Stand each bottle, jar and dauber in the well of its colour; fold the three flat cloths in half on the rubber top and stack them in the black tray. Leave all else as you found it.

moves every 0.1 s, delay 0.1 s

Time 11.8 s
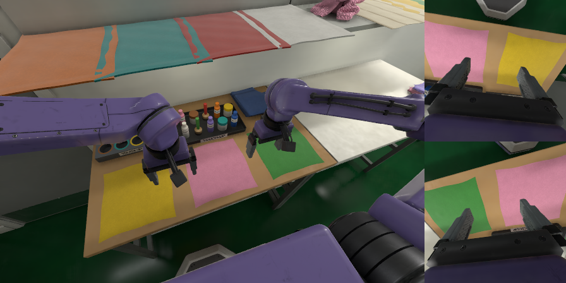C551 R544613333500600500404500471094e617550294 L475606307500600500404500471094e406526268 E483552

hold
B500500498
B500500491
B500500482
B500500473
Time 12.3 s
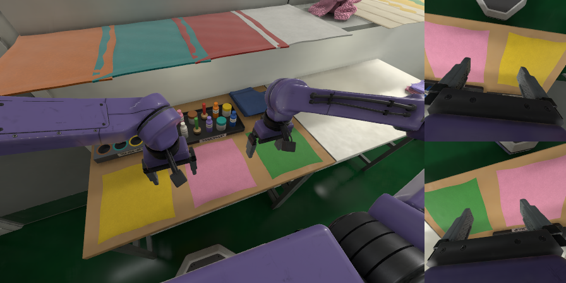C551 R544613333500600500404500471094e617550294 L475606307500600500404500471094e406526267 E483552

B500500465
R501500500 L501500500 B500500456
R501500499 L501500500 B500500449
B500500442
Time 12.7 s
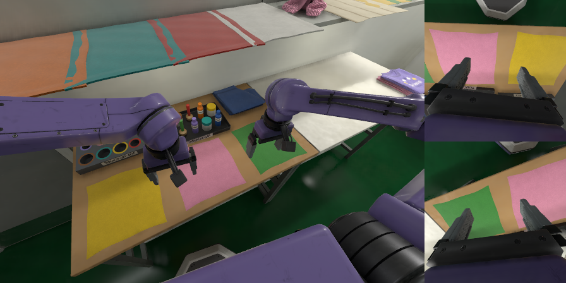C551 R544613333500600500404500471094e616550296 L475606307500600500404500471094e405526266 E483552

B500500436
R501500500 B500500431
B500500426
B500500422
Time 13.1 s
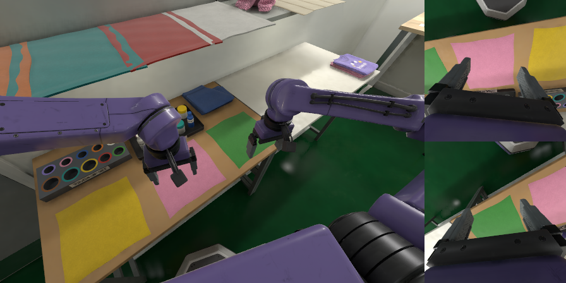C551 R544613333500600500404500471094e616550296 L476606307500600500404500471094e405526265 E483552

B500500419
L501500500 B500500418
B500500417
B500500417
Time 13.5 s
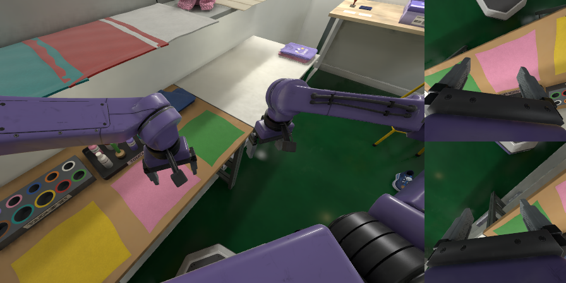C551 R544613333500600500404500471094e615550297 L476606307500600500404500471094e404526265 E483552

B500500418
B500500420
B500500423
B500500426
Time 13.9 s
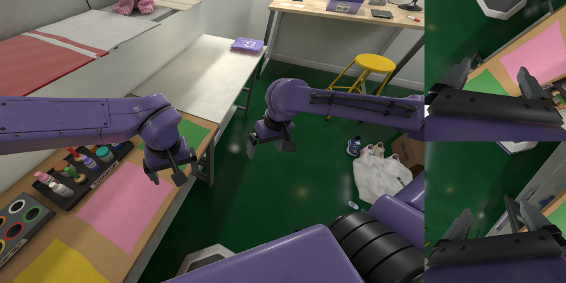C551 R544613333500600500404500471094e616550297 L476606307500600500404500471094e405526265 E483552

B500500431
B500500437
B500500444
B500500451
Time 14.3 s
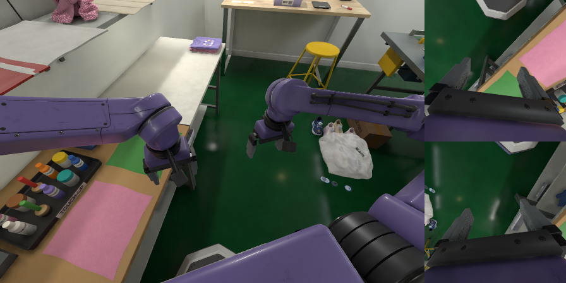C551 R544613333500600500404500471094e616550296 L476606307500600500404500471094e405526266 E483552

B500500458
L499499499 B500500466
B500500475
R499499500 B500500484
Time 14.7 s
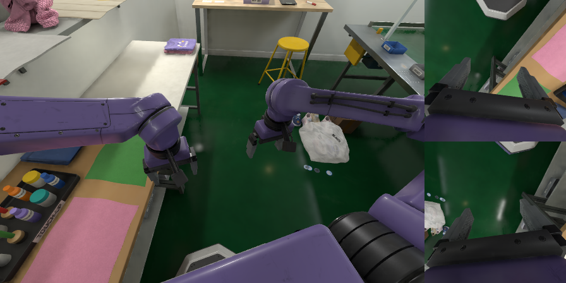C551 R544613333500600500404500471094e617550294 L476606307500600500404500471094e405526267 E483552

R498499500 L498500500 B500500493
B507500498
B521500501
B536500501
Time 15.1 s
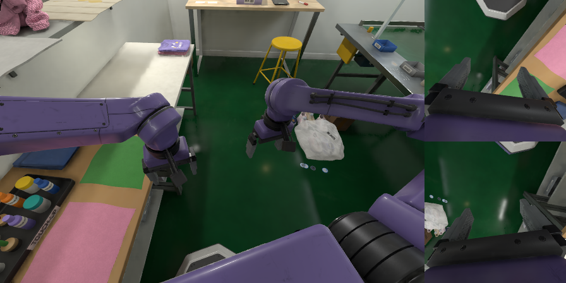C551 R544613334500600501404500471094e617550294 L475605308500600500404500471094e405526268 E483552

B547500501
B552500500
B549500500
B540500500
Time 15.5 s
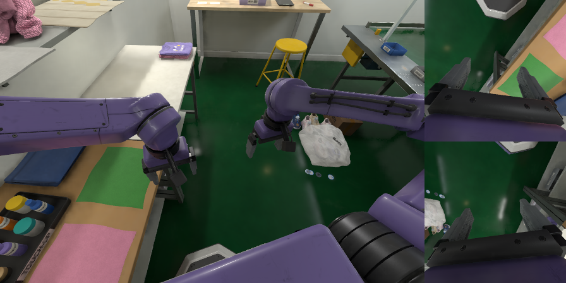C552 R544613333500600500404500471094e619550290 L475606307500600500404500471094e407526264 E483552

B526500500
B511500501
B502500507
B501500518
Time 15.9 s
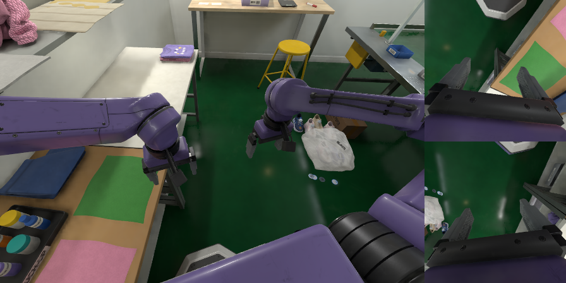C552 R544613333500600500404500471094e618550292 L475606307500600500404500471094e406526267 E483552

B503500531
R497501502 B505500541
L497501502 B506500551
B507500559
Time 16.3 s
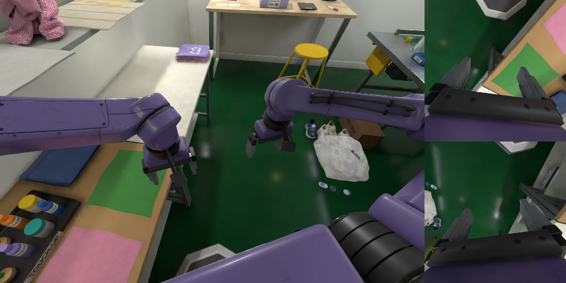C551 R544613333500600500404500471094e619550291 L475606307500600500404500471094e406526269 E483552

R499499499 B508501567
B509501572
B509501576
L499501501 B509501578
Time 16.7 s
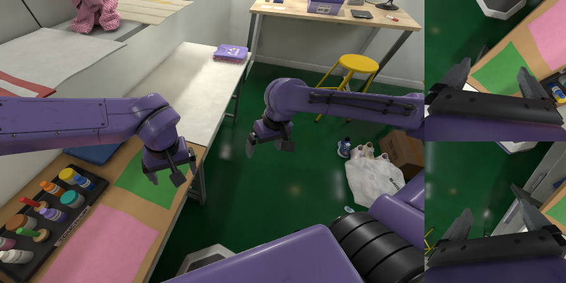C551 R543613333500600500404500471094e619549290 L475605307500600500404500471094e407526270 E483552

B509501580
B510501579
B509501576
B509501571
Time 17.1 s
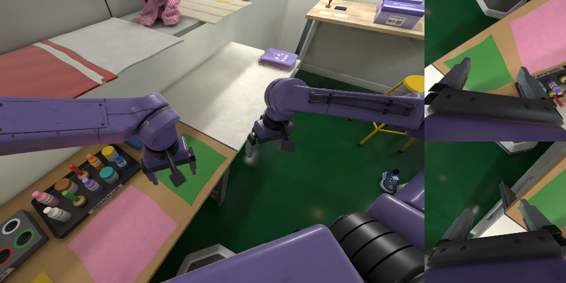C551 R543613333500600500404500471094e619549290 L475606307500600500404500471094e407526270 E483552

B508501565
B507501557
B506500548
R501500499 B505500538
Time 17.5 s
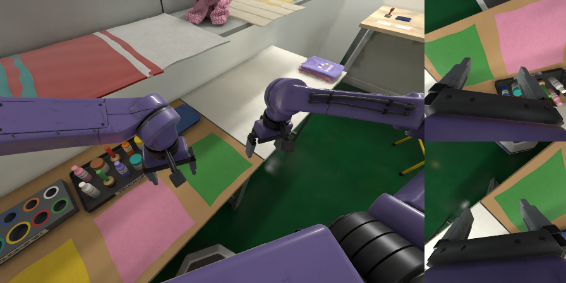C551 R543613333500600500404500471094e619549291 L475606307500600500404500471094e406526269 E483552

B503500528
B502500517
R502500499 L502499499
hold
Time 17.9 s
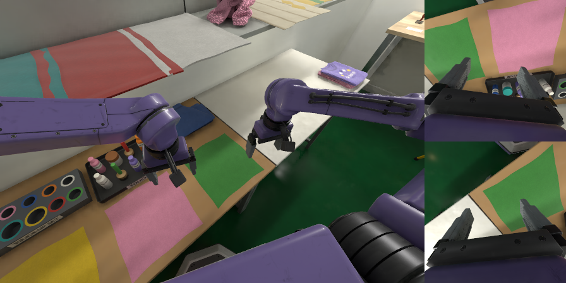C551 R544613333500600500404500471094e618549293 L475606307500600500404500471094e406526267 E483552

hold
hold
hold
hold
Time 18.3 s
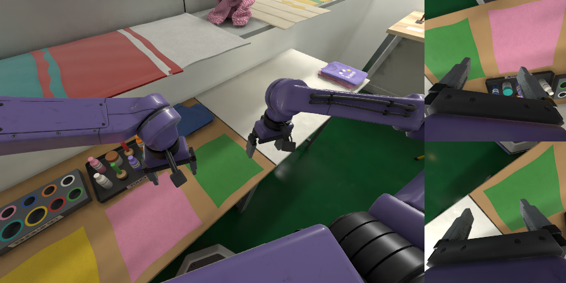C551 R544613333500600500404500471094e617550294 L475605307500600500404500471094e405526267 E483552

E512500
E537500
E571500
E603500
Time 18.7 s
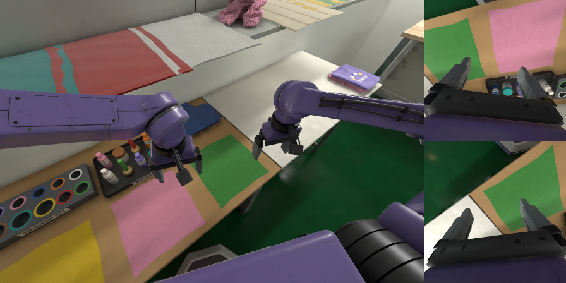C551 R552613329500600500402500479094e622550284 L481605309500600500402500479094e408526275 E488552

E622500
E625500
E610500
E580500
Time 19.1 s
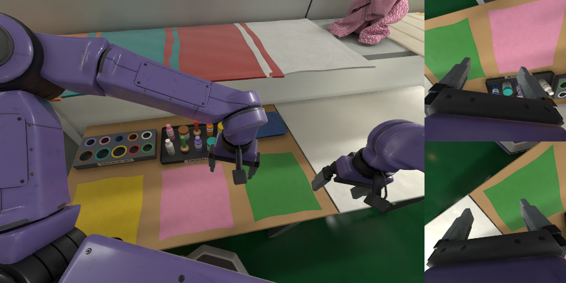C551 R591613293500600500404500529094e631550220 L520606309500600500404500528094e439526314 E516552

hold
hold
hold
hold
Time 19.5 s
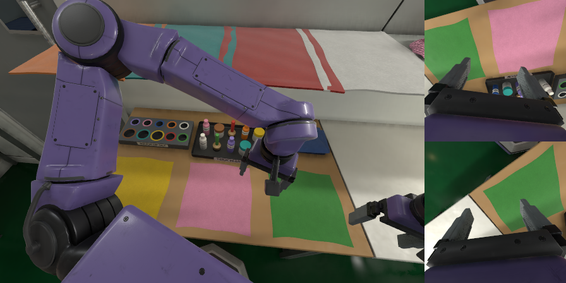C551 R601613273500600500412500548094e625550193 L535606304500600500412500548094e457526325 E528552

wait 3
L495499505502499499497
L490498511504498498490
L482495520508496497500
L476493528511494497493
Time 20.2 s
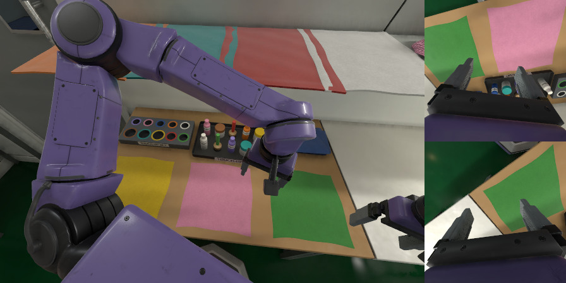C551 R601613273500600500412500548094e624550192 L534605305501600502412500547084e456526326 E529552

L472492532513492496500
L471492534514492496493
L471492534514492496500
L471492534514493496493
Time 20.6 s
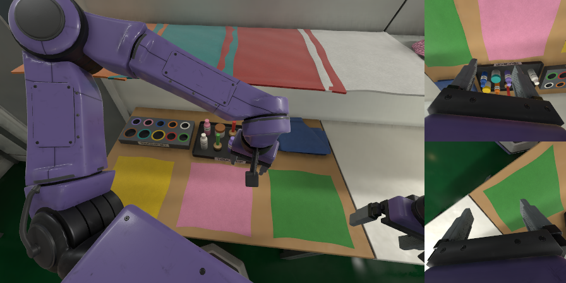C551 R601613273500600500412500548094e625550192 L526603314505599514409499541070e444523324 E529552

L470492534514492496500
L470492534514492496493
L470491534514492496500
L470491534514493496493
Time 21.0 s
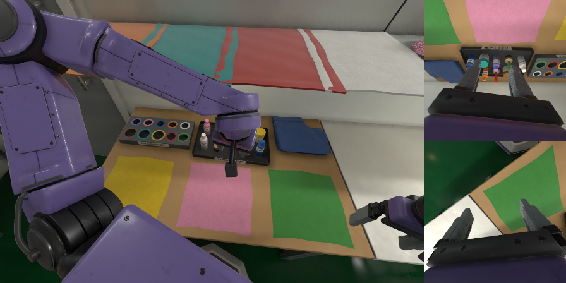C551 R601613273500600500412500548094e625550192 L515600327508594532405498531056e432523320 E529552

L470491534515492496500
L470491534514492496495
L472491532513493496500e470516494
L475492528512494497500e472521499
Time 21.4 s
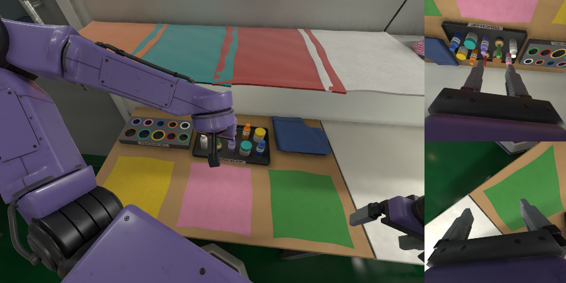C551 R601613273500600500412500548094e625550192 L505597339510587548403499522044e420524316 E529552

L480494522510495498500e478520502
L486496517507496498500e485515501
L492497510504497499500e492509501
L496498504502498500497
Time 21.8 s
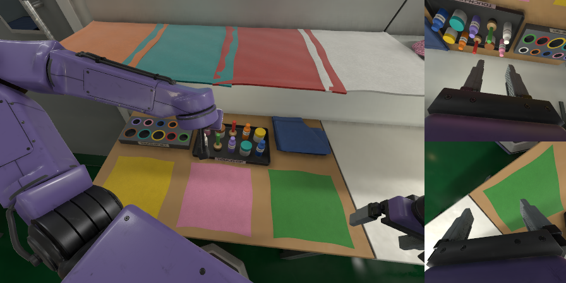C551 R601613273500600500412500548094e625550192 L498595347510581558401500516044e411531316 E529552

L499499501
hold
hold
hold
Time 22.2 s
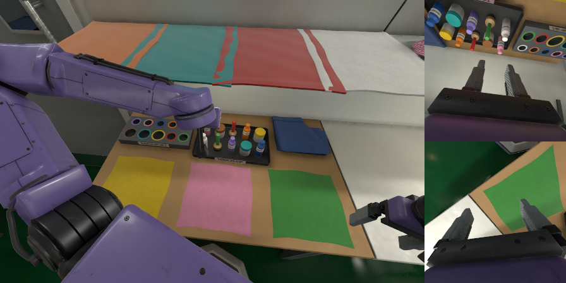C551 R601613273500600500412500548094e625550192 L497595348509580559401500515041e410532317 E529552

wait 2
L500503500
R500499500e499504499 L500506500e499507500
Re499507499 L500510500e499511500
Re498510499 L500512500e499515499
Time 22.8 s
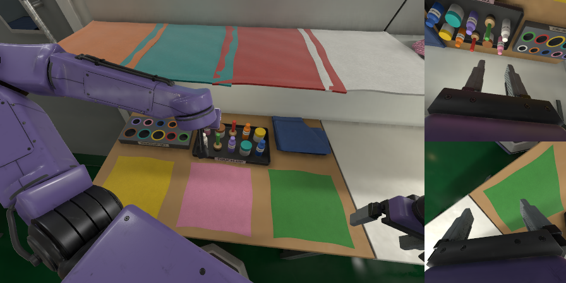C551 R601612273500600500412500548094e625549192 L497595348509580560401500515041e410532317 E529552

Re498511499 L500515500e499516499
Re498512499 L500518500e499519499
Re497513499 L500521500e499521500
Re497514499 L500523500e499523500
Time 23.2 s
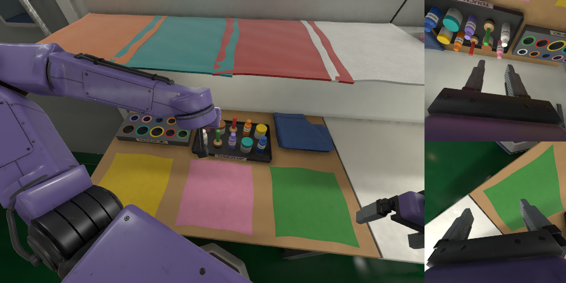C551 R601606273500600500412500548094e624547192 L497595348509580559401500515041e410531317 E529552

Re496515499 L500525500e499525500
Re496516499 L500526500e499527500
Re495516499 L500526500e499527500
Re495515500 L500526500e499527500
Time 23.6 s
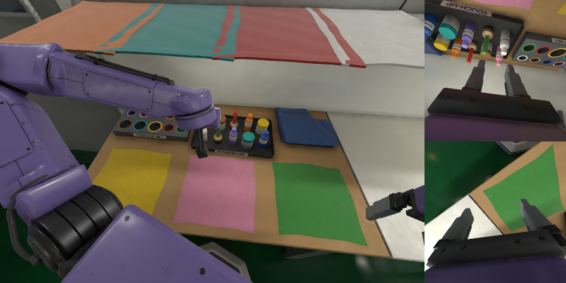C551 R601597273500600500412500548094e623544191 L497595348509580560401500515041e410531317 E529552

Re495514500 L500527500e499527500
Re494514500 L500526499e499527500
Re494514500 L500525499e499526499
Re495513500 L500523500e499524499
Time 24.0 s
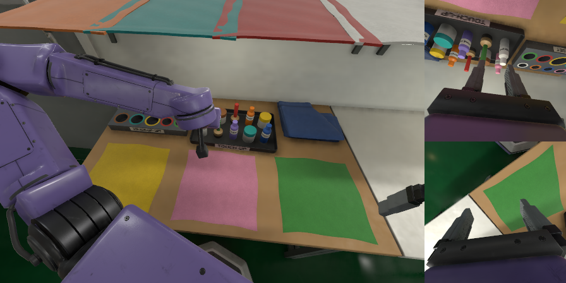C551 R601588273500600500412500548094e621540191 L497595348509580560401500515041e410531317 E529552

Re495511500 L500521500e499521500
Re496509500 L500519500e499518500
R500501500e496508500 L500516500e499516500
Re497507500 L500513500e499513500
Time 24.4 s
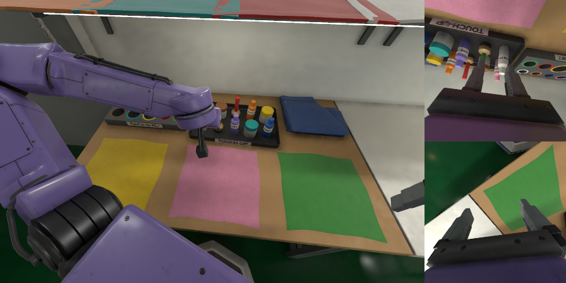C551 R601581273500600500412500548094e619536191 L497595348509580559401500515041e410531317 E529552

L500509500e499509500
L500505500
hold
hold
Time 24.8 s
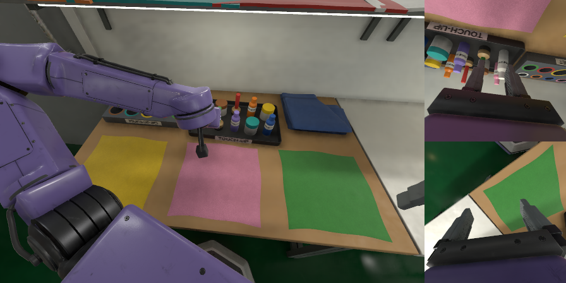C551 R601578273500600500412500548094e618535191 L497595348509580560401500515041e410532317 E529552

L498500505
L496499510e492511502
L492498519e488518503
L489497525501501500500e486520502
L489498529
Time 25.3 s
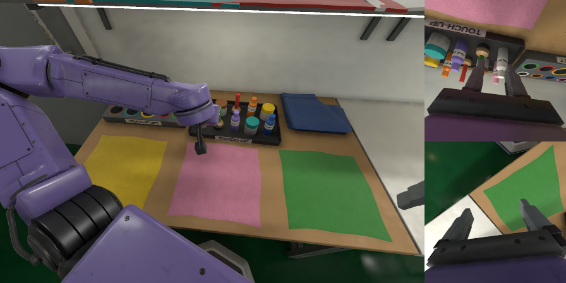C551 R601578273500600500412500548094e618535191 L496594351509580559401500515041e408535317 E529552

L491499527
L494503525
L497505523
L499508520
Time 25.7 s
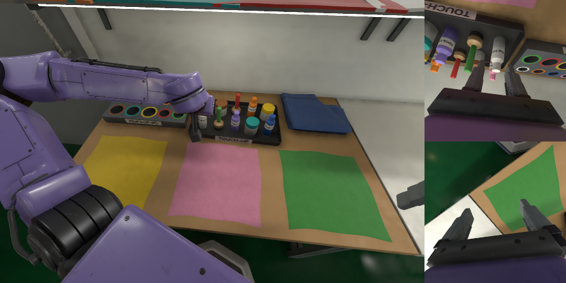C551 R601578273500600500412500548094e618535191 L493594361510579560401500516041e405540317 E529552

L500508517
L501507512
L501505509
hold
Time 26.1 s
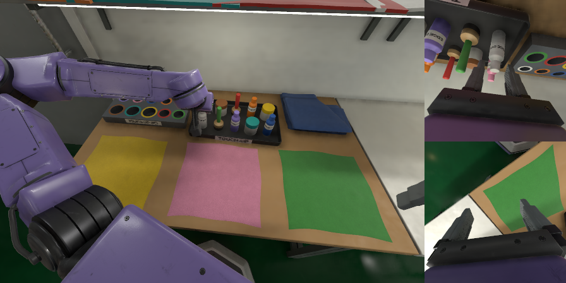C551 R601578273500600500412500548094e618535191 L493597367509579560401500516041e406540319 E529552

hold
hold
hold
L501500500500500500468
hold
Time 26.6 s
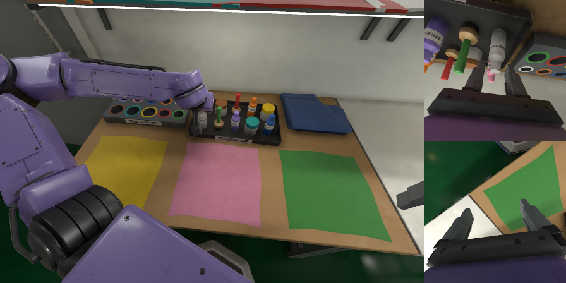C551 R601578273500600500412500548094e618535191 L493597368509579560401500516041e406541319 E529552

hold
hold
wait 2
L500496500
L500490500
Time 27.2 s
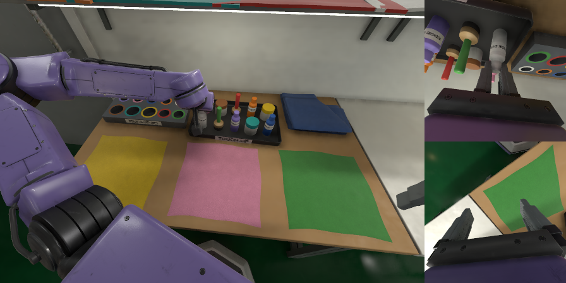C551 R601578273500600500412500548094e618535191 L493597368509579560401500516018e407540319 E529552

L499480500
L498474501
L490475505e490507495
L482480510e483519495
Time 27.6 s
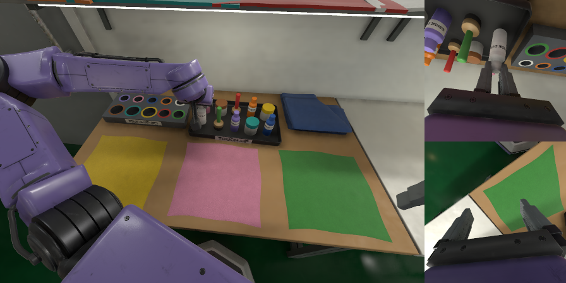C551 R601578273500600500412500548094e618535191 L493591368509579560401500516018e406539318 E529552

L471488516e477533495
L464494521e475538493
L463497523500499500500e477539493
L464499524500498500500e482534493
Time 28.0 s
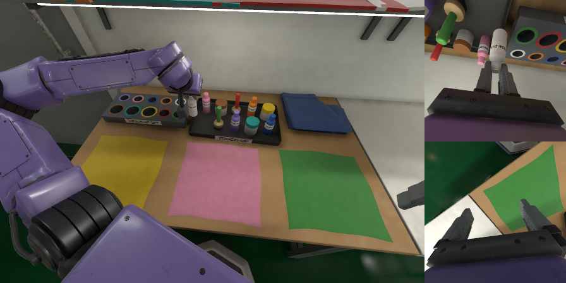C551 R601578273500600500412500548094e618535191 L483586374510579560401500516018e399548316 E529552

L469500526500497500500
L473500529500496501500
L480500532500495501500
L486501534500494500500
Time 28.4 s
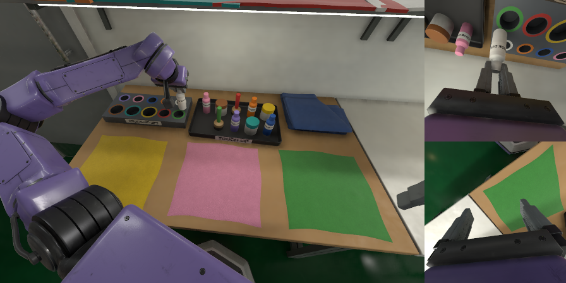C551 R601578273500600500412500548094e618535191 L473586383508580560401500513018e394557314 E529552

L492502531500494500500
L495503525500494500500
L497504515
L499504507
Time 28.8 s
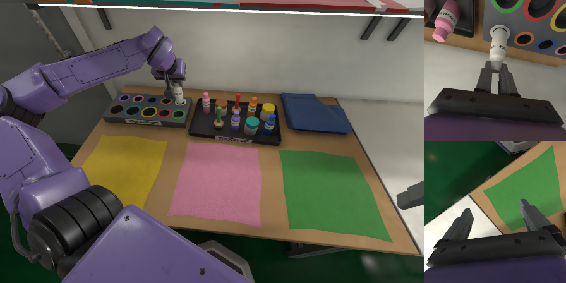C551 R601578273500600500412500548094e618535191 L470587393504580560400500506018e397554316 E529552

L500503502
hold
L500501500
hold
hold
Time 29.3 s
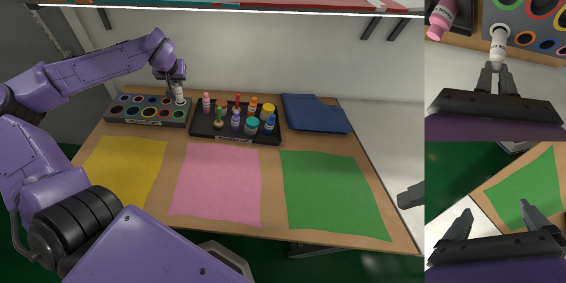C551 R601578273500600500412500548094e618535191 L469588394503580560400500505018e397554317 E529552

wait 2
L500501500
L501502500
L501503500
L501504500
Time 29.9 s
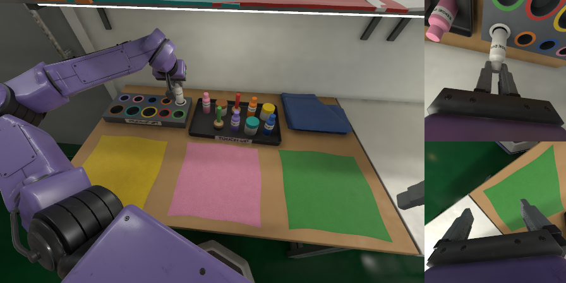C551 R601578273500600500412500548094e618535191 L469589394503580560400500505018e397554317 E529552

L500505500
L500505500
L500506500
L500506500
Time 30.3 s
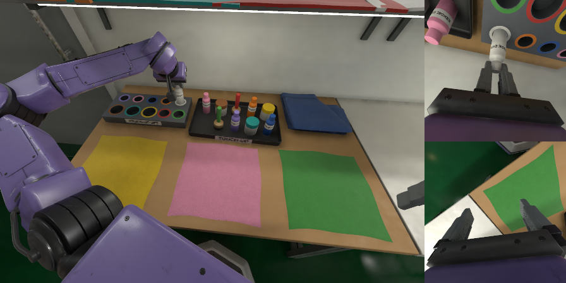C551 R601578273500600500412500548094e618535191 L470591394503580560400500505018e397554317 E529552

L500507500
L500507500
L500507500
L500506500
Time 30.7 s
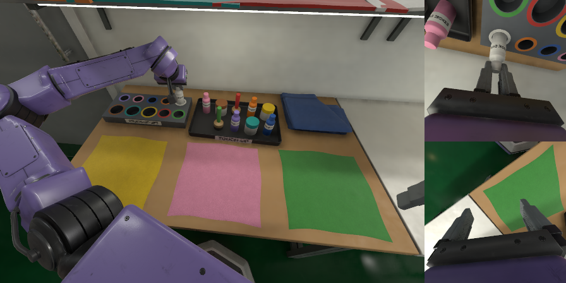C551 R601578273500600500412500548094e618535191 L470593395503580560400500505018e397555317 E529552

L500505500
L500504500
L500503499
L500502499
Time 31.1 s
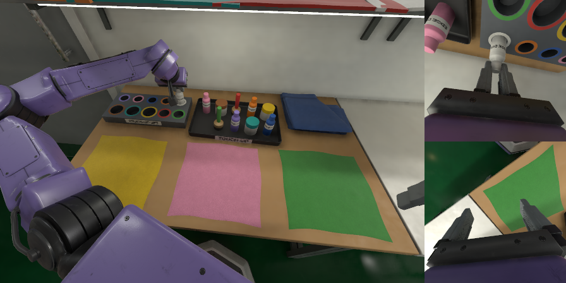C551 R601578273500600500412500548094e618535191 L470595395503580560400500505018e397556317 E529552

L499502500
L499502500
L500502500
hold
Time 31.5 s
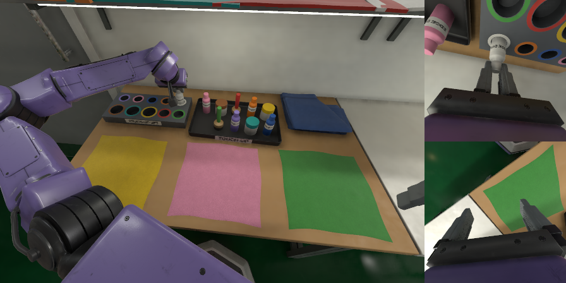C551 R601578273500600500412500548094e618535191 L469596395503580560400500505018e397556317 E529552

L500502500
hold
L500503500
L500500500
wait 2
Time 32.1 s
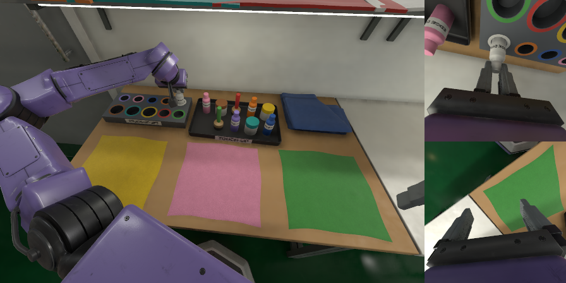C551 R601578273500600500412500548094e618535191 L470596395503580560400500505018e397556317 E529552

hold
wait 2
L500500500500500500522
hold
hold
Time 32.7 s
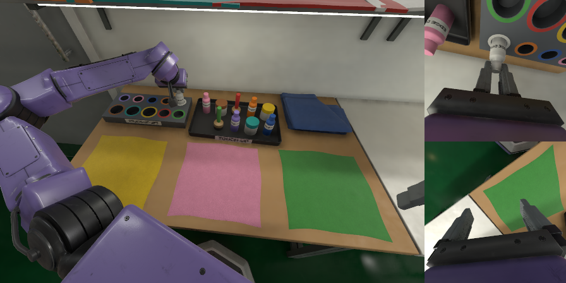C551 R601578273500600500412500548094e618535191 L470596394503580560400500505035e397556317 E529552

hold
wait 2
L499495498
L499490496
L500482492
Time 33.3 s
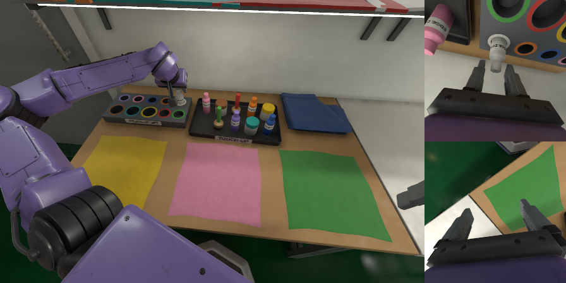C551 R601578273500600500412500548094e618535191 L469595394503580560400500505040e397556317 E529552

L504477488
L514479483500501500500
L526485480
L538492477500502500500
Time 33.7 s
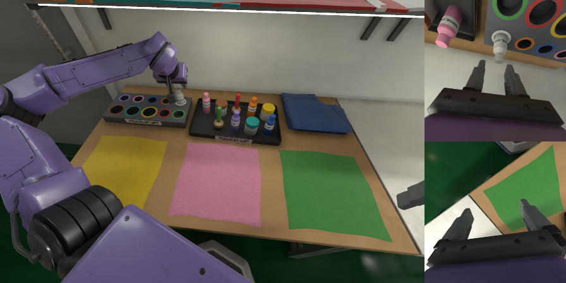C551 R601578273500600500412500548094e618535191 L472588390504580560400500506040e397554316 E529552

L544497475500502500500
L547500474500503500500
L548500473500503500500
L548500473500503500500
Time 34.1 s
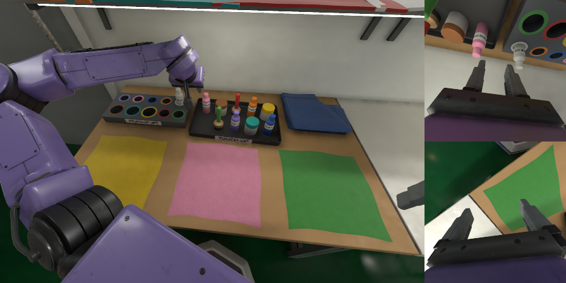C551 R601578273500600500412500548094e618535191 L486587381505579560400500508040e404546320 E529552

L548500473500503499500
L548500474500503499500
L548500474500503499500e538483512
L548500474499503500500e540485511
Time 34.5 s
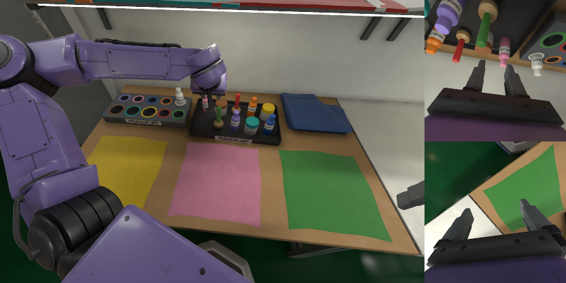C551 R601578273500600500412500548094e618535191 L503587372506579561401500511040e415537324 E529552

L547501474499503500500e541487510
L541504479500503500500
L533509484
L521515493500502499500
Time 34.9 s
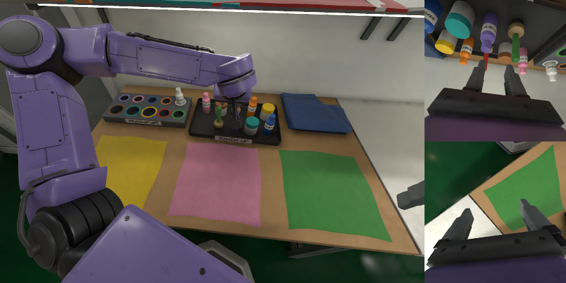C551 R601578273500600500412500548094e618535191 L518588364508580560401499514040e429532327 E529552

L511519499
L504519503
L501517503
L501513503
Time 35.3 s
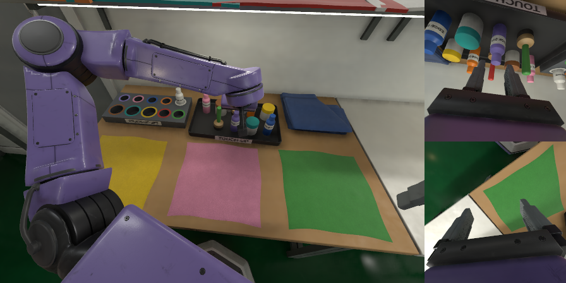C551 R601578273500600500412500548094e618535191 L522594363509580560401500515040e435533329 E529552

L501510502
hold
hold
hold
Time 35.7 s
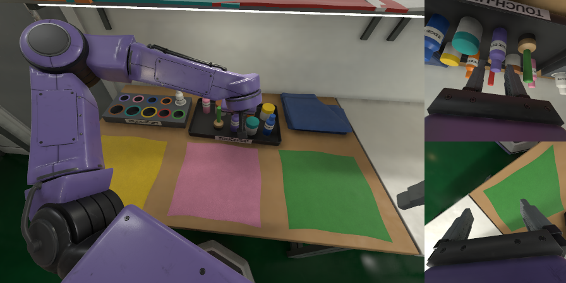C551 R601578273500600500412500548094e618535191 L523597364509580560401500515040e436534330 E529552

hold
L500500500e499507504
Le497517509
Le495526512
Le495531513
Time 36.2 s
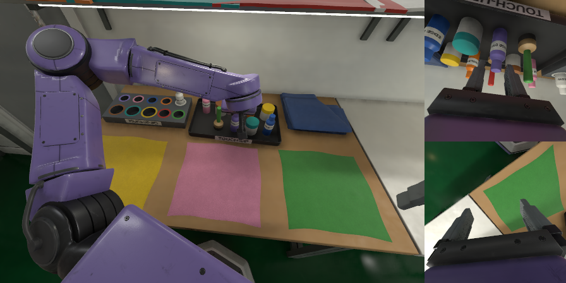C551 R601578273500600500412500548094e618535191 L523597364509580560401500515040e435536331 E529552

Le496533513
Le498530511
hold
Le500512504
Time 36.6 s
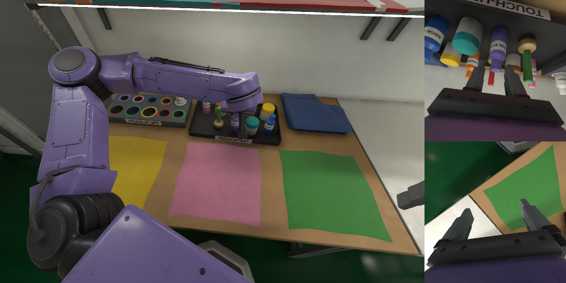C551 R601578273500600500412500548094e618535191 L523597364509580560401500515040e434547336 E529552

hold
hold
hold
L500500500500500500469
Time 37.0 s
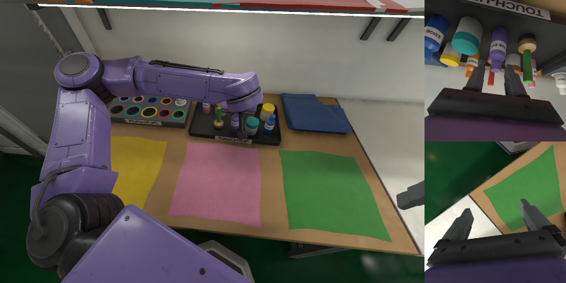C551 R601578273500600500412500548094e618535191 L523597364509580560401500515040e434550337 E529552

hold
hold
hold
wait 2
L500495500
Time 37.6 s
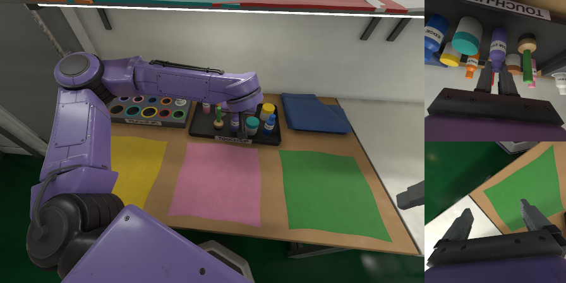C551 R601578273500600500412500548094e618535191 L523597364509580560401500515017e434550337 E529552

L500490500
L500481500
L498476498
L491476491
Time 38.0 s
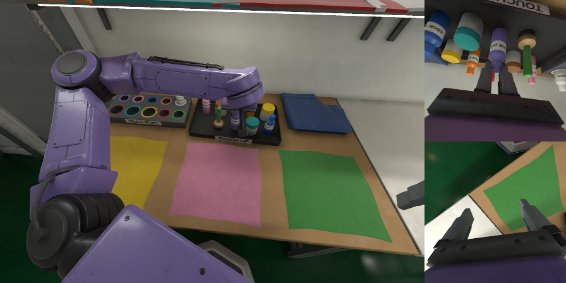C551 R601578273500600500412500548094e618535191 L523593364509580560401500515017e434549336 E529552

L481481483
L469488479
L458494481
L451499490
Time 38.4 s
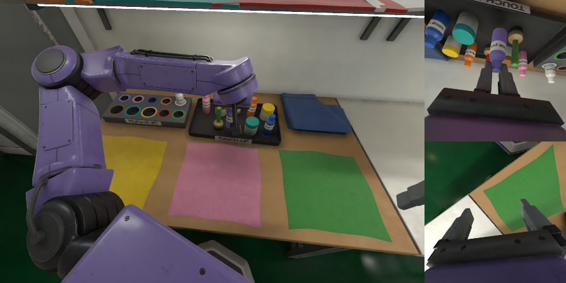C551 R601578273500600500412500548094e618535191 L516587359510579560401500515017e428546334 E529552

L448501499e450519481
L447501507
L447501510
L447500513
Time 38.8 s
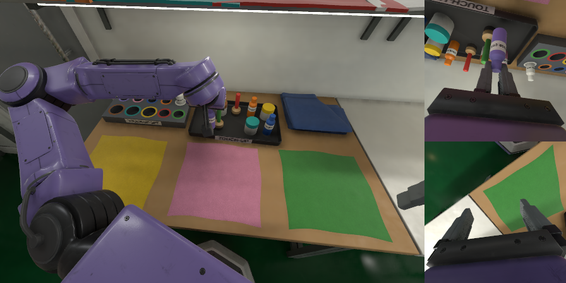C551 R601578273500600500412500548094e618535191 L498587358510580560401501516017e411551327 E529552

L448500514
L448500516
L448501516
L448500516
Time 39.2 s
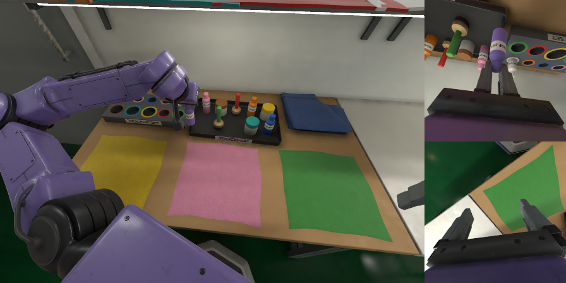C551 R601578273500600500412500548094e618535191 L481587363510580560401501516017e396560317 E529552

L447500516
L447500516
L448501517
L449501517500498501500
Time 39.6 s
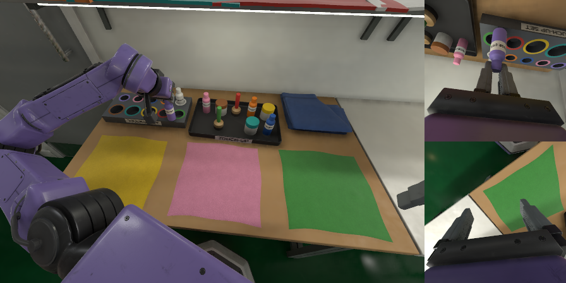C551 R601578273500600500412500548094e618535191 L463587369510580560401501516017e387572306 E529552

L451500518500497501500
L452500519500495501500e492513479
L453500520500494500500e494508482
L454500522500492500500e495501486
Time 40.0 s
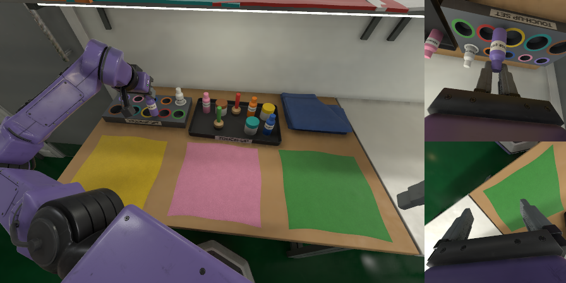C551 R601578273500600500412500548094e618535191 L446587375508580560401500512017e383579297 E529552

L455500524500490500500e497497492
L457500526501488501500e499494498
L458500528501486501500
L460499529501484501500
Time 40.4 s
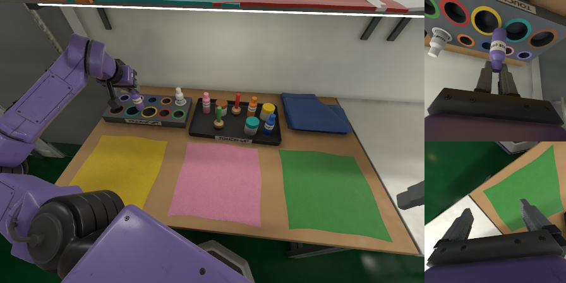C551 R601578273500600500412500548094e618535191 L431587384500580560400500500017e381579293 E529552

L461499530500483500500
L463499530500482500500
L463500530501482500500
L468500526501484501500
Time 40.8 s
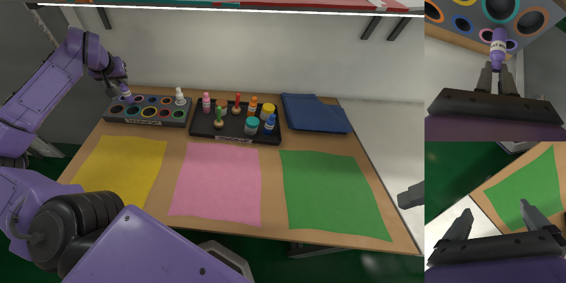C551 R601578273500600500412500548094e618535191 L418587394489580559402500481017e382576296 E529552

L473501522501487501500
L483502514500491500500
L492503507500495500500
L497502502
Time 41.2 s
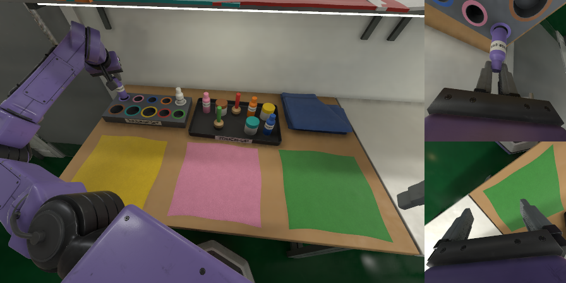C551 R601578273500600500412500548094e618535191 L409588401480580557406500466017e384574300 E529552

hold
L500500500
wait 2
L501500500
L501501500
L501503500
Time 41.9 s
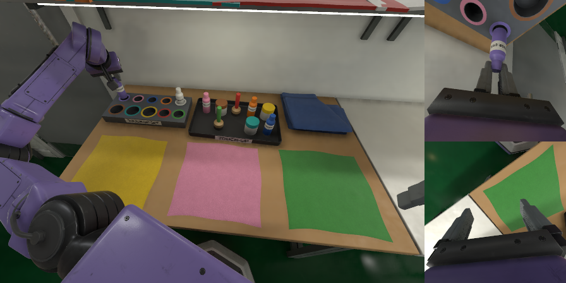C551 R601578273500600500412500548094e618535191 L409588402479580557406500465017e384574301 E529552

L501505500
L500506500
L500506500
L500506500
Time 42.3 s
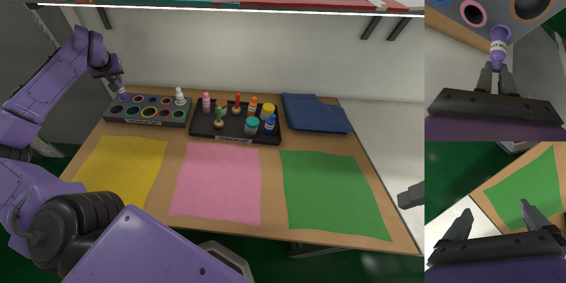C551 R601578273500600500412500548094e618535191 L409590402479580557406500465017e384574300 E529552

L500507500
L500507499
L500507499
L500506499
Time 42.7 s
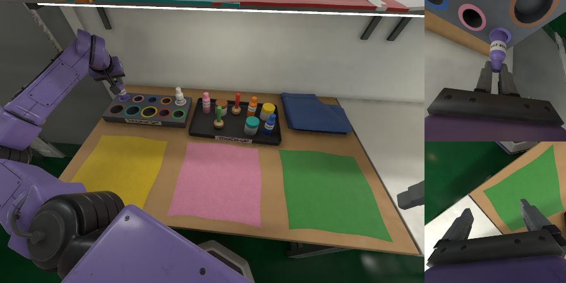C551 R601578273500600500412500548094e618535191 L409592402479580557406500466017e384575300 E529552

L500506500
L500505500
L500505500
L500504500
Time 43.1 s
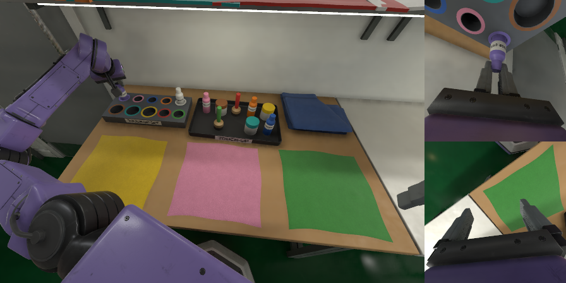C551 R601578273500600500412500548094e618535191 L409594402479580557406500465017e383575299 E529552

hold
L500501500
L500501500
L500502500
hold
L500503500
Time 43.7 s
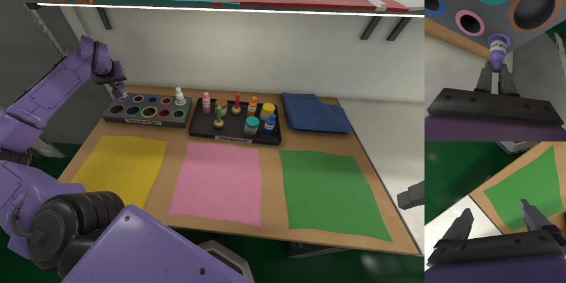C551 R601578273500600500412500548094e618535191 L409595402479580557406500465017e383575299 E529552

hold
L500500500
hold
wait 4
L500500500500500500523
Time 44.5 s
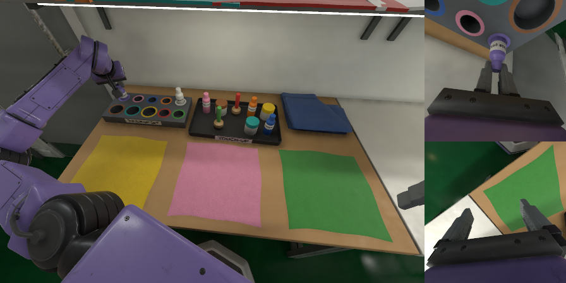C551 R601578273500600500412500548094e618535191 L409595402479580557406500465017e383575299 E529552

hold
hold
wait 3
L501496498
L502490495
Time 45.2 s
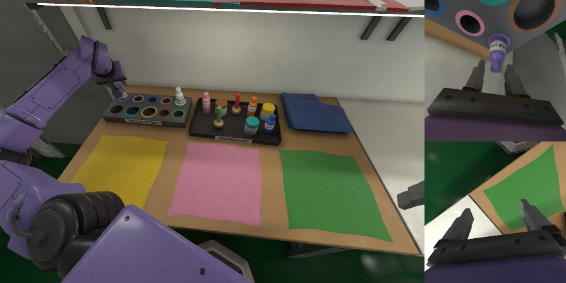C551 R601578273500600500412500548094e618535191 L409595402479580557406500466040e383575299 E529552

L505482492
L509477489
L521479486500502500500
L534485485500503500500
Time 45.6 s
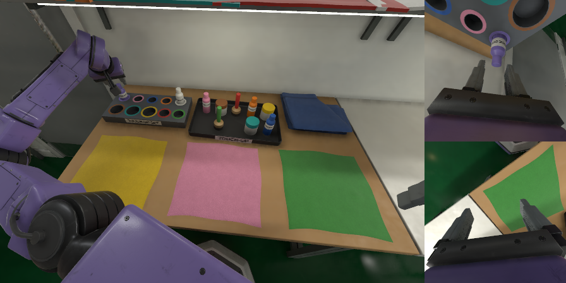C551 R601578273500600500412500548094e618535191 L410590399479580557406500466040e383575299 E529552

L546493484500505500500
L552497484500505500500
L555500484500506500500
L557500484500506500500
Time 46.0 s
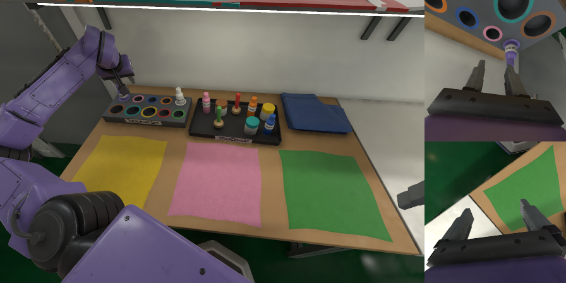C551 R601578273500600500412500548094e618535191 L424587394482579558405500470040e384573301 E529552

L557500484499506500500
L557500484499506500500
L557500484500506499500
L557500483500506499500
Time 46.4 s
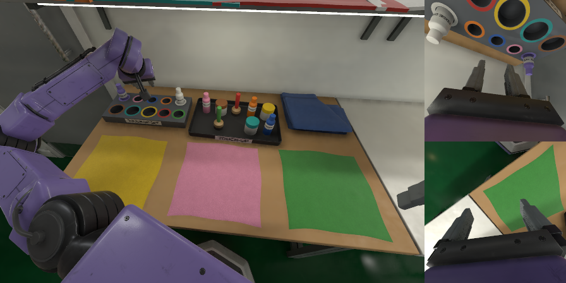C551 R601578273500600500412500548094e618535191 L443587388485579559403499477040e388570308 E529552

L557500483500506499500
L557500483500506500500
L557501484500506500500
L557501484500506500500
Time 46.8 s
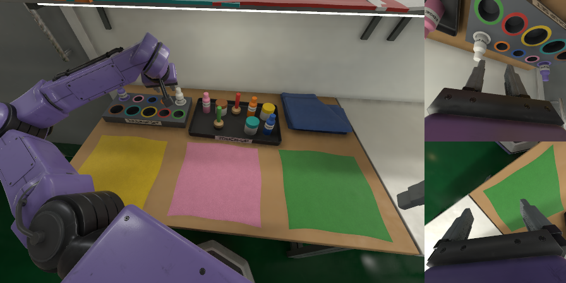C551 R601578273500600500412500548094e618535191 L463587383490579560401500483040e394564316 E529552

L557500484500506500500e532485527
L557500483500506499500
L557500483499506499500
L557500483500506499500
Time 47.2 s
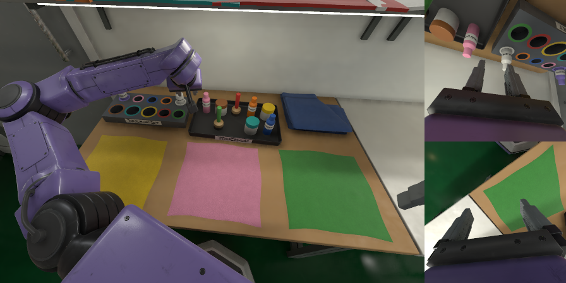C551 R601578273500600500412500548094e618535191 L482587377493579561401500490040e405558325 E529552

L557500483500507500500
L557500483500507500500
L557499484500507500500
L557499484500506499500e548492515
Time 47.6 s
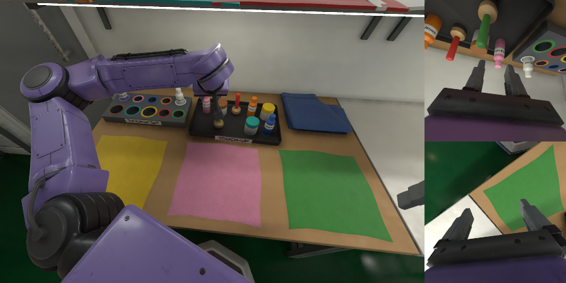C551 R601578273500600500412500548094e618535191 L502587371498579561400499497040e420552333 E529552

L557499484500506499500e549495513
L557500483500506499500
L557500483500506499500
L557500483500506500500
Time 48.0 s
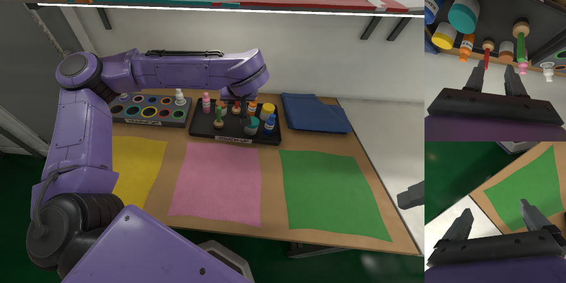C551 R601578273500600500412500548094e618535191 L522587365502579561400500504040e437550337 E529552

L557500484500506500500
L556500484500506500500e549500498
L549504487500506499500
L539508492500505499500
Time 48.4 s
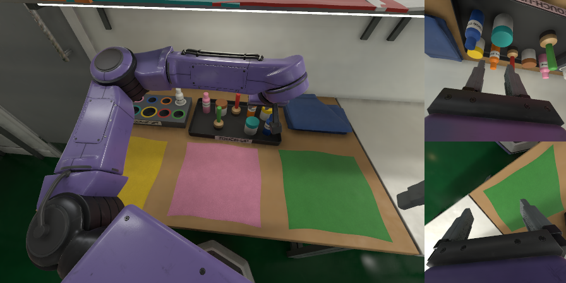C551 R601578273500600500412500548094e618535191 L541587359506580560401499510040e455547337 E529552

L524514498
L513518503
L505520505
L502518505
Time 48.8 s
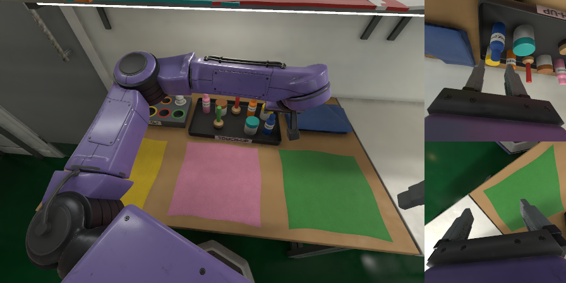C551 R601578273500600500412500548094e618535191 L552591357509580560401500515040e464550337 E529552

L500514504
L500510503
hold
hold
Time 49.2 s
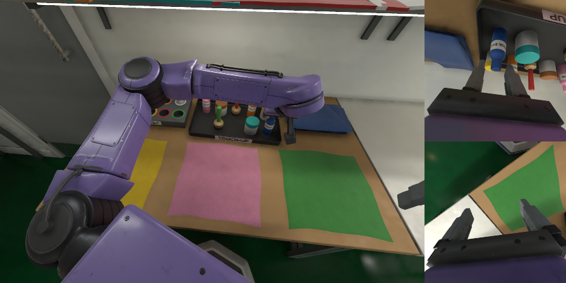C551 R601578273500600500412500548094e618535191 L552596359509580560401500515040e464553338 E529552

hold
hold
L499500500500500500468
hold
hold
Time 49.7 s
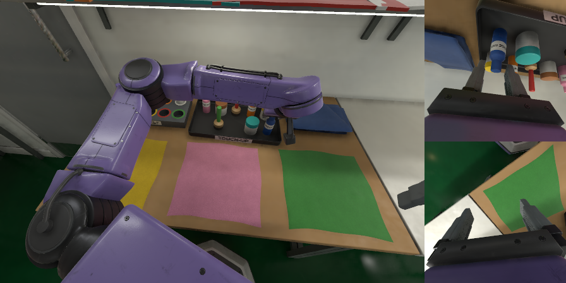C551 R601578273500600500412500548094e618535191 L552597359509580560401500515033e464553338 E529552

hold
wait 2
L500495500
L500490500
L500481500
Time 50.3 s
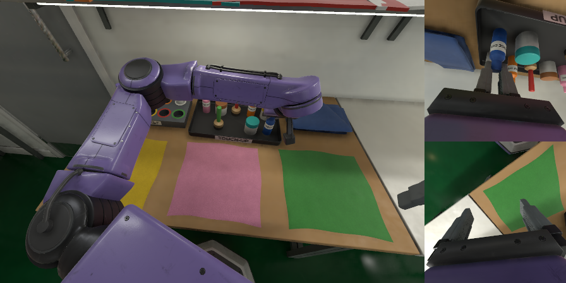C551 R601578273500600500412500548094e618535191 L552596359509580560401500515018e464553338 E529552

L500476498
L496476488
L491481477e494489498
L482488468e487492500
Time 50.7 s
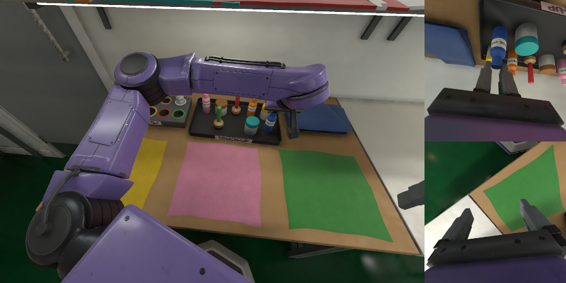C551 R601578273500600500412500548094e618535191 L552589358509580560401500515019e464549337 E529552

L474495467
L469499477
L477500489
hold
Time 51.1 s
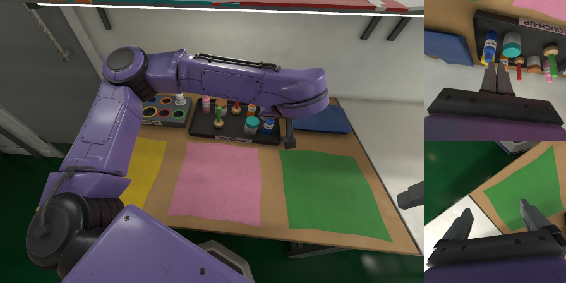C551 R601578273500600500412500548094e618535191 L544587348510579560401500515007e458547337 E529552

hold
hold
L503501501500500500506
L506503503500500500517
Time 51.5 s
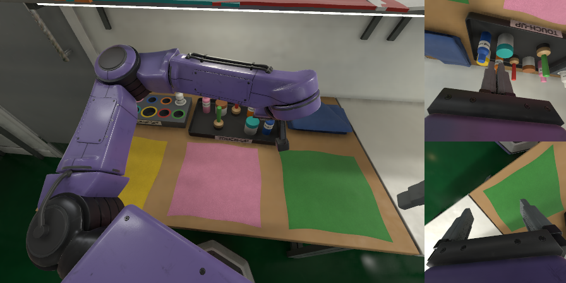C551 R601578273500600500412500548094e618535191 L541587347509580560401500515007e455546337 E529552

L510506507
L514508509500500500510
L517510510
L517510510500500500506
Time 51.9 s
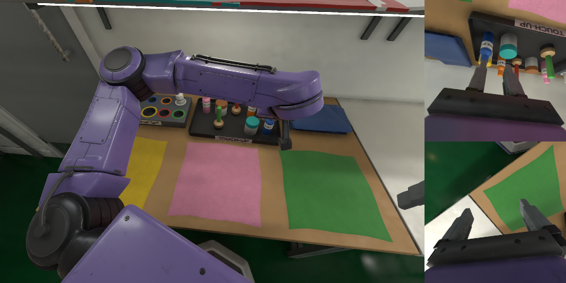C551 R601578273500600500412500548094e618535191 L545588349509580560401500515034e458547337 E529552

L515511510
L512513510
L508516510
L505517509
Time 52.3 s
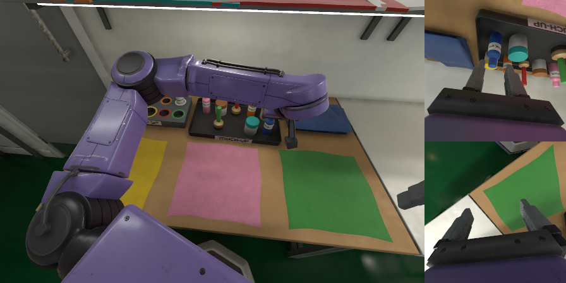C551 R601578273500600500412500548094e618535191 L550592353509580560401500515040e463550337 E529552

L502517509
L501518508
L501518508
L501518508
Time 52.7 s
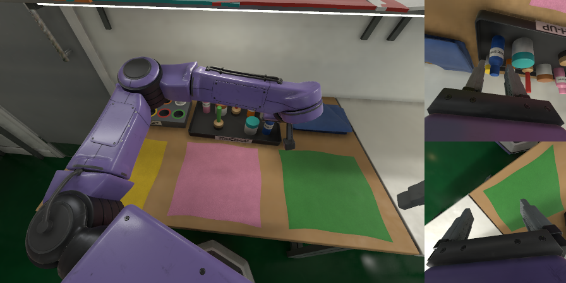C551 R601578273500600500412500548094e618535191 L551598356509580560401500515040e464553338 E529552

L501517507e500514503
L500515507
L500512505
L500508504
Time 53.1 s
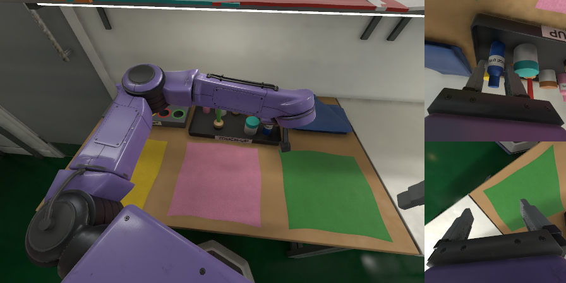C551 R601578273500600500412500548094e618535191 L552604358509580560401500515040e464557339 E529552

L500505502
hold
hold
L500500500
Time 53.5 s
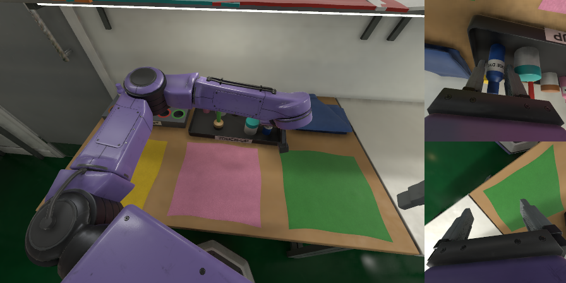C551 R601578273500600500412500548094e618535191 L552606359509580560401500515040e464559339 E529552

hold
hold
L500500500500500500479
hold
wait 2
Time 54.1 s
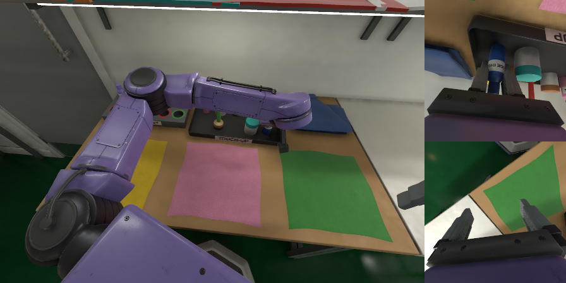C551 R601578273500600500412500548094e618535191 L552607359509580560401500515029e464559339 E529552

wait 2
L500495500
L500490500
L500482500
L500477499
L500473499
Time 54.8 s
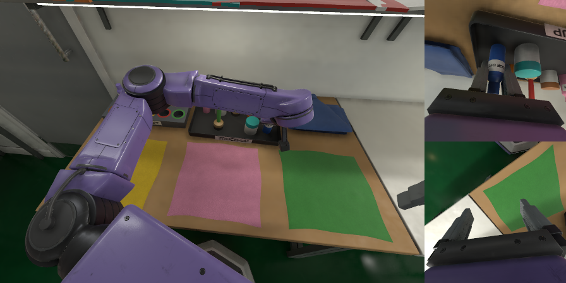C551 R601578273500600500412500548094e618535191 L552604359509580560401500515029e464557339 E529552

L500472500
L497472500
L491473499
L478480497
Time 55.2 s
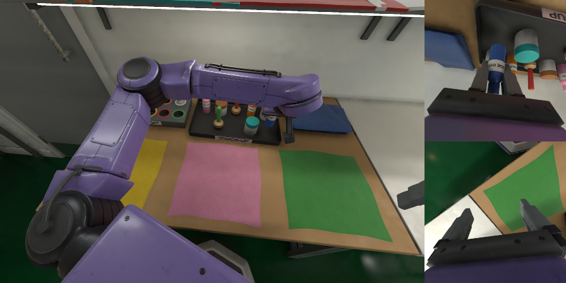C551 R601578273500600500412500548094e618535191 L552595359509580560401500515029e463552338 E529552

L466489495e468496503
L456496494e459499503
L451499493e454502502
L449500493e452502499
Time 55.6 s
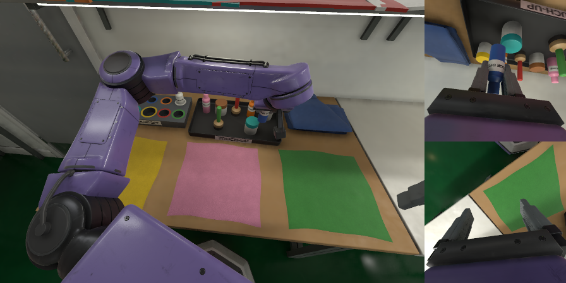C551 R601578273500600500412500548094e618535191 L542589358510579560401501515029e454550338 E529552

L449500493e451504497
L448500495
L448501498
L448501501
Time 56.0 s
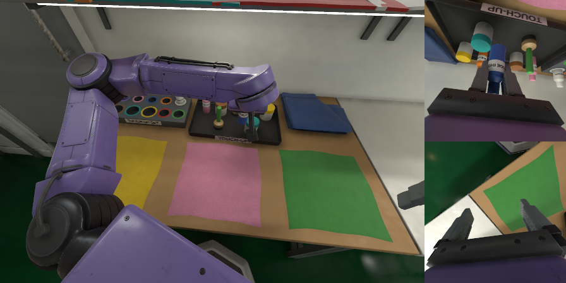C551 R601578273500600500412500548094e618535191 L525589356510579560401501515029e437551338 E529552

L449501503
L449501505
L449501508
L449500511
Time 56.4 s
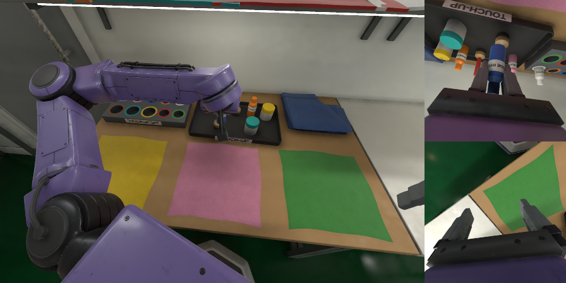C551 R601578273500600500412500548094e618535191 L507589357510579560401501515029e419554332 E529552

L450500513
L451500516
L452500518
L453500520
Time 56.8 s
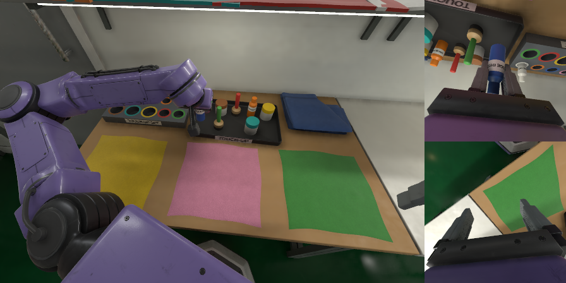C551 R601578273500600500412500548094e618535191 L490589361510580560401501515029e402560323 E529552

L454500522
L454500522500499501500
L455500523500498501500
L456501524500497501500
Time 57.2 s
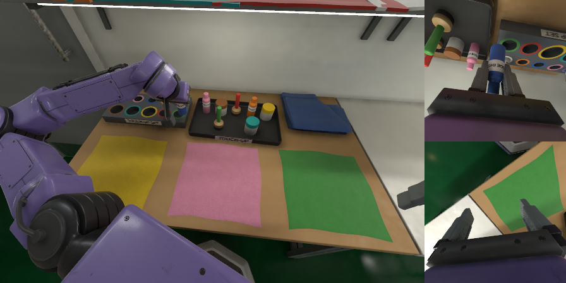C551 R601578273500600500412500548094e618535191 L474589369509580560401500515029e391567312 E529552

L457501526500495500500
L459502528500493500500
L460502530501490500500
L462503532501488501500
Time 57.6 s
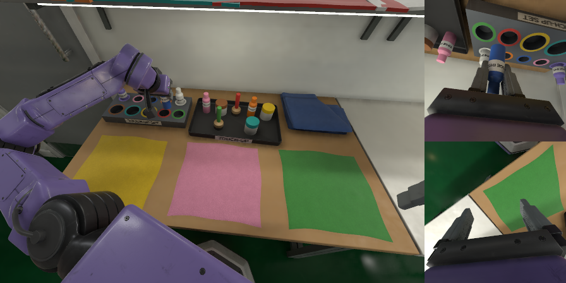C551 R601578273500600500412500548094e618535191 L459590377506580560401500510029e386571305 E529552

L464504534501486501500
L466504536500484500500
L469505535500483500500
L475507529500486500500
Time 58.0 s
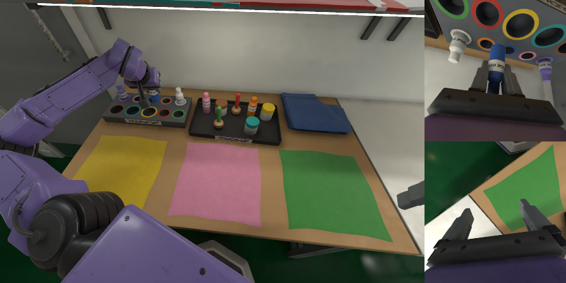C551 R601578273500600500412500548094e618535191 L447591389497580560400500495029e386571305 E529552

L482511521501490501500
L490512512501494500500
L495512505
L499510501500499500500
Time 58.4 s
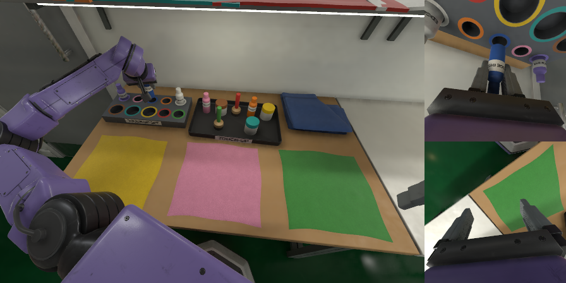C551 R601578273500600500412500548094e618535191 L439595397488580559402500481029e388570307 E529552

L500508500
hold
hold
L500500499
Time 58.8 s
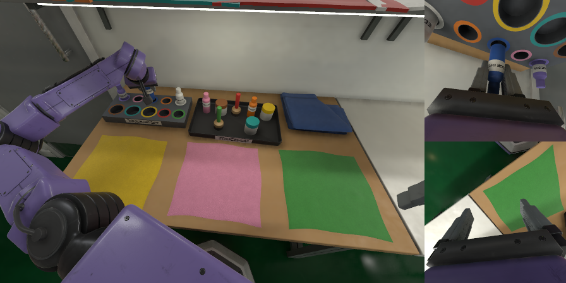C551 R601578273500600500412500548094e618535191 L439598398488580559402500480029e388571307 E529552

hold
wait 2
L500500500
L500502500
L500503501
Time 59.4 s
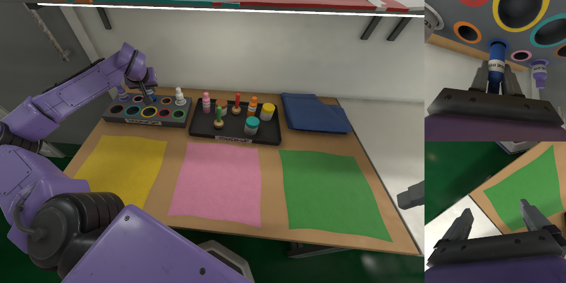C551 R601578273500600500412500548094e618535191 L439598398488580559402500480029e388571307 E529552

L500504501
L500505500
L500506500
L500507499
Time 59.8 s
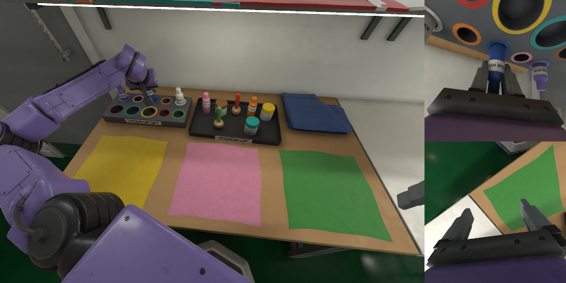C551 R601578273500600500412500548094e618535191 L439599398488580559402500480029e388571307 E529552

L500507500
L501507500
L501507500
L500507499
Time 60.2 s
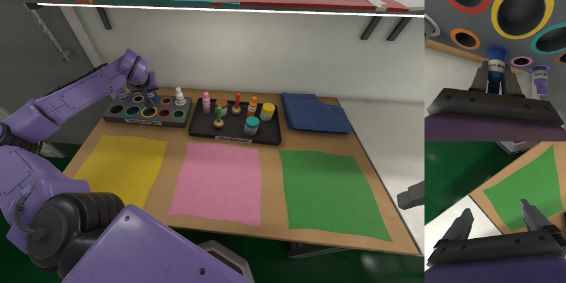C551 R601578273500600500412500548094e618535191 L439602398488580559402500480029e387571307 E529552

L500506499
L500505500
L500504500
L500504500
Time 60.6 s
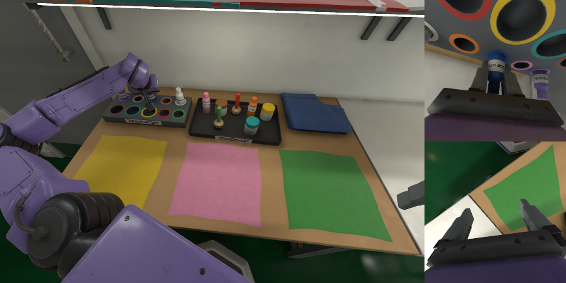C551 R601578273500600500412500548094e618535191 L439604398488580559402500480029e387572306 E529552

hold
L500502500
L500502500
hold
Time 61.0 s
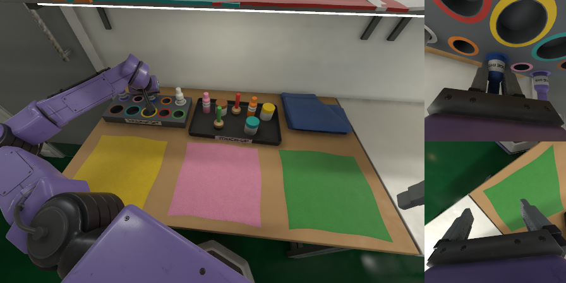C551 R601578273500600500412500548094e618535191 L439605398488580559402500480029e387572306 E529552

L500502500
hold
L500503500
L500500500
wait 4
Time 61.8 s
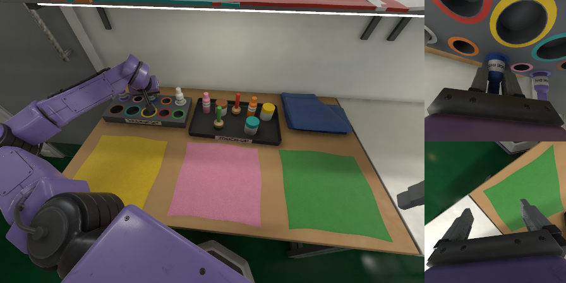C551 R601578273500600500412500548094e618535191 L439605398488580559402500480029e387572306 E529552

hold
L500500500500500500512
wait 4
L500500500
hold
hold
L500495499
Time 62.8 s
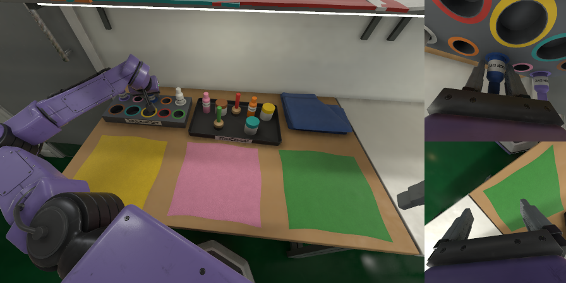C551 R601578273500600500412500548094e618535191 L439605398488580559402500480041e387572306 E529552

L500489497
L501480495
L501474494
L502469493
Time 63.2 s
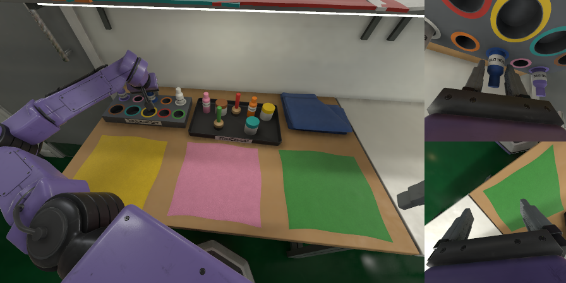C551 R601578273500600500412500548094e618535191 L439601397488580559402500480041e387571306 E529552

L504468493
L511471493500501500500
L521476492500502500500
L536485492500504500500
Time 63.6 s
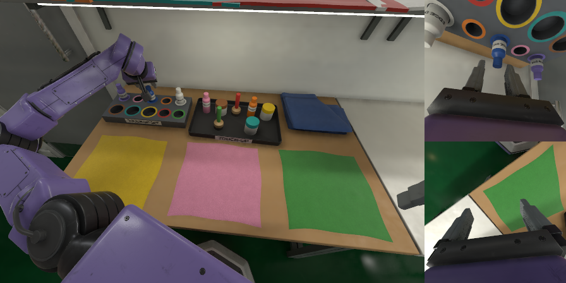C551 R601578273500600500412500548094e618535191 L441591395488580559402500481041e388570307 E529552

L549492492500505500500
L556498492500505500500
L559500492500506500500
L559500491500506500500
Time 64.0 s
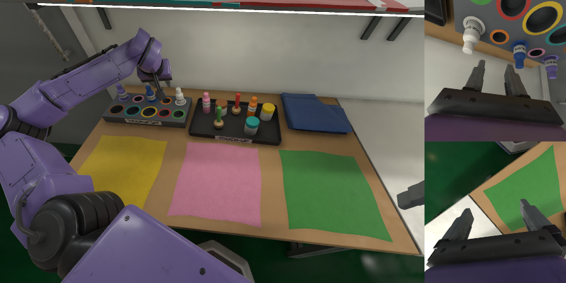C551 R601578273500600500412500548094e618535191 L458588392491580560401500486041e393566314 E529552

L559500491500506500500
L559500491500506499500
L559500492500506499500e533487525
L559500492500507499500e536489524
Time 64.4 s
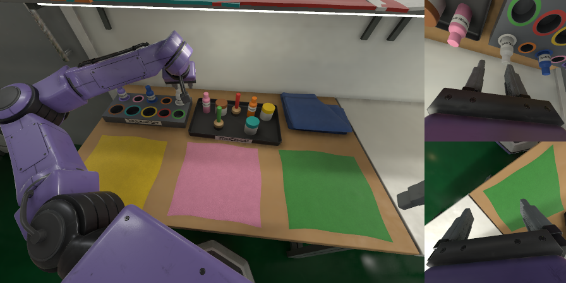C551 R601578273500600500412500548094e618535191 L478588389495580560400500493041e402559323 E529552

L559501491500507500500e539489523
L559500491500506500500e540489521
L559499491500506500500
L559500491500506499500
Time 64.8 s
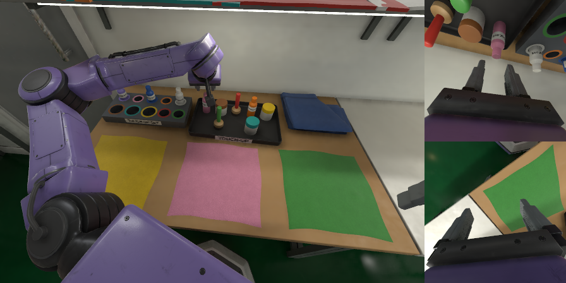C551 R601578273500600500412500548094e618535191 L498588386499580560400499500041e416555331 E529552

L559500491500507499500
L559500491500507499500
L559500491500506500500
L558500492501506500500e548498508
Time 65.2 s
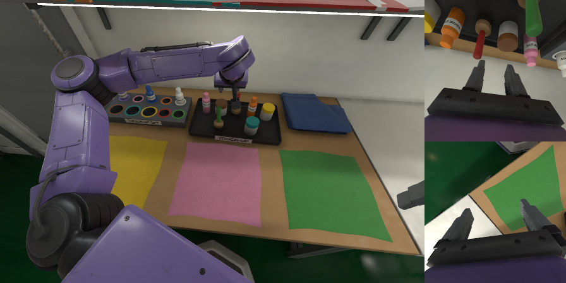C551 R601578273500600500412500548094e618535191 L519588382504580560400500507041e431551336 E529552

L556501492501506500500e546501506
L546505494500505499500
L534511497500504499500
L519517501
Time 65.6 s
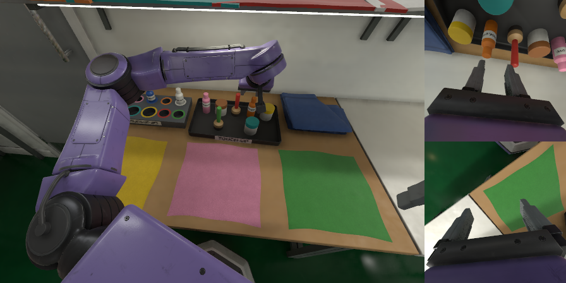C551 R601578273500600500412500548094e618535191 L536589380508580560401499513041e448551339 E529552

L509520503
L503522504
L501522503
L500522503
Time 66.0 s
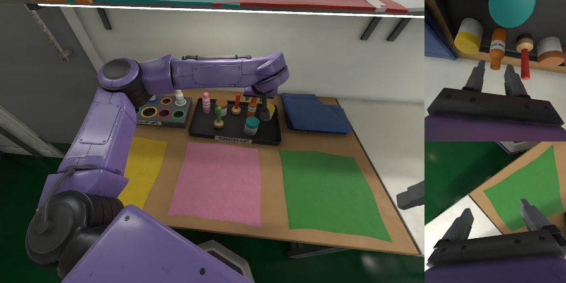C551 R601578273500600500412500548094e618535191 L540596380509580560401500515041e452554339 E529552

L500522503
L500520503
L500518503
L500514502
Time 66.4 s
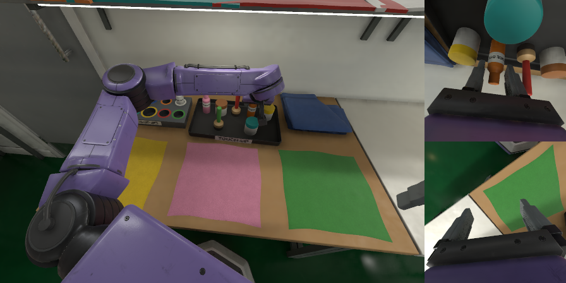C551 R601578273500600500412500548094e618535191 L540603381509580560401500515041e452557340 E529552

L500510502
hold
hold
hold
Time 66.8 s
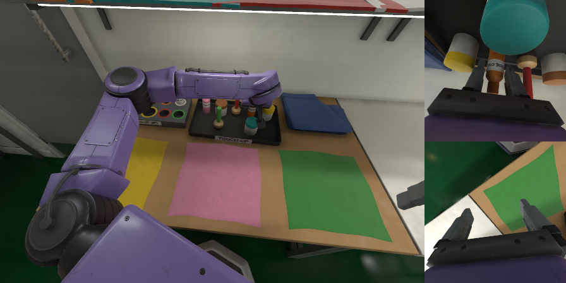C551 R601578273500600500412500548094e618535191 L540607382509580560401500515041e452559340 E529552

hold
L500500500500500500478
hold
hold
hold
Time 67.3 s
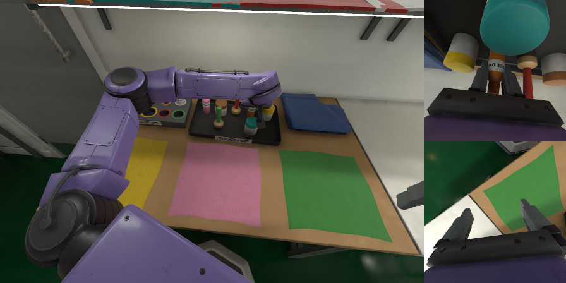C551 R601578273500600500412500548094e618535191 L541607382509580560401500515029e452559340 E529552

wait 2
L500496500
L500491500
L500483500
L500477499e501494499
L500473499e500491498
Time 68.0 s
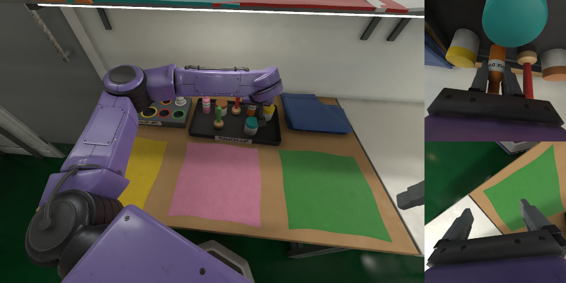C551 R601578273500600500412500548094e618535191 L541603382509580560401500515029e452558340 E529552

L500472500
L499472500
L498472497
L494478488
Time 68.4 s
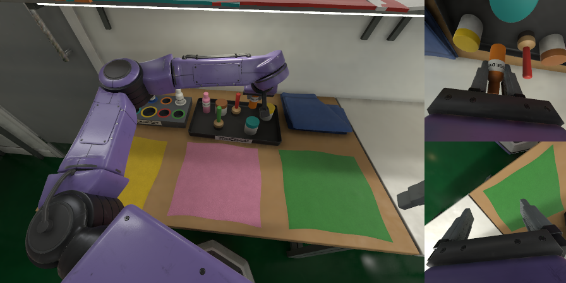C551 R601578273500600500412500548094e618535191 L540594382509580560401500515029e452554339 E529552

L488484478
L478491474
L468496476
L459499486e460502497
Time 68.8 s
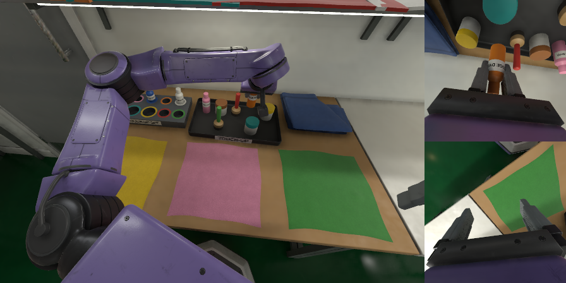C551 R601578273500600500412500548094e618535191 L536588375509579560401500515029e448550338 E529552

L454501496e455505495
L451501504e454508493
L450500507e453509490
L450500507
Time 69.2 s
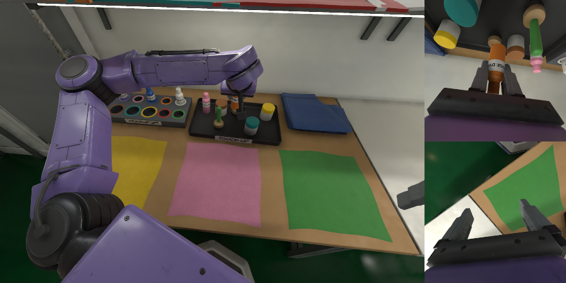C551 R601578273500600500412500548094e618535191 L520588374510579560401501515029e433551337 E529552

L450500507
L450500507
L450500507
L450500507
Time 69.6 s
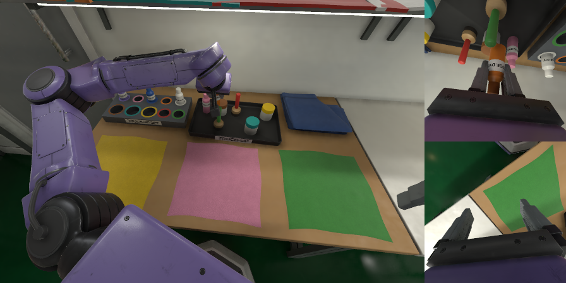C551 R601578273500600500412500548094e618535191 L503588376510579560401501515029e417555332 E529552

L450500506
L450500506
L450500507
L451500507
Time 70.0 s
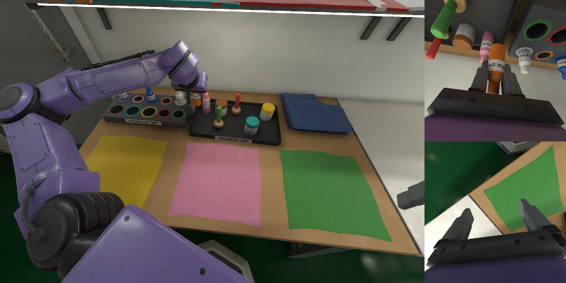C551 R601578273500600500412500548094e618535191 L486588379510579560401501515029e403559324 E529552

L451500507
L451500506
L451501508
L454502514500497501500
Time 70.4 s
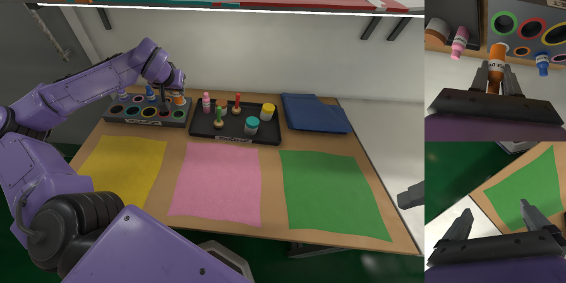C551 R601578273500600500412500548094e618535191 L469588381510580560401500515029e392566314 E529552

L460505521500493501500
L471508529500488501500
L481511534500486500500
L490513530501487500500
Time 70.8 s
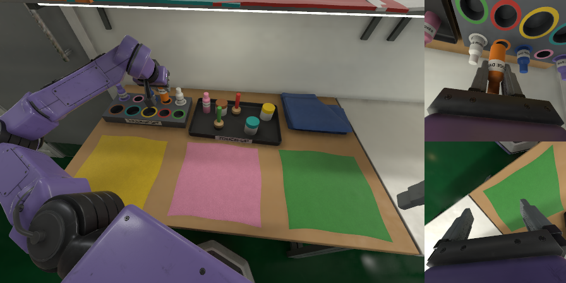C551 R601578273500600500412500548094e618535191 L456590389504580560400500506029e388569308 E529552

L495515522501490500500
L498515512
L500513505
L500510501
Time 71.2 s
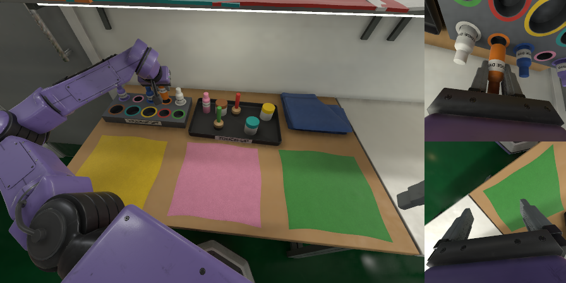C551 R601578273500600500412500548094e618535191 L454595396497580561400500496029e391568312 E529552

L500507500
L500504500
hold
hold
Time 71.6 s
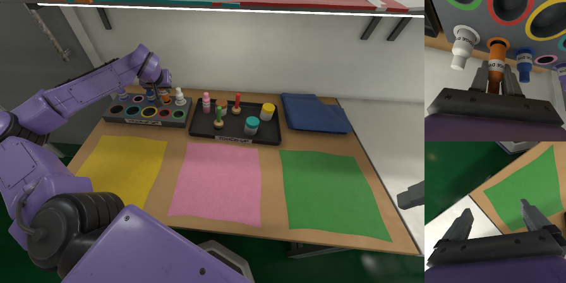C551 R601578273500600500412500548094e618535191 L454598397497579561400500495029e391568312 E529552

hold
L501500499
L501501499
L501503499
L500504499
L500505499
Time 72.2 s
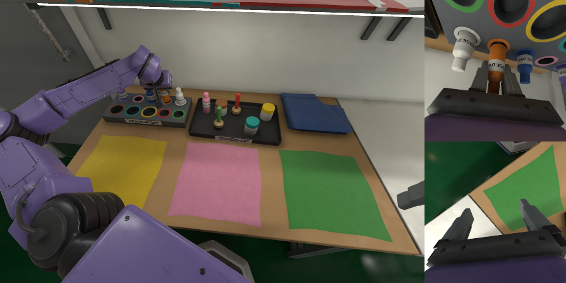C551 R601578273500600500412500548094e618535191 L454598396497579561400500496029e391568312 E529552

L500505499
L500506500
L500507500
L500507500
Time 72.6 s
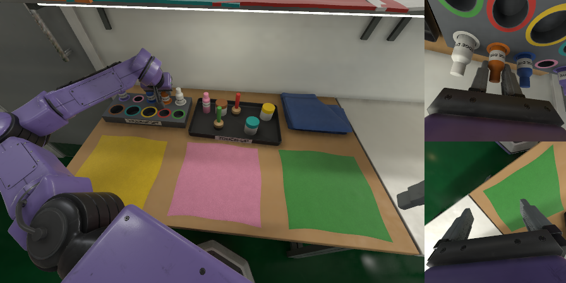C551 R601578273500600500412500548094e618535191 L454600396497579561400500496028e391569312 E529552

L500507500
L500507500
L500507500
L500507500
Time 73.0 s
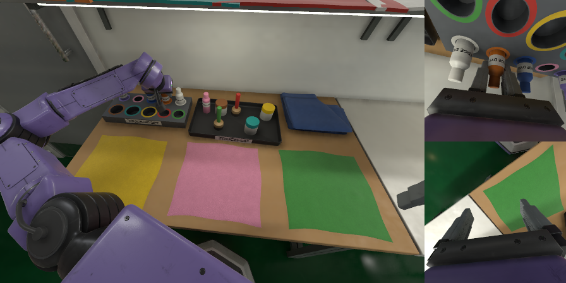C551 R601578273500600500412500548094e618535191 L455603396497579561400500496028e390569311 E529552

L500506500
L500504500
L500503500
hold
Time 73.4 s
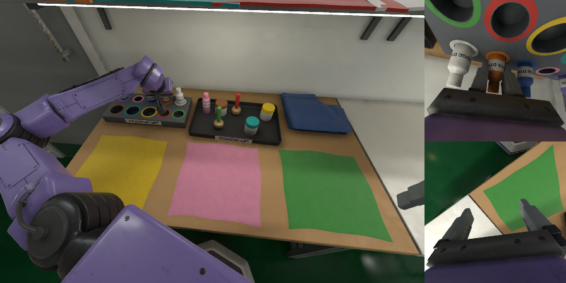C551 R601578273500600500412500548094e618535191 L455604396497579561400500496028e390569311 E529552

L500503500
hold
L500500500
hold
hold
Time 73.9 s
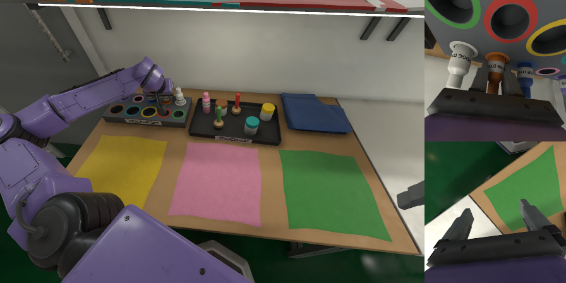C551 R601578273500600500412500548094e618535191 L455605396497579561400500496028e390569311 E529552

hold
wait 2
L500500500500500500512
hold
hold
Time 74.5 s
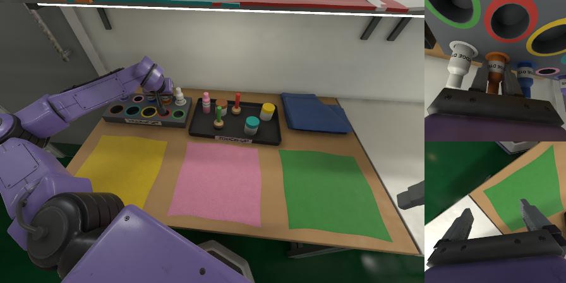C551 R601578273500600500412500548094e618535191 L455605396497579561400500495039e390569311 E529552

hold
hold
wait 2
L500495499
L500489498
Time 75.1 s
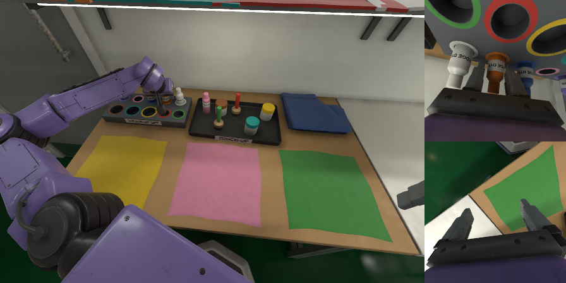C551 R601578273500600500412500548094e618535191 L455605396497579561400500496040e390569311 E529552

L500480495
L500473494
L501469493
L503468492
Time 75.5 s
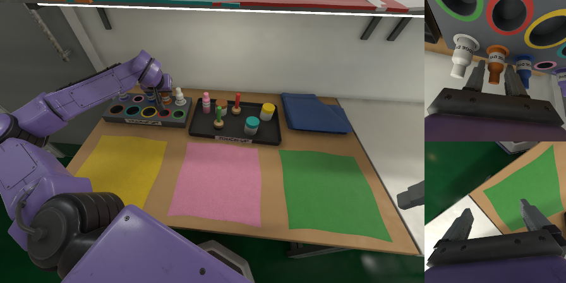C551 R601578273500600500412500548094e618535191 L455599395497579561400500496040e390569311 E529552

L512472492500501500500
L523478491500503500500
L539486491500505500500
L550493491499507500500
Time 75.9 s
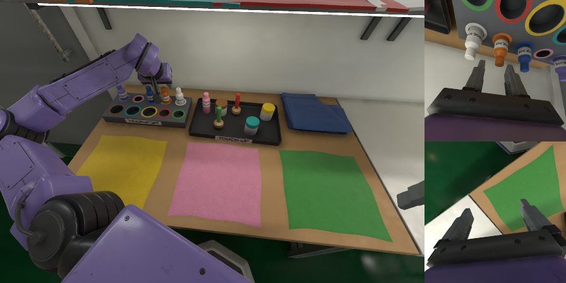C551 R601578273500600500412500548094e618535191 L458589392498579561400500497040e392566313 E529552

L557498492499508500500
L559500492500508500500
L560501491500508500500
L557501491500508500500
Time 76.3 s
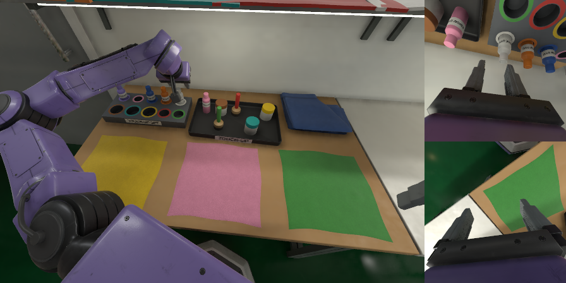C551 R601578273500600500412500548094e618535191 L476588389503580560400500505040e400560321 E529552

L548506493500507500500e528493520
L536511496500506500500
L521517500
L510520502500502499500
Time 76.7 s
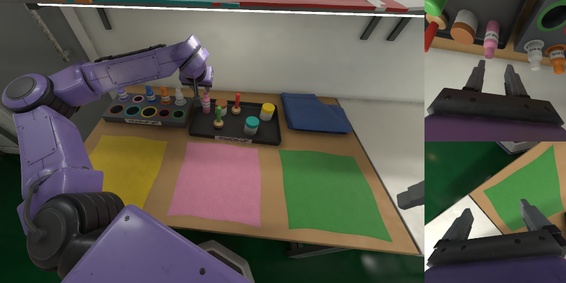C551 R601578273500600500412500548094e618535191 L493589387507580560401499513040e410557328 E529552

L503522503
L501522503
L501522503
L501522503
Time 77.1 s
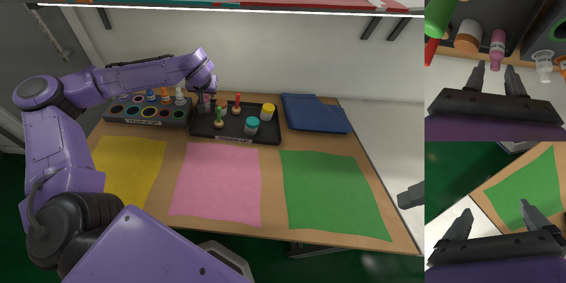C551 R601578273500600500412500548094e618535191 L496596387509580560401500515040e411559329 E529552

L500520503
L500518503
L500514502
L500511502
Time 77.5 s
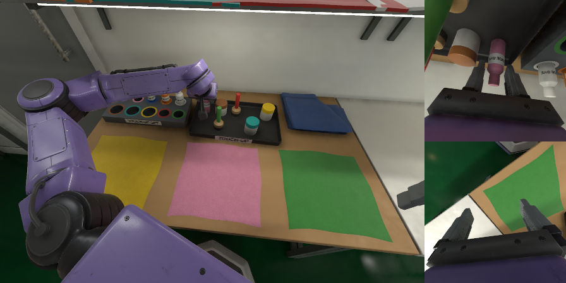C551 R601578273500600500412500548094e618535191 L496604388509580560401500515040e411561330 E529552

hold
hold
hold
hold
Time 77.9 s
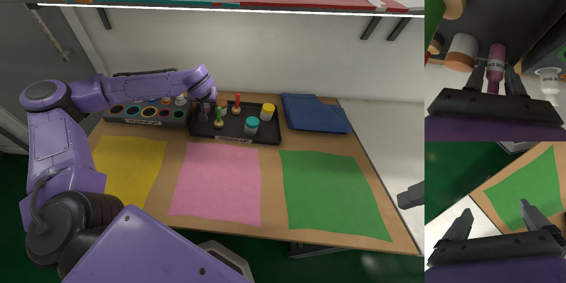C551 R601578273500600500412500548094e618535191 L496606389509580560401500515040e411561330 E529552

L500500500500500500478
hold
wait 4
L500496500
L500490499
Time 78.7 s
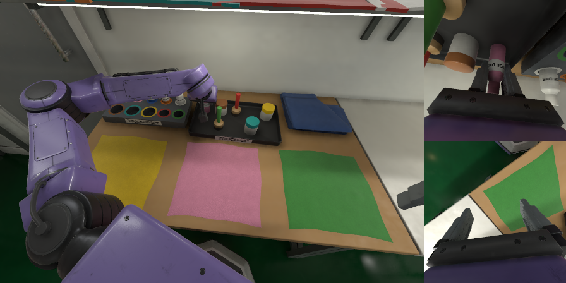C551 R601578273500600500412500548094e618535191 L496606389509580560401500515029e411561330 E529552

L500482500
L500477500
L500473500
L499472499
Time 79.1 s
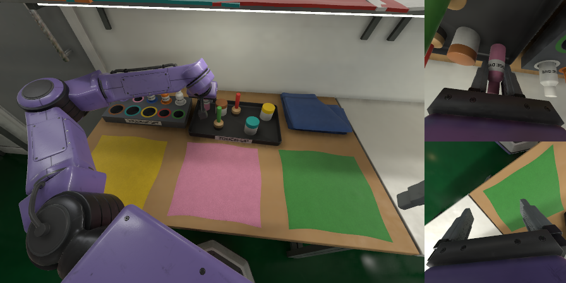C551 R601578273500600500412500548094e618535191 L496602389509580560401500515029e411560330 E529552

L494475494
L486479488
L475486481
L466493477
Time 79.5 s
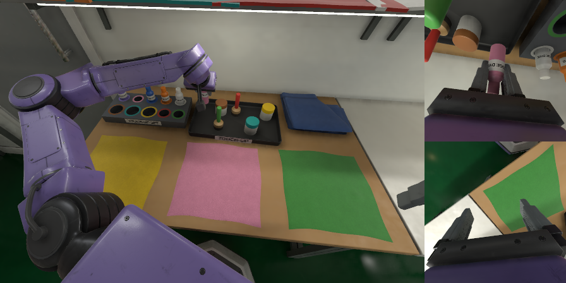C551 R601578273500600500412500548094e618535191 L494593387509580560401500515029e410557328 E529552

L458498479
L454500485
L451501493
L450501500
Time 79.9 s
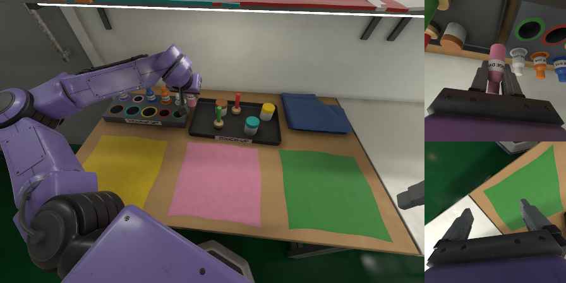C551 R601578273500600500412500548094e618535191 L481591381510579560401500515029e398562320 E529552

L449501504
L449501506
L450500507
L450500507
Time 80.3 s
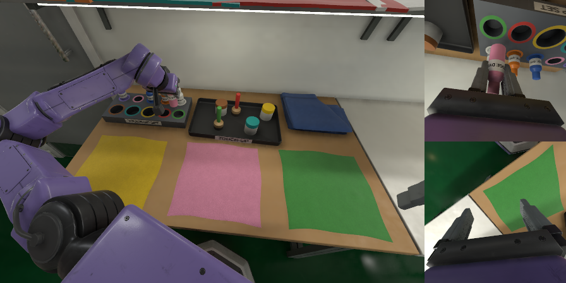C551 R601578273500600500412500548094e618535191 L464591381510580560401500515029e388570308 E529552

L450500507e485516470
L450500506
L454500506
L458500505e489497473
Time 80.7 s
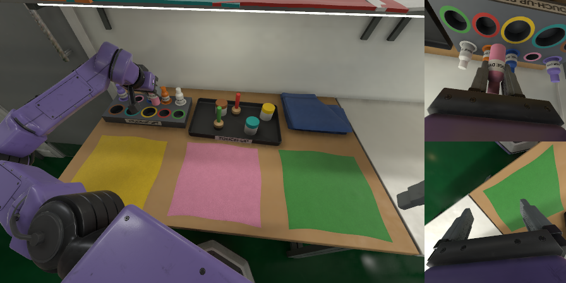C551 R601578273500600500412500548094e618535191 L447592384510580560401500515029e383576298 E529552

L461500507500498500500e490484476
L462500512500494501500e494483485
L466499517500490501500e497490495
L474500521500486500500
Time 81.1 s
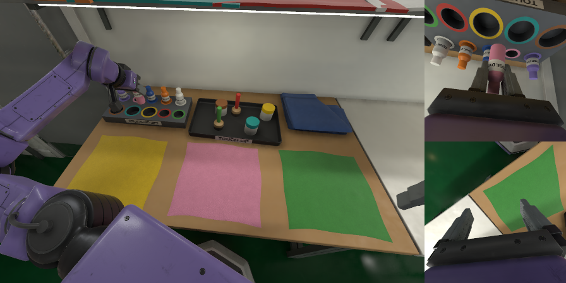C551 R601578273500600500412500548094e618535191 L433592386508580560401500513029e380573290 E529552

L483501523501484500500
L490501522501482500500
L494502521501483501500
L495506519500484501500
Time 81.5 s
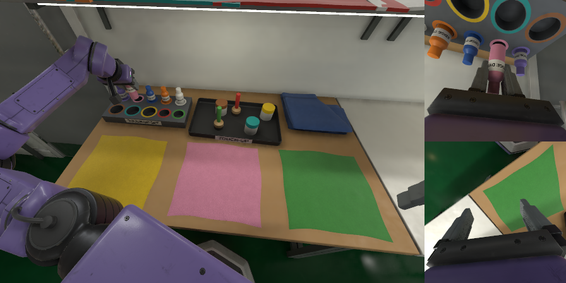C551 R601578273500600500412500548094e618535191 L426592394497580560400500495029e381571294 E529552

L497511515500488500500
L498513509500493500500
L499511504
L500509500
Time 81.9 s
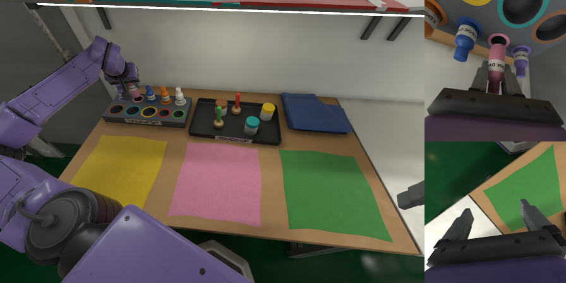C551 R601578273500600500412500548094e618535191 L424595399488580559402500480029e384570300 E529552

L500506499
hold
L500501500
hold
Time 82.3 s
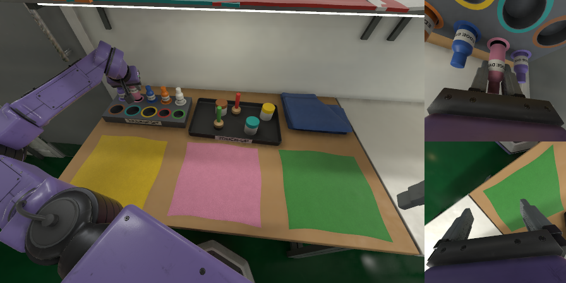C551 R601578273500600500412500548094e618535191 L424597400487580559402500479029e384571300 E529552

hold
L500500500
L500501500
L501503500
L501504500
L501505499
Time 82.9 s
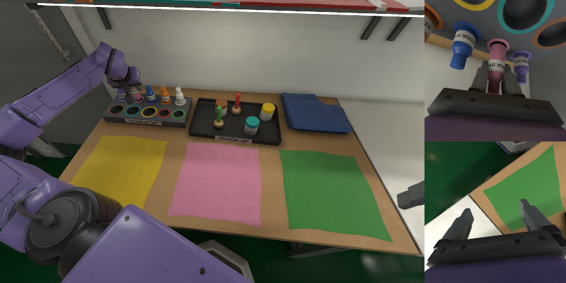C551 R601578273500600500412500548094e618535191 L424598400487580559402500479029e384571300 E529552

L500506499
L500507500
L499507500
L500507500
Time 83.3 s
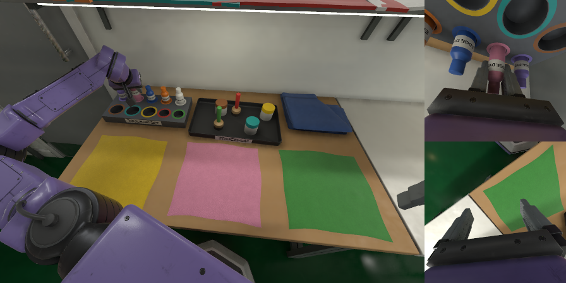C551 R601578273500600500412500548094e618535191 L424600400487580559402500479029e383571300 E529552

L500507500
L500507500
L500506500
L500505499
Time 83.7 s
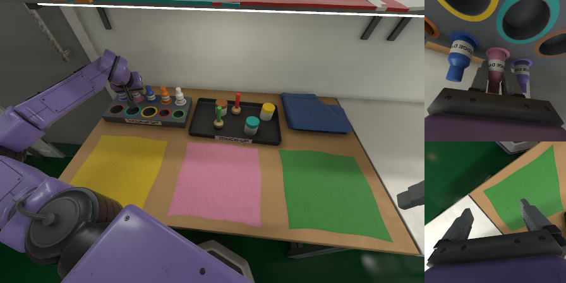C551 R601578273500600500412500548094e618535191 L424603400487580559402500479029e383571299 E529552

L500504499
L500503500
L500503500
L500502500
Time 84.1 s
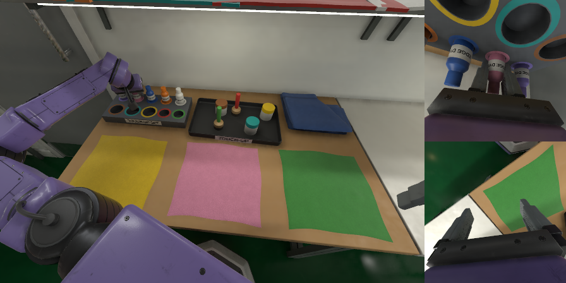C551 R601578273500600500412500548094e618535191 L424604400487580559402500479029e383571299 E529552

L500502500
hold
L500502500
hold
L500503500
L500500500
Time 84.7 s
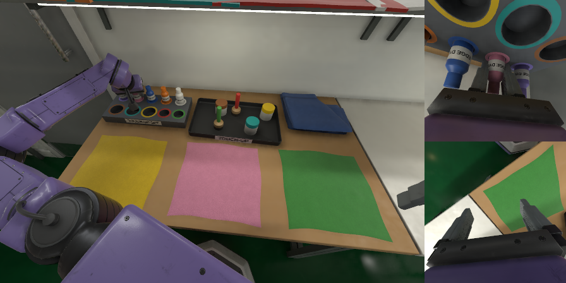C551 R601578273500600500412500548094e618535191 L424605400487579560402500479029e383571299 E529552

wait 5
L500500500500500500512
hold
hold
hold
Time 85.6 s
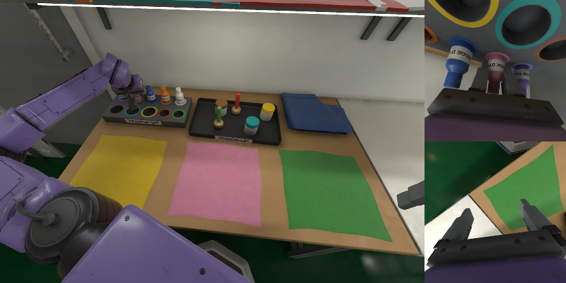C551 R601578273500600500412500548094e618535191 L424605400487580559402500479029e383571299 E529552

hold
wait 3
L500495499
L500490497
L501481495
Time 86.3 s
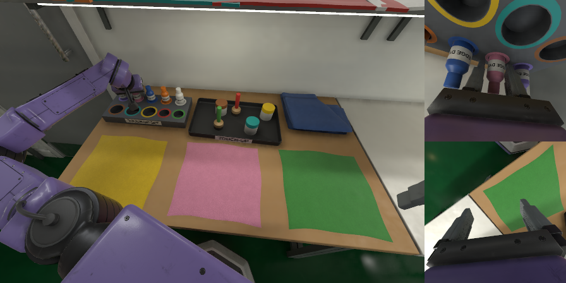C551 R601578273500600500412500548094e618535191 L424605400487580559402500479041e383571299 E529552

L501474494
L502469493
L503468493
L510471493500501500500
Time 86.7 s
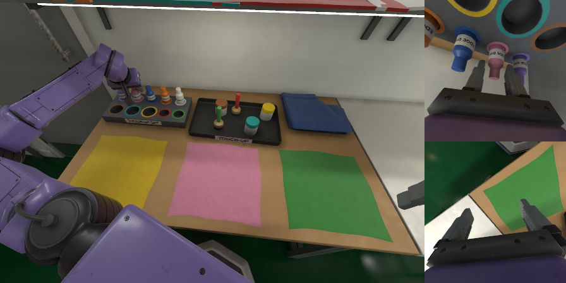C551 R601578273500600500412500548094e618535191 L424597398487580559402500479041e383571299 E529552

L520476492500502500503
L535485492500504500500
L547493492500505500500
L555498493500506500500
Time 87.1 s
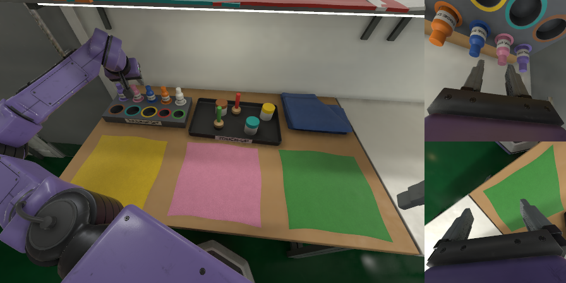C551 R601578273500600500412500548094e618535191 L430588395489579560402500482044e384570302 E529552

L557499493500507500503
L558500492500507500500
L558500492500507500500
L558500492500507499500
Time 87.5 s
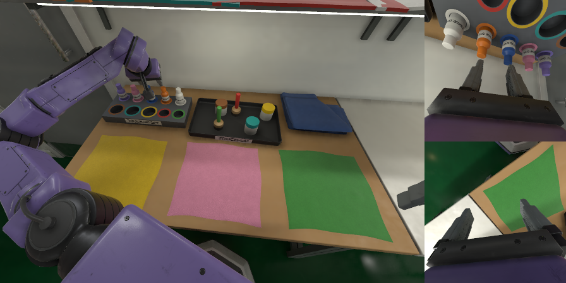C551 R601578273500600500412500548094e618535191 L449588392493579560401500489047e389568310 E529552

L559500492500507499504
L558500492500507499500
L558500492500507500500e530496529
L558500492500508500500
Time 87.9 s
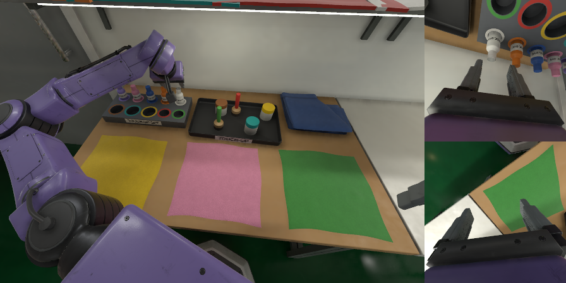C551 R601578273500600500412500548094e618535191 L470588390498579561400500497051e398566320 E529552

L558500492500508500503
L558500492500507499500
L558500492500507500500
L556501492500507500500
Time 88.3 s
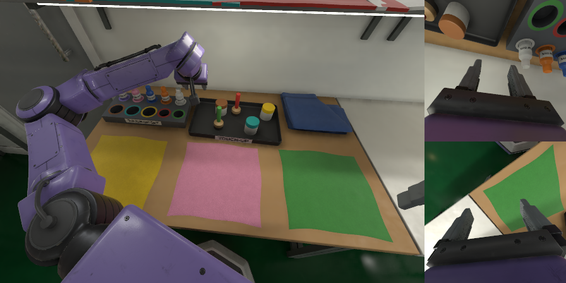C551 R601578273500600500412500548094e618535191 L489588387503580561400500506054e410564329 E529552

L551502493500507500500e537498518
L539508496500505499500
L526515498500503499503
L514520501
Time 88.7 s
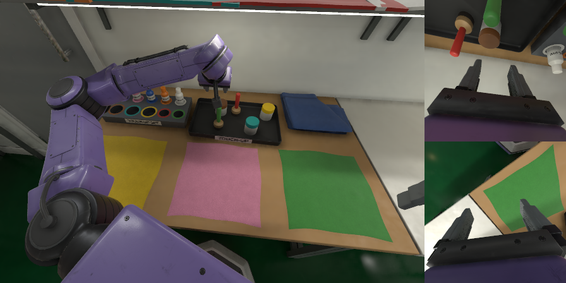C551 R601578273500600500412500548094e618535191 L507589384508580560401500513054e422563336 E529552

L506521502
L502521503
L501521503
L500522503
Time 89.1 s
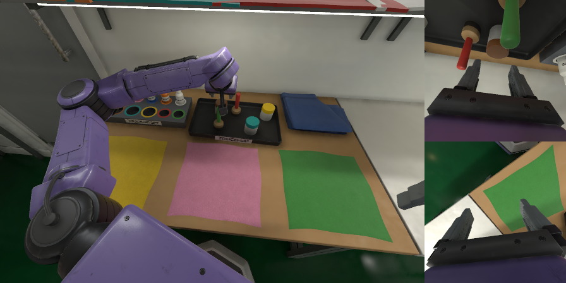C551 R601578273500600500412500548094e618535191 L511596385509580560401500514057e424565337 E529552

L500521503
L500520503
L500517502
L500514502
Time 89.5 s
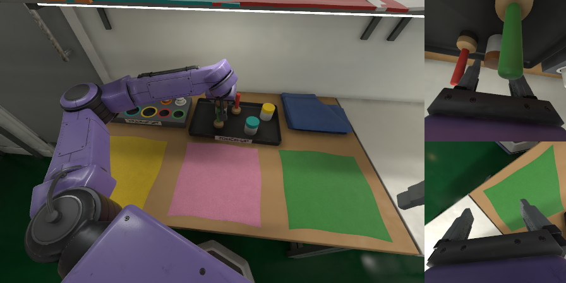C551 R601578273500600500412500548094e618535191 L511603386509580560401500514057e424568337 E529552

L500510501
L500506501
hold
hold
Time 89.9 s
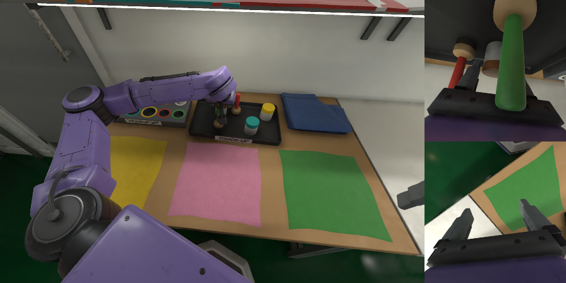C551 R601578273500600500412500548094e618535191 L511607387509580560401500514057e424569337 E529552

hold
L500500500500501500478
hold
hold
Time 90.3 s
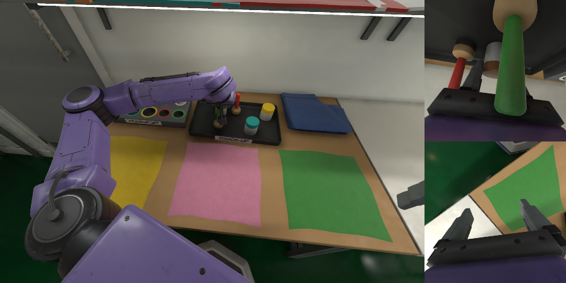C551 R601578273500600500412500548094e618535191 L511607387509580560401500515046e424569337 E529552

hold
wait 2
L500495500e502502501
L500490500
L500483500
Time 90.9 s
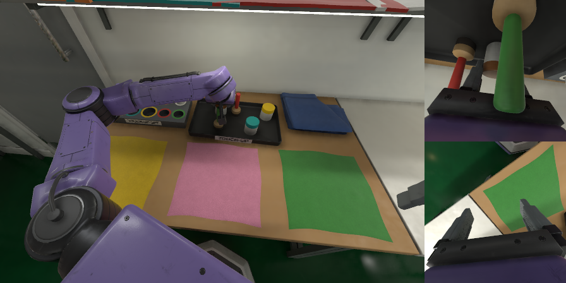C551 R601578273500600500412500548094e618535191 L511607387509580560401500515046e424570337 E529552

L500477500
L500473500
L499472499
L493475497
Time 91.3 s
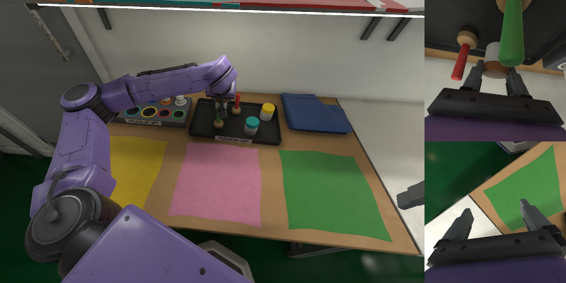C551 R601578273500600500412500548094e618535191 L511599387509580560401500515046e424568337 E529552

L485478495
L472485492
L462493489
L455498486500499500500
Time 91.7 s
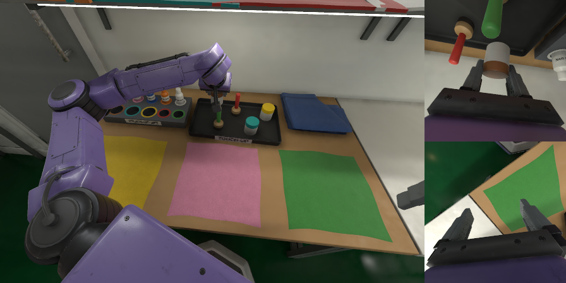C551 R601578273500600500412500548094e618535191 L505592385510580560401500515046e420564335 E529552

L454500484
L454500482
L454500481
L454500483499499501500
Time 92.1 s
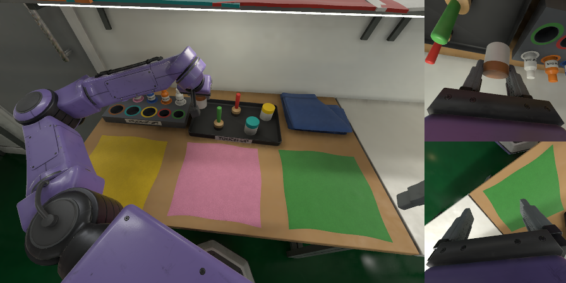C551 R601578273500600500412500548094e618535191 L489592379510579560401501515046e406565327 E529552

L453500486499497501500
L453501491500496500500
L452501496500494500500
L452501500500493500500
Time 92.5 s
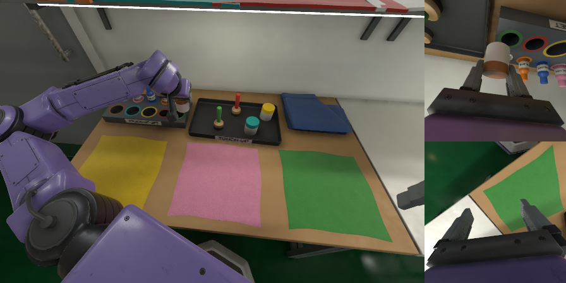C551 R601578273500600500412500548094e618535191 L473592375508579560401501512046e394567315 E529552

L452500503499492501500
L452500505500491501500
L452500506500491501500
L452501507500491500500e485503472
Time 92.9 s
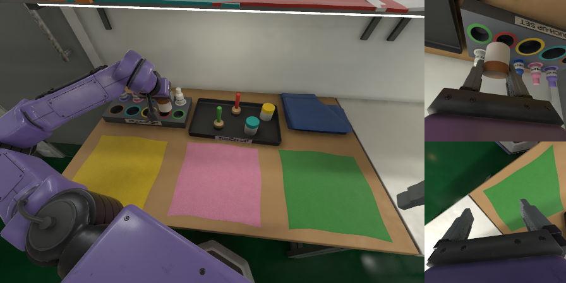C551 R601578273500600500412500548094e618535191 L457592376502580561400500502046e386570304 E529552

L452501506500491500500e488503473
L452500506500491500500e489501475
L452500506500490500500
L452500506500490500500
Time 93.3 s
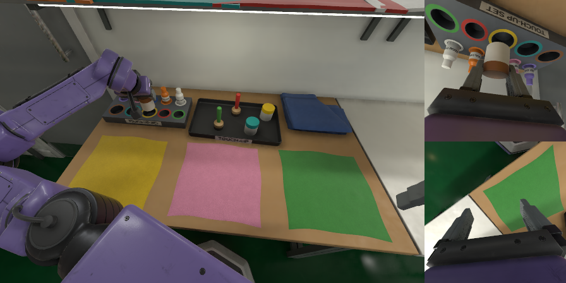C551 R601578273500600500412500548094e618535191 L440593379495580560400500492046e381571295 E529552

L452500506500491501500
L452500506500491501500
L453500506500491501500
L453500506500491500500
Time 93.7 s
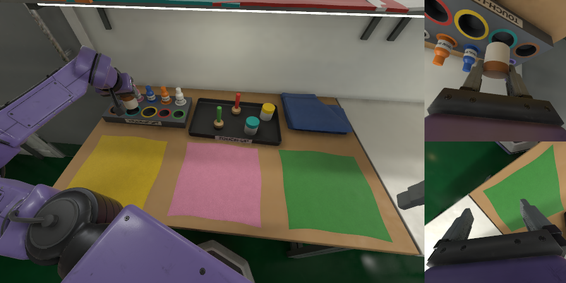C551 R601578273500600500412500548094e618535191 L426593381489580559402500482046e379572287 E529552

L454501506500491500500
L463505505500493500500
L474509503500495500500
L486512501
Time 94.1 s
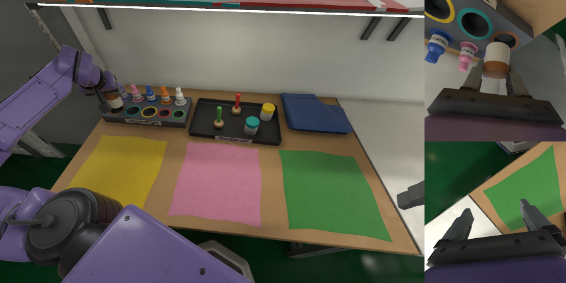C551 R601578273500600500412500548094e618535191 L409594383483580558404500472046e378573282 E529552

L494511500
L498510500
L500507500
hold
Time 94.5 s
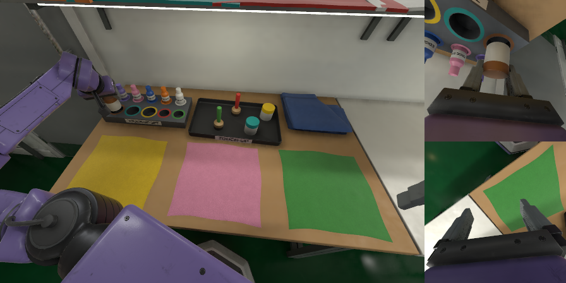C551 R601578273500600500412500548094e618535191 L407598383482580558405500470046e377574280 E529552

hold
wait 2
L500501500
L500502500
L500503500
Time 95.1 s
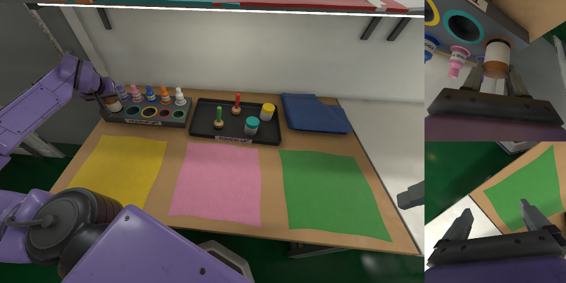C551 R601578273500600500412500548094e618535191 L407599383482580558404500470046e377574280 E529552

L500504499
L500505499
L500506499
L501507500
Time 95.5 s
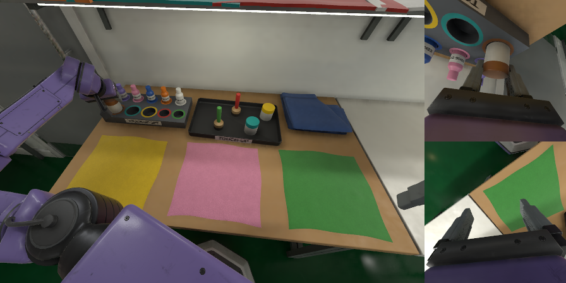C551 R601578273500600500412500548094e618535191 L407600383482580558404500470046e377574280 E529552

L501508500
L500507500
L500506500
L500506499
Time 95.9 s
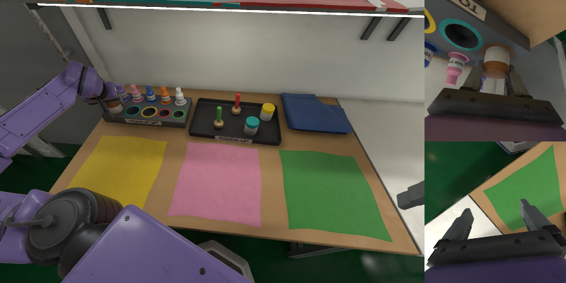C551 R601578273500600500412500548094e618535191 L407603383482580558404500470046e377574279 E529552

L500506499
L500506500
L500505500
hold
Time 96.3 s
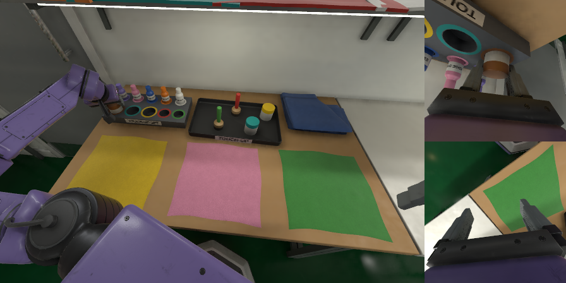C551 R601578273500600500412500548094e618535191 L407605383482580558405500470046e377575279 E529552

L500502500
L500502500
L500502499
hold
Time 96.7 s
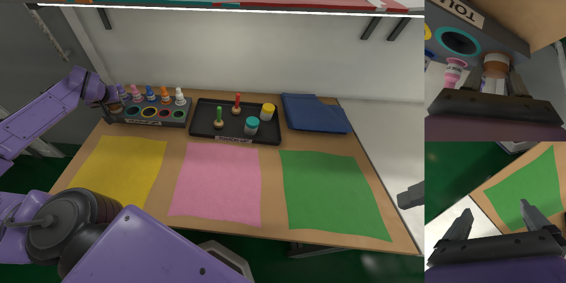C551 R601578273500600500412500548094e618535191 L407606383482580558405500470046e377575279 E529552

L500502499
L500500500
hold
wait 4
L500500500500500500510
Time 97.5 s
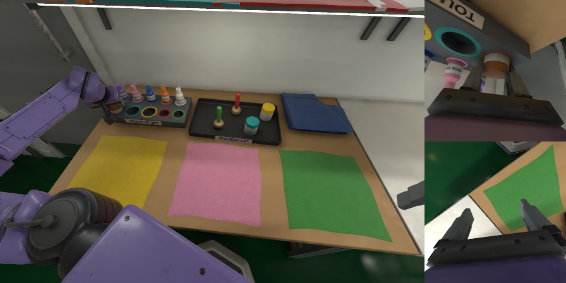C551 R601578273500600500412500548094e618535191 L407606383482580558405500470046e377575279 E529552

L500500500500500500508
hold
hold
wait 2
L500495499
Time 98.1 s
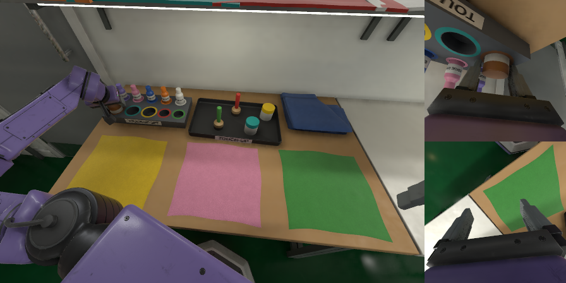C551 R601578273500600500412500548094e618535191 L407606383482580558405500470054e377575279 E529552

L501489497
L502480495
L502473494
L502469494
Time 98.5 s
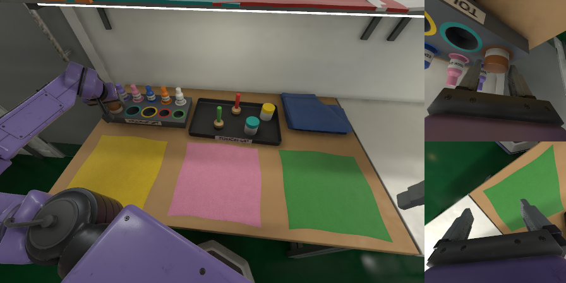C551 R601578273500600500412500548094e618535191 L407602382482580558405500470054e377574278 E529552

L504468493
L510470493
L518474492500501500500
L533483492500503501500
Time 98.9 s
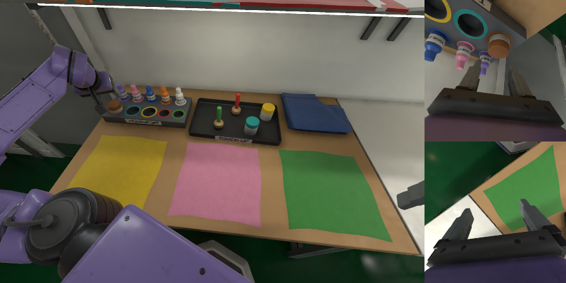C551 R601578273500600500412500548094e618535191 L409591380482580558404500471054e377573280 E529552

L547492491500505501500
L555498491500505500500
L559500491500506500500
L559500491500506500500
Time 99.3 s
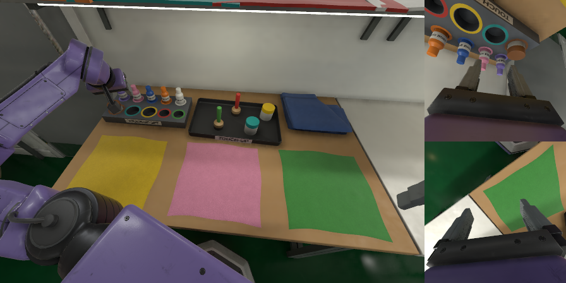C551 R601578273500600500412500548094e618535191 L425588377485579559403500475054e378572285 E529552

L559500491500506500500
L559500491500506500500
L560500491500506500500
L560500491500507500500
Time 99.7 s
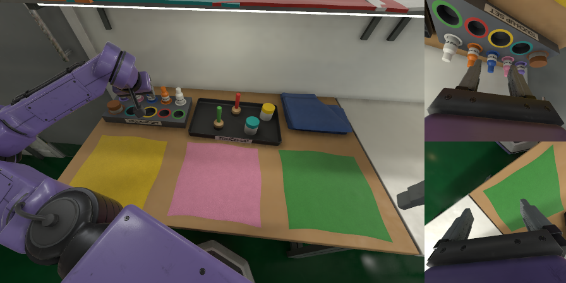C551 R601578273500600500412500548094e618535191 L445588374489579560402499482054e382570297 E529552

L560500491500507499500
L559500491500506499500
L559500490500506499500
L559500490500506500500
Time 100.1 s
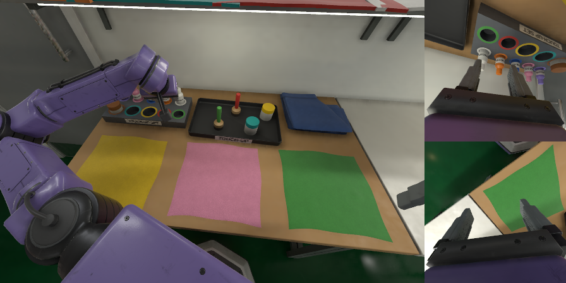C551 R601578273500600500412500548094e618535191 L466588370493579560401500489054e391568312 E529552

L559500491500506500500e541495540
L559500491500506500500e545496538
L560500491500507500500
L560500490500507500500
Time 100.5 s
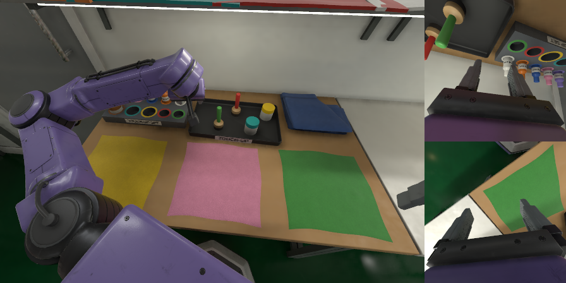C551 R601578273500600500412500548094e618535191 L486588367497579561400499496054e404565326 E529552

L560499490500507499500
L559500490500506499500
L559500490500506499500e552494519
L559500490500506500500e553496516
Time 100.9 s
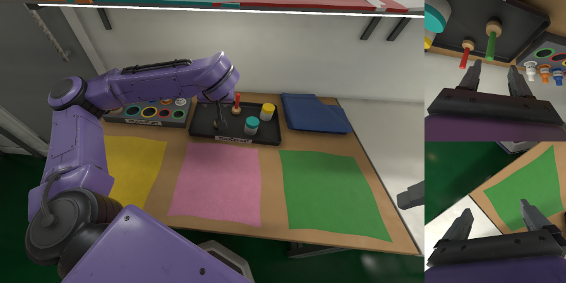C551 R601578273500600500412500548094e618535191 L506588364502580561400499504054e421563335 E529552

L559499491500507500503e552499513
L558499491501507500500
L554501492501506499500
L543508494500505499500
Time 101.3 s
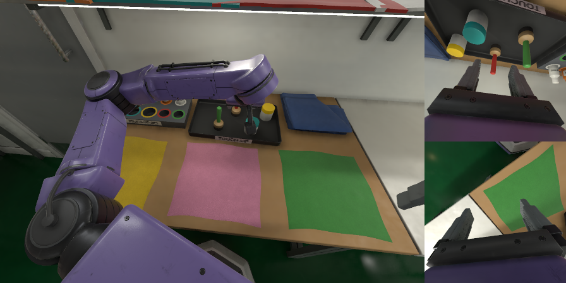C551 R601578273500600500412500548094e618535191 L527588360506580560401499511057e440562340 E529552

L531514497
L517519501
L508521503
L502522504
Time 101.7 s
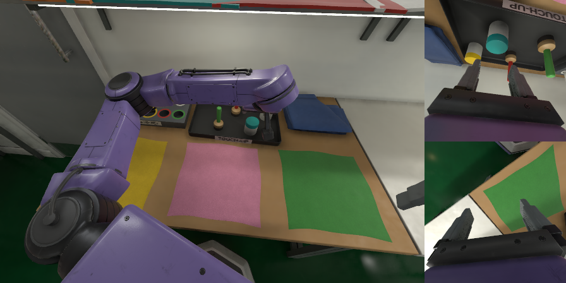C551 R601578273500600500412500548094e618535191 L537593359508580560401499514057e451563341 E529552

L501522503
L500522503e497516501
L500522503e497518501
L500521503e498515500
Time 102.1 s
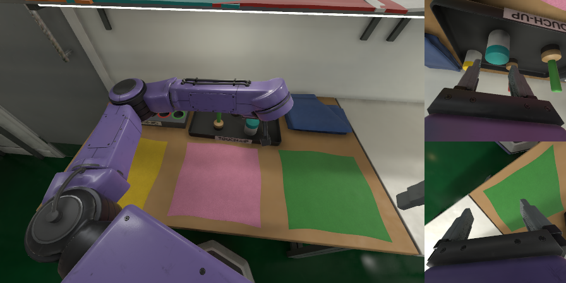C551 R601578273500600500412500548094e618535191 L537600360508580560401500514057e451567341 E529552

L500518503e499511500
L500514502
L500510502
L500506501
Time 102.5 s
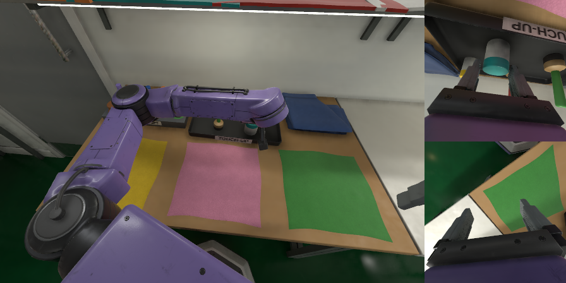C551 R601578273500600500412500548094e618535191 L537606361508580560401500514057e450571341 E529552

hold
hold
hold
L500500500500501500479
hold
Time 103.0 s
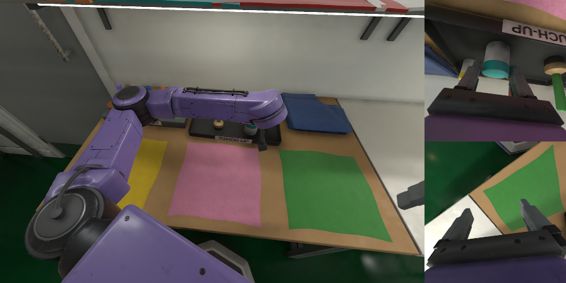C551 R601578273500600500412500548094e618535191 L537607362508580560401500514057e450572341 E529552

hold
hold
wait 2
L500495500
L500490500
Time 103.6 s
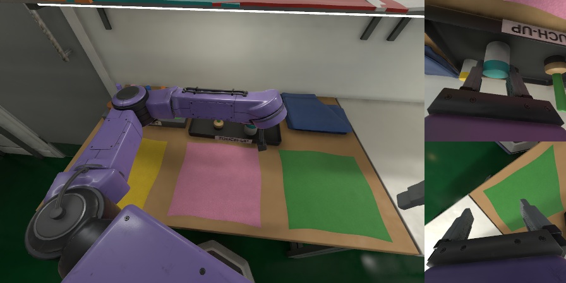C551 R601578273500600500412500548094e618535191 L537607362509580560401500515046e450572341 E529552

L500482500
L500477499
L498472499
L495472497
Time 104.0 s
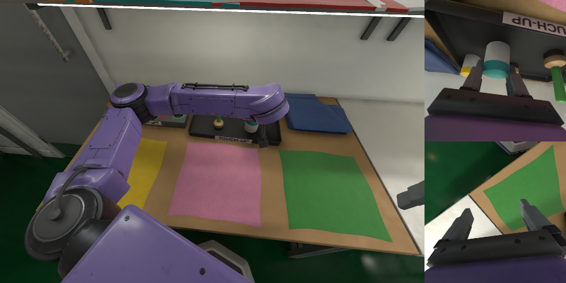C551 R601578273500600500412500548094e618535191 L537602362509580560401500515046e450569341 E529552

L484478492e489489499
L473487485e476495499
L462494480e466499498
L456498479
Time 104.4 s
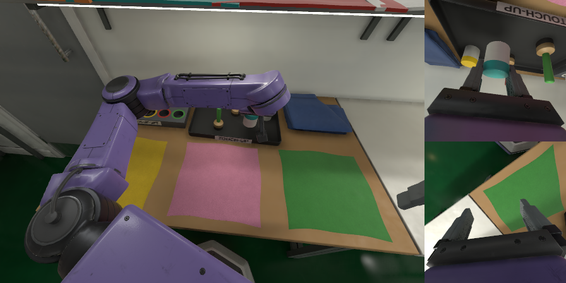C551 R601578273500600500412500548094e618535191 L533594359509580560401500515046e446565341 E529552

L452500483500499501500
L450500489
L449500497
L448501503
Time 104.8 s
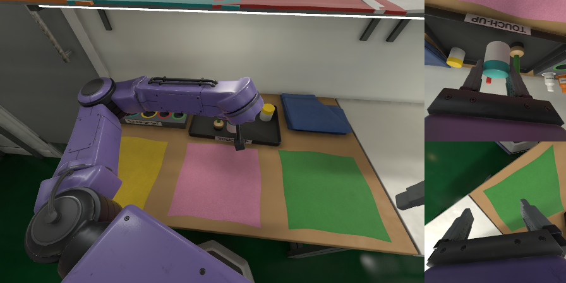C551 R601579273500600500412500548094e618536191 L518595353509579560401500515046e432566339 E529552

L448501507e445508477
L449500509e446509473
L450500512e448508469
L451500516e451507466
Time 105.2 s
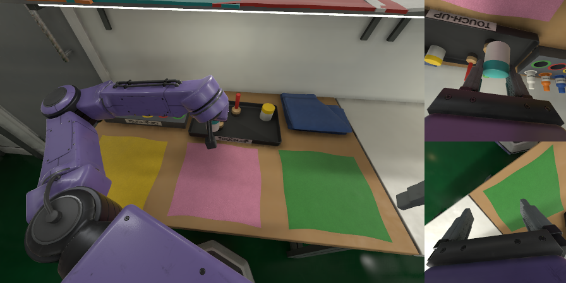C551 R601578273500600500412500548094e618535191 L500594355509579560401500515046e414567332 E529552

L452500519
L453500522
L454500523
L454500524
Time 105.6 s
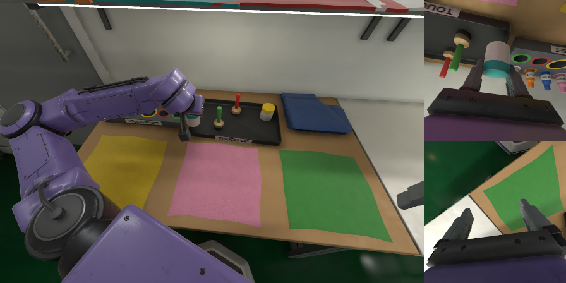C551 R601578273500600500412500548094e618535191 L484594361509580560401499515046e397569320 E529552

L454499523500499500500
L454499522
L454499520500498500500
L454500519501496500500
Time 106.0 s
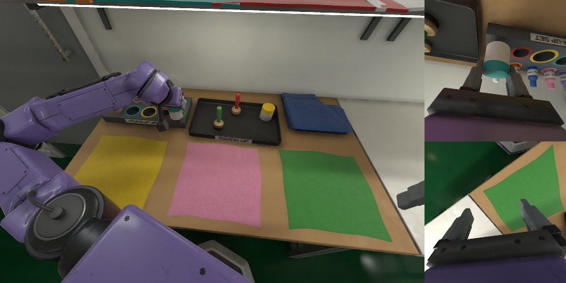C551 R601578273500600500412500548094e618535191 L468594370508580560401499514046e387568306 E529552

L453500517501495500500
L452500515500494500500
L451499513500493500500
L451499510500492500500
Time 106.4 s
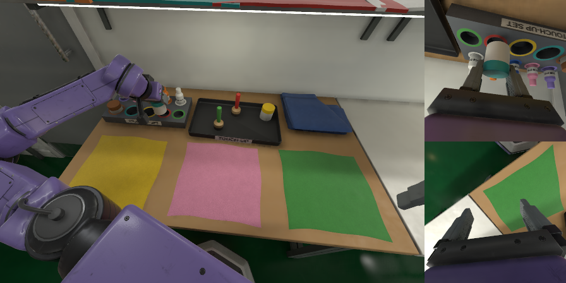C551 R601578273500600500412500548094e618535191 L452594376506579561400500510046e382568295 E529552

L451500509500491500500e493498475
L452500509500491500500e494497477
L455501508500491500500
L460503507500492500500
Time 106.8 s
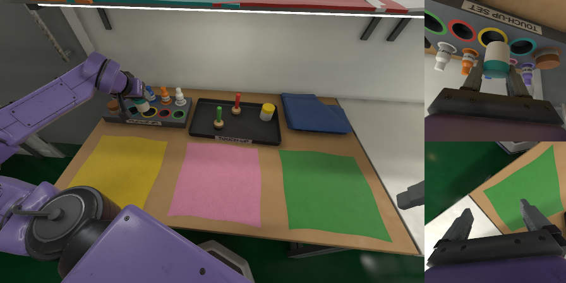C551 R601578273500600500412500548094e618535191 L435594380500579561400500500046e379568287 E529552

L473507505
L485510503
L494510501
L498508500
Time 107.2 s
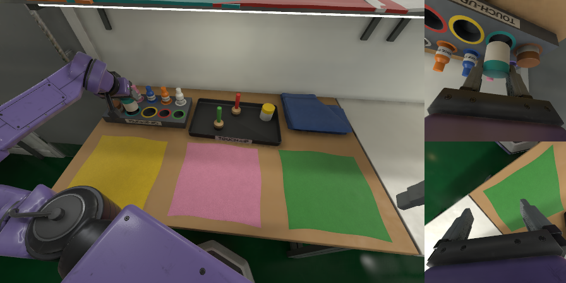C551 R601578273500600500412500548094e618535191 L425596382496579561400500493046e378568282 E529552

hold
hold
hold
hold
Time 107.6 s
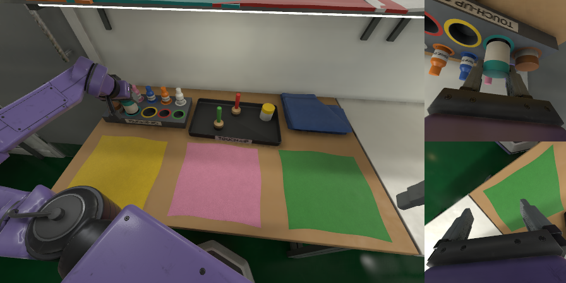C551 R601578273500600500412500548094e618535191 L424599382496579561400500493046e378569281 E529552

L500500500
L500502500
L500503500
L500504500
L500505500
L500506500
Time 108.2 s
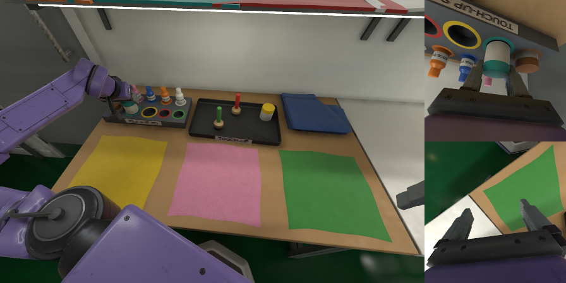C551 R601578273500600500412500548094e618535191 L424600382496580560400500493046e378569281 E529552

L500507499
L500507499
L500507500
L501507500
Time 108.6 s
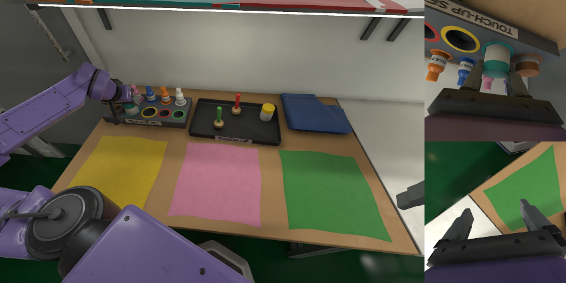C551 R601578273500600500412500548094e618535191 L424602382496579561400500493046e378569281 E529552

L501507500
L500506499
L500505499
L500504500
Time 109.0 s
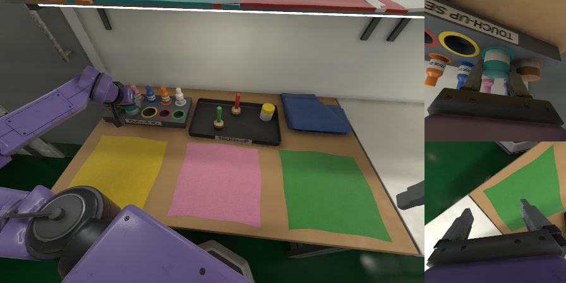C551 R601578273500600500412500548094e618535191 L424605382496579561400500493046e378569281 E529552

L500503500
L500503500
hold
L500502499
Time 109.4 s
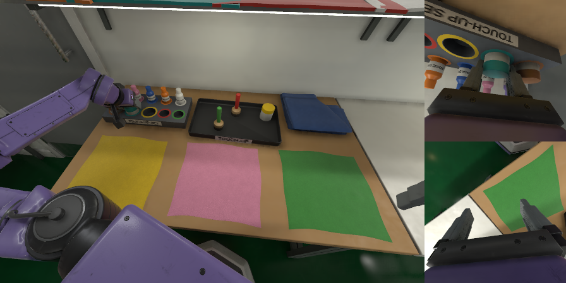C551 R601578273500600500412500548094e618535191 L424606382496579561400500493046e377569281 E529552

hold
L500502500
L500500500
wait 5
L500500500500500500510
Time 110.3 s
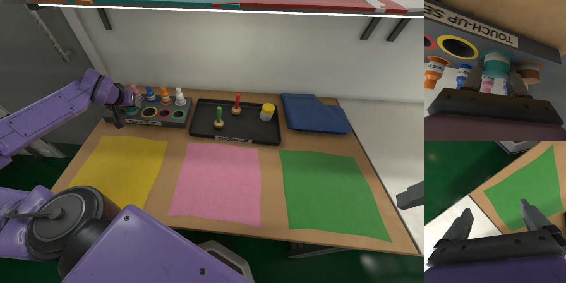C551 R601578273500600500412500548094e618535191 L424606382496579561400500493046e377569281 E529552

L500500500500500500508
hold
hold
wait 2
L500495499
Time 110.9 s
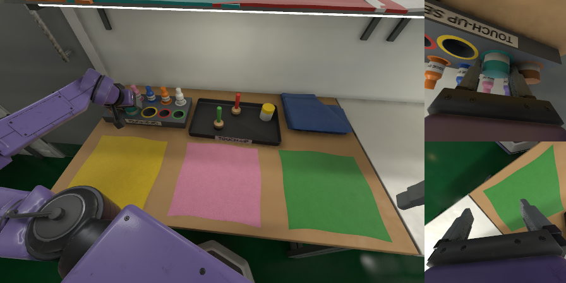C551 R601578273500600500412500548094e618535191 L424606382496579561400500493054e377569281 E529552

L500489497
L501480495
L501473494
L500468493
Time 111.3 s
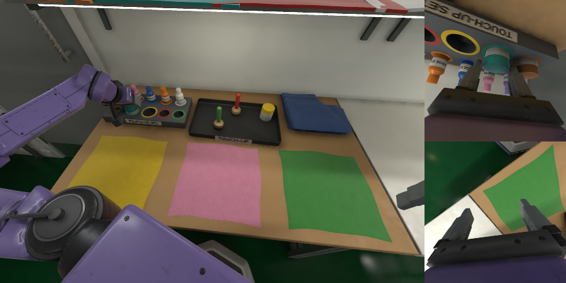C551 R601578273500600500412500548094e618535191 L424602381496579561400500493054e377569280 E529552

L502467493
L509470494
L520475495500501500500
L535484497
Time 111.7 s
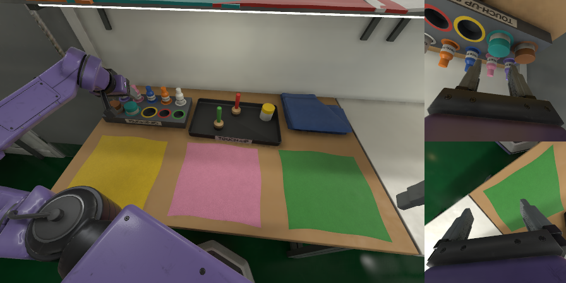C551 R601578273500600500412500548094e618535191 L426591378496579561400500493054e378569281 E529552

L548492498500502500500
L556498500500503500500
L559500500500503500500
L560500500500503500500
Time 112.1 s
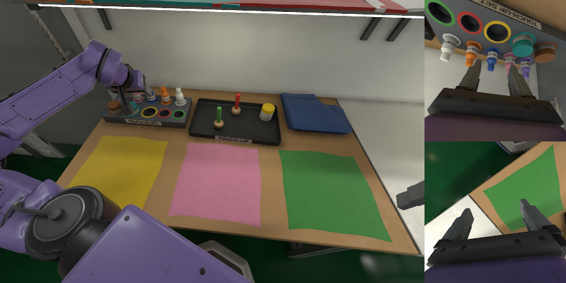C551 R601578273500600500412500548094e618535191 L442588378497579561400500495054e380568291 E529552

L560500499500503500500
L560500500500503500500
L560500500500503500500
L560500500500503500500
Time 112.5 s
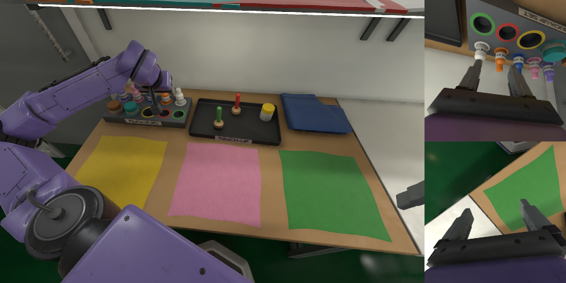C551 R601578273500600500412500548094e618535191 L462588378499580561400500499054e388568308 E529552

L560500500500504500500
Re500500501 L560500500e544503541
L560500499501503500500e546504538
L560500499501503499500
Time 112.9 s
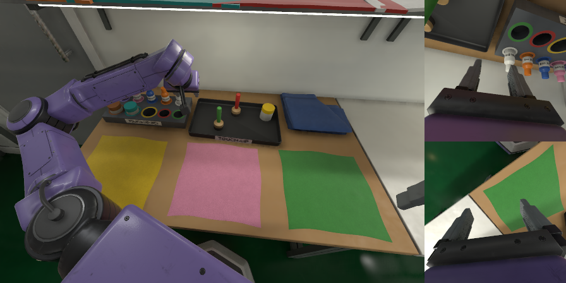C551 R601578273500600500412500548094e618535191 L483588378501580560400499502054e402568324 E529552

L560500499500504499500
L560499500
L560500500500503500500
L560500500501503500500
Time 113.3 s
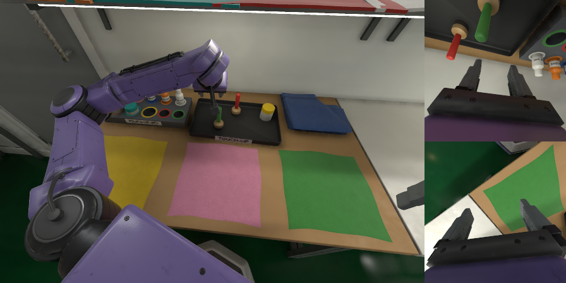C551 R601578273500600500412500548094e618535191 L503588377503580560400500506054e419568335 E529552

L560500499501504500500e552497514
L559499499e554499511
L559499500500504499503
L559499500500504499500
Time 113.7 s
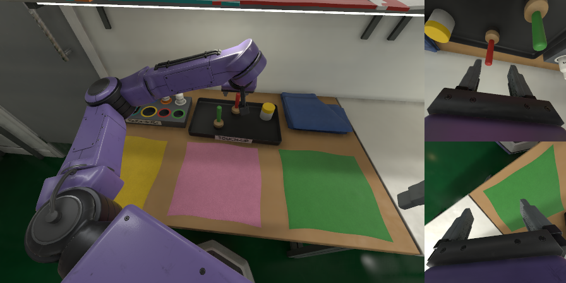C551 R601578273500600500412500548094e618535191 L524588377505580560400499509054e438566340 E529552

L559500500
L558500500501503500500
L555501500501503500500e551501494
L544507501501503499500
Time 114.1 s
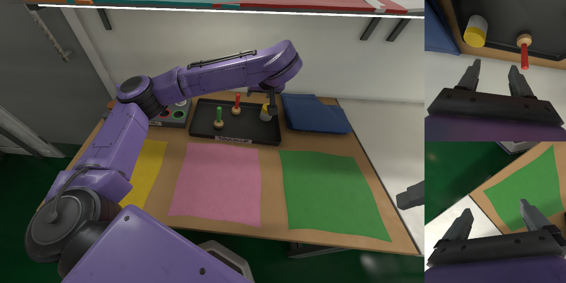C551 R601578273500600500412500548094e618535191 L544588377507580560401499512057e457565341 E529552

L531514502500503499500
L517519504
L507521505
L502522505
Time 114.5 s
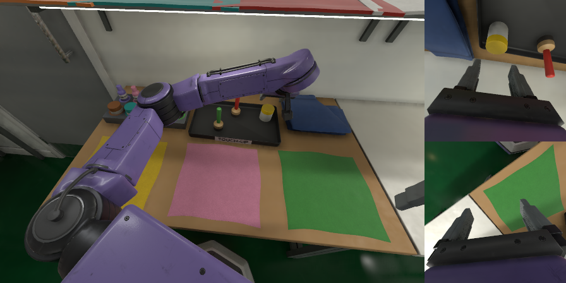C551 R601579273500600500412500548094e618536191 L555594377509580560401499515057e468568339 E529552

L500522504
L500522504
L500522503
L500520503
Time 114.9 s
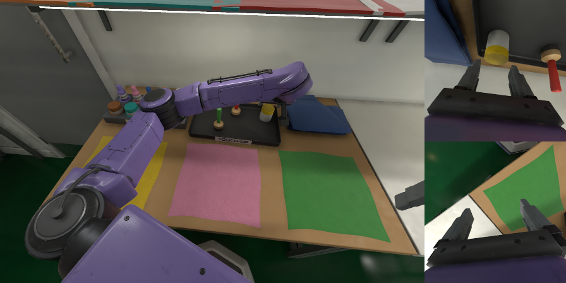C551 R601579273500600500412500548094e618536191 L555601379509580560401500515057e468573339 E529552

L500518502
L501514502
L500511502e501508500
L500506501e501506500
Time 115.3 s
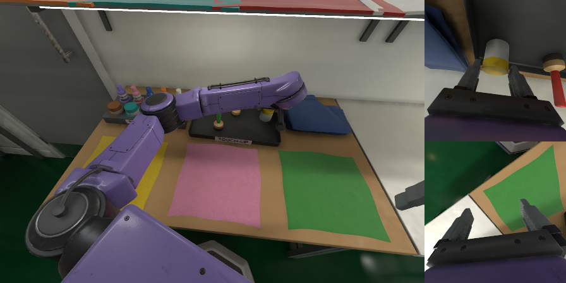C551 R601579273500600500412500548094e618536191 L555607380509580560401500515057e468576339 E529552

Le501504500
hold
hold
hold
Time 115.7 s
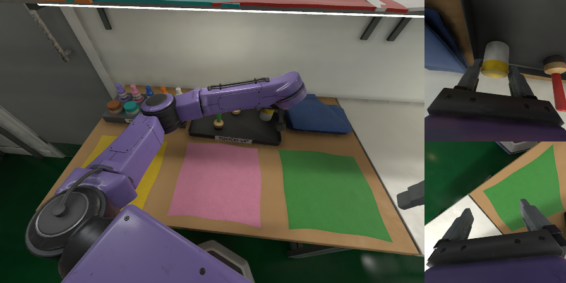C551 R601578273500600500412500548094e618535191 L555607380509580560401500515057e468576339 E529552

hold
L500500500500500500479
L500500500
hold
hold
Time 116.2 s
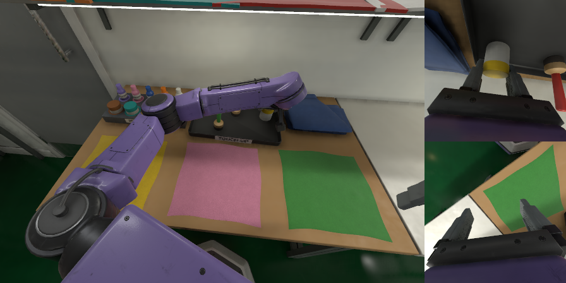C551 R601578273500600500412500548094e618535191 L555607380509580560401500515046e468576339 E529552

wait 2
L500496500
L500491500
L500482500
L500476499
L499472498
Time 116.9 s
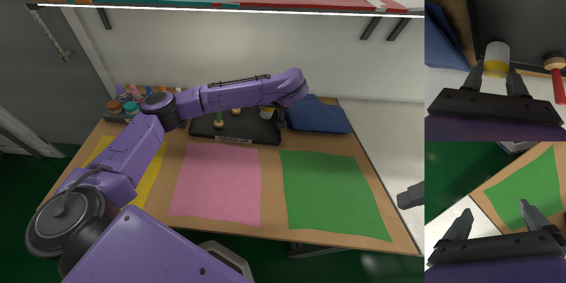C551 R601578273500600500412500548094e618535191 L555604380509580560401500515046e468575339 E529552

L496472496
L487479488e488490503
L477487479e478495505
L468494471
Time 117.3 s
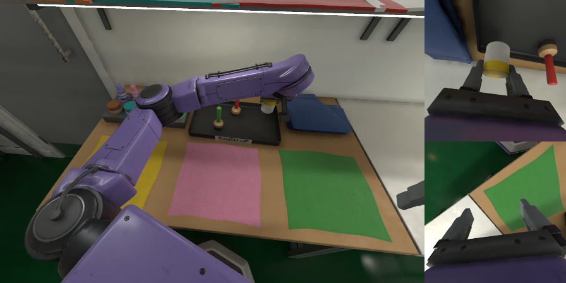C551 R601578273500600500412500548094e618536191 L553595377509579560401500515046e467570339 E529552

L464498467
L462500465
L462500465
L462500464e466498501
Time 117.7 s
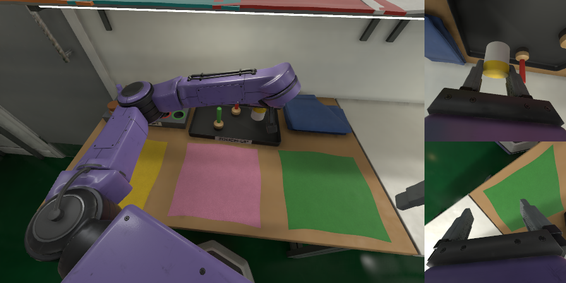C551 R601579273500600500412500548094e618536191 L541595366510579560401500516046e455569341 E529552

L461500465
L458500469
L455500476
L452500485
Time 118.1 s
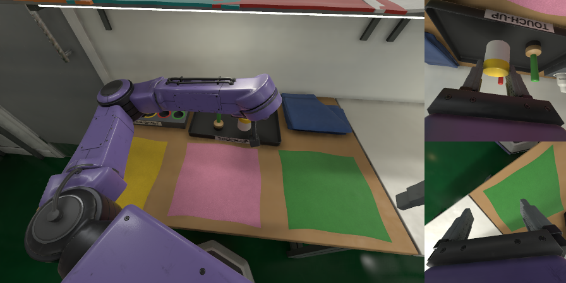C551 R601578273500600500412500548094e618536191 L527594355510579560401500516046e444568341 E529552

L450500494
L448500501e449506485
L448501505e446508481
L448500508e447508477
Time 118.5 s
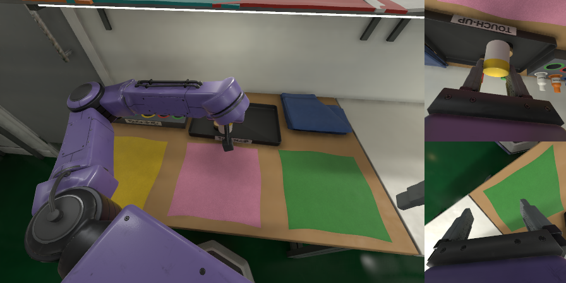C551 R601578273500600500412500548094e618535191 L511594353510579560401500516046e427567338 E529552

L449500510
L449500513
L451500516
L452500520
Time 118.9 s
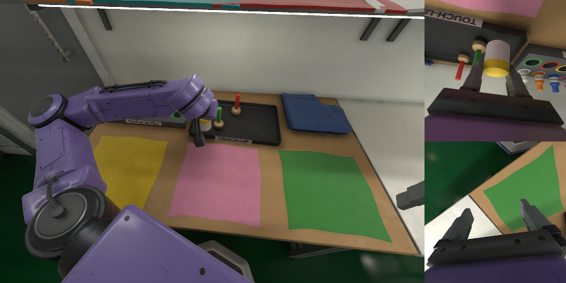C551 R601578273500600500412500548094e618536191 L493595357509580560401500515046e409570329 E529552

L453500523
L454500524
L455499524
L455499524500499500500
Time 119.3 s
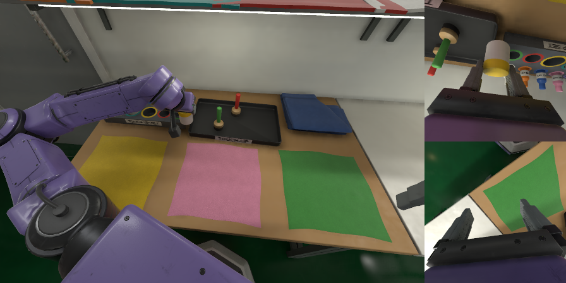C551 R601578273500600500412500548094e618536191 L477595365509580560401500515046e394569315 E529552

L455499523500498500500
L454499521500496500500
L453499520501495500500
L453500517500493500500e487494470
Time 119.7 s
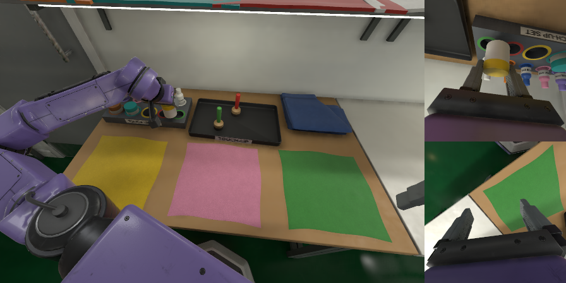C551 R601578273500600500412500548094e618536191 L462594373508580560401500513046e385568303 E529552

L453500515500492500500
L456501513500492500500
L461503511500492500500
L473507507
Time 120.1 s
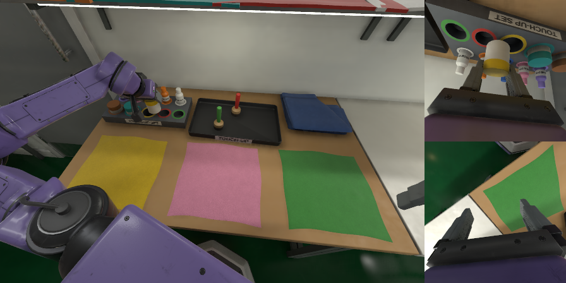C551 R601578273500600500412500548094e618535191 L446594378503580561400500504046e381566293 E529552

L484510504500496501500
L494510501
L498508500
L500504500
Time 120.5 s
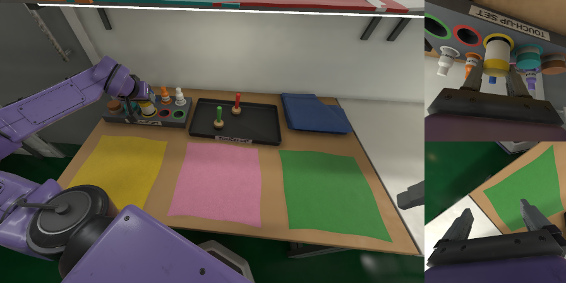C551 R601578273500600500412500548094e618535191 L440598380499580561400500500046e380565290 E529552

hold
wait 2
L500501500
L500502500
L500504500
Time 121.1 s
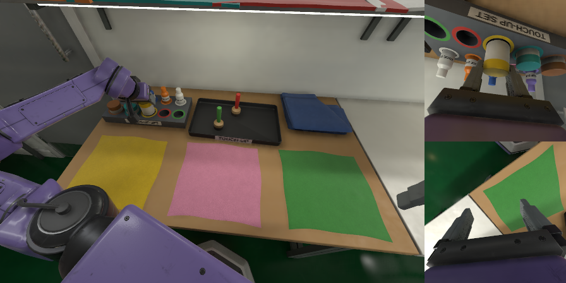C551 R601578273500600500412500548094e618535191 L440598380499580561400500499046e380565290 E529552

L500505500
L500505500
L500505500
L500506500
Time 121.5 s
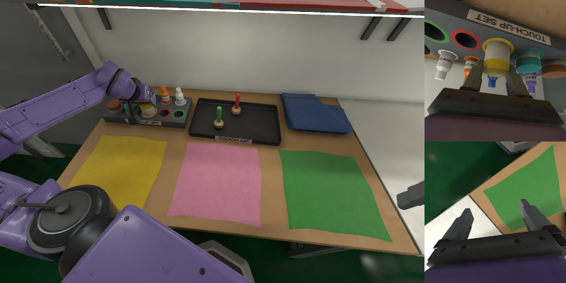C551 R601578273500600500412500548094e618535191 L440600380499580561400500499046e380566290 E529552

L500506500
L500506499
L500506499
L500506500
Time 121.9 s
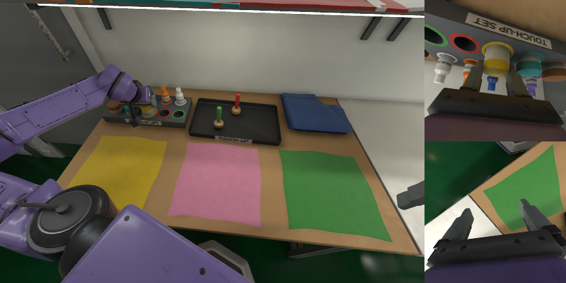C551 R601578273500600500412500548094e618535191 L440602380499580561400500499046e380566289 E529552

L500505500
L500504500
L500504500
hold
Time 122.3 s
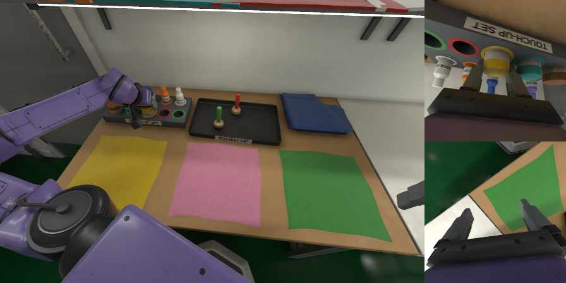C551 R601578273500600500412500548094e618535191 L440604380499580561400500499046e380566289 E529552

L500502500
L500502500
hold
L500502499
L500503499
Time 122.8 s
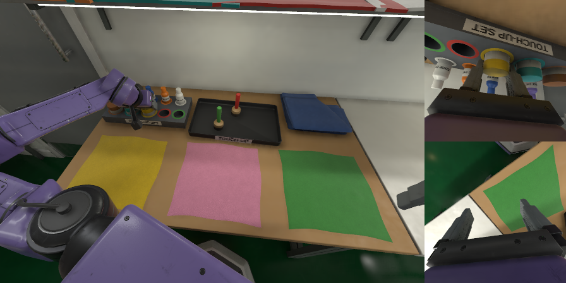C551 R601578273500600500412500548094e618535191 L440605380499579561400499499046e380566289 E529552

L500500500
hold
hold
hold
hold
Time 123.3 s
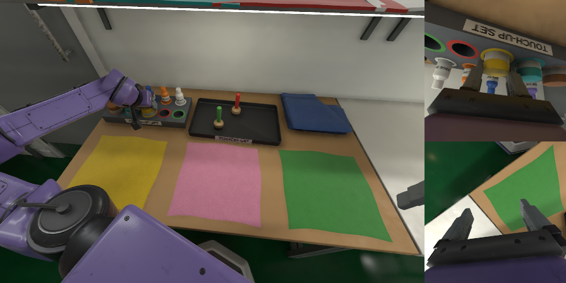C551 R601578273500600500412500548094e618535191 L440605380499580561400500499046e380566289 E529552

hold
L500500500500500500510
L500500500500501499508
hold
hold
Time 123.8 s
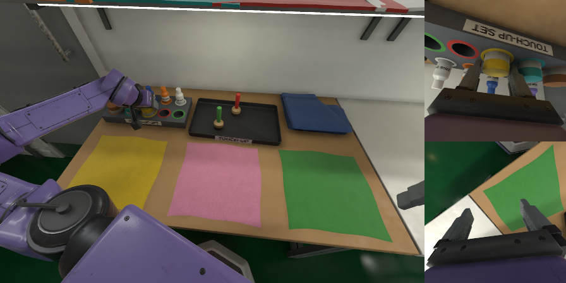C551 R601578273500600500412500548094e618535191 L440605380500580560400500500054e380566289 E529552

hold
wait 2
L500495499
L500489497
L500480495
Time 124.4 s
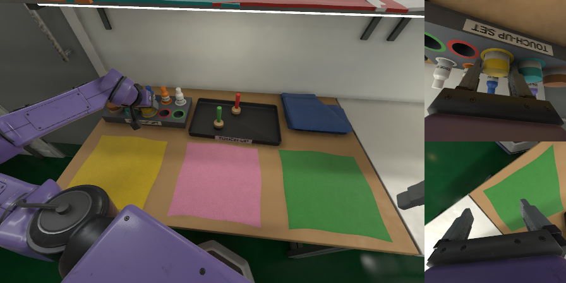C551 R601578273500600500412500548094e618535191 L440605380501580561400500500054e379566289 E529552

L500473493
L500468492
L502468493
L513472495
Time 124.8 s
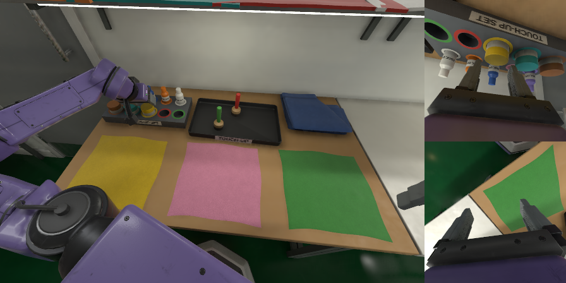C551 R601578273500600500412500548094e618535191 L440596378501580561400501500054e379566288 E529552

L526479497500501500496
L541487500500502501500
L551494503500502501500
L558498504500503500500
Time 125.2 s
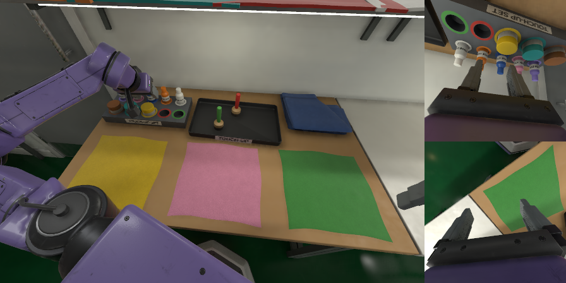C551 R601578273500600500412500548094e618535191 L448588376501579561400500501050e382566295 E529552

L560500505500503500496
L561500504500503500500
L561500504500503500497
L561500504501503500500
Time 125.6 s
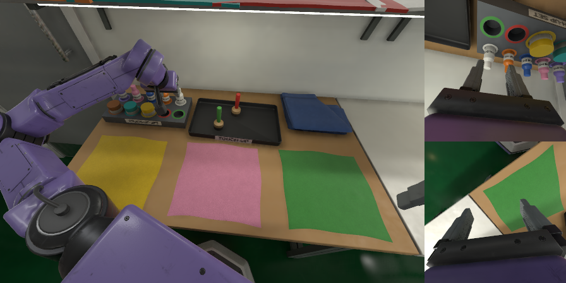C551 R601578273500600500412500548094e618535191 L468588378502580560400500504046e392569314 E529552

L560500504501503500500e547506542
L560500504501503500500e550505537
L560500504500503500495e550505533
L560500504500503499500
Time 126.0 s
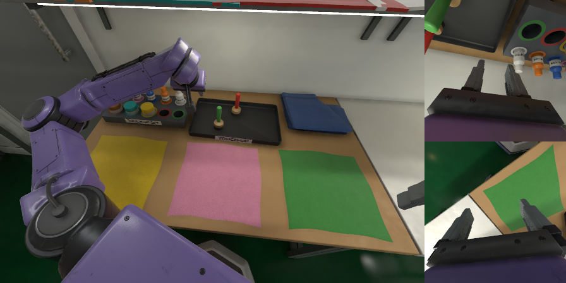C551 R601578273500600500412500548094e618535191 L488588379504580560400499508043e408570329 E529552

L560500504500503499500
L561500504501504500500
L559500504501504500496
L551504504e545501512
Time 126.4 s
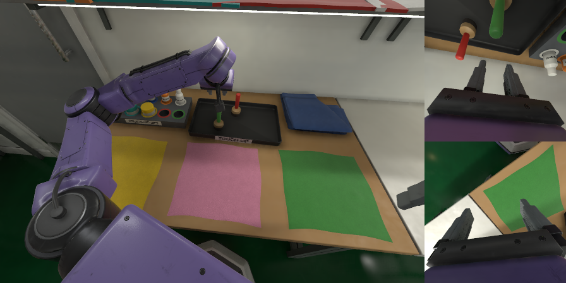C551 R601578273500600500412500548094e618535191 L509588380506580560401500511038e426570338 E529552

L540508504500502499500e535506507
L526515505500502499500
L513519506
L505522506
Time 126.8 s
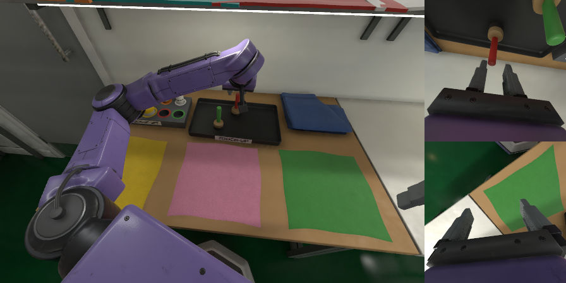C551 R601578273500600500412500548094e618535191 L524590382508580560401499514034e440571341 E529552

L502522505
L501520504
L500518503
L500514503
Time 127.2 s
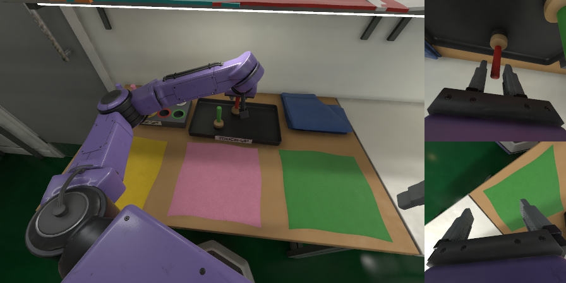C551 R601578273500600500412500548094e618535191 L526598384509580560401500514034e440575341 E529552

L500511502
L500506501
hold
hold
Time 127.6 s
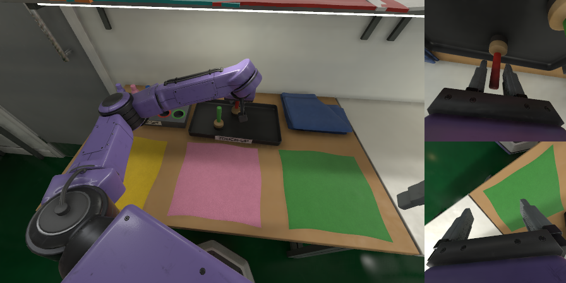C551 R601578273500600500412500548094e618535191 L526602384509580560401500514034e440577341 E529552

hold
L500500500500500500473
hold
hold
hold
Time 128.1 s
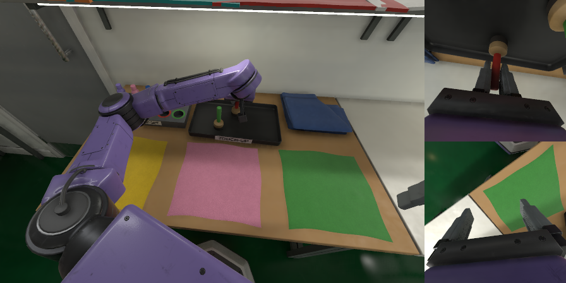C551 R601578273500600500412500548094e618535191 L526602384509580560401500515020e440577341 E529552

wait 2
L500496500
L500491500
L500483500e504493501
L500477500e503490501
L499473500e503489501
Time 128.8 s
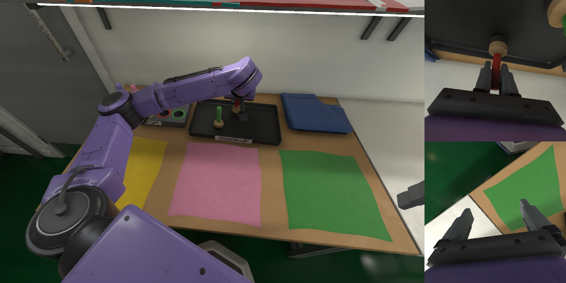C551 R601578273500600500412500548094e618535191 L526600384509580560401500515020e440576341 E529552

L496474499
L486478497
L474485494
L462492491
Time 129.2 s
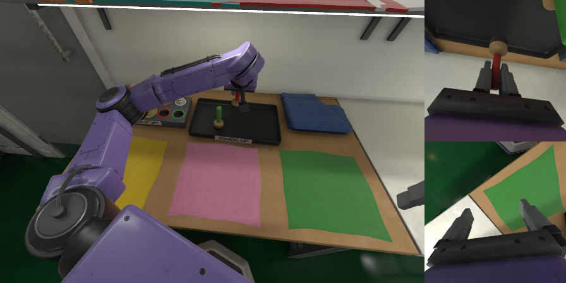C551 R601578273500600500412500548094e618535191 L524591384509580560401500515020e440572341 E529552

L455497490
L453500489
L452500489e456503483
L452500489e456504481
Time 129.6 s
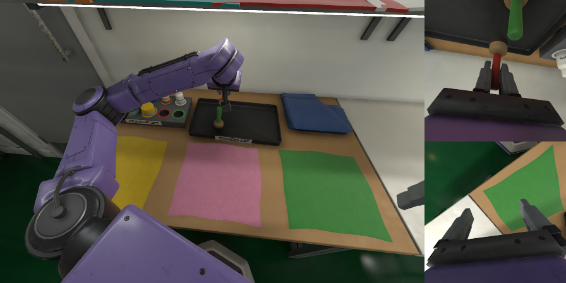C551 R601578273500600500412500548094e618535191 L511589381509579560401500515020e426571338 E529552

L452500490
L452501491500499501500
L452501492
L452500493500498501500
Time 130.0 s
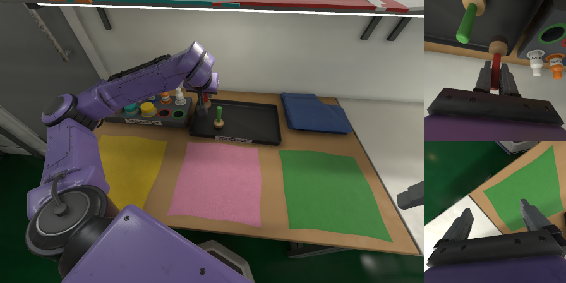C551 R601578273500600500412500548094e618535191 L494589378509579560401500515020e411572331 E529552

L452500495499498500500
L453500498499497500500
L453500501499496500500
L453500503500496500500
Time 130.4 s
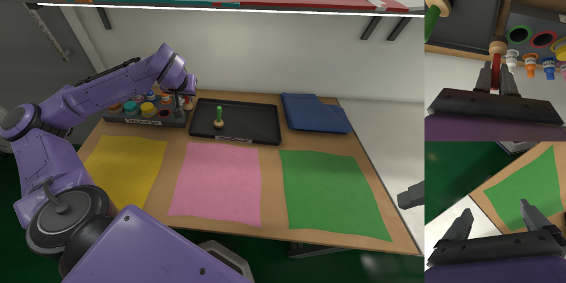C551 R601578273500600500412500548094e618535191 L478589376507579560401500513020e397570319 E529552

L454500504500495500500
L457502504500495500500
L463504504
L475507503500497501500
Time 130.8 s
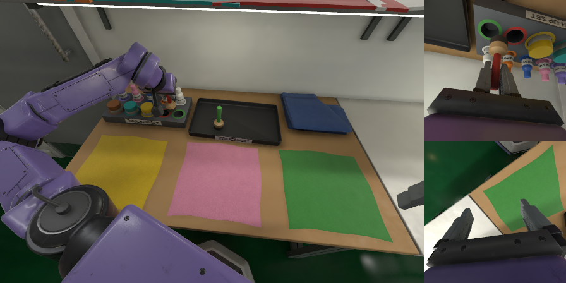C551 R601578273500600500412500548094e618535191 L462589377504580560400500507020e388568307 E529552

L487510501e493495486
L495510500
L499508500500500500500
hold
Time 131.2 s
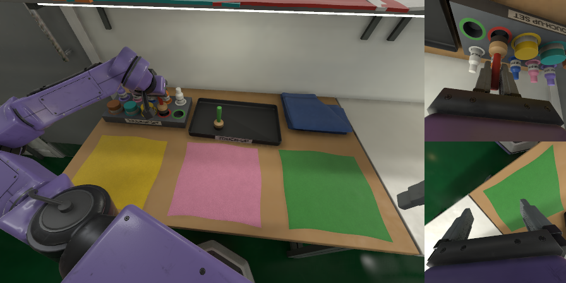C551 R601578273500600500412500548094e618535191 L456592378502580561400499505020e385566302 E529552

hold
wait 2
L500501500
L499502500
L499503500
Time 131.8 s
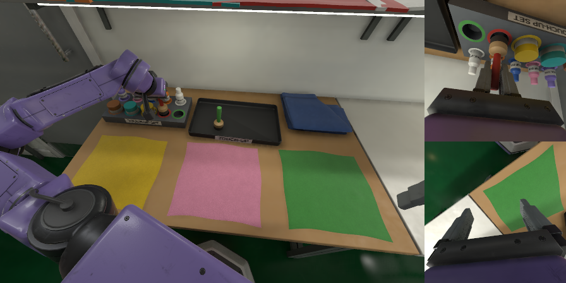C551 R601578273500600500412500548094e618535191 L456593378503580561400500505020e384566301 E529552

L500504500
L500505500
L500506500
L500507500
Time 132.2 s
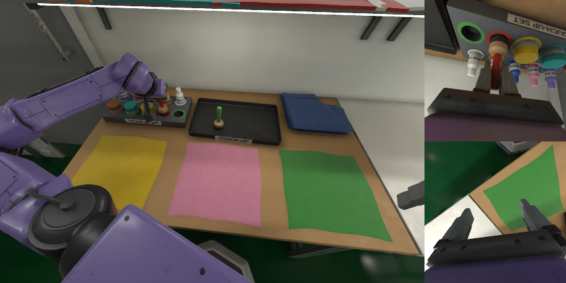C551 R601578273500600500412500548094e618535191 L456595378503580561400500505020e384566301 E529552

L500508500
L500508500
L500507500
L500507500
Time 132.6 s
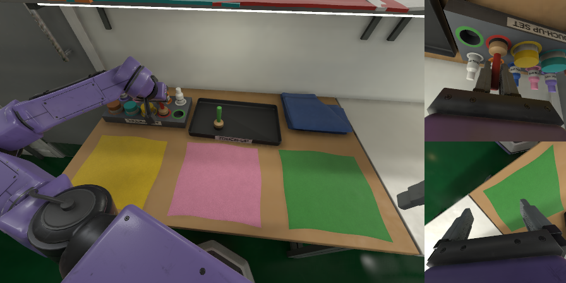C551 R601578273500600500412500548094e618535191 L455597378503580561400500505020e384566300 E529552

L500506499
L500506499
L500505500
L500504500
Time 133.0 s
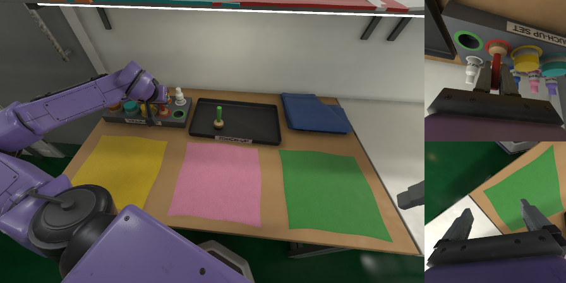C551 R601578273500600500412500548094e618535191 L455599378503580561400500505020e384566300 E529552

hold
L500501500
L500501500
L500502500
hold
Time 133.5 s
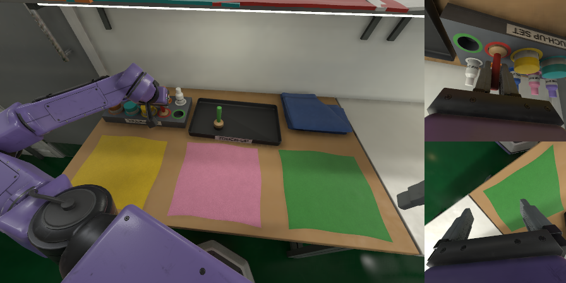C551 R601578273500600500412500548094e618535191 L455601378503579561400500505020e384566300 E529552

L500503500
L500500500
hold
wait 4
L500500500500500500514
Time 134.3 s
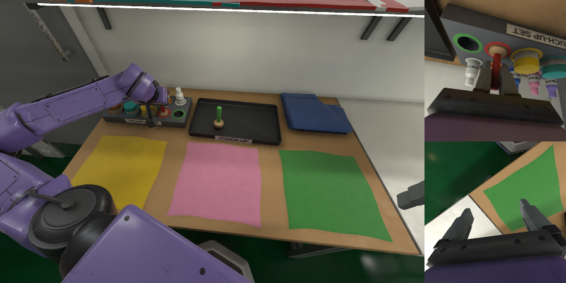C551 R601578273500600500412500548094e618535191 L455601378503579561400500505020e384566300 E529552

hold
hold
hold
L500495498
L500490497
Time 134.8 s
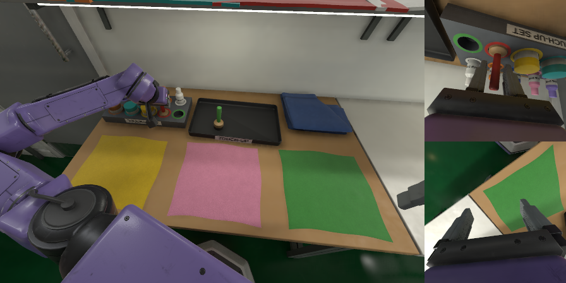C551 R601578273500600500412500548094e618535191 L455601378503580561400500505034e384566300 E529552

L500482494
L500476492
L503472491
L509472490
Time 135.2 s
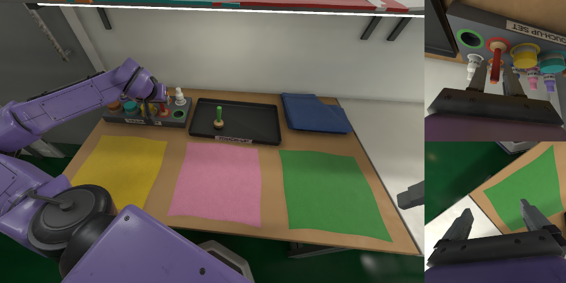C551 R601578273500600500412500548094e618535191 L455596376503579561400500505034e384566299 E529552

L524480489500501500500
L538489489500502500500
L549496490500503500500
L553499490500503500500
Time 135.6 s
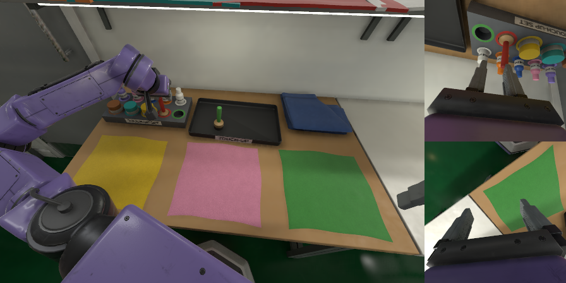C551 R601578273500600500412500548094e618535191 L462588373503579561400500506034e387567306 E529552

L555500489500503500500
L555500488500503500500
L556500488500504499500
L556500488500504499500
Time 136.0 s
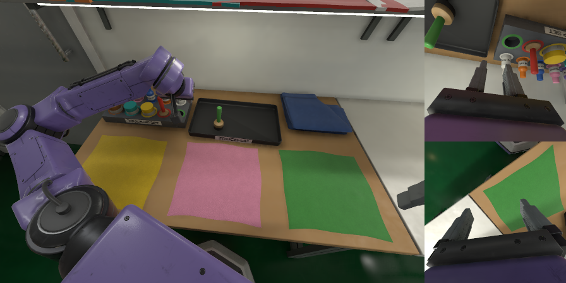C551 R601578273500600500412500548094e618535191 L480588369505580560400500509034e399570321 E529552

L555500489
L551501490500503500500
L542506492500503500500
L531511495
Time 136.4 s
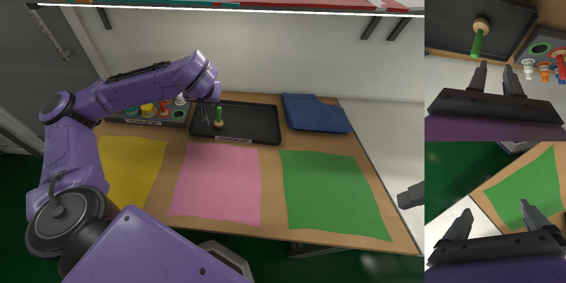C551 R601578273500600500412500548094e618535191 L499588365508580560401500513034e415570333 E529552

L518516499
L509519502
L504521504
L501521504e499515499
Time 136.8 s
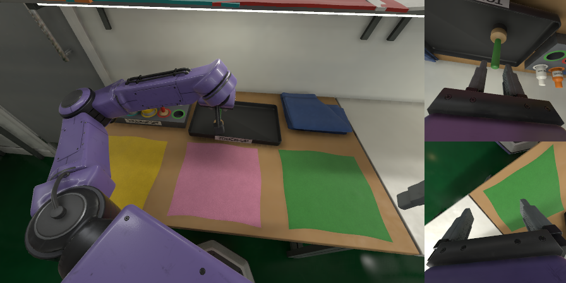C551 R601578273500600500412500548094e618535191 L507592364509580560401500515034e422571336 E529552

L500519504e498514498
L500517504e496511498
L500513503
L500510502
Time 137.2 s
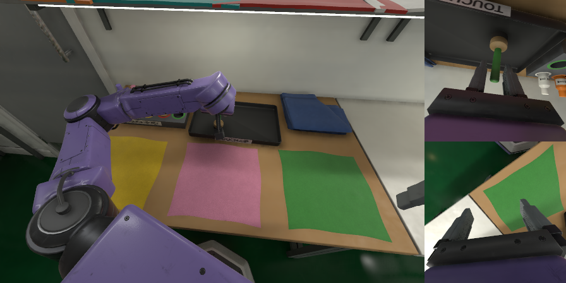C551 R601579273500600500412500548094e618536191 L508600366509580560401500515034e421576335 E529552

L500505501
hold
hold
hold
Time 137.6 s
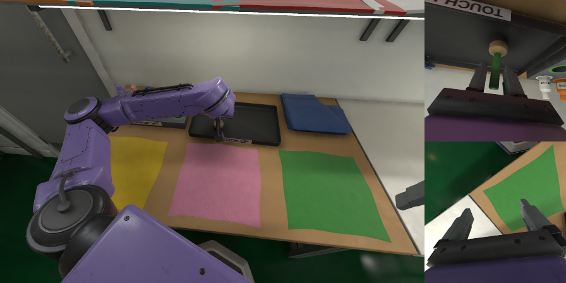C551 R601579273500600500412500548094e618536191 L508603366509580560401500515034e421577335 E529552

L500500500500500500476
hold
hold
hold
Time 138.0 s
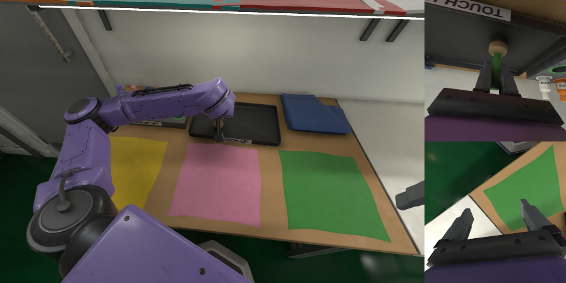C551 R601579273500600500412500548094e618536191 L508603366509580560401500515020e421577335 E529552

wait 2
L500496500
L500491500
L500483500
L500476500
L498473501
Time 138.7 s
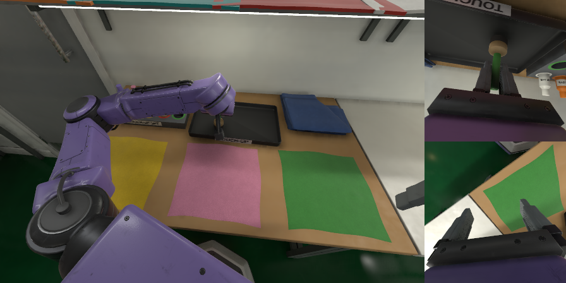C551 R601579273500600500412500548094e618536191 L508599366509580560401500515020e421576335 E529552

L495473502
L484480508e488495495
L472488513500499500500e479499490
L463495518e470502484
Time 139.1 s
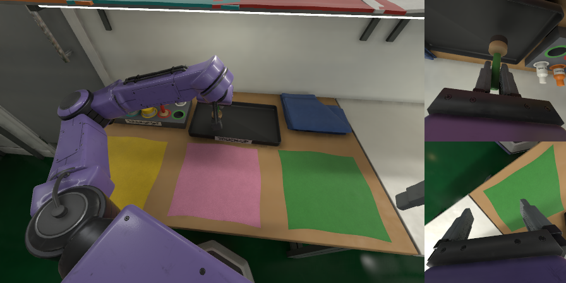C551 R601578273500600500412500548094e618535191 L505591368509580560401500515020e420571336 E529552

L458498519500498500500e466502480
L457500520500498500500e466502478
L456500520
L456500521500498500500
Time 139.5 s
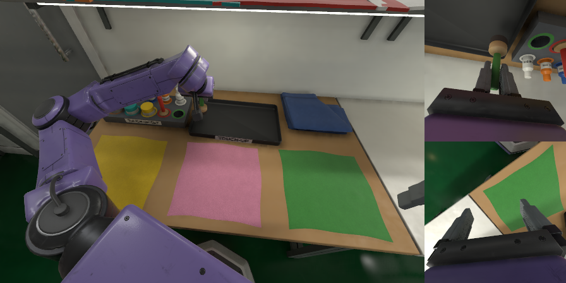C551 R601578273500600500412500548094e618535191 L491589374508580560401500513020e409572329 E529552

L456500521500498500500
L459500520
L463502518500498501500
L473505512
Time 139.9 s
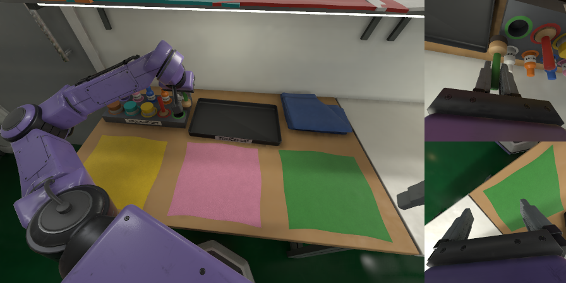C551 R601578273500600500412500548094e618535191 L476590382507580560401501511020e399571321 E529552

L483509508
L492510503
L497508501
hold
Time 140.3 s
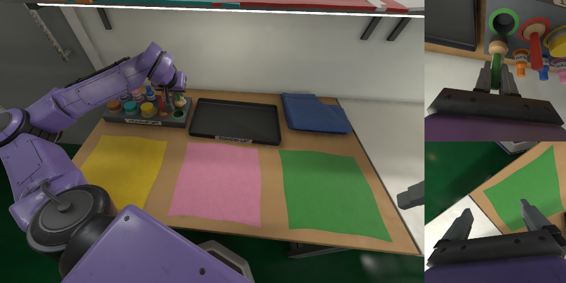C551 R601578273500600500412500548094e618535191 L471592384506580560401500510020e394570316 E529552

L500502500
hold
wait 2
L500500498
L499500496
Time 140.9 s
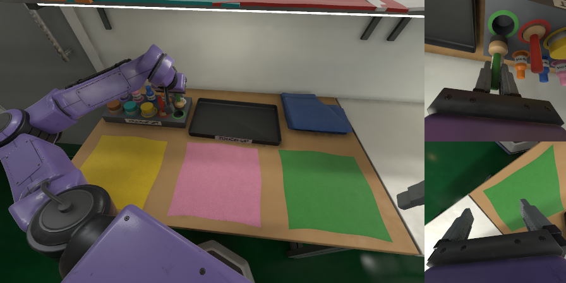C551 R601578273500600500412500548094e618535191 L470593384506580560401500510020e394570316 E529552

L499499492
L499499489
L499500488
L499500488
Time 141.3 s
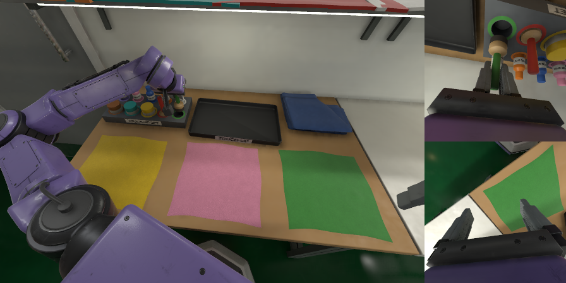C551 R601578273500600500412500548094e618535191 L470593382506580560401500510020e393570315 E529552

L498500489
L498500490
L499500491
L500500494
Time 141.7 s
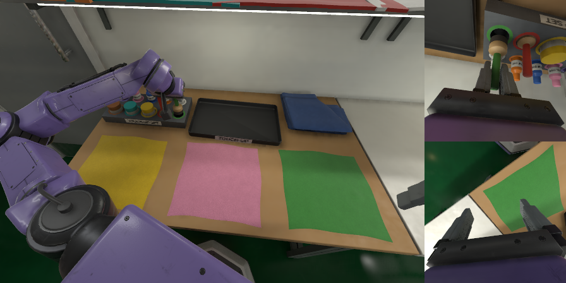C551 R601578273500600500412500548094e618535191 L470593378506580560401500510020e392569313 E529552

L500500496
hold
hold
hold
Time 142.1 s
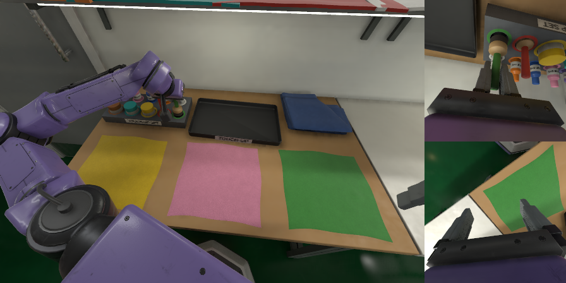C551 R601578273500600500412500548094e618535191 L470593377506580560401500510020e391569312 E529552

hold
L500500501
L500502501
L500504500
L500505500
L499506500
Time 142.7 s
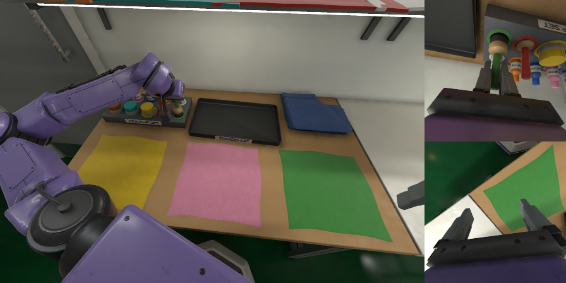C551 R601578273500600500412500548094e618535191 L470594377506580560401500510020e391569312 E529552

L500506500
L500507500
L500507500
L500507500
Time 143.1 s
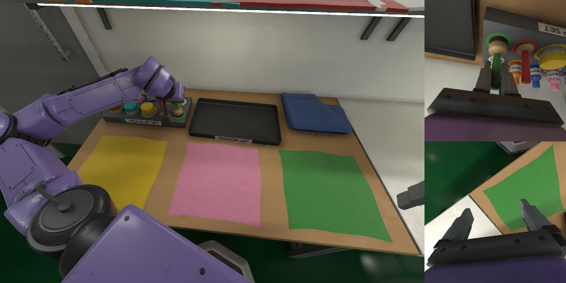C551 R601578273500600500412500548094e618535191 L470596377506580560401500510020e391569312 E529552

L500507499
L500506500
L500506500
L500505500500500499500
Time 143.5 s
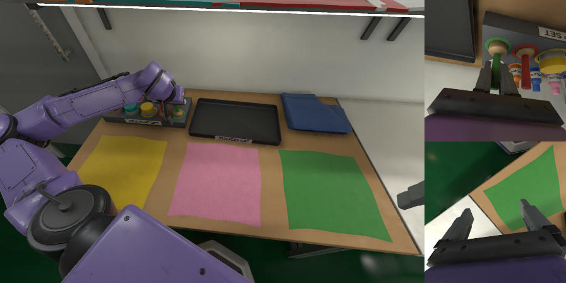C551 R601578273500600500412500548094e618535191 L470599377506580560401500510020e390569311 E529552

L500504499
L500503499
L500502500
L500502500
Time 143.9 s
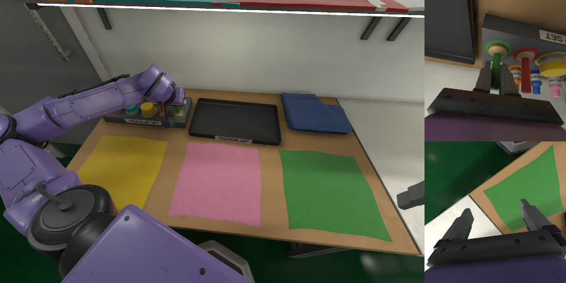C551 R601578273500600500412500548094e618535191 L470600377507580560401500510020e390569311 E529552

L500502500
L500502500
hold
L500503500
hold
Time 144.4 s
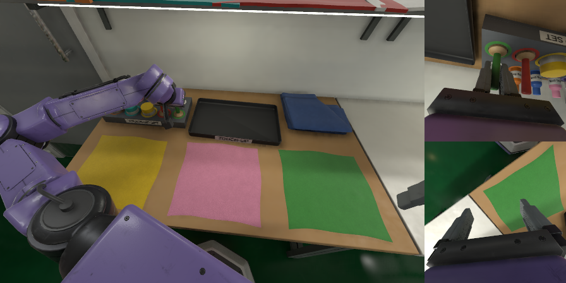C551 R601578273500600500412500548094e618535191 L469601377506579560401500510020e390569311 E529552

L500500500
hold
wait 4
L500500500500500500514
hold
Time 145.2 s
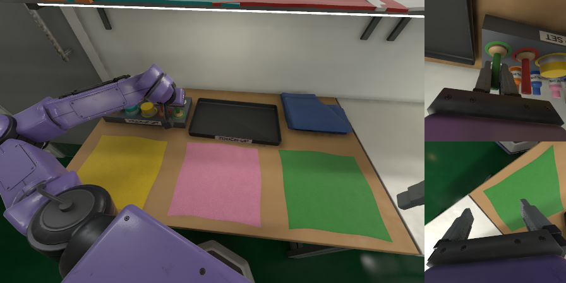C551 R601578273500600500412500548094e618535191 L470601377506580560401500510020e390569311 E529552

hold
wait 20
Le500499500
hold
Le500500500
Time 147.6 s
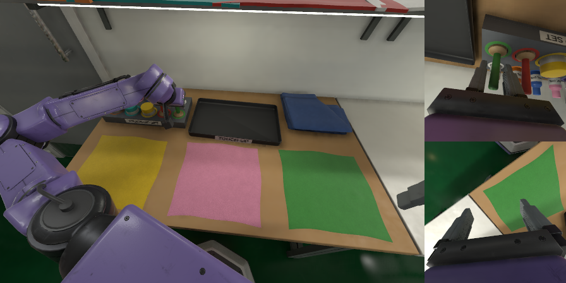C551 R601578273500600500412500548094e618535191 L470601377507580560401500510034e390570311 E529552

Le500500500
Le500500500
Le500500500
Le500500500
Le500500500
Le500500500
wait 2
R500501501500497500500 L499496498
R501503503500494500497e504505504 L499490496
R501505505500490500500e507510507 L499482493
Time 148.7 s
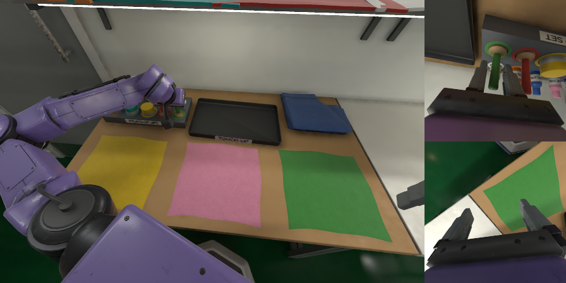C551 R601578273500600500412500548094e618535191 L469600377507580560401500510034e390569311 E529552

R502507507500486500500e509513510 L499475491
R502508508500484500500e510514511 L500471489
R502508508500483500496e509514511 L502471486499499500500
R502508508500483500500 L510479482498494499500
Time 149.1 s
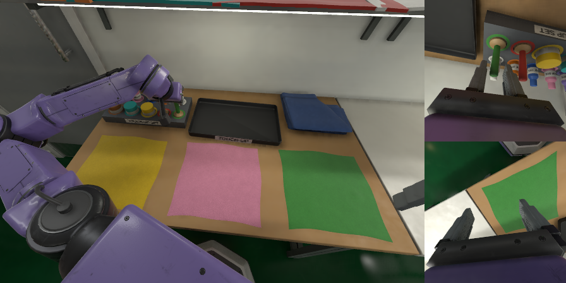C551 R602580275500600500406500534091e621539194 L469593374507580560401500510034e390569310 E529552

R502508508500482500500 L518488477496490499500
R503509509500482500500 L526496474494487498500
R503509509500483500496 L530501473493485498500
R502509509500483500500 L531504472493484498500
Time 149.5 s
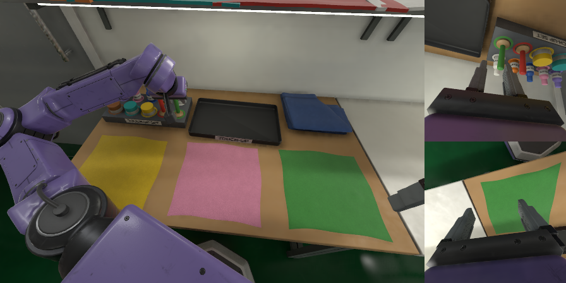C551 R603583278500600500401500514087e623541198 L474587367502582557400502501034e395569317 E529552

R502508509501483500500 L532505472493484498500
R502508509501482500500 L532504472493484498500
R502508508501483500496 L532504472493485497500e538485524
R502508508500483500500 L532504471493485497500e537480520
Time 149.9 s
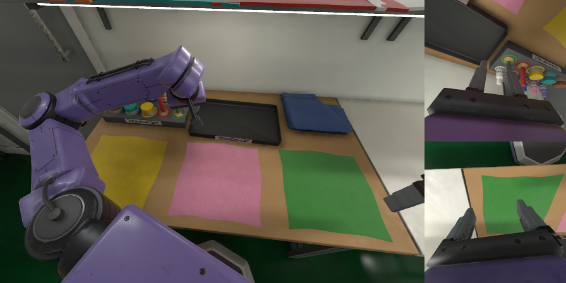C551 R603586281500600500400500493083e623542200 L485589357494586550402504482034e408567329 E529552

R502508508500483500500 L531504471493485497500e538480517
R502508508500482500500 L531504472493484498500e538479515
R502509509500482500496 L531505472493484498500e539482513
R503508509500483500500 L532505472493485498500e538484511
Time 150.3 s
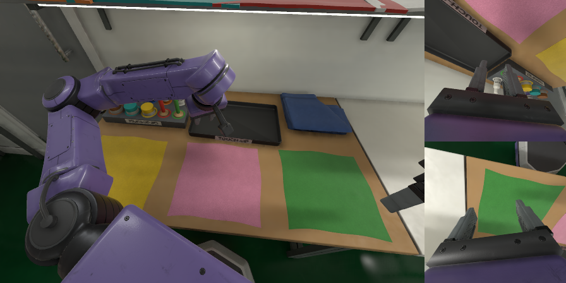C551 R604589284500600500404500472079e624544203 L496590347488590541407505464034e421561335 E529552

R502508509500483500500 L532504471493485497500e537487509
R502508508500483500500 L532504472493485497500e538489507
R502508508501483500495 L533504472493484496503e538490505
R502509508501483500500 L534506473494484496500e537493504
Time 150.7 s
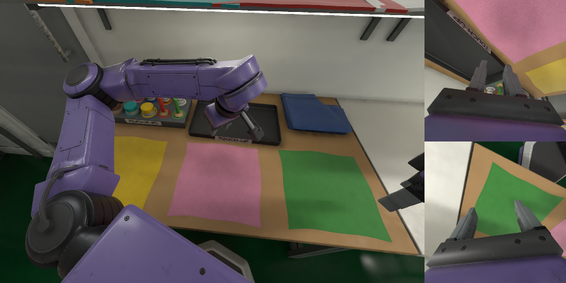C551 R605592287500600500412500453075e625545206 L506592337484594531416503447034e435556338 E529552

R502509509500482500500 L534506474494484496500e537498503
R502509509500482500500 L534507476495485496500
R502508509500483500496 L535507477495485495503
R502508509500483500500 L536508478495485494500
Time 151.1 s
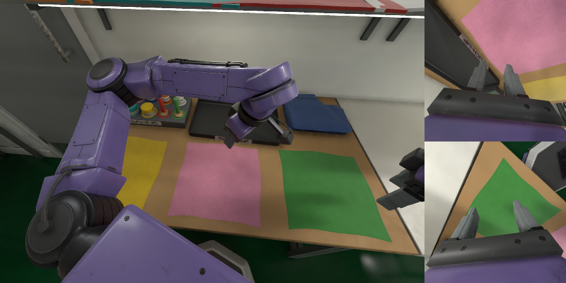C551 R606595290500600500424500435070e625546209 L518594328482596521428502431037e448554340 E529552

R502508508500483500500 L536508479495484494503
R502508508500482500500e502507508 L536509480496484494500
R502508508501483500496e503510506 L536509482496484494503
R502508509501483500500 L537510482497485494500
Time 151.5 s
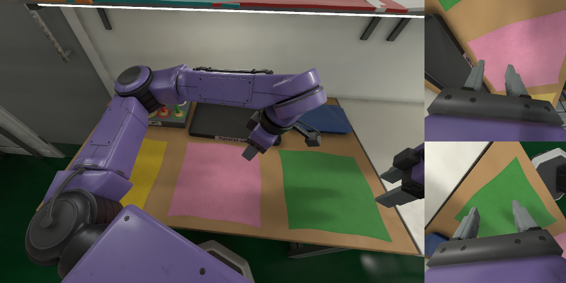C551 R606598293500600499439500421066e626548211 L530596321485598513442502418043e461559340 E529552

R502508508500483500500 L537510483497485494503
R502508509500482500500 L537510484497484493500
R502508509500482500496 L537510484497484493504
R502508509501483500500 L537510484497484493500
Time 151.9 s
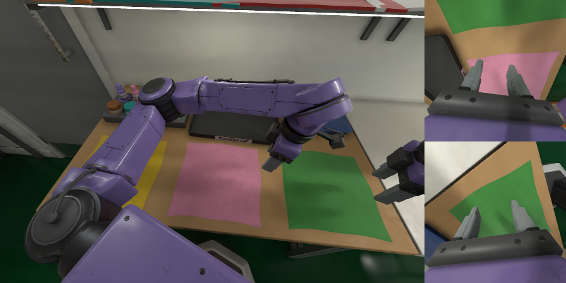C551 R607600296500600500456500410062e627550214 L543600315489599507458502409049e472565338 E529552

R502509508500483500500 L537510484498485494500
R502508507501484500500 L534509486498486494500
R501507507500486500500 L530508488498487495503
R501505506500489500500 L524506491498490495500
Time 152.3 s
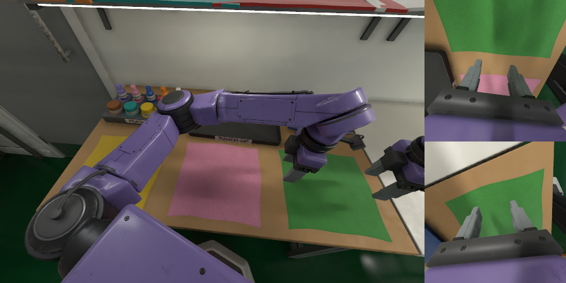C551 R608603298500600500476500403058e627552217 L555603309495600502476501403053e482571334 E529552

R501503504500492499497 L518505493499492496500
R501502502500495500497 L510503496
hold
L501500499
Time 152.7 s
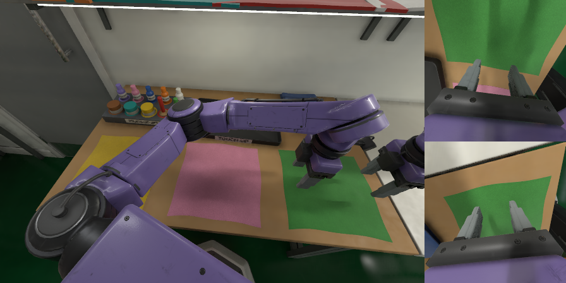C551 R608605300500600500487500401055e627552218 L562605306499600500487500401056e486575331 E529552

hold
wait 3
Le499495501
Le497483503
Re500500500 Le494472504
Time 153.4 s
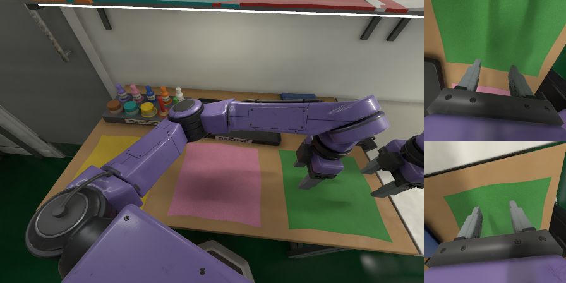C551 R608605300500600500487500401055e627553218 L563605306500600500487500401056e487575331 E529552

Le493464503
Le493461501
Le492460499
Le493458496
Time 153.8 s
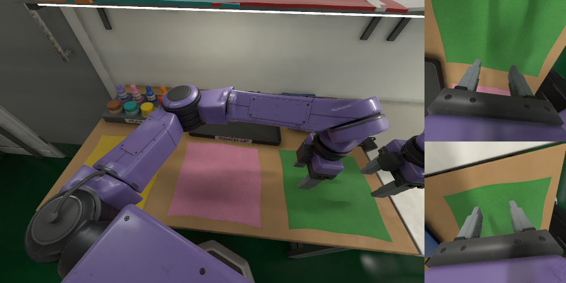C551 R608605300500600500487500401055e627553218 L563605306499600501487501401056e484564332 E529552

L500499500499500500500e495457492
Le495456489
Le497463488
hold
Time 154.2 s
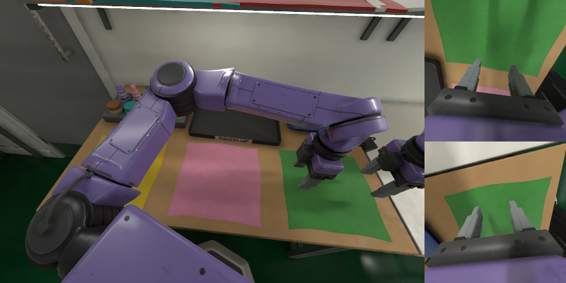C551 R608605300500600500487500401055e627553218 L563605306499600500487500401056e483549330 E529552

hold
hold
hold
hold
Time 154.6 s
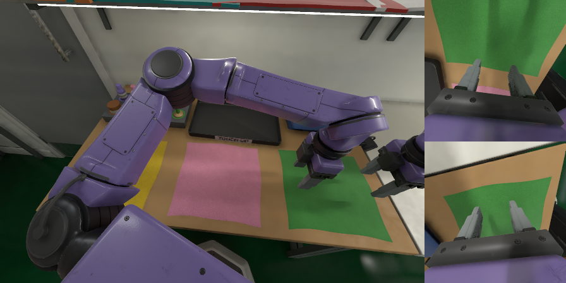C551 R608605300500600500487500401055e627553218 L563605306499600500487500401056e482544328 E529552

R499503500 L500503500
R499506500 L500507500
R500511500 L499512500
R500515500 L499516499
R500518499501500499500 L499518499
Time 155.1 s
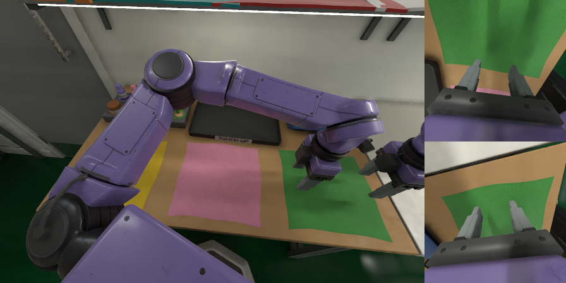C551 R608607300500600500487500401055e627553218 L563608306499600500487500401056e482545328 E529552

R500519499 L500518499500500499500
R500518499 L500517500
R500516499e502509500 L500516500
R499512500e502508499 L500513500
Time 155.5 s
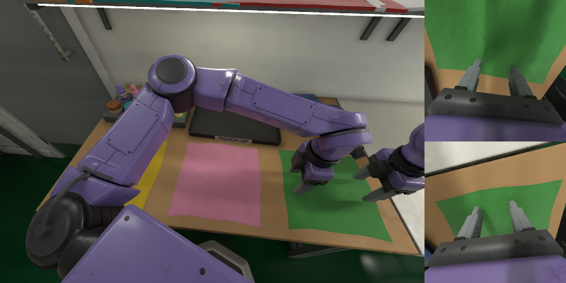C551 R608614300501600500487501401055e627555218 L563614306500600500487500401056e483548329 E529552

R500509500 L500509500
L500505499
hold
hold
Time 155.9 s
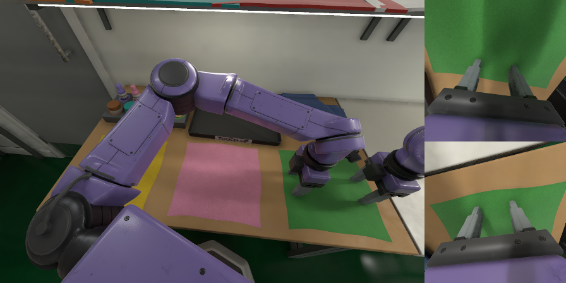C551 R608617300501600501487501401055e628558218 L563617306500600500487500401056e483550330 E529552

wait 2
R500501500 L500501500
R500502500 L500502500
R499503500 L500504500
R500504500 L500505500
R500505500 L500504500
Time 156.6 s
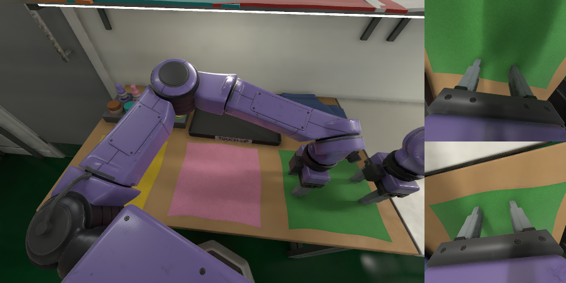C551 R608617300501600501487501401055e628558218 L563617306500600500487500401056e483550330 E529552

R500504500
L500503500
R500503500500500500496 L500503500500499500494
hold
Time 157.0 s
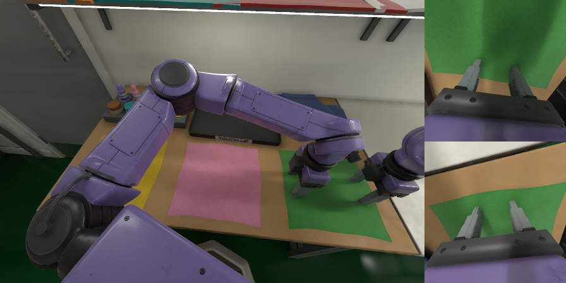C551 R609617300501600500487500401053e628558219 L563617306500600500487500401054e483550330 E529552

R500503501
R500503501500500500497 L500503501500500500500
R500503501500501500493 L500503501500500500494
hold
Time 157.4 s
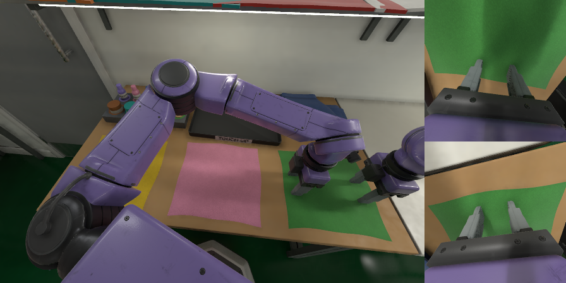C551 R608617300501600500488500401045e628558219 L563617306500600500487500401045e483550330 E529552

R500503501501500500494 L500503501500500500494
hold
R500503501500500500493 L500503501500500500493
hold
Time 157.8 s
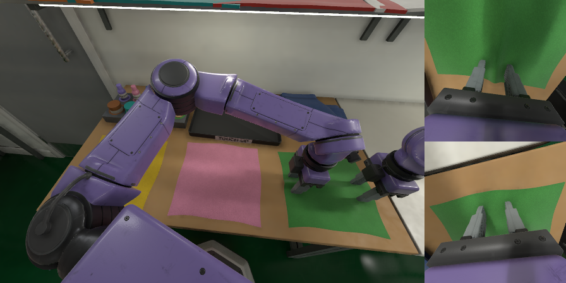C551 R608617300501600500487500401034e628558219 L563617306500600500487500401033e483550330 E529552

R501503502500500500494 L500504501500500500494
hold
R501503501501500500494 L500503501500500500494
hold
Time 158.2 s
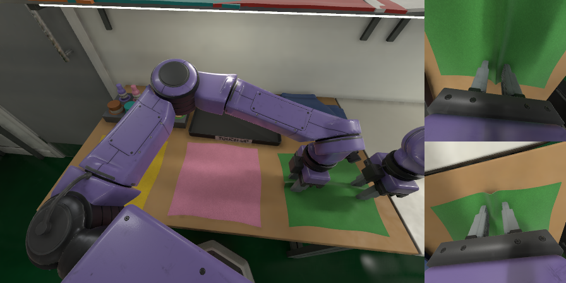C551 R608617300501600500487500401023e628558219 L563617306500600500487500401023e483550330 E529552

R501503501500500500493 L500503502500500500493
hold
R501504501500500500494 L500504501500500500494
hold
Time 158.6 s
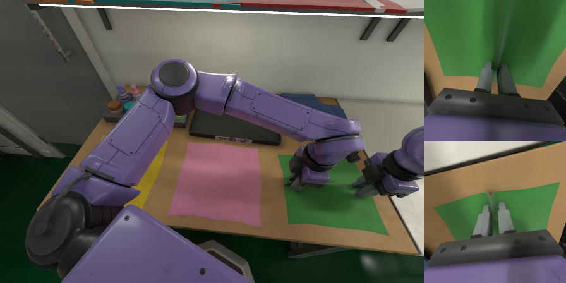C551 R608617300500600500487500401012e628558219 L563617306500600500487500401012e483550330 E529552

R500503501500500500496 L500503501500500500496
hold
R501504501 L500504501
R501504501500500500495
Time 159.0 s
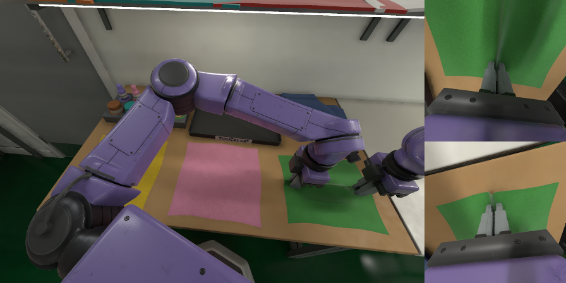C551 R608617300500600500487500401007e628558219 L563617306500600500487500401007e483550330 E529552

R501503501 L500503501
hold
hold
R501504501 L500504501
hold
hold
R501503501 L500503501
hold
hold
R501504501 L500504501
hold
hold
R501503501 L500503501
hold
R501504501 L500504501
hold
hold
R501503501 L500503501
hold
R501504501 L500504501
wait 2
R501503501 L500503501
hold
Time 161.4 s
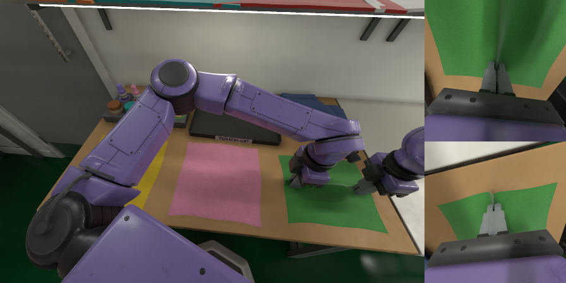C551 R608617300500600500488500401002e628558219 L563617306501600500487500401007e483550330 E529552

R501504501 L500504501
hold
hold
R501503501 L500503501
hold
R501504501 L500504501
hold
hold
R501503501 L500503501
hold
R501504501 L500504501
hold
hold
R501503501 L500503501
hold
R501504501 L500504501
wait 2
L500503501
R501503501
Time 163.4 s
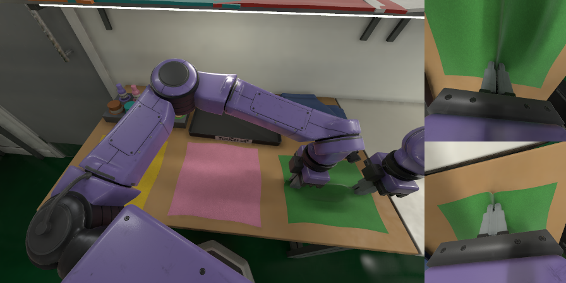C551 R608617300500600500487500401002e628557219 L563617306501600500487500401007e483550330 E529552

L500504501
R501504501
hold
L500503501
R501503501
L500504501
hold
R501504501
hold
L500503501
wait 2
R501503501
R501502501 L500502501500500500495
R501501501 L500501501
L500500501
R501500501
R501499500 L500498501
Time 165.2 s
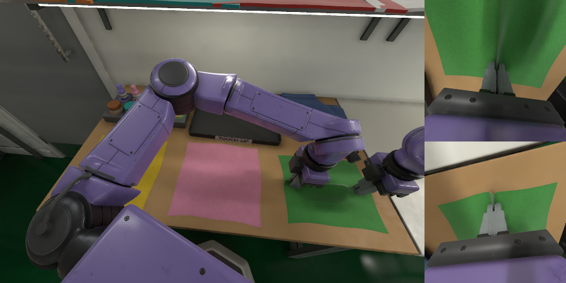C551 R608617300500600500487500401002e628557218 L563617306501600500487500401006e483550330 E529552

R501496500 L500496501
R500494500 L500494500
R500493500 L500493500
R500493500 L500494500
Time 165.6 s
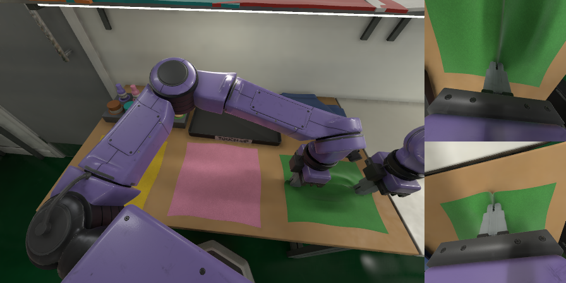C551 R608616300500600500487500401002e628557218 L563616306501600500487500401002e483549330 E529552

L500496500
hold
hold
hold
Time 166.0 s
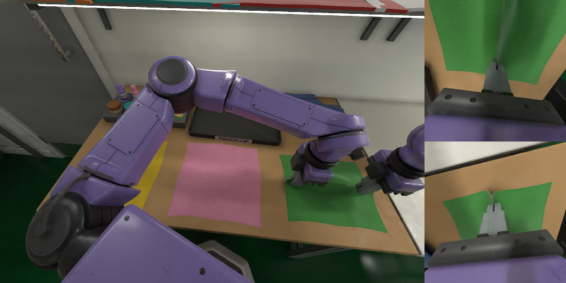C551 R608614300500600500487500401002e628556218 L563614306501600500487500401002e483548329 E529552

R500497503502500500500 L499497502501500500500
R501494505503500500500 L500494505503500500500
R501489509506500499500 L500489510506500500500
R502485513508500499500 L501486513508500500500
R502483515509500499500 L502483515509500499500
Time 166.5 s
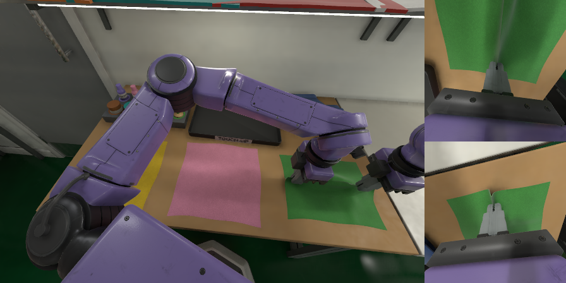C551 R608613301500600503487504401002e628556218 L563612307501600503487503401002e482547329 E529552

R502482516510501499500 L502482516510500499500
R502482516510501498500 L502482516510500499500
R502482516510500498500 L501482516510500499500
R502481516510500499500 L501482516510500499500
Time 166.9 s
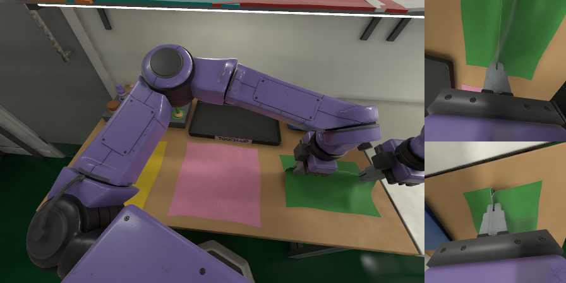C551 R609607307502599514487515402002e628555217 L564607313502599514487514402002e482542327 E529552

R502481516510500499500 L501482516510500499500
R503481516510500499500 L502481516510500499500
R503482516510500499500e500501500 L502481516509500499500
R503481516510500499500e500501500 L502481516509500499500
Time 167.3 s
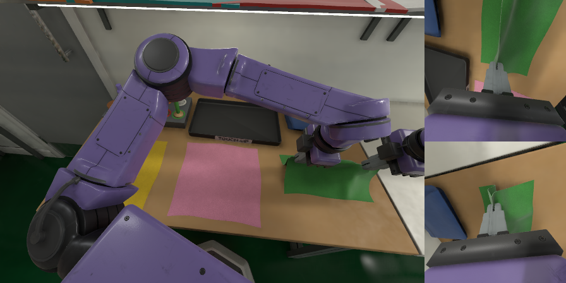C551 R610600312503597526487526404002e627554217 L564600318503597526488526404002e482537324 E529552

R502482516510500499500e500501501 L501481516510500499500
R502481516510500498500 L501482516510500499500
R502482515510500498500 L501481515510500499500
R502482514509500499500 L502483514509500500500
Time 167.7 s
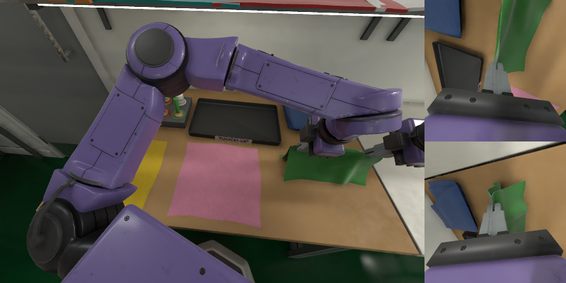C551 R611594318504593537488537408002e627554217 L565594323505593536488536408002e481532322 E529552

R502484513508500499500 L501484513508500500500
R502488510506500499500 L501488510507500500500
R501491508505500499500 L500491508
L500495504503500500500
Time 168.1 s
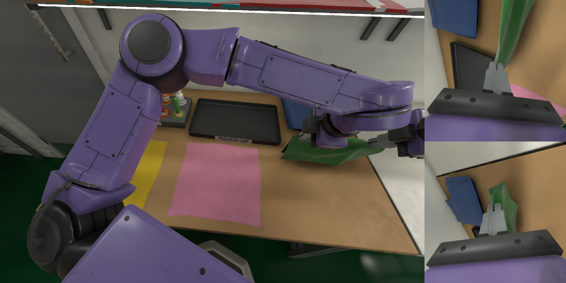C551 R611589322505589545489546412002e627553217 L566588328505589545488545412002e481529319 E529552

R500497502
hold
hold
hold
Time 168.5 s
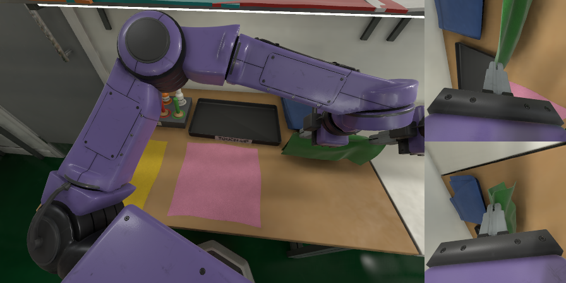C551 R611587323506588548489548413002e627553217 L566587329506588547488548413002e481528319 E529552

hold
hold
hold
hold
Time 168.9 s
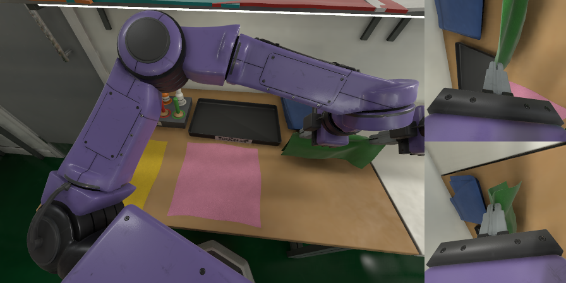C551 R611587323506588548489548413002e627553217 L566587329506588547488548413002e481528319 E529552

hold
hold
R500501498 L499501498
R500503495 L499503495
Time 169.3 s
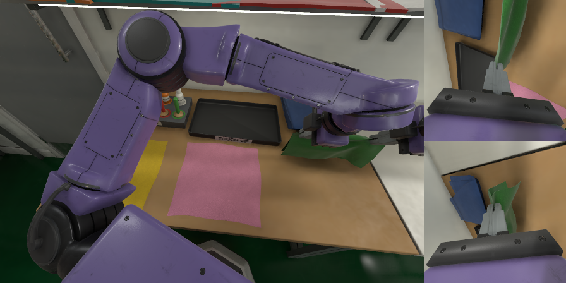C551 R611587323506588548489548413002e627553217 L566587329506588547488548413002e481528319 E529552

R499505490 L498506490
R499507486 L498508486500499499500
R498509484 L498509484
R498510483 L498509484
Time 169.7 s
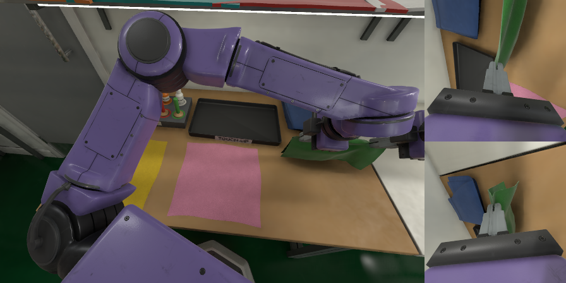C551 R611589321506588548489548413002e628554214 L565589326506588547489548413002e481528319 E529552

R498510483 L497510484
R498510484 L497511484
R498511484 L497511484
R498511485 L498512485
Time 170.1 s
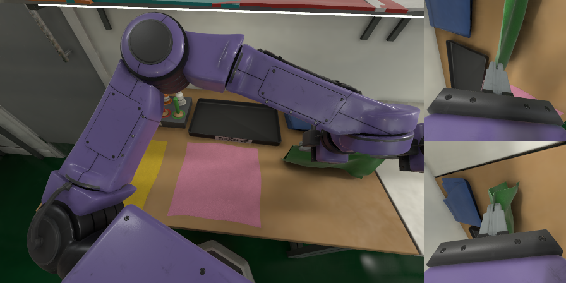C551 R610592315506588548489548413002e628556208 L565592321506588547490548413002e482529318 E529552

R499512485500501500500 L498512485
R499512486 L498513485
R498513486 L498513486
R498513486 L498513486
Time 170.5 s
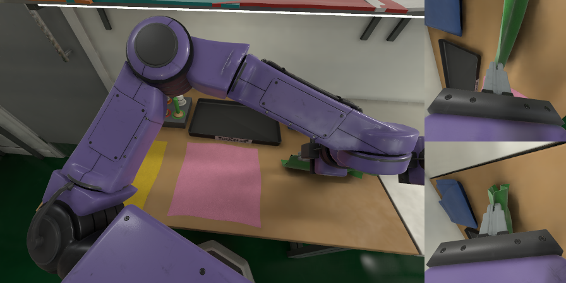C551 R610596310506588548488548413002e628559203 L564596316506588547490548413002e484530318 E529552

R498513486 L498513486
R499513486 L498513486
R498514486 L498513486
R499514486 L498513487
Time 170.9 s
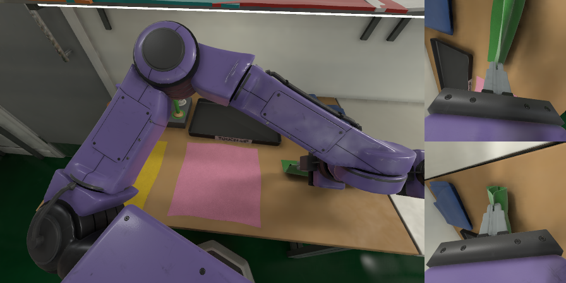C551 R609601305506588548488548413002e628561198 L563601311506588547489548413002e486531318 E529552

R498514486 L497513487
R498513486 L497514486
R498513487 L497514486
R499513487 L498513486
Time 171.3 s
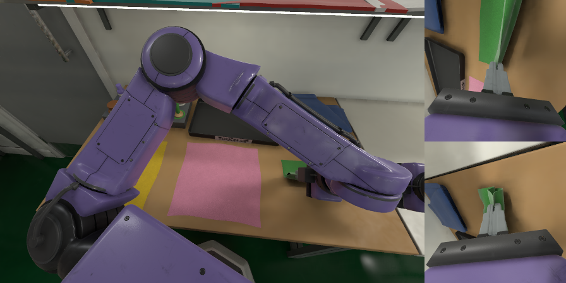C551 R608605300506588548488548413002e628564193 L563605306506588547489548413002e488533317 E529552

R499513487 L498513486
R499513486 L498513486
R499512487 L498512488
R498511489 L498511489
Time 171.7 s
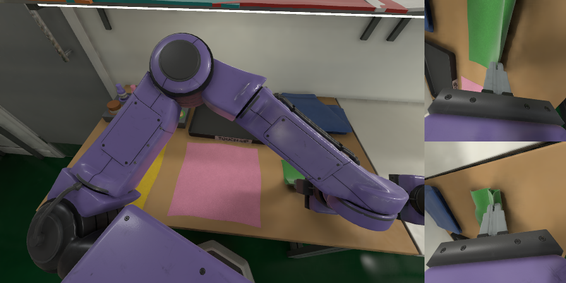C551 R608610296506588548488548413002e627566189 L562610301506588547489548413002e491535316 E529552

R499509491 L498509491
R499507494 L499506494
R500504496 L499503497
hold
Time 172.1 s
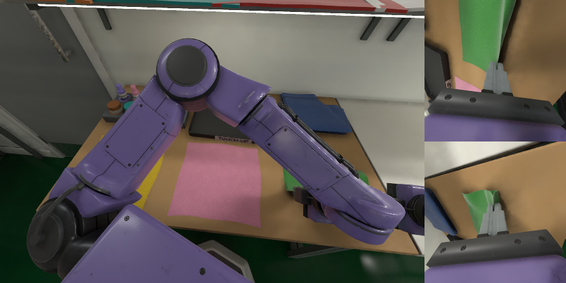C551 R607613292506588548488548413002e626568185 L562613298506588547489548413002e493536316 E529552

hold
hold
R500499498 L499500498499500500500
R500499496498500500500 L499500495
R499499492497500500500 L499500492497500500500
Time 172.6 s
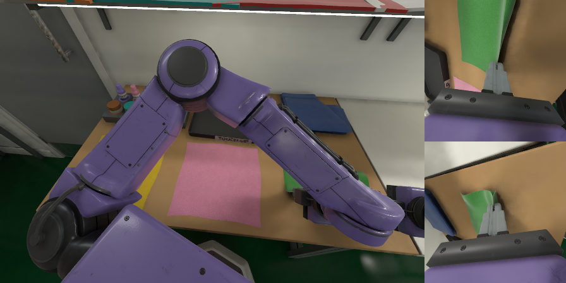C551 R607614292506588548488548413002e625568184 L562614298506588547489547413002e493536316 E529552

R499499490495500500500 L498500489496500501500
R499499488495500500500 L498500488495500501500
R499499488494499500500 L498500488494500501500
R499500487494500501500 L498499487494500501500
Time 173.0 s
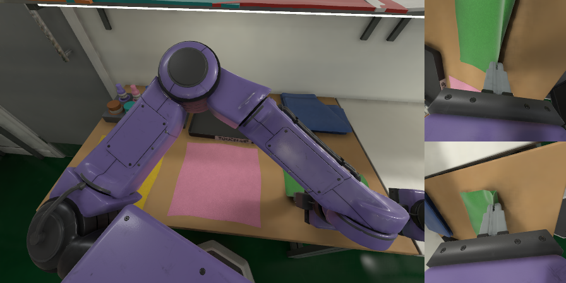C551 R607613288506590543488543411002e625569184 L561614294506590543489543410002e493537316 E529552

R499500487494500501500 L498499488494500501500
R499500488495500501500 L498500488495500501500
R499499490496500500500 L498500490496500501500
R499499492496500500500 L499500492497500501500
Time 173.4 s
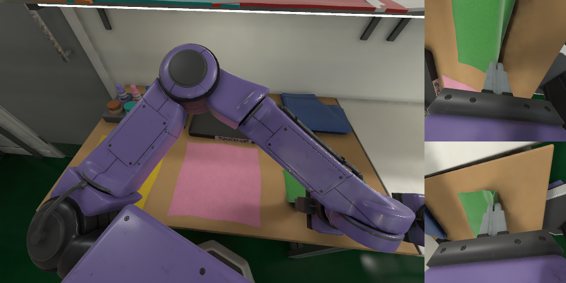C551 R606613284505592538488538408002e625569182 L561614290505593537489538408002e493538317 E529552

R499499494 L499500494497500501500
hold
L499500498
hold
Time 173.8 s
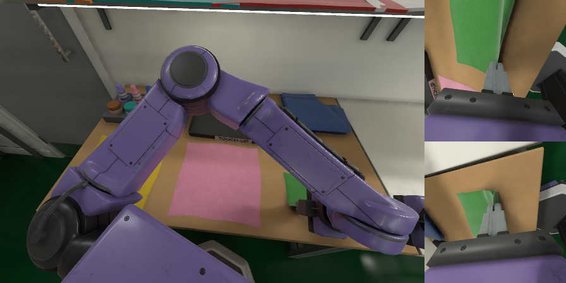C551 R606613282505594535488535407002e624569182 L561614288504594534488534407002e493539317 E529552

hold
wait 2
R500500500500500500520 L499500500500500500520
hold
hold
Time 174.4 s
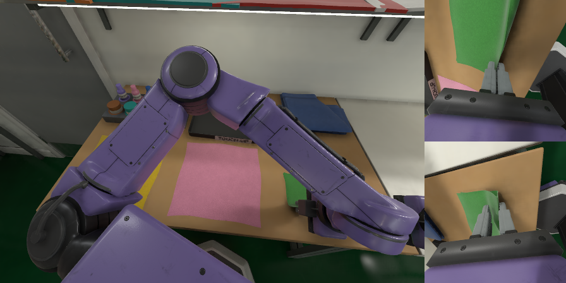C551 R606613282505594535488535407022e624569182 L560614288504594534488534407021e493539317 E529552

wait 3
R499499498499500500500 L500499499
R499499496498500500500 L500498496499500500500
R499497493496500500500 L500496493497500500500
R499496490495500500500 L499494490495500500500
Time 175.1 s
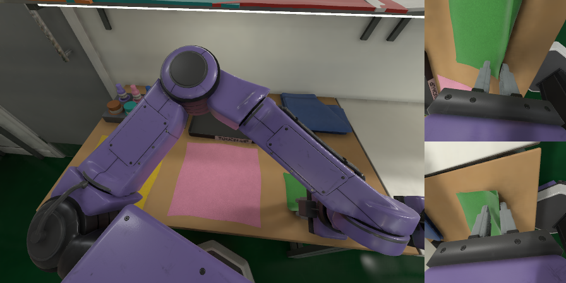C551 R606613281504594533488534407022e624569182 L560613287504594533488534407022e493539317 E529552

R498494488494500500500 L499493489494501500500
R498494488494500501507 L498493489494501501507
R498492489492500501500 L499492489493500501500
R499489491490500501512 L499489491491500501513
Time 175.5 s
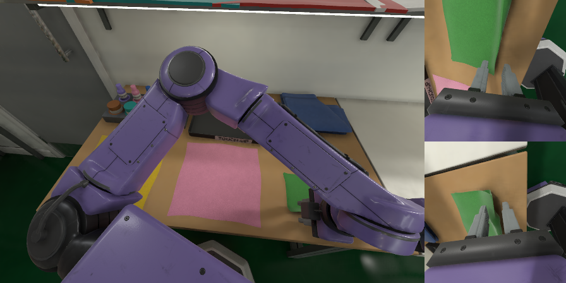C551 R606611277504596527488527405029e624569182 L560611283504596527487527405029e493540318 E529552

R499486494487500501500 L500486494488500501500
R499484496486500502510 L499484497486500502509
R499483498486500502500e507488526 L499484498486500502500
R499485498487500502505 L500485498487500502505
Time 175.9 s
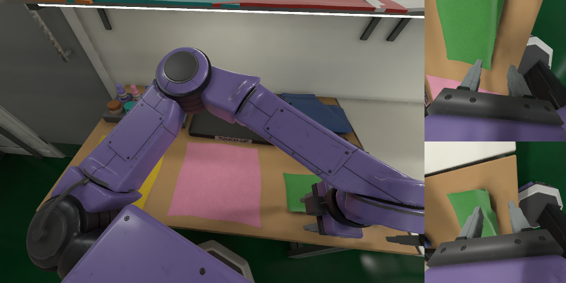C551 R605606275502599513488513402052e626565187 L560606281502599513487513402051e490541321 E529552

R499488499489500501500 L500488498490500501500
R500491499492500501500 L500491499492500501500
hold
L500497500
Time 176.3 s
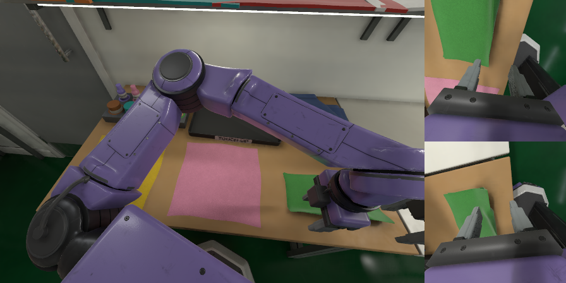C551 R605602275500600501487501401056e628562194 L560602281501600501487501401056e488543323 E529552

hold
hold
hold
B500500501
B497500509
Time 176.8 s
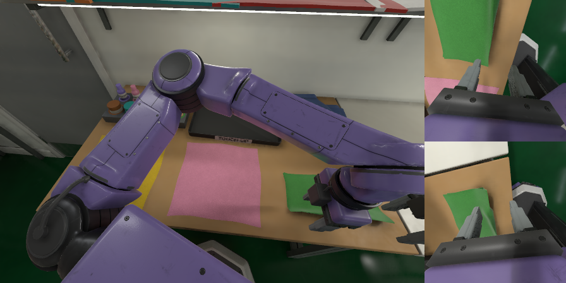C551 R605602275500600500487500401056e628561195 L560602281500600500487500401056e488543324 E529552

B491500525
R498499500 B485499542
L497499500 B481499556
R498499501 B478499563
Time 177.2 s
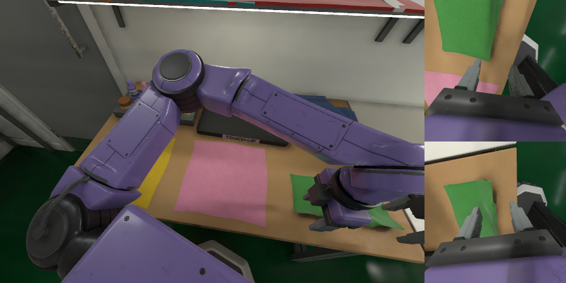C551 R605602275500600500487500401056e627561195 L560602281500600500487500401056e487543324 E529552

B477499566
B478499564
R500500500 B481499557
B485499544
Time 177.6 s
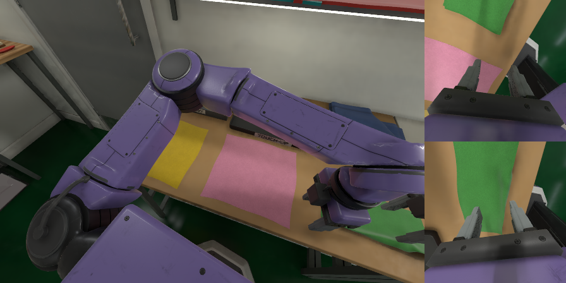C551 R605602275500600500487500401056e628561195 L560602281500600500487501401056e488543324 E529552

B490500528
R501500499 B496500511
L502501499
hold
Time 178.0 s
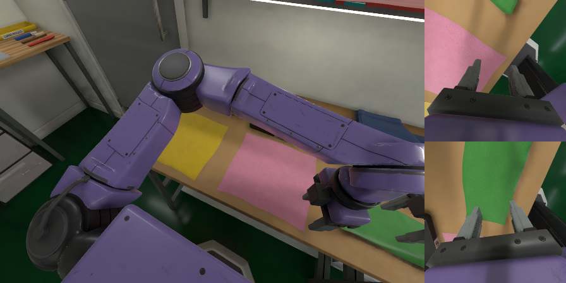C551 R605602275500600500487500401056e628561196 L560602281501600500487501401056e488543324 E529552

hold
hold
hold
hold
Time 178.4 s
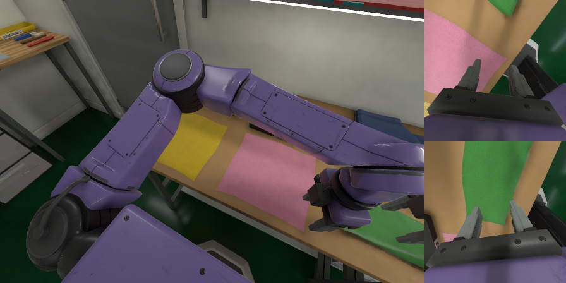C551 R605602275500600500487500401056e628561195 L560602281500600500487501401056e488543324 E529552

R496500504500501500500 L496500505500501500500
R490501508500503500500 L491501512500503500500
R482501514500505500500 L484501521500505500500
R476502519500506500500 L479502529500506500500
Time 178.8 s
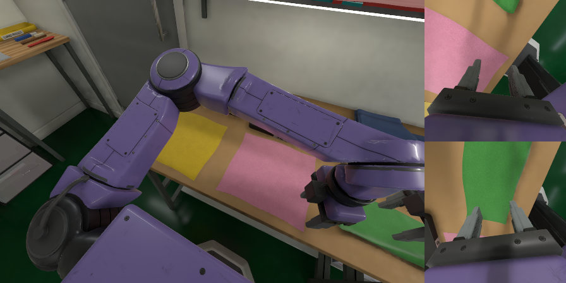C551 R603602276500600500485500401056e628561197 L558602283500600501485501401056e486543325 E529552

R472502522500507500500 L476502533500507500500
R471502523500508500500 L474502535500507500500
R471502523500508500500 L474502535500508501500
R471502523500508500500 L474502535500508501500
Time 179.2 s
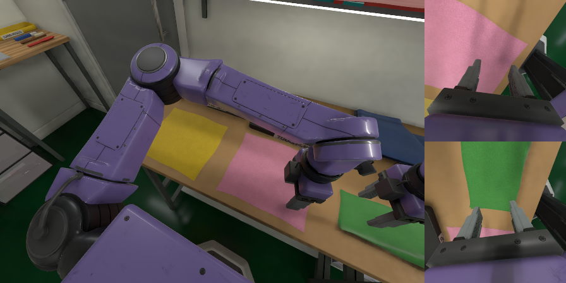C551 R594603284500600500477500403056e628556206 L550603294501600500477501403056e476543330 E529552

R471502523501508500500e496491533 L474502535500508501500
R471502523501508500500e494492534 L474502535500508500500
R471502522501508501500e493494533 L474502535500508500500
R471502523500508501500 L474502534500507500500
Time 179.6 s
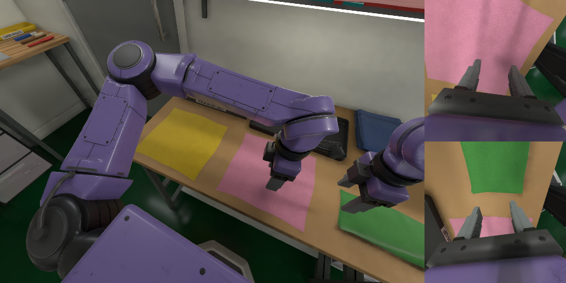C551 R584604292501600500468500405056e627552218 L541604306501600500468500405056e464544335 E529552

R471502523500508501500 L474502534500507501500
R471502523500507500500 L475503534500507501500
R473502521501507500500 L477502532500507501500
R476502518501506500500 L479502529500507500500
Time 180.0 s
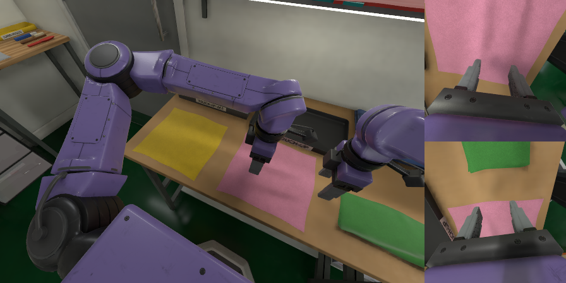C551 R574604300500600499459499409056e623549230 L533605318500600500459500409056e452545336 E529552

R481501514501505500500 L483501522501505500500
R486501510 L488501516501504500500
R492500506500502500500 L493500509
L497500504500501501500
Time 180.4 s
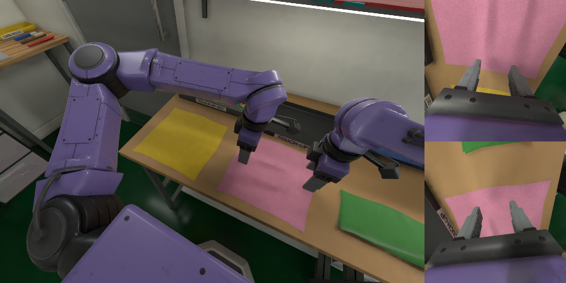C551 R568605304500600500454500411056e619546238 L527605325501600500454500411056e444545337 E529552

hold
hold
hold
R500503500e503507500 L500503500
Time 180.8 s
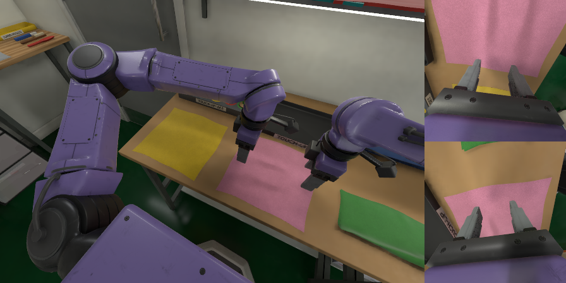C551 R567605305500600500454500411056e619546239 L527605326500600500453500412056e444545337 E529552

R500507500e503508500 L500506500
R500512499 L500512499
R500516499501500501500 L500516499
R499518499 L499518499
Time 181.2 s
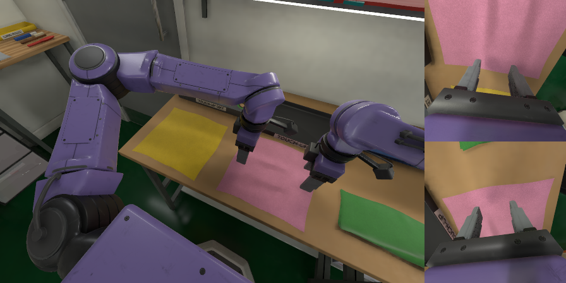C551 R567607305500600500454500411056e619548239 L527607326500600500453500412056e444546337 E529552

R499519499 L499519499
R499518499 L499518499
R499516499 L500516500
R500512500 L500512500
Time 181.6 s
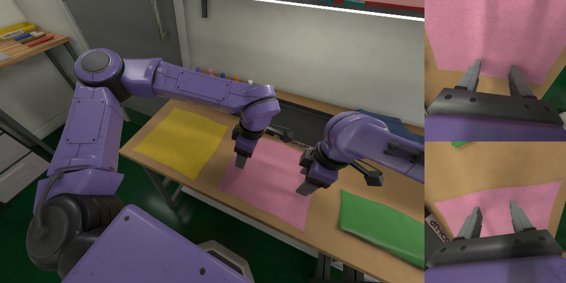C551 R567614304499600500454500411056e620551239 L526614326500600500453500412056e444549338 E529552

R500509500 L500509500
hold
hold
hold
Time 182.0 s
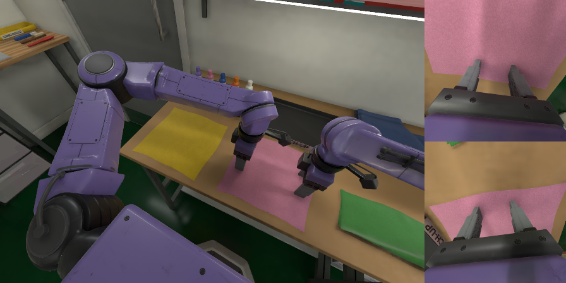C551 R567617304499600500454500411056e620552240 L526617326500600500453500412056e444550338 E529552

hold
R500501499 L500501500
L500502500
R500503500 L500503500
R500503500 L500503500
hold
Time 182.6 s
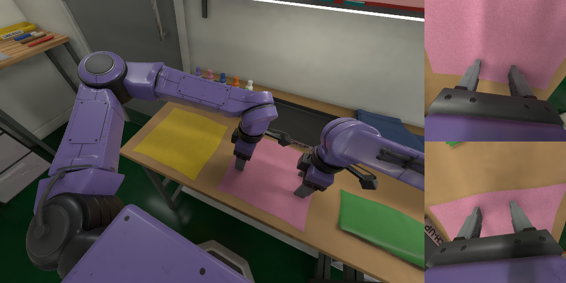C551 R567617304499600501454500411056e621552240 L527617326500600500453500411056e444550338 E529552

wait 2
R500503500
R500503500500500500490 L500503500500500500491
R500503500500500500490
L500503500
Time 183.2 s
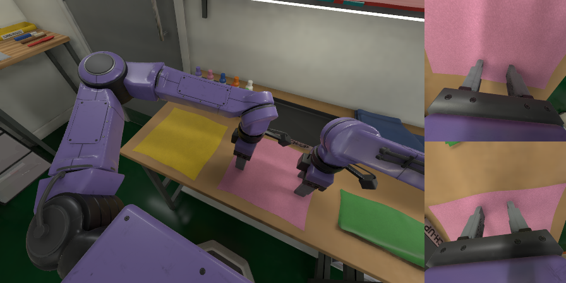C551 R567617304500600500454500411047e621552240 L527617326500600500453500412048e445550339 E529552

hold
R500502501500500500492 L500503500500500500492
hold
R501503501
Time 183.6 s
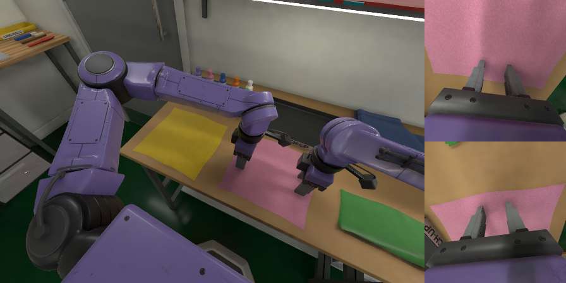C551 R567617304500600500454500411040e620552240 L527617326500600500453500412040e445550339 E529552

hold
R501503501500500500491 L500503501500500500490
hold
hold
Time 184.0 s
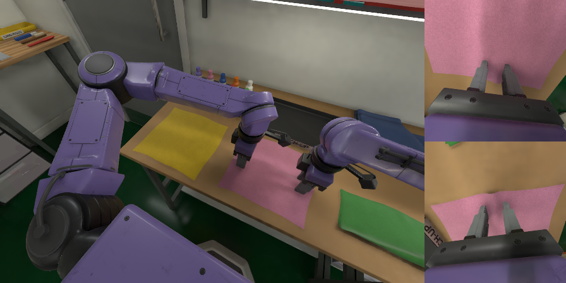C551 R567617305500600500454500411031e620552240 L527617326500600500453500412031e445550339 E529552

hold
R500503501500500500492 L501503501500500500492
hold
hold
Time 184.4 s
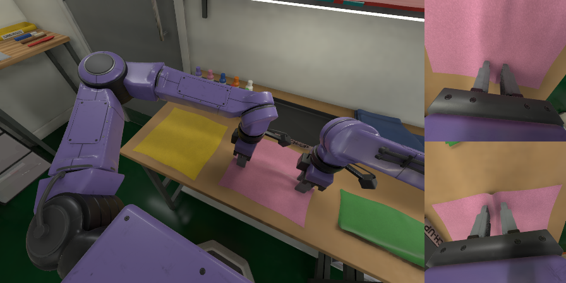C551 R567617305500600500454500411024e620552240 L527617326500600500453500411024e445550339 E529552

hold
R501503501500500501490 L500503502500500499490
hold
hold
L500504501500500500500
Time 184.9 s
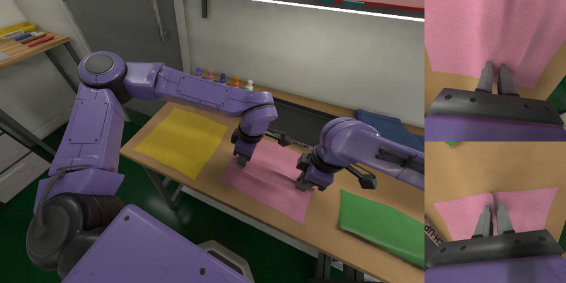C551 R567617305499600500454500411015e620552240 L527617326500600500454500411015e444550339 E529552

R501503500500500500493 L500503501500500500492
R501503500500500500493 L500503502500500500492
R500503500500500500495 L500504502500500500495
L500503502500500500495
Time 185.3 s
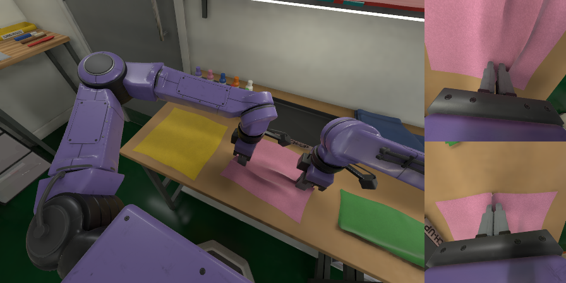C551 R567617305499600500454500411006e621552240 L527617326500600500454500411010e444550339 E529552

hold
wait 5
R501502500 L500502502
R501501501 L500501502
R501498501 L501498502
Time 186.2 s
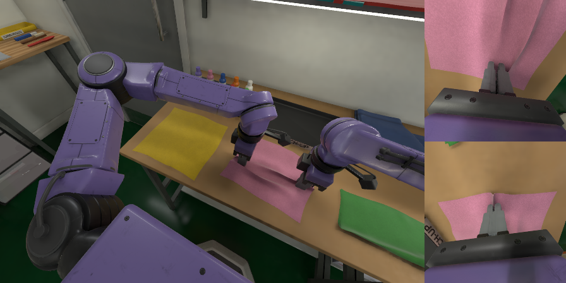C551 R567617305499600501453500411002e620552240 L527617326500600500454500411008e444550339 E529552

R502496502 L501496503
R503492504 L502493505
R503490505 L503491506
R504489507 L503490507
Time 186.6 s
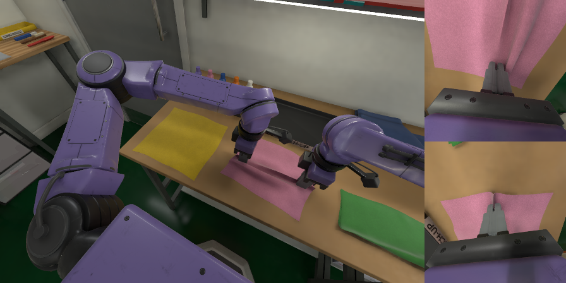C551 R568615305499600500453500412002e620551240 L527615326500600500454500411003e444550338 E529552

R504489507 L503490507
R504489507 L503490507
R504491505 L503492506
L502495504
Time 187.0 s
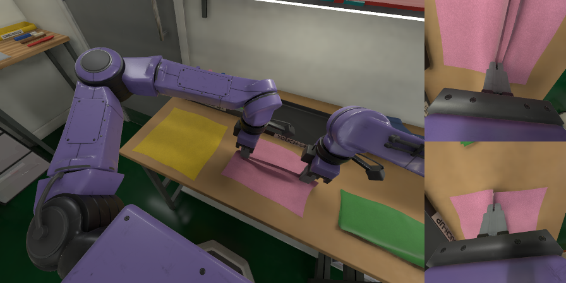C551 R569611307499600500454500411002e619550240 L528611329501600500454500411002e445548338 E529552

R501498502
hold
hold
hold
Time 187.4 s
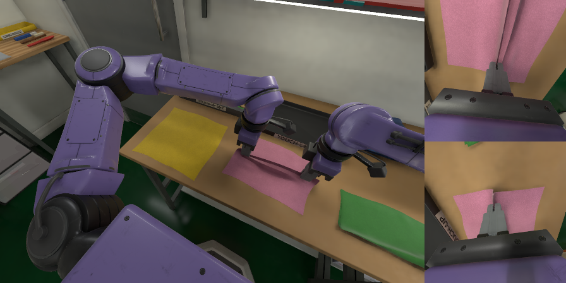C551 R569611308499600500454500411002e619549240 L529610329500600500454500411002e445548337 E529552

R501498502501500499500 L501497502501500500500
R503495504503500498500 L502495505503500499500
R505490508505500497500 L504491509505500498500
R506487511506500496500 L506488512507501497500
R507485513507500496500 L507485513507500497500
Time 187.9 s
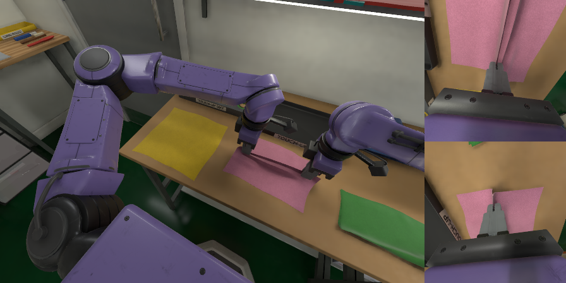C551 R570609309501600503454503412002e619548240 L529609331502600502454503411002e445547337 E529552

R507485514508500496500e500497499 L507484514508500496500
R507484514508500496500e500498499 L507484514508500496500
R508484514508500496500 L507484515508500496500
R508484514508500495500 L507484515508500496500
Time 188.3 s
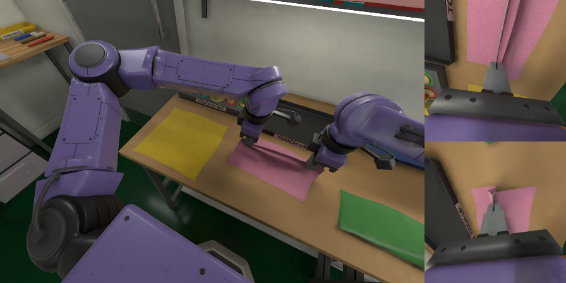C551 R572604314506599512454513412002e619547240 L532604335506599511454513412002e445544336 E529552

R508484514508500495500 L507484515508500496500
R507484514508500495500 L507484514508500496500
R507484514508500496500 L507484514508500496500
R507484514508500496500 L507484514508500496500
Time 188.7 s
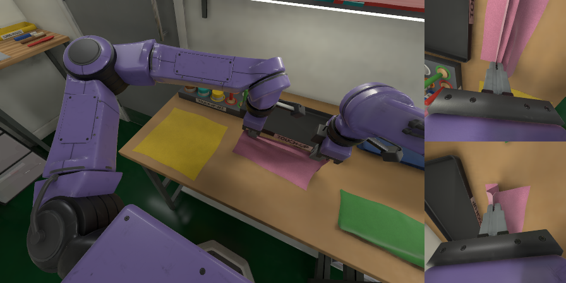C551 R575599319511597521455523414002e618545239 L534598341511597520455523414002e445542335 E529552

R507484514508500496500 L507484515508500496500
R507483514508500495500 L507484515508500496500
R507484514508500496500e499499501 L507484514508500496500
R507485513507500496500e500500501 L506485513508500497500
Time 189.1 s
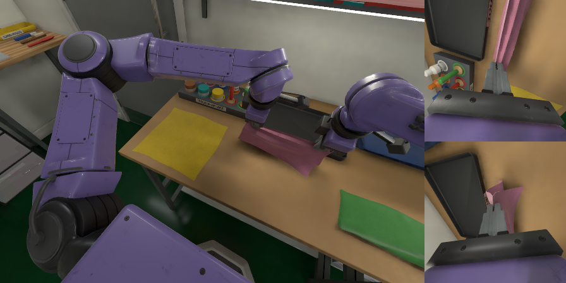C551 R577593324515594530456533417002e617543239 L537593345515594529456533416002e444539334 E529552

R507487511506500496500 L506487511507500497500
R505489509505500497500 L505490509506500498500
R503492507504500498500 L503493507504500498500
R502495504 L501495504
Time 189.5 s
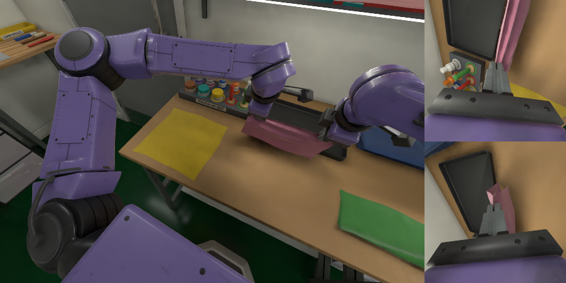C551 R580589328520591537458541419002e617543239 L539589349519591537458542420002e445538333 E529552

hold
hold
L500500500
hold
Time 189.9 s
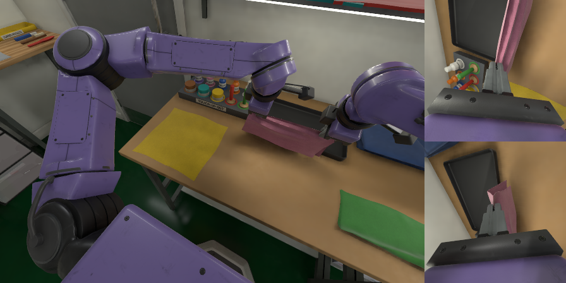C551 R580587329520590538458543420002e617543239 L539587350520590539458543420002e444538333 E529552

hold
hold
hold
hold
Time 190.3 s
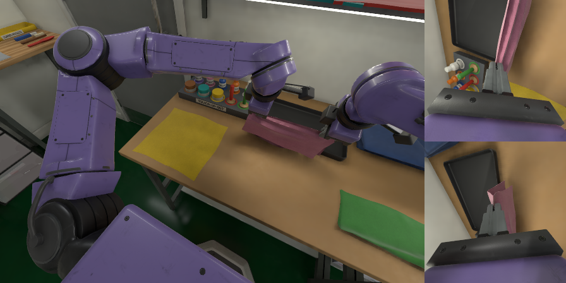C551 R580587329520590538458543420002e617543239 L539587350520590539458543420002e445538333 E529552

hold
hold
hold
hold
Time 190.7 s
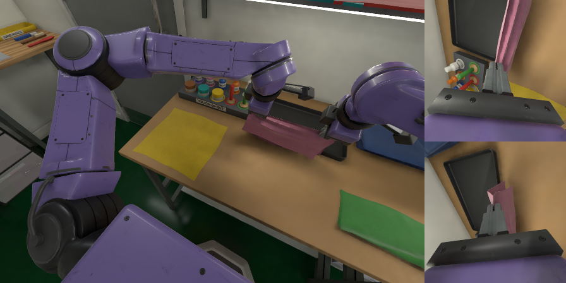C551 R580587329520590538458543420002e617543239 L539587350520590539458543420002e444538333 E529552

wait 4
R499501497 L499501498
R497502494 L497503495
R495505490 L495505490
R493506487 L493506487
R492508485 L492507485
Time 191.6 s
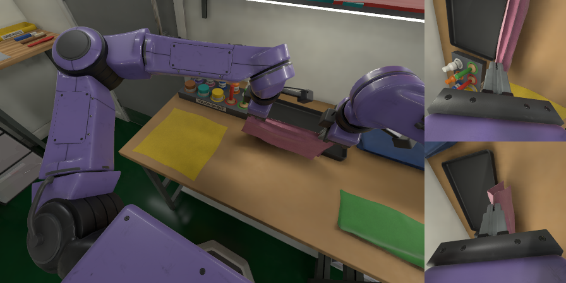C551 R579589327520590539458544420002e617543238 L538589348520590539458543420002e444538333 E529552

R492508484500501500500 L491508484
R492508483 L491509483
R491508483e503502494 L491509483
R491509484 L492509484
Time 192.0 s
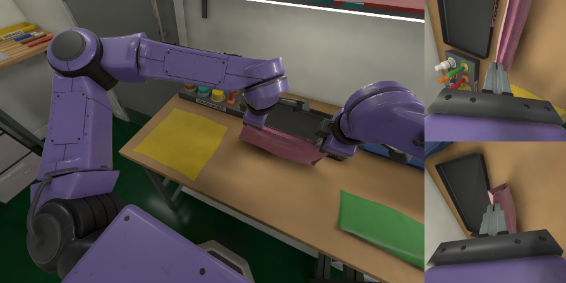C551 R576591321521590539458544421002e618543236 L535591343520590539458544420002e442538333 E529552

R492510485 L492509485
R493511485 L492510485
R492511485 L492511485
R492511485499500500500 L492512485499500501500
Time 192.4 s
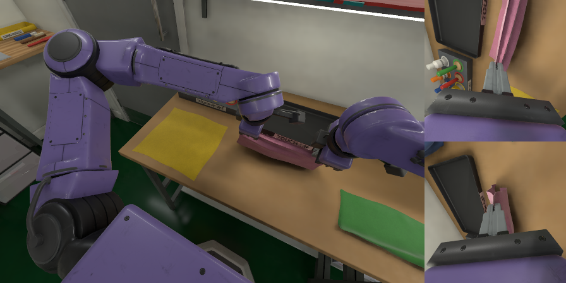C551 R573594316521590539458544421002e619543234 L533594338520590539458544420002e440538333 E529552

R493512485 L492513486
R493513486 L492513486
R493513486499500501500 L493513486499500501500
R493513486e502505499 L493513486
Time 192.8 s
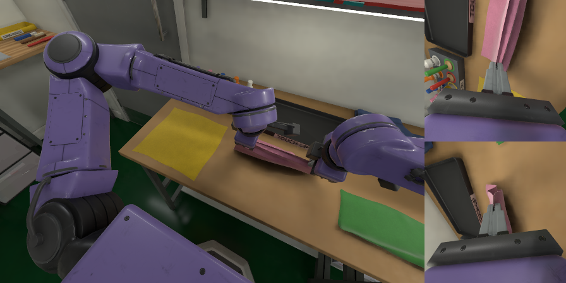C551 R571599311520590538457543420002e620543233 L530599333519590538458543420002e439539333 E529552

R493513486e503506499 L493513486498500501500
R493513486498500500500 L493513486
R493513486 L492513486
R493513486 L492513486499500500500
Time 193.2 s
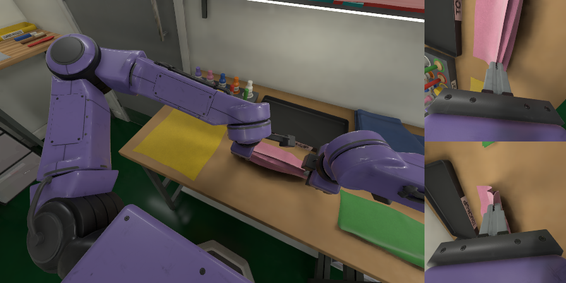C551 R568603306520591537457542420002e621545232 L528603328519591536457541419002e438541334 E529552

R493513486499500501500 L492513486e499506502
R493512486499500501500 L493512486499500501500e500507503
R493512486 L493512486
R493511486499500500500 L493511487499500501500
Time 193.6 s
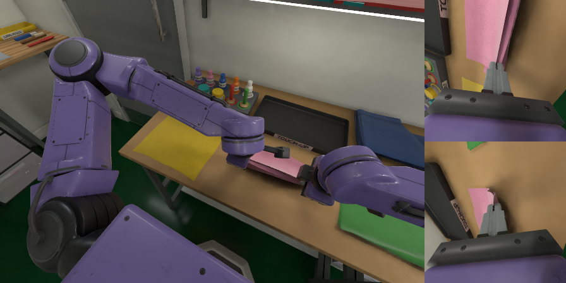C551 R566608302519591536457540419002e621545232 L525608323518592536457540419002e438542335 E529552

R493511486498500501500 L493511487498500501500
R493509487498500501500 L492510487
R493509487497500501500 L493509486497500501500
R494507488497500501500 L493507487497500501500
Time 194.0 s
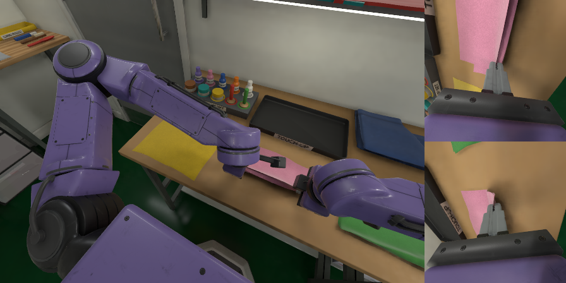C551 R563611297518592534457539419002e621546232 L523611319518592534457538418002e439544335 E529552

R494505488497500501500 L494505488497500502500
R495504491498500501500e502503500 L495504491
R497503493498500501500 L497503494
L498502496499500501500
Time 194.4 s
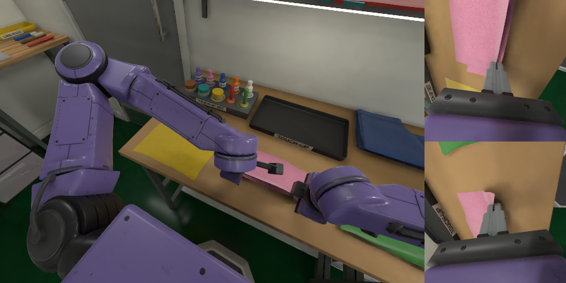C551 R561613293517593531456536418002e621546232 L521613315516594531456535417002e439544336 E529552

hold
R499500499
hold
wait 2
R500500500500500500520 L500500500500500500520
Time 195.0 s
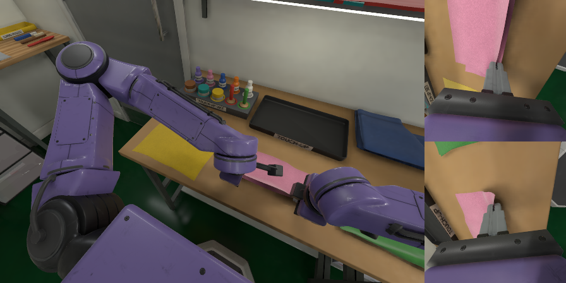C551 R561613293517594530456535417002e622546232 L520614314516594531456534417002e439545336 E529552

hold
hold
hold
hold
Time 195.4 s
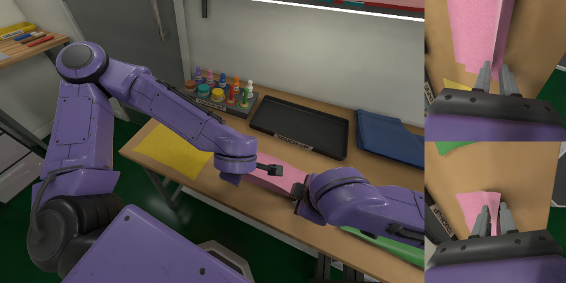C551 R561613293517594530456535417022e622546232 L520614314516594531456534417022e439545336 E529552

hold
hold
R500499498 L499499499499500500500
R499498496499500501500 L498498497
R497496493497500502500 L496496493497500501500
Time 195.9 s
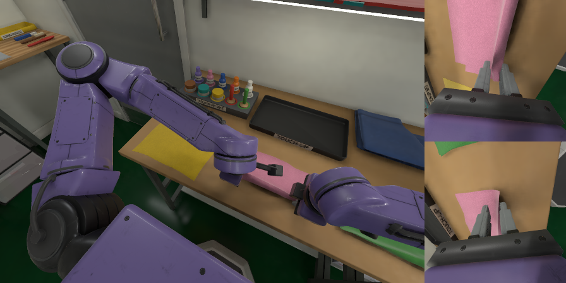C551 R561613293517594530456535417022e622546232 L520614314516594530456534417022e439545336 E529552

R495495491496499503500 L495494491496500502500
R495494490495499503500 L495494490495500502500
R495493490494499503507 L495493490495500503507
R495491490493500504500 L495492490493500503500
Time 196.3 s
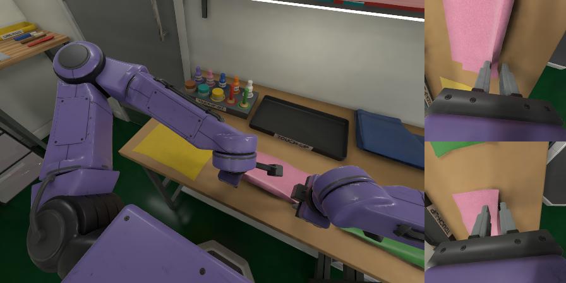C551 R560612290514595527456530416022e622545231 L519612312514595526456530416022e438544336 E529552

R496489492491500505516 L496489491492500504516
R497486494489500506500 L497486494489500506500
R498484497487500506510 L498483496487500507510
R499484498487500506500 L499483498487500507500
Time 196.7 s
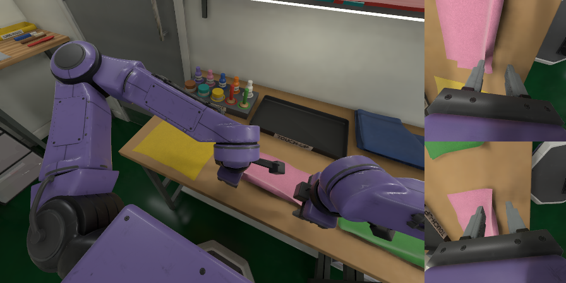C551 R558608287509598517454519413042e622544229 L517608309510598518454520413042e437544335 E529552

R499485498489500506504e498498503 L499485498488500506504
R499488499491500505500e499500503 L499488499491500505500
R499491499493500504500 L500491499493500503500
R500495499 L500495499496500502500
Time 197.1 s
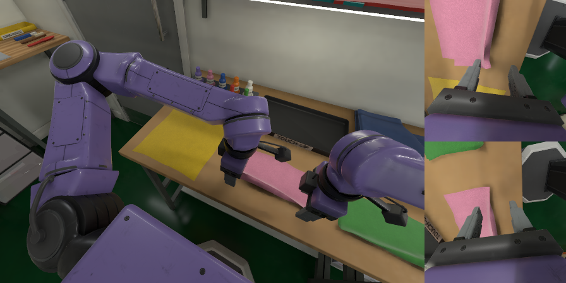C551 R558603286501600504454504412056e621543230 L517603308502600503453504412056e437544335 E529552

hold
L500499500
hold
R500500500
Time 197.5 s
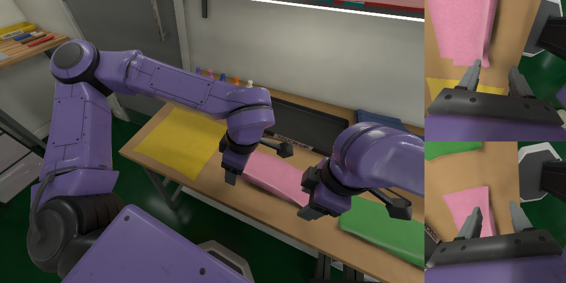C551 R558602286500600500454500411056e621542230 L517602308500600500453500412056e437544335 E529552

hold
B500500504
B500500516
B500500532
R499500501 B500500548
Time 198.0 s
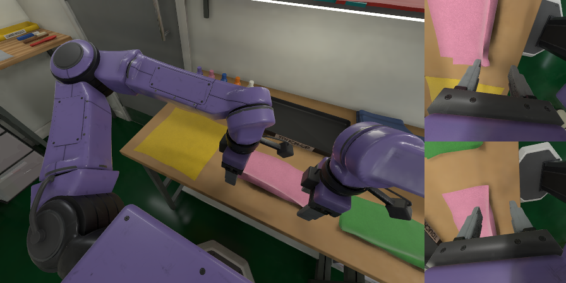C551 R558602286499600500454500411056e620542230 L517602308500600500453500412056e437544335 E529552

R498500501 L498500501 B500500560
B500500567
B500500568
L499500499500499500500 B500500565
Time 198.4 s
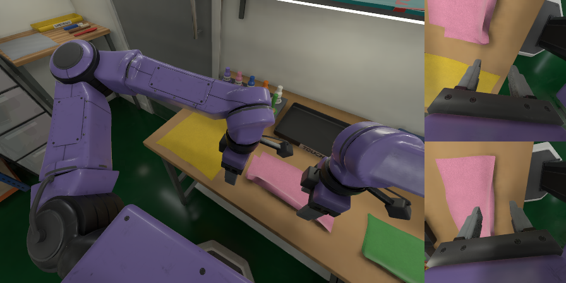C551 R558602286500600500454500411056e620542230 L517602308500600500453500412056e437544335 E529552

L500500499 B500500558
B500500546
B500500530
B500500513
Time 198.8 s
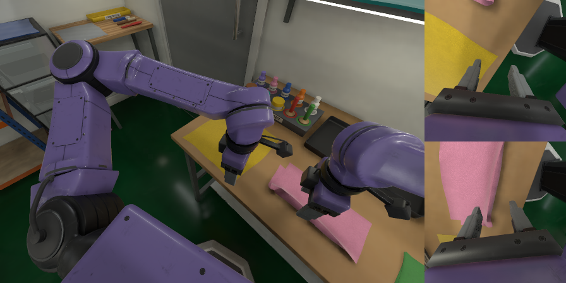C551 R558602286500600500454500411056e621542230 L517602308500600500454500411056e437544335 E529552

R502500499 L502500499500501500500
hold
L501500500
hold
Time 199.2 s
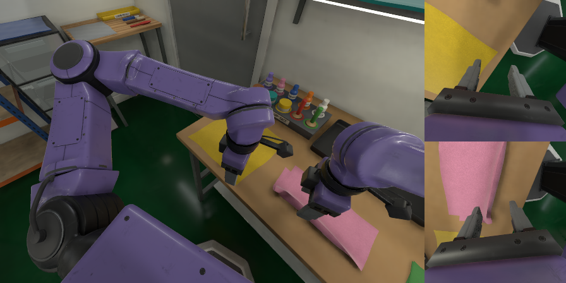C551 R558602286500600500454500411056e620542230 L517602308500600500454500411056e437544335 E529552

hold
R498500505500501500500 L499500507500501500500
R495501511500503500500 L498501515500503500500
R491501521500506500500 L497501527500505500500
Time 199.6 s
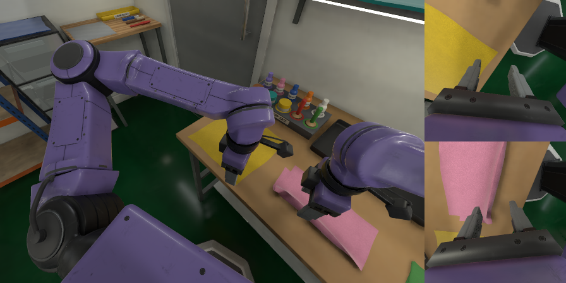C551 R558602287500600500453500412056e620542231 L517602308500600500453500412056e437544335 E529552

R488502528500507500500 L495502537500507500500
R486502533500508500500 L495502543500509500500
R486502534500509500497e482497530 L495502545500509500497
R486502534500509500500e482499530 L495502545500509500500
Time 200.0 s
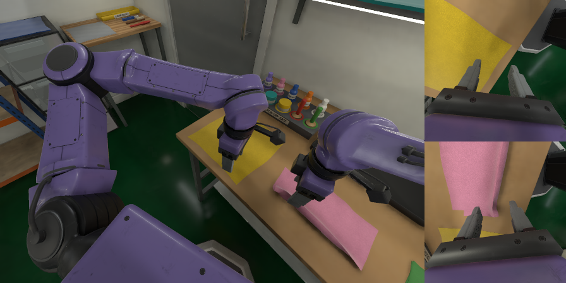C551 R554602295500600500447500415056e616540238 L516602319500600499447500415056e433545335 E529552

R486502535501509500500 L495503546501509500500
R485502535501509500500 L494503546501509500500
R485503535501509500500 L494503545501509500500
R486503534501509500500 L494502545501509500500
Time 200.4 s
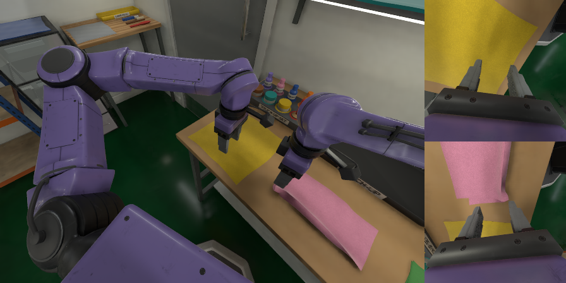C551 R550603305500600499439499421053e609539249 L514603333500600499439500421053e430546334 E529552

R486502534501509500497e478503525 L495502546501509500497
R486502534501510500500 L495502546501509500497
R486502534501509500500 L495502545500509501500
R487502532501508500500 L495502541500508501500
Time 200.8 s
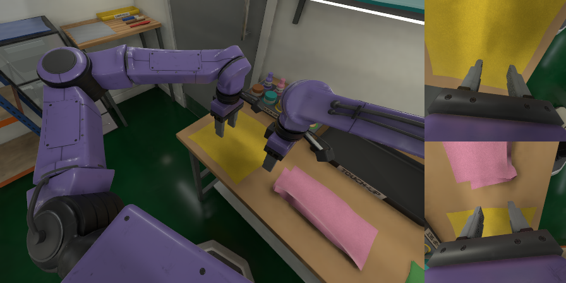C551 R545604319500600499430500429050e601540258 L512604351500600500429500429050e430546334 E529552

R488502529501507500500 L496502537500507500500
R491501522500506500500 L497501529501505500500
R493501516500505500500 L498501521501504500500
R496500509 L499500512
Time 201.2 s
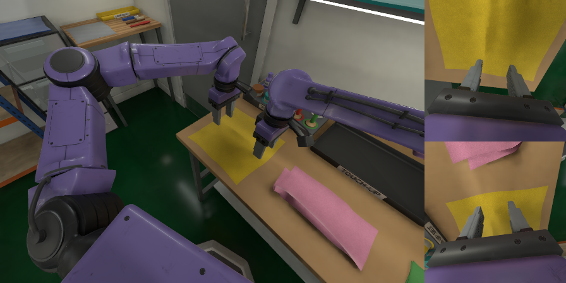C551 R541605329500600499424500435050e593540264 L511605364500600499423499436050e432547335 E529552

hold
hold
hold
R500503500 L500503500
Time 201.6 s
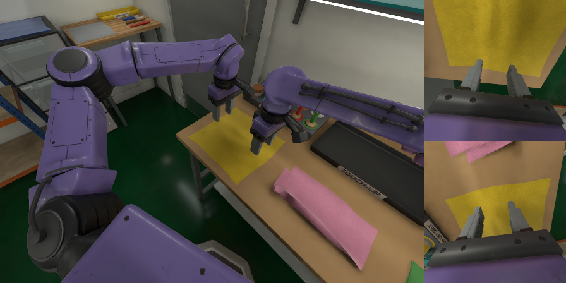C551 R540605331500600499422500437050e591541266 L511605367500600500422500437050e433547335 E529552

R500506500 L499506500
R499512500e503509502 L499512500
R499515501501500501500 L498516500
R498518501 L498518500
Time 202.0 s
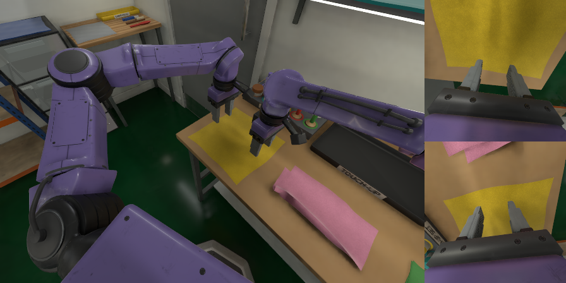C551 R539608331500600499422500437050e591542266 L511607367500600500422500437050e433547336 E529552

R499518501 L498519500
R499518500 L498517500
R499515500500499500500 L498516500
R499512500 L499512500501500499500
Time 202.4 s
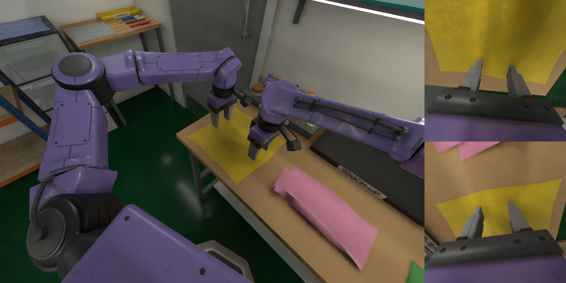C551 R539614331499600500422500437050e592545267 L510614367500600500422500437050e432550336 E529552

R499509500 L499509500
R499506500501500500500
L500502499500500500500
hold
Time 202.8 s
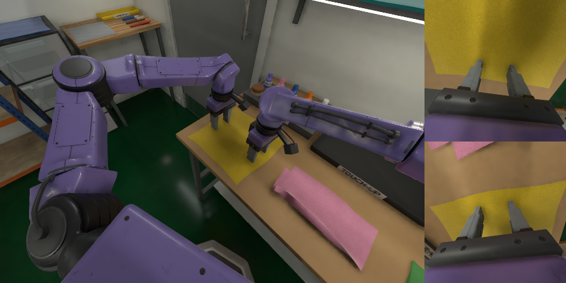C551 R539617331500600500423500437050e592546268 L510617367501600501422501437050e432551337 E529552

hold
L500500500
hold
L500501500
R500501499 L500502500
R500502499 L500503500
R500503500 L500504500
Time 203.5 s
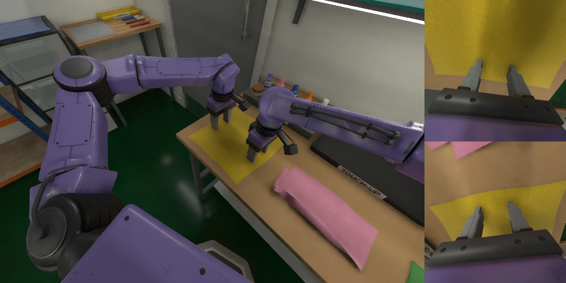C551 R539617331499600501423500437050e592546268 L510617367500600500422501437050e432552337 E529552

R501503500
L500503500
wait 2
R500503500500500500496 L500503500500500500496
hold
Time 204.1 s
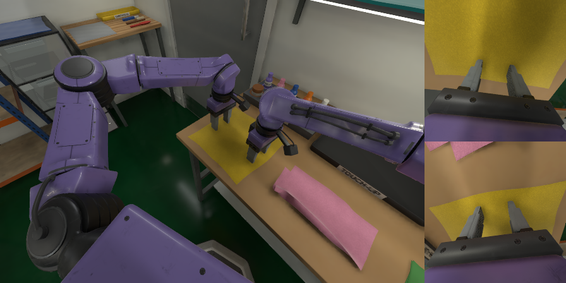C551 R539617331499600501422500437050e592547268 L510617367500600500422500437050e432552337 E529552

R501502501
R501502501
R501503501500500500495 L501503501500500500495
hold
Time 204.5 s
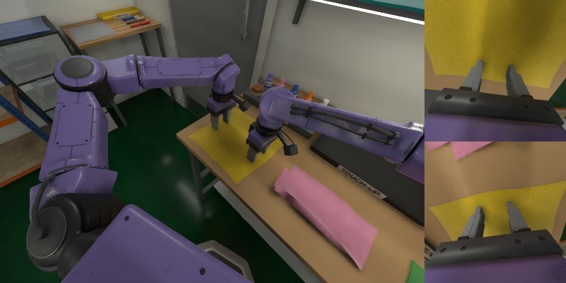C551 R539617332499600501422500437046e593547268 L510617367500600500422500437046e432552337 E529552

hold
R501502501
R501502501500500500495 L500503501500500499495
hold
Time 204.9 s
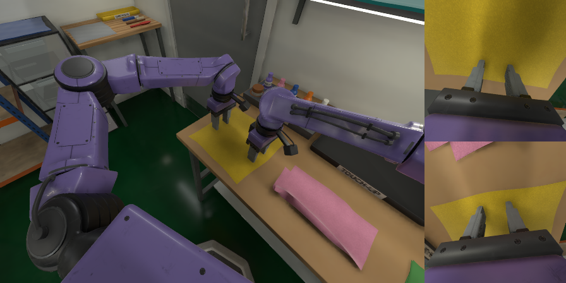C551 R539617332499600501422500437037e593547268 L510617367500600500422500437038e432552337 E529552

R500503500
L500504501500500500497
hold
L501503501
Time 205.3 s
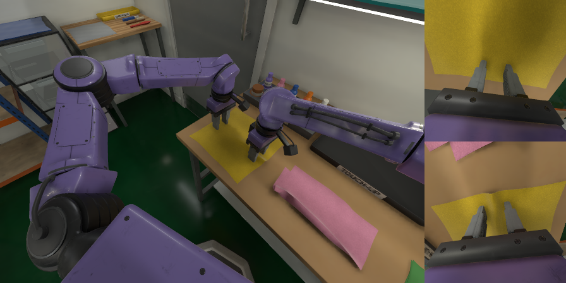C551 R539617332499600501422500437037e592547268 L510617367500600500422500437035e432552337 E529552

R501502501499500500495 L501503501500500500497
R501503501
hold
hold
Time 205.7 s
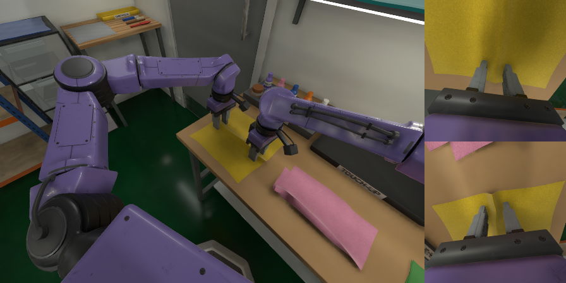C551 R539617332499600500422500437032e592547268 L510617367500600500422500437033e432552337 E529552

R501503501500499500496 L500503501500500500495
hold
R500503500 L500504501
R500503500500500500500
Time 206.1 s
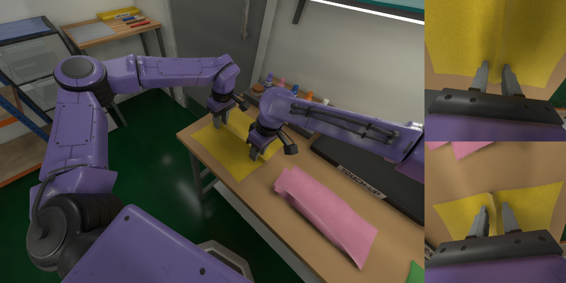C551 R539617332499600501423500437029e592547268 L510617367500600500422500437029e432552337 E529552

R500502500500500500495 L500503501500500499495
hold
R500503501
L501504501500500500500
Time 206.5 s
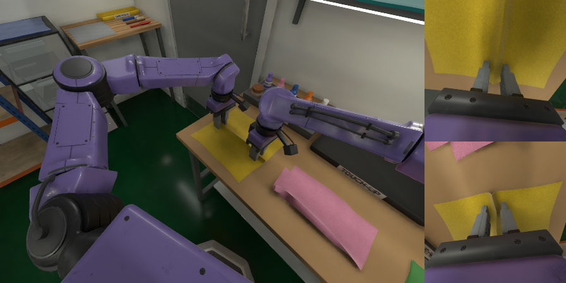C551 R539617332499600501423500437024e592546268 L510617367501600500422501437025e432552337 E529552

R501503501500500500495 L501503501500500500494
hold
hold
L501504501
R501503500500500500495 L501504501500500500495
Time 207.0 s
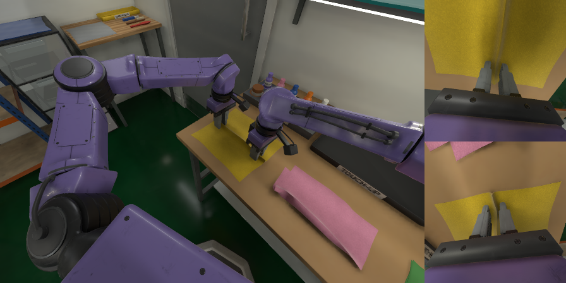C551 R539617332499600501423500437020e592546268 L510617367500600500423500437020e432552337 E529552

hold
L500503501
hold
R501503501500500500492 L500503501500500500492
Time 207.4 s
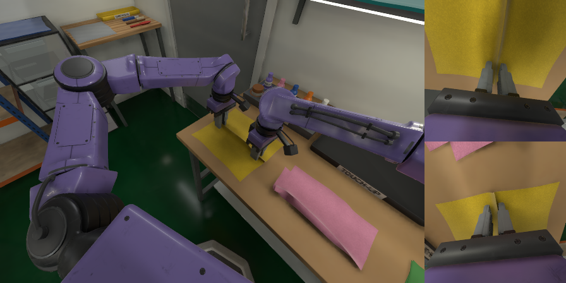C551 R539617332499600501422500437016e592546268 L510617367500600500423500437015e432552337 E529552

R501503501500500500492 L501504501500500500492
R500503501500500500495 L501504501500500500495
hold
L500503501
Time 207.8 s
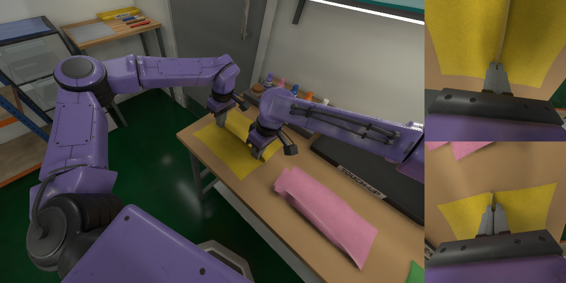C551 R539617332499600501422500437002e592546268 L510617367500600500423500437002e432552337 E529552

hold
hold
L500504501
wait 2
R501502501 L501503501
R502500501500499499500 L501501502
R503498502 L502499502500501499500
R503495503500500498500 L503496503501501498500
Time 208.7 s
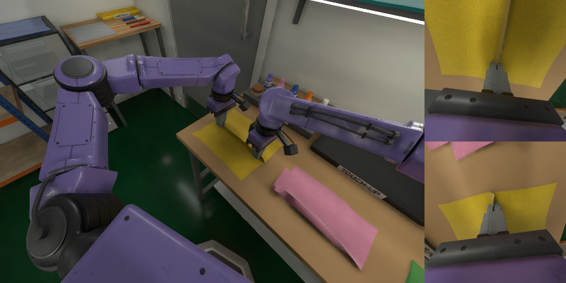C551 R539617332500600501423500437002e592546268 L510617367500600500423500437002e432552337 E529552

R504492503500500498500 L504493504502500498500
R505490504501500497500 L506490505502500497500
R508488506503500496500 L509487507503500496500
R512486509504500495500 L512485510504500495500
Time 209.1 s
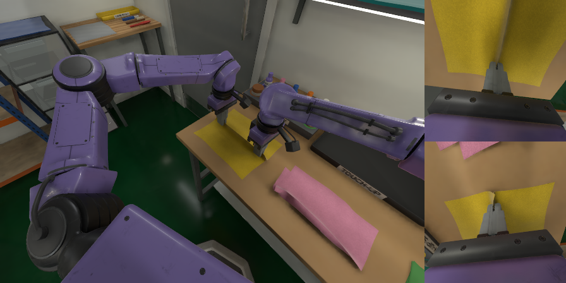C551 R540614333502600502423503436002e591545268 L511614368503600502422504437002e432551337 E529552

R514485511505500494500 L513484511505500494500
R514484511505500494500 L513484511505500494500
R514483511505500494500 L513484511505500494500
R513483511505500494500e498494498 L513483511505500494500
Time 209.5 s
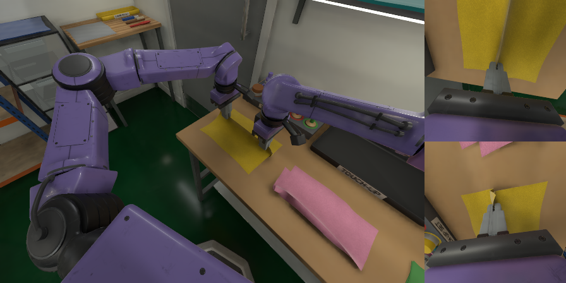C551 R545609336509599507423511437002e590541267 L516609372509599507423512438002e433550336 E529552

R514483511505500494500 L514483512505500494500
R514484511505500494500 L514483512505500494500
R514484511505500494500 L514484511505500494500
R514484511505500493500 L513484511505500494500
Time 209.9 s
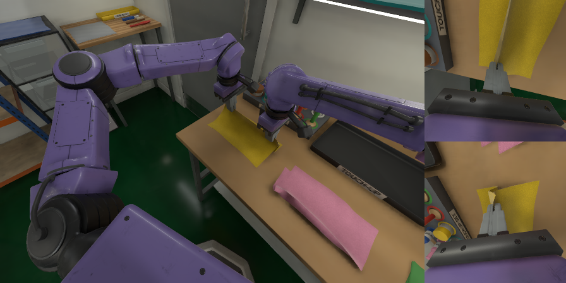C551 R549603340516598513424520438002e590539266 L520603376516598513424521439002e434549336 E529552

R514483511505500493500 L513484511505500494500
R514483511505500494500 L513483511505500494500
R514483512505500494500 L513483511505500494500
R514483511505500494500 L514483512506500494500
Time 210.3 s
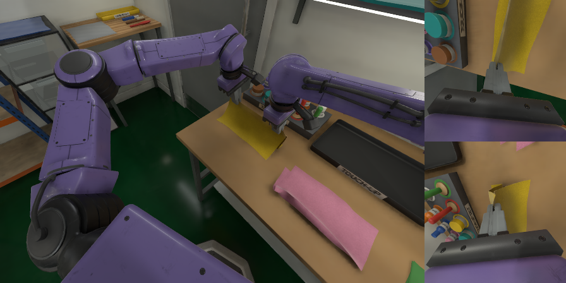C551 R554598344523596519426530439002e589536265 L525598380523596518426529440002e435548336 E529552

R513483511504500494500e498497499 L514483511505500494500
R513483511504500494500 L513483511505500494500
R513484510504500494500 L512485510505500495500
R511486509504500495500 L511487509504500495500
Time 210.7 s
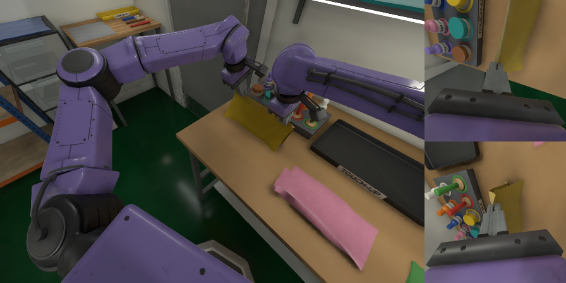C551 R559592348529593523429537441002e588535264 L530592383530593523428538442002e437548336 E529552

R509489507504500496500 L509489507504500496500
R506492505503500497500 L506492505
R504496503 L504495503
L502498502501500499500
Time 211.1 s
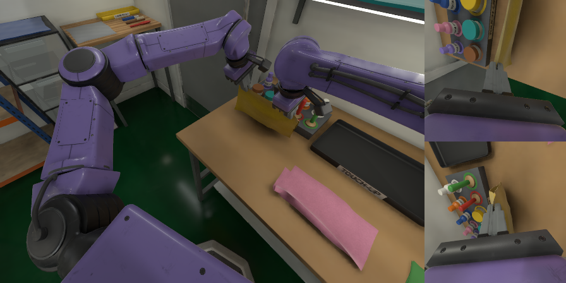C551 R562588350534590527430543442002e587533264 L533588386533590527430543443002e438547337 E529552

hold
L500500500
hold
hold
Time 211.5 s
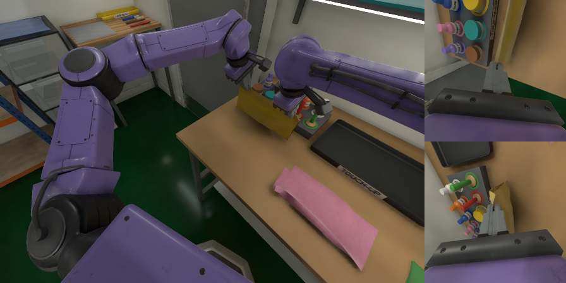C551 R562588351534590527431544443002e587533264 L533588386534590527430544444002e438547337 E529552

hold
hold
hold
hold
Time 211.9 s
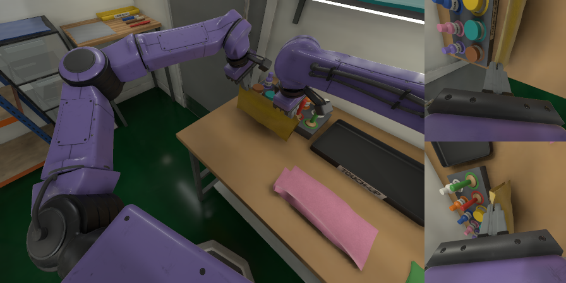C551 R562588351534590527431544443002e587533264 L533588386534590527430544444002e438547337 E529552

hold
hold
hold
hold
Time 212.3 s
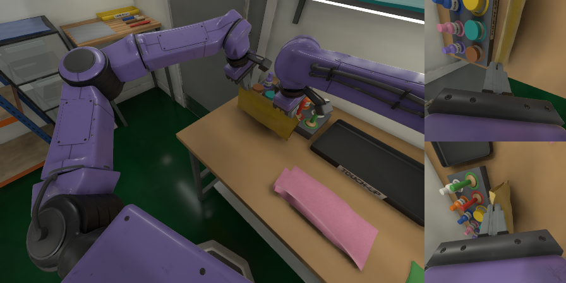C551 R562588351534590527431544443002e587533264 L533588386534590527430544444002e438547337 E529552

hold
hold
hold
hold
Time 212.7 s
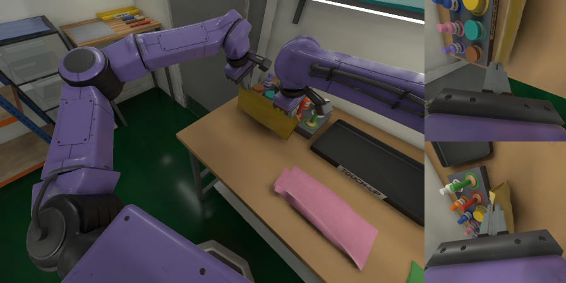C551 R562588351534590527431544443002e587533264 L533588386534590527430544444002e438547337 E529552

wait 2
L499500500
R498500498 L498501498
R495502496 L495502496
R492504492 L492504493
R489505490 L488505491500499500500
R487505489 L487506489
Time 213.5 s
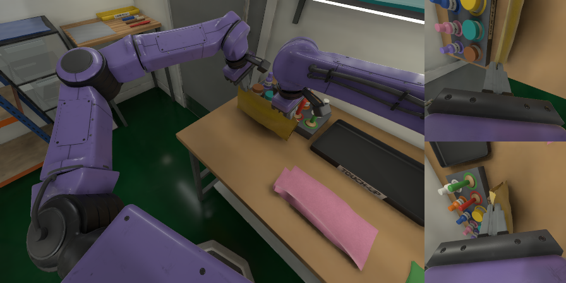C551 R561589349534590527431544443002e586533263 L531589385534590528430544444002e436548336 E529552

R486506488500501500500e500499499 L486506488
R486507488e500499499 L486506488
R486508488 L486507488
R487508488 L487508489499500501500
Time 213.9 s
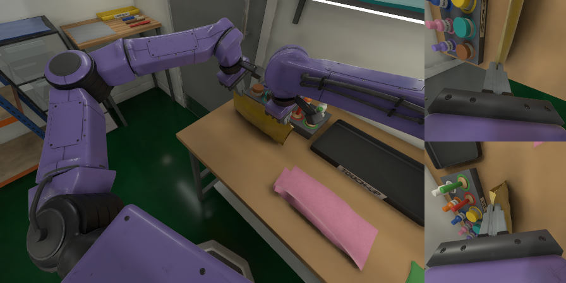C551 R556591346534590527430544443002e586532263 L527591381534590528430544443002e430549335 E529552

R487508488500500501500 L487509489
R487509489 L487509489
R487510489499500501500 L487510489
R488511490 L487511490
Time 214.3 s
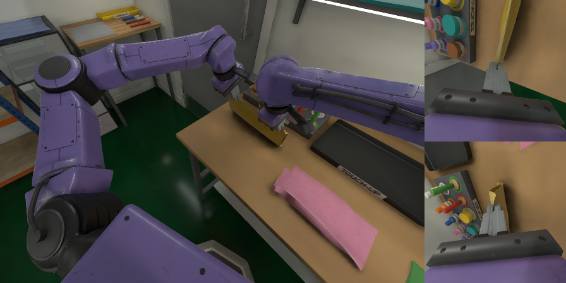C551 R551594342534590527430543443002e586531263 L522594377533590527430543443002e425550334 E529552

R488512490499500501500 L488512490499500501500
R488512490 L488512490
R488512490 L489512490
R489512490499500501500e499503503 L489512490499500501500
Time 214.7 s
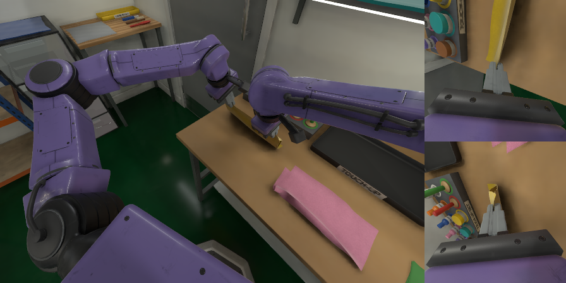C551 R547598338533591527429542443002e584530263 L518598374533591527430542443002e420552333 E529552

R488513490e499504503 L488513490
R488513490 L488513490499500501500
R489513490 L489513491
R489512490499500501500 L489512490499500501500
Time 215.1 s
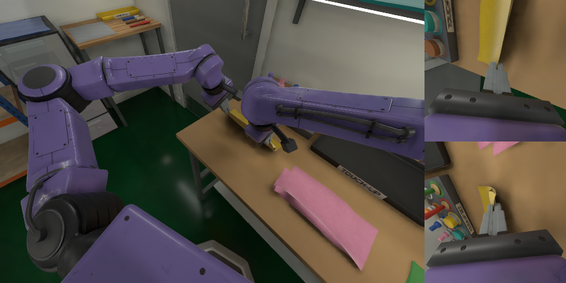C551 R543602335532591526429541443002e584531264 L514602370532591526430541442002e416554331 E529552

R489512490 L489512490
R489512490 L489512490
R488513490499500501500 L488513491500500501500
R488512490 L488512491499500501500
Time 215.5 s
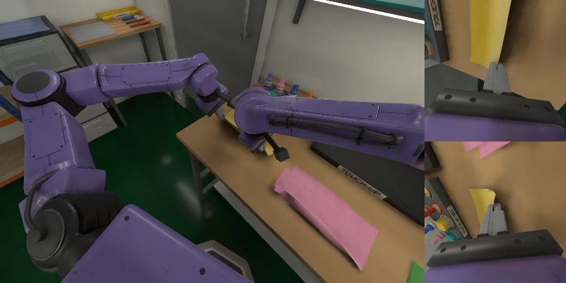C551 R539606332531592525429540442002e582531265 L510606367531592525429540442002e412556329 E529552

R489511491499500501500e498504504 L489511491499500502500
R490510491499500502500 L490510491498500502500
R490509491498500502500 L490509491498500502500
R490508491498500503500 L490508491498500502500
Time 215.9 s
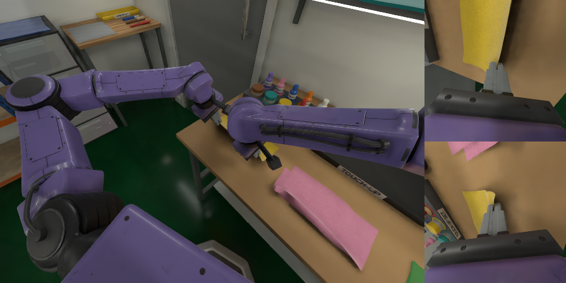C551 R535610329530592524428539442002e581532266 L506611364530592524429538441002e409558328 E529552

R490507492498500502500 L490506492498500503500
R492505493498500502500 L492504494
R494503495 L495503496499500502500
R497501497499500501500 L497502498
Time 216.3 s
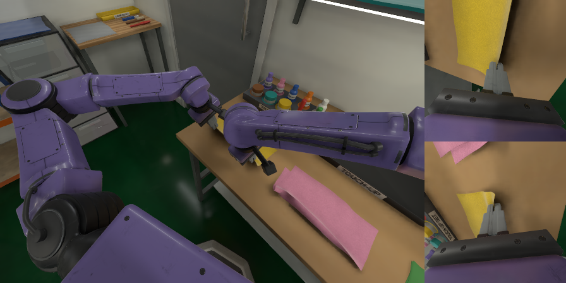C551 R532613326528594522427535441002e580533267 L503613361527594522428535441002e407558327 E529552

hold
hold
hold
R501500500500500500520 L500500500500500500520
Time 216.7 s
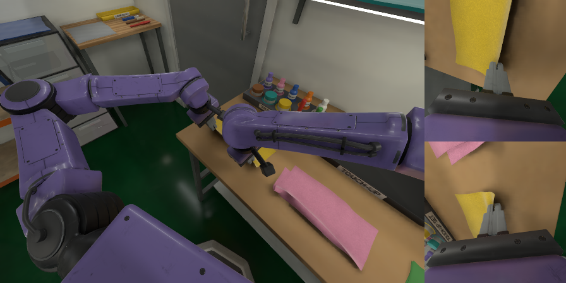C551 R531613325527594521427534441002e580533267 L502613361527594522427534441002e407559326 E529552

hold
hold
R500500500
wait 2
R498499499499500501500 L499499498499500501500
R497498497498500503500 L497498497498500503500
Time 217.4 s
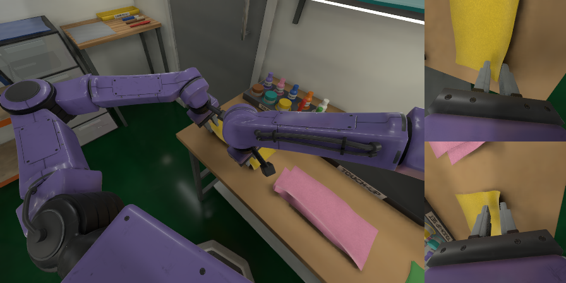C551 R531613325527594521427534441022e580533267 L502614361527594522427534441022e407559326 E529552

R495496495497500505500 L495496495496500505500
R493494494495500507504 L494494494495500507504
R493493494494499508500 L494492493494500508500
R494491495492499510507 L494490494492500509511
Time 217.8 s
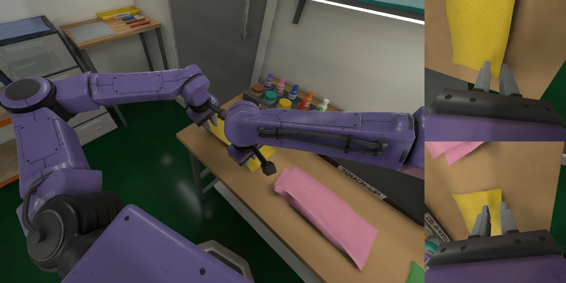C551 R530612324522596518425529440026e581533266 L501612360522596518426529439022e408557327 E529552

R496490497491500511500e514510500 L496489497491500511500e517490508
R499489499491500511506e514511500 L499489499491500511506
R501489501492500510500e513511500 L501489501492500511500
R502490501493500509503 L502490501492500509503
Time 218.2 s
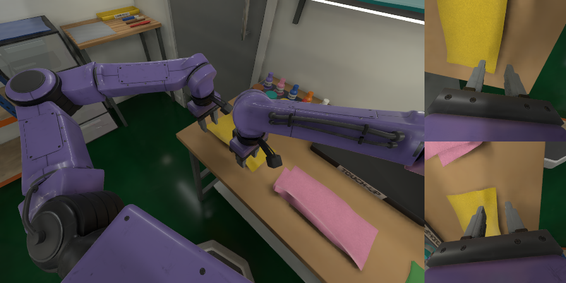C551 R528609323510599509423514437039e586535266 L499609358511599509423514437039e413554329 E529552

R501491501494500507500 L501491500494500507500
R501494500495500505500 L501493500496500505500
R500497500497500503500 L500496500498500503500
L500498500499500502500
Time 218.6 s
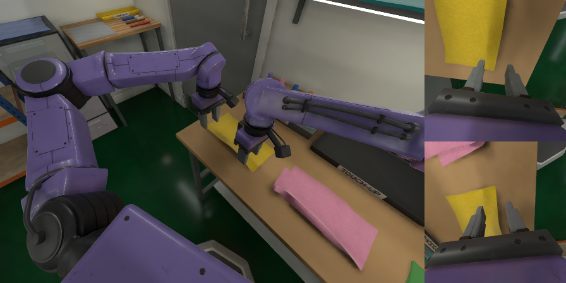C551 R528606323501600501423502437042e589538266 L499606358501600501423502437042e419550331 E529552

hold
hold
hold
R500503500 L500504500
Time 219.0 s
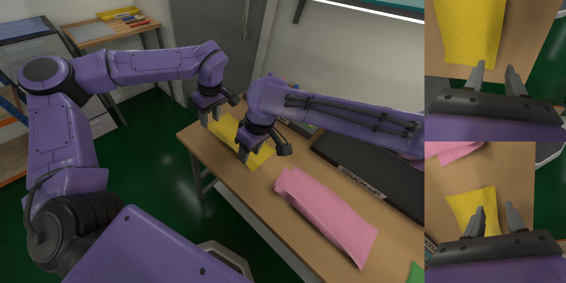C551 R528605323500600500422500437042e589538266 L500605359500600500423500437042e420549332 E529552

R500507500500500500495 L501508501500500500495
R500512500 L501513501
R501516501 L501516502499501500500
R501518501 L501518501
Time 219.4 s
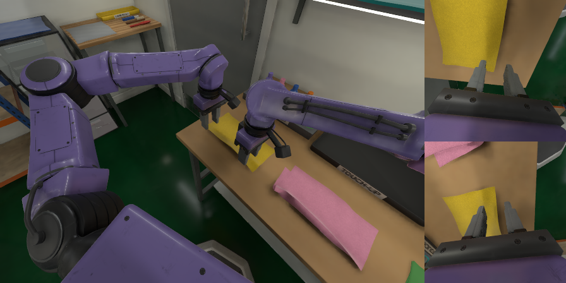C551 R528608323500600500422500437037e589539266 L500608359500600500423500437037e420550332 E529552

R501517501 L500517501
R500514500 L500514500
R500511500 L500511500
R500508499 L500509500
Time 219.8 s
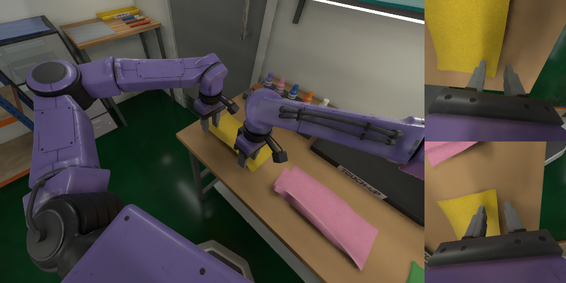C551 R529614323500600500423500437037e589541267 L500614359500600499422499437037e421552333 E529552

R500506500e501506502 L500507500
hold
hold
R500500500
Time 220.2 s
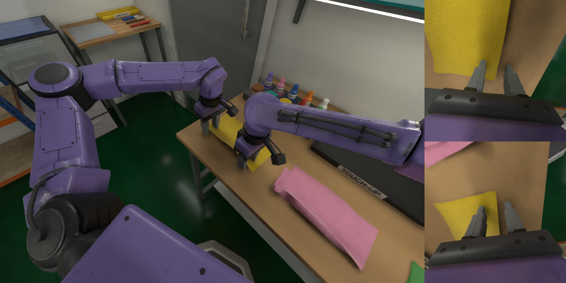C551 R529615323500600500423500437037e589543268 L500616359500600499422499437037e421553333 E529552

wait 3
R500501500 L500501500
R500502500 L500502500
hold
R500502499 L500502500
R500502499 L500502500
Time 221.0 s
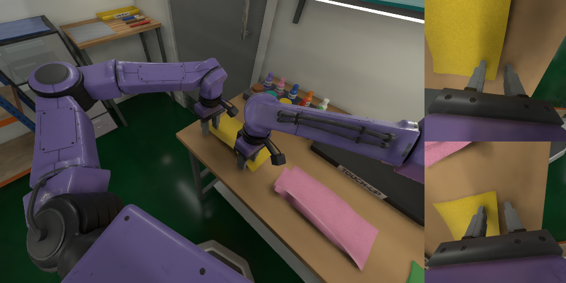C551 R529616323500600500422500437037e589543268 L500616359500600499422499437037e421553333 E529552

R501502500 L501503500
R501502501 L502503500
R502502502 L502503501500500500500
R502502502 L503502502
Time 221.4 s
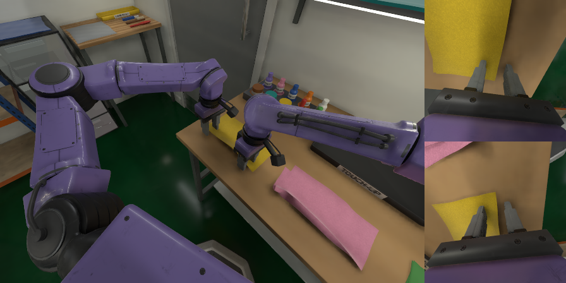C551 R529617324500600500422500437037e590543268 L500617359500600500422500437037e421553333 E529552

R503502502
R503502503 L503502502
R503502503 L503502502
R503502503 L503502503
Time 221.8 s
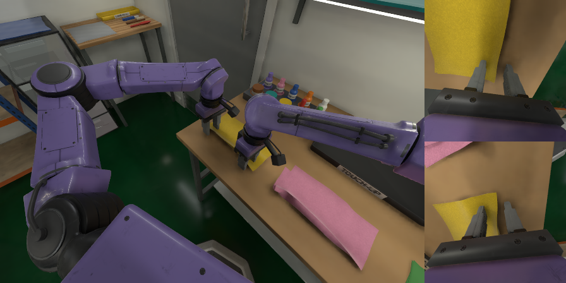C551 R530617324500600500423500437037e590543268 L501617360500600500422500437036e422553334 E529552

R503502502
hold
L501502501
hold
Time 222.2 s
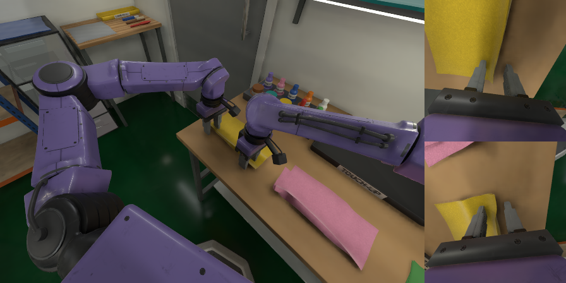C551 R530617325500600500422500437037e590544268 L501617361500600500422500437037e423553334 E529552

hold
R502501501499500500494 L502501501500500500494
R502501502499500500489 L502501502500500500489
R502501502 L502501502
R502501502500500500495 L502501502500500500496
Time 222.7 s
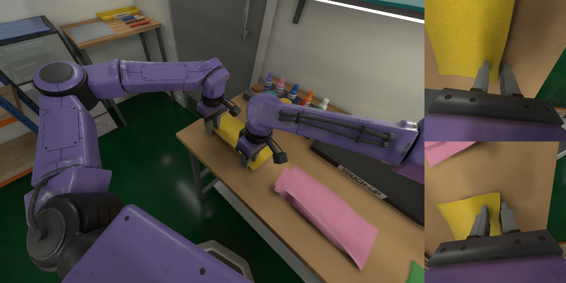C551 R531617325500600500422500437026e590544268 L502616361500600500422500437025e423553334 E529552

L502501502
R502501502500500500495 L503501502500500500494
R502501502 L503501502
R503501502500500501492 L503501502500500500493
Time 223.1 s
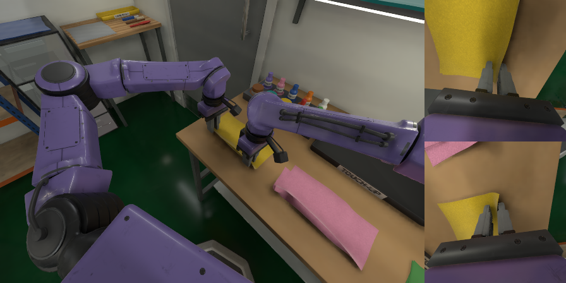C551 R531617325500600500422500437015e590544268 L502616361500600500422500437015e423553334 E529552

R504501503500500501492 L504501503500500500493
R505501504 L505501504500500500495
R505501504
hold
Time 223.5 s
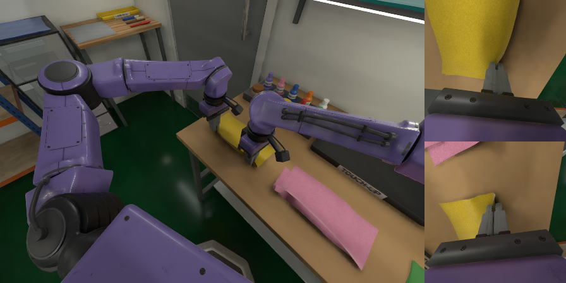C551 R532617326500600500423499437005e590544268 L504617362500600500422500437002e425553335 E529552

hold
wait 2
R501500501 L501500502
R501499501501501499500 L501499502
R502497502 L502497502500500499500
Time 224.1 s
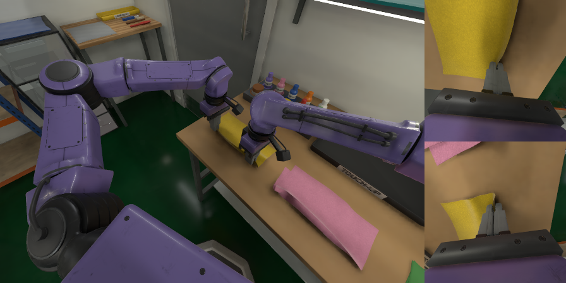C551 R533617327500600500422499437005e591544268 L504616362500600500422500437002e425553335 E529552

R501494501501500498495 L502494501501500498500
R501492501502500498500 L502492501
R501490501502500497500 L502490501502501497500
R503487502504500496500 L503486503504501496500
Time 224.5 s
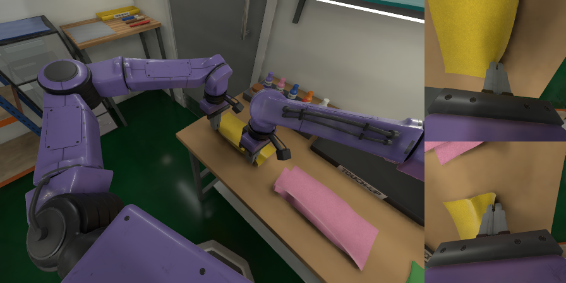C551 R533615327501600501422502437004e590543268 L504615363501600501422502437002e425552335 E529552

R505484504505500494500 L504483504505500494500
R505484503505500494500e496489497 L504483504505500494500
R503489502
L502495501502500498500
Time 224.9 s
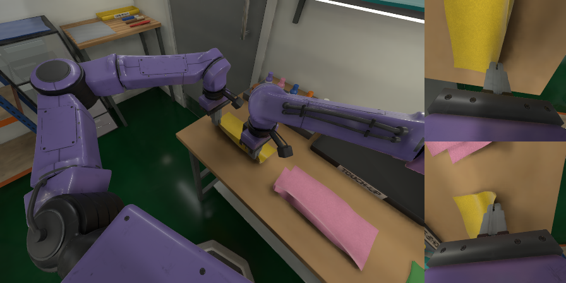C551 R534610328507600506422509438002e588539266 L506610364507600505422509438002e422551333 E529552

hold
hold
hold
R501496500501500499500 L501496500501500499500
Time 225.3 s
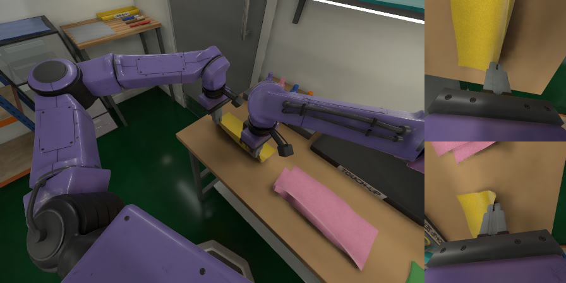C551 R535609328509599507422511438002e588538266 L506609364509599507422511438002e422551333 E529552

R502493501502500497500 L502493501502500497500
R504487502504500495500 L503487502504500495500
R504482503505500493500 L504482503506500493500
R505479504506500492500 L505479504507500492500
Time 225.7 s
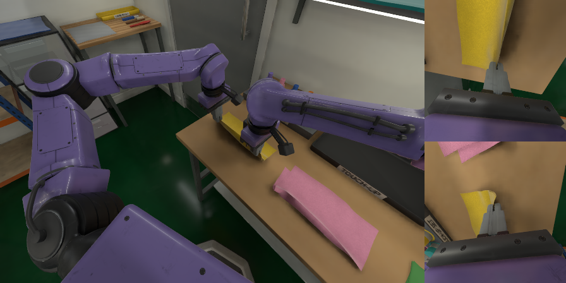C551 R536607329512599510423516438002e588536265 L507606365513599510423516438002e420551333 E529552

R505478504507500492500 L506477503507500492500
R507477503507500492500e494485493 L506478502507500492500
R507477501507500491500e495486492 L507478500506500492500
R508478498506500491500 L507478498506500491500
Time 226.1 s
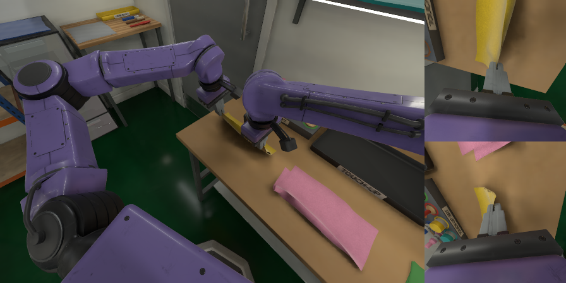C551 R538599330522596518425528440002e585531263 L509599366522596518425528440002e417551331 E529552

R507479496506500492500 L508479496506500492500
R508480493506500492500 L508480493506500492500
R508481491506500493500 L508481490506500493500
R509482488506500493500 L509482489506500493500
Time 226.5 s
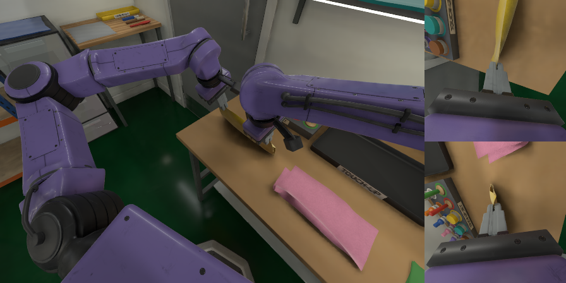C551 R540592328531592525429539442002e584526259 L511591364531592525429540442002e414551329 E529552

R509482488505500493500 L509483488505500493500
R508484488505500494500 L508485489505500494500
R507486490504500495500 L506487490504500495500
R506489492503500496500 L505489492503500496500
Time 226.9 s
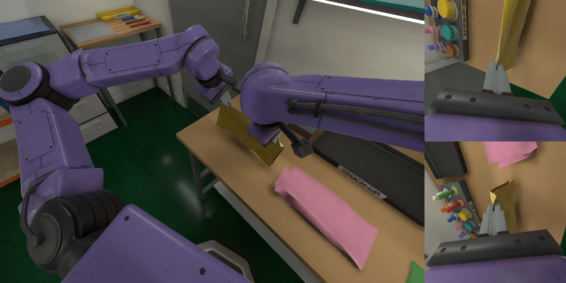C551 R543586324538587531432548445002e584520254 L514586360538587530432549445002e412551328 E529552

R504492494502500497500e501496494 L504491494502500497500
R503495497
L501498499501500499500
hold
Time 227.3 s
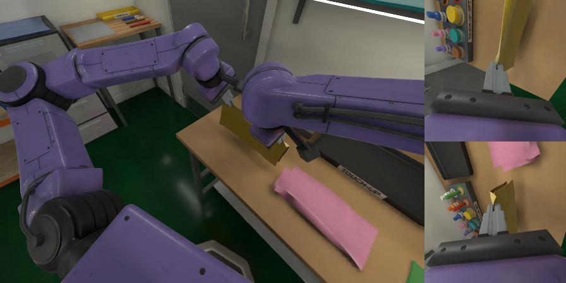C551 R544583323540585533434552446002e584518251 L515583358541585533434552446002e411550327 E529552

hold
hold
hold
hold
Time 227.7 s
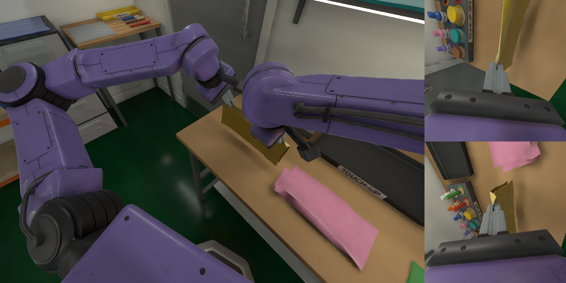C551 R544583323540585533434552446002e584518251 L515583358541585533434552446002e411550327 E529552

hold
hold
hold
hold
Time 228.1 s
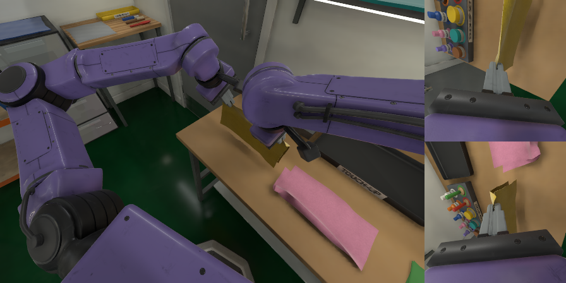C551 R544583323540585533434552446002e584518251 L515583358541585533434552446002e411550327 E529552

hold
hold
hold
hold
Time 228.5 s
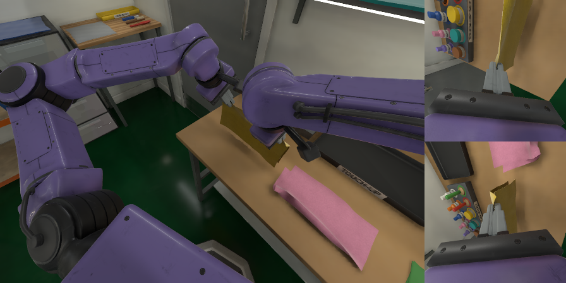C551 R544583323540585533434552446002e584518251 L515583358541585533434552446002e411550327 E529552

hold
hold
hold
B500500499
B500500490
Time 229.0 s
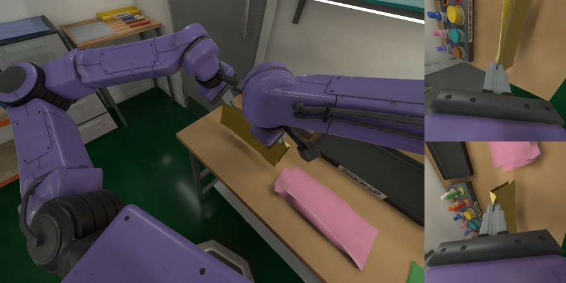C551 R544583323540585533434552446002e584518251 L515583358541585533434552446002e411550327 E529552

B500500474
L502500499 B500500457
R502500499 L503500499 B500500445
R502500499 L503500499 B500500436
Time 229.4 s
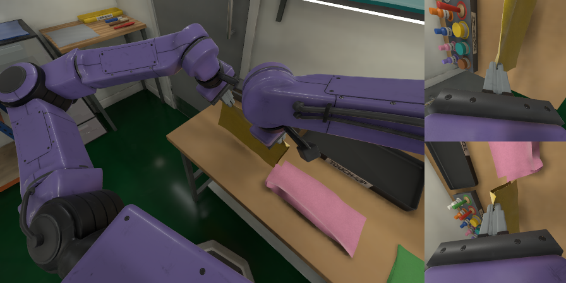C551 R544583323541585533434552446002e584518253 L516583358541585533434552446002e409550325 E529552

B500500432
B500500432
B500500438
B500500448
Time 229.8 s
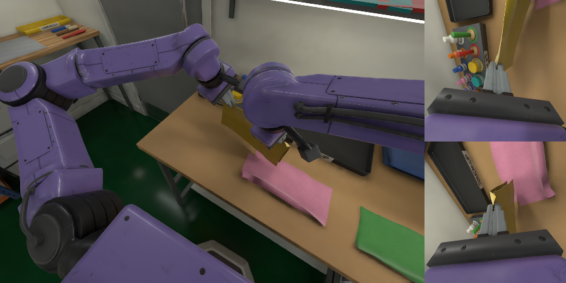C551 R545583322540585533434552446002e584518253 L516583358541585533434552446002e409550325 E529552

B500500462
B500500478
L498499500
R498500500
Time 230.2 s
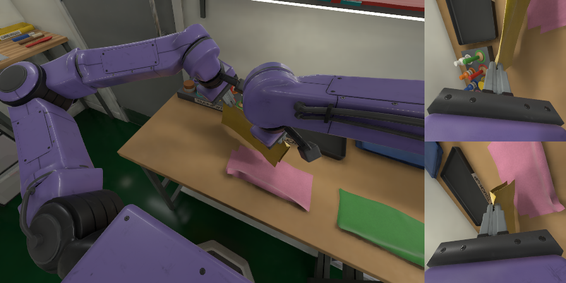C551 R545583322540585533434552446002e584518251 L516583358541585533434552446002e411550327 E529552

L498500500
hold
L500500500
hold
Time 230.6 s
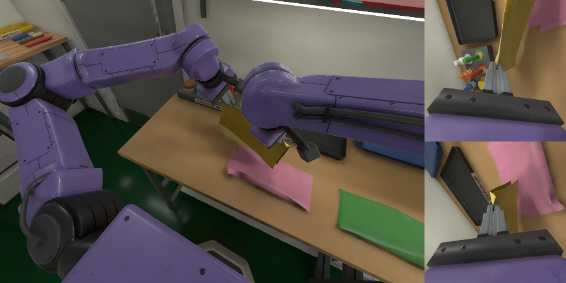C551 R544583322540585533434552446002e584518251 L515583358541585533434552446002e411550327 E529552

hold
hold
hold
hold
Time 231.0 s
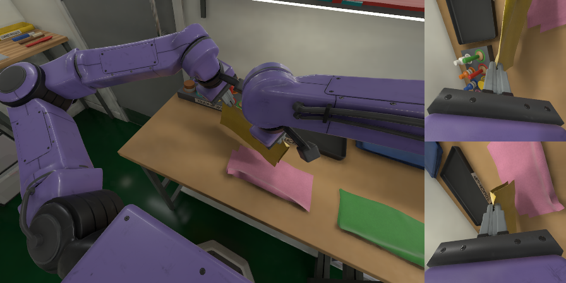C551 R544583322540585533434552446002e584518251 L515583358541585533434552446002e411550327 E529552

hold
hold
hold
hold
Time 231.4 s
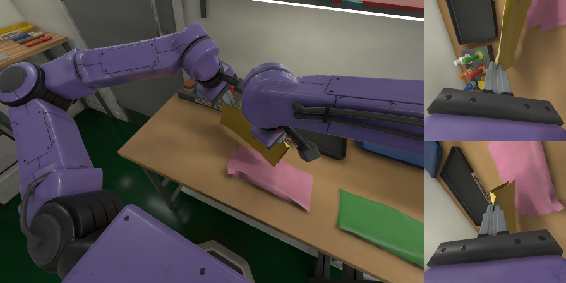C551 R544583322540585533434552446002e584518251 L515583358541585533434552446002e411550327 E529552

hold
hold
hold
hold
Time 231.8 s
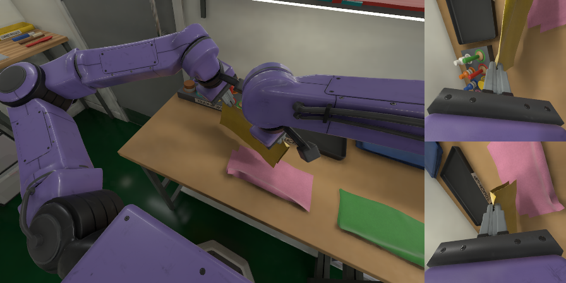C551 R544583322540585533434552446002e584518251 L515583358541585533434552446002e411550327 E529552

hold
R507499500501498499500 L505499498501498499500
R516499499502496499500 L512499495502496499500
R530498499503493498500 L522497491503493498500
R541498498504491497500e538510481 L530496488504491497500
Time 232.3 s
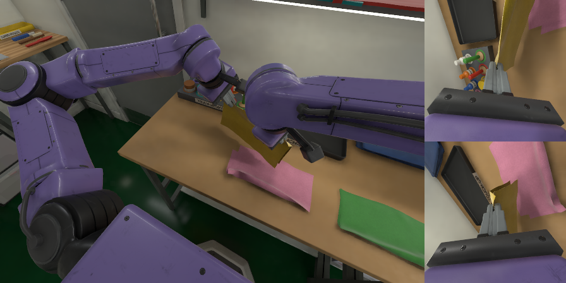C551 R546583322541585534435553445002e586518250 L517583358541585534435553445002e413550328 E529552

R548497499504490496500e543515477 L535496486505490496500
R549497499505489495500e544518474 L536496486505489495500
R548497500505489495500e542521472 L536497486505489495500
R547496501505489495500e540523471 L536496488505489495500
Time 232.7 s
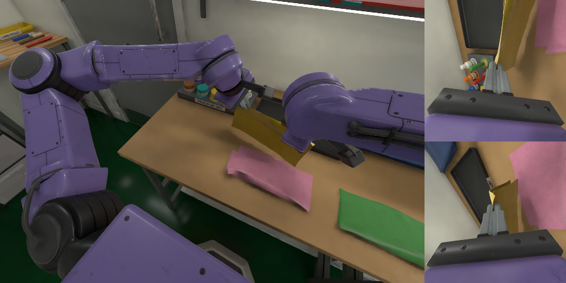C551 R561582322539581543444558441002e600522242 L527582354539581543444558441002e422544331 E529552

R547497505505490495500 L536497491505490495500
R546497510505491495500 L536497497506490495500
R543498517506491495500 L534498505506491495500
R539498523506492496500 L532498513506492496500
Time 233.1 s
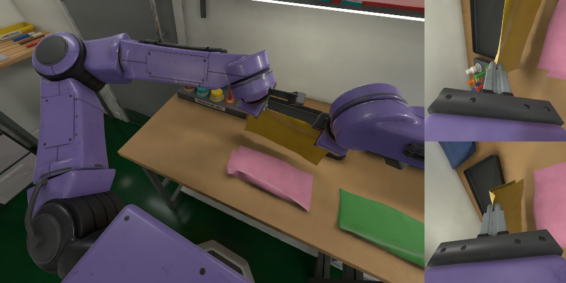C551 R577581324537577552455564438002e613530233 L540581350537576553455565438002e436539333 E529552

R534499528506494496500e514521496 L528499519506494496500
R529499530506495496500e509518503 L525499524506495496500
R525499531506496497500e506515506 L521500526505497496500
R522499531505497497500e503512509 L519501527504497497500
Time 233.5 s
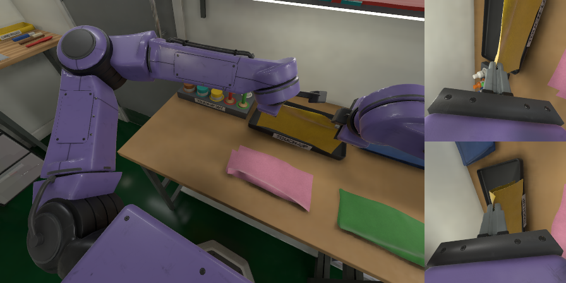C551 R590580332536571560463570439002e618537231 L550580356536571561463571439002e447537333 E529552

R520500530504498498500 L518501527504498498500
R518501530503498498500 L518502527
R517501530 L517501528502499499500
R516502529502499499500 L515502528502499499500
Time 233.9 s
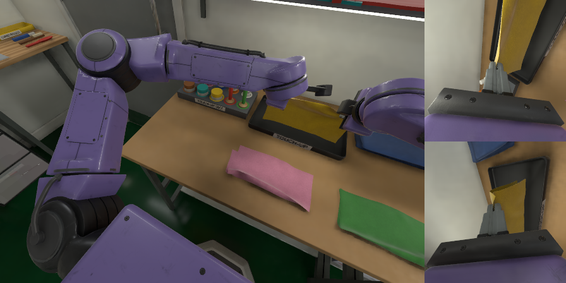C551 R597581342536567564467574441002e619541234 L557581365536567565467574441002e454539334 E529552

R515502529 L514502528
R514503528e495508517 L514502528
R514502528e495509517 L515503528
R514503528 L515503528
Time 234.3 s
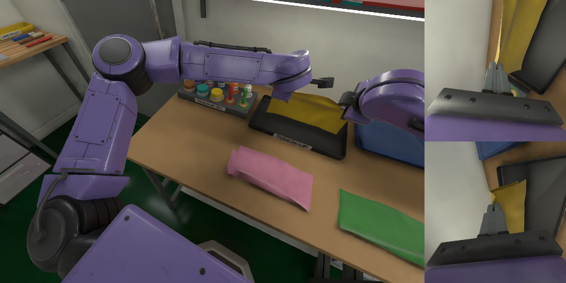C551 R603581352536566565468575442002e617543239 L562581374536566566468575442002e459542335 E529552

R514502528 L515503527
R513502528 L514502527
R513502528 L514502528
R513502528 L514502528
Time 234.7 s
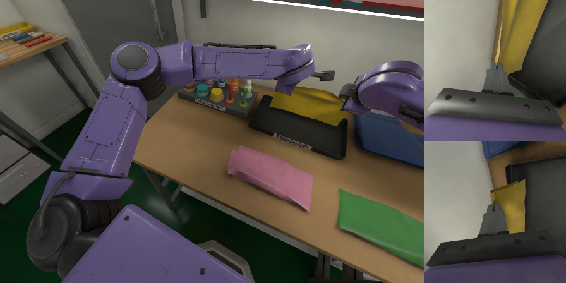C551 R609583362536566565469575442002e614545246 L568583384536566566468575442002e465545335 E529552

R512502526e490510519 L513502526
R511501523 L512502522
R508501518 L510502517
R505500514 L507501513
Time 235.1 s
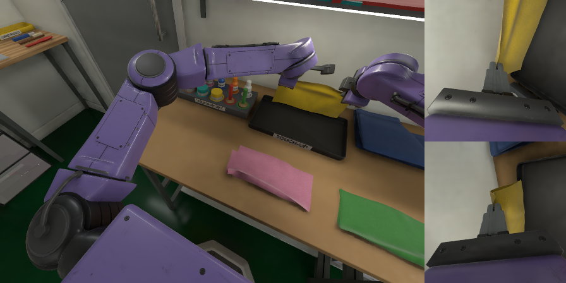C551 R613584370536566565468575442002e611548252 L573583393536566566468575442002e472548334 E529552

hold
L501500503
hold
hold
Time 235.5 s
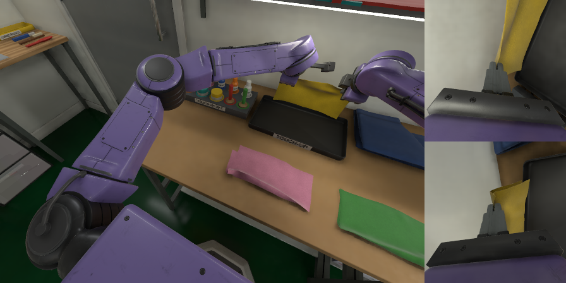C551 R615584374536566566468575442002e609549255 L574584396536566566468575442002e475550333 E529552

R500500500
hold
hold
hold
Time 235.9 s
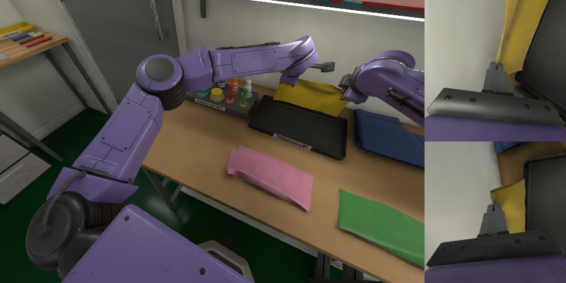C551 R615584374536566566468575442002e609549255 L574584396536566566468575442002e475550333 E529552

hold
R499501499 L499501499499500500500
R498504498499500501500 L498504498
R497507496498500501500 L497508496498500501500
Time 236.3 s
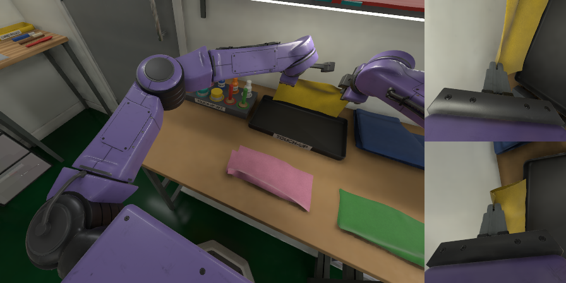C551 R615584374536566566468575442002e609549255 L574584396536566566468575442002e475550333 E529552

R496510493497500501500 L495510494497500501500
R494511490496500502500 L494511491496500502500
R493510487496500502500 L492510488496500502500
R491509485496500502500 L491509485496500502500
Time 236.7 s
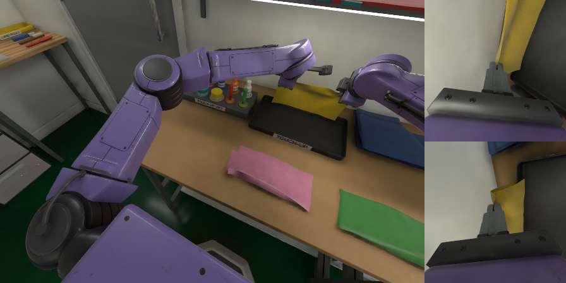C551 R613587372535568564467573440002e610549254 L573587394535568564467573440002e473550334 E529552

R491508484496500502500 L491508483495500502500
R491508483495500503500e506501493 L491509483495500503500
R491509483495500503500 L491509483495500503500
R491510484495500503500 L491510483495500503500
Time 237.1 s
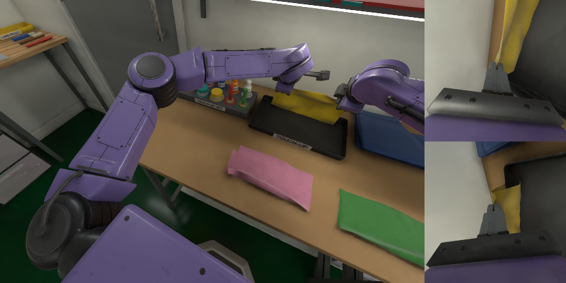C551 R610590367533572561465569437002e612549252 L570590389533572560465569436002e470549335 E529552

R491512484495500503500 L491511484495500502500
R491513485495500503500 L492512485495500503500e493504503
R492514485495500503500 L492514485495500503500
R493515486495500502500 L493515486495500503500
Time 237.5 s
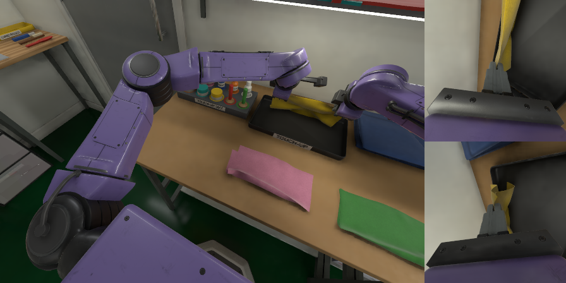C551 R607594361531577556463564433002e613549250 L567594384531577556463564433002e468549336 E529552

R493516486495500503500 L492517486495500503500
R492516486494500503500 L492516486494500503500
R492516486494500503500 L492516486494500503500
R492516486494500503500e503504497 L492516486494500503500
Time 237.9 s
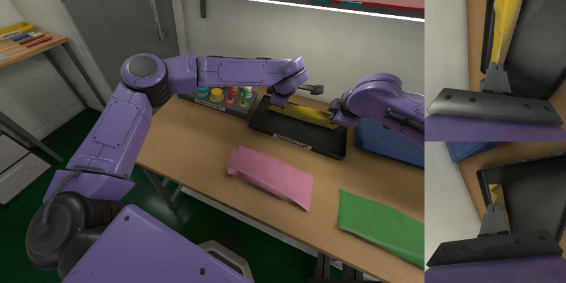C551 R605599357528581552461559429002e614549248 L564599379528581551461559429002e466551337 E529552

R492516485495500503500e504506497 L492516486495500503500
R492515486495500503500 L492516486495500503500
R492515486495500503500 L493515486495500503500
R493514486494500503500 L493514486495500503500
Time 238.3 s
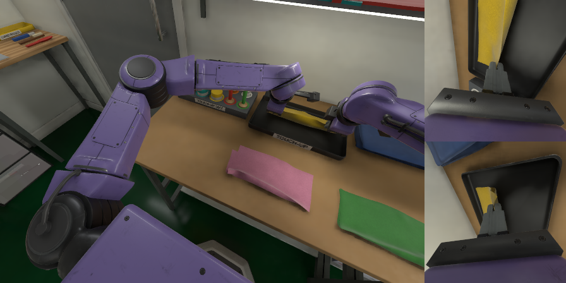C551 R602604352525585547459553426002e616550247 L562605374526585546459553426002e464552337 E529552

R493513487494500503500 L493513486495500503500
R493512487494500503500 L493511487494500503500
R493510487494500503500 L493510487494500503500
R494508488495500503500 L493508488494500503500
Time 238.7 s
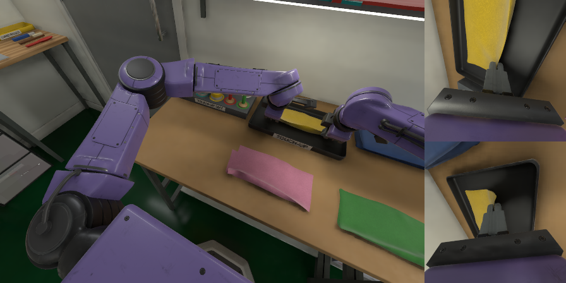C551 R599609347522588541457547423002e616551246 L559609369523588541457547423002e464553338 E529552

R494507489495500503500 L494507489495500503500
R495505491496500502500 L495505492496500502500
R496504494497500502500 L497504494497500502500
R498502496498500501500
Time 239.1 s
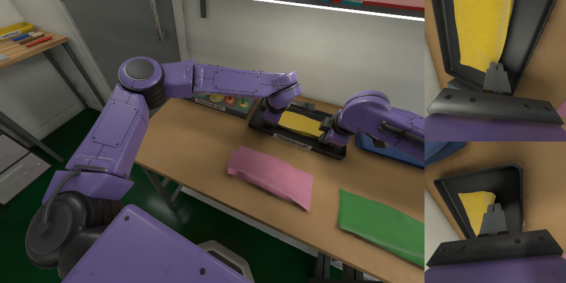C551 R597612343519591536456541420002e616551246 L557612365520591536456541420002e463553338 E529552

L499501498
L500500499499500500500
hold
hold
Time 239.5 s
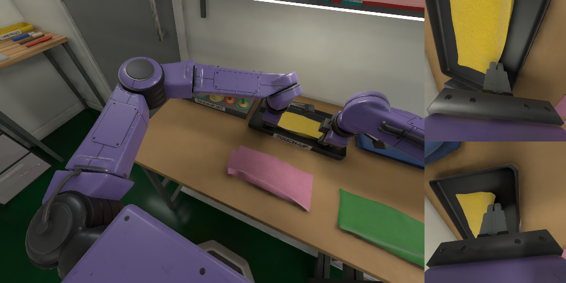C551 R597612342519592534455539419002e616551246 L557612365519592534455539419002e463553338 E529552

hold
R500500500500500500510 L500500500500500500510
hold
hold
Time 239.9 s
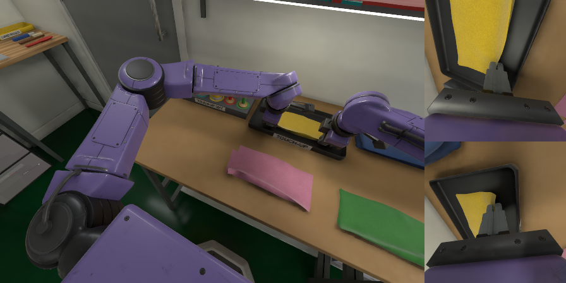C551 R597612342519592534455539419012e616550246 L557612364519592533456538419002e463553338 E529552

hold
R500500500500500500510 L500499500500500500510
hold
hold
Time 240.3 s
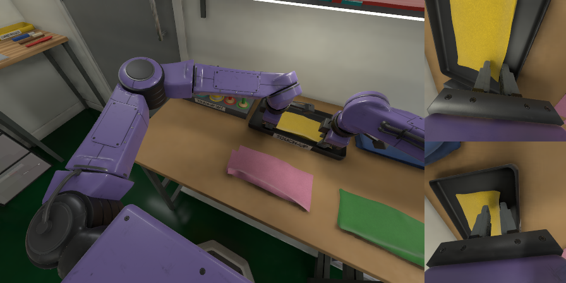C551 R597612342519592534455539419022e616551246 L557612364519592533456538419022e463553338 E529552

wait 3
R499498499 L499498499
R498495498 L498496498501500500500
R497491496e502499496 L497492496
R496488494 L496488493
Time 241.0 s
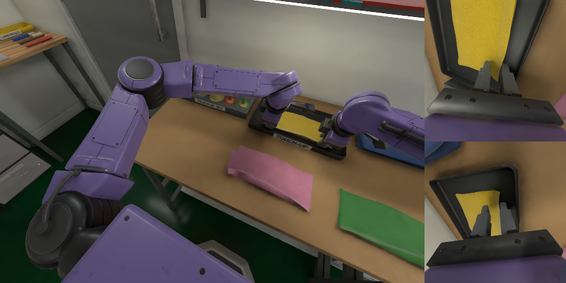C551 R597612342519592534455539419022e616550246 L556612364519592534456539419022e463553338 E529552

R496485492 L495484491
R495482491 L495481491499499501500
R494478489498500501500 L494479489498499501500
R492477487497500502500 L492478487497500502500
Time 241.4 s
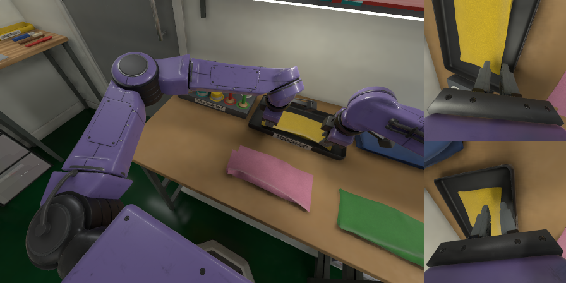C551 R595607340519592534455539419022e617549244 L555607362519592534456539419022e461550337 E529552

R488479483496500503500 L488479483496500502500
R484482478495500503504e500490492 L483482478495500503504
R478488472493500503500e501490490 L478487472493500504500
R474491467492500504504e500490491 L474492467493500504500
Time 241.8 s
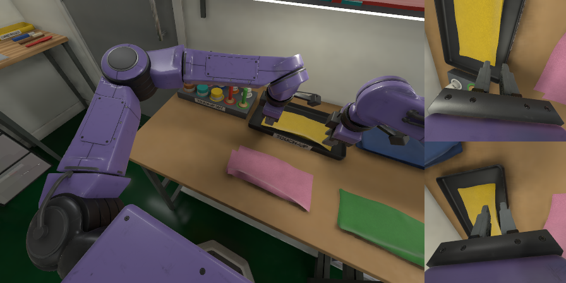C551 R592600334516594531454535418025e617544241 L551600356516594530455534418026e458546336 E529552

R471494464492500504500e500489490 L472495464492500504503
R471495463491500504500e500489490 L471496463492500505505
R471497464491500504500e499490492 L471496464492500505500
R473498465492500504504 L473498466492500505500
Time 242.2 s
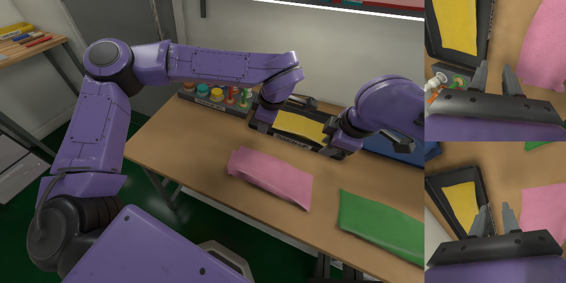C551 R582597323512597523453526415029e617541237 L542597345512597522454525415031e451543336 E529552

R474501467492500504500 L474500467492500504500
R476503468492500504500 L476503467493500504503
R477506468492500504500 L477506468493500504500
R478508469493500504500e502499495 L478508469493500504500
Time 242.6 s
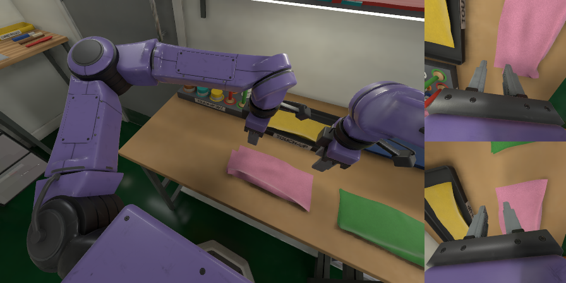C551 R573597311507599514452516414033e617538235 L533597333508599514452516413034e445542336 E529552

R479510469493500504500e502501496 L479510470493500504500
R480511470493500503503e502501497 L480511471494500504500
R482510473494500503500 L482511473494500503500
R484509476495500503500 L484509476495500503500
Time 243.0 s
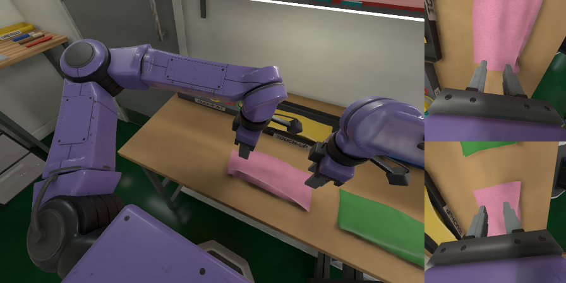C551 R566600301503600506452507413033e617537233 L526600323503600507452507413034e441544336 E529552

R487507481496500502500 L487507481496500502500
R491505486497500502500 L490505486497500502500
R494503492 L494503492
R498501497499500501500
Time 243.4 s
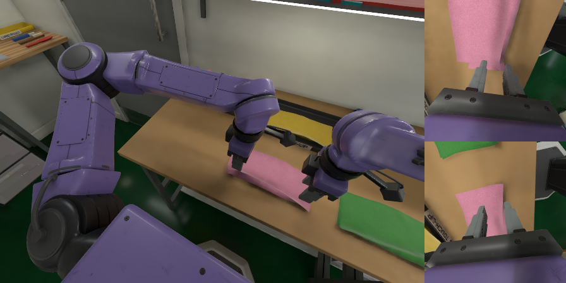C551 R561603294501600501452501412036e617537232 L521603316501600502452502412034e439545336 E529552

hold
R500500500
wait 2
R500502500 L500502499
R500505499 L500505499
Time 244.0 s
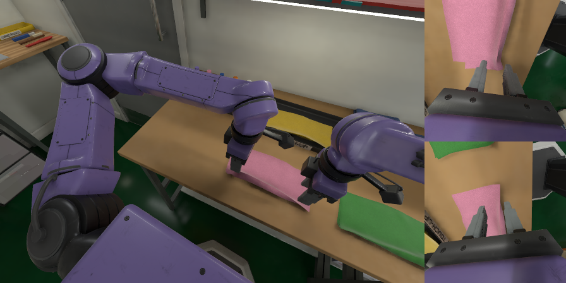C551 R560603293500600500452500412036e617537232 L520603315500600501452501412034e439545336 E529552

R500510498 L501508498
R500513498 L501511498499500500500
R500515498 L501513498
R500515498 L500513498
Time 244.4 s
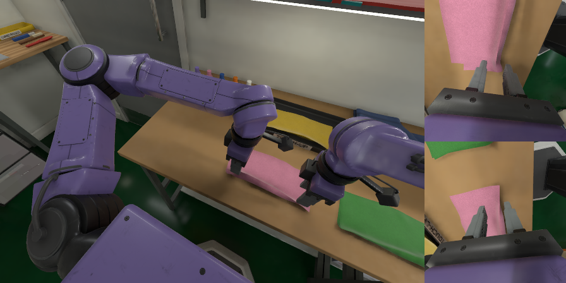C551 R560606292500600500452500412036e618538232 L520606314500600501452500412034e439546337 E529552

R499515498e503509504 L500513498
R500515497 L500513498
R500515497 L501513498
R500513498 L501511498
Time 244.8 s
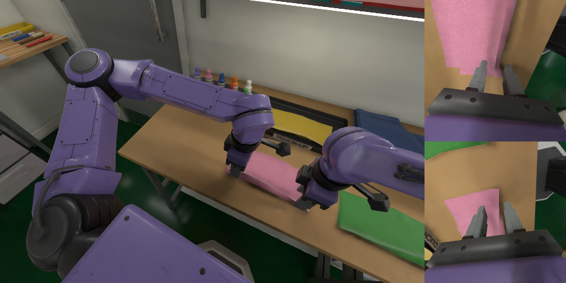C551 R560611292500600500452500412036e619540233 L520610314500600500452500412034e440549337 E529552

R500510499 L500509499
R500507499 L500506499
R500504499
hold
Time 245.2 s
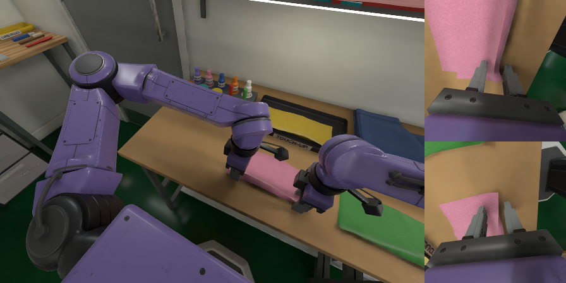C551 R560615291500600500452500412036e619542234 L520614313500600500452500412034e441550338 E529552

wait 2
L500500500
R500501500
hold
R500502500
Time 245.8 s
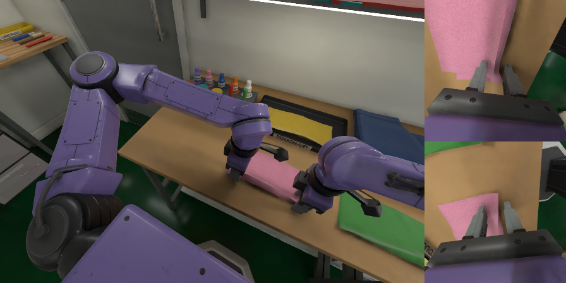C551 R560616291500600500452500412036e619542234 L520614313500600500452500412034e441550338 E529552

hold
R499502500
R500502500
R500502501
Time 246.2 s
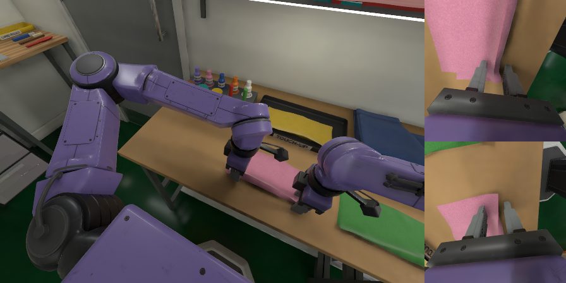C551 R560616291500600500452500412036e619543234 L520614313500600500452500412034e441550338 E529552

R501501502
R501501502
R501501502
R501502502
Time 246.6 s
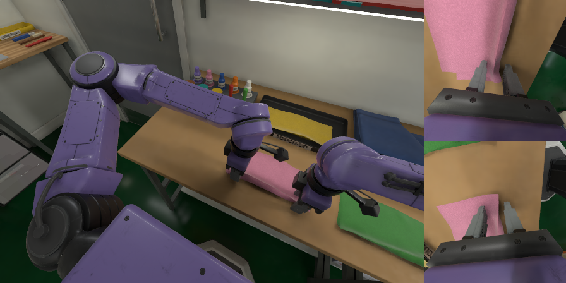C551 R561617292500600500452500412036e619543234 L521614313500600500452500412034e441550338 E529552

R501502502
hold
R501502501499500500500
hold
hold
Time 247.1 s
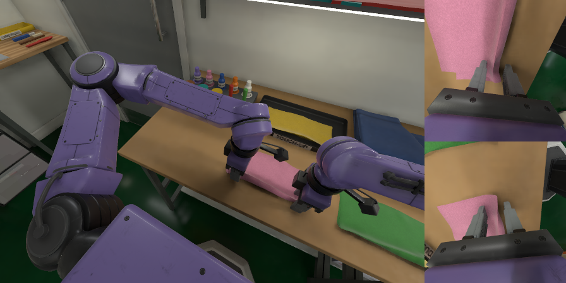C551 R561617292500600500452500412035e619543235 L521614313500600500452500412034e441550338 E529552

hold
R501501501500500500496 L500501500499500500495
R502500502500500500491 L501502501499500500490
hold
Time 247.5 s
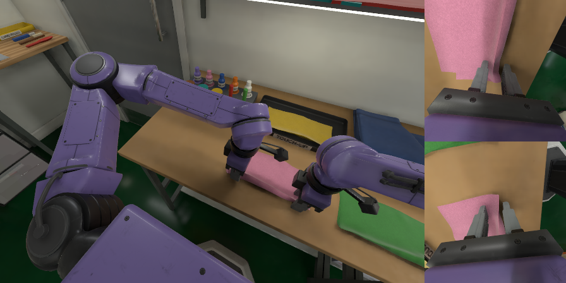C551 R561617292500600500452500412026e619543235 L520614313500600500452500412024e441550338 E529552

R501500502500500500495 L500501501500500500495
R501500502 L500500500
R501500502500500500494 L500500500500500500496
R501500502
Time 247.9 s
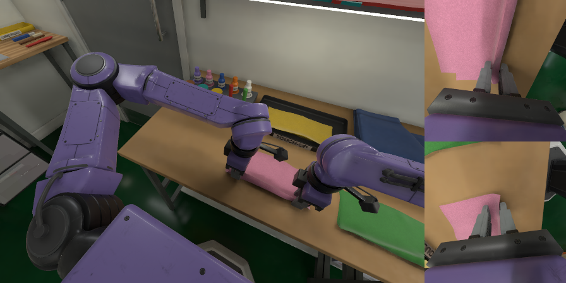C551 R561617293500600500452500412015e619543235 L521615314500600499452499412015e441551338 E529552

R501500503500500500492 L500500501500500500492
R502500504500500500492 L501500501500500500492
R502501505500500500495 L501500501500500500495
hold
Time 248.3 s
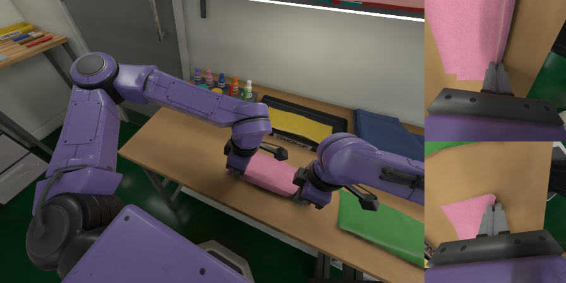C551 R562617294500600500452500412002e619543236 L521615314500600499452499412002e441551338 E529552

R501500502
hold
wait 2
R501499500500499500500 L500499500501499500500
R501497501501498500500 L500497500
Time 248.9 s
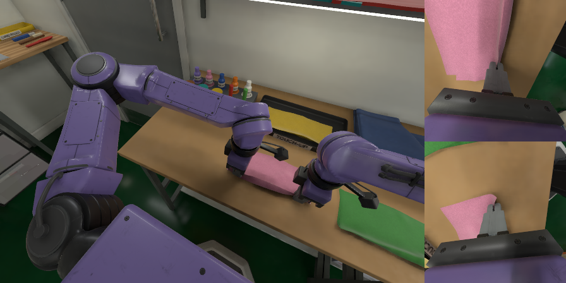C551 R562617295500600500452500412002e619543236 L521615314500600499452499412002e441551338 E529552

R501494502 L500495500501498500500
R501492503502497499500 L499492500501497499500
R501490503502497499500 L500491500502497499500
R501489504503497499500 L500490501503497499500
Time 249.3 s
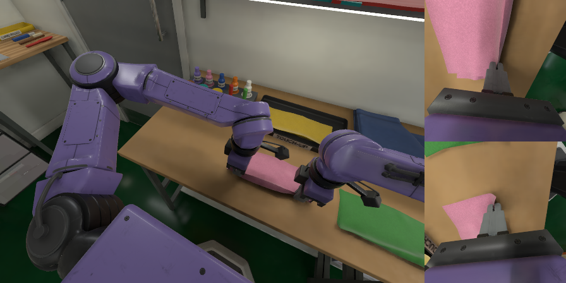C551 R562615295501600501454501411002e619542235 L521613314500600500454500411002e441550338 E529552

R502487504504499498500 L502488503504499498500e499498499
R503485505505500497500 L503487505506500497500e498496498
R504483505507501496500 L504485508507500497500
R504481506508501496500 L505483509508501496500
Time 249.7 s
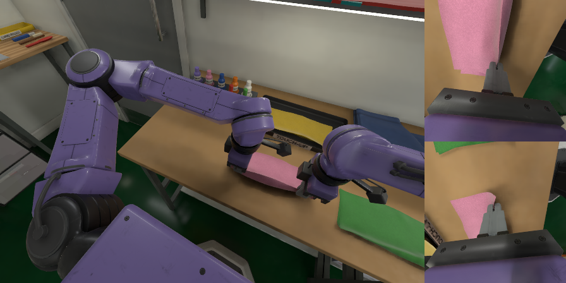C551 R563611297503600505456506410002e618540234 L521609315503600505456505411002e440548337 E529552

R505480507509501496500e500494492 L506482510509501496500
R505480507509501496500e500495492 L506482510509502495500
R504481507509502495500 L506482510509502496500
R504481507508502495500 L506482510509502495500
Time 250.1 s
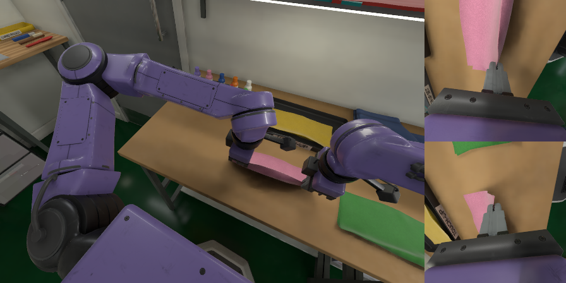C551 R565604299508599515455517412002e618538231 L523603318508599515455517412002e439545336 E529552

R505480507509502495500 L507481511509501495500
R505481507509501496500 L507482511509501495500
R506481508509501496500 L507482511509501496500
R507482509509501495500 L508482511509501496500
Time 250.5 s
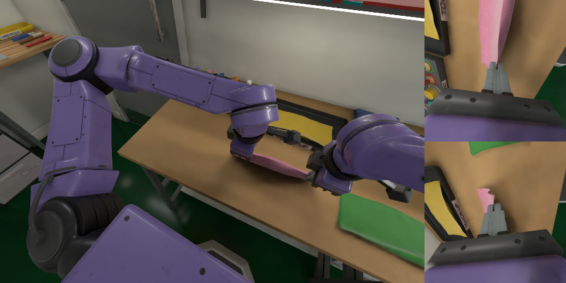C551 R566598301514596525455528416002e617535228 L525597322513596525455528415002e438541334 E529552

R507482509509500495500 L508482511509501495500
R508482510509500495500 L509483512509500495500
R508482510509500495500e501499495 L509483511509500495500
R509482510509500495500 L510483512509500495500
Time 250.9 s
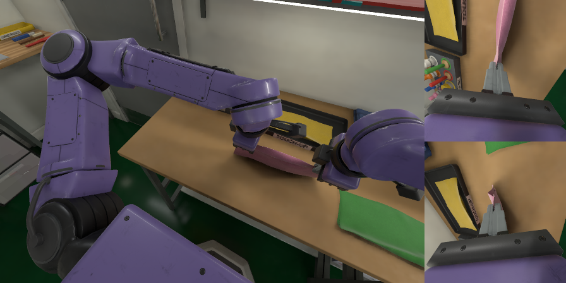C551 R569591304519592535456540419002e617533225 L528591325519592534456539419002e438538333 E529552

R509483510509500495500 L510483512509500495500
R509483511509500495500 L510483512509500495500
R508484510508500496500 L508484511509500496500
R507485509507500496500 L507486510508500496500
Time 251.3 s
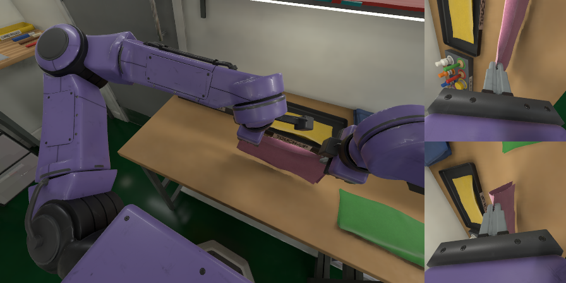C551 R572586308524587544459550424002e617533224 L532585330524587544458550424002e439536332 E529552

R506488507506500497500 L506489508506500497500
R504491505 L505492506504500497500
R502495503503500499500
hold
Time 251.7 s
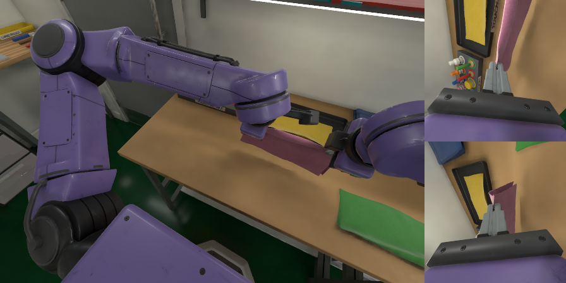C551 R574581311527582550461557428002e617532223 L534581332527582550461557428002e439534331 E529552

L500499500501500500500
hold
hold
L500500500
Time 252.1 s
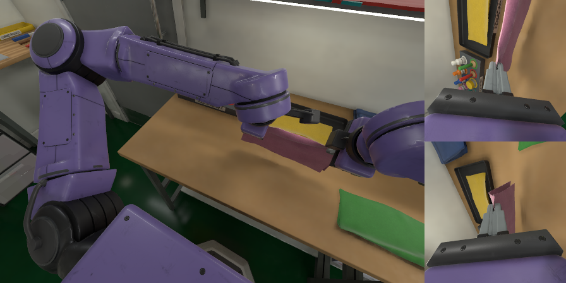C551 R574581311527581551461558429002e617532222 L534581333528581551461558429002e439534331 E529552

hold
hold
hold
hold
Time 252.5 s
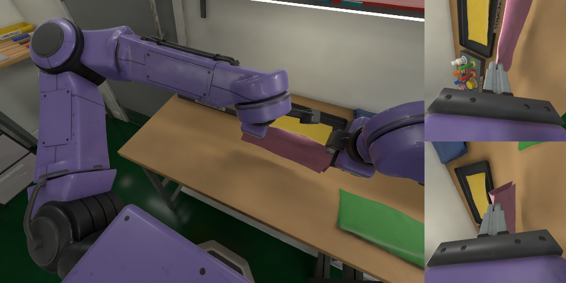C551 R574581311527581551461558429002e617532222 L534581333528581551461558429002e439534331 E529552

hold
hold
hold
hold
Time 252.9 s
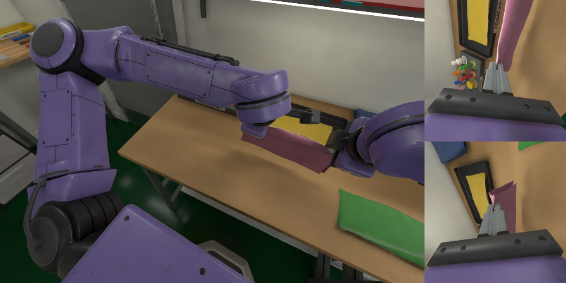C551 R574581311527581551461558429002e617532222 L534581333528581551461558429002e439534331 E529552

hold
hold
R504500504501500499500 L504500504501500499500
R509499509502500498500 L508499509503500499500
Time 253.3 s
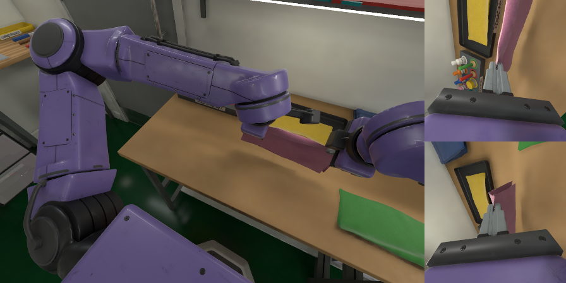C551 R574581311527581551461558429002e617532222 L534581333528581551461558429002e439534331 E529552

R515499516505500497500e504508503 L515499517505500498500
R520498522507500496500e505511504 L520498522507500496500
R524497526508500496500e506512504 L524497526507500495500
R525497527508501496500e505511504 L525497527508500495500
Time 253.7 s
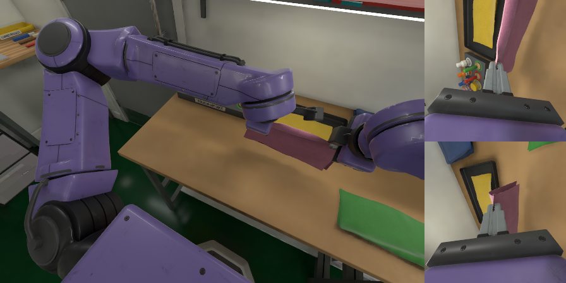C551 R578580316530578555463562431002e618534223 L538580338529578555462562431002e442534331 E529552

R525497528508501496500 L524497528507500496500
R524498528507500496500 L524498529507500496500
R523498529506500497500 L523498530506501497500
R522500530505500497500 L522500530505501497500
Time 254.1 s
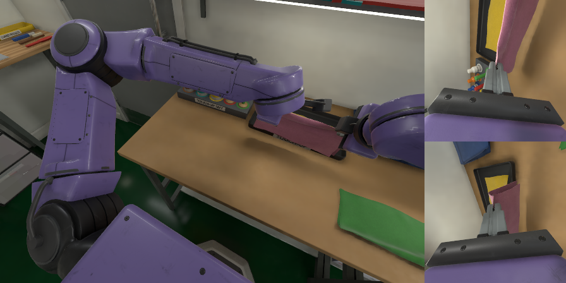C551 R587579325534572561465570437002e620537225 L547579347533572561466570437002e447535332 E529552

R521500531505500498500e501509513 L521500531505500498500
R520501531504500498500e500509514 L520500531504500498500
R519500530503500498500e500508514 L519501530503500498500
R519501529503500498500 L518501529502500498500
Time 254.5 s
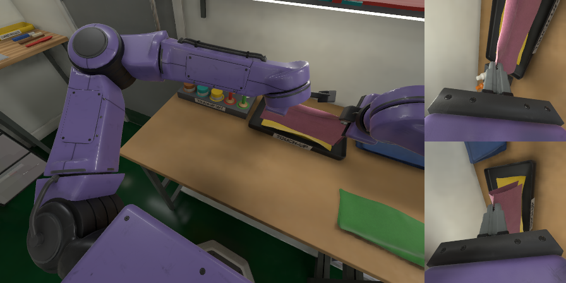C551 R595579336536568564467574441002e620540229 L555579358535568565467574441002e452537333 E529552

R517501528 L517502528502500498500
R516502528 L516502528
R515503527 L515503527e514512504
R515503527 L515503527
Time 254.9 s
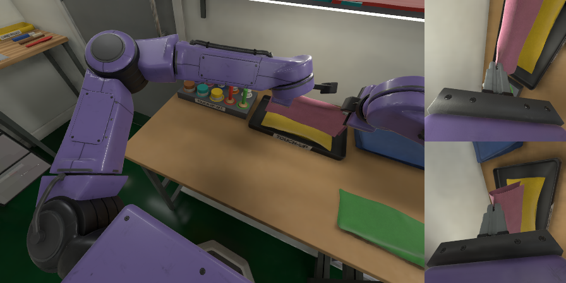C551 R601580345537566566468575442002e619542235 L561580367536566566469575442002e457540334 E529552

R515504527 L515504526
R514504526e495509517 L514503527
R514504526 L514504526
R514504526 L514504526
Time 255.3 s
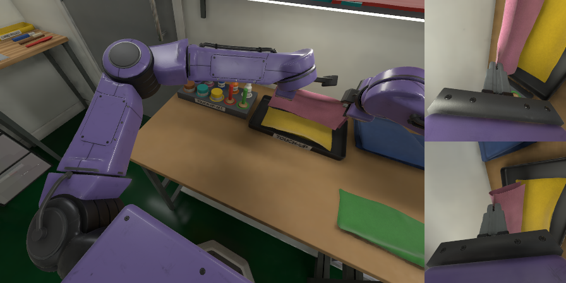C551 R606582355537566566468575442002e617543240 L566581377536566566469576442002e462544335 E529552

R514503526 L514504525500500500500
R513503526 L513503525
R512503524500500500500 L513503523
R511503521 L511503521500501500500
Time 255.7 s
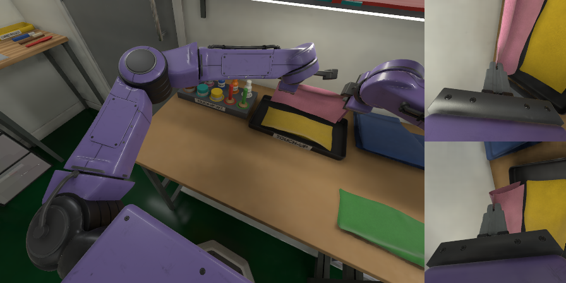C551 R611583364537566566468575442002e614546247 L571583386536566566469575442002e468547335 E529552

R508503516 L509503517
R506501512 L506502512500500500500
R503500507 L504500507
hold
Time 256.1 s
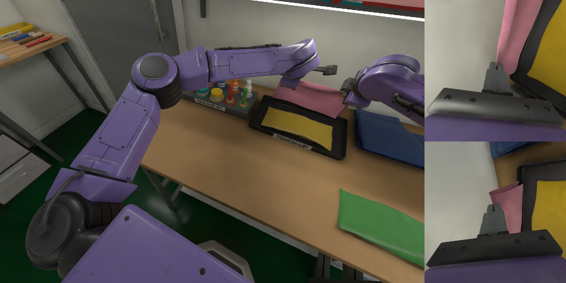C551 R614584370537566565468575442002e611547251 L574584392536566566468575442002e473549334 E529552

hold
hold
hold
hold
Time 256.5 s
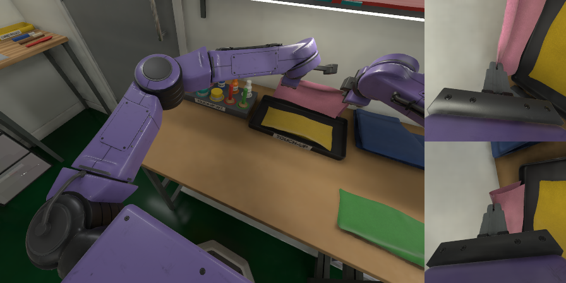C551 R615584371537566566468575442002e611547252 L575584393536566566468575442002e474550334 E529552

hold
hold
hold
hold
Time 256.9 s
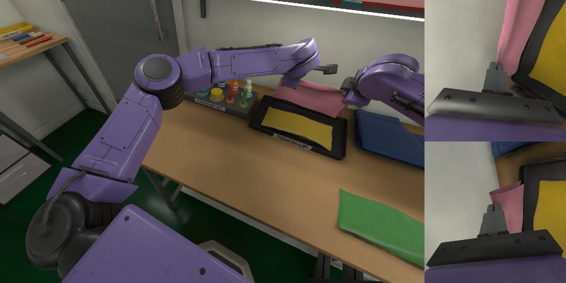C551 R615584371537566566468575442002e611547252 L575584393536566566468575442002e474550334 E529552

hold
hold
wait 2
R500502500e502505500 L500502499
R500505499499500501500 L500505499499500501500
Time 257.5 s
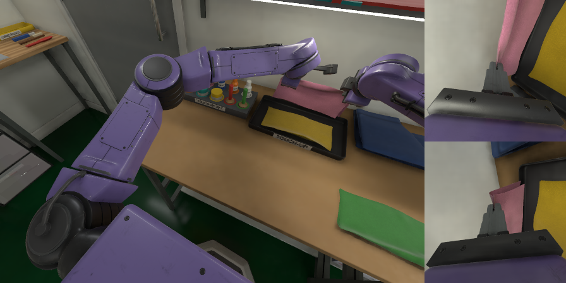C551 R615584371537566566468575442002e611547252 L575584393536566566468575442002e474550334 E529552

R500509498498500501500 L500510499498500501500
R500512497498500502500 L500513498497501501500
R498513494497500502500 L498513494497501501500
R496513491496500502500 L495512490497500502500
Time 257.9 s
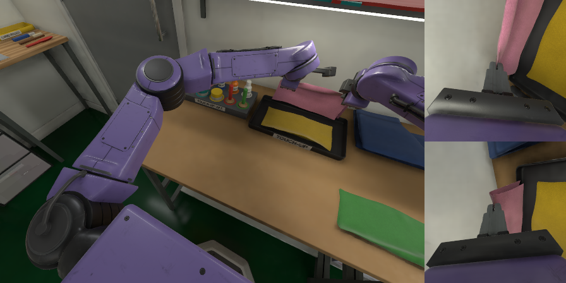C551 R615587370536567565468574441002e611549252 L575587392535568565468574441002e474551334 E529552

R493511487496500502500 L493510486496500503500
R491509484496500502500 L491509484495500503500
R491509483495500503500 L491508483495500503500
R491509483495500503500 L490509483495500503500
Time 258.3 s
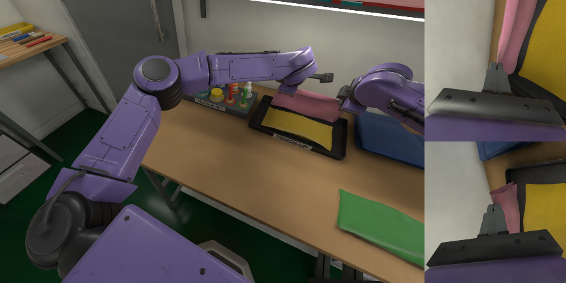C551 R613591366534571562466571438002e613549251 L573591388534571561465570438002e473551335 E529552

R491510483494500503500 L491510484495500503500
R491511483494500503500e505502494 L491512484495500503500
R491513484494500503500 L492513484494500503500
R492514485494500503500 L491514484494500503500
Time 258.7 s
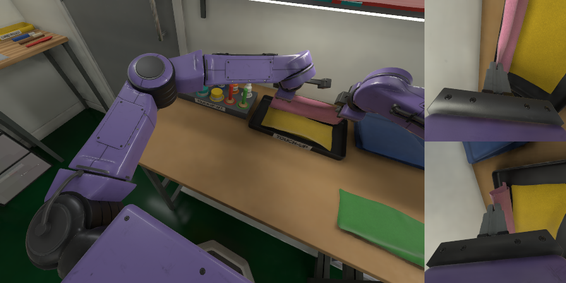C551 R610594361532576557463565434002e614548248 L570594383532576557463565434002e470550335 E529552

R492515485494500503500 L491515485494500503500
R492515485494500503500 L492516485494500503500
R492515485494500504500 L492516485494500503500
R492515485494500504500 L492516485494500504500
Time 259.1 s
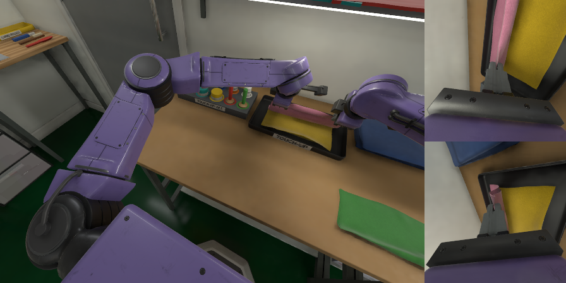C551 R607599355529581552461559429002e615549247 L567599377529580552461559430002e468550336 E529552

R492515485494500504500 L492515485494500504500
R492515486494500503500 L492515485494500503500
R492514486494500503500 L492514486494500503500
R492513486494500503500e502503498 L492513486494500503500
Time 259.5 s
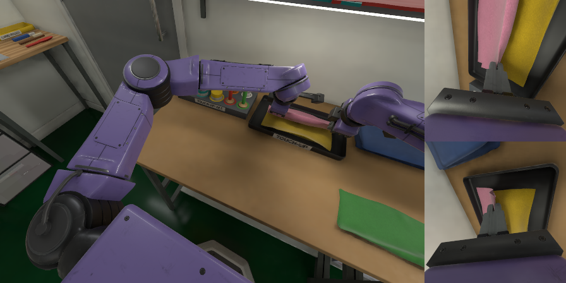C551 R604604350525585546459553426002e616550246 L564605372526585546459553426002e467551336 E529552

R492512486494500504500e502504499 L493511486493500504500
R493510487493500504500e502505499 L493510487493500504500
R494508488494500503500e501502500 L493508487494500503500
R494507489494500503500 L494507489495500503500
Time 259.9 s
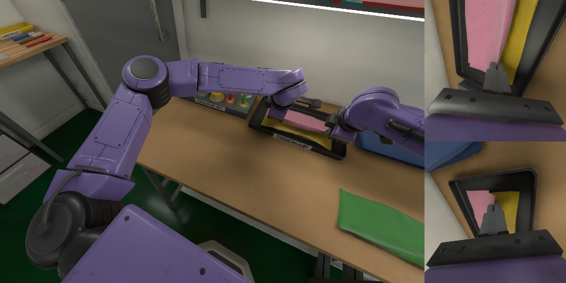C551 R601608346522589540457546422002e617550245 L561608368522589540457545422002e466552337 E529552

R495505491 L495505491496500502500
R496504493497500502500 L496504494496500502500
R498502496498500501500 L498502496
hold
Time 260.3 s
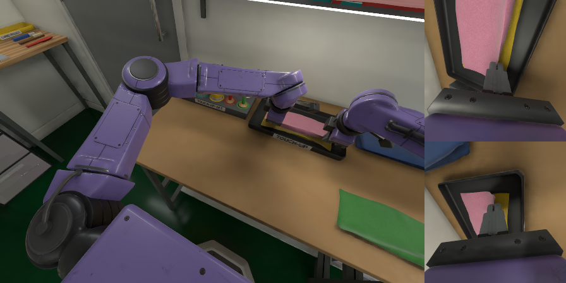C551 R600611342519592535456540420002e617551245 L560611364520592535455540420002e466552337 E529552

hold
hold
R500500500500500500510 L500500500500500500510
hold
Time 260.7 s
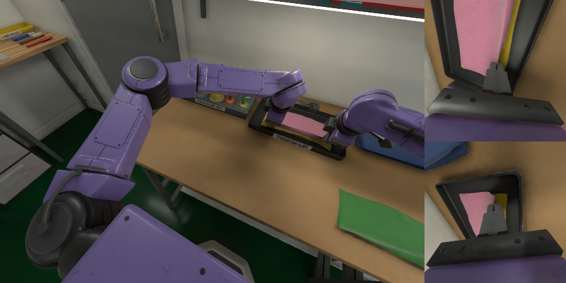C551 R599611342519592534455539419002e617551245 L559611364519592534455539419002e466552337 E529552

hold
hold
R500500500500500500510 L500500500500500500510
hold
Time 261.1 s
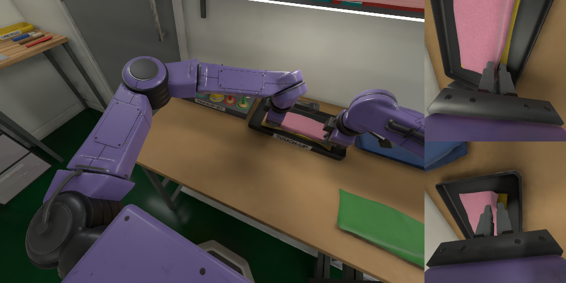C551 R599611342519592534455539419022e617551245 L559611364519592534455539419022e466552337 E529552

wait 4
R499497499 L499497498
R498495498 L498495497500499500500
R497491496500499500500 L497491495
R497488494 L496488494e496497500
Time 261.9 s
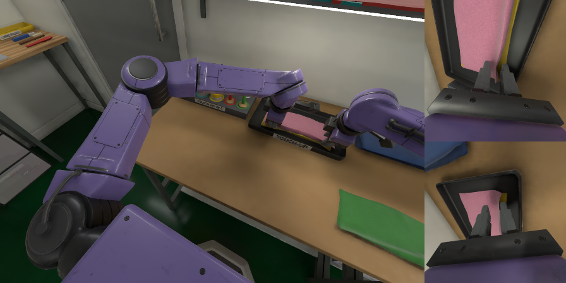C551 R599610342519592534455539419022e617550244 L559610363519592534456539419022e465552337 E529552

R496484492 L495484492
R496482491499500501500 L495481491499500501500
R495478489498500501500 L495478489
R496477486497499501500 L496477485498499502500
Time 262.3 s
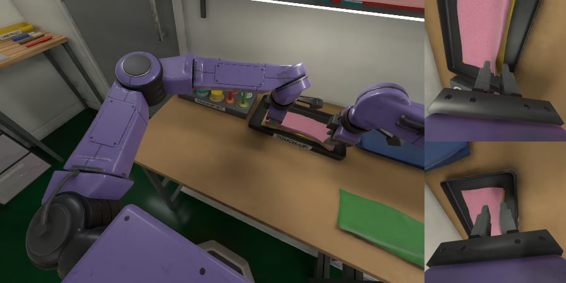C551 R598605339518592534456538419022e617548242 L557604361518592533456538419022e464550337 E529552

R498480482496497502500 L497480478496497502500
R502485477495496502504e507498484 L499485471495496502504
R506490473494494503500 L502491464494494503500
R509495469493493503506 L504496459493493503500
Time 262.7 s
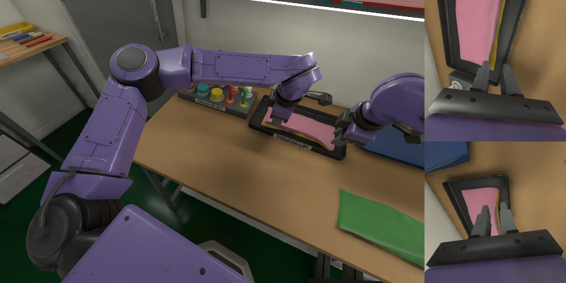C551 R597598333515594530458534416026e618545238 L557598353516594530458534416026e464546335 E529552

R510498467492492503500 L506497456493492503500
R511499467492492503500 L506498454492492503503
R510499467492492503500 L506499456493492503500
R510501468492492503503 L506501457492492503500
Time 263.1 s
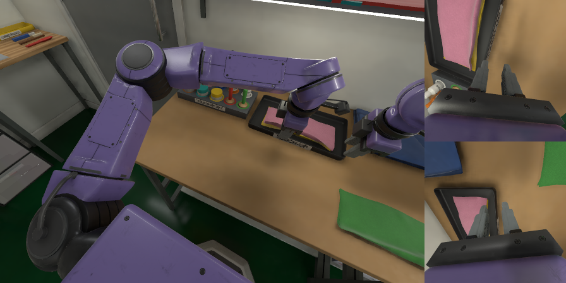C551 R601597322509597524465525410028e622546230 L558597338510597523465525410029e469543333 E529552

R511502469492493503500 L506502458493492503500
R511504470492493502500 L507504459492493503504
R511506471492493502500 L507505461492493502500
R511508472492493502503e506509484 L508507462492493502500
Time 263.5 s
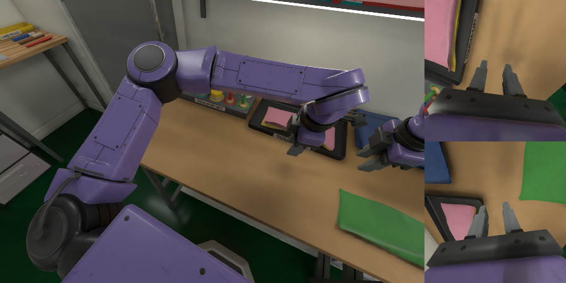C551 R604598311504599516472516405031e624547223 L560598324504599515472516405033e475543331 E529552

R511508473492493502500e505509486 L508508462492493502500
R511509473492493502500e504508487 L509509463492494502500
R510508475492494501500e503506487 L509508466493494501500
R509507478493495501500 L507507470494495501503
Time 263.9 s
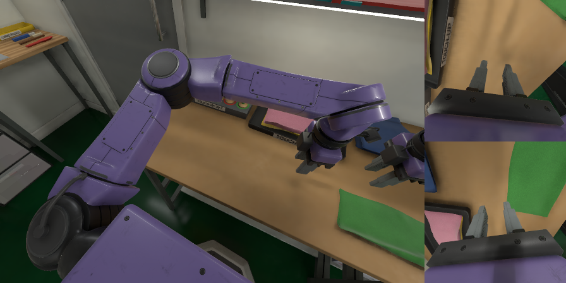C551 R608600301501600507480507402034e626550217 L563601311501600506480506402033e481545329 E529552

R507506483494496501500 L505506476495496501500
R505505487496497501503 L504504482496497501500
L503502490
R501501496 L501501495
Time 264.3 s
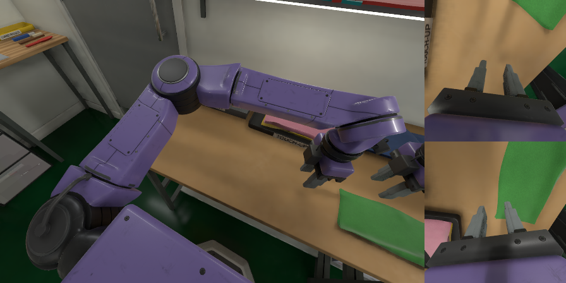C551 R610602296500600501485501401037e627551213 L565602303500600501485501401036e485547328 E529552

hold
hold
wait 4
B500500496
B500500483
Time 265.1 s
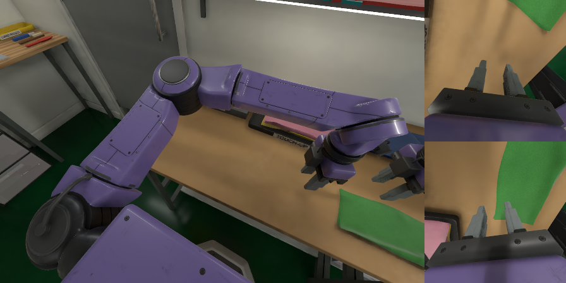C551 R610602295500600500485500401037e627551213 L565603302500600500485500401036e486548327 E529552

B500500466
B500500450
R502500498 L502500498 B500500439
B500500433
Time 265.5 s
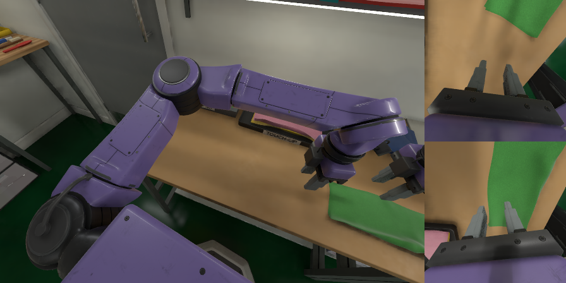C551 R611602295500600500485500401037e627551213 L565602302500600500485500401036e486548327 E529552

B500500433
B500500439
B500500450
B500500465
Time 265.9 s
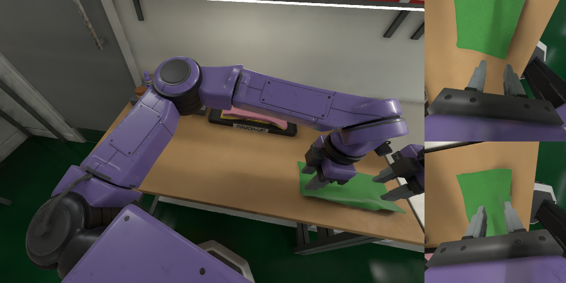C551 R611603295500600500485500401037e627552213 L565603302499600500485500401036e486548327 E529552

B500500482
R498500501 L498500501
R498500502 L498500502
hold
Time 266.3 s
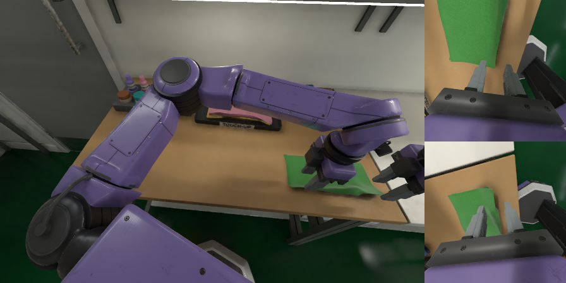C551 R611602295500600500485500401037e627552213 L565603302499600501485500401036e486548327 E529552

hold
hold
hold
E488500
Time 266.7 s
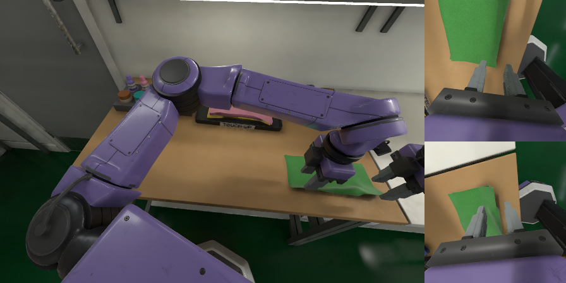C551 R610603295500600500485500401037e627551213 L565603302500600500485500401036e485548327 E529552

E461500
E429500
E407500
E405500
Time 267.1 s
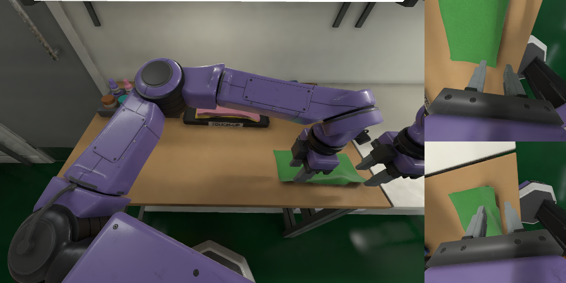C551 R602603309500600500498500400037e629551229 L556603310500600500498500400036e474548325 E521552

E425500
hold
hold
hold
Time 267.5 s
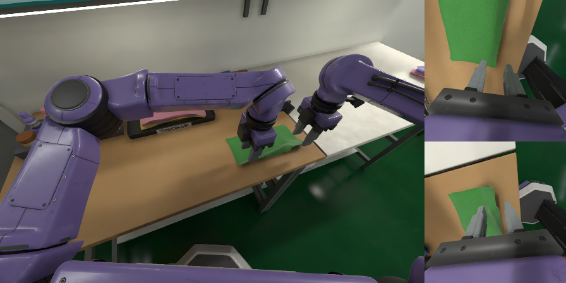C551 R571603339500600500532500405037e623551273 L527603324499600500532500405036e445548310 E501552

hold
hold
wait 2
R500502500 L500502500
R500505500 L500505500
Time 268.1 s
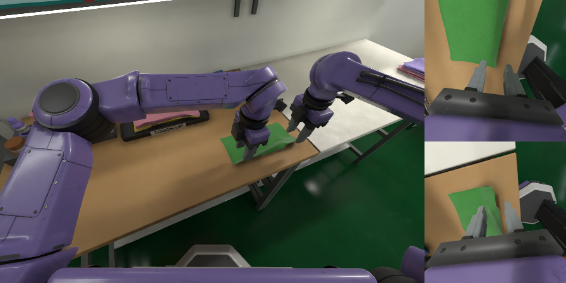C551 R568603340500600500534500406037e622551276 L525603325499600500534500406036e443548309 E500552

R501509501 L501510500
R501512502 L501513500
R501514502 L502515501
R501515502 L501516501
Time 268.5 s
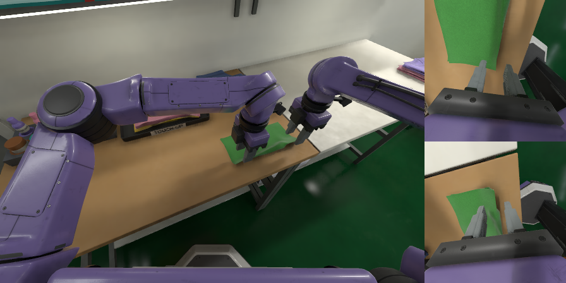C551 R568606341500600500534500406037e622552276 L525606325499600500534500406036e443549309 E500552

R501516502 L501516501
R501516502 L501516500
R502514502 L501515500500500499500
R501512501 L501513500
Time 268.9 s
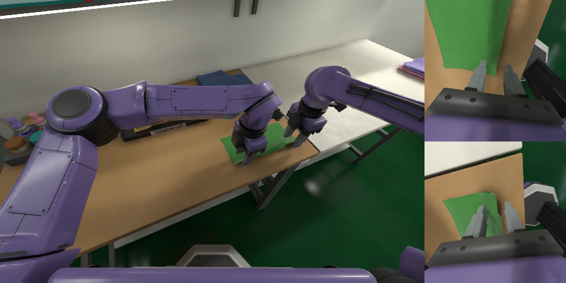C551 R569611341500600500534500406037e622554276 L526611325499600500534500406036e444552310 E500552

R501509501 L501510500
R500507501 L501507501
hold
L500502500
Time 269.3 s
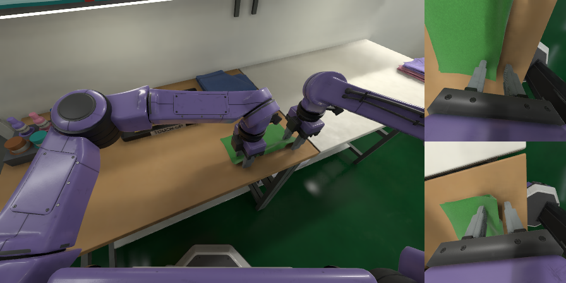C551 R569614342500600500534500406037e622555277 L526615325500600500534500406036e444554311 E500552

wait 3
L500500500
L500501500
hold
L500502500
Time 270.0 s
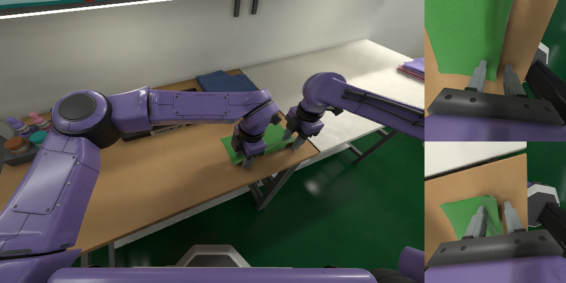C551 R569615342500600500534500406037e622555277 L526615325500600500534500406036e444555311 E500552

L500502500
L500502500
L500502500
L499502501
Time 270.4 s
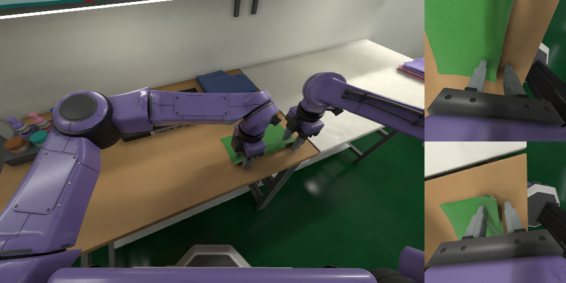C551 R569615342500600500534500406037e622555277 L526616325500600500534500406036e444555311 E500552

L499503502
hold
R500500500 L499503503
L499502503
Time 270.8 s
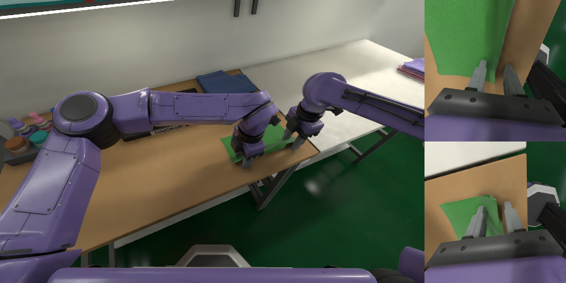C551 R569614342500600500534500406037e622555277 L526617326500600500534500406036e444555311 E500552

L498502504
L498502504
hold
hold
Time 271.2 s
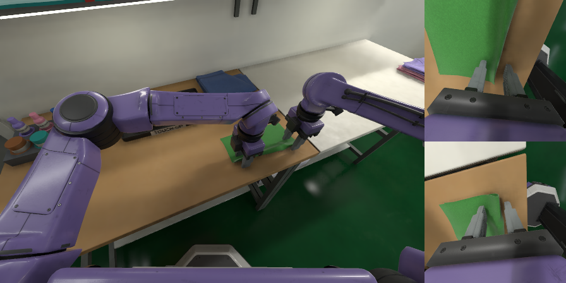C551 R569615342500600500534500406037e622555277 L526617326500600500534500406035e444555311 E500552

hold
R500502501500500499495 L499501502500500500495
R500504501500500499490 L499500503500500500490
R499504501 L499500503
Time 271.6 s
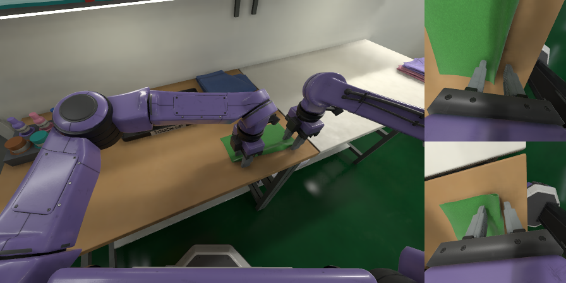C551 R569615342500600500534500406032e622555277 L526616327500600500534500406030e443555311 E500552

R499502501500500500495 L499500502500500500496
L499500502
R500500501500500500493 L499500502500500500494
R500500501 L499500503
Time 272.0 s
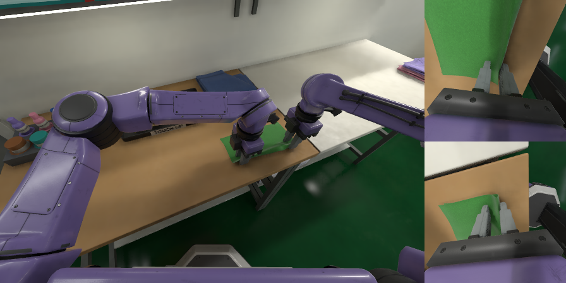C551 R569616342500600500534500406022e622555277 L526616327500600500534500406021e443555311 E500552

R499500501500500500485 L499501503500500500492
R499500502 L498501503500500500492
R499500503 L498500504500500500495
hold
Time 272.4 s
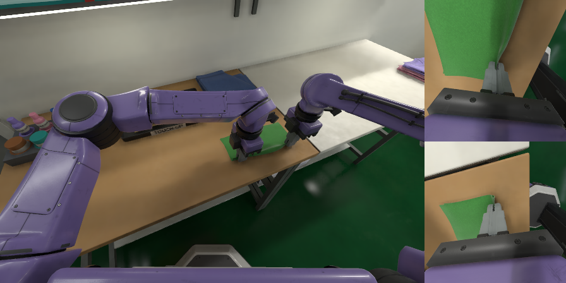C551 R569616343500600500534500406002e622555278 L525616328500600500534500406005e443555311 E500552

hold
hold
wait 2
R499499500 L500499501
R499497500 L499497501
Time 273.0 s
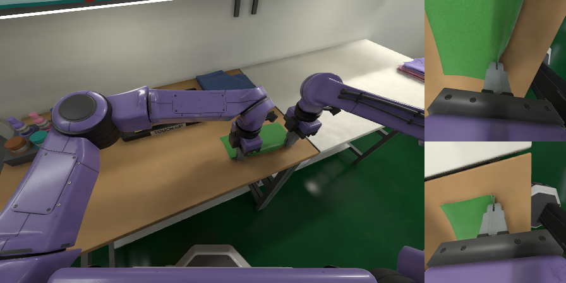C551 R569616343500600500534500406002e622555278 L525616329500600500534500406002e443555311 E500552

R499494500501501501500 L499494502501501500500
R500492501501502501500 L499492502501502500500
R500489501502502501500 L499489503502502500500
R499488502503502501500 L499488504503502501500
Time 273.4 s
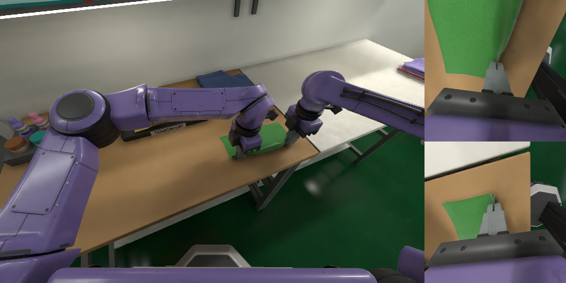C551 R569614343500600501533501406002e622555278 L525614330500600501533501406002e443554311 E500552

R498486504505501501500 L497485505505501502500
R497484506507501502500 L497484506507501503500
R496482508508500503500e504503495 L496481507508500503500
R496480509509500503500e504501494 L496480508509500503500
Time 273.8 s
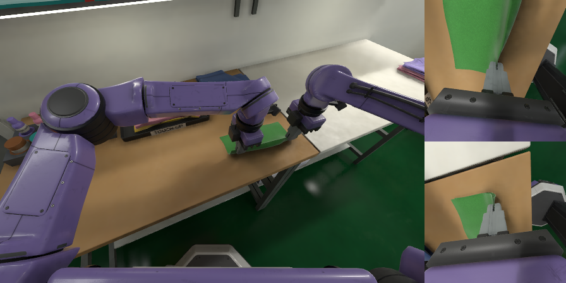C551 R568609345498600507531508405002e622554276 L524609332498600507531508405002e443551310 E500552

R496480509510500503500e504502494 L496479509510500503500
R496480510510500503500 L495479509510500503500
R495479509510500504500 L495479509510500504500
R495480509510500504500 L495479508510500504500
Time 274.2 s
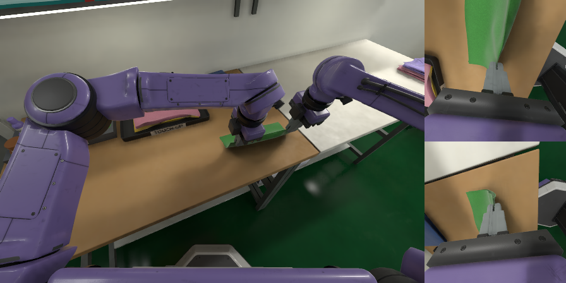C551 R567602348494598518531519407002e624554274 L522602335494598519531519407002e443545308 E500552

R493479508511501504500 L494479508510501504500
R493479506511501503500 L493479507511501503500
R492479504511502503500 L491478507511502503500
R491478502511503503500 L490478506511503503500
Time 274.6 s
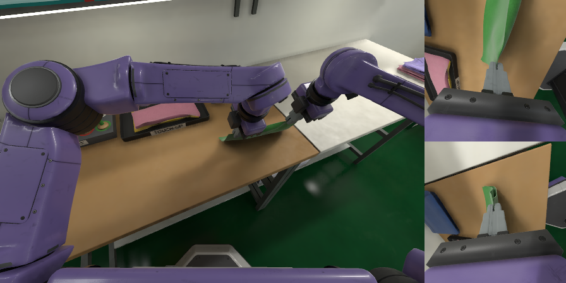C551 R564595351491595531529532410002e625554272 L520595337491595530529532410002e443539305 E500552

R490479501511504503500 L488479505511504503500
R489479499511504504500 L488479504511504503500
R488479498511504503500 L487479505511504503500
R488479498511504503500 L487479504510504503500
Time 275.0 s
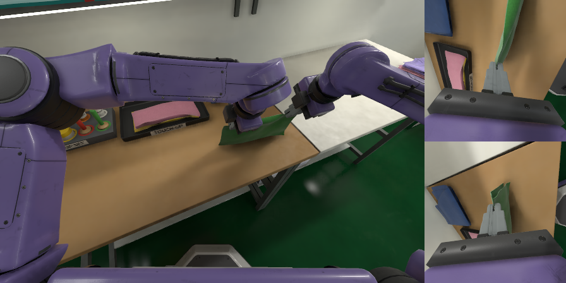C551 R561587351489589543524545414002e626553269 L516588339489590543524544414002e440533302 E500552

R489481498510504503500 L488481504510504503500
R490483498509504503500 L489482503509504503500
R493487499507503502500 L491486503507503502500
R495490499505502501500 L494490502505502502500
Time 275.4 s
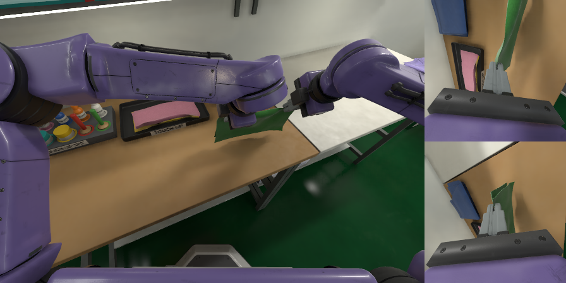C551 R557581350488583554518555419002e627552268 L512581341489584554518555418002e436528299 E500552

R497494500 L496494501503501501500
hold
hold
hold
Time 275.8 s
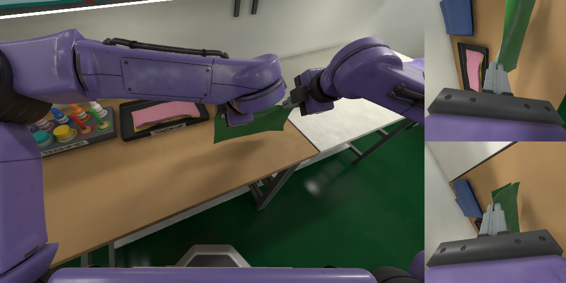C551 R556579350488582557517558420002e626551267 L511579341489582557517558420002e435527298 E500552

hold
hold
hold
hold
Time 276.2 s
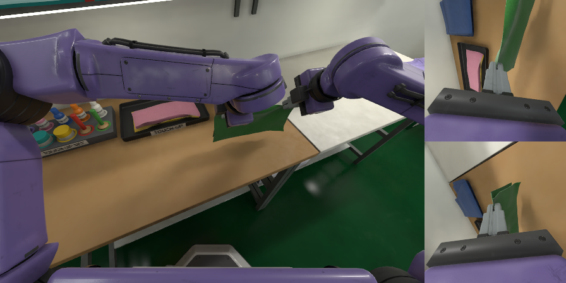C551 R556579350488582557517558420002e626551267 L511579341489582557517558420002e435526298 E500552

hold
hold
hold
hold
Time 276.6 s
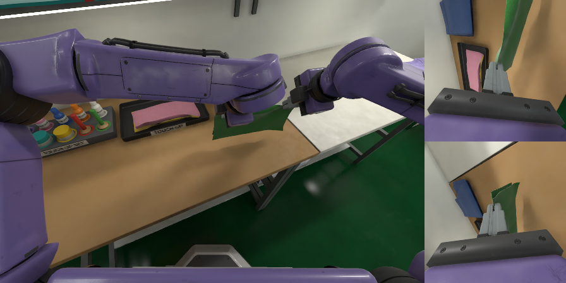C551 R556579350488582557517558420002e626551267 L511579341489582557517558420002e435526298 E500552

hold
hold
hold
hold
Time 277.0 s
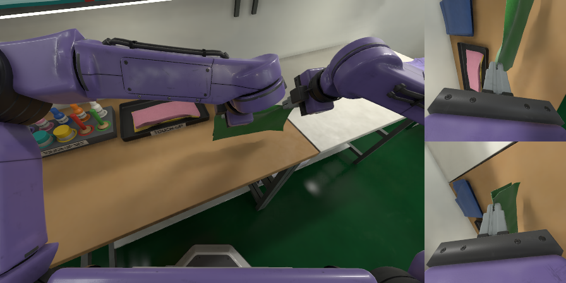C551 R556579350488582557517558420002e626551267 L511579341489582557517558420002e435527298 E500552

hold
hold
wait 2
B500500503
B500500514
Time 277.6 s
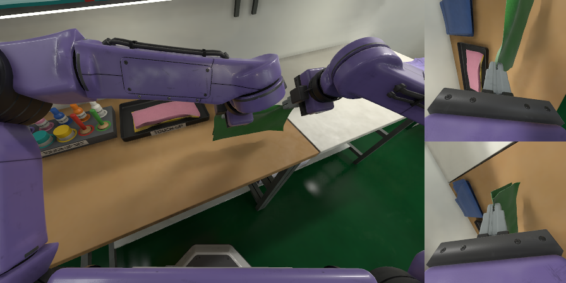C551 R556579350488582557517558420002e626551267 L511579341489582557517558420002e435527298 E500552

L500500500 B500500531
R498500500 L498500501 B500500548
R497500501500500500500 B500500560
B500500566
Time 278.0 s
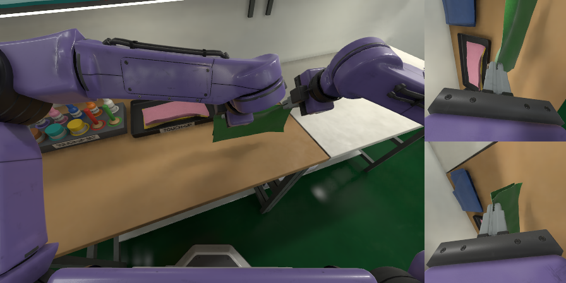C551 R556579350488582557517558420002e626551267 L511579341488582557516558420002e434526298 E500552

R498500500 B500500567
B500500562
B500500553
B500500540
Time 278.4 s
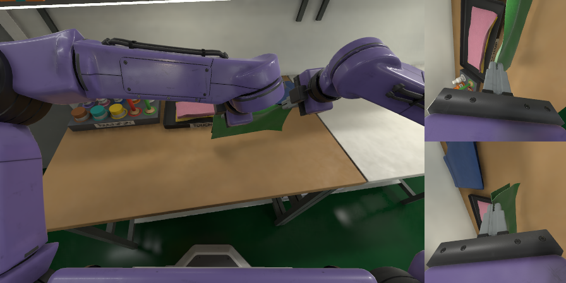C551 R556579350488582557517558420002e626551267 L511579341489582557517558420002e434527298 E500552

R501499499 B500500523
R502499499
R503500499 L502500499
hold
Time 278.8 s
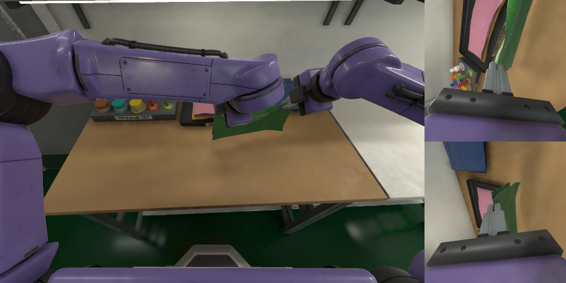C551 R556579350488582557517558420002e627551267 L511579341489582557517558420002e435527298 E500552

hold
hold
hold
hold
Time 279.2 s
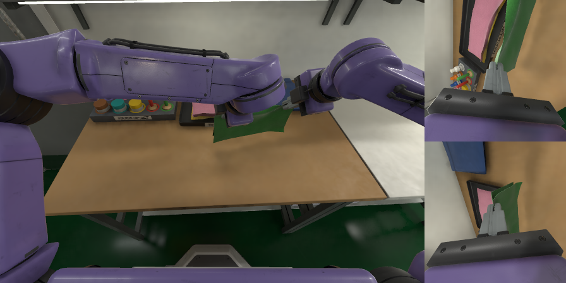C551 R556579350488582557517558420002e627551267 L511579341489582557516558420002e435527298 E500552

hold
hold
hold
hold
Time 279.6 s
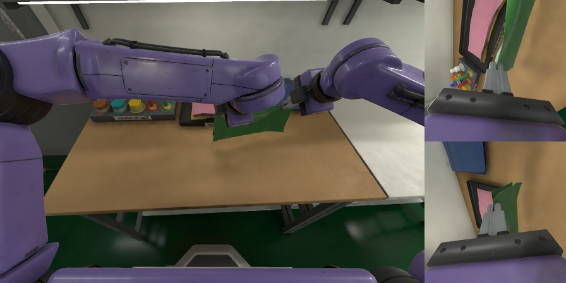C551 R556579350488582557517558420002e627551267 L511579341489582557516558420002e435527298 E500552

hold
hold
hold
hold
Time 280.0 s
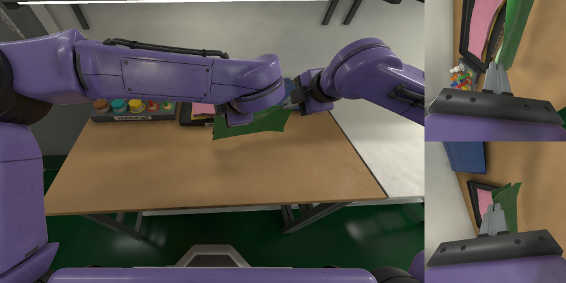C551 R556579350488582557517558420002e627551267 L511579341489582557516558420002e435527298 E500552

hold
R499500500 L499500501
R496499502502501500500 L496499504502501500500
R492497506504503501500 L491498509504503501500
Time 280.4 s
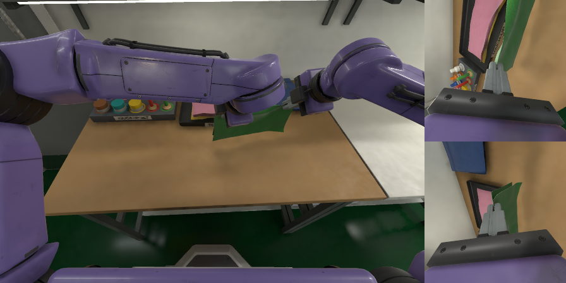C551 R556579350488582557517558420002e627551267 L511579341489582557516558420002e435527298 E500552

R485496510506505501500 L484496517506505501500
R479494514509506501500 L478495524508506501500
R476494516510507501500 L474495529510507501500
R475494517511507501500 L473495530511507501500
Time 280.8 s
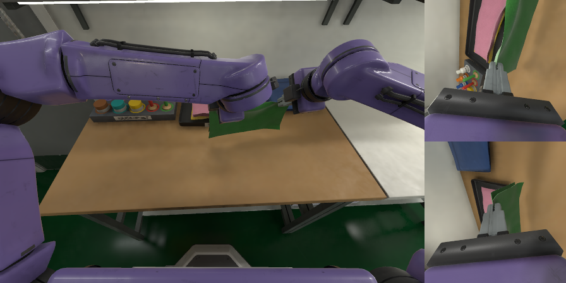C551 R552578353490578562512563423002e624549270 L507578346491578562512563423002e429527297 E500552

R476494519511507501500 L475495530510507501500
R478495520510507501500 L477495531510507501500
R481496523509506501500 L480495532509506501500
R484497526508505501500e483496520 L483497534508505501500
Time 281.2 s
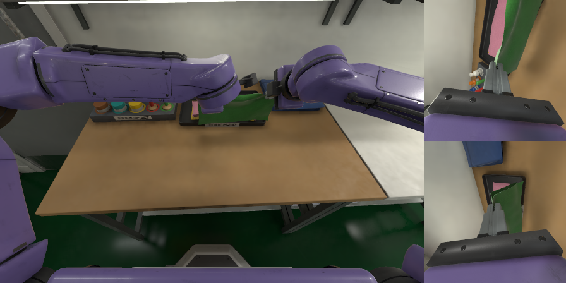C551 R544576360495570572505572431002e618545277 L498576357496570572505572430002e420529296 E500552

R487498528507503501500 L487497534507504501500
R490499530506503501500 L490499534506503501500
R492500530506502500500 L492499534506502500500
R493500530505502500500 L493500533505502500500
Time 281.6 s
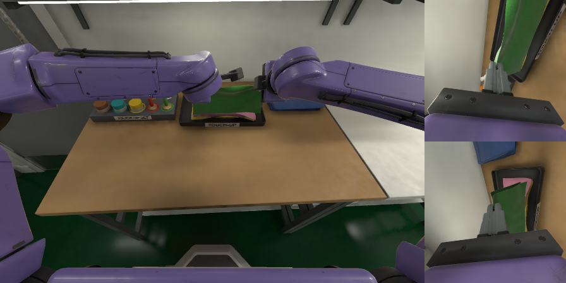C551 R539576369499564577501577437002e612543284 L493576369499563577501577437002e416532297 E500552

R494501529504501500500 L494501532504502500500
R496502529503501500500e487504514 L495502531
R498503529e488506514 L497503530502501500500
R499504529e488506513 L498504529
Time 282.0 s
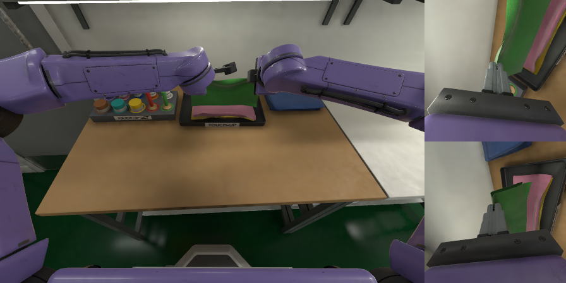C551 R537576379500560580500580440002e607543289 L491576380500560580500580440002e416535299 E500552

R499504528e488505512 L499505528
R499505528500500500500e487505512 L500505527500500500500
R500505528499500500500e486505512 L500505527499500500500
R501505528e486506512 L500505528
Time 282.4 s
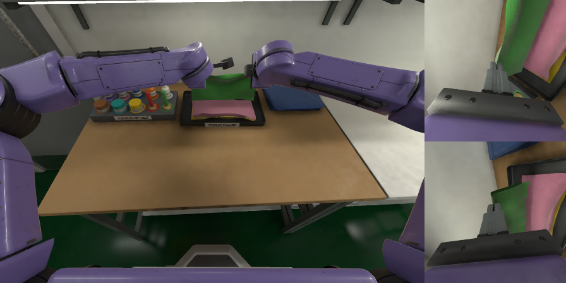C551 R537578389501559580500580441002e603545294 L491578390500559580499580441002e419539302 E500552

R501505527499500500500 L500505528499500500500
R501505527 L500505528
R500505527499500500500 L500505527499500500500
R500505527 L500506527
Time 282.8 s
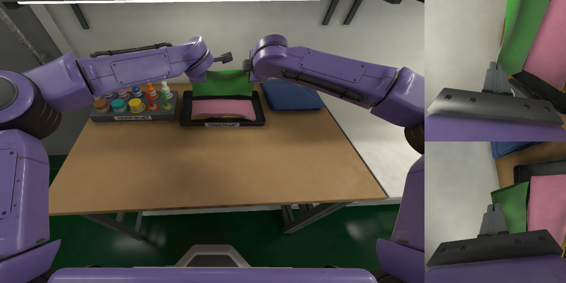C551 R537579399501561579500579439002e598547298 L491579400500561579499579439002e424542305 E500552

R500505526499500500500 L500505525
R500504523 L500505522499500500500
R500503517 L500503517
R500502512500500501500 L500502512
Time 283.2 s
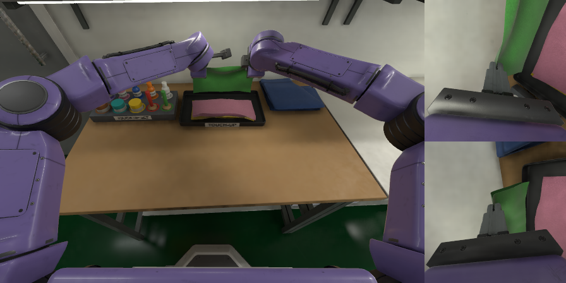C551 R537581408501562579500579438002e592548302 L491581408500562579499579438002e430546308 E500552

R500501507 L500501507
L500500503
hold
hold
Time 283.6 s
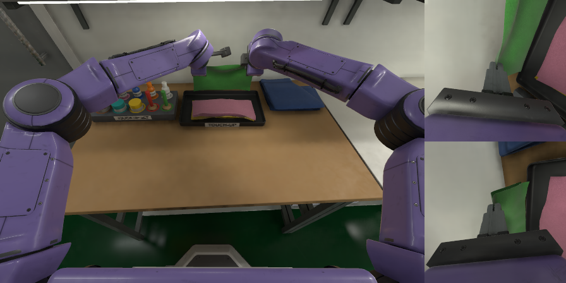C551 R537582411501562578499578438002e589549303 L491582412500562578499578438002e432548309 E500552

hold
hold
hold
hold
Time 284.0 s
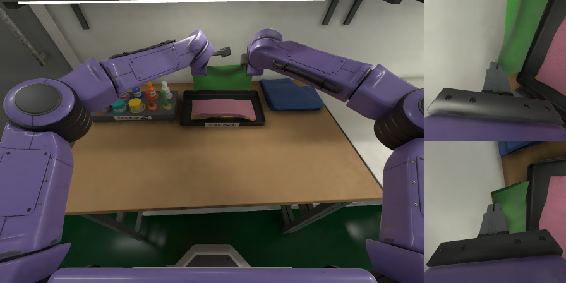C551 R537582412500562579499579438002e589549303 L491582412500562578499578438002e432548309 E500552

hold
hold
R500502499499500500500 L500502500
R500504499e501504501 L500504499499501499500
R500508498498500499500e501506501 L500509498498501499500
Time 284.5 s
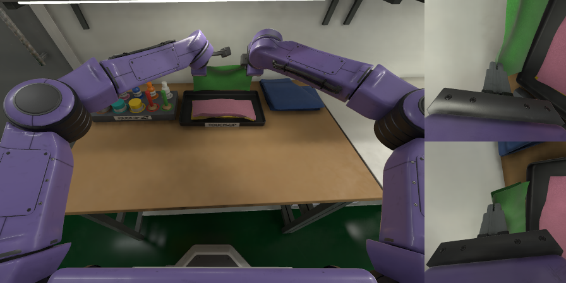C551 R537582411500562578499578438002e589549303 L491582412500562578499578438002e432548309 E500552

R500511497498500499500 L499511497497500500500
R500513494497500500500 L499513494497500500500
R500512491496501500500 L500511492497500500500
R500510487496500500500 L500509487496500500500
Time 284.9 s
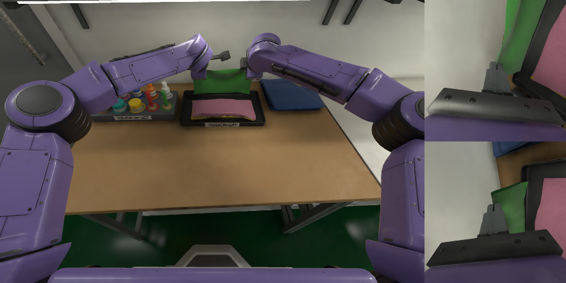C551 R537586410501565576500576435002e590551303 L491586410501565576499576435002e431549309 E500552

R500507484495500500500 L500507484495500500500
R500506482495500500500 L500506482495500500500
R500506481495500500500 L500506481495500500500
R500507481495500500500 L500507481495500500500
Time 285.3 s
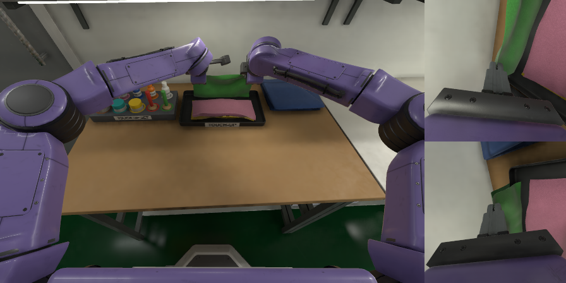C551 R537589405501569573500573431002e592550302 L491589405501569573500573431002e429548308 E500552

R500508481494500500500 L499507481495500500500
R500508481494500500500e507501497 L499508481494500500500
R500509482494500500500 L499509482494500500500
R500509484494500500500 L500509484494500500500
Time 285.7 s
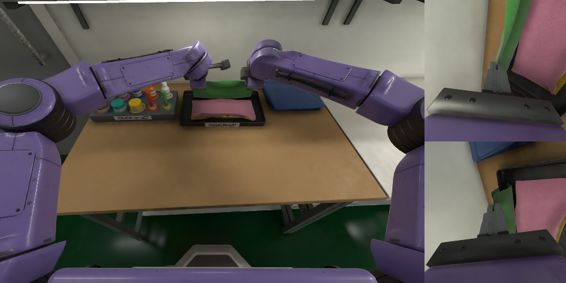C551 R537591398501573568500568427002e594549301 L490591399501573568500568427002e426547307 E500552

R500509487494500500500 L500509486494500500500
R500507490495500500500 L500507489
R500505492 L500506492497500500500
R500503495498500500500 L500503495498500500500
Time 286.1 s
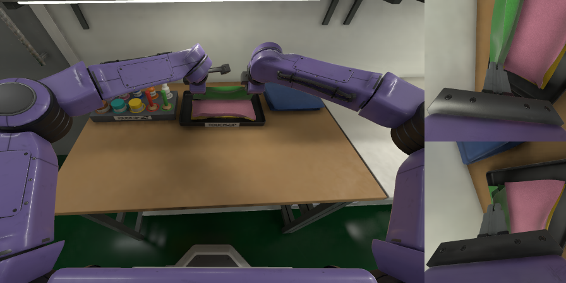C551 R537594394501577564500564423002e596549300 L490594394501577564500564423002e424546307 E500552

hold
hold
L500500500
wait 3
R500502498499500500500 L500502498499500500500
R500504495498500500500 L500505495497500500500
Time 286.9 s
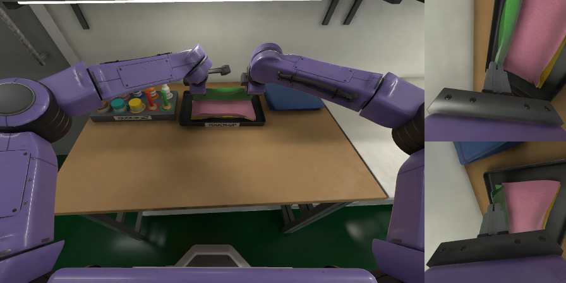C551 R537595393501578563499563422002e596549300 L490595393501578563500563422002e424546307 E500552

R500508490496500500500 L500508491495500501500
R500510487494500500500 L500511487494500501500
R500513485492500500500 L500512485493500501500
R500513485492500500500 L500513484493500500500
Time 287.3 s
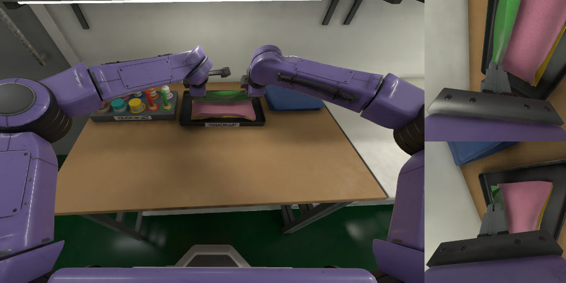C551 R537597390501580560499560420002e597549299 L491597391501580559499559420002e424546307 E500552

R499513485492500500500 L500513485492500500500
R499512485493500500500e502504500 L500513485492500500500
R500511485493500500500 L500511485492500500500
R500511485493500500500 L500510486493500500500
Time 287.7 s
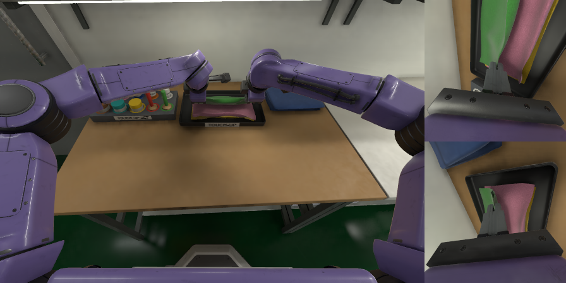C551 R537602385501585552499552415002e597550299 L491602386501585552499552415002e423547307 E500552

R500509486493500500500 L500509486493500500500
R500508486493500500500 L499508486493500500500
R500506487493500500500 L499507487493500500500
R500505489494500500500 L500506489494500500500
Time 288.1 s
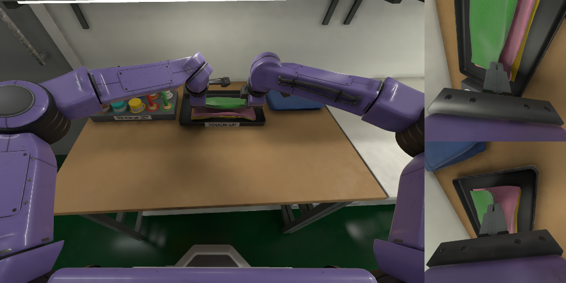C551 R536605380500589545499545411002e598550299 L490605381500589545499545411002e423547307 E500552

R500504491495500500500 L500505491
R500503494 L500503493497500500500
R500502496498500500500
L500500498
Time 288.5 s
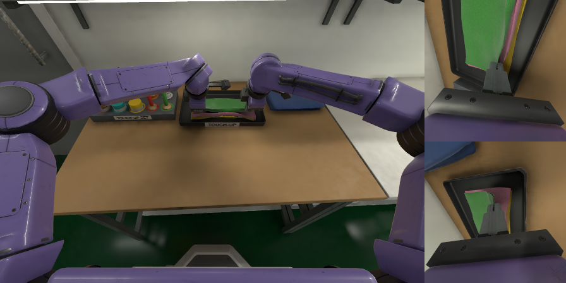C551 R536606377500592540499540408002e598550299 L490607377500592540499540408002e422548307 E500552

hold
hold
R500499500500500500510 L500500500500500500510
R500499500500500500520 L500499500500500500520
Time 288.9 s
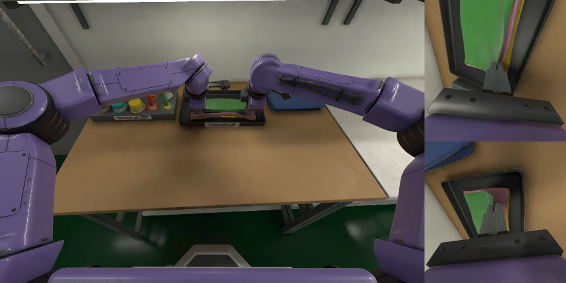C551 R536607376500592539499539408002e598550299 L490607377500592539499539408002e422548307 E500552

hold
R500499500 L500498500
hold
R500499500
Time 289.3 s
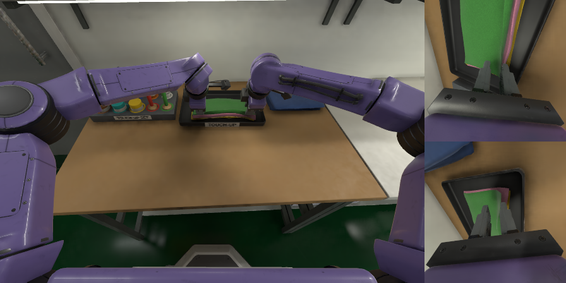C551 R536606376500592539499539408022e598550299 L490606377500592539499539408022e422548307 E500552

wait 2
R500499498 L500499498
R500497496 L500498496
R500495493 L500496492
R500493490 L500493490e495497498
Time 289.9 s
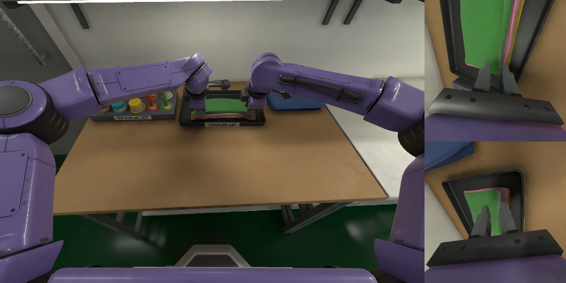C551 R536606376500592539499539408022e598549298 L490606376500592539499539408022e422547307 E500552

R499491488 L500491488e493497497
R499488487 L500488487
R499485485501500500500e507496494 L500485485
R501482483501500500505 L499482483501500500505
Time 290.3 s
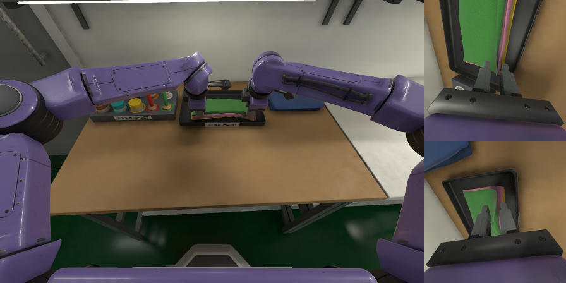C551 R536603372500592539499539408022e600547297 L490603373501592539499539408022e420546306 E500552

R503481480502500500500 L497480480
R505481477502500500511 L495481477502500500514
R509483473 L491483473
R512484469501500500511 L487485469502500500512
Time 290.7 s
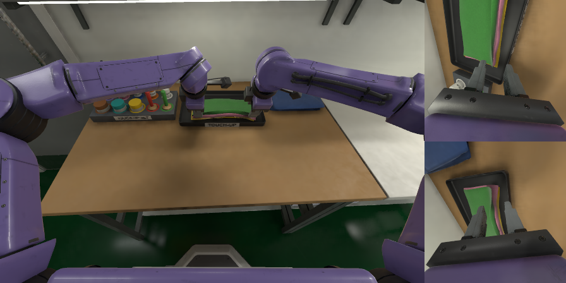C551 R537597366500591541499541409038e604545293 L489597366501591541499541409037e416542303 E500552

R516486466501500499500 L484486466
R518487464501500500511e525499474 L481487464501500501511
R521489463501500500500e526503472 L479488464
R524490463500501500511e526506471 L476490464500499500511
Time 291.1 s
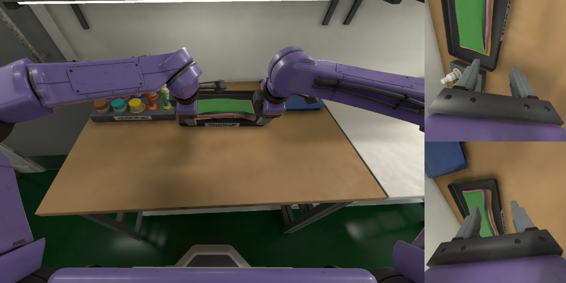C551 R542592355500590543499543410060e612543285 L484592355501590543499543410060e408539297 E500552

R526492464 L474491464500499500500
R527492464500500500511 L472492464500500500511
R528493464 L471493464
R528493465499500499508 L472493465499500501508
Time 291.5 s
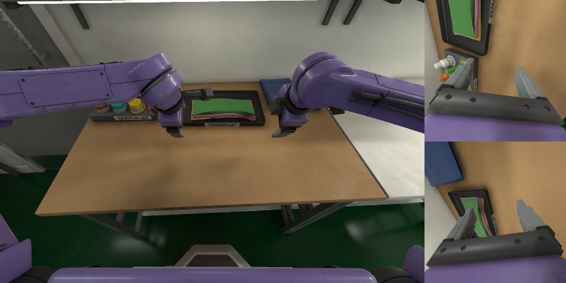C551 R550589342500590544499544410082e621546274 L476589343501590544499544410082e397537289 E500552

R526494467 L474494467
R523495471499500499504 L476495471499500501504
R519496477 L481496477
R514497483 L486497483
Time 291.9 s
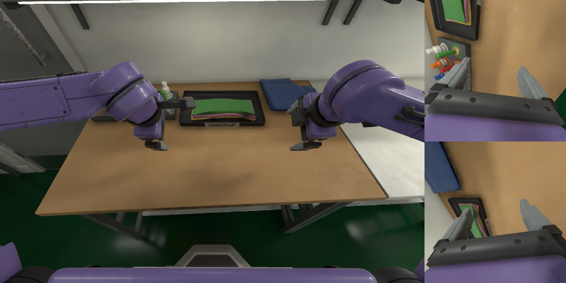C551 R559586331500590544499544410094e629551262 L467587332500590543499543410094e387539280 E500552

R508499490 L492498490
R504500496
hold
hold
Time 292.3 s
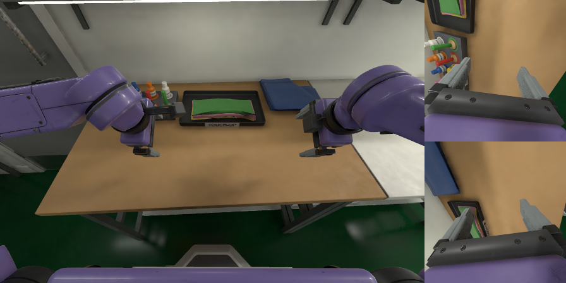C551 R563586326501590544499544410094e631554257 L463586327500590543498543410094e384540276 E500552

hold
hold
hold
hold
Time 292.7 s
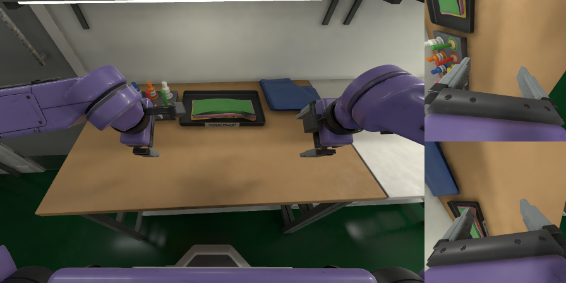C551 R563586326501590544499544410094e631554257 L463586327500590543498543410094e384540276 E500552

hold
hold
hold
hold
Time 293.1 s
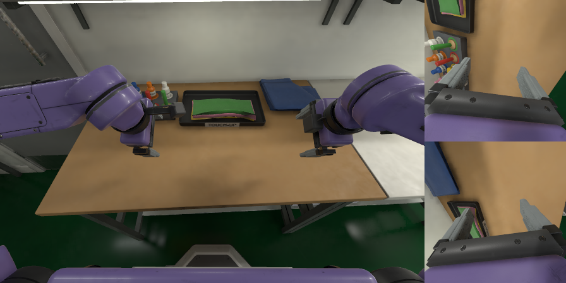C551 R563586326501590544499544410094e631554257 L463586327500590543498543410094e384540276 E500552

done
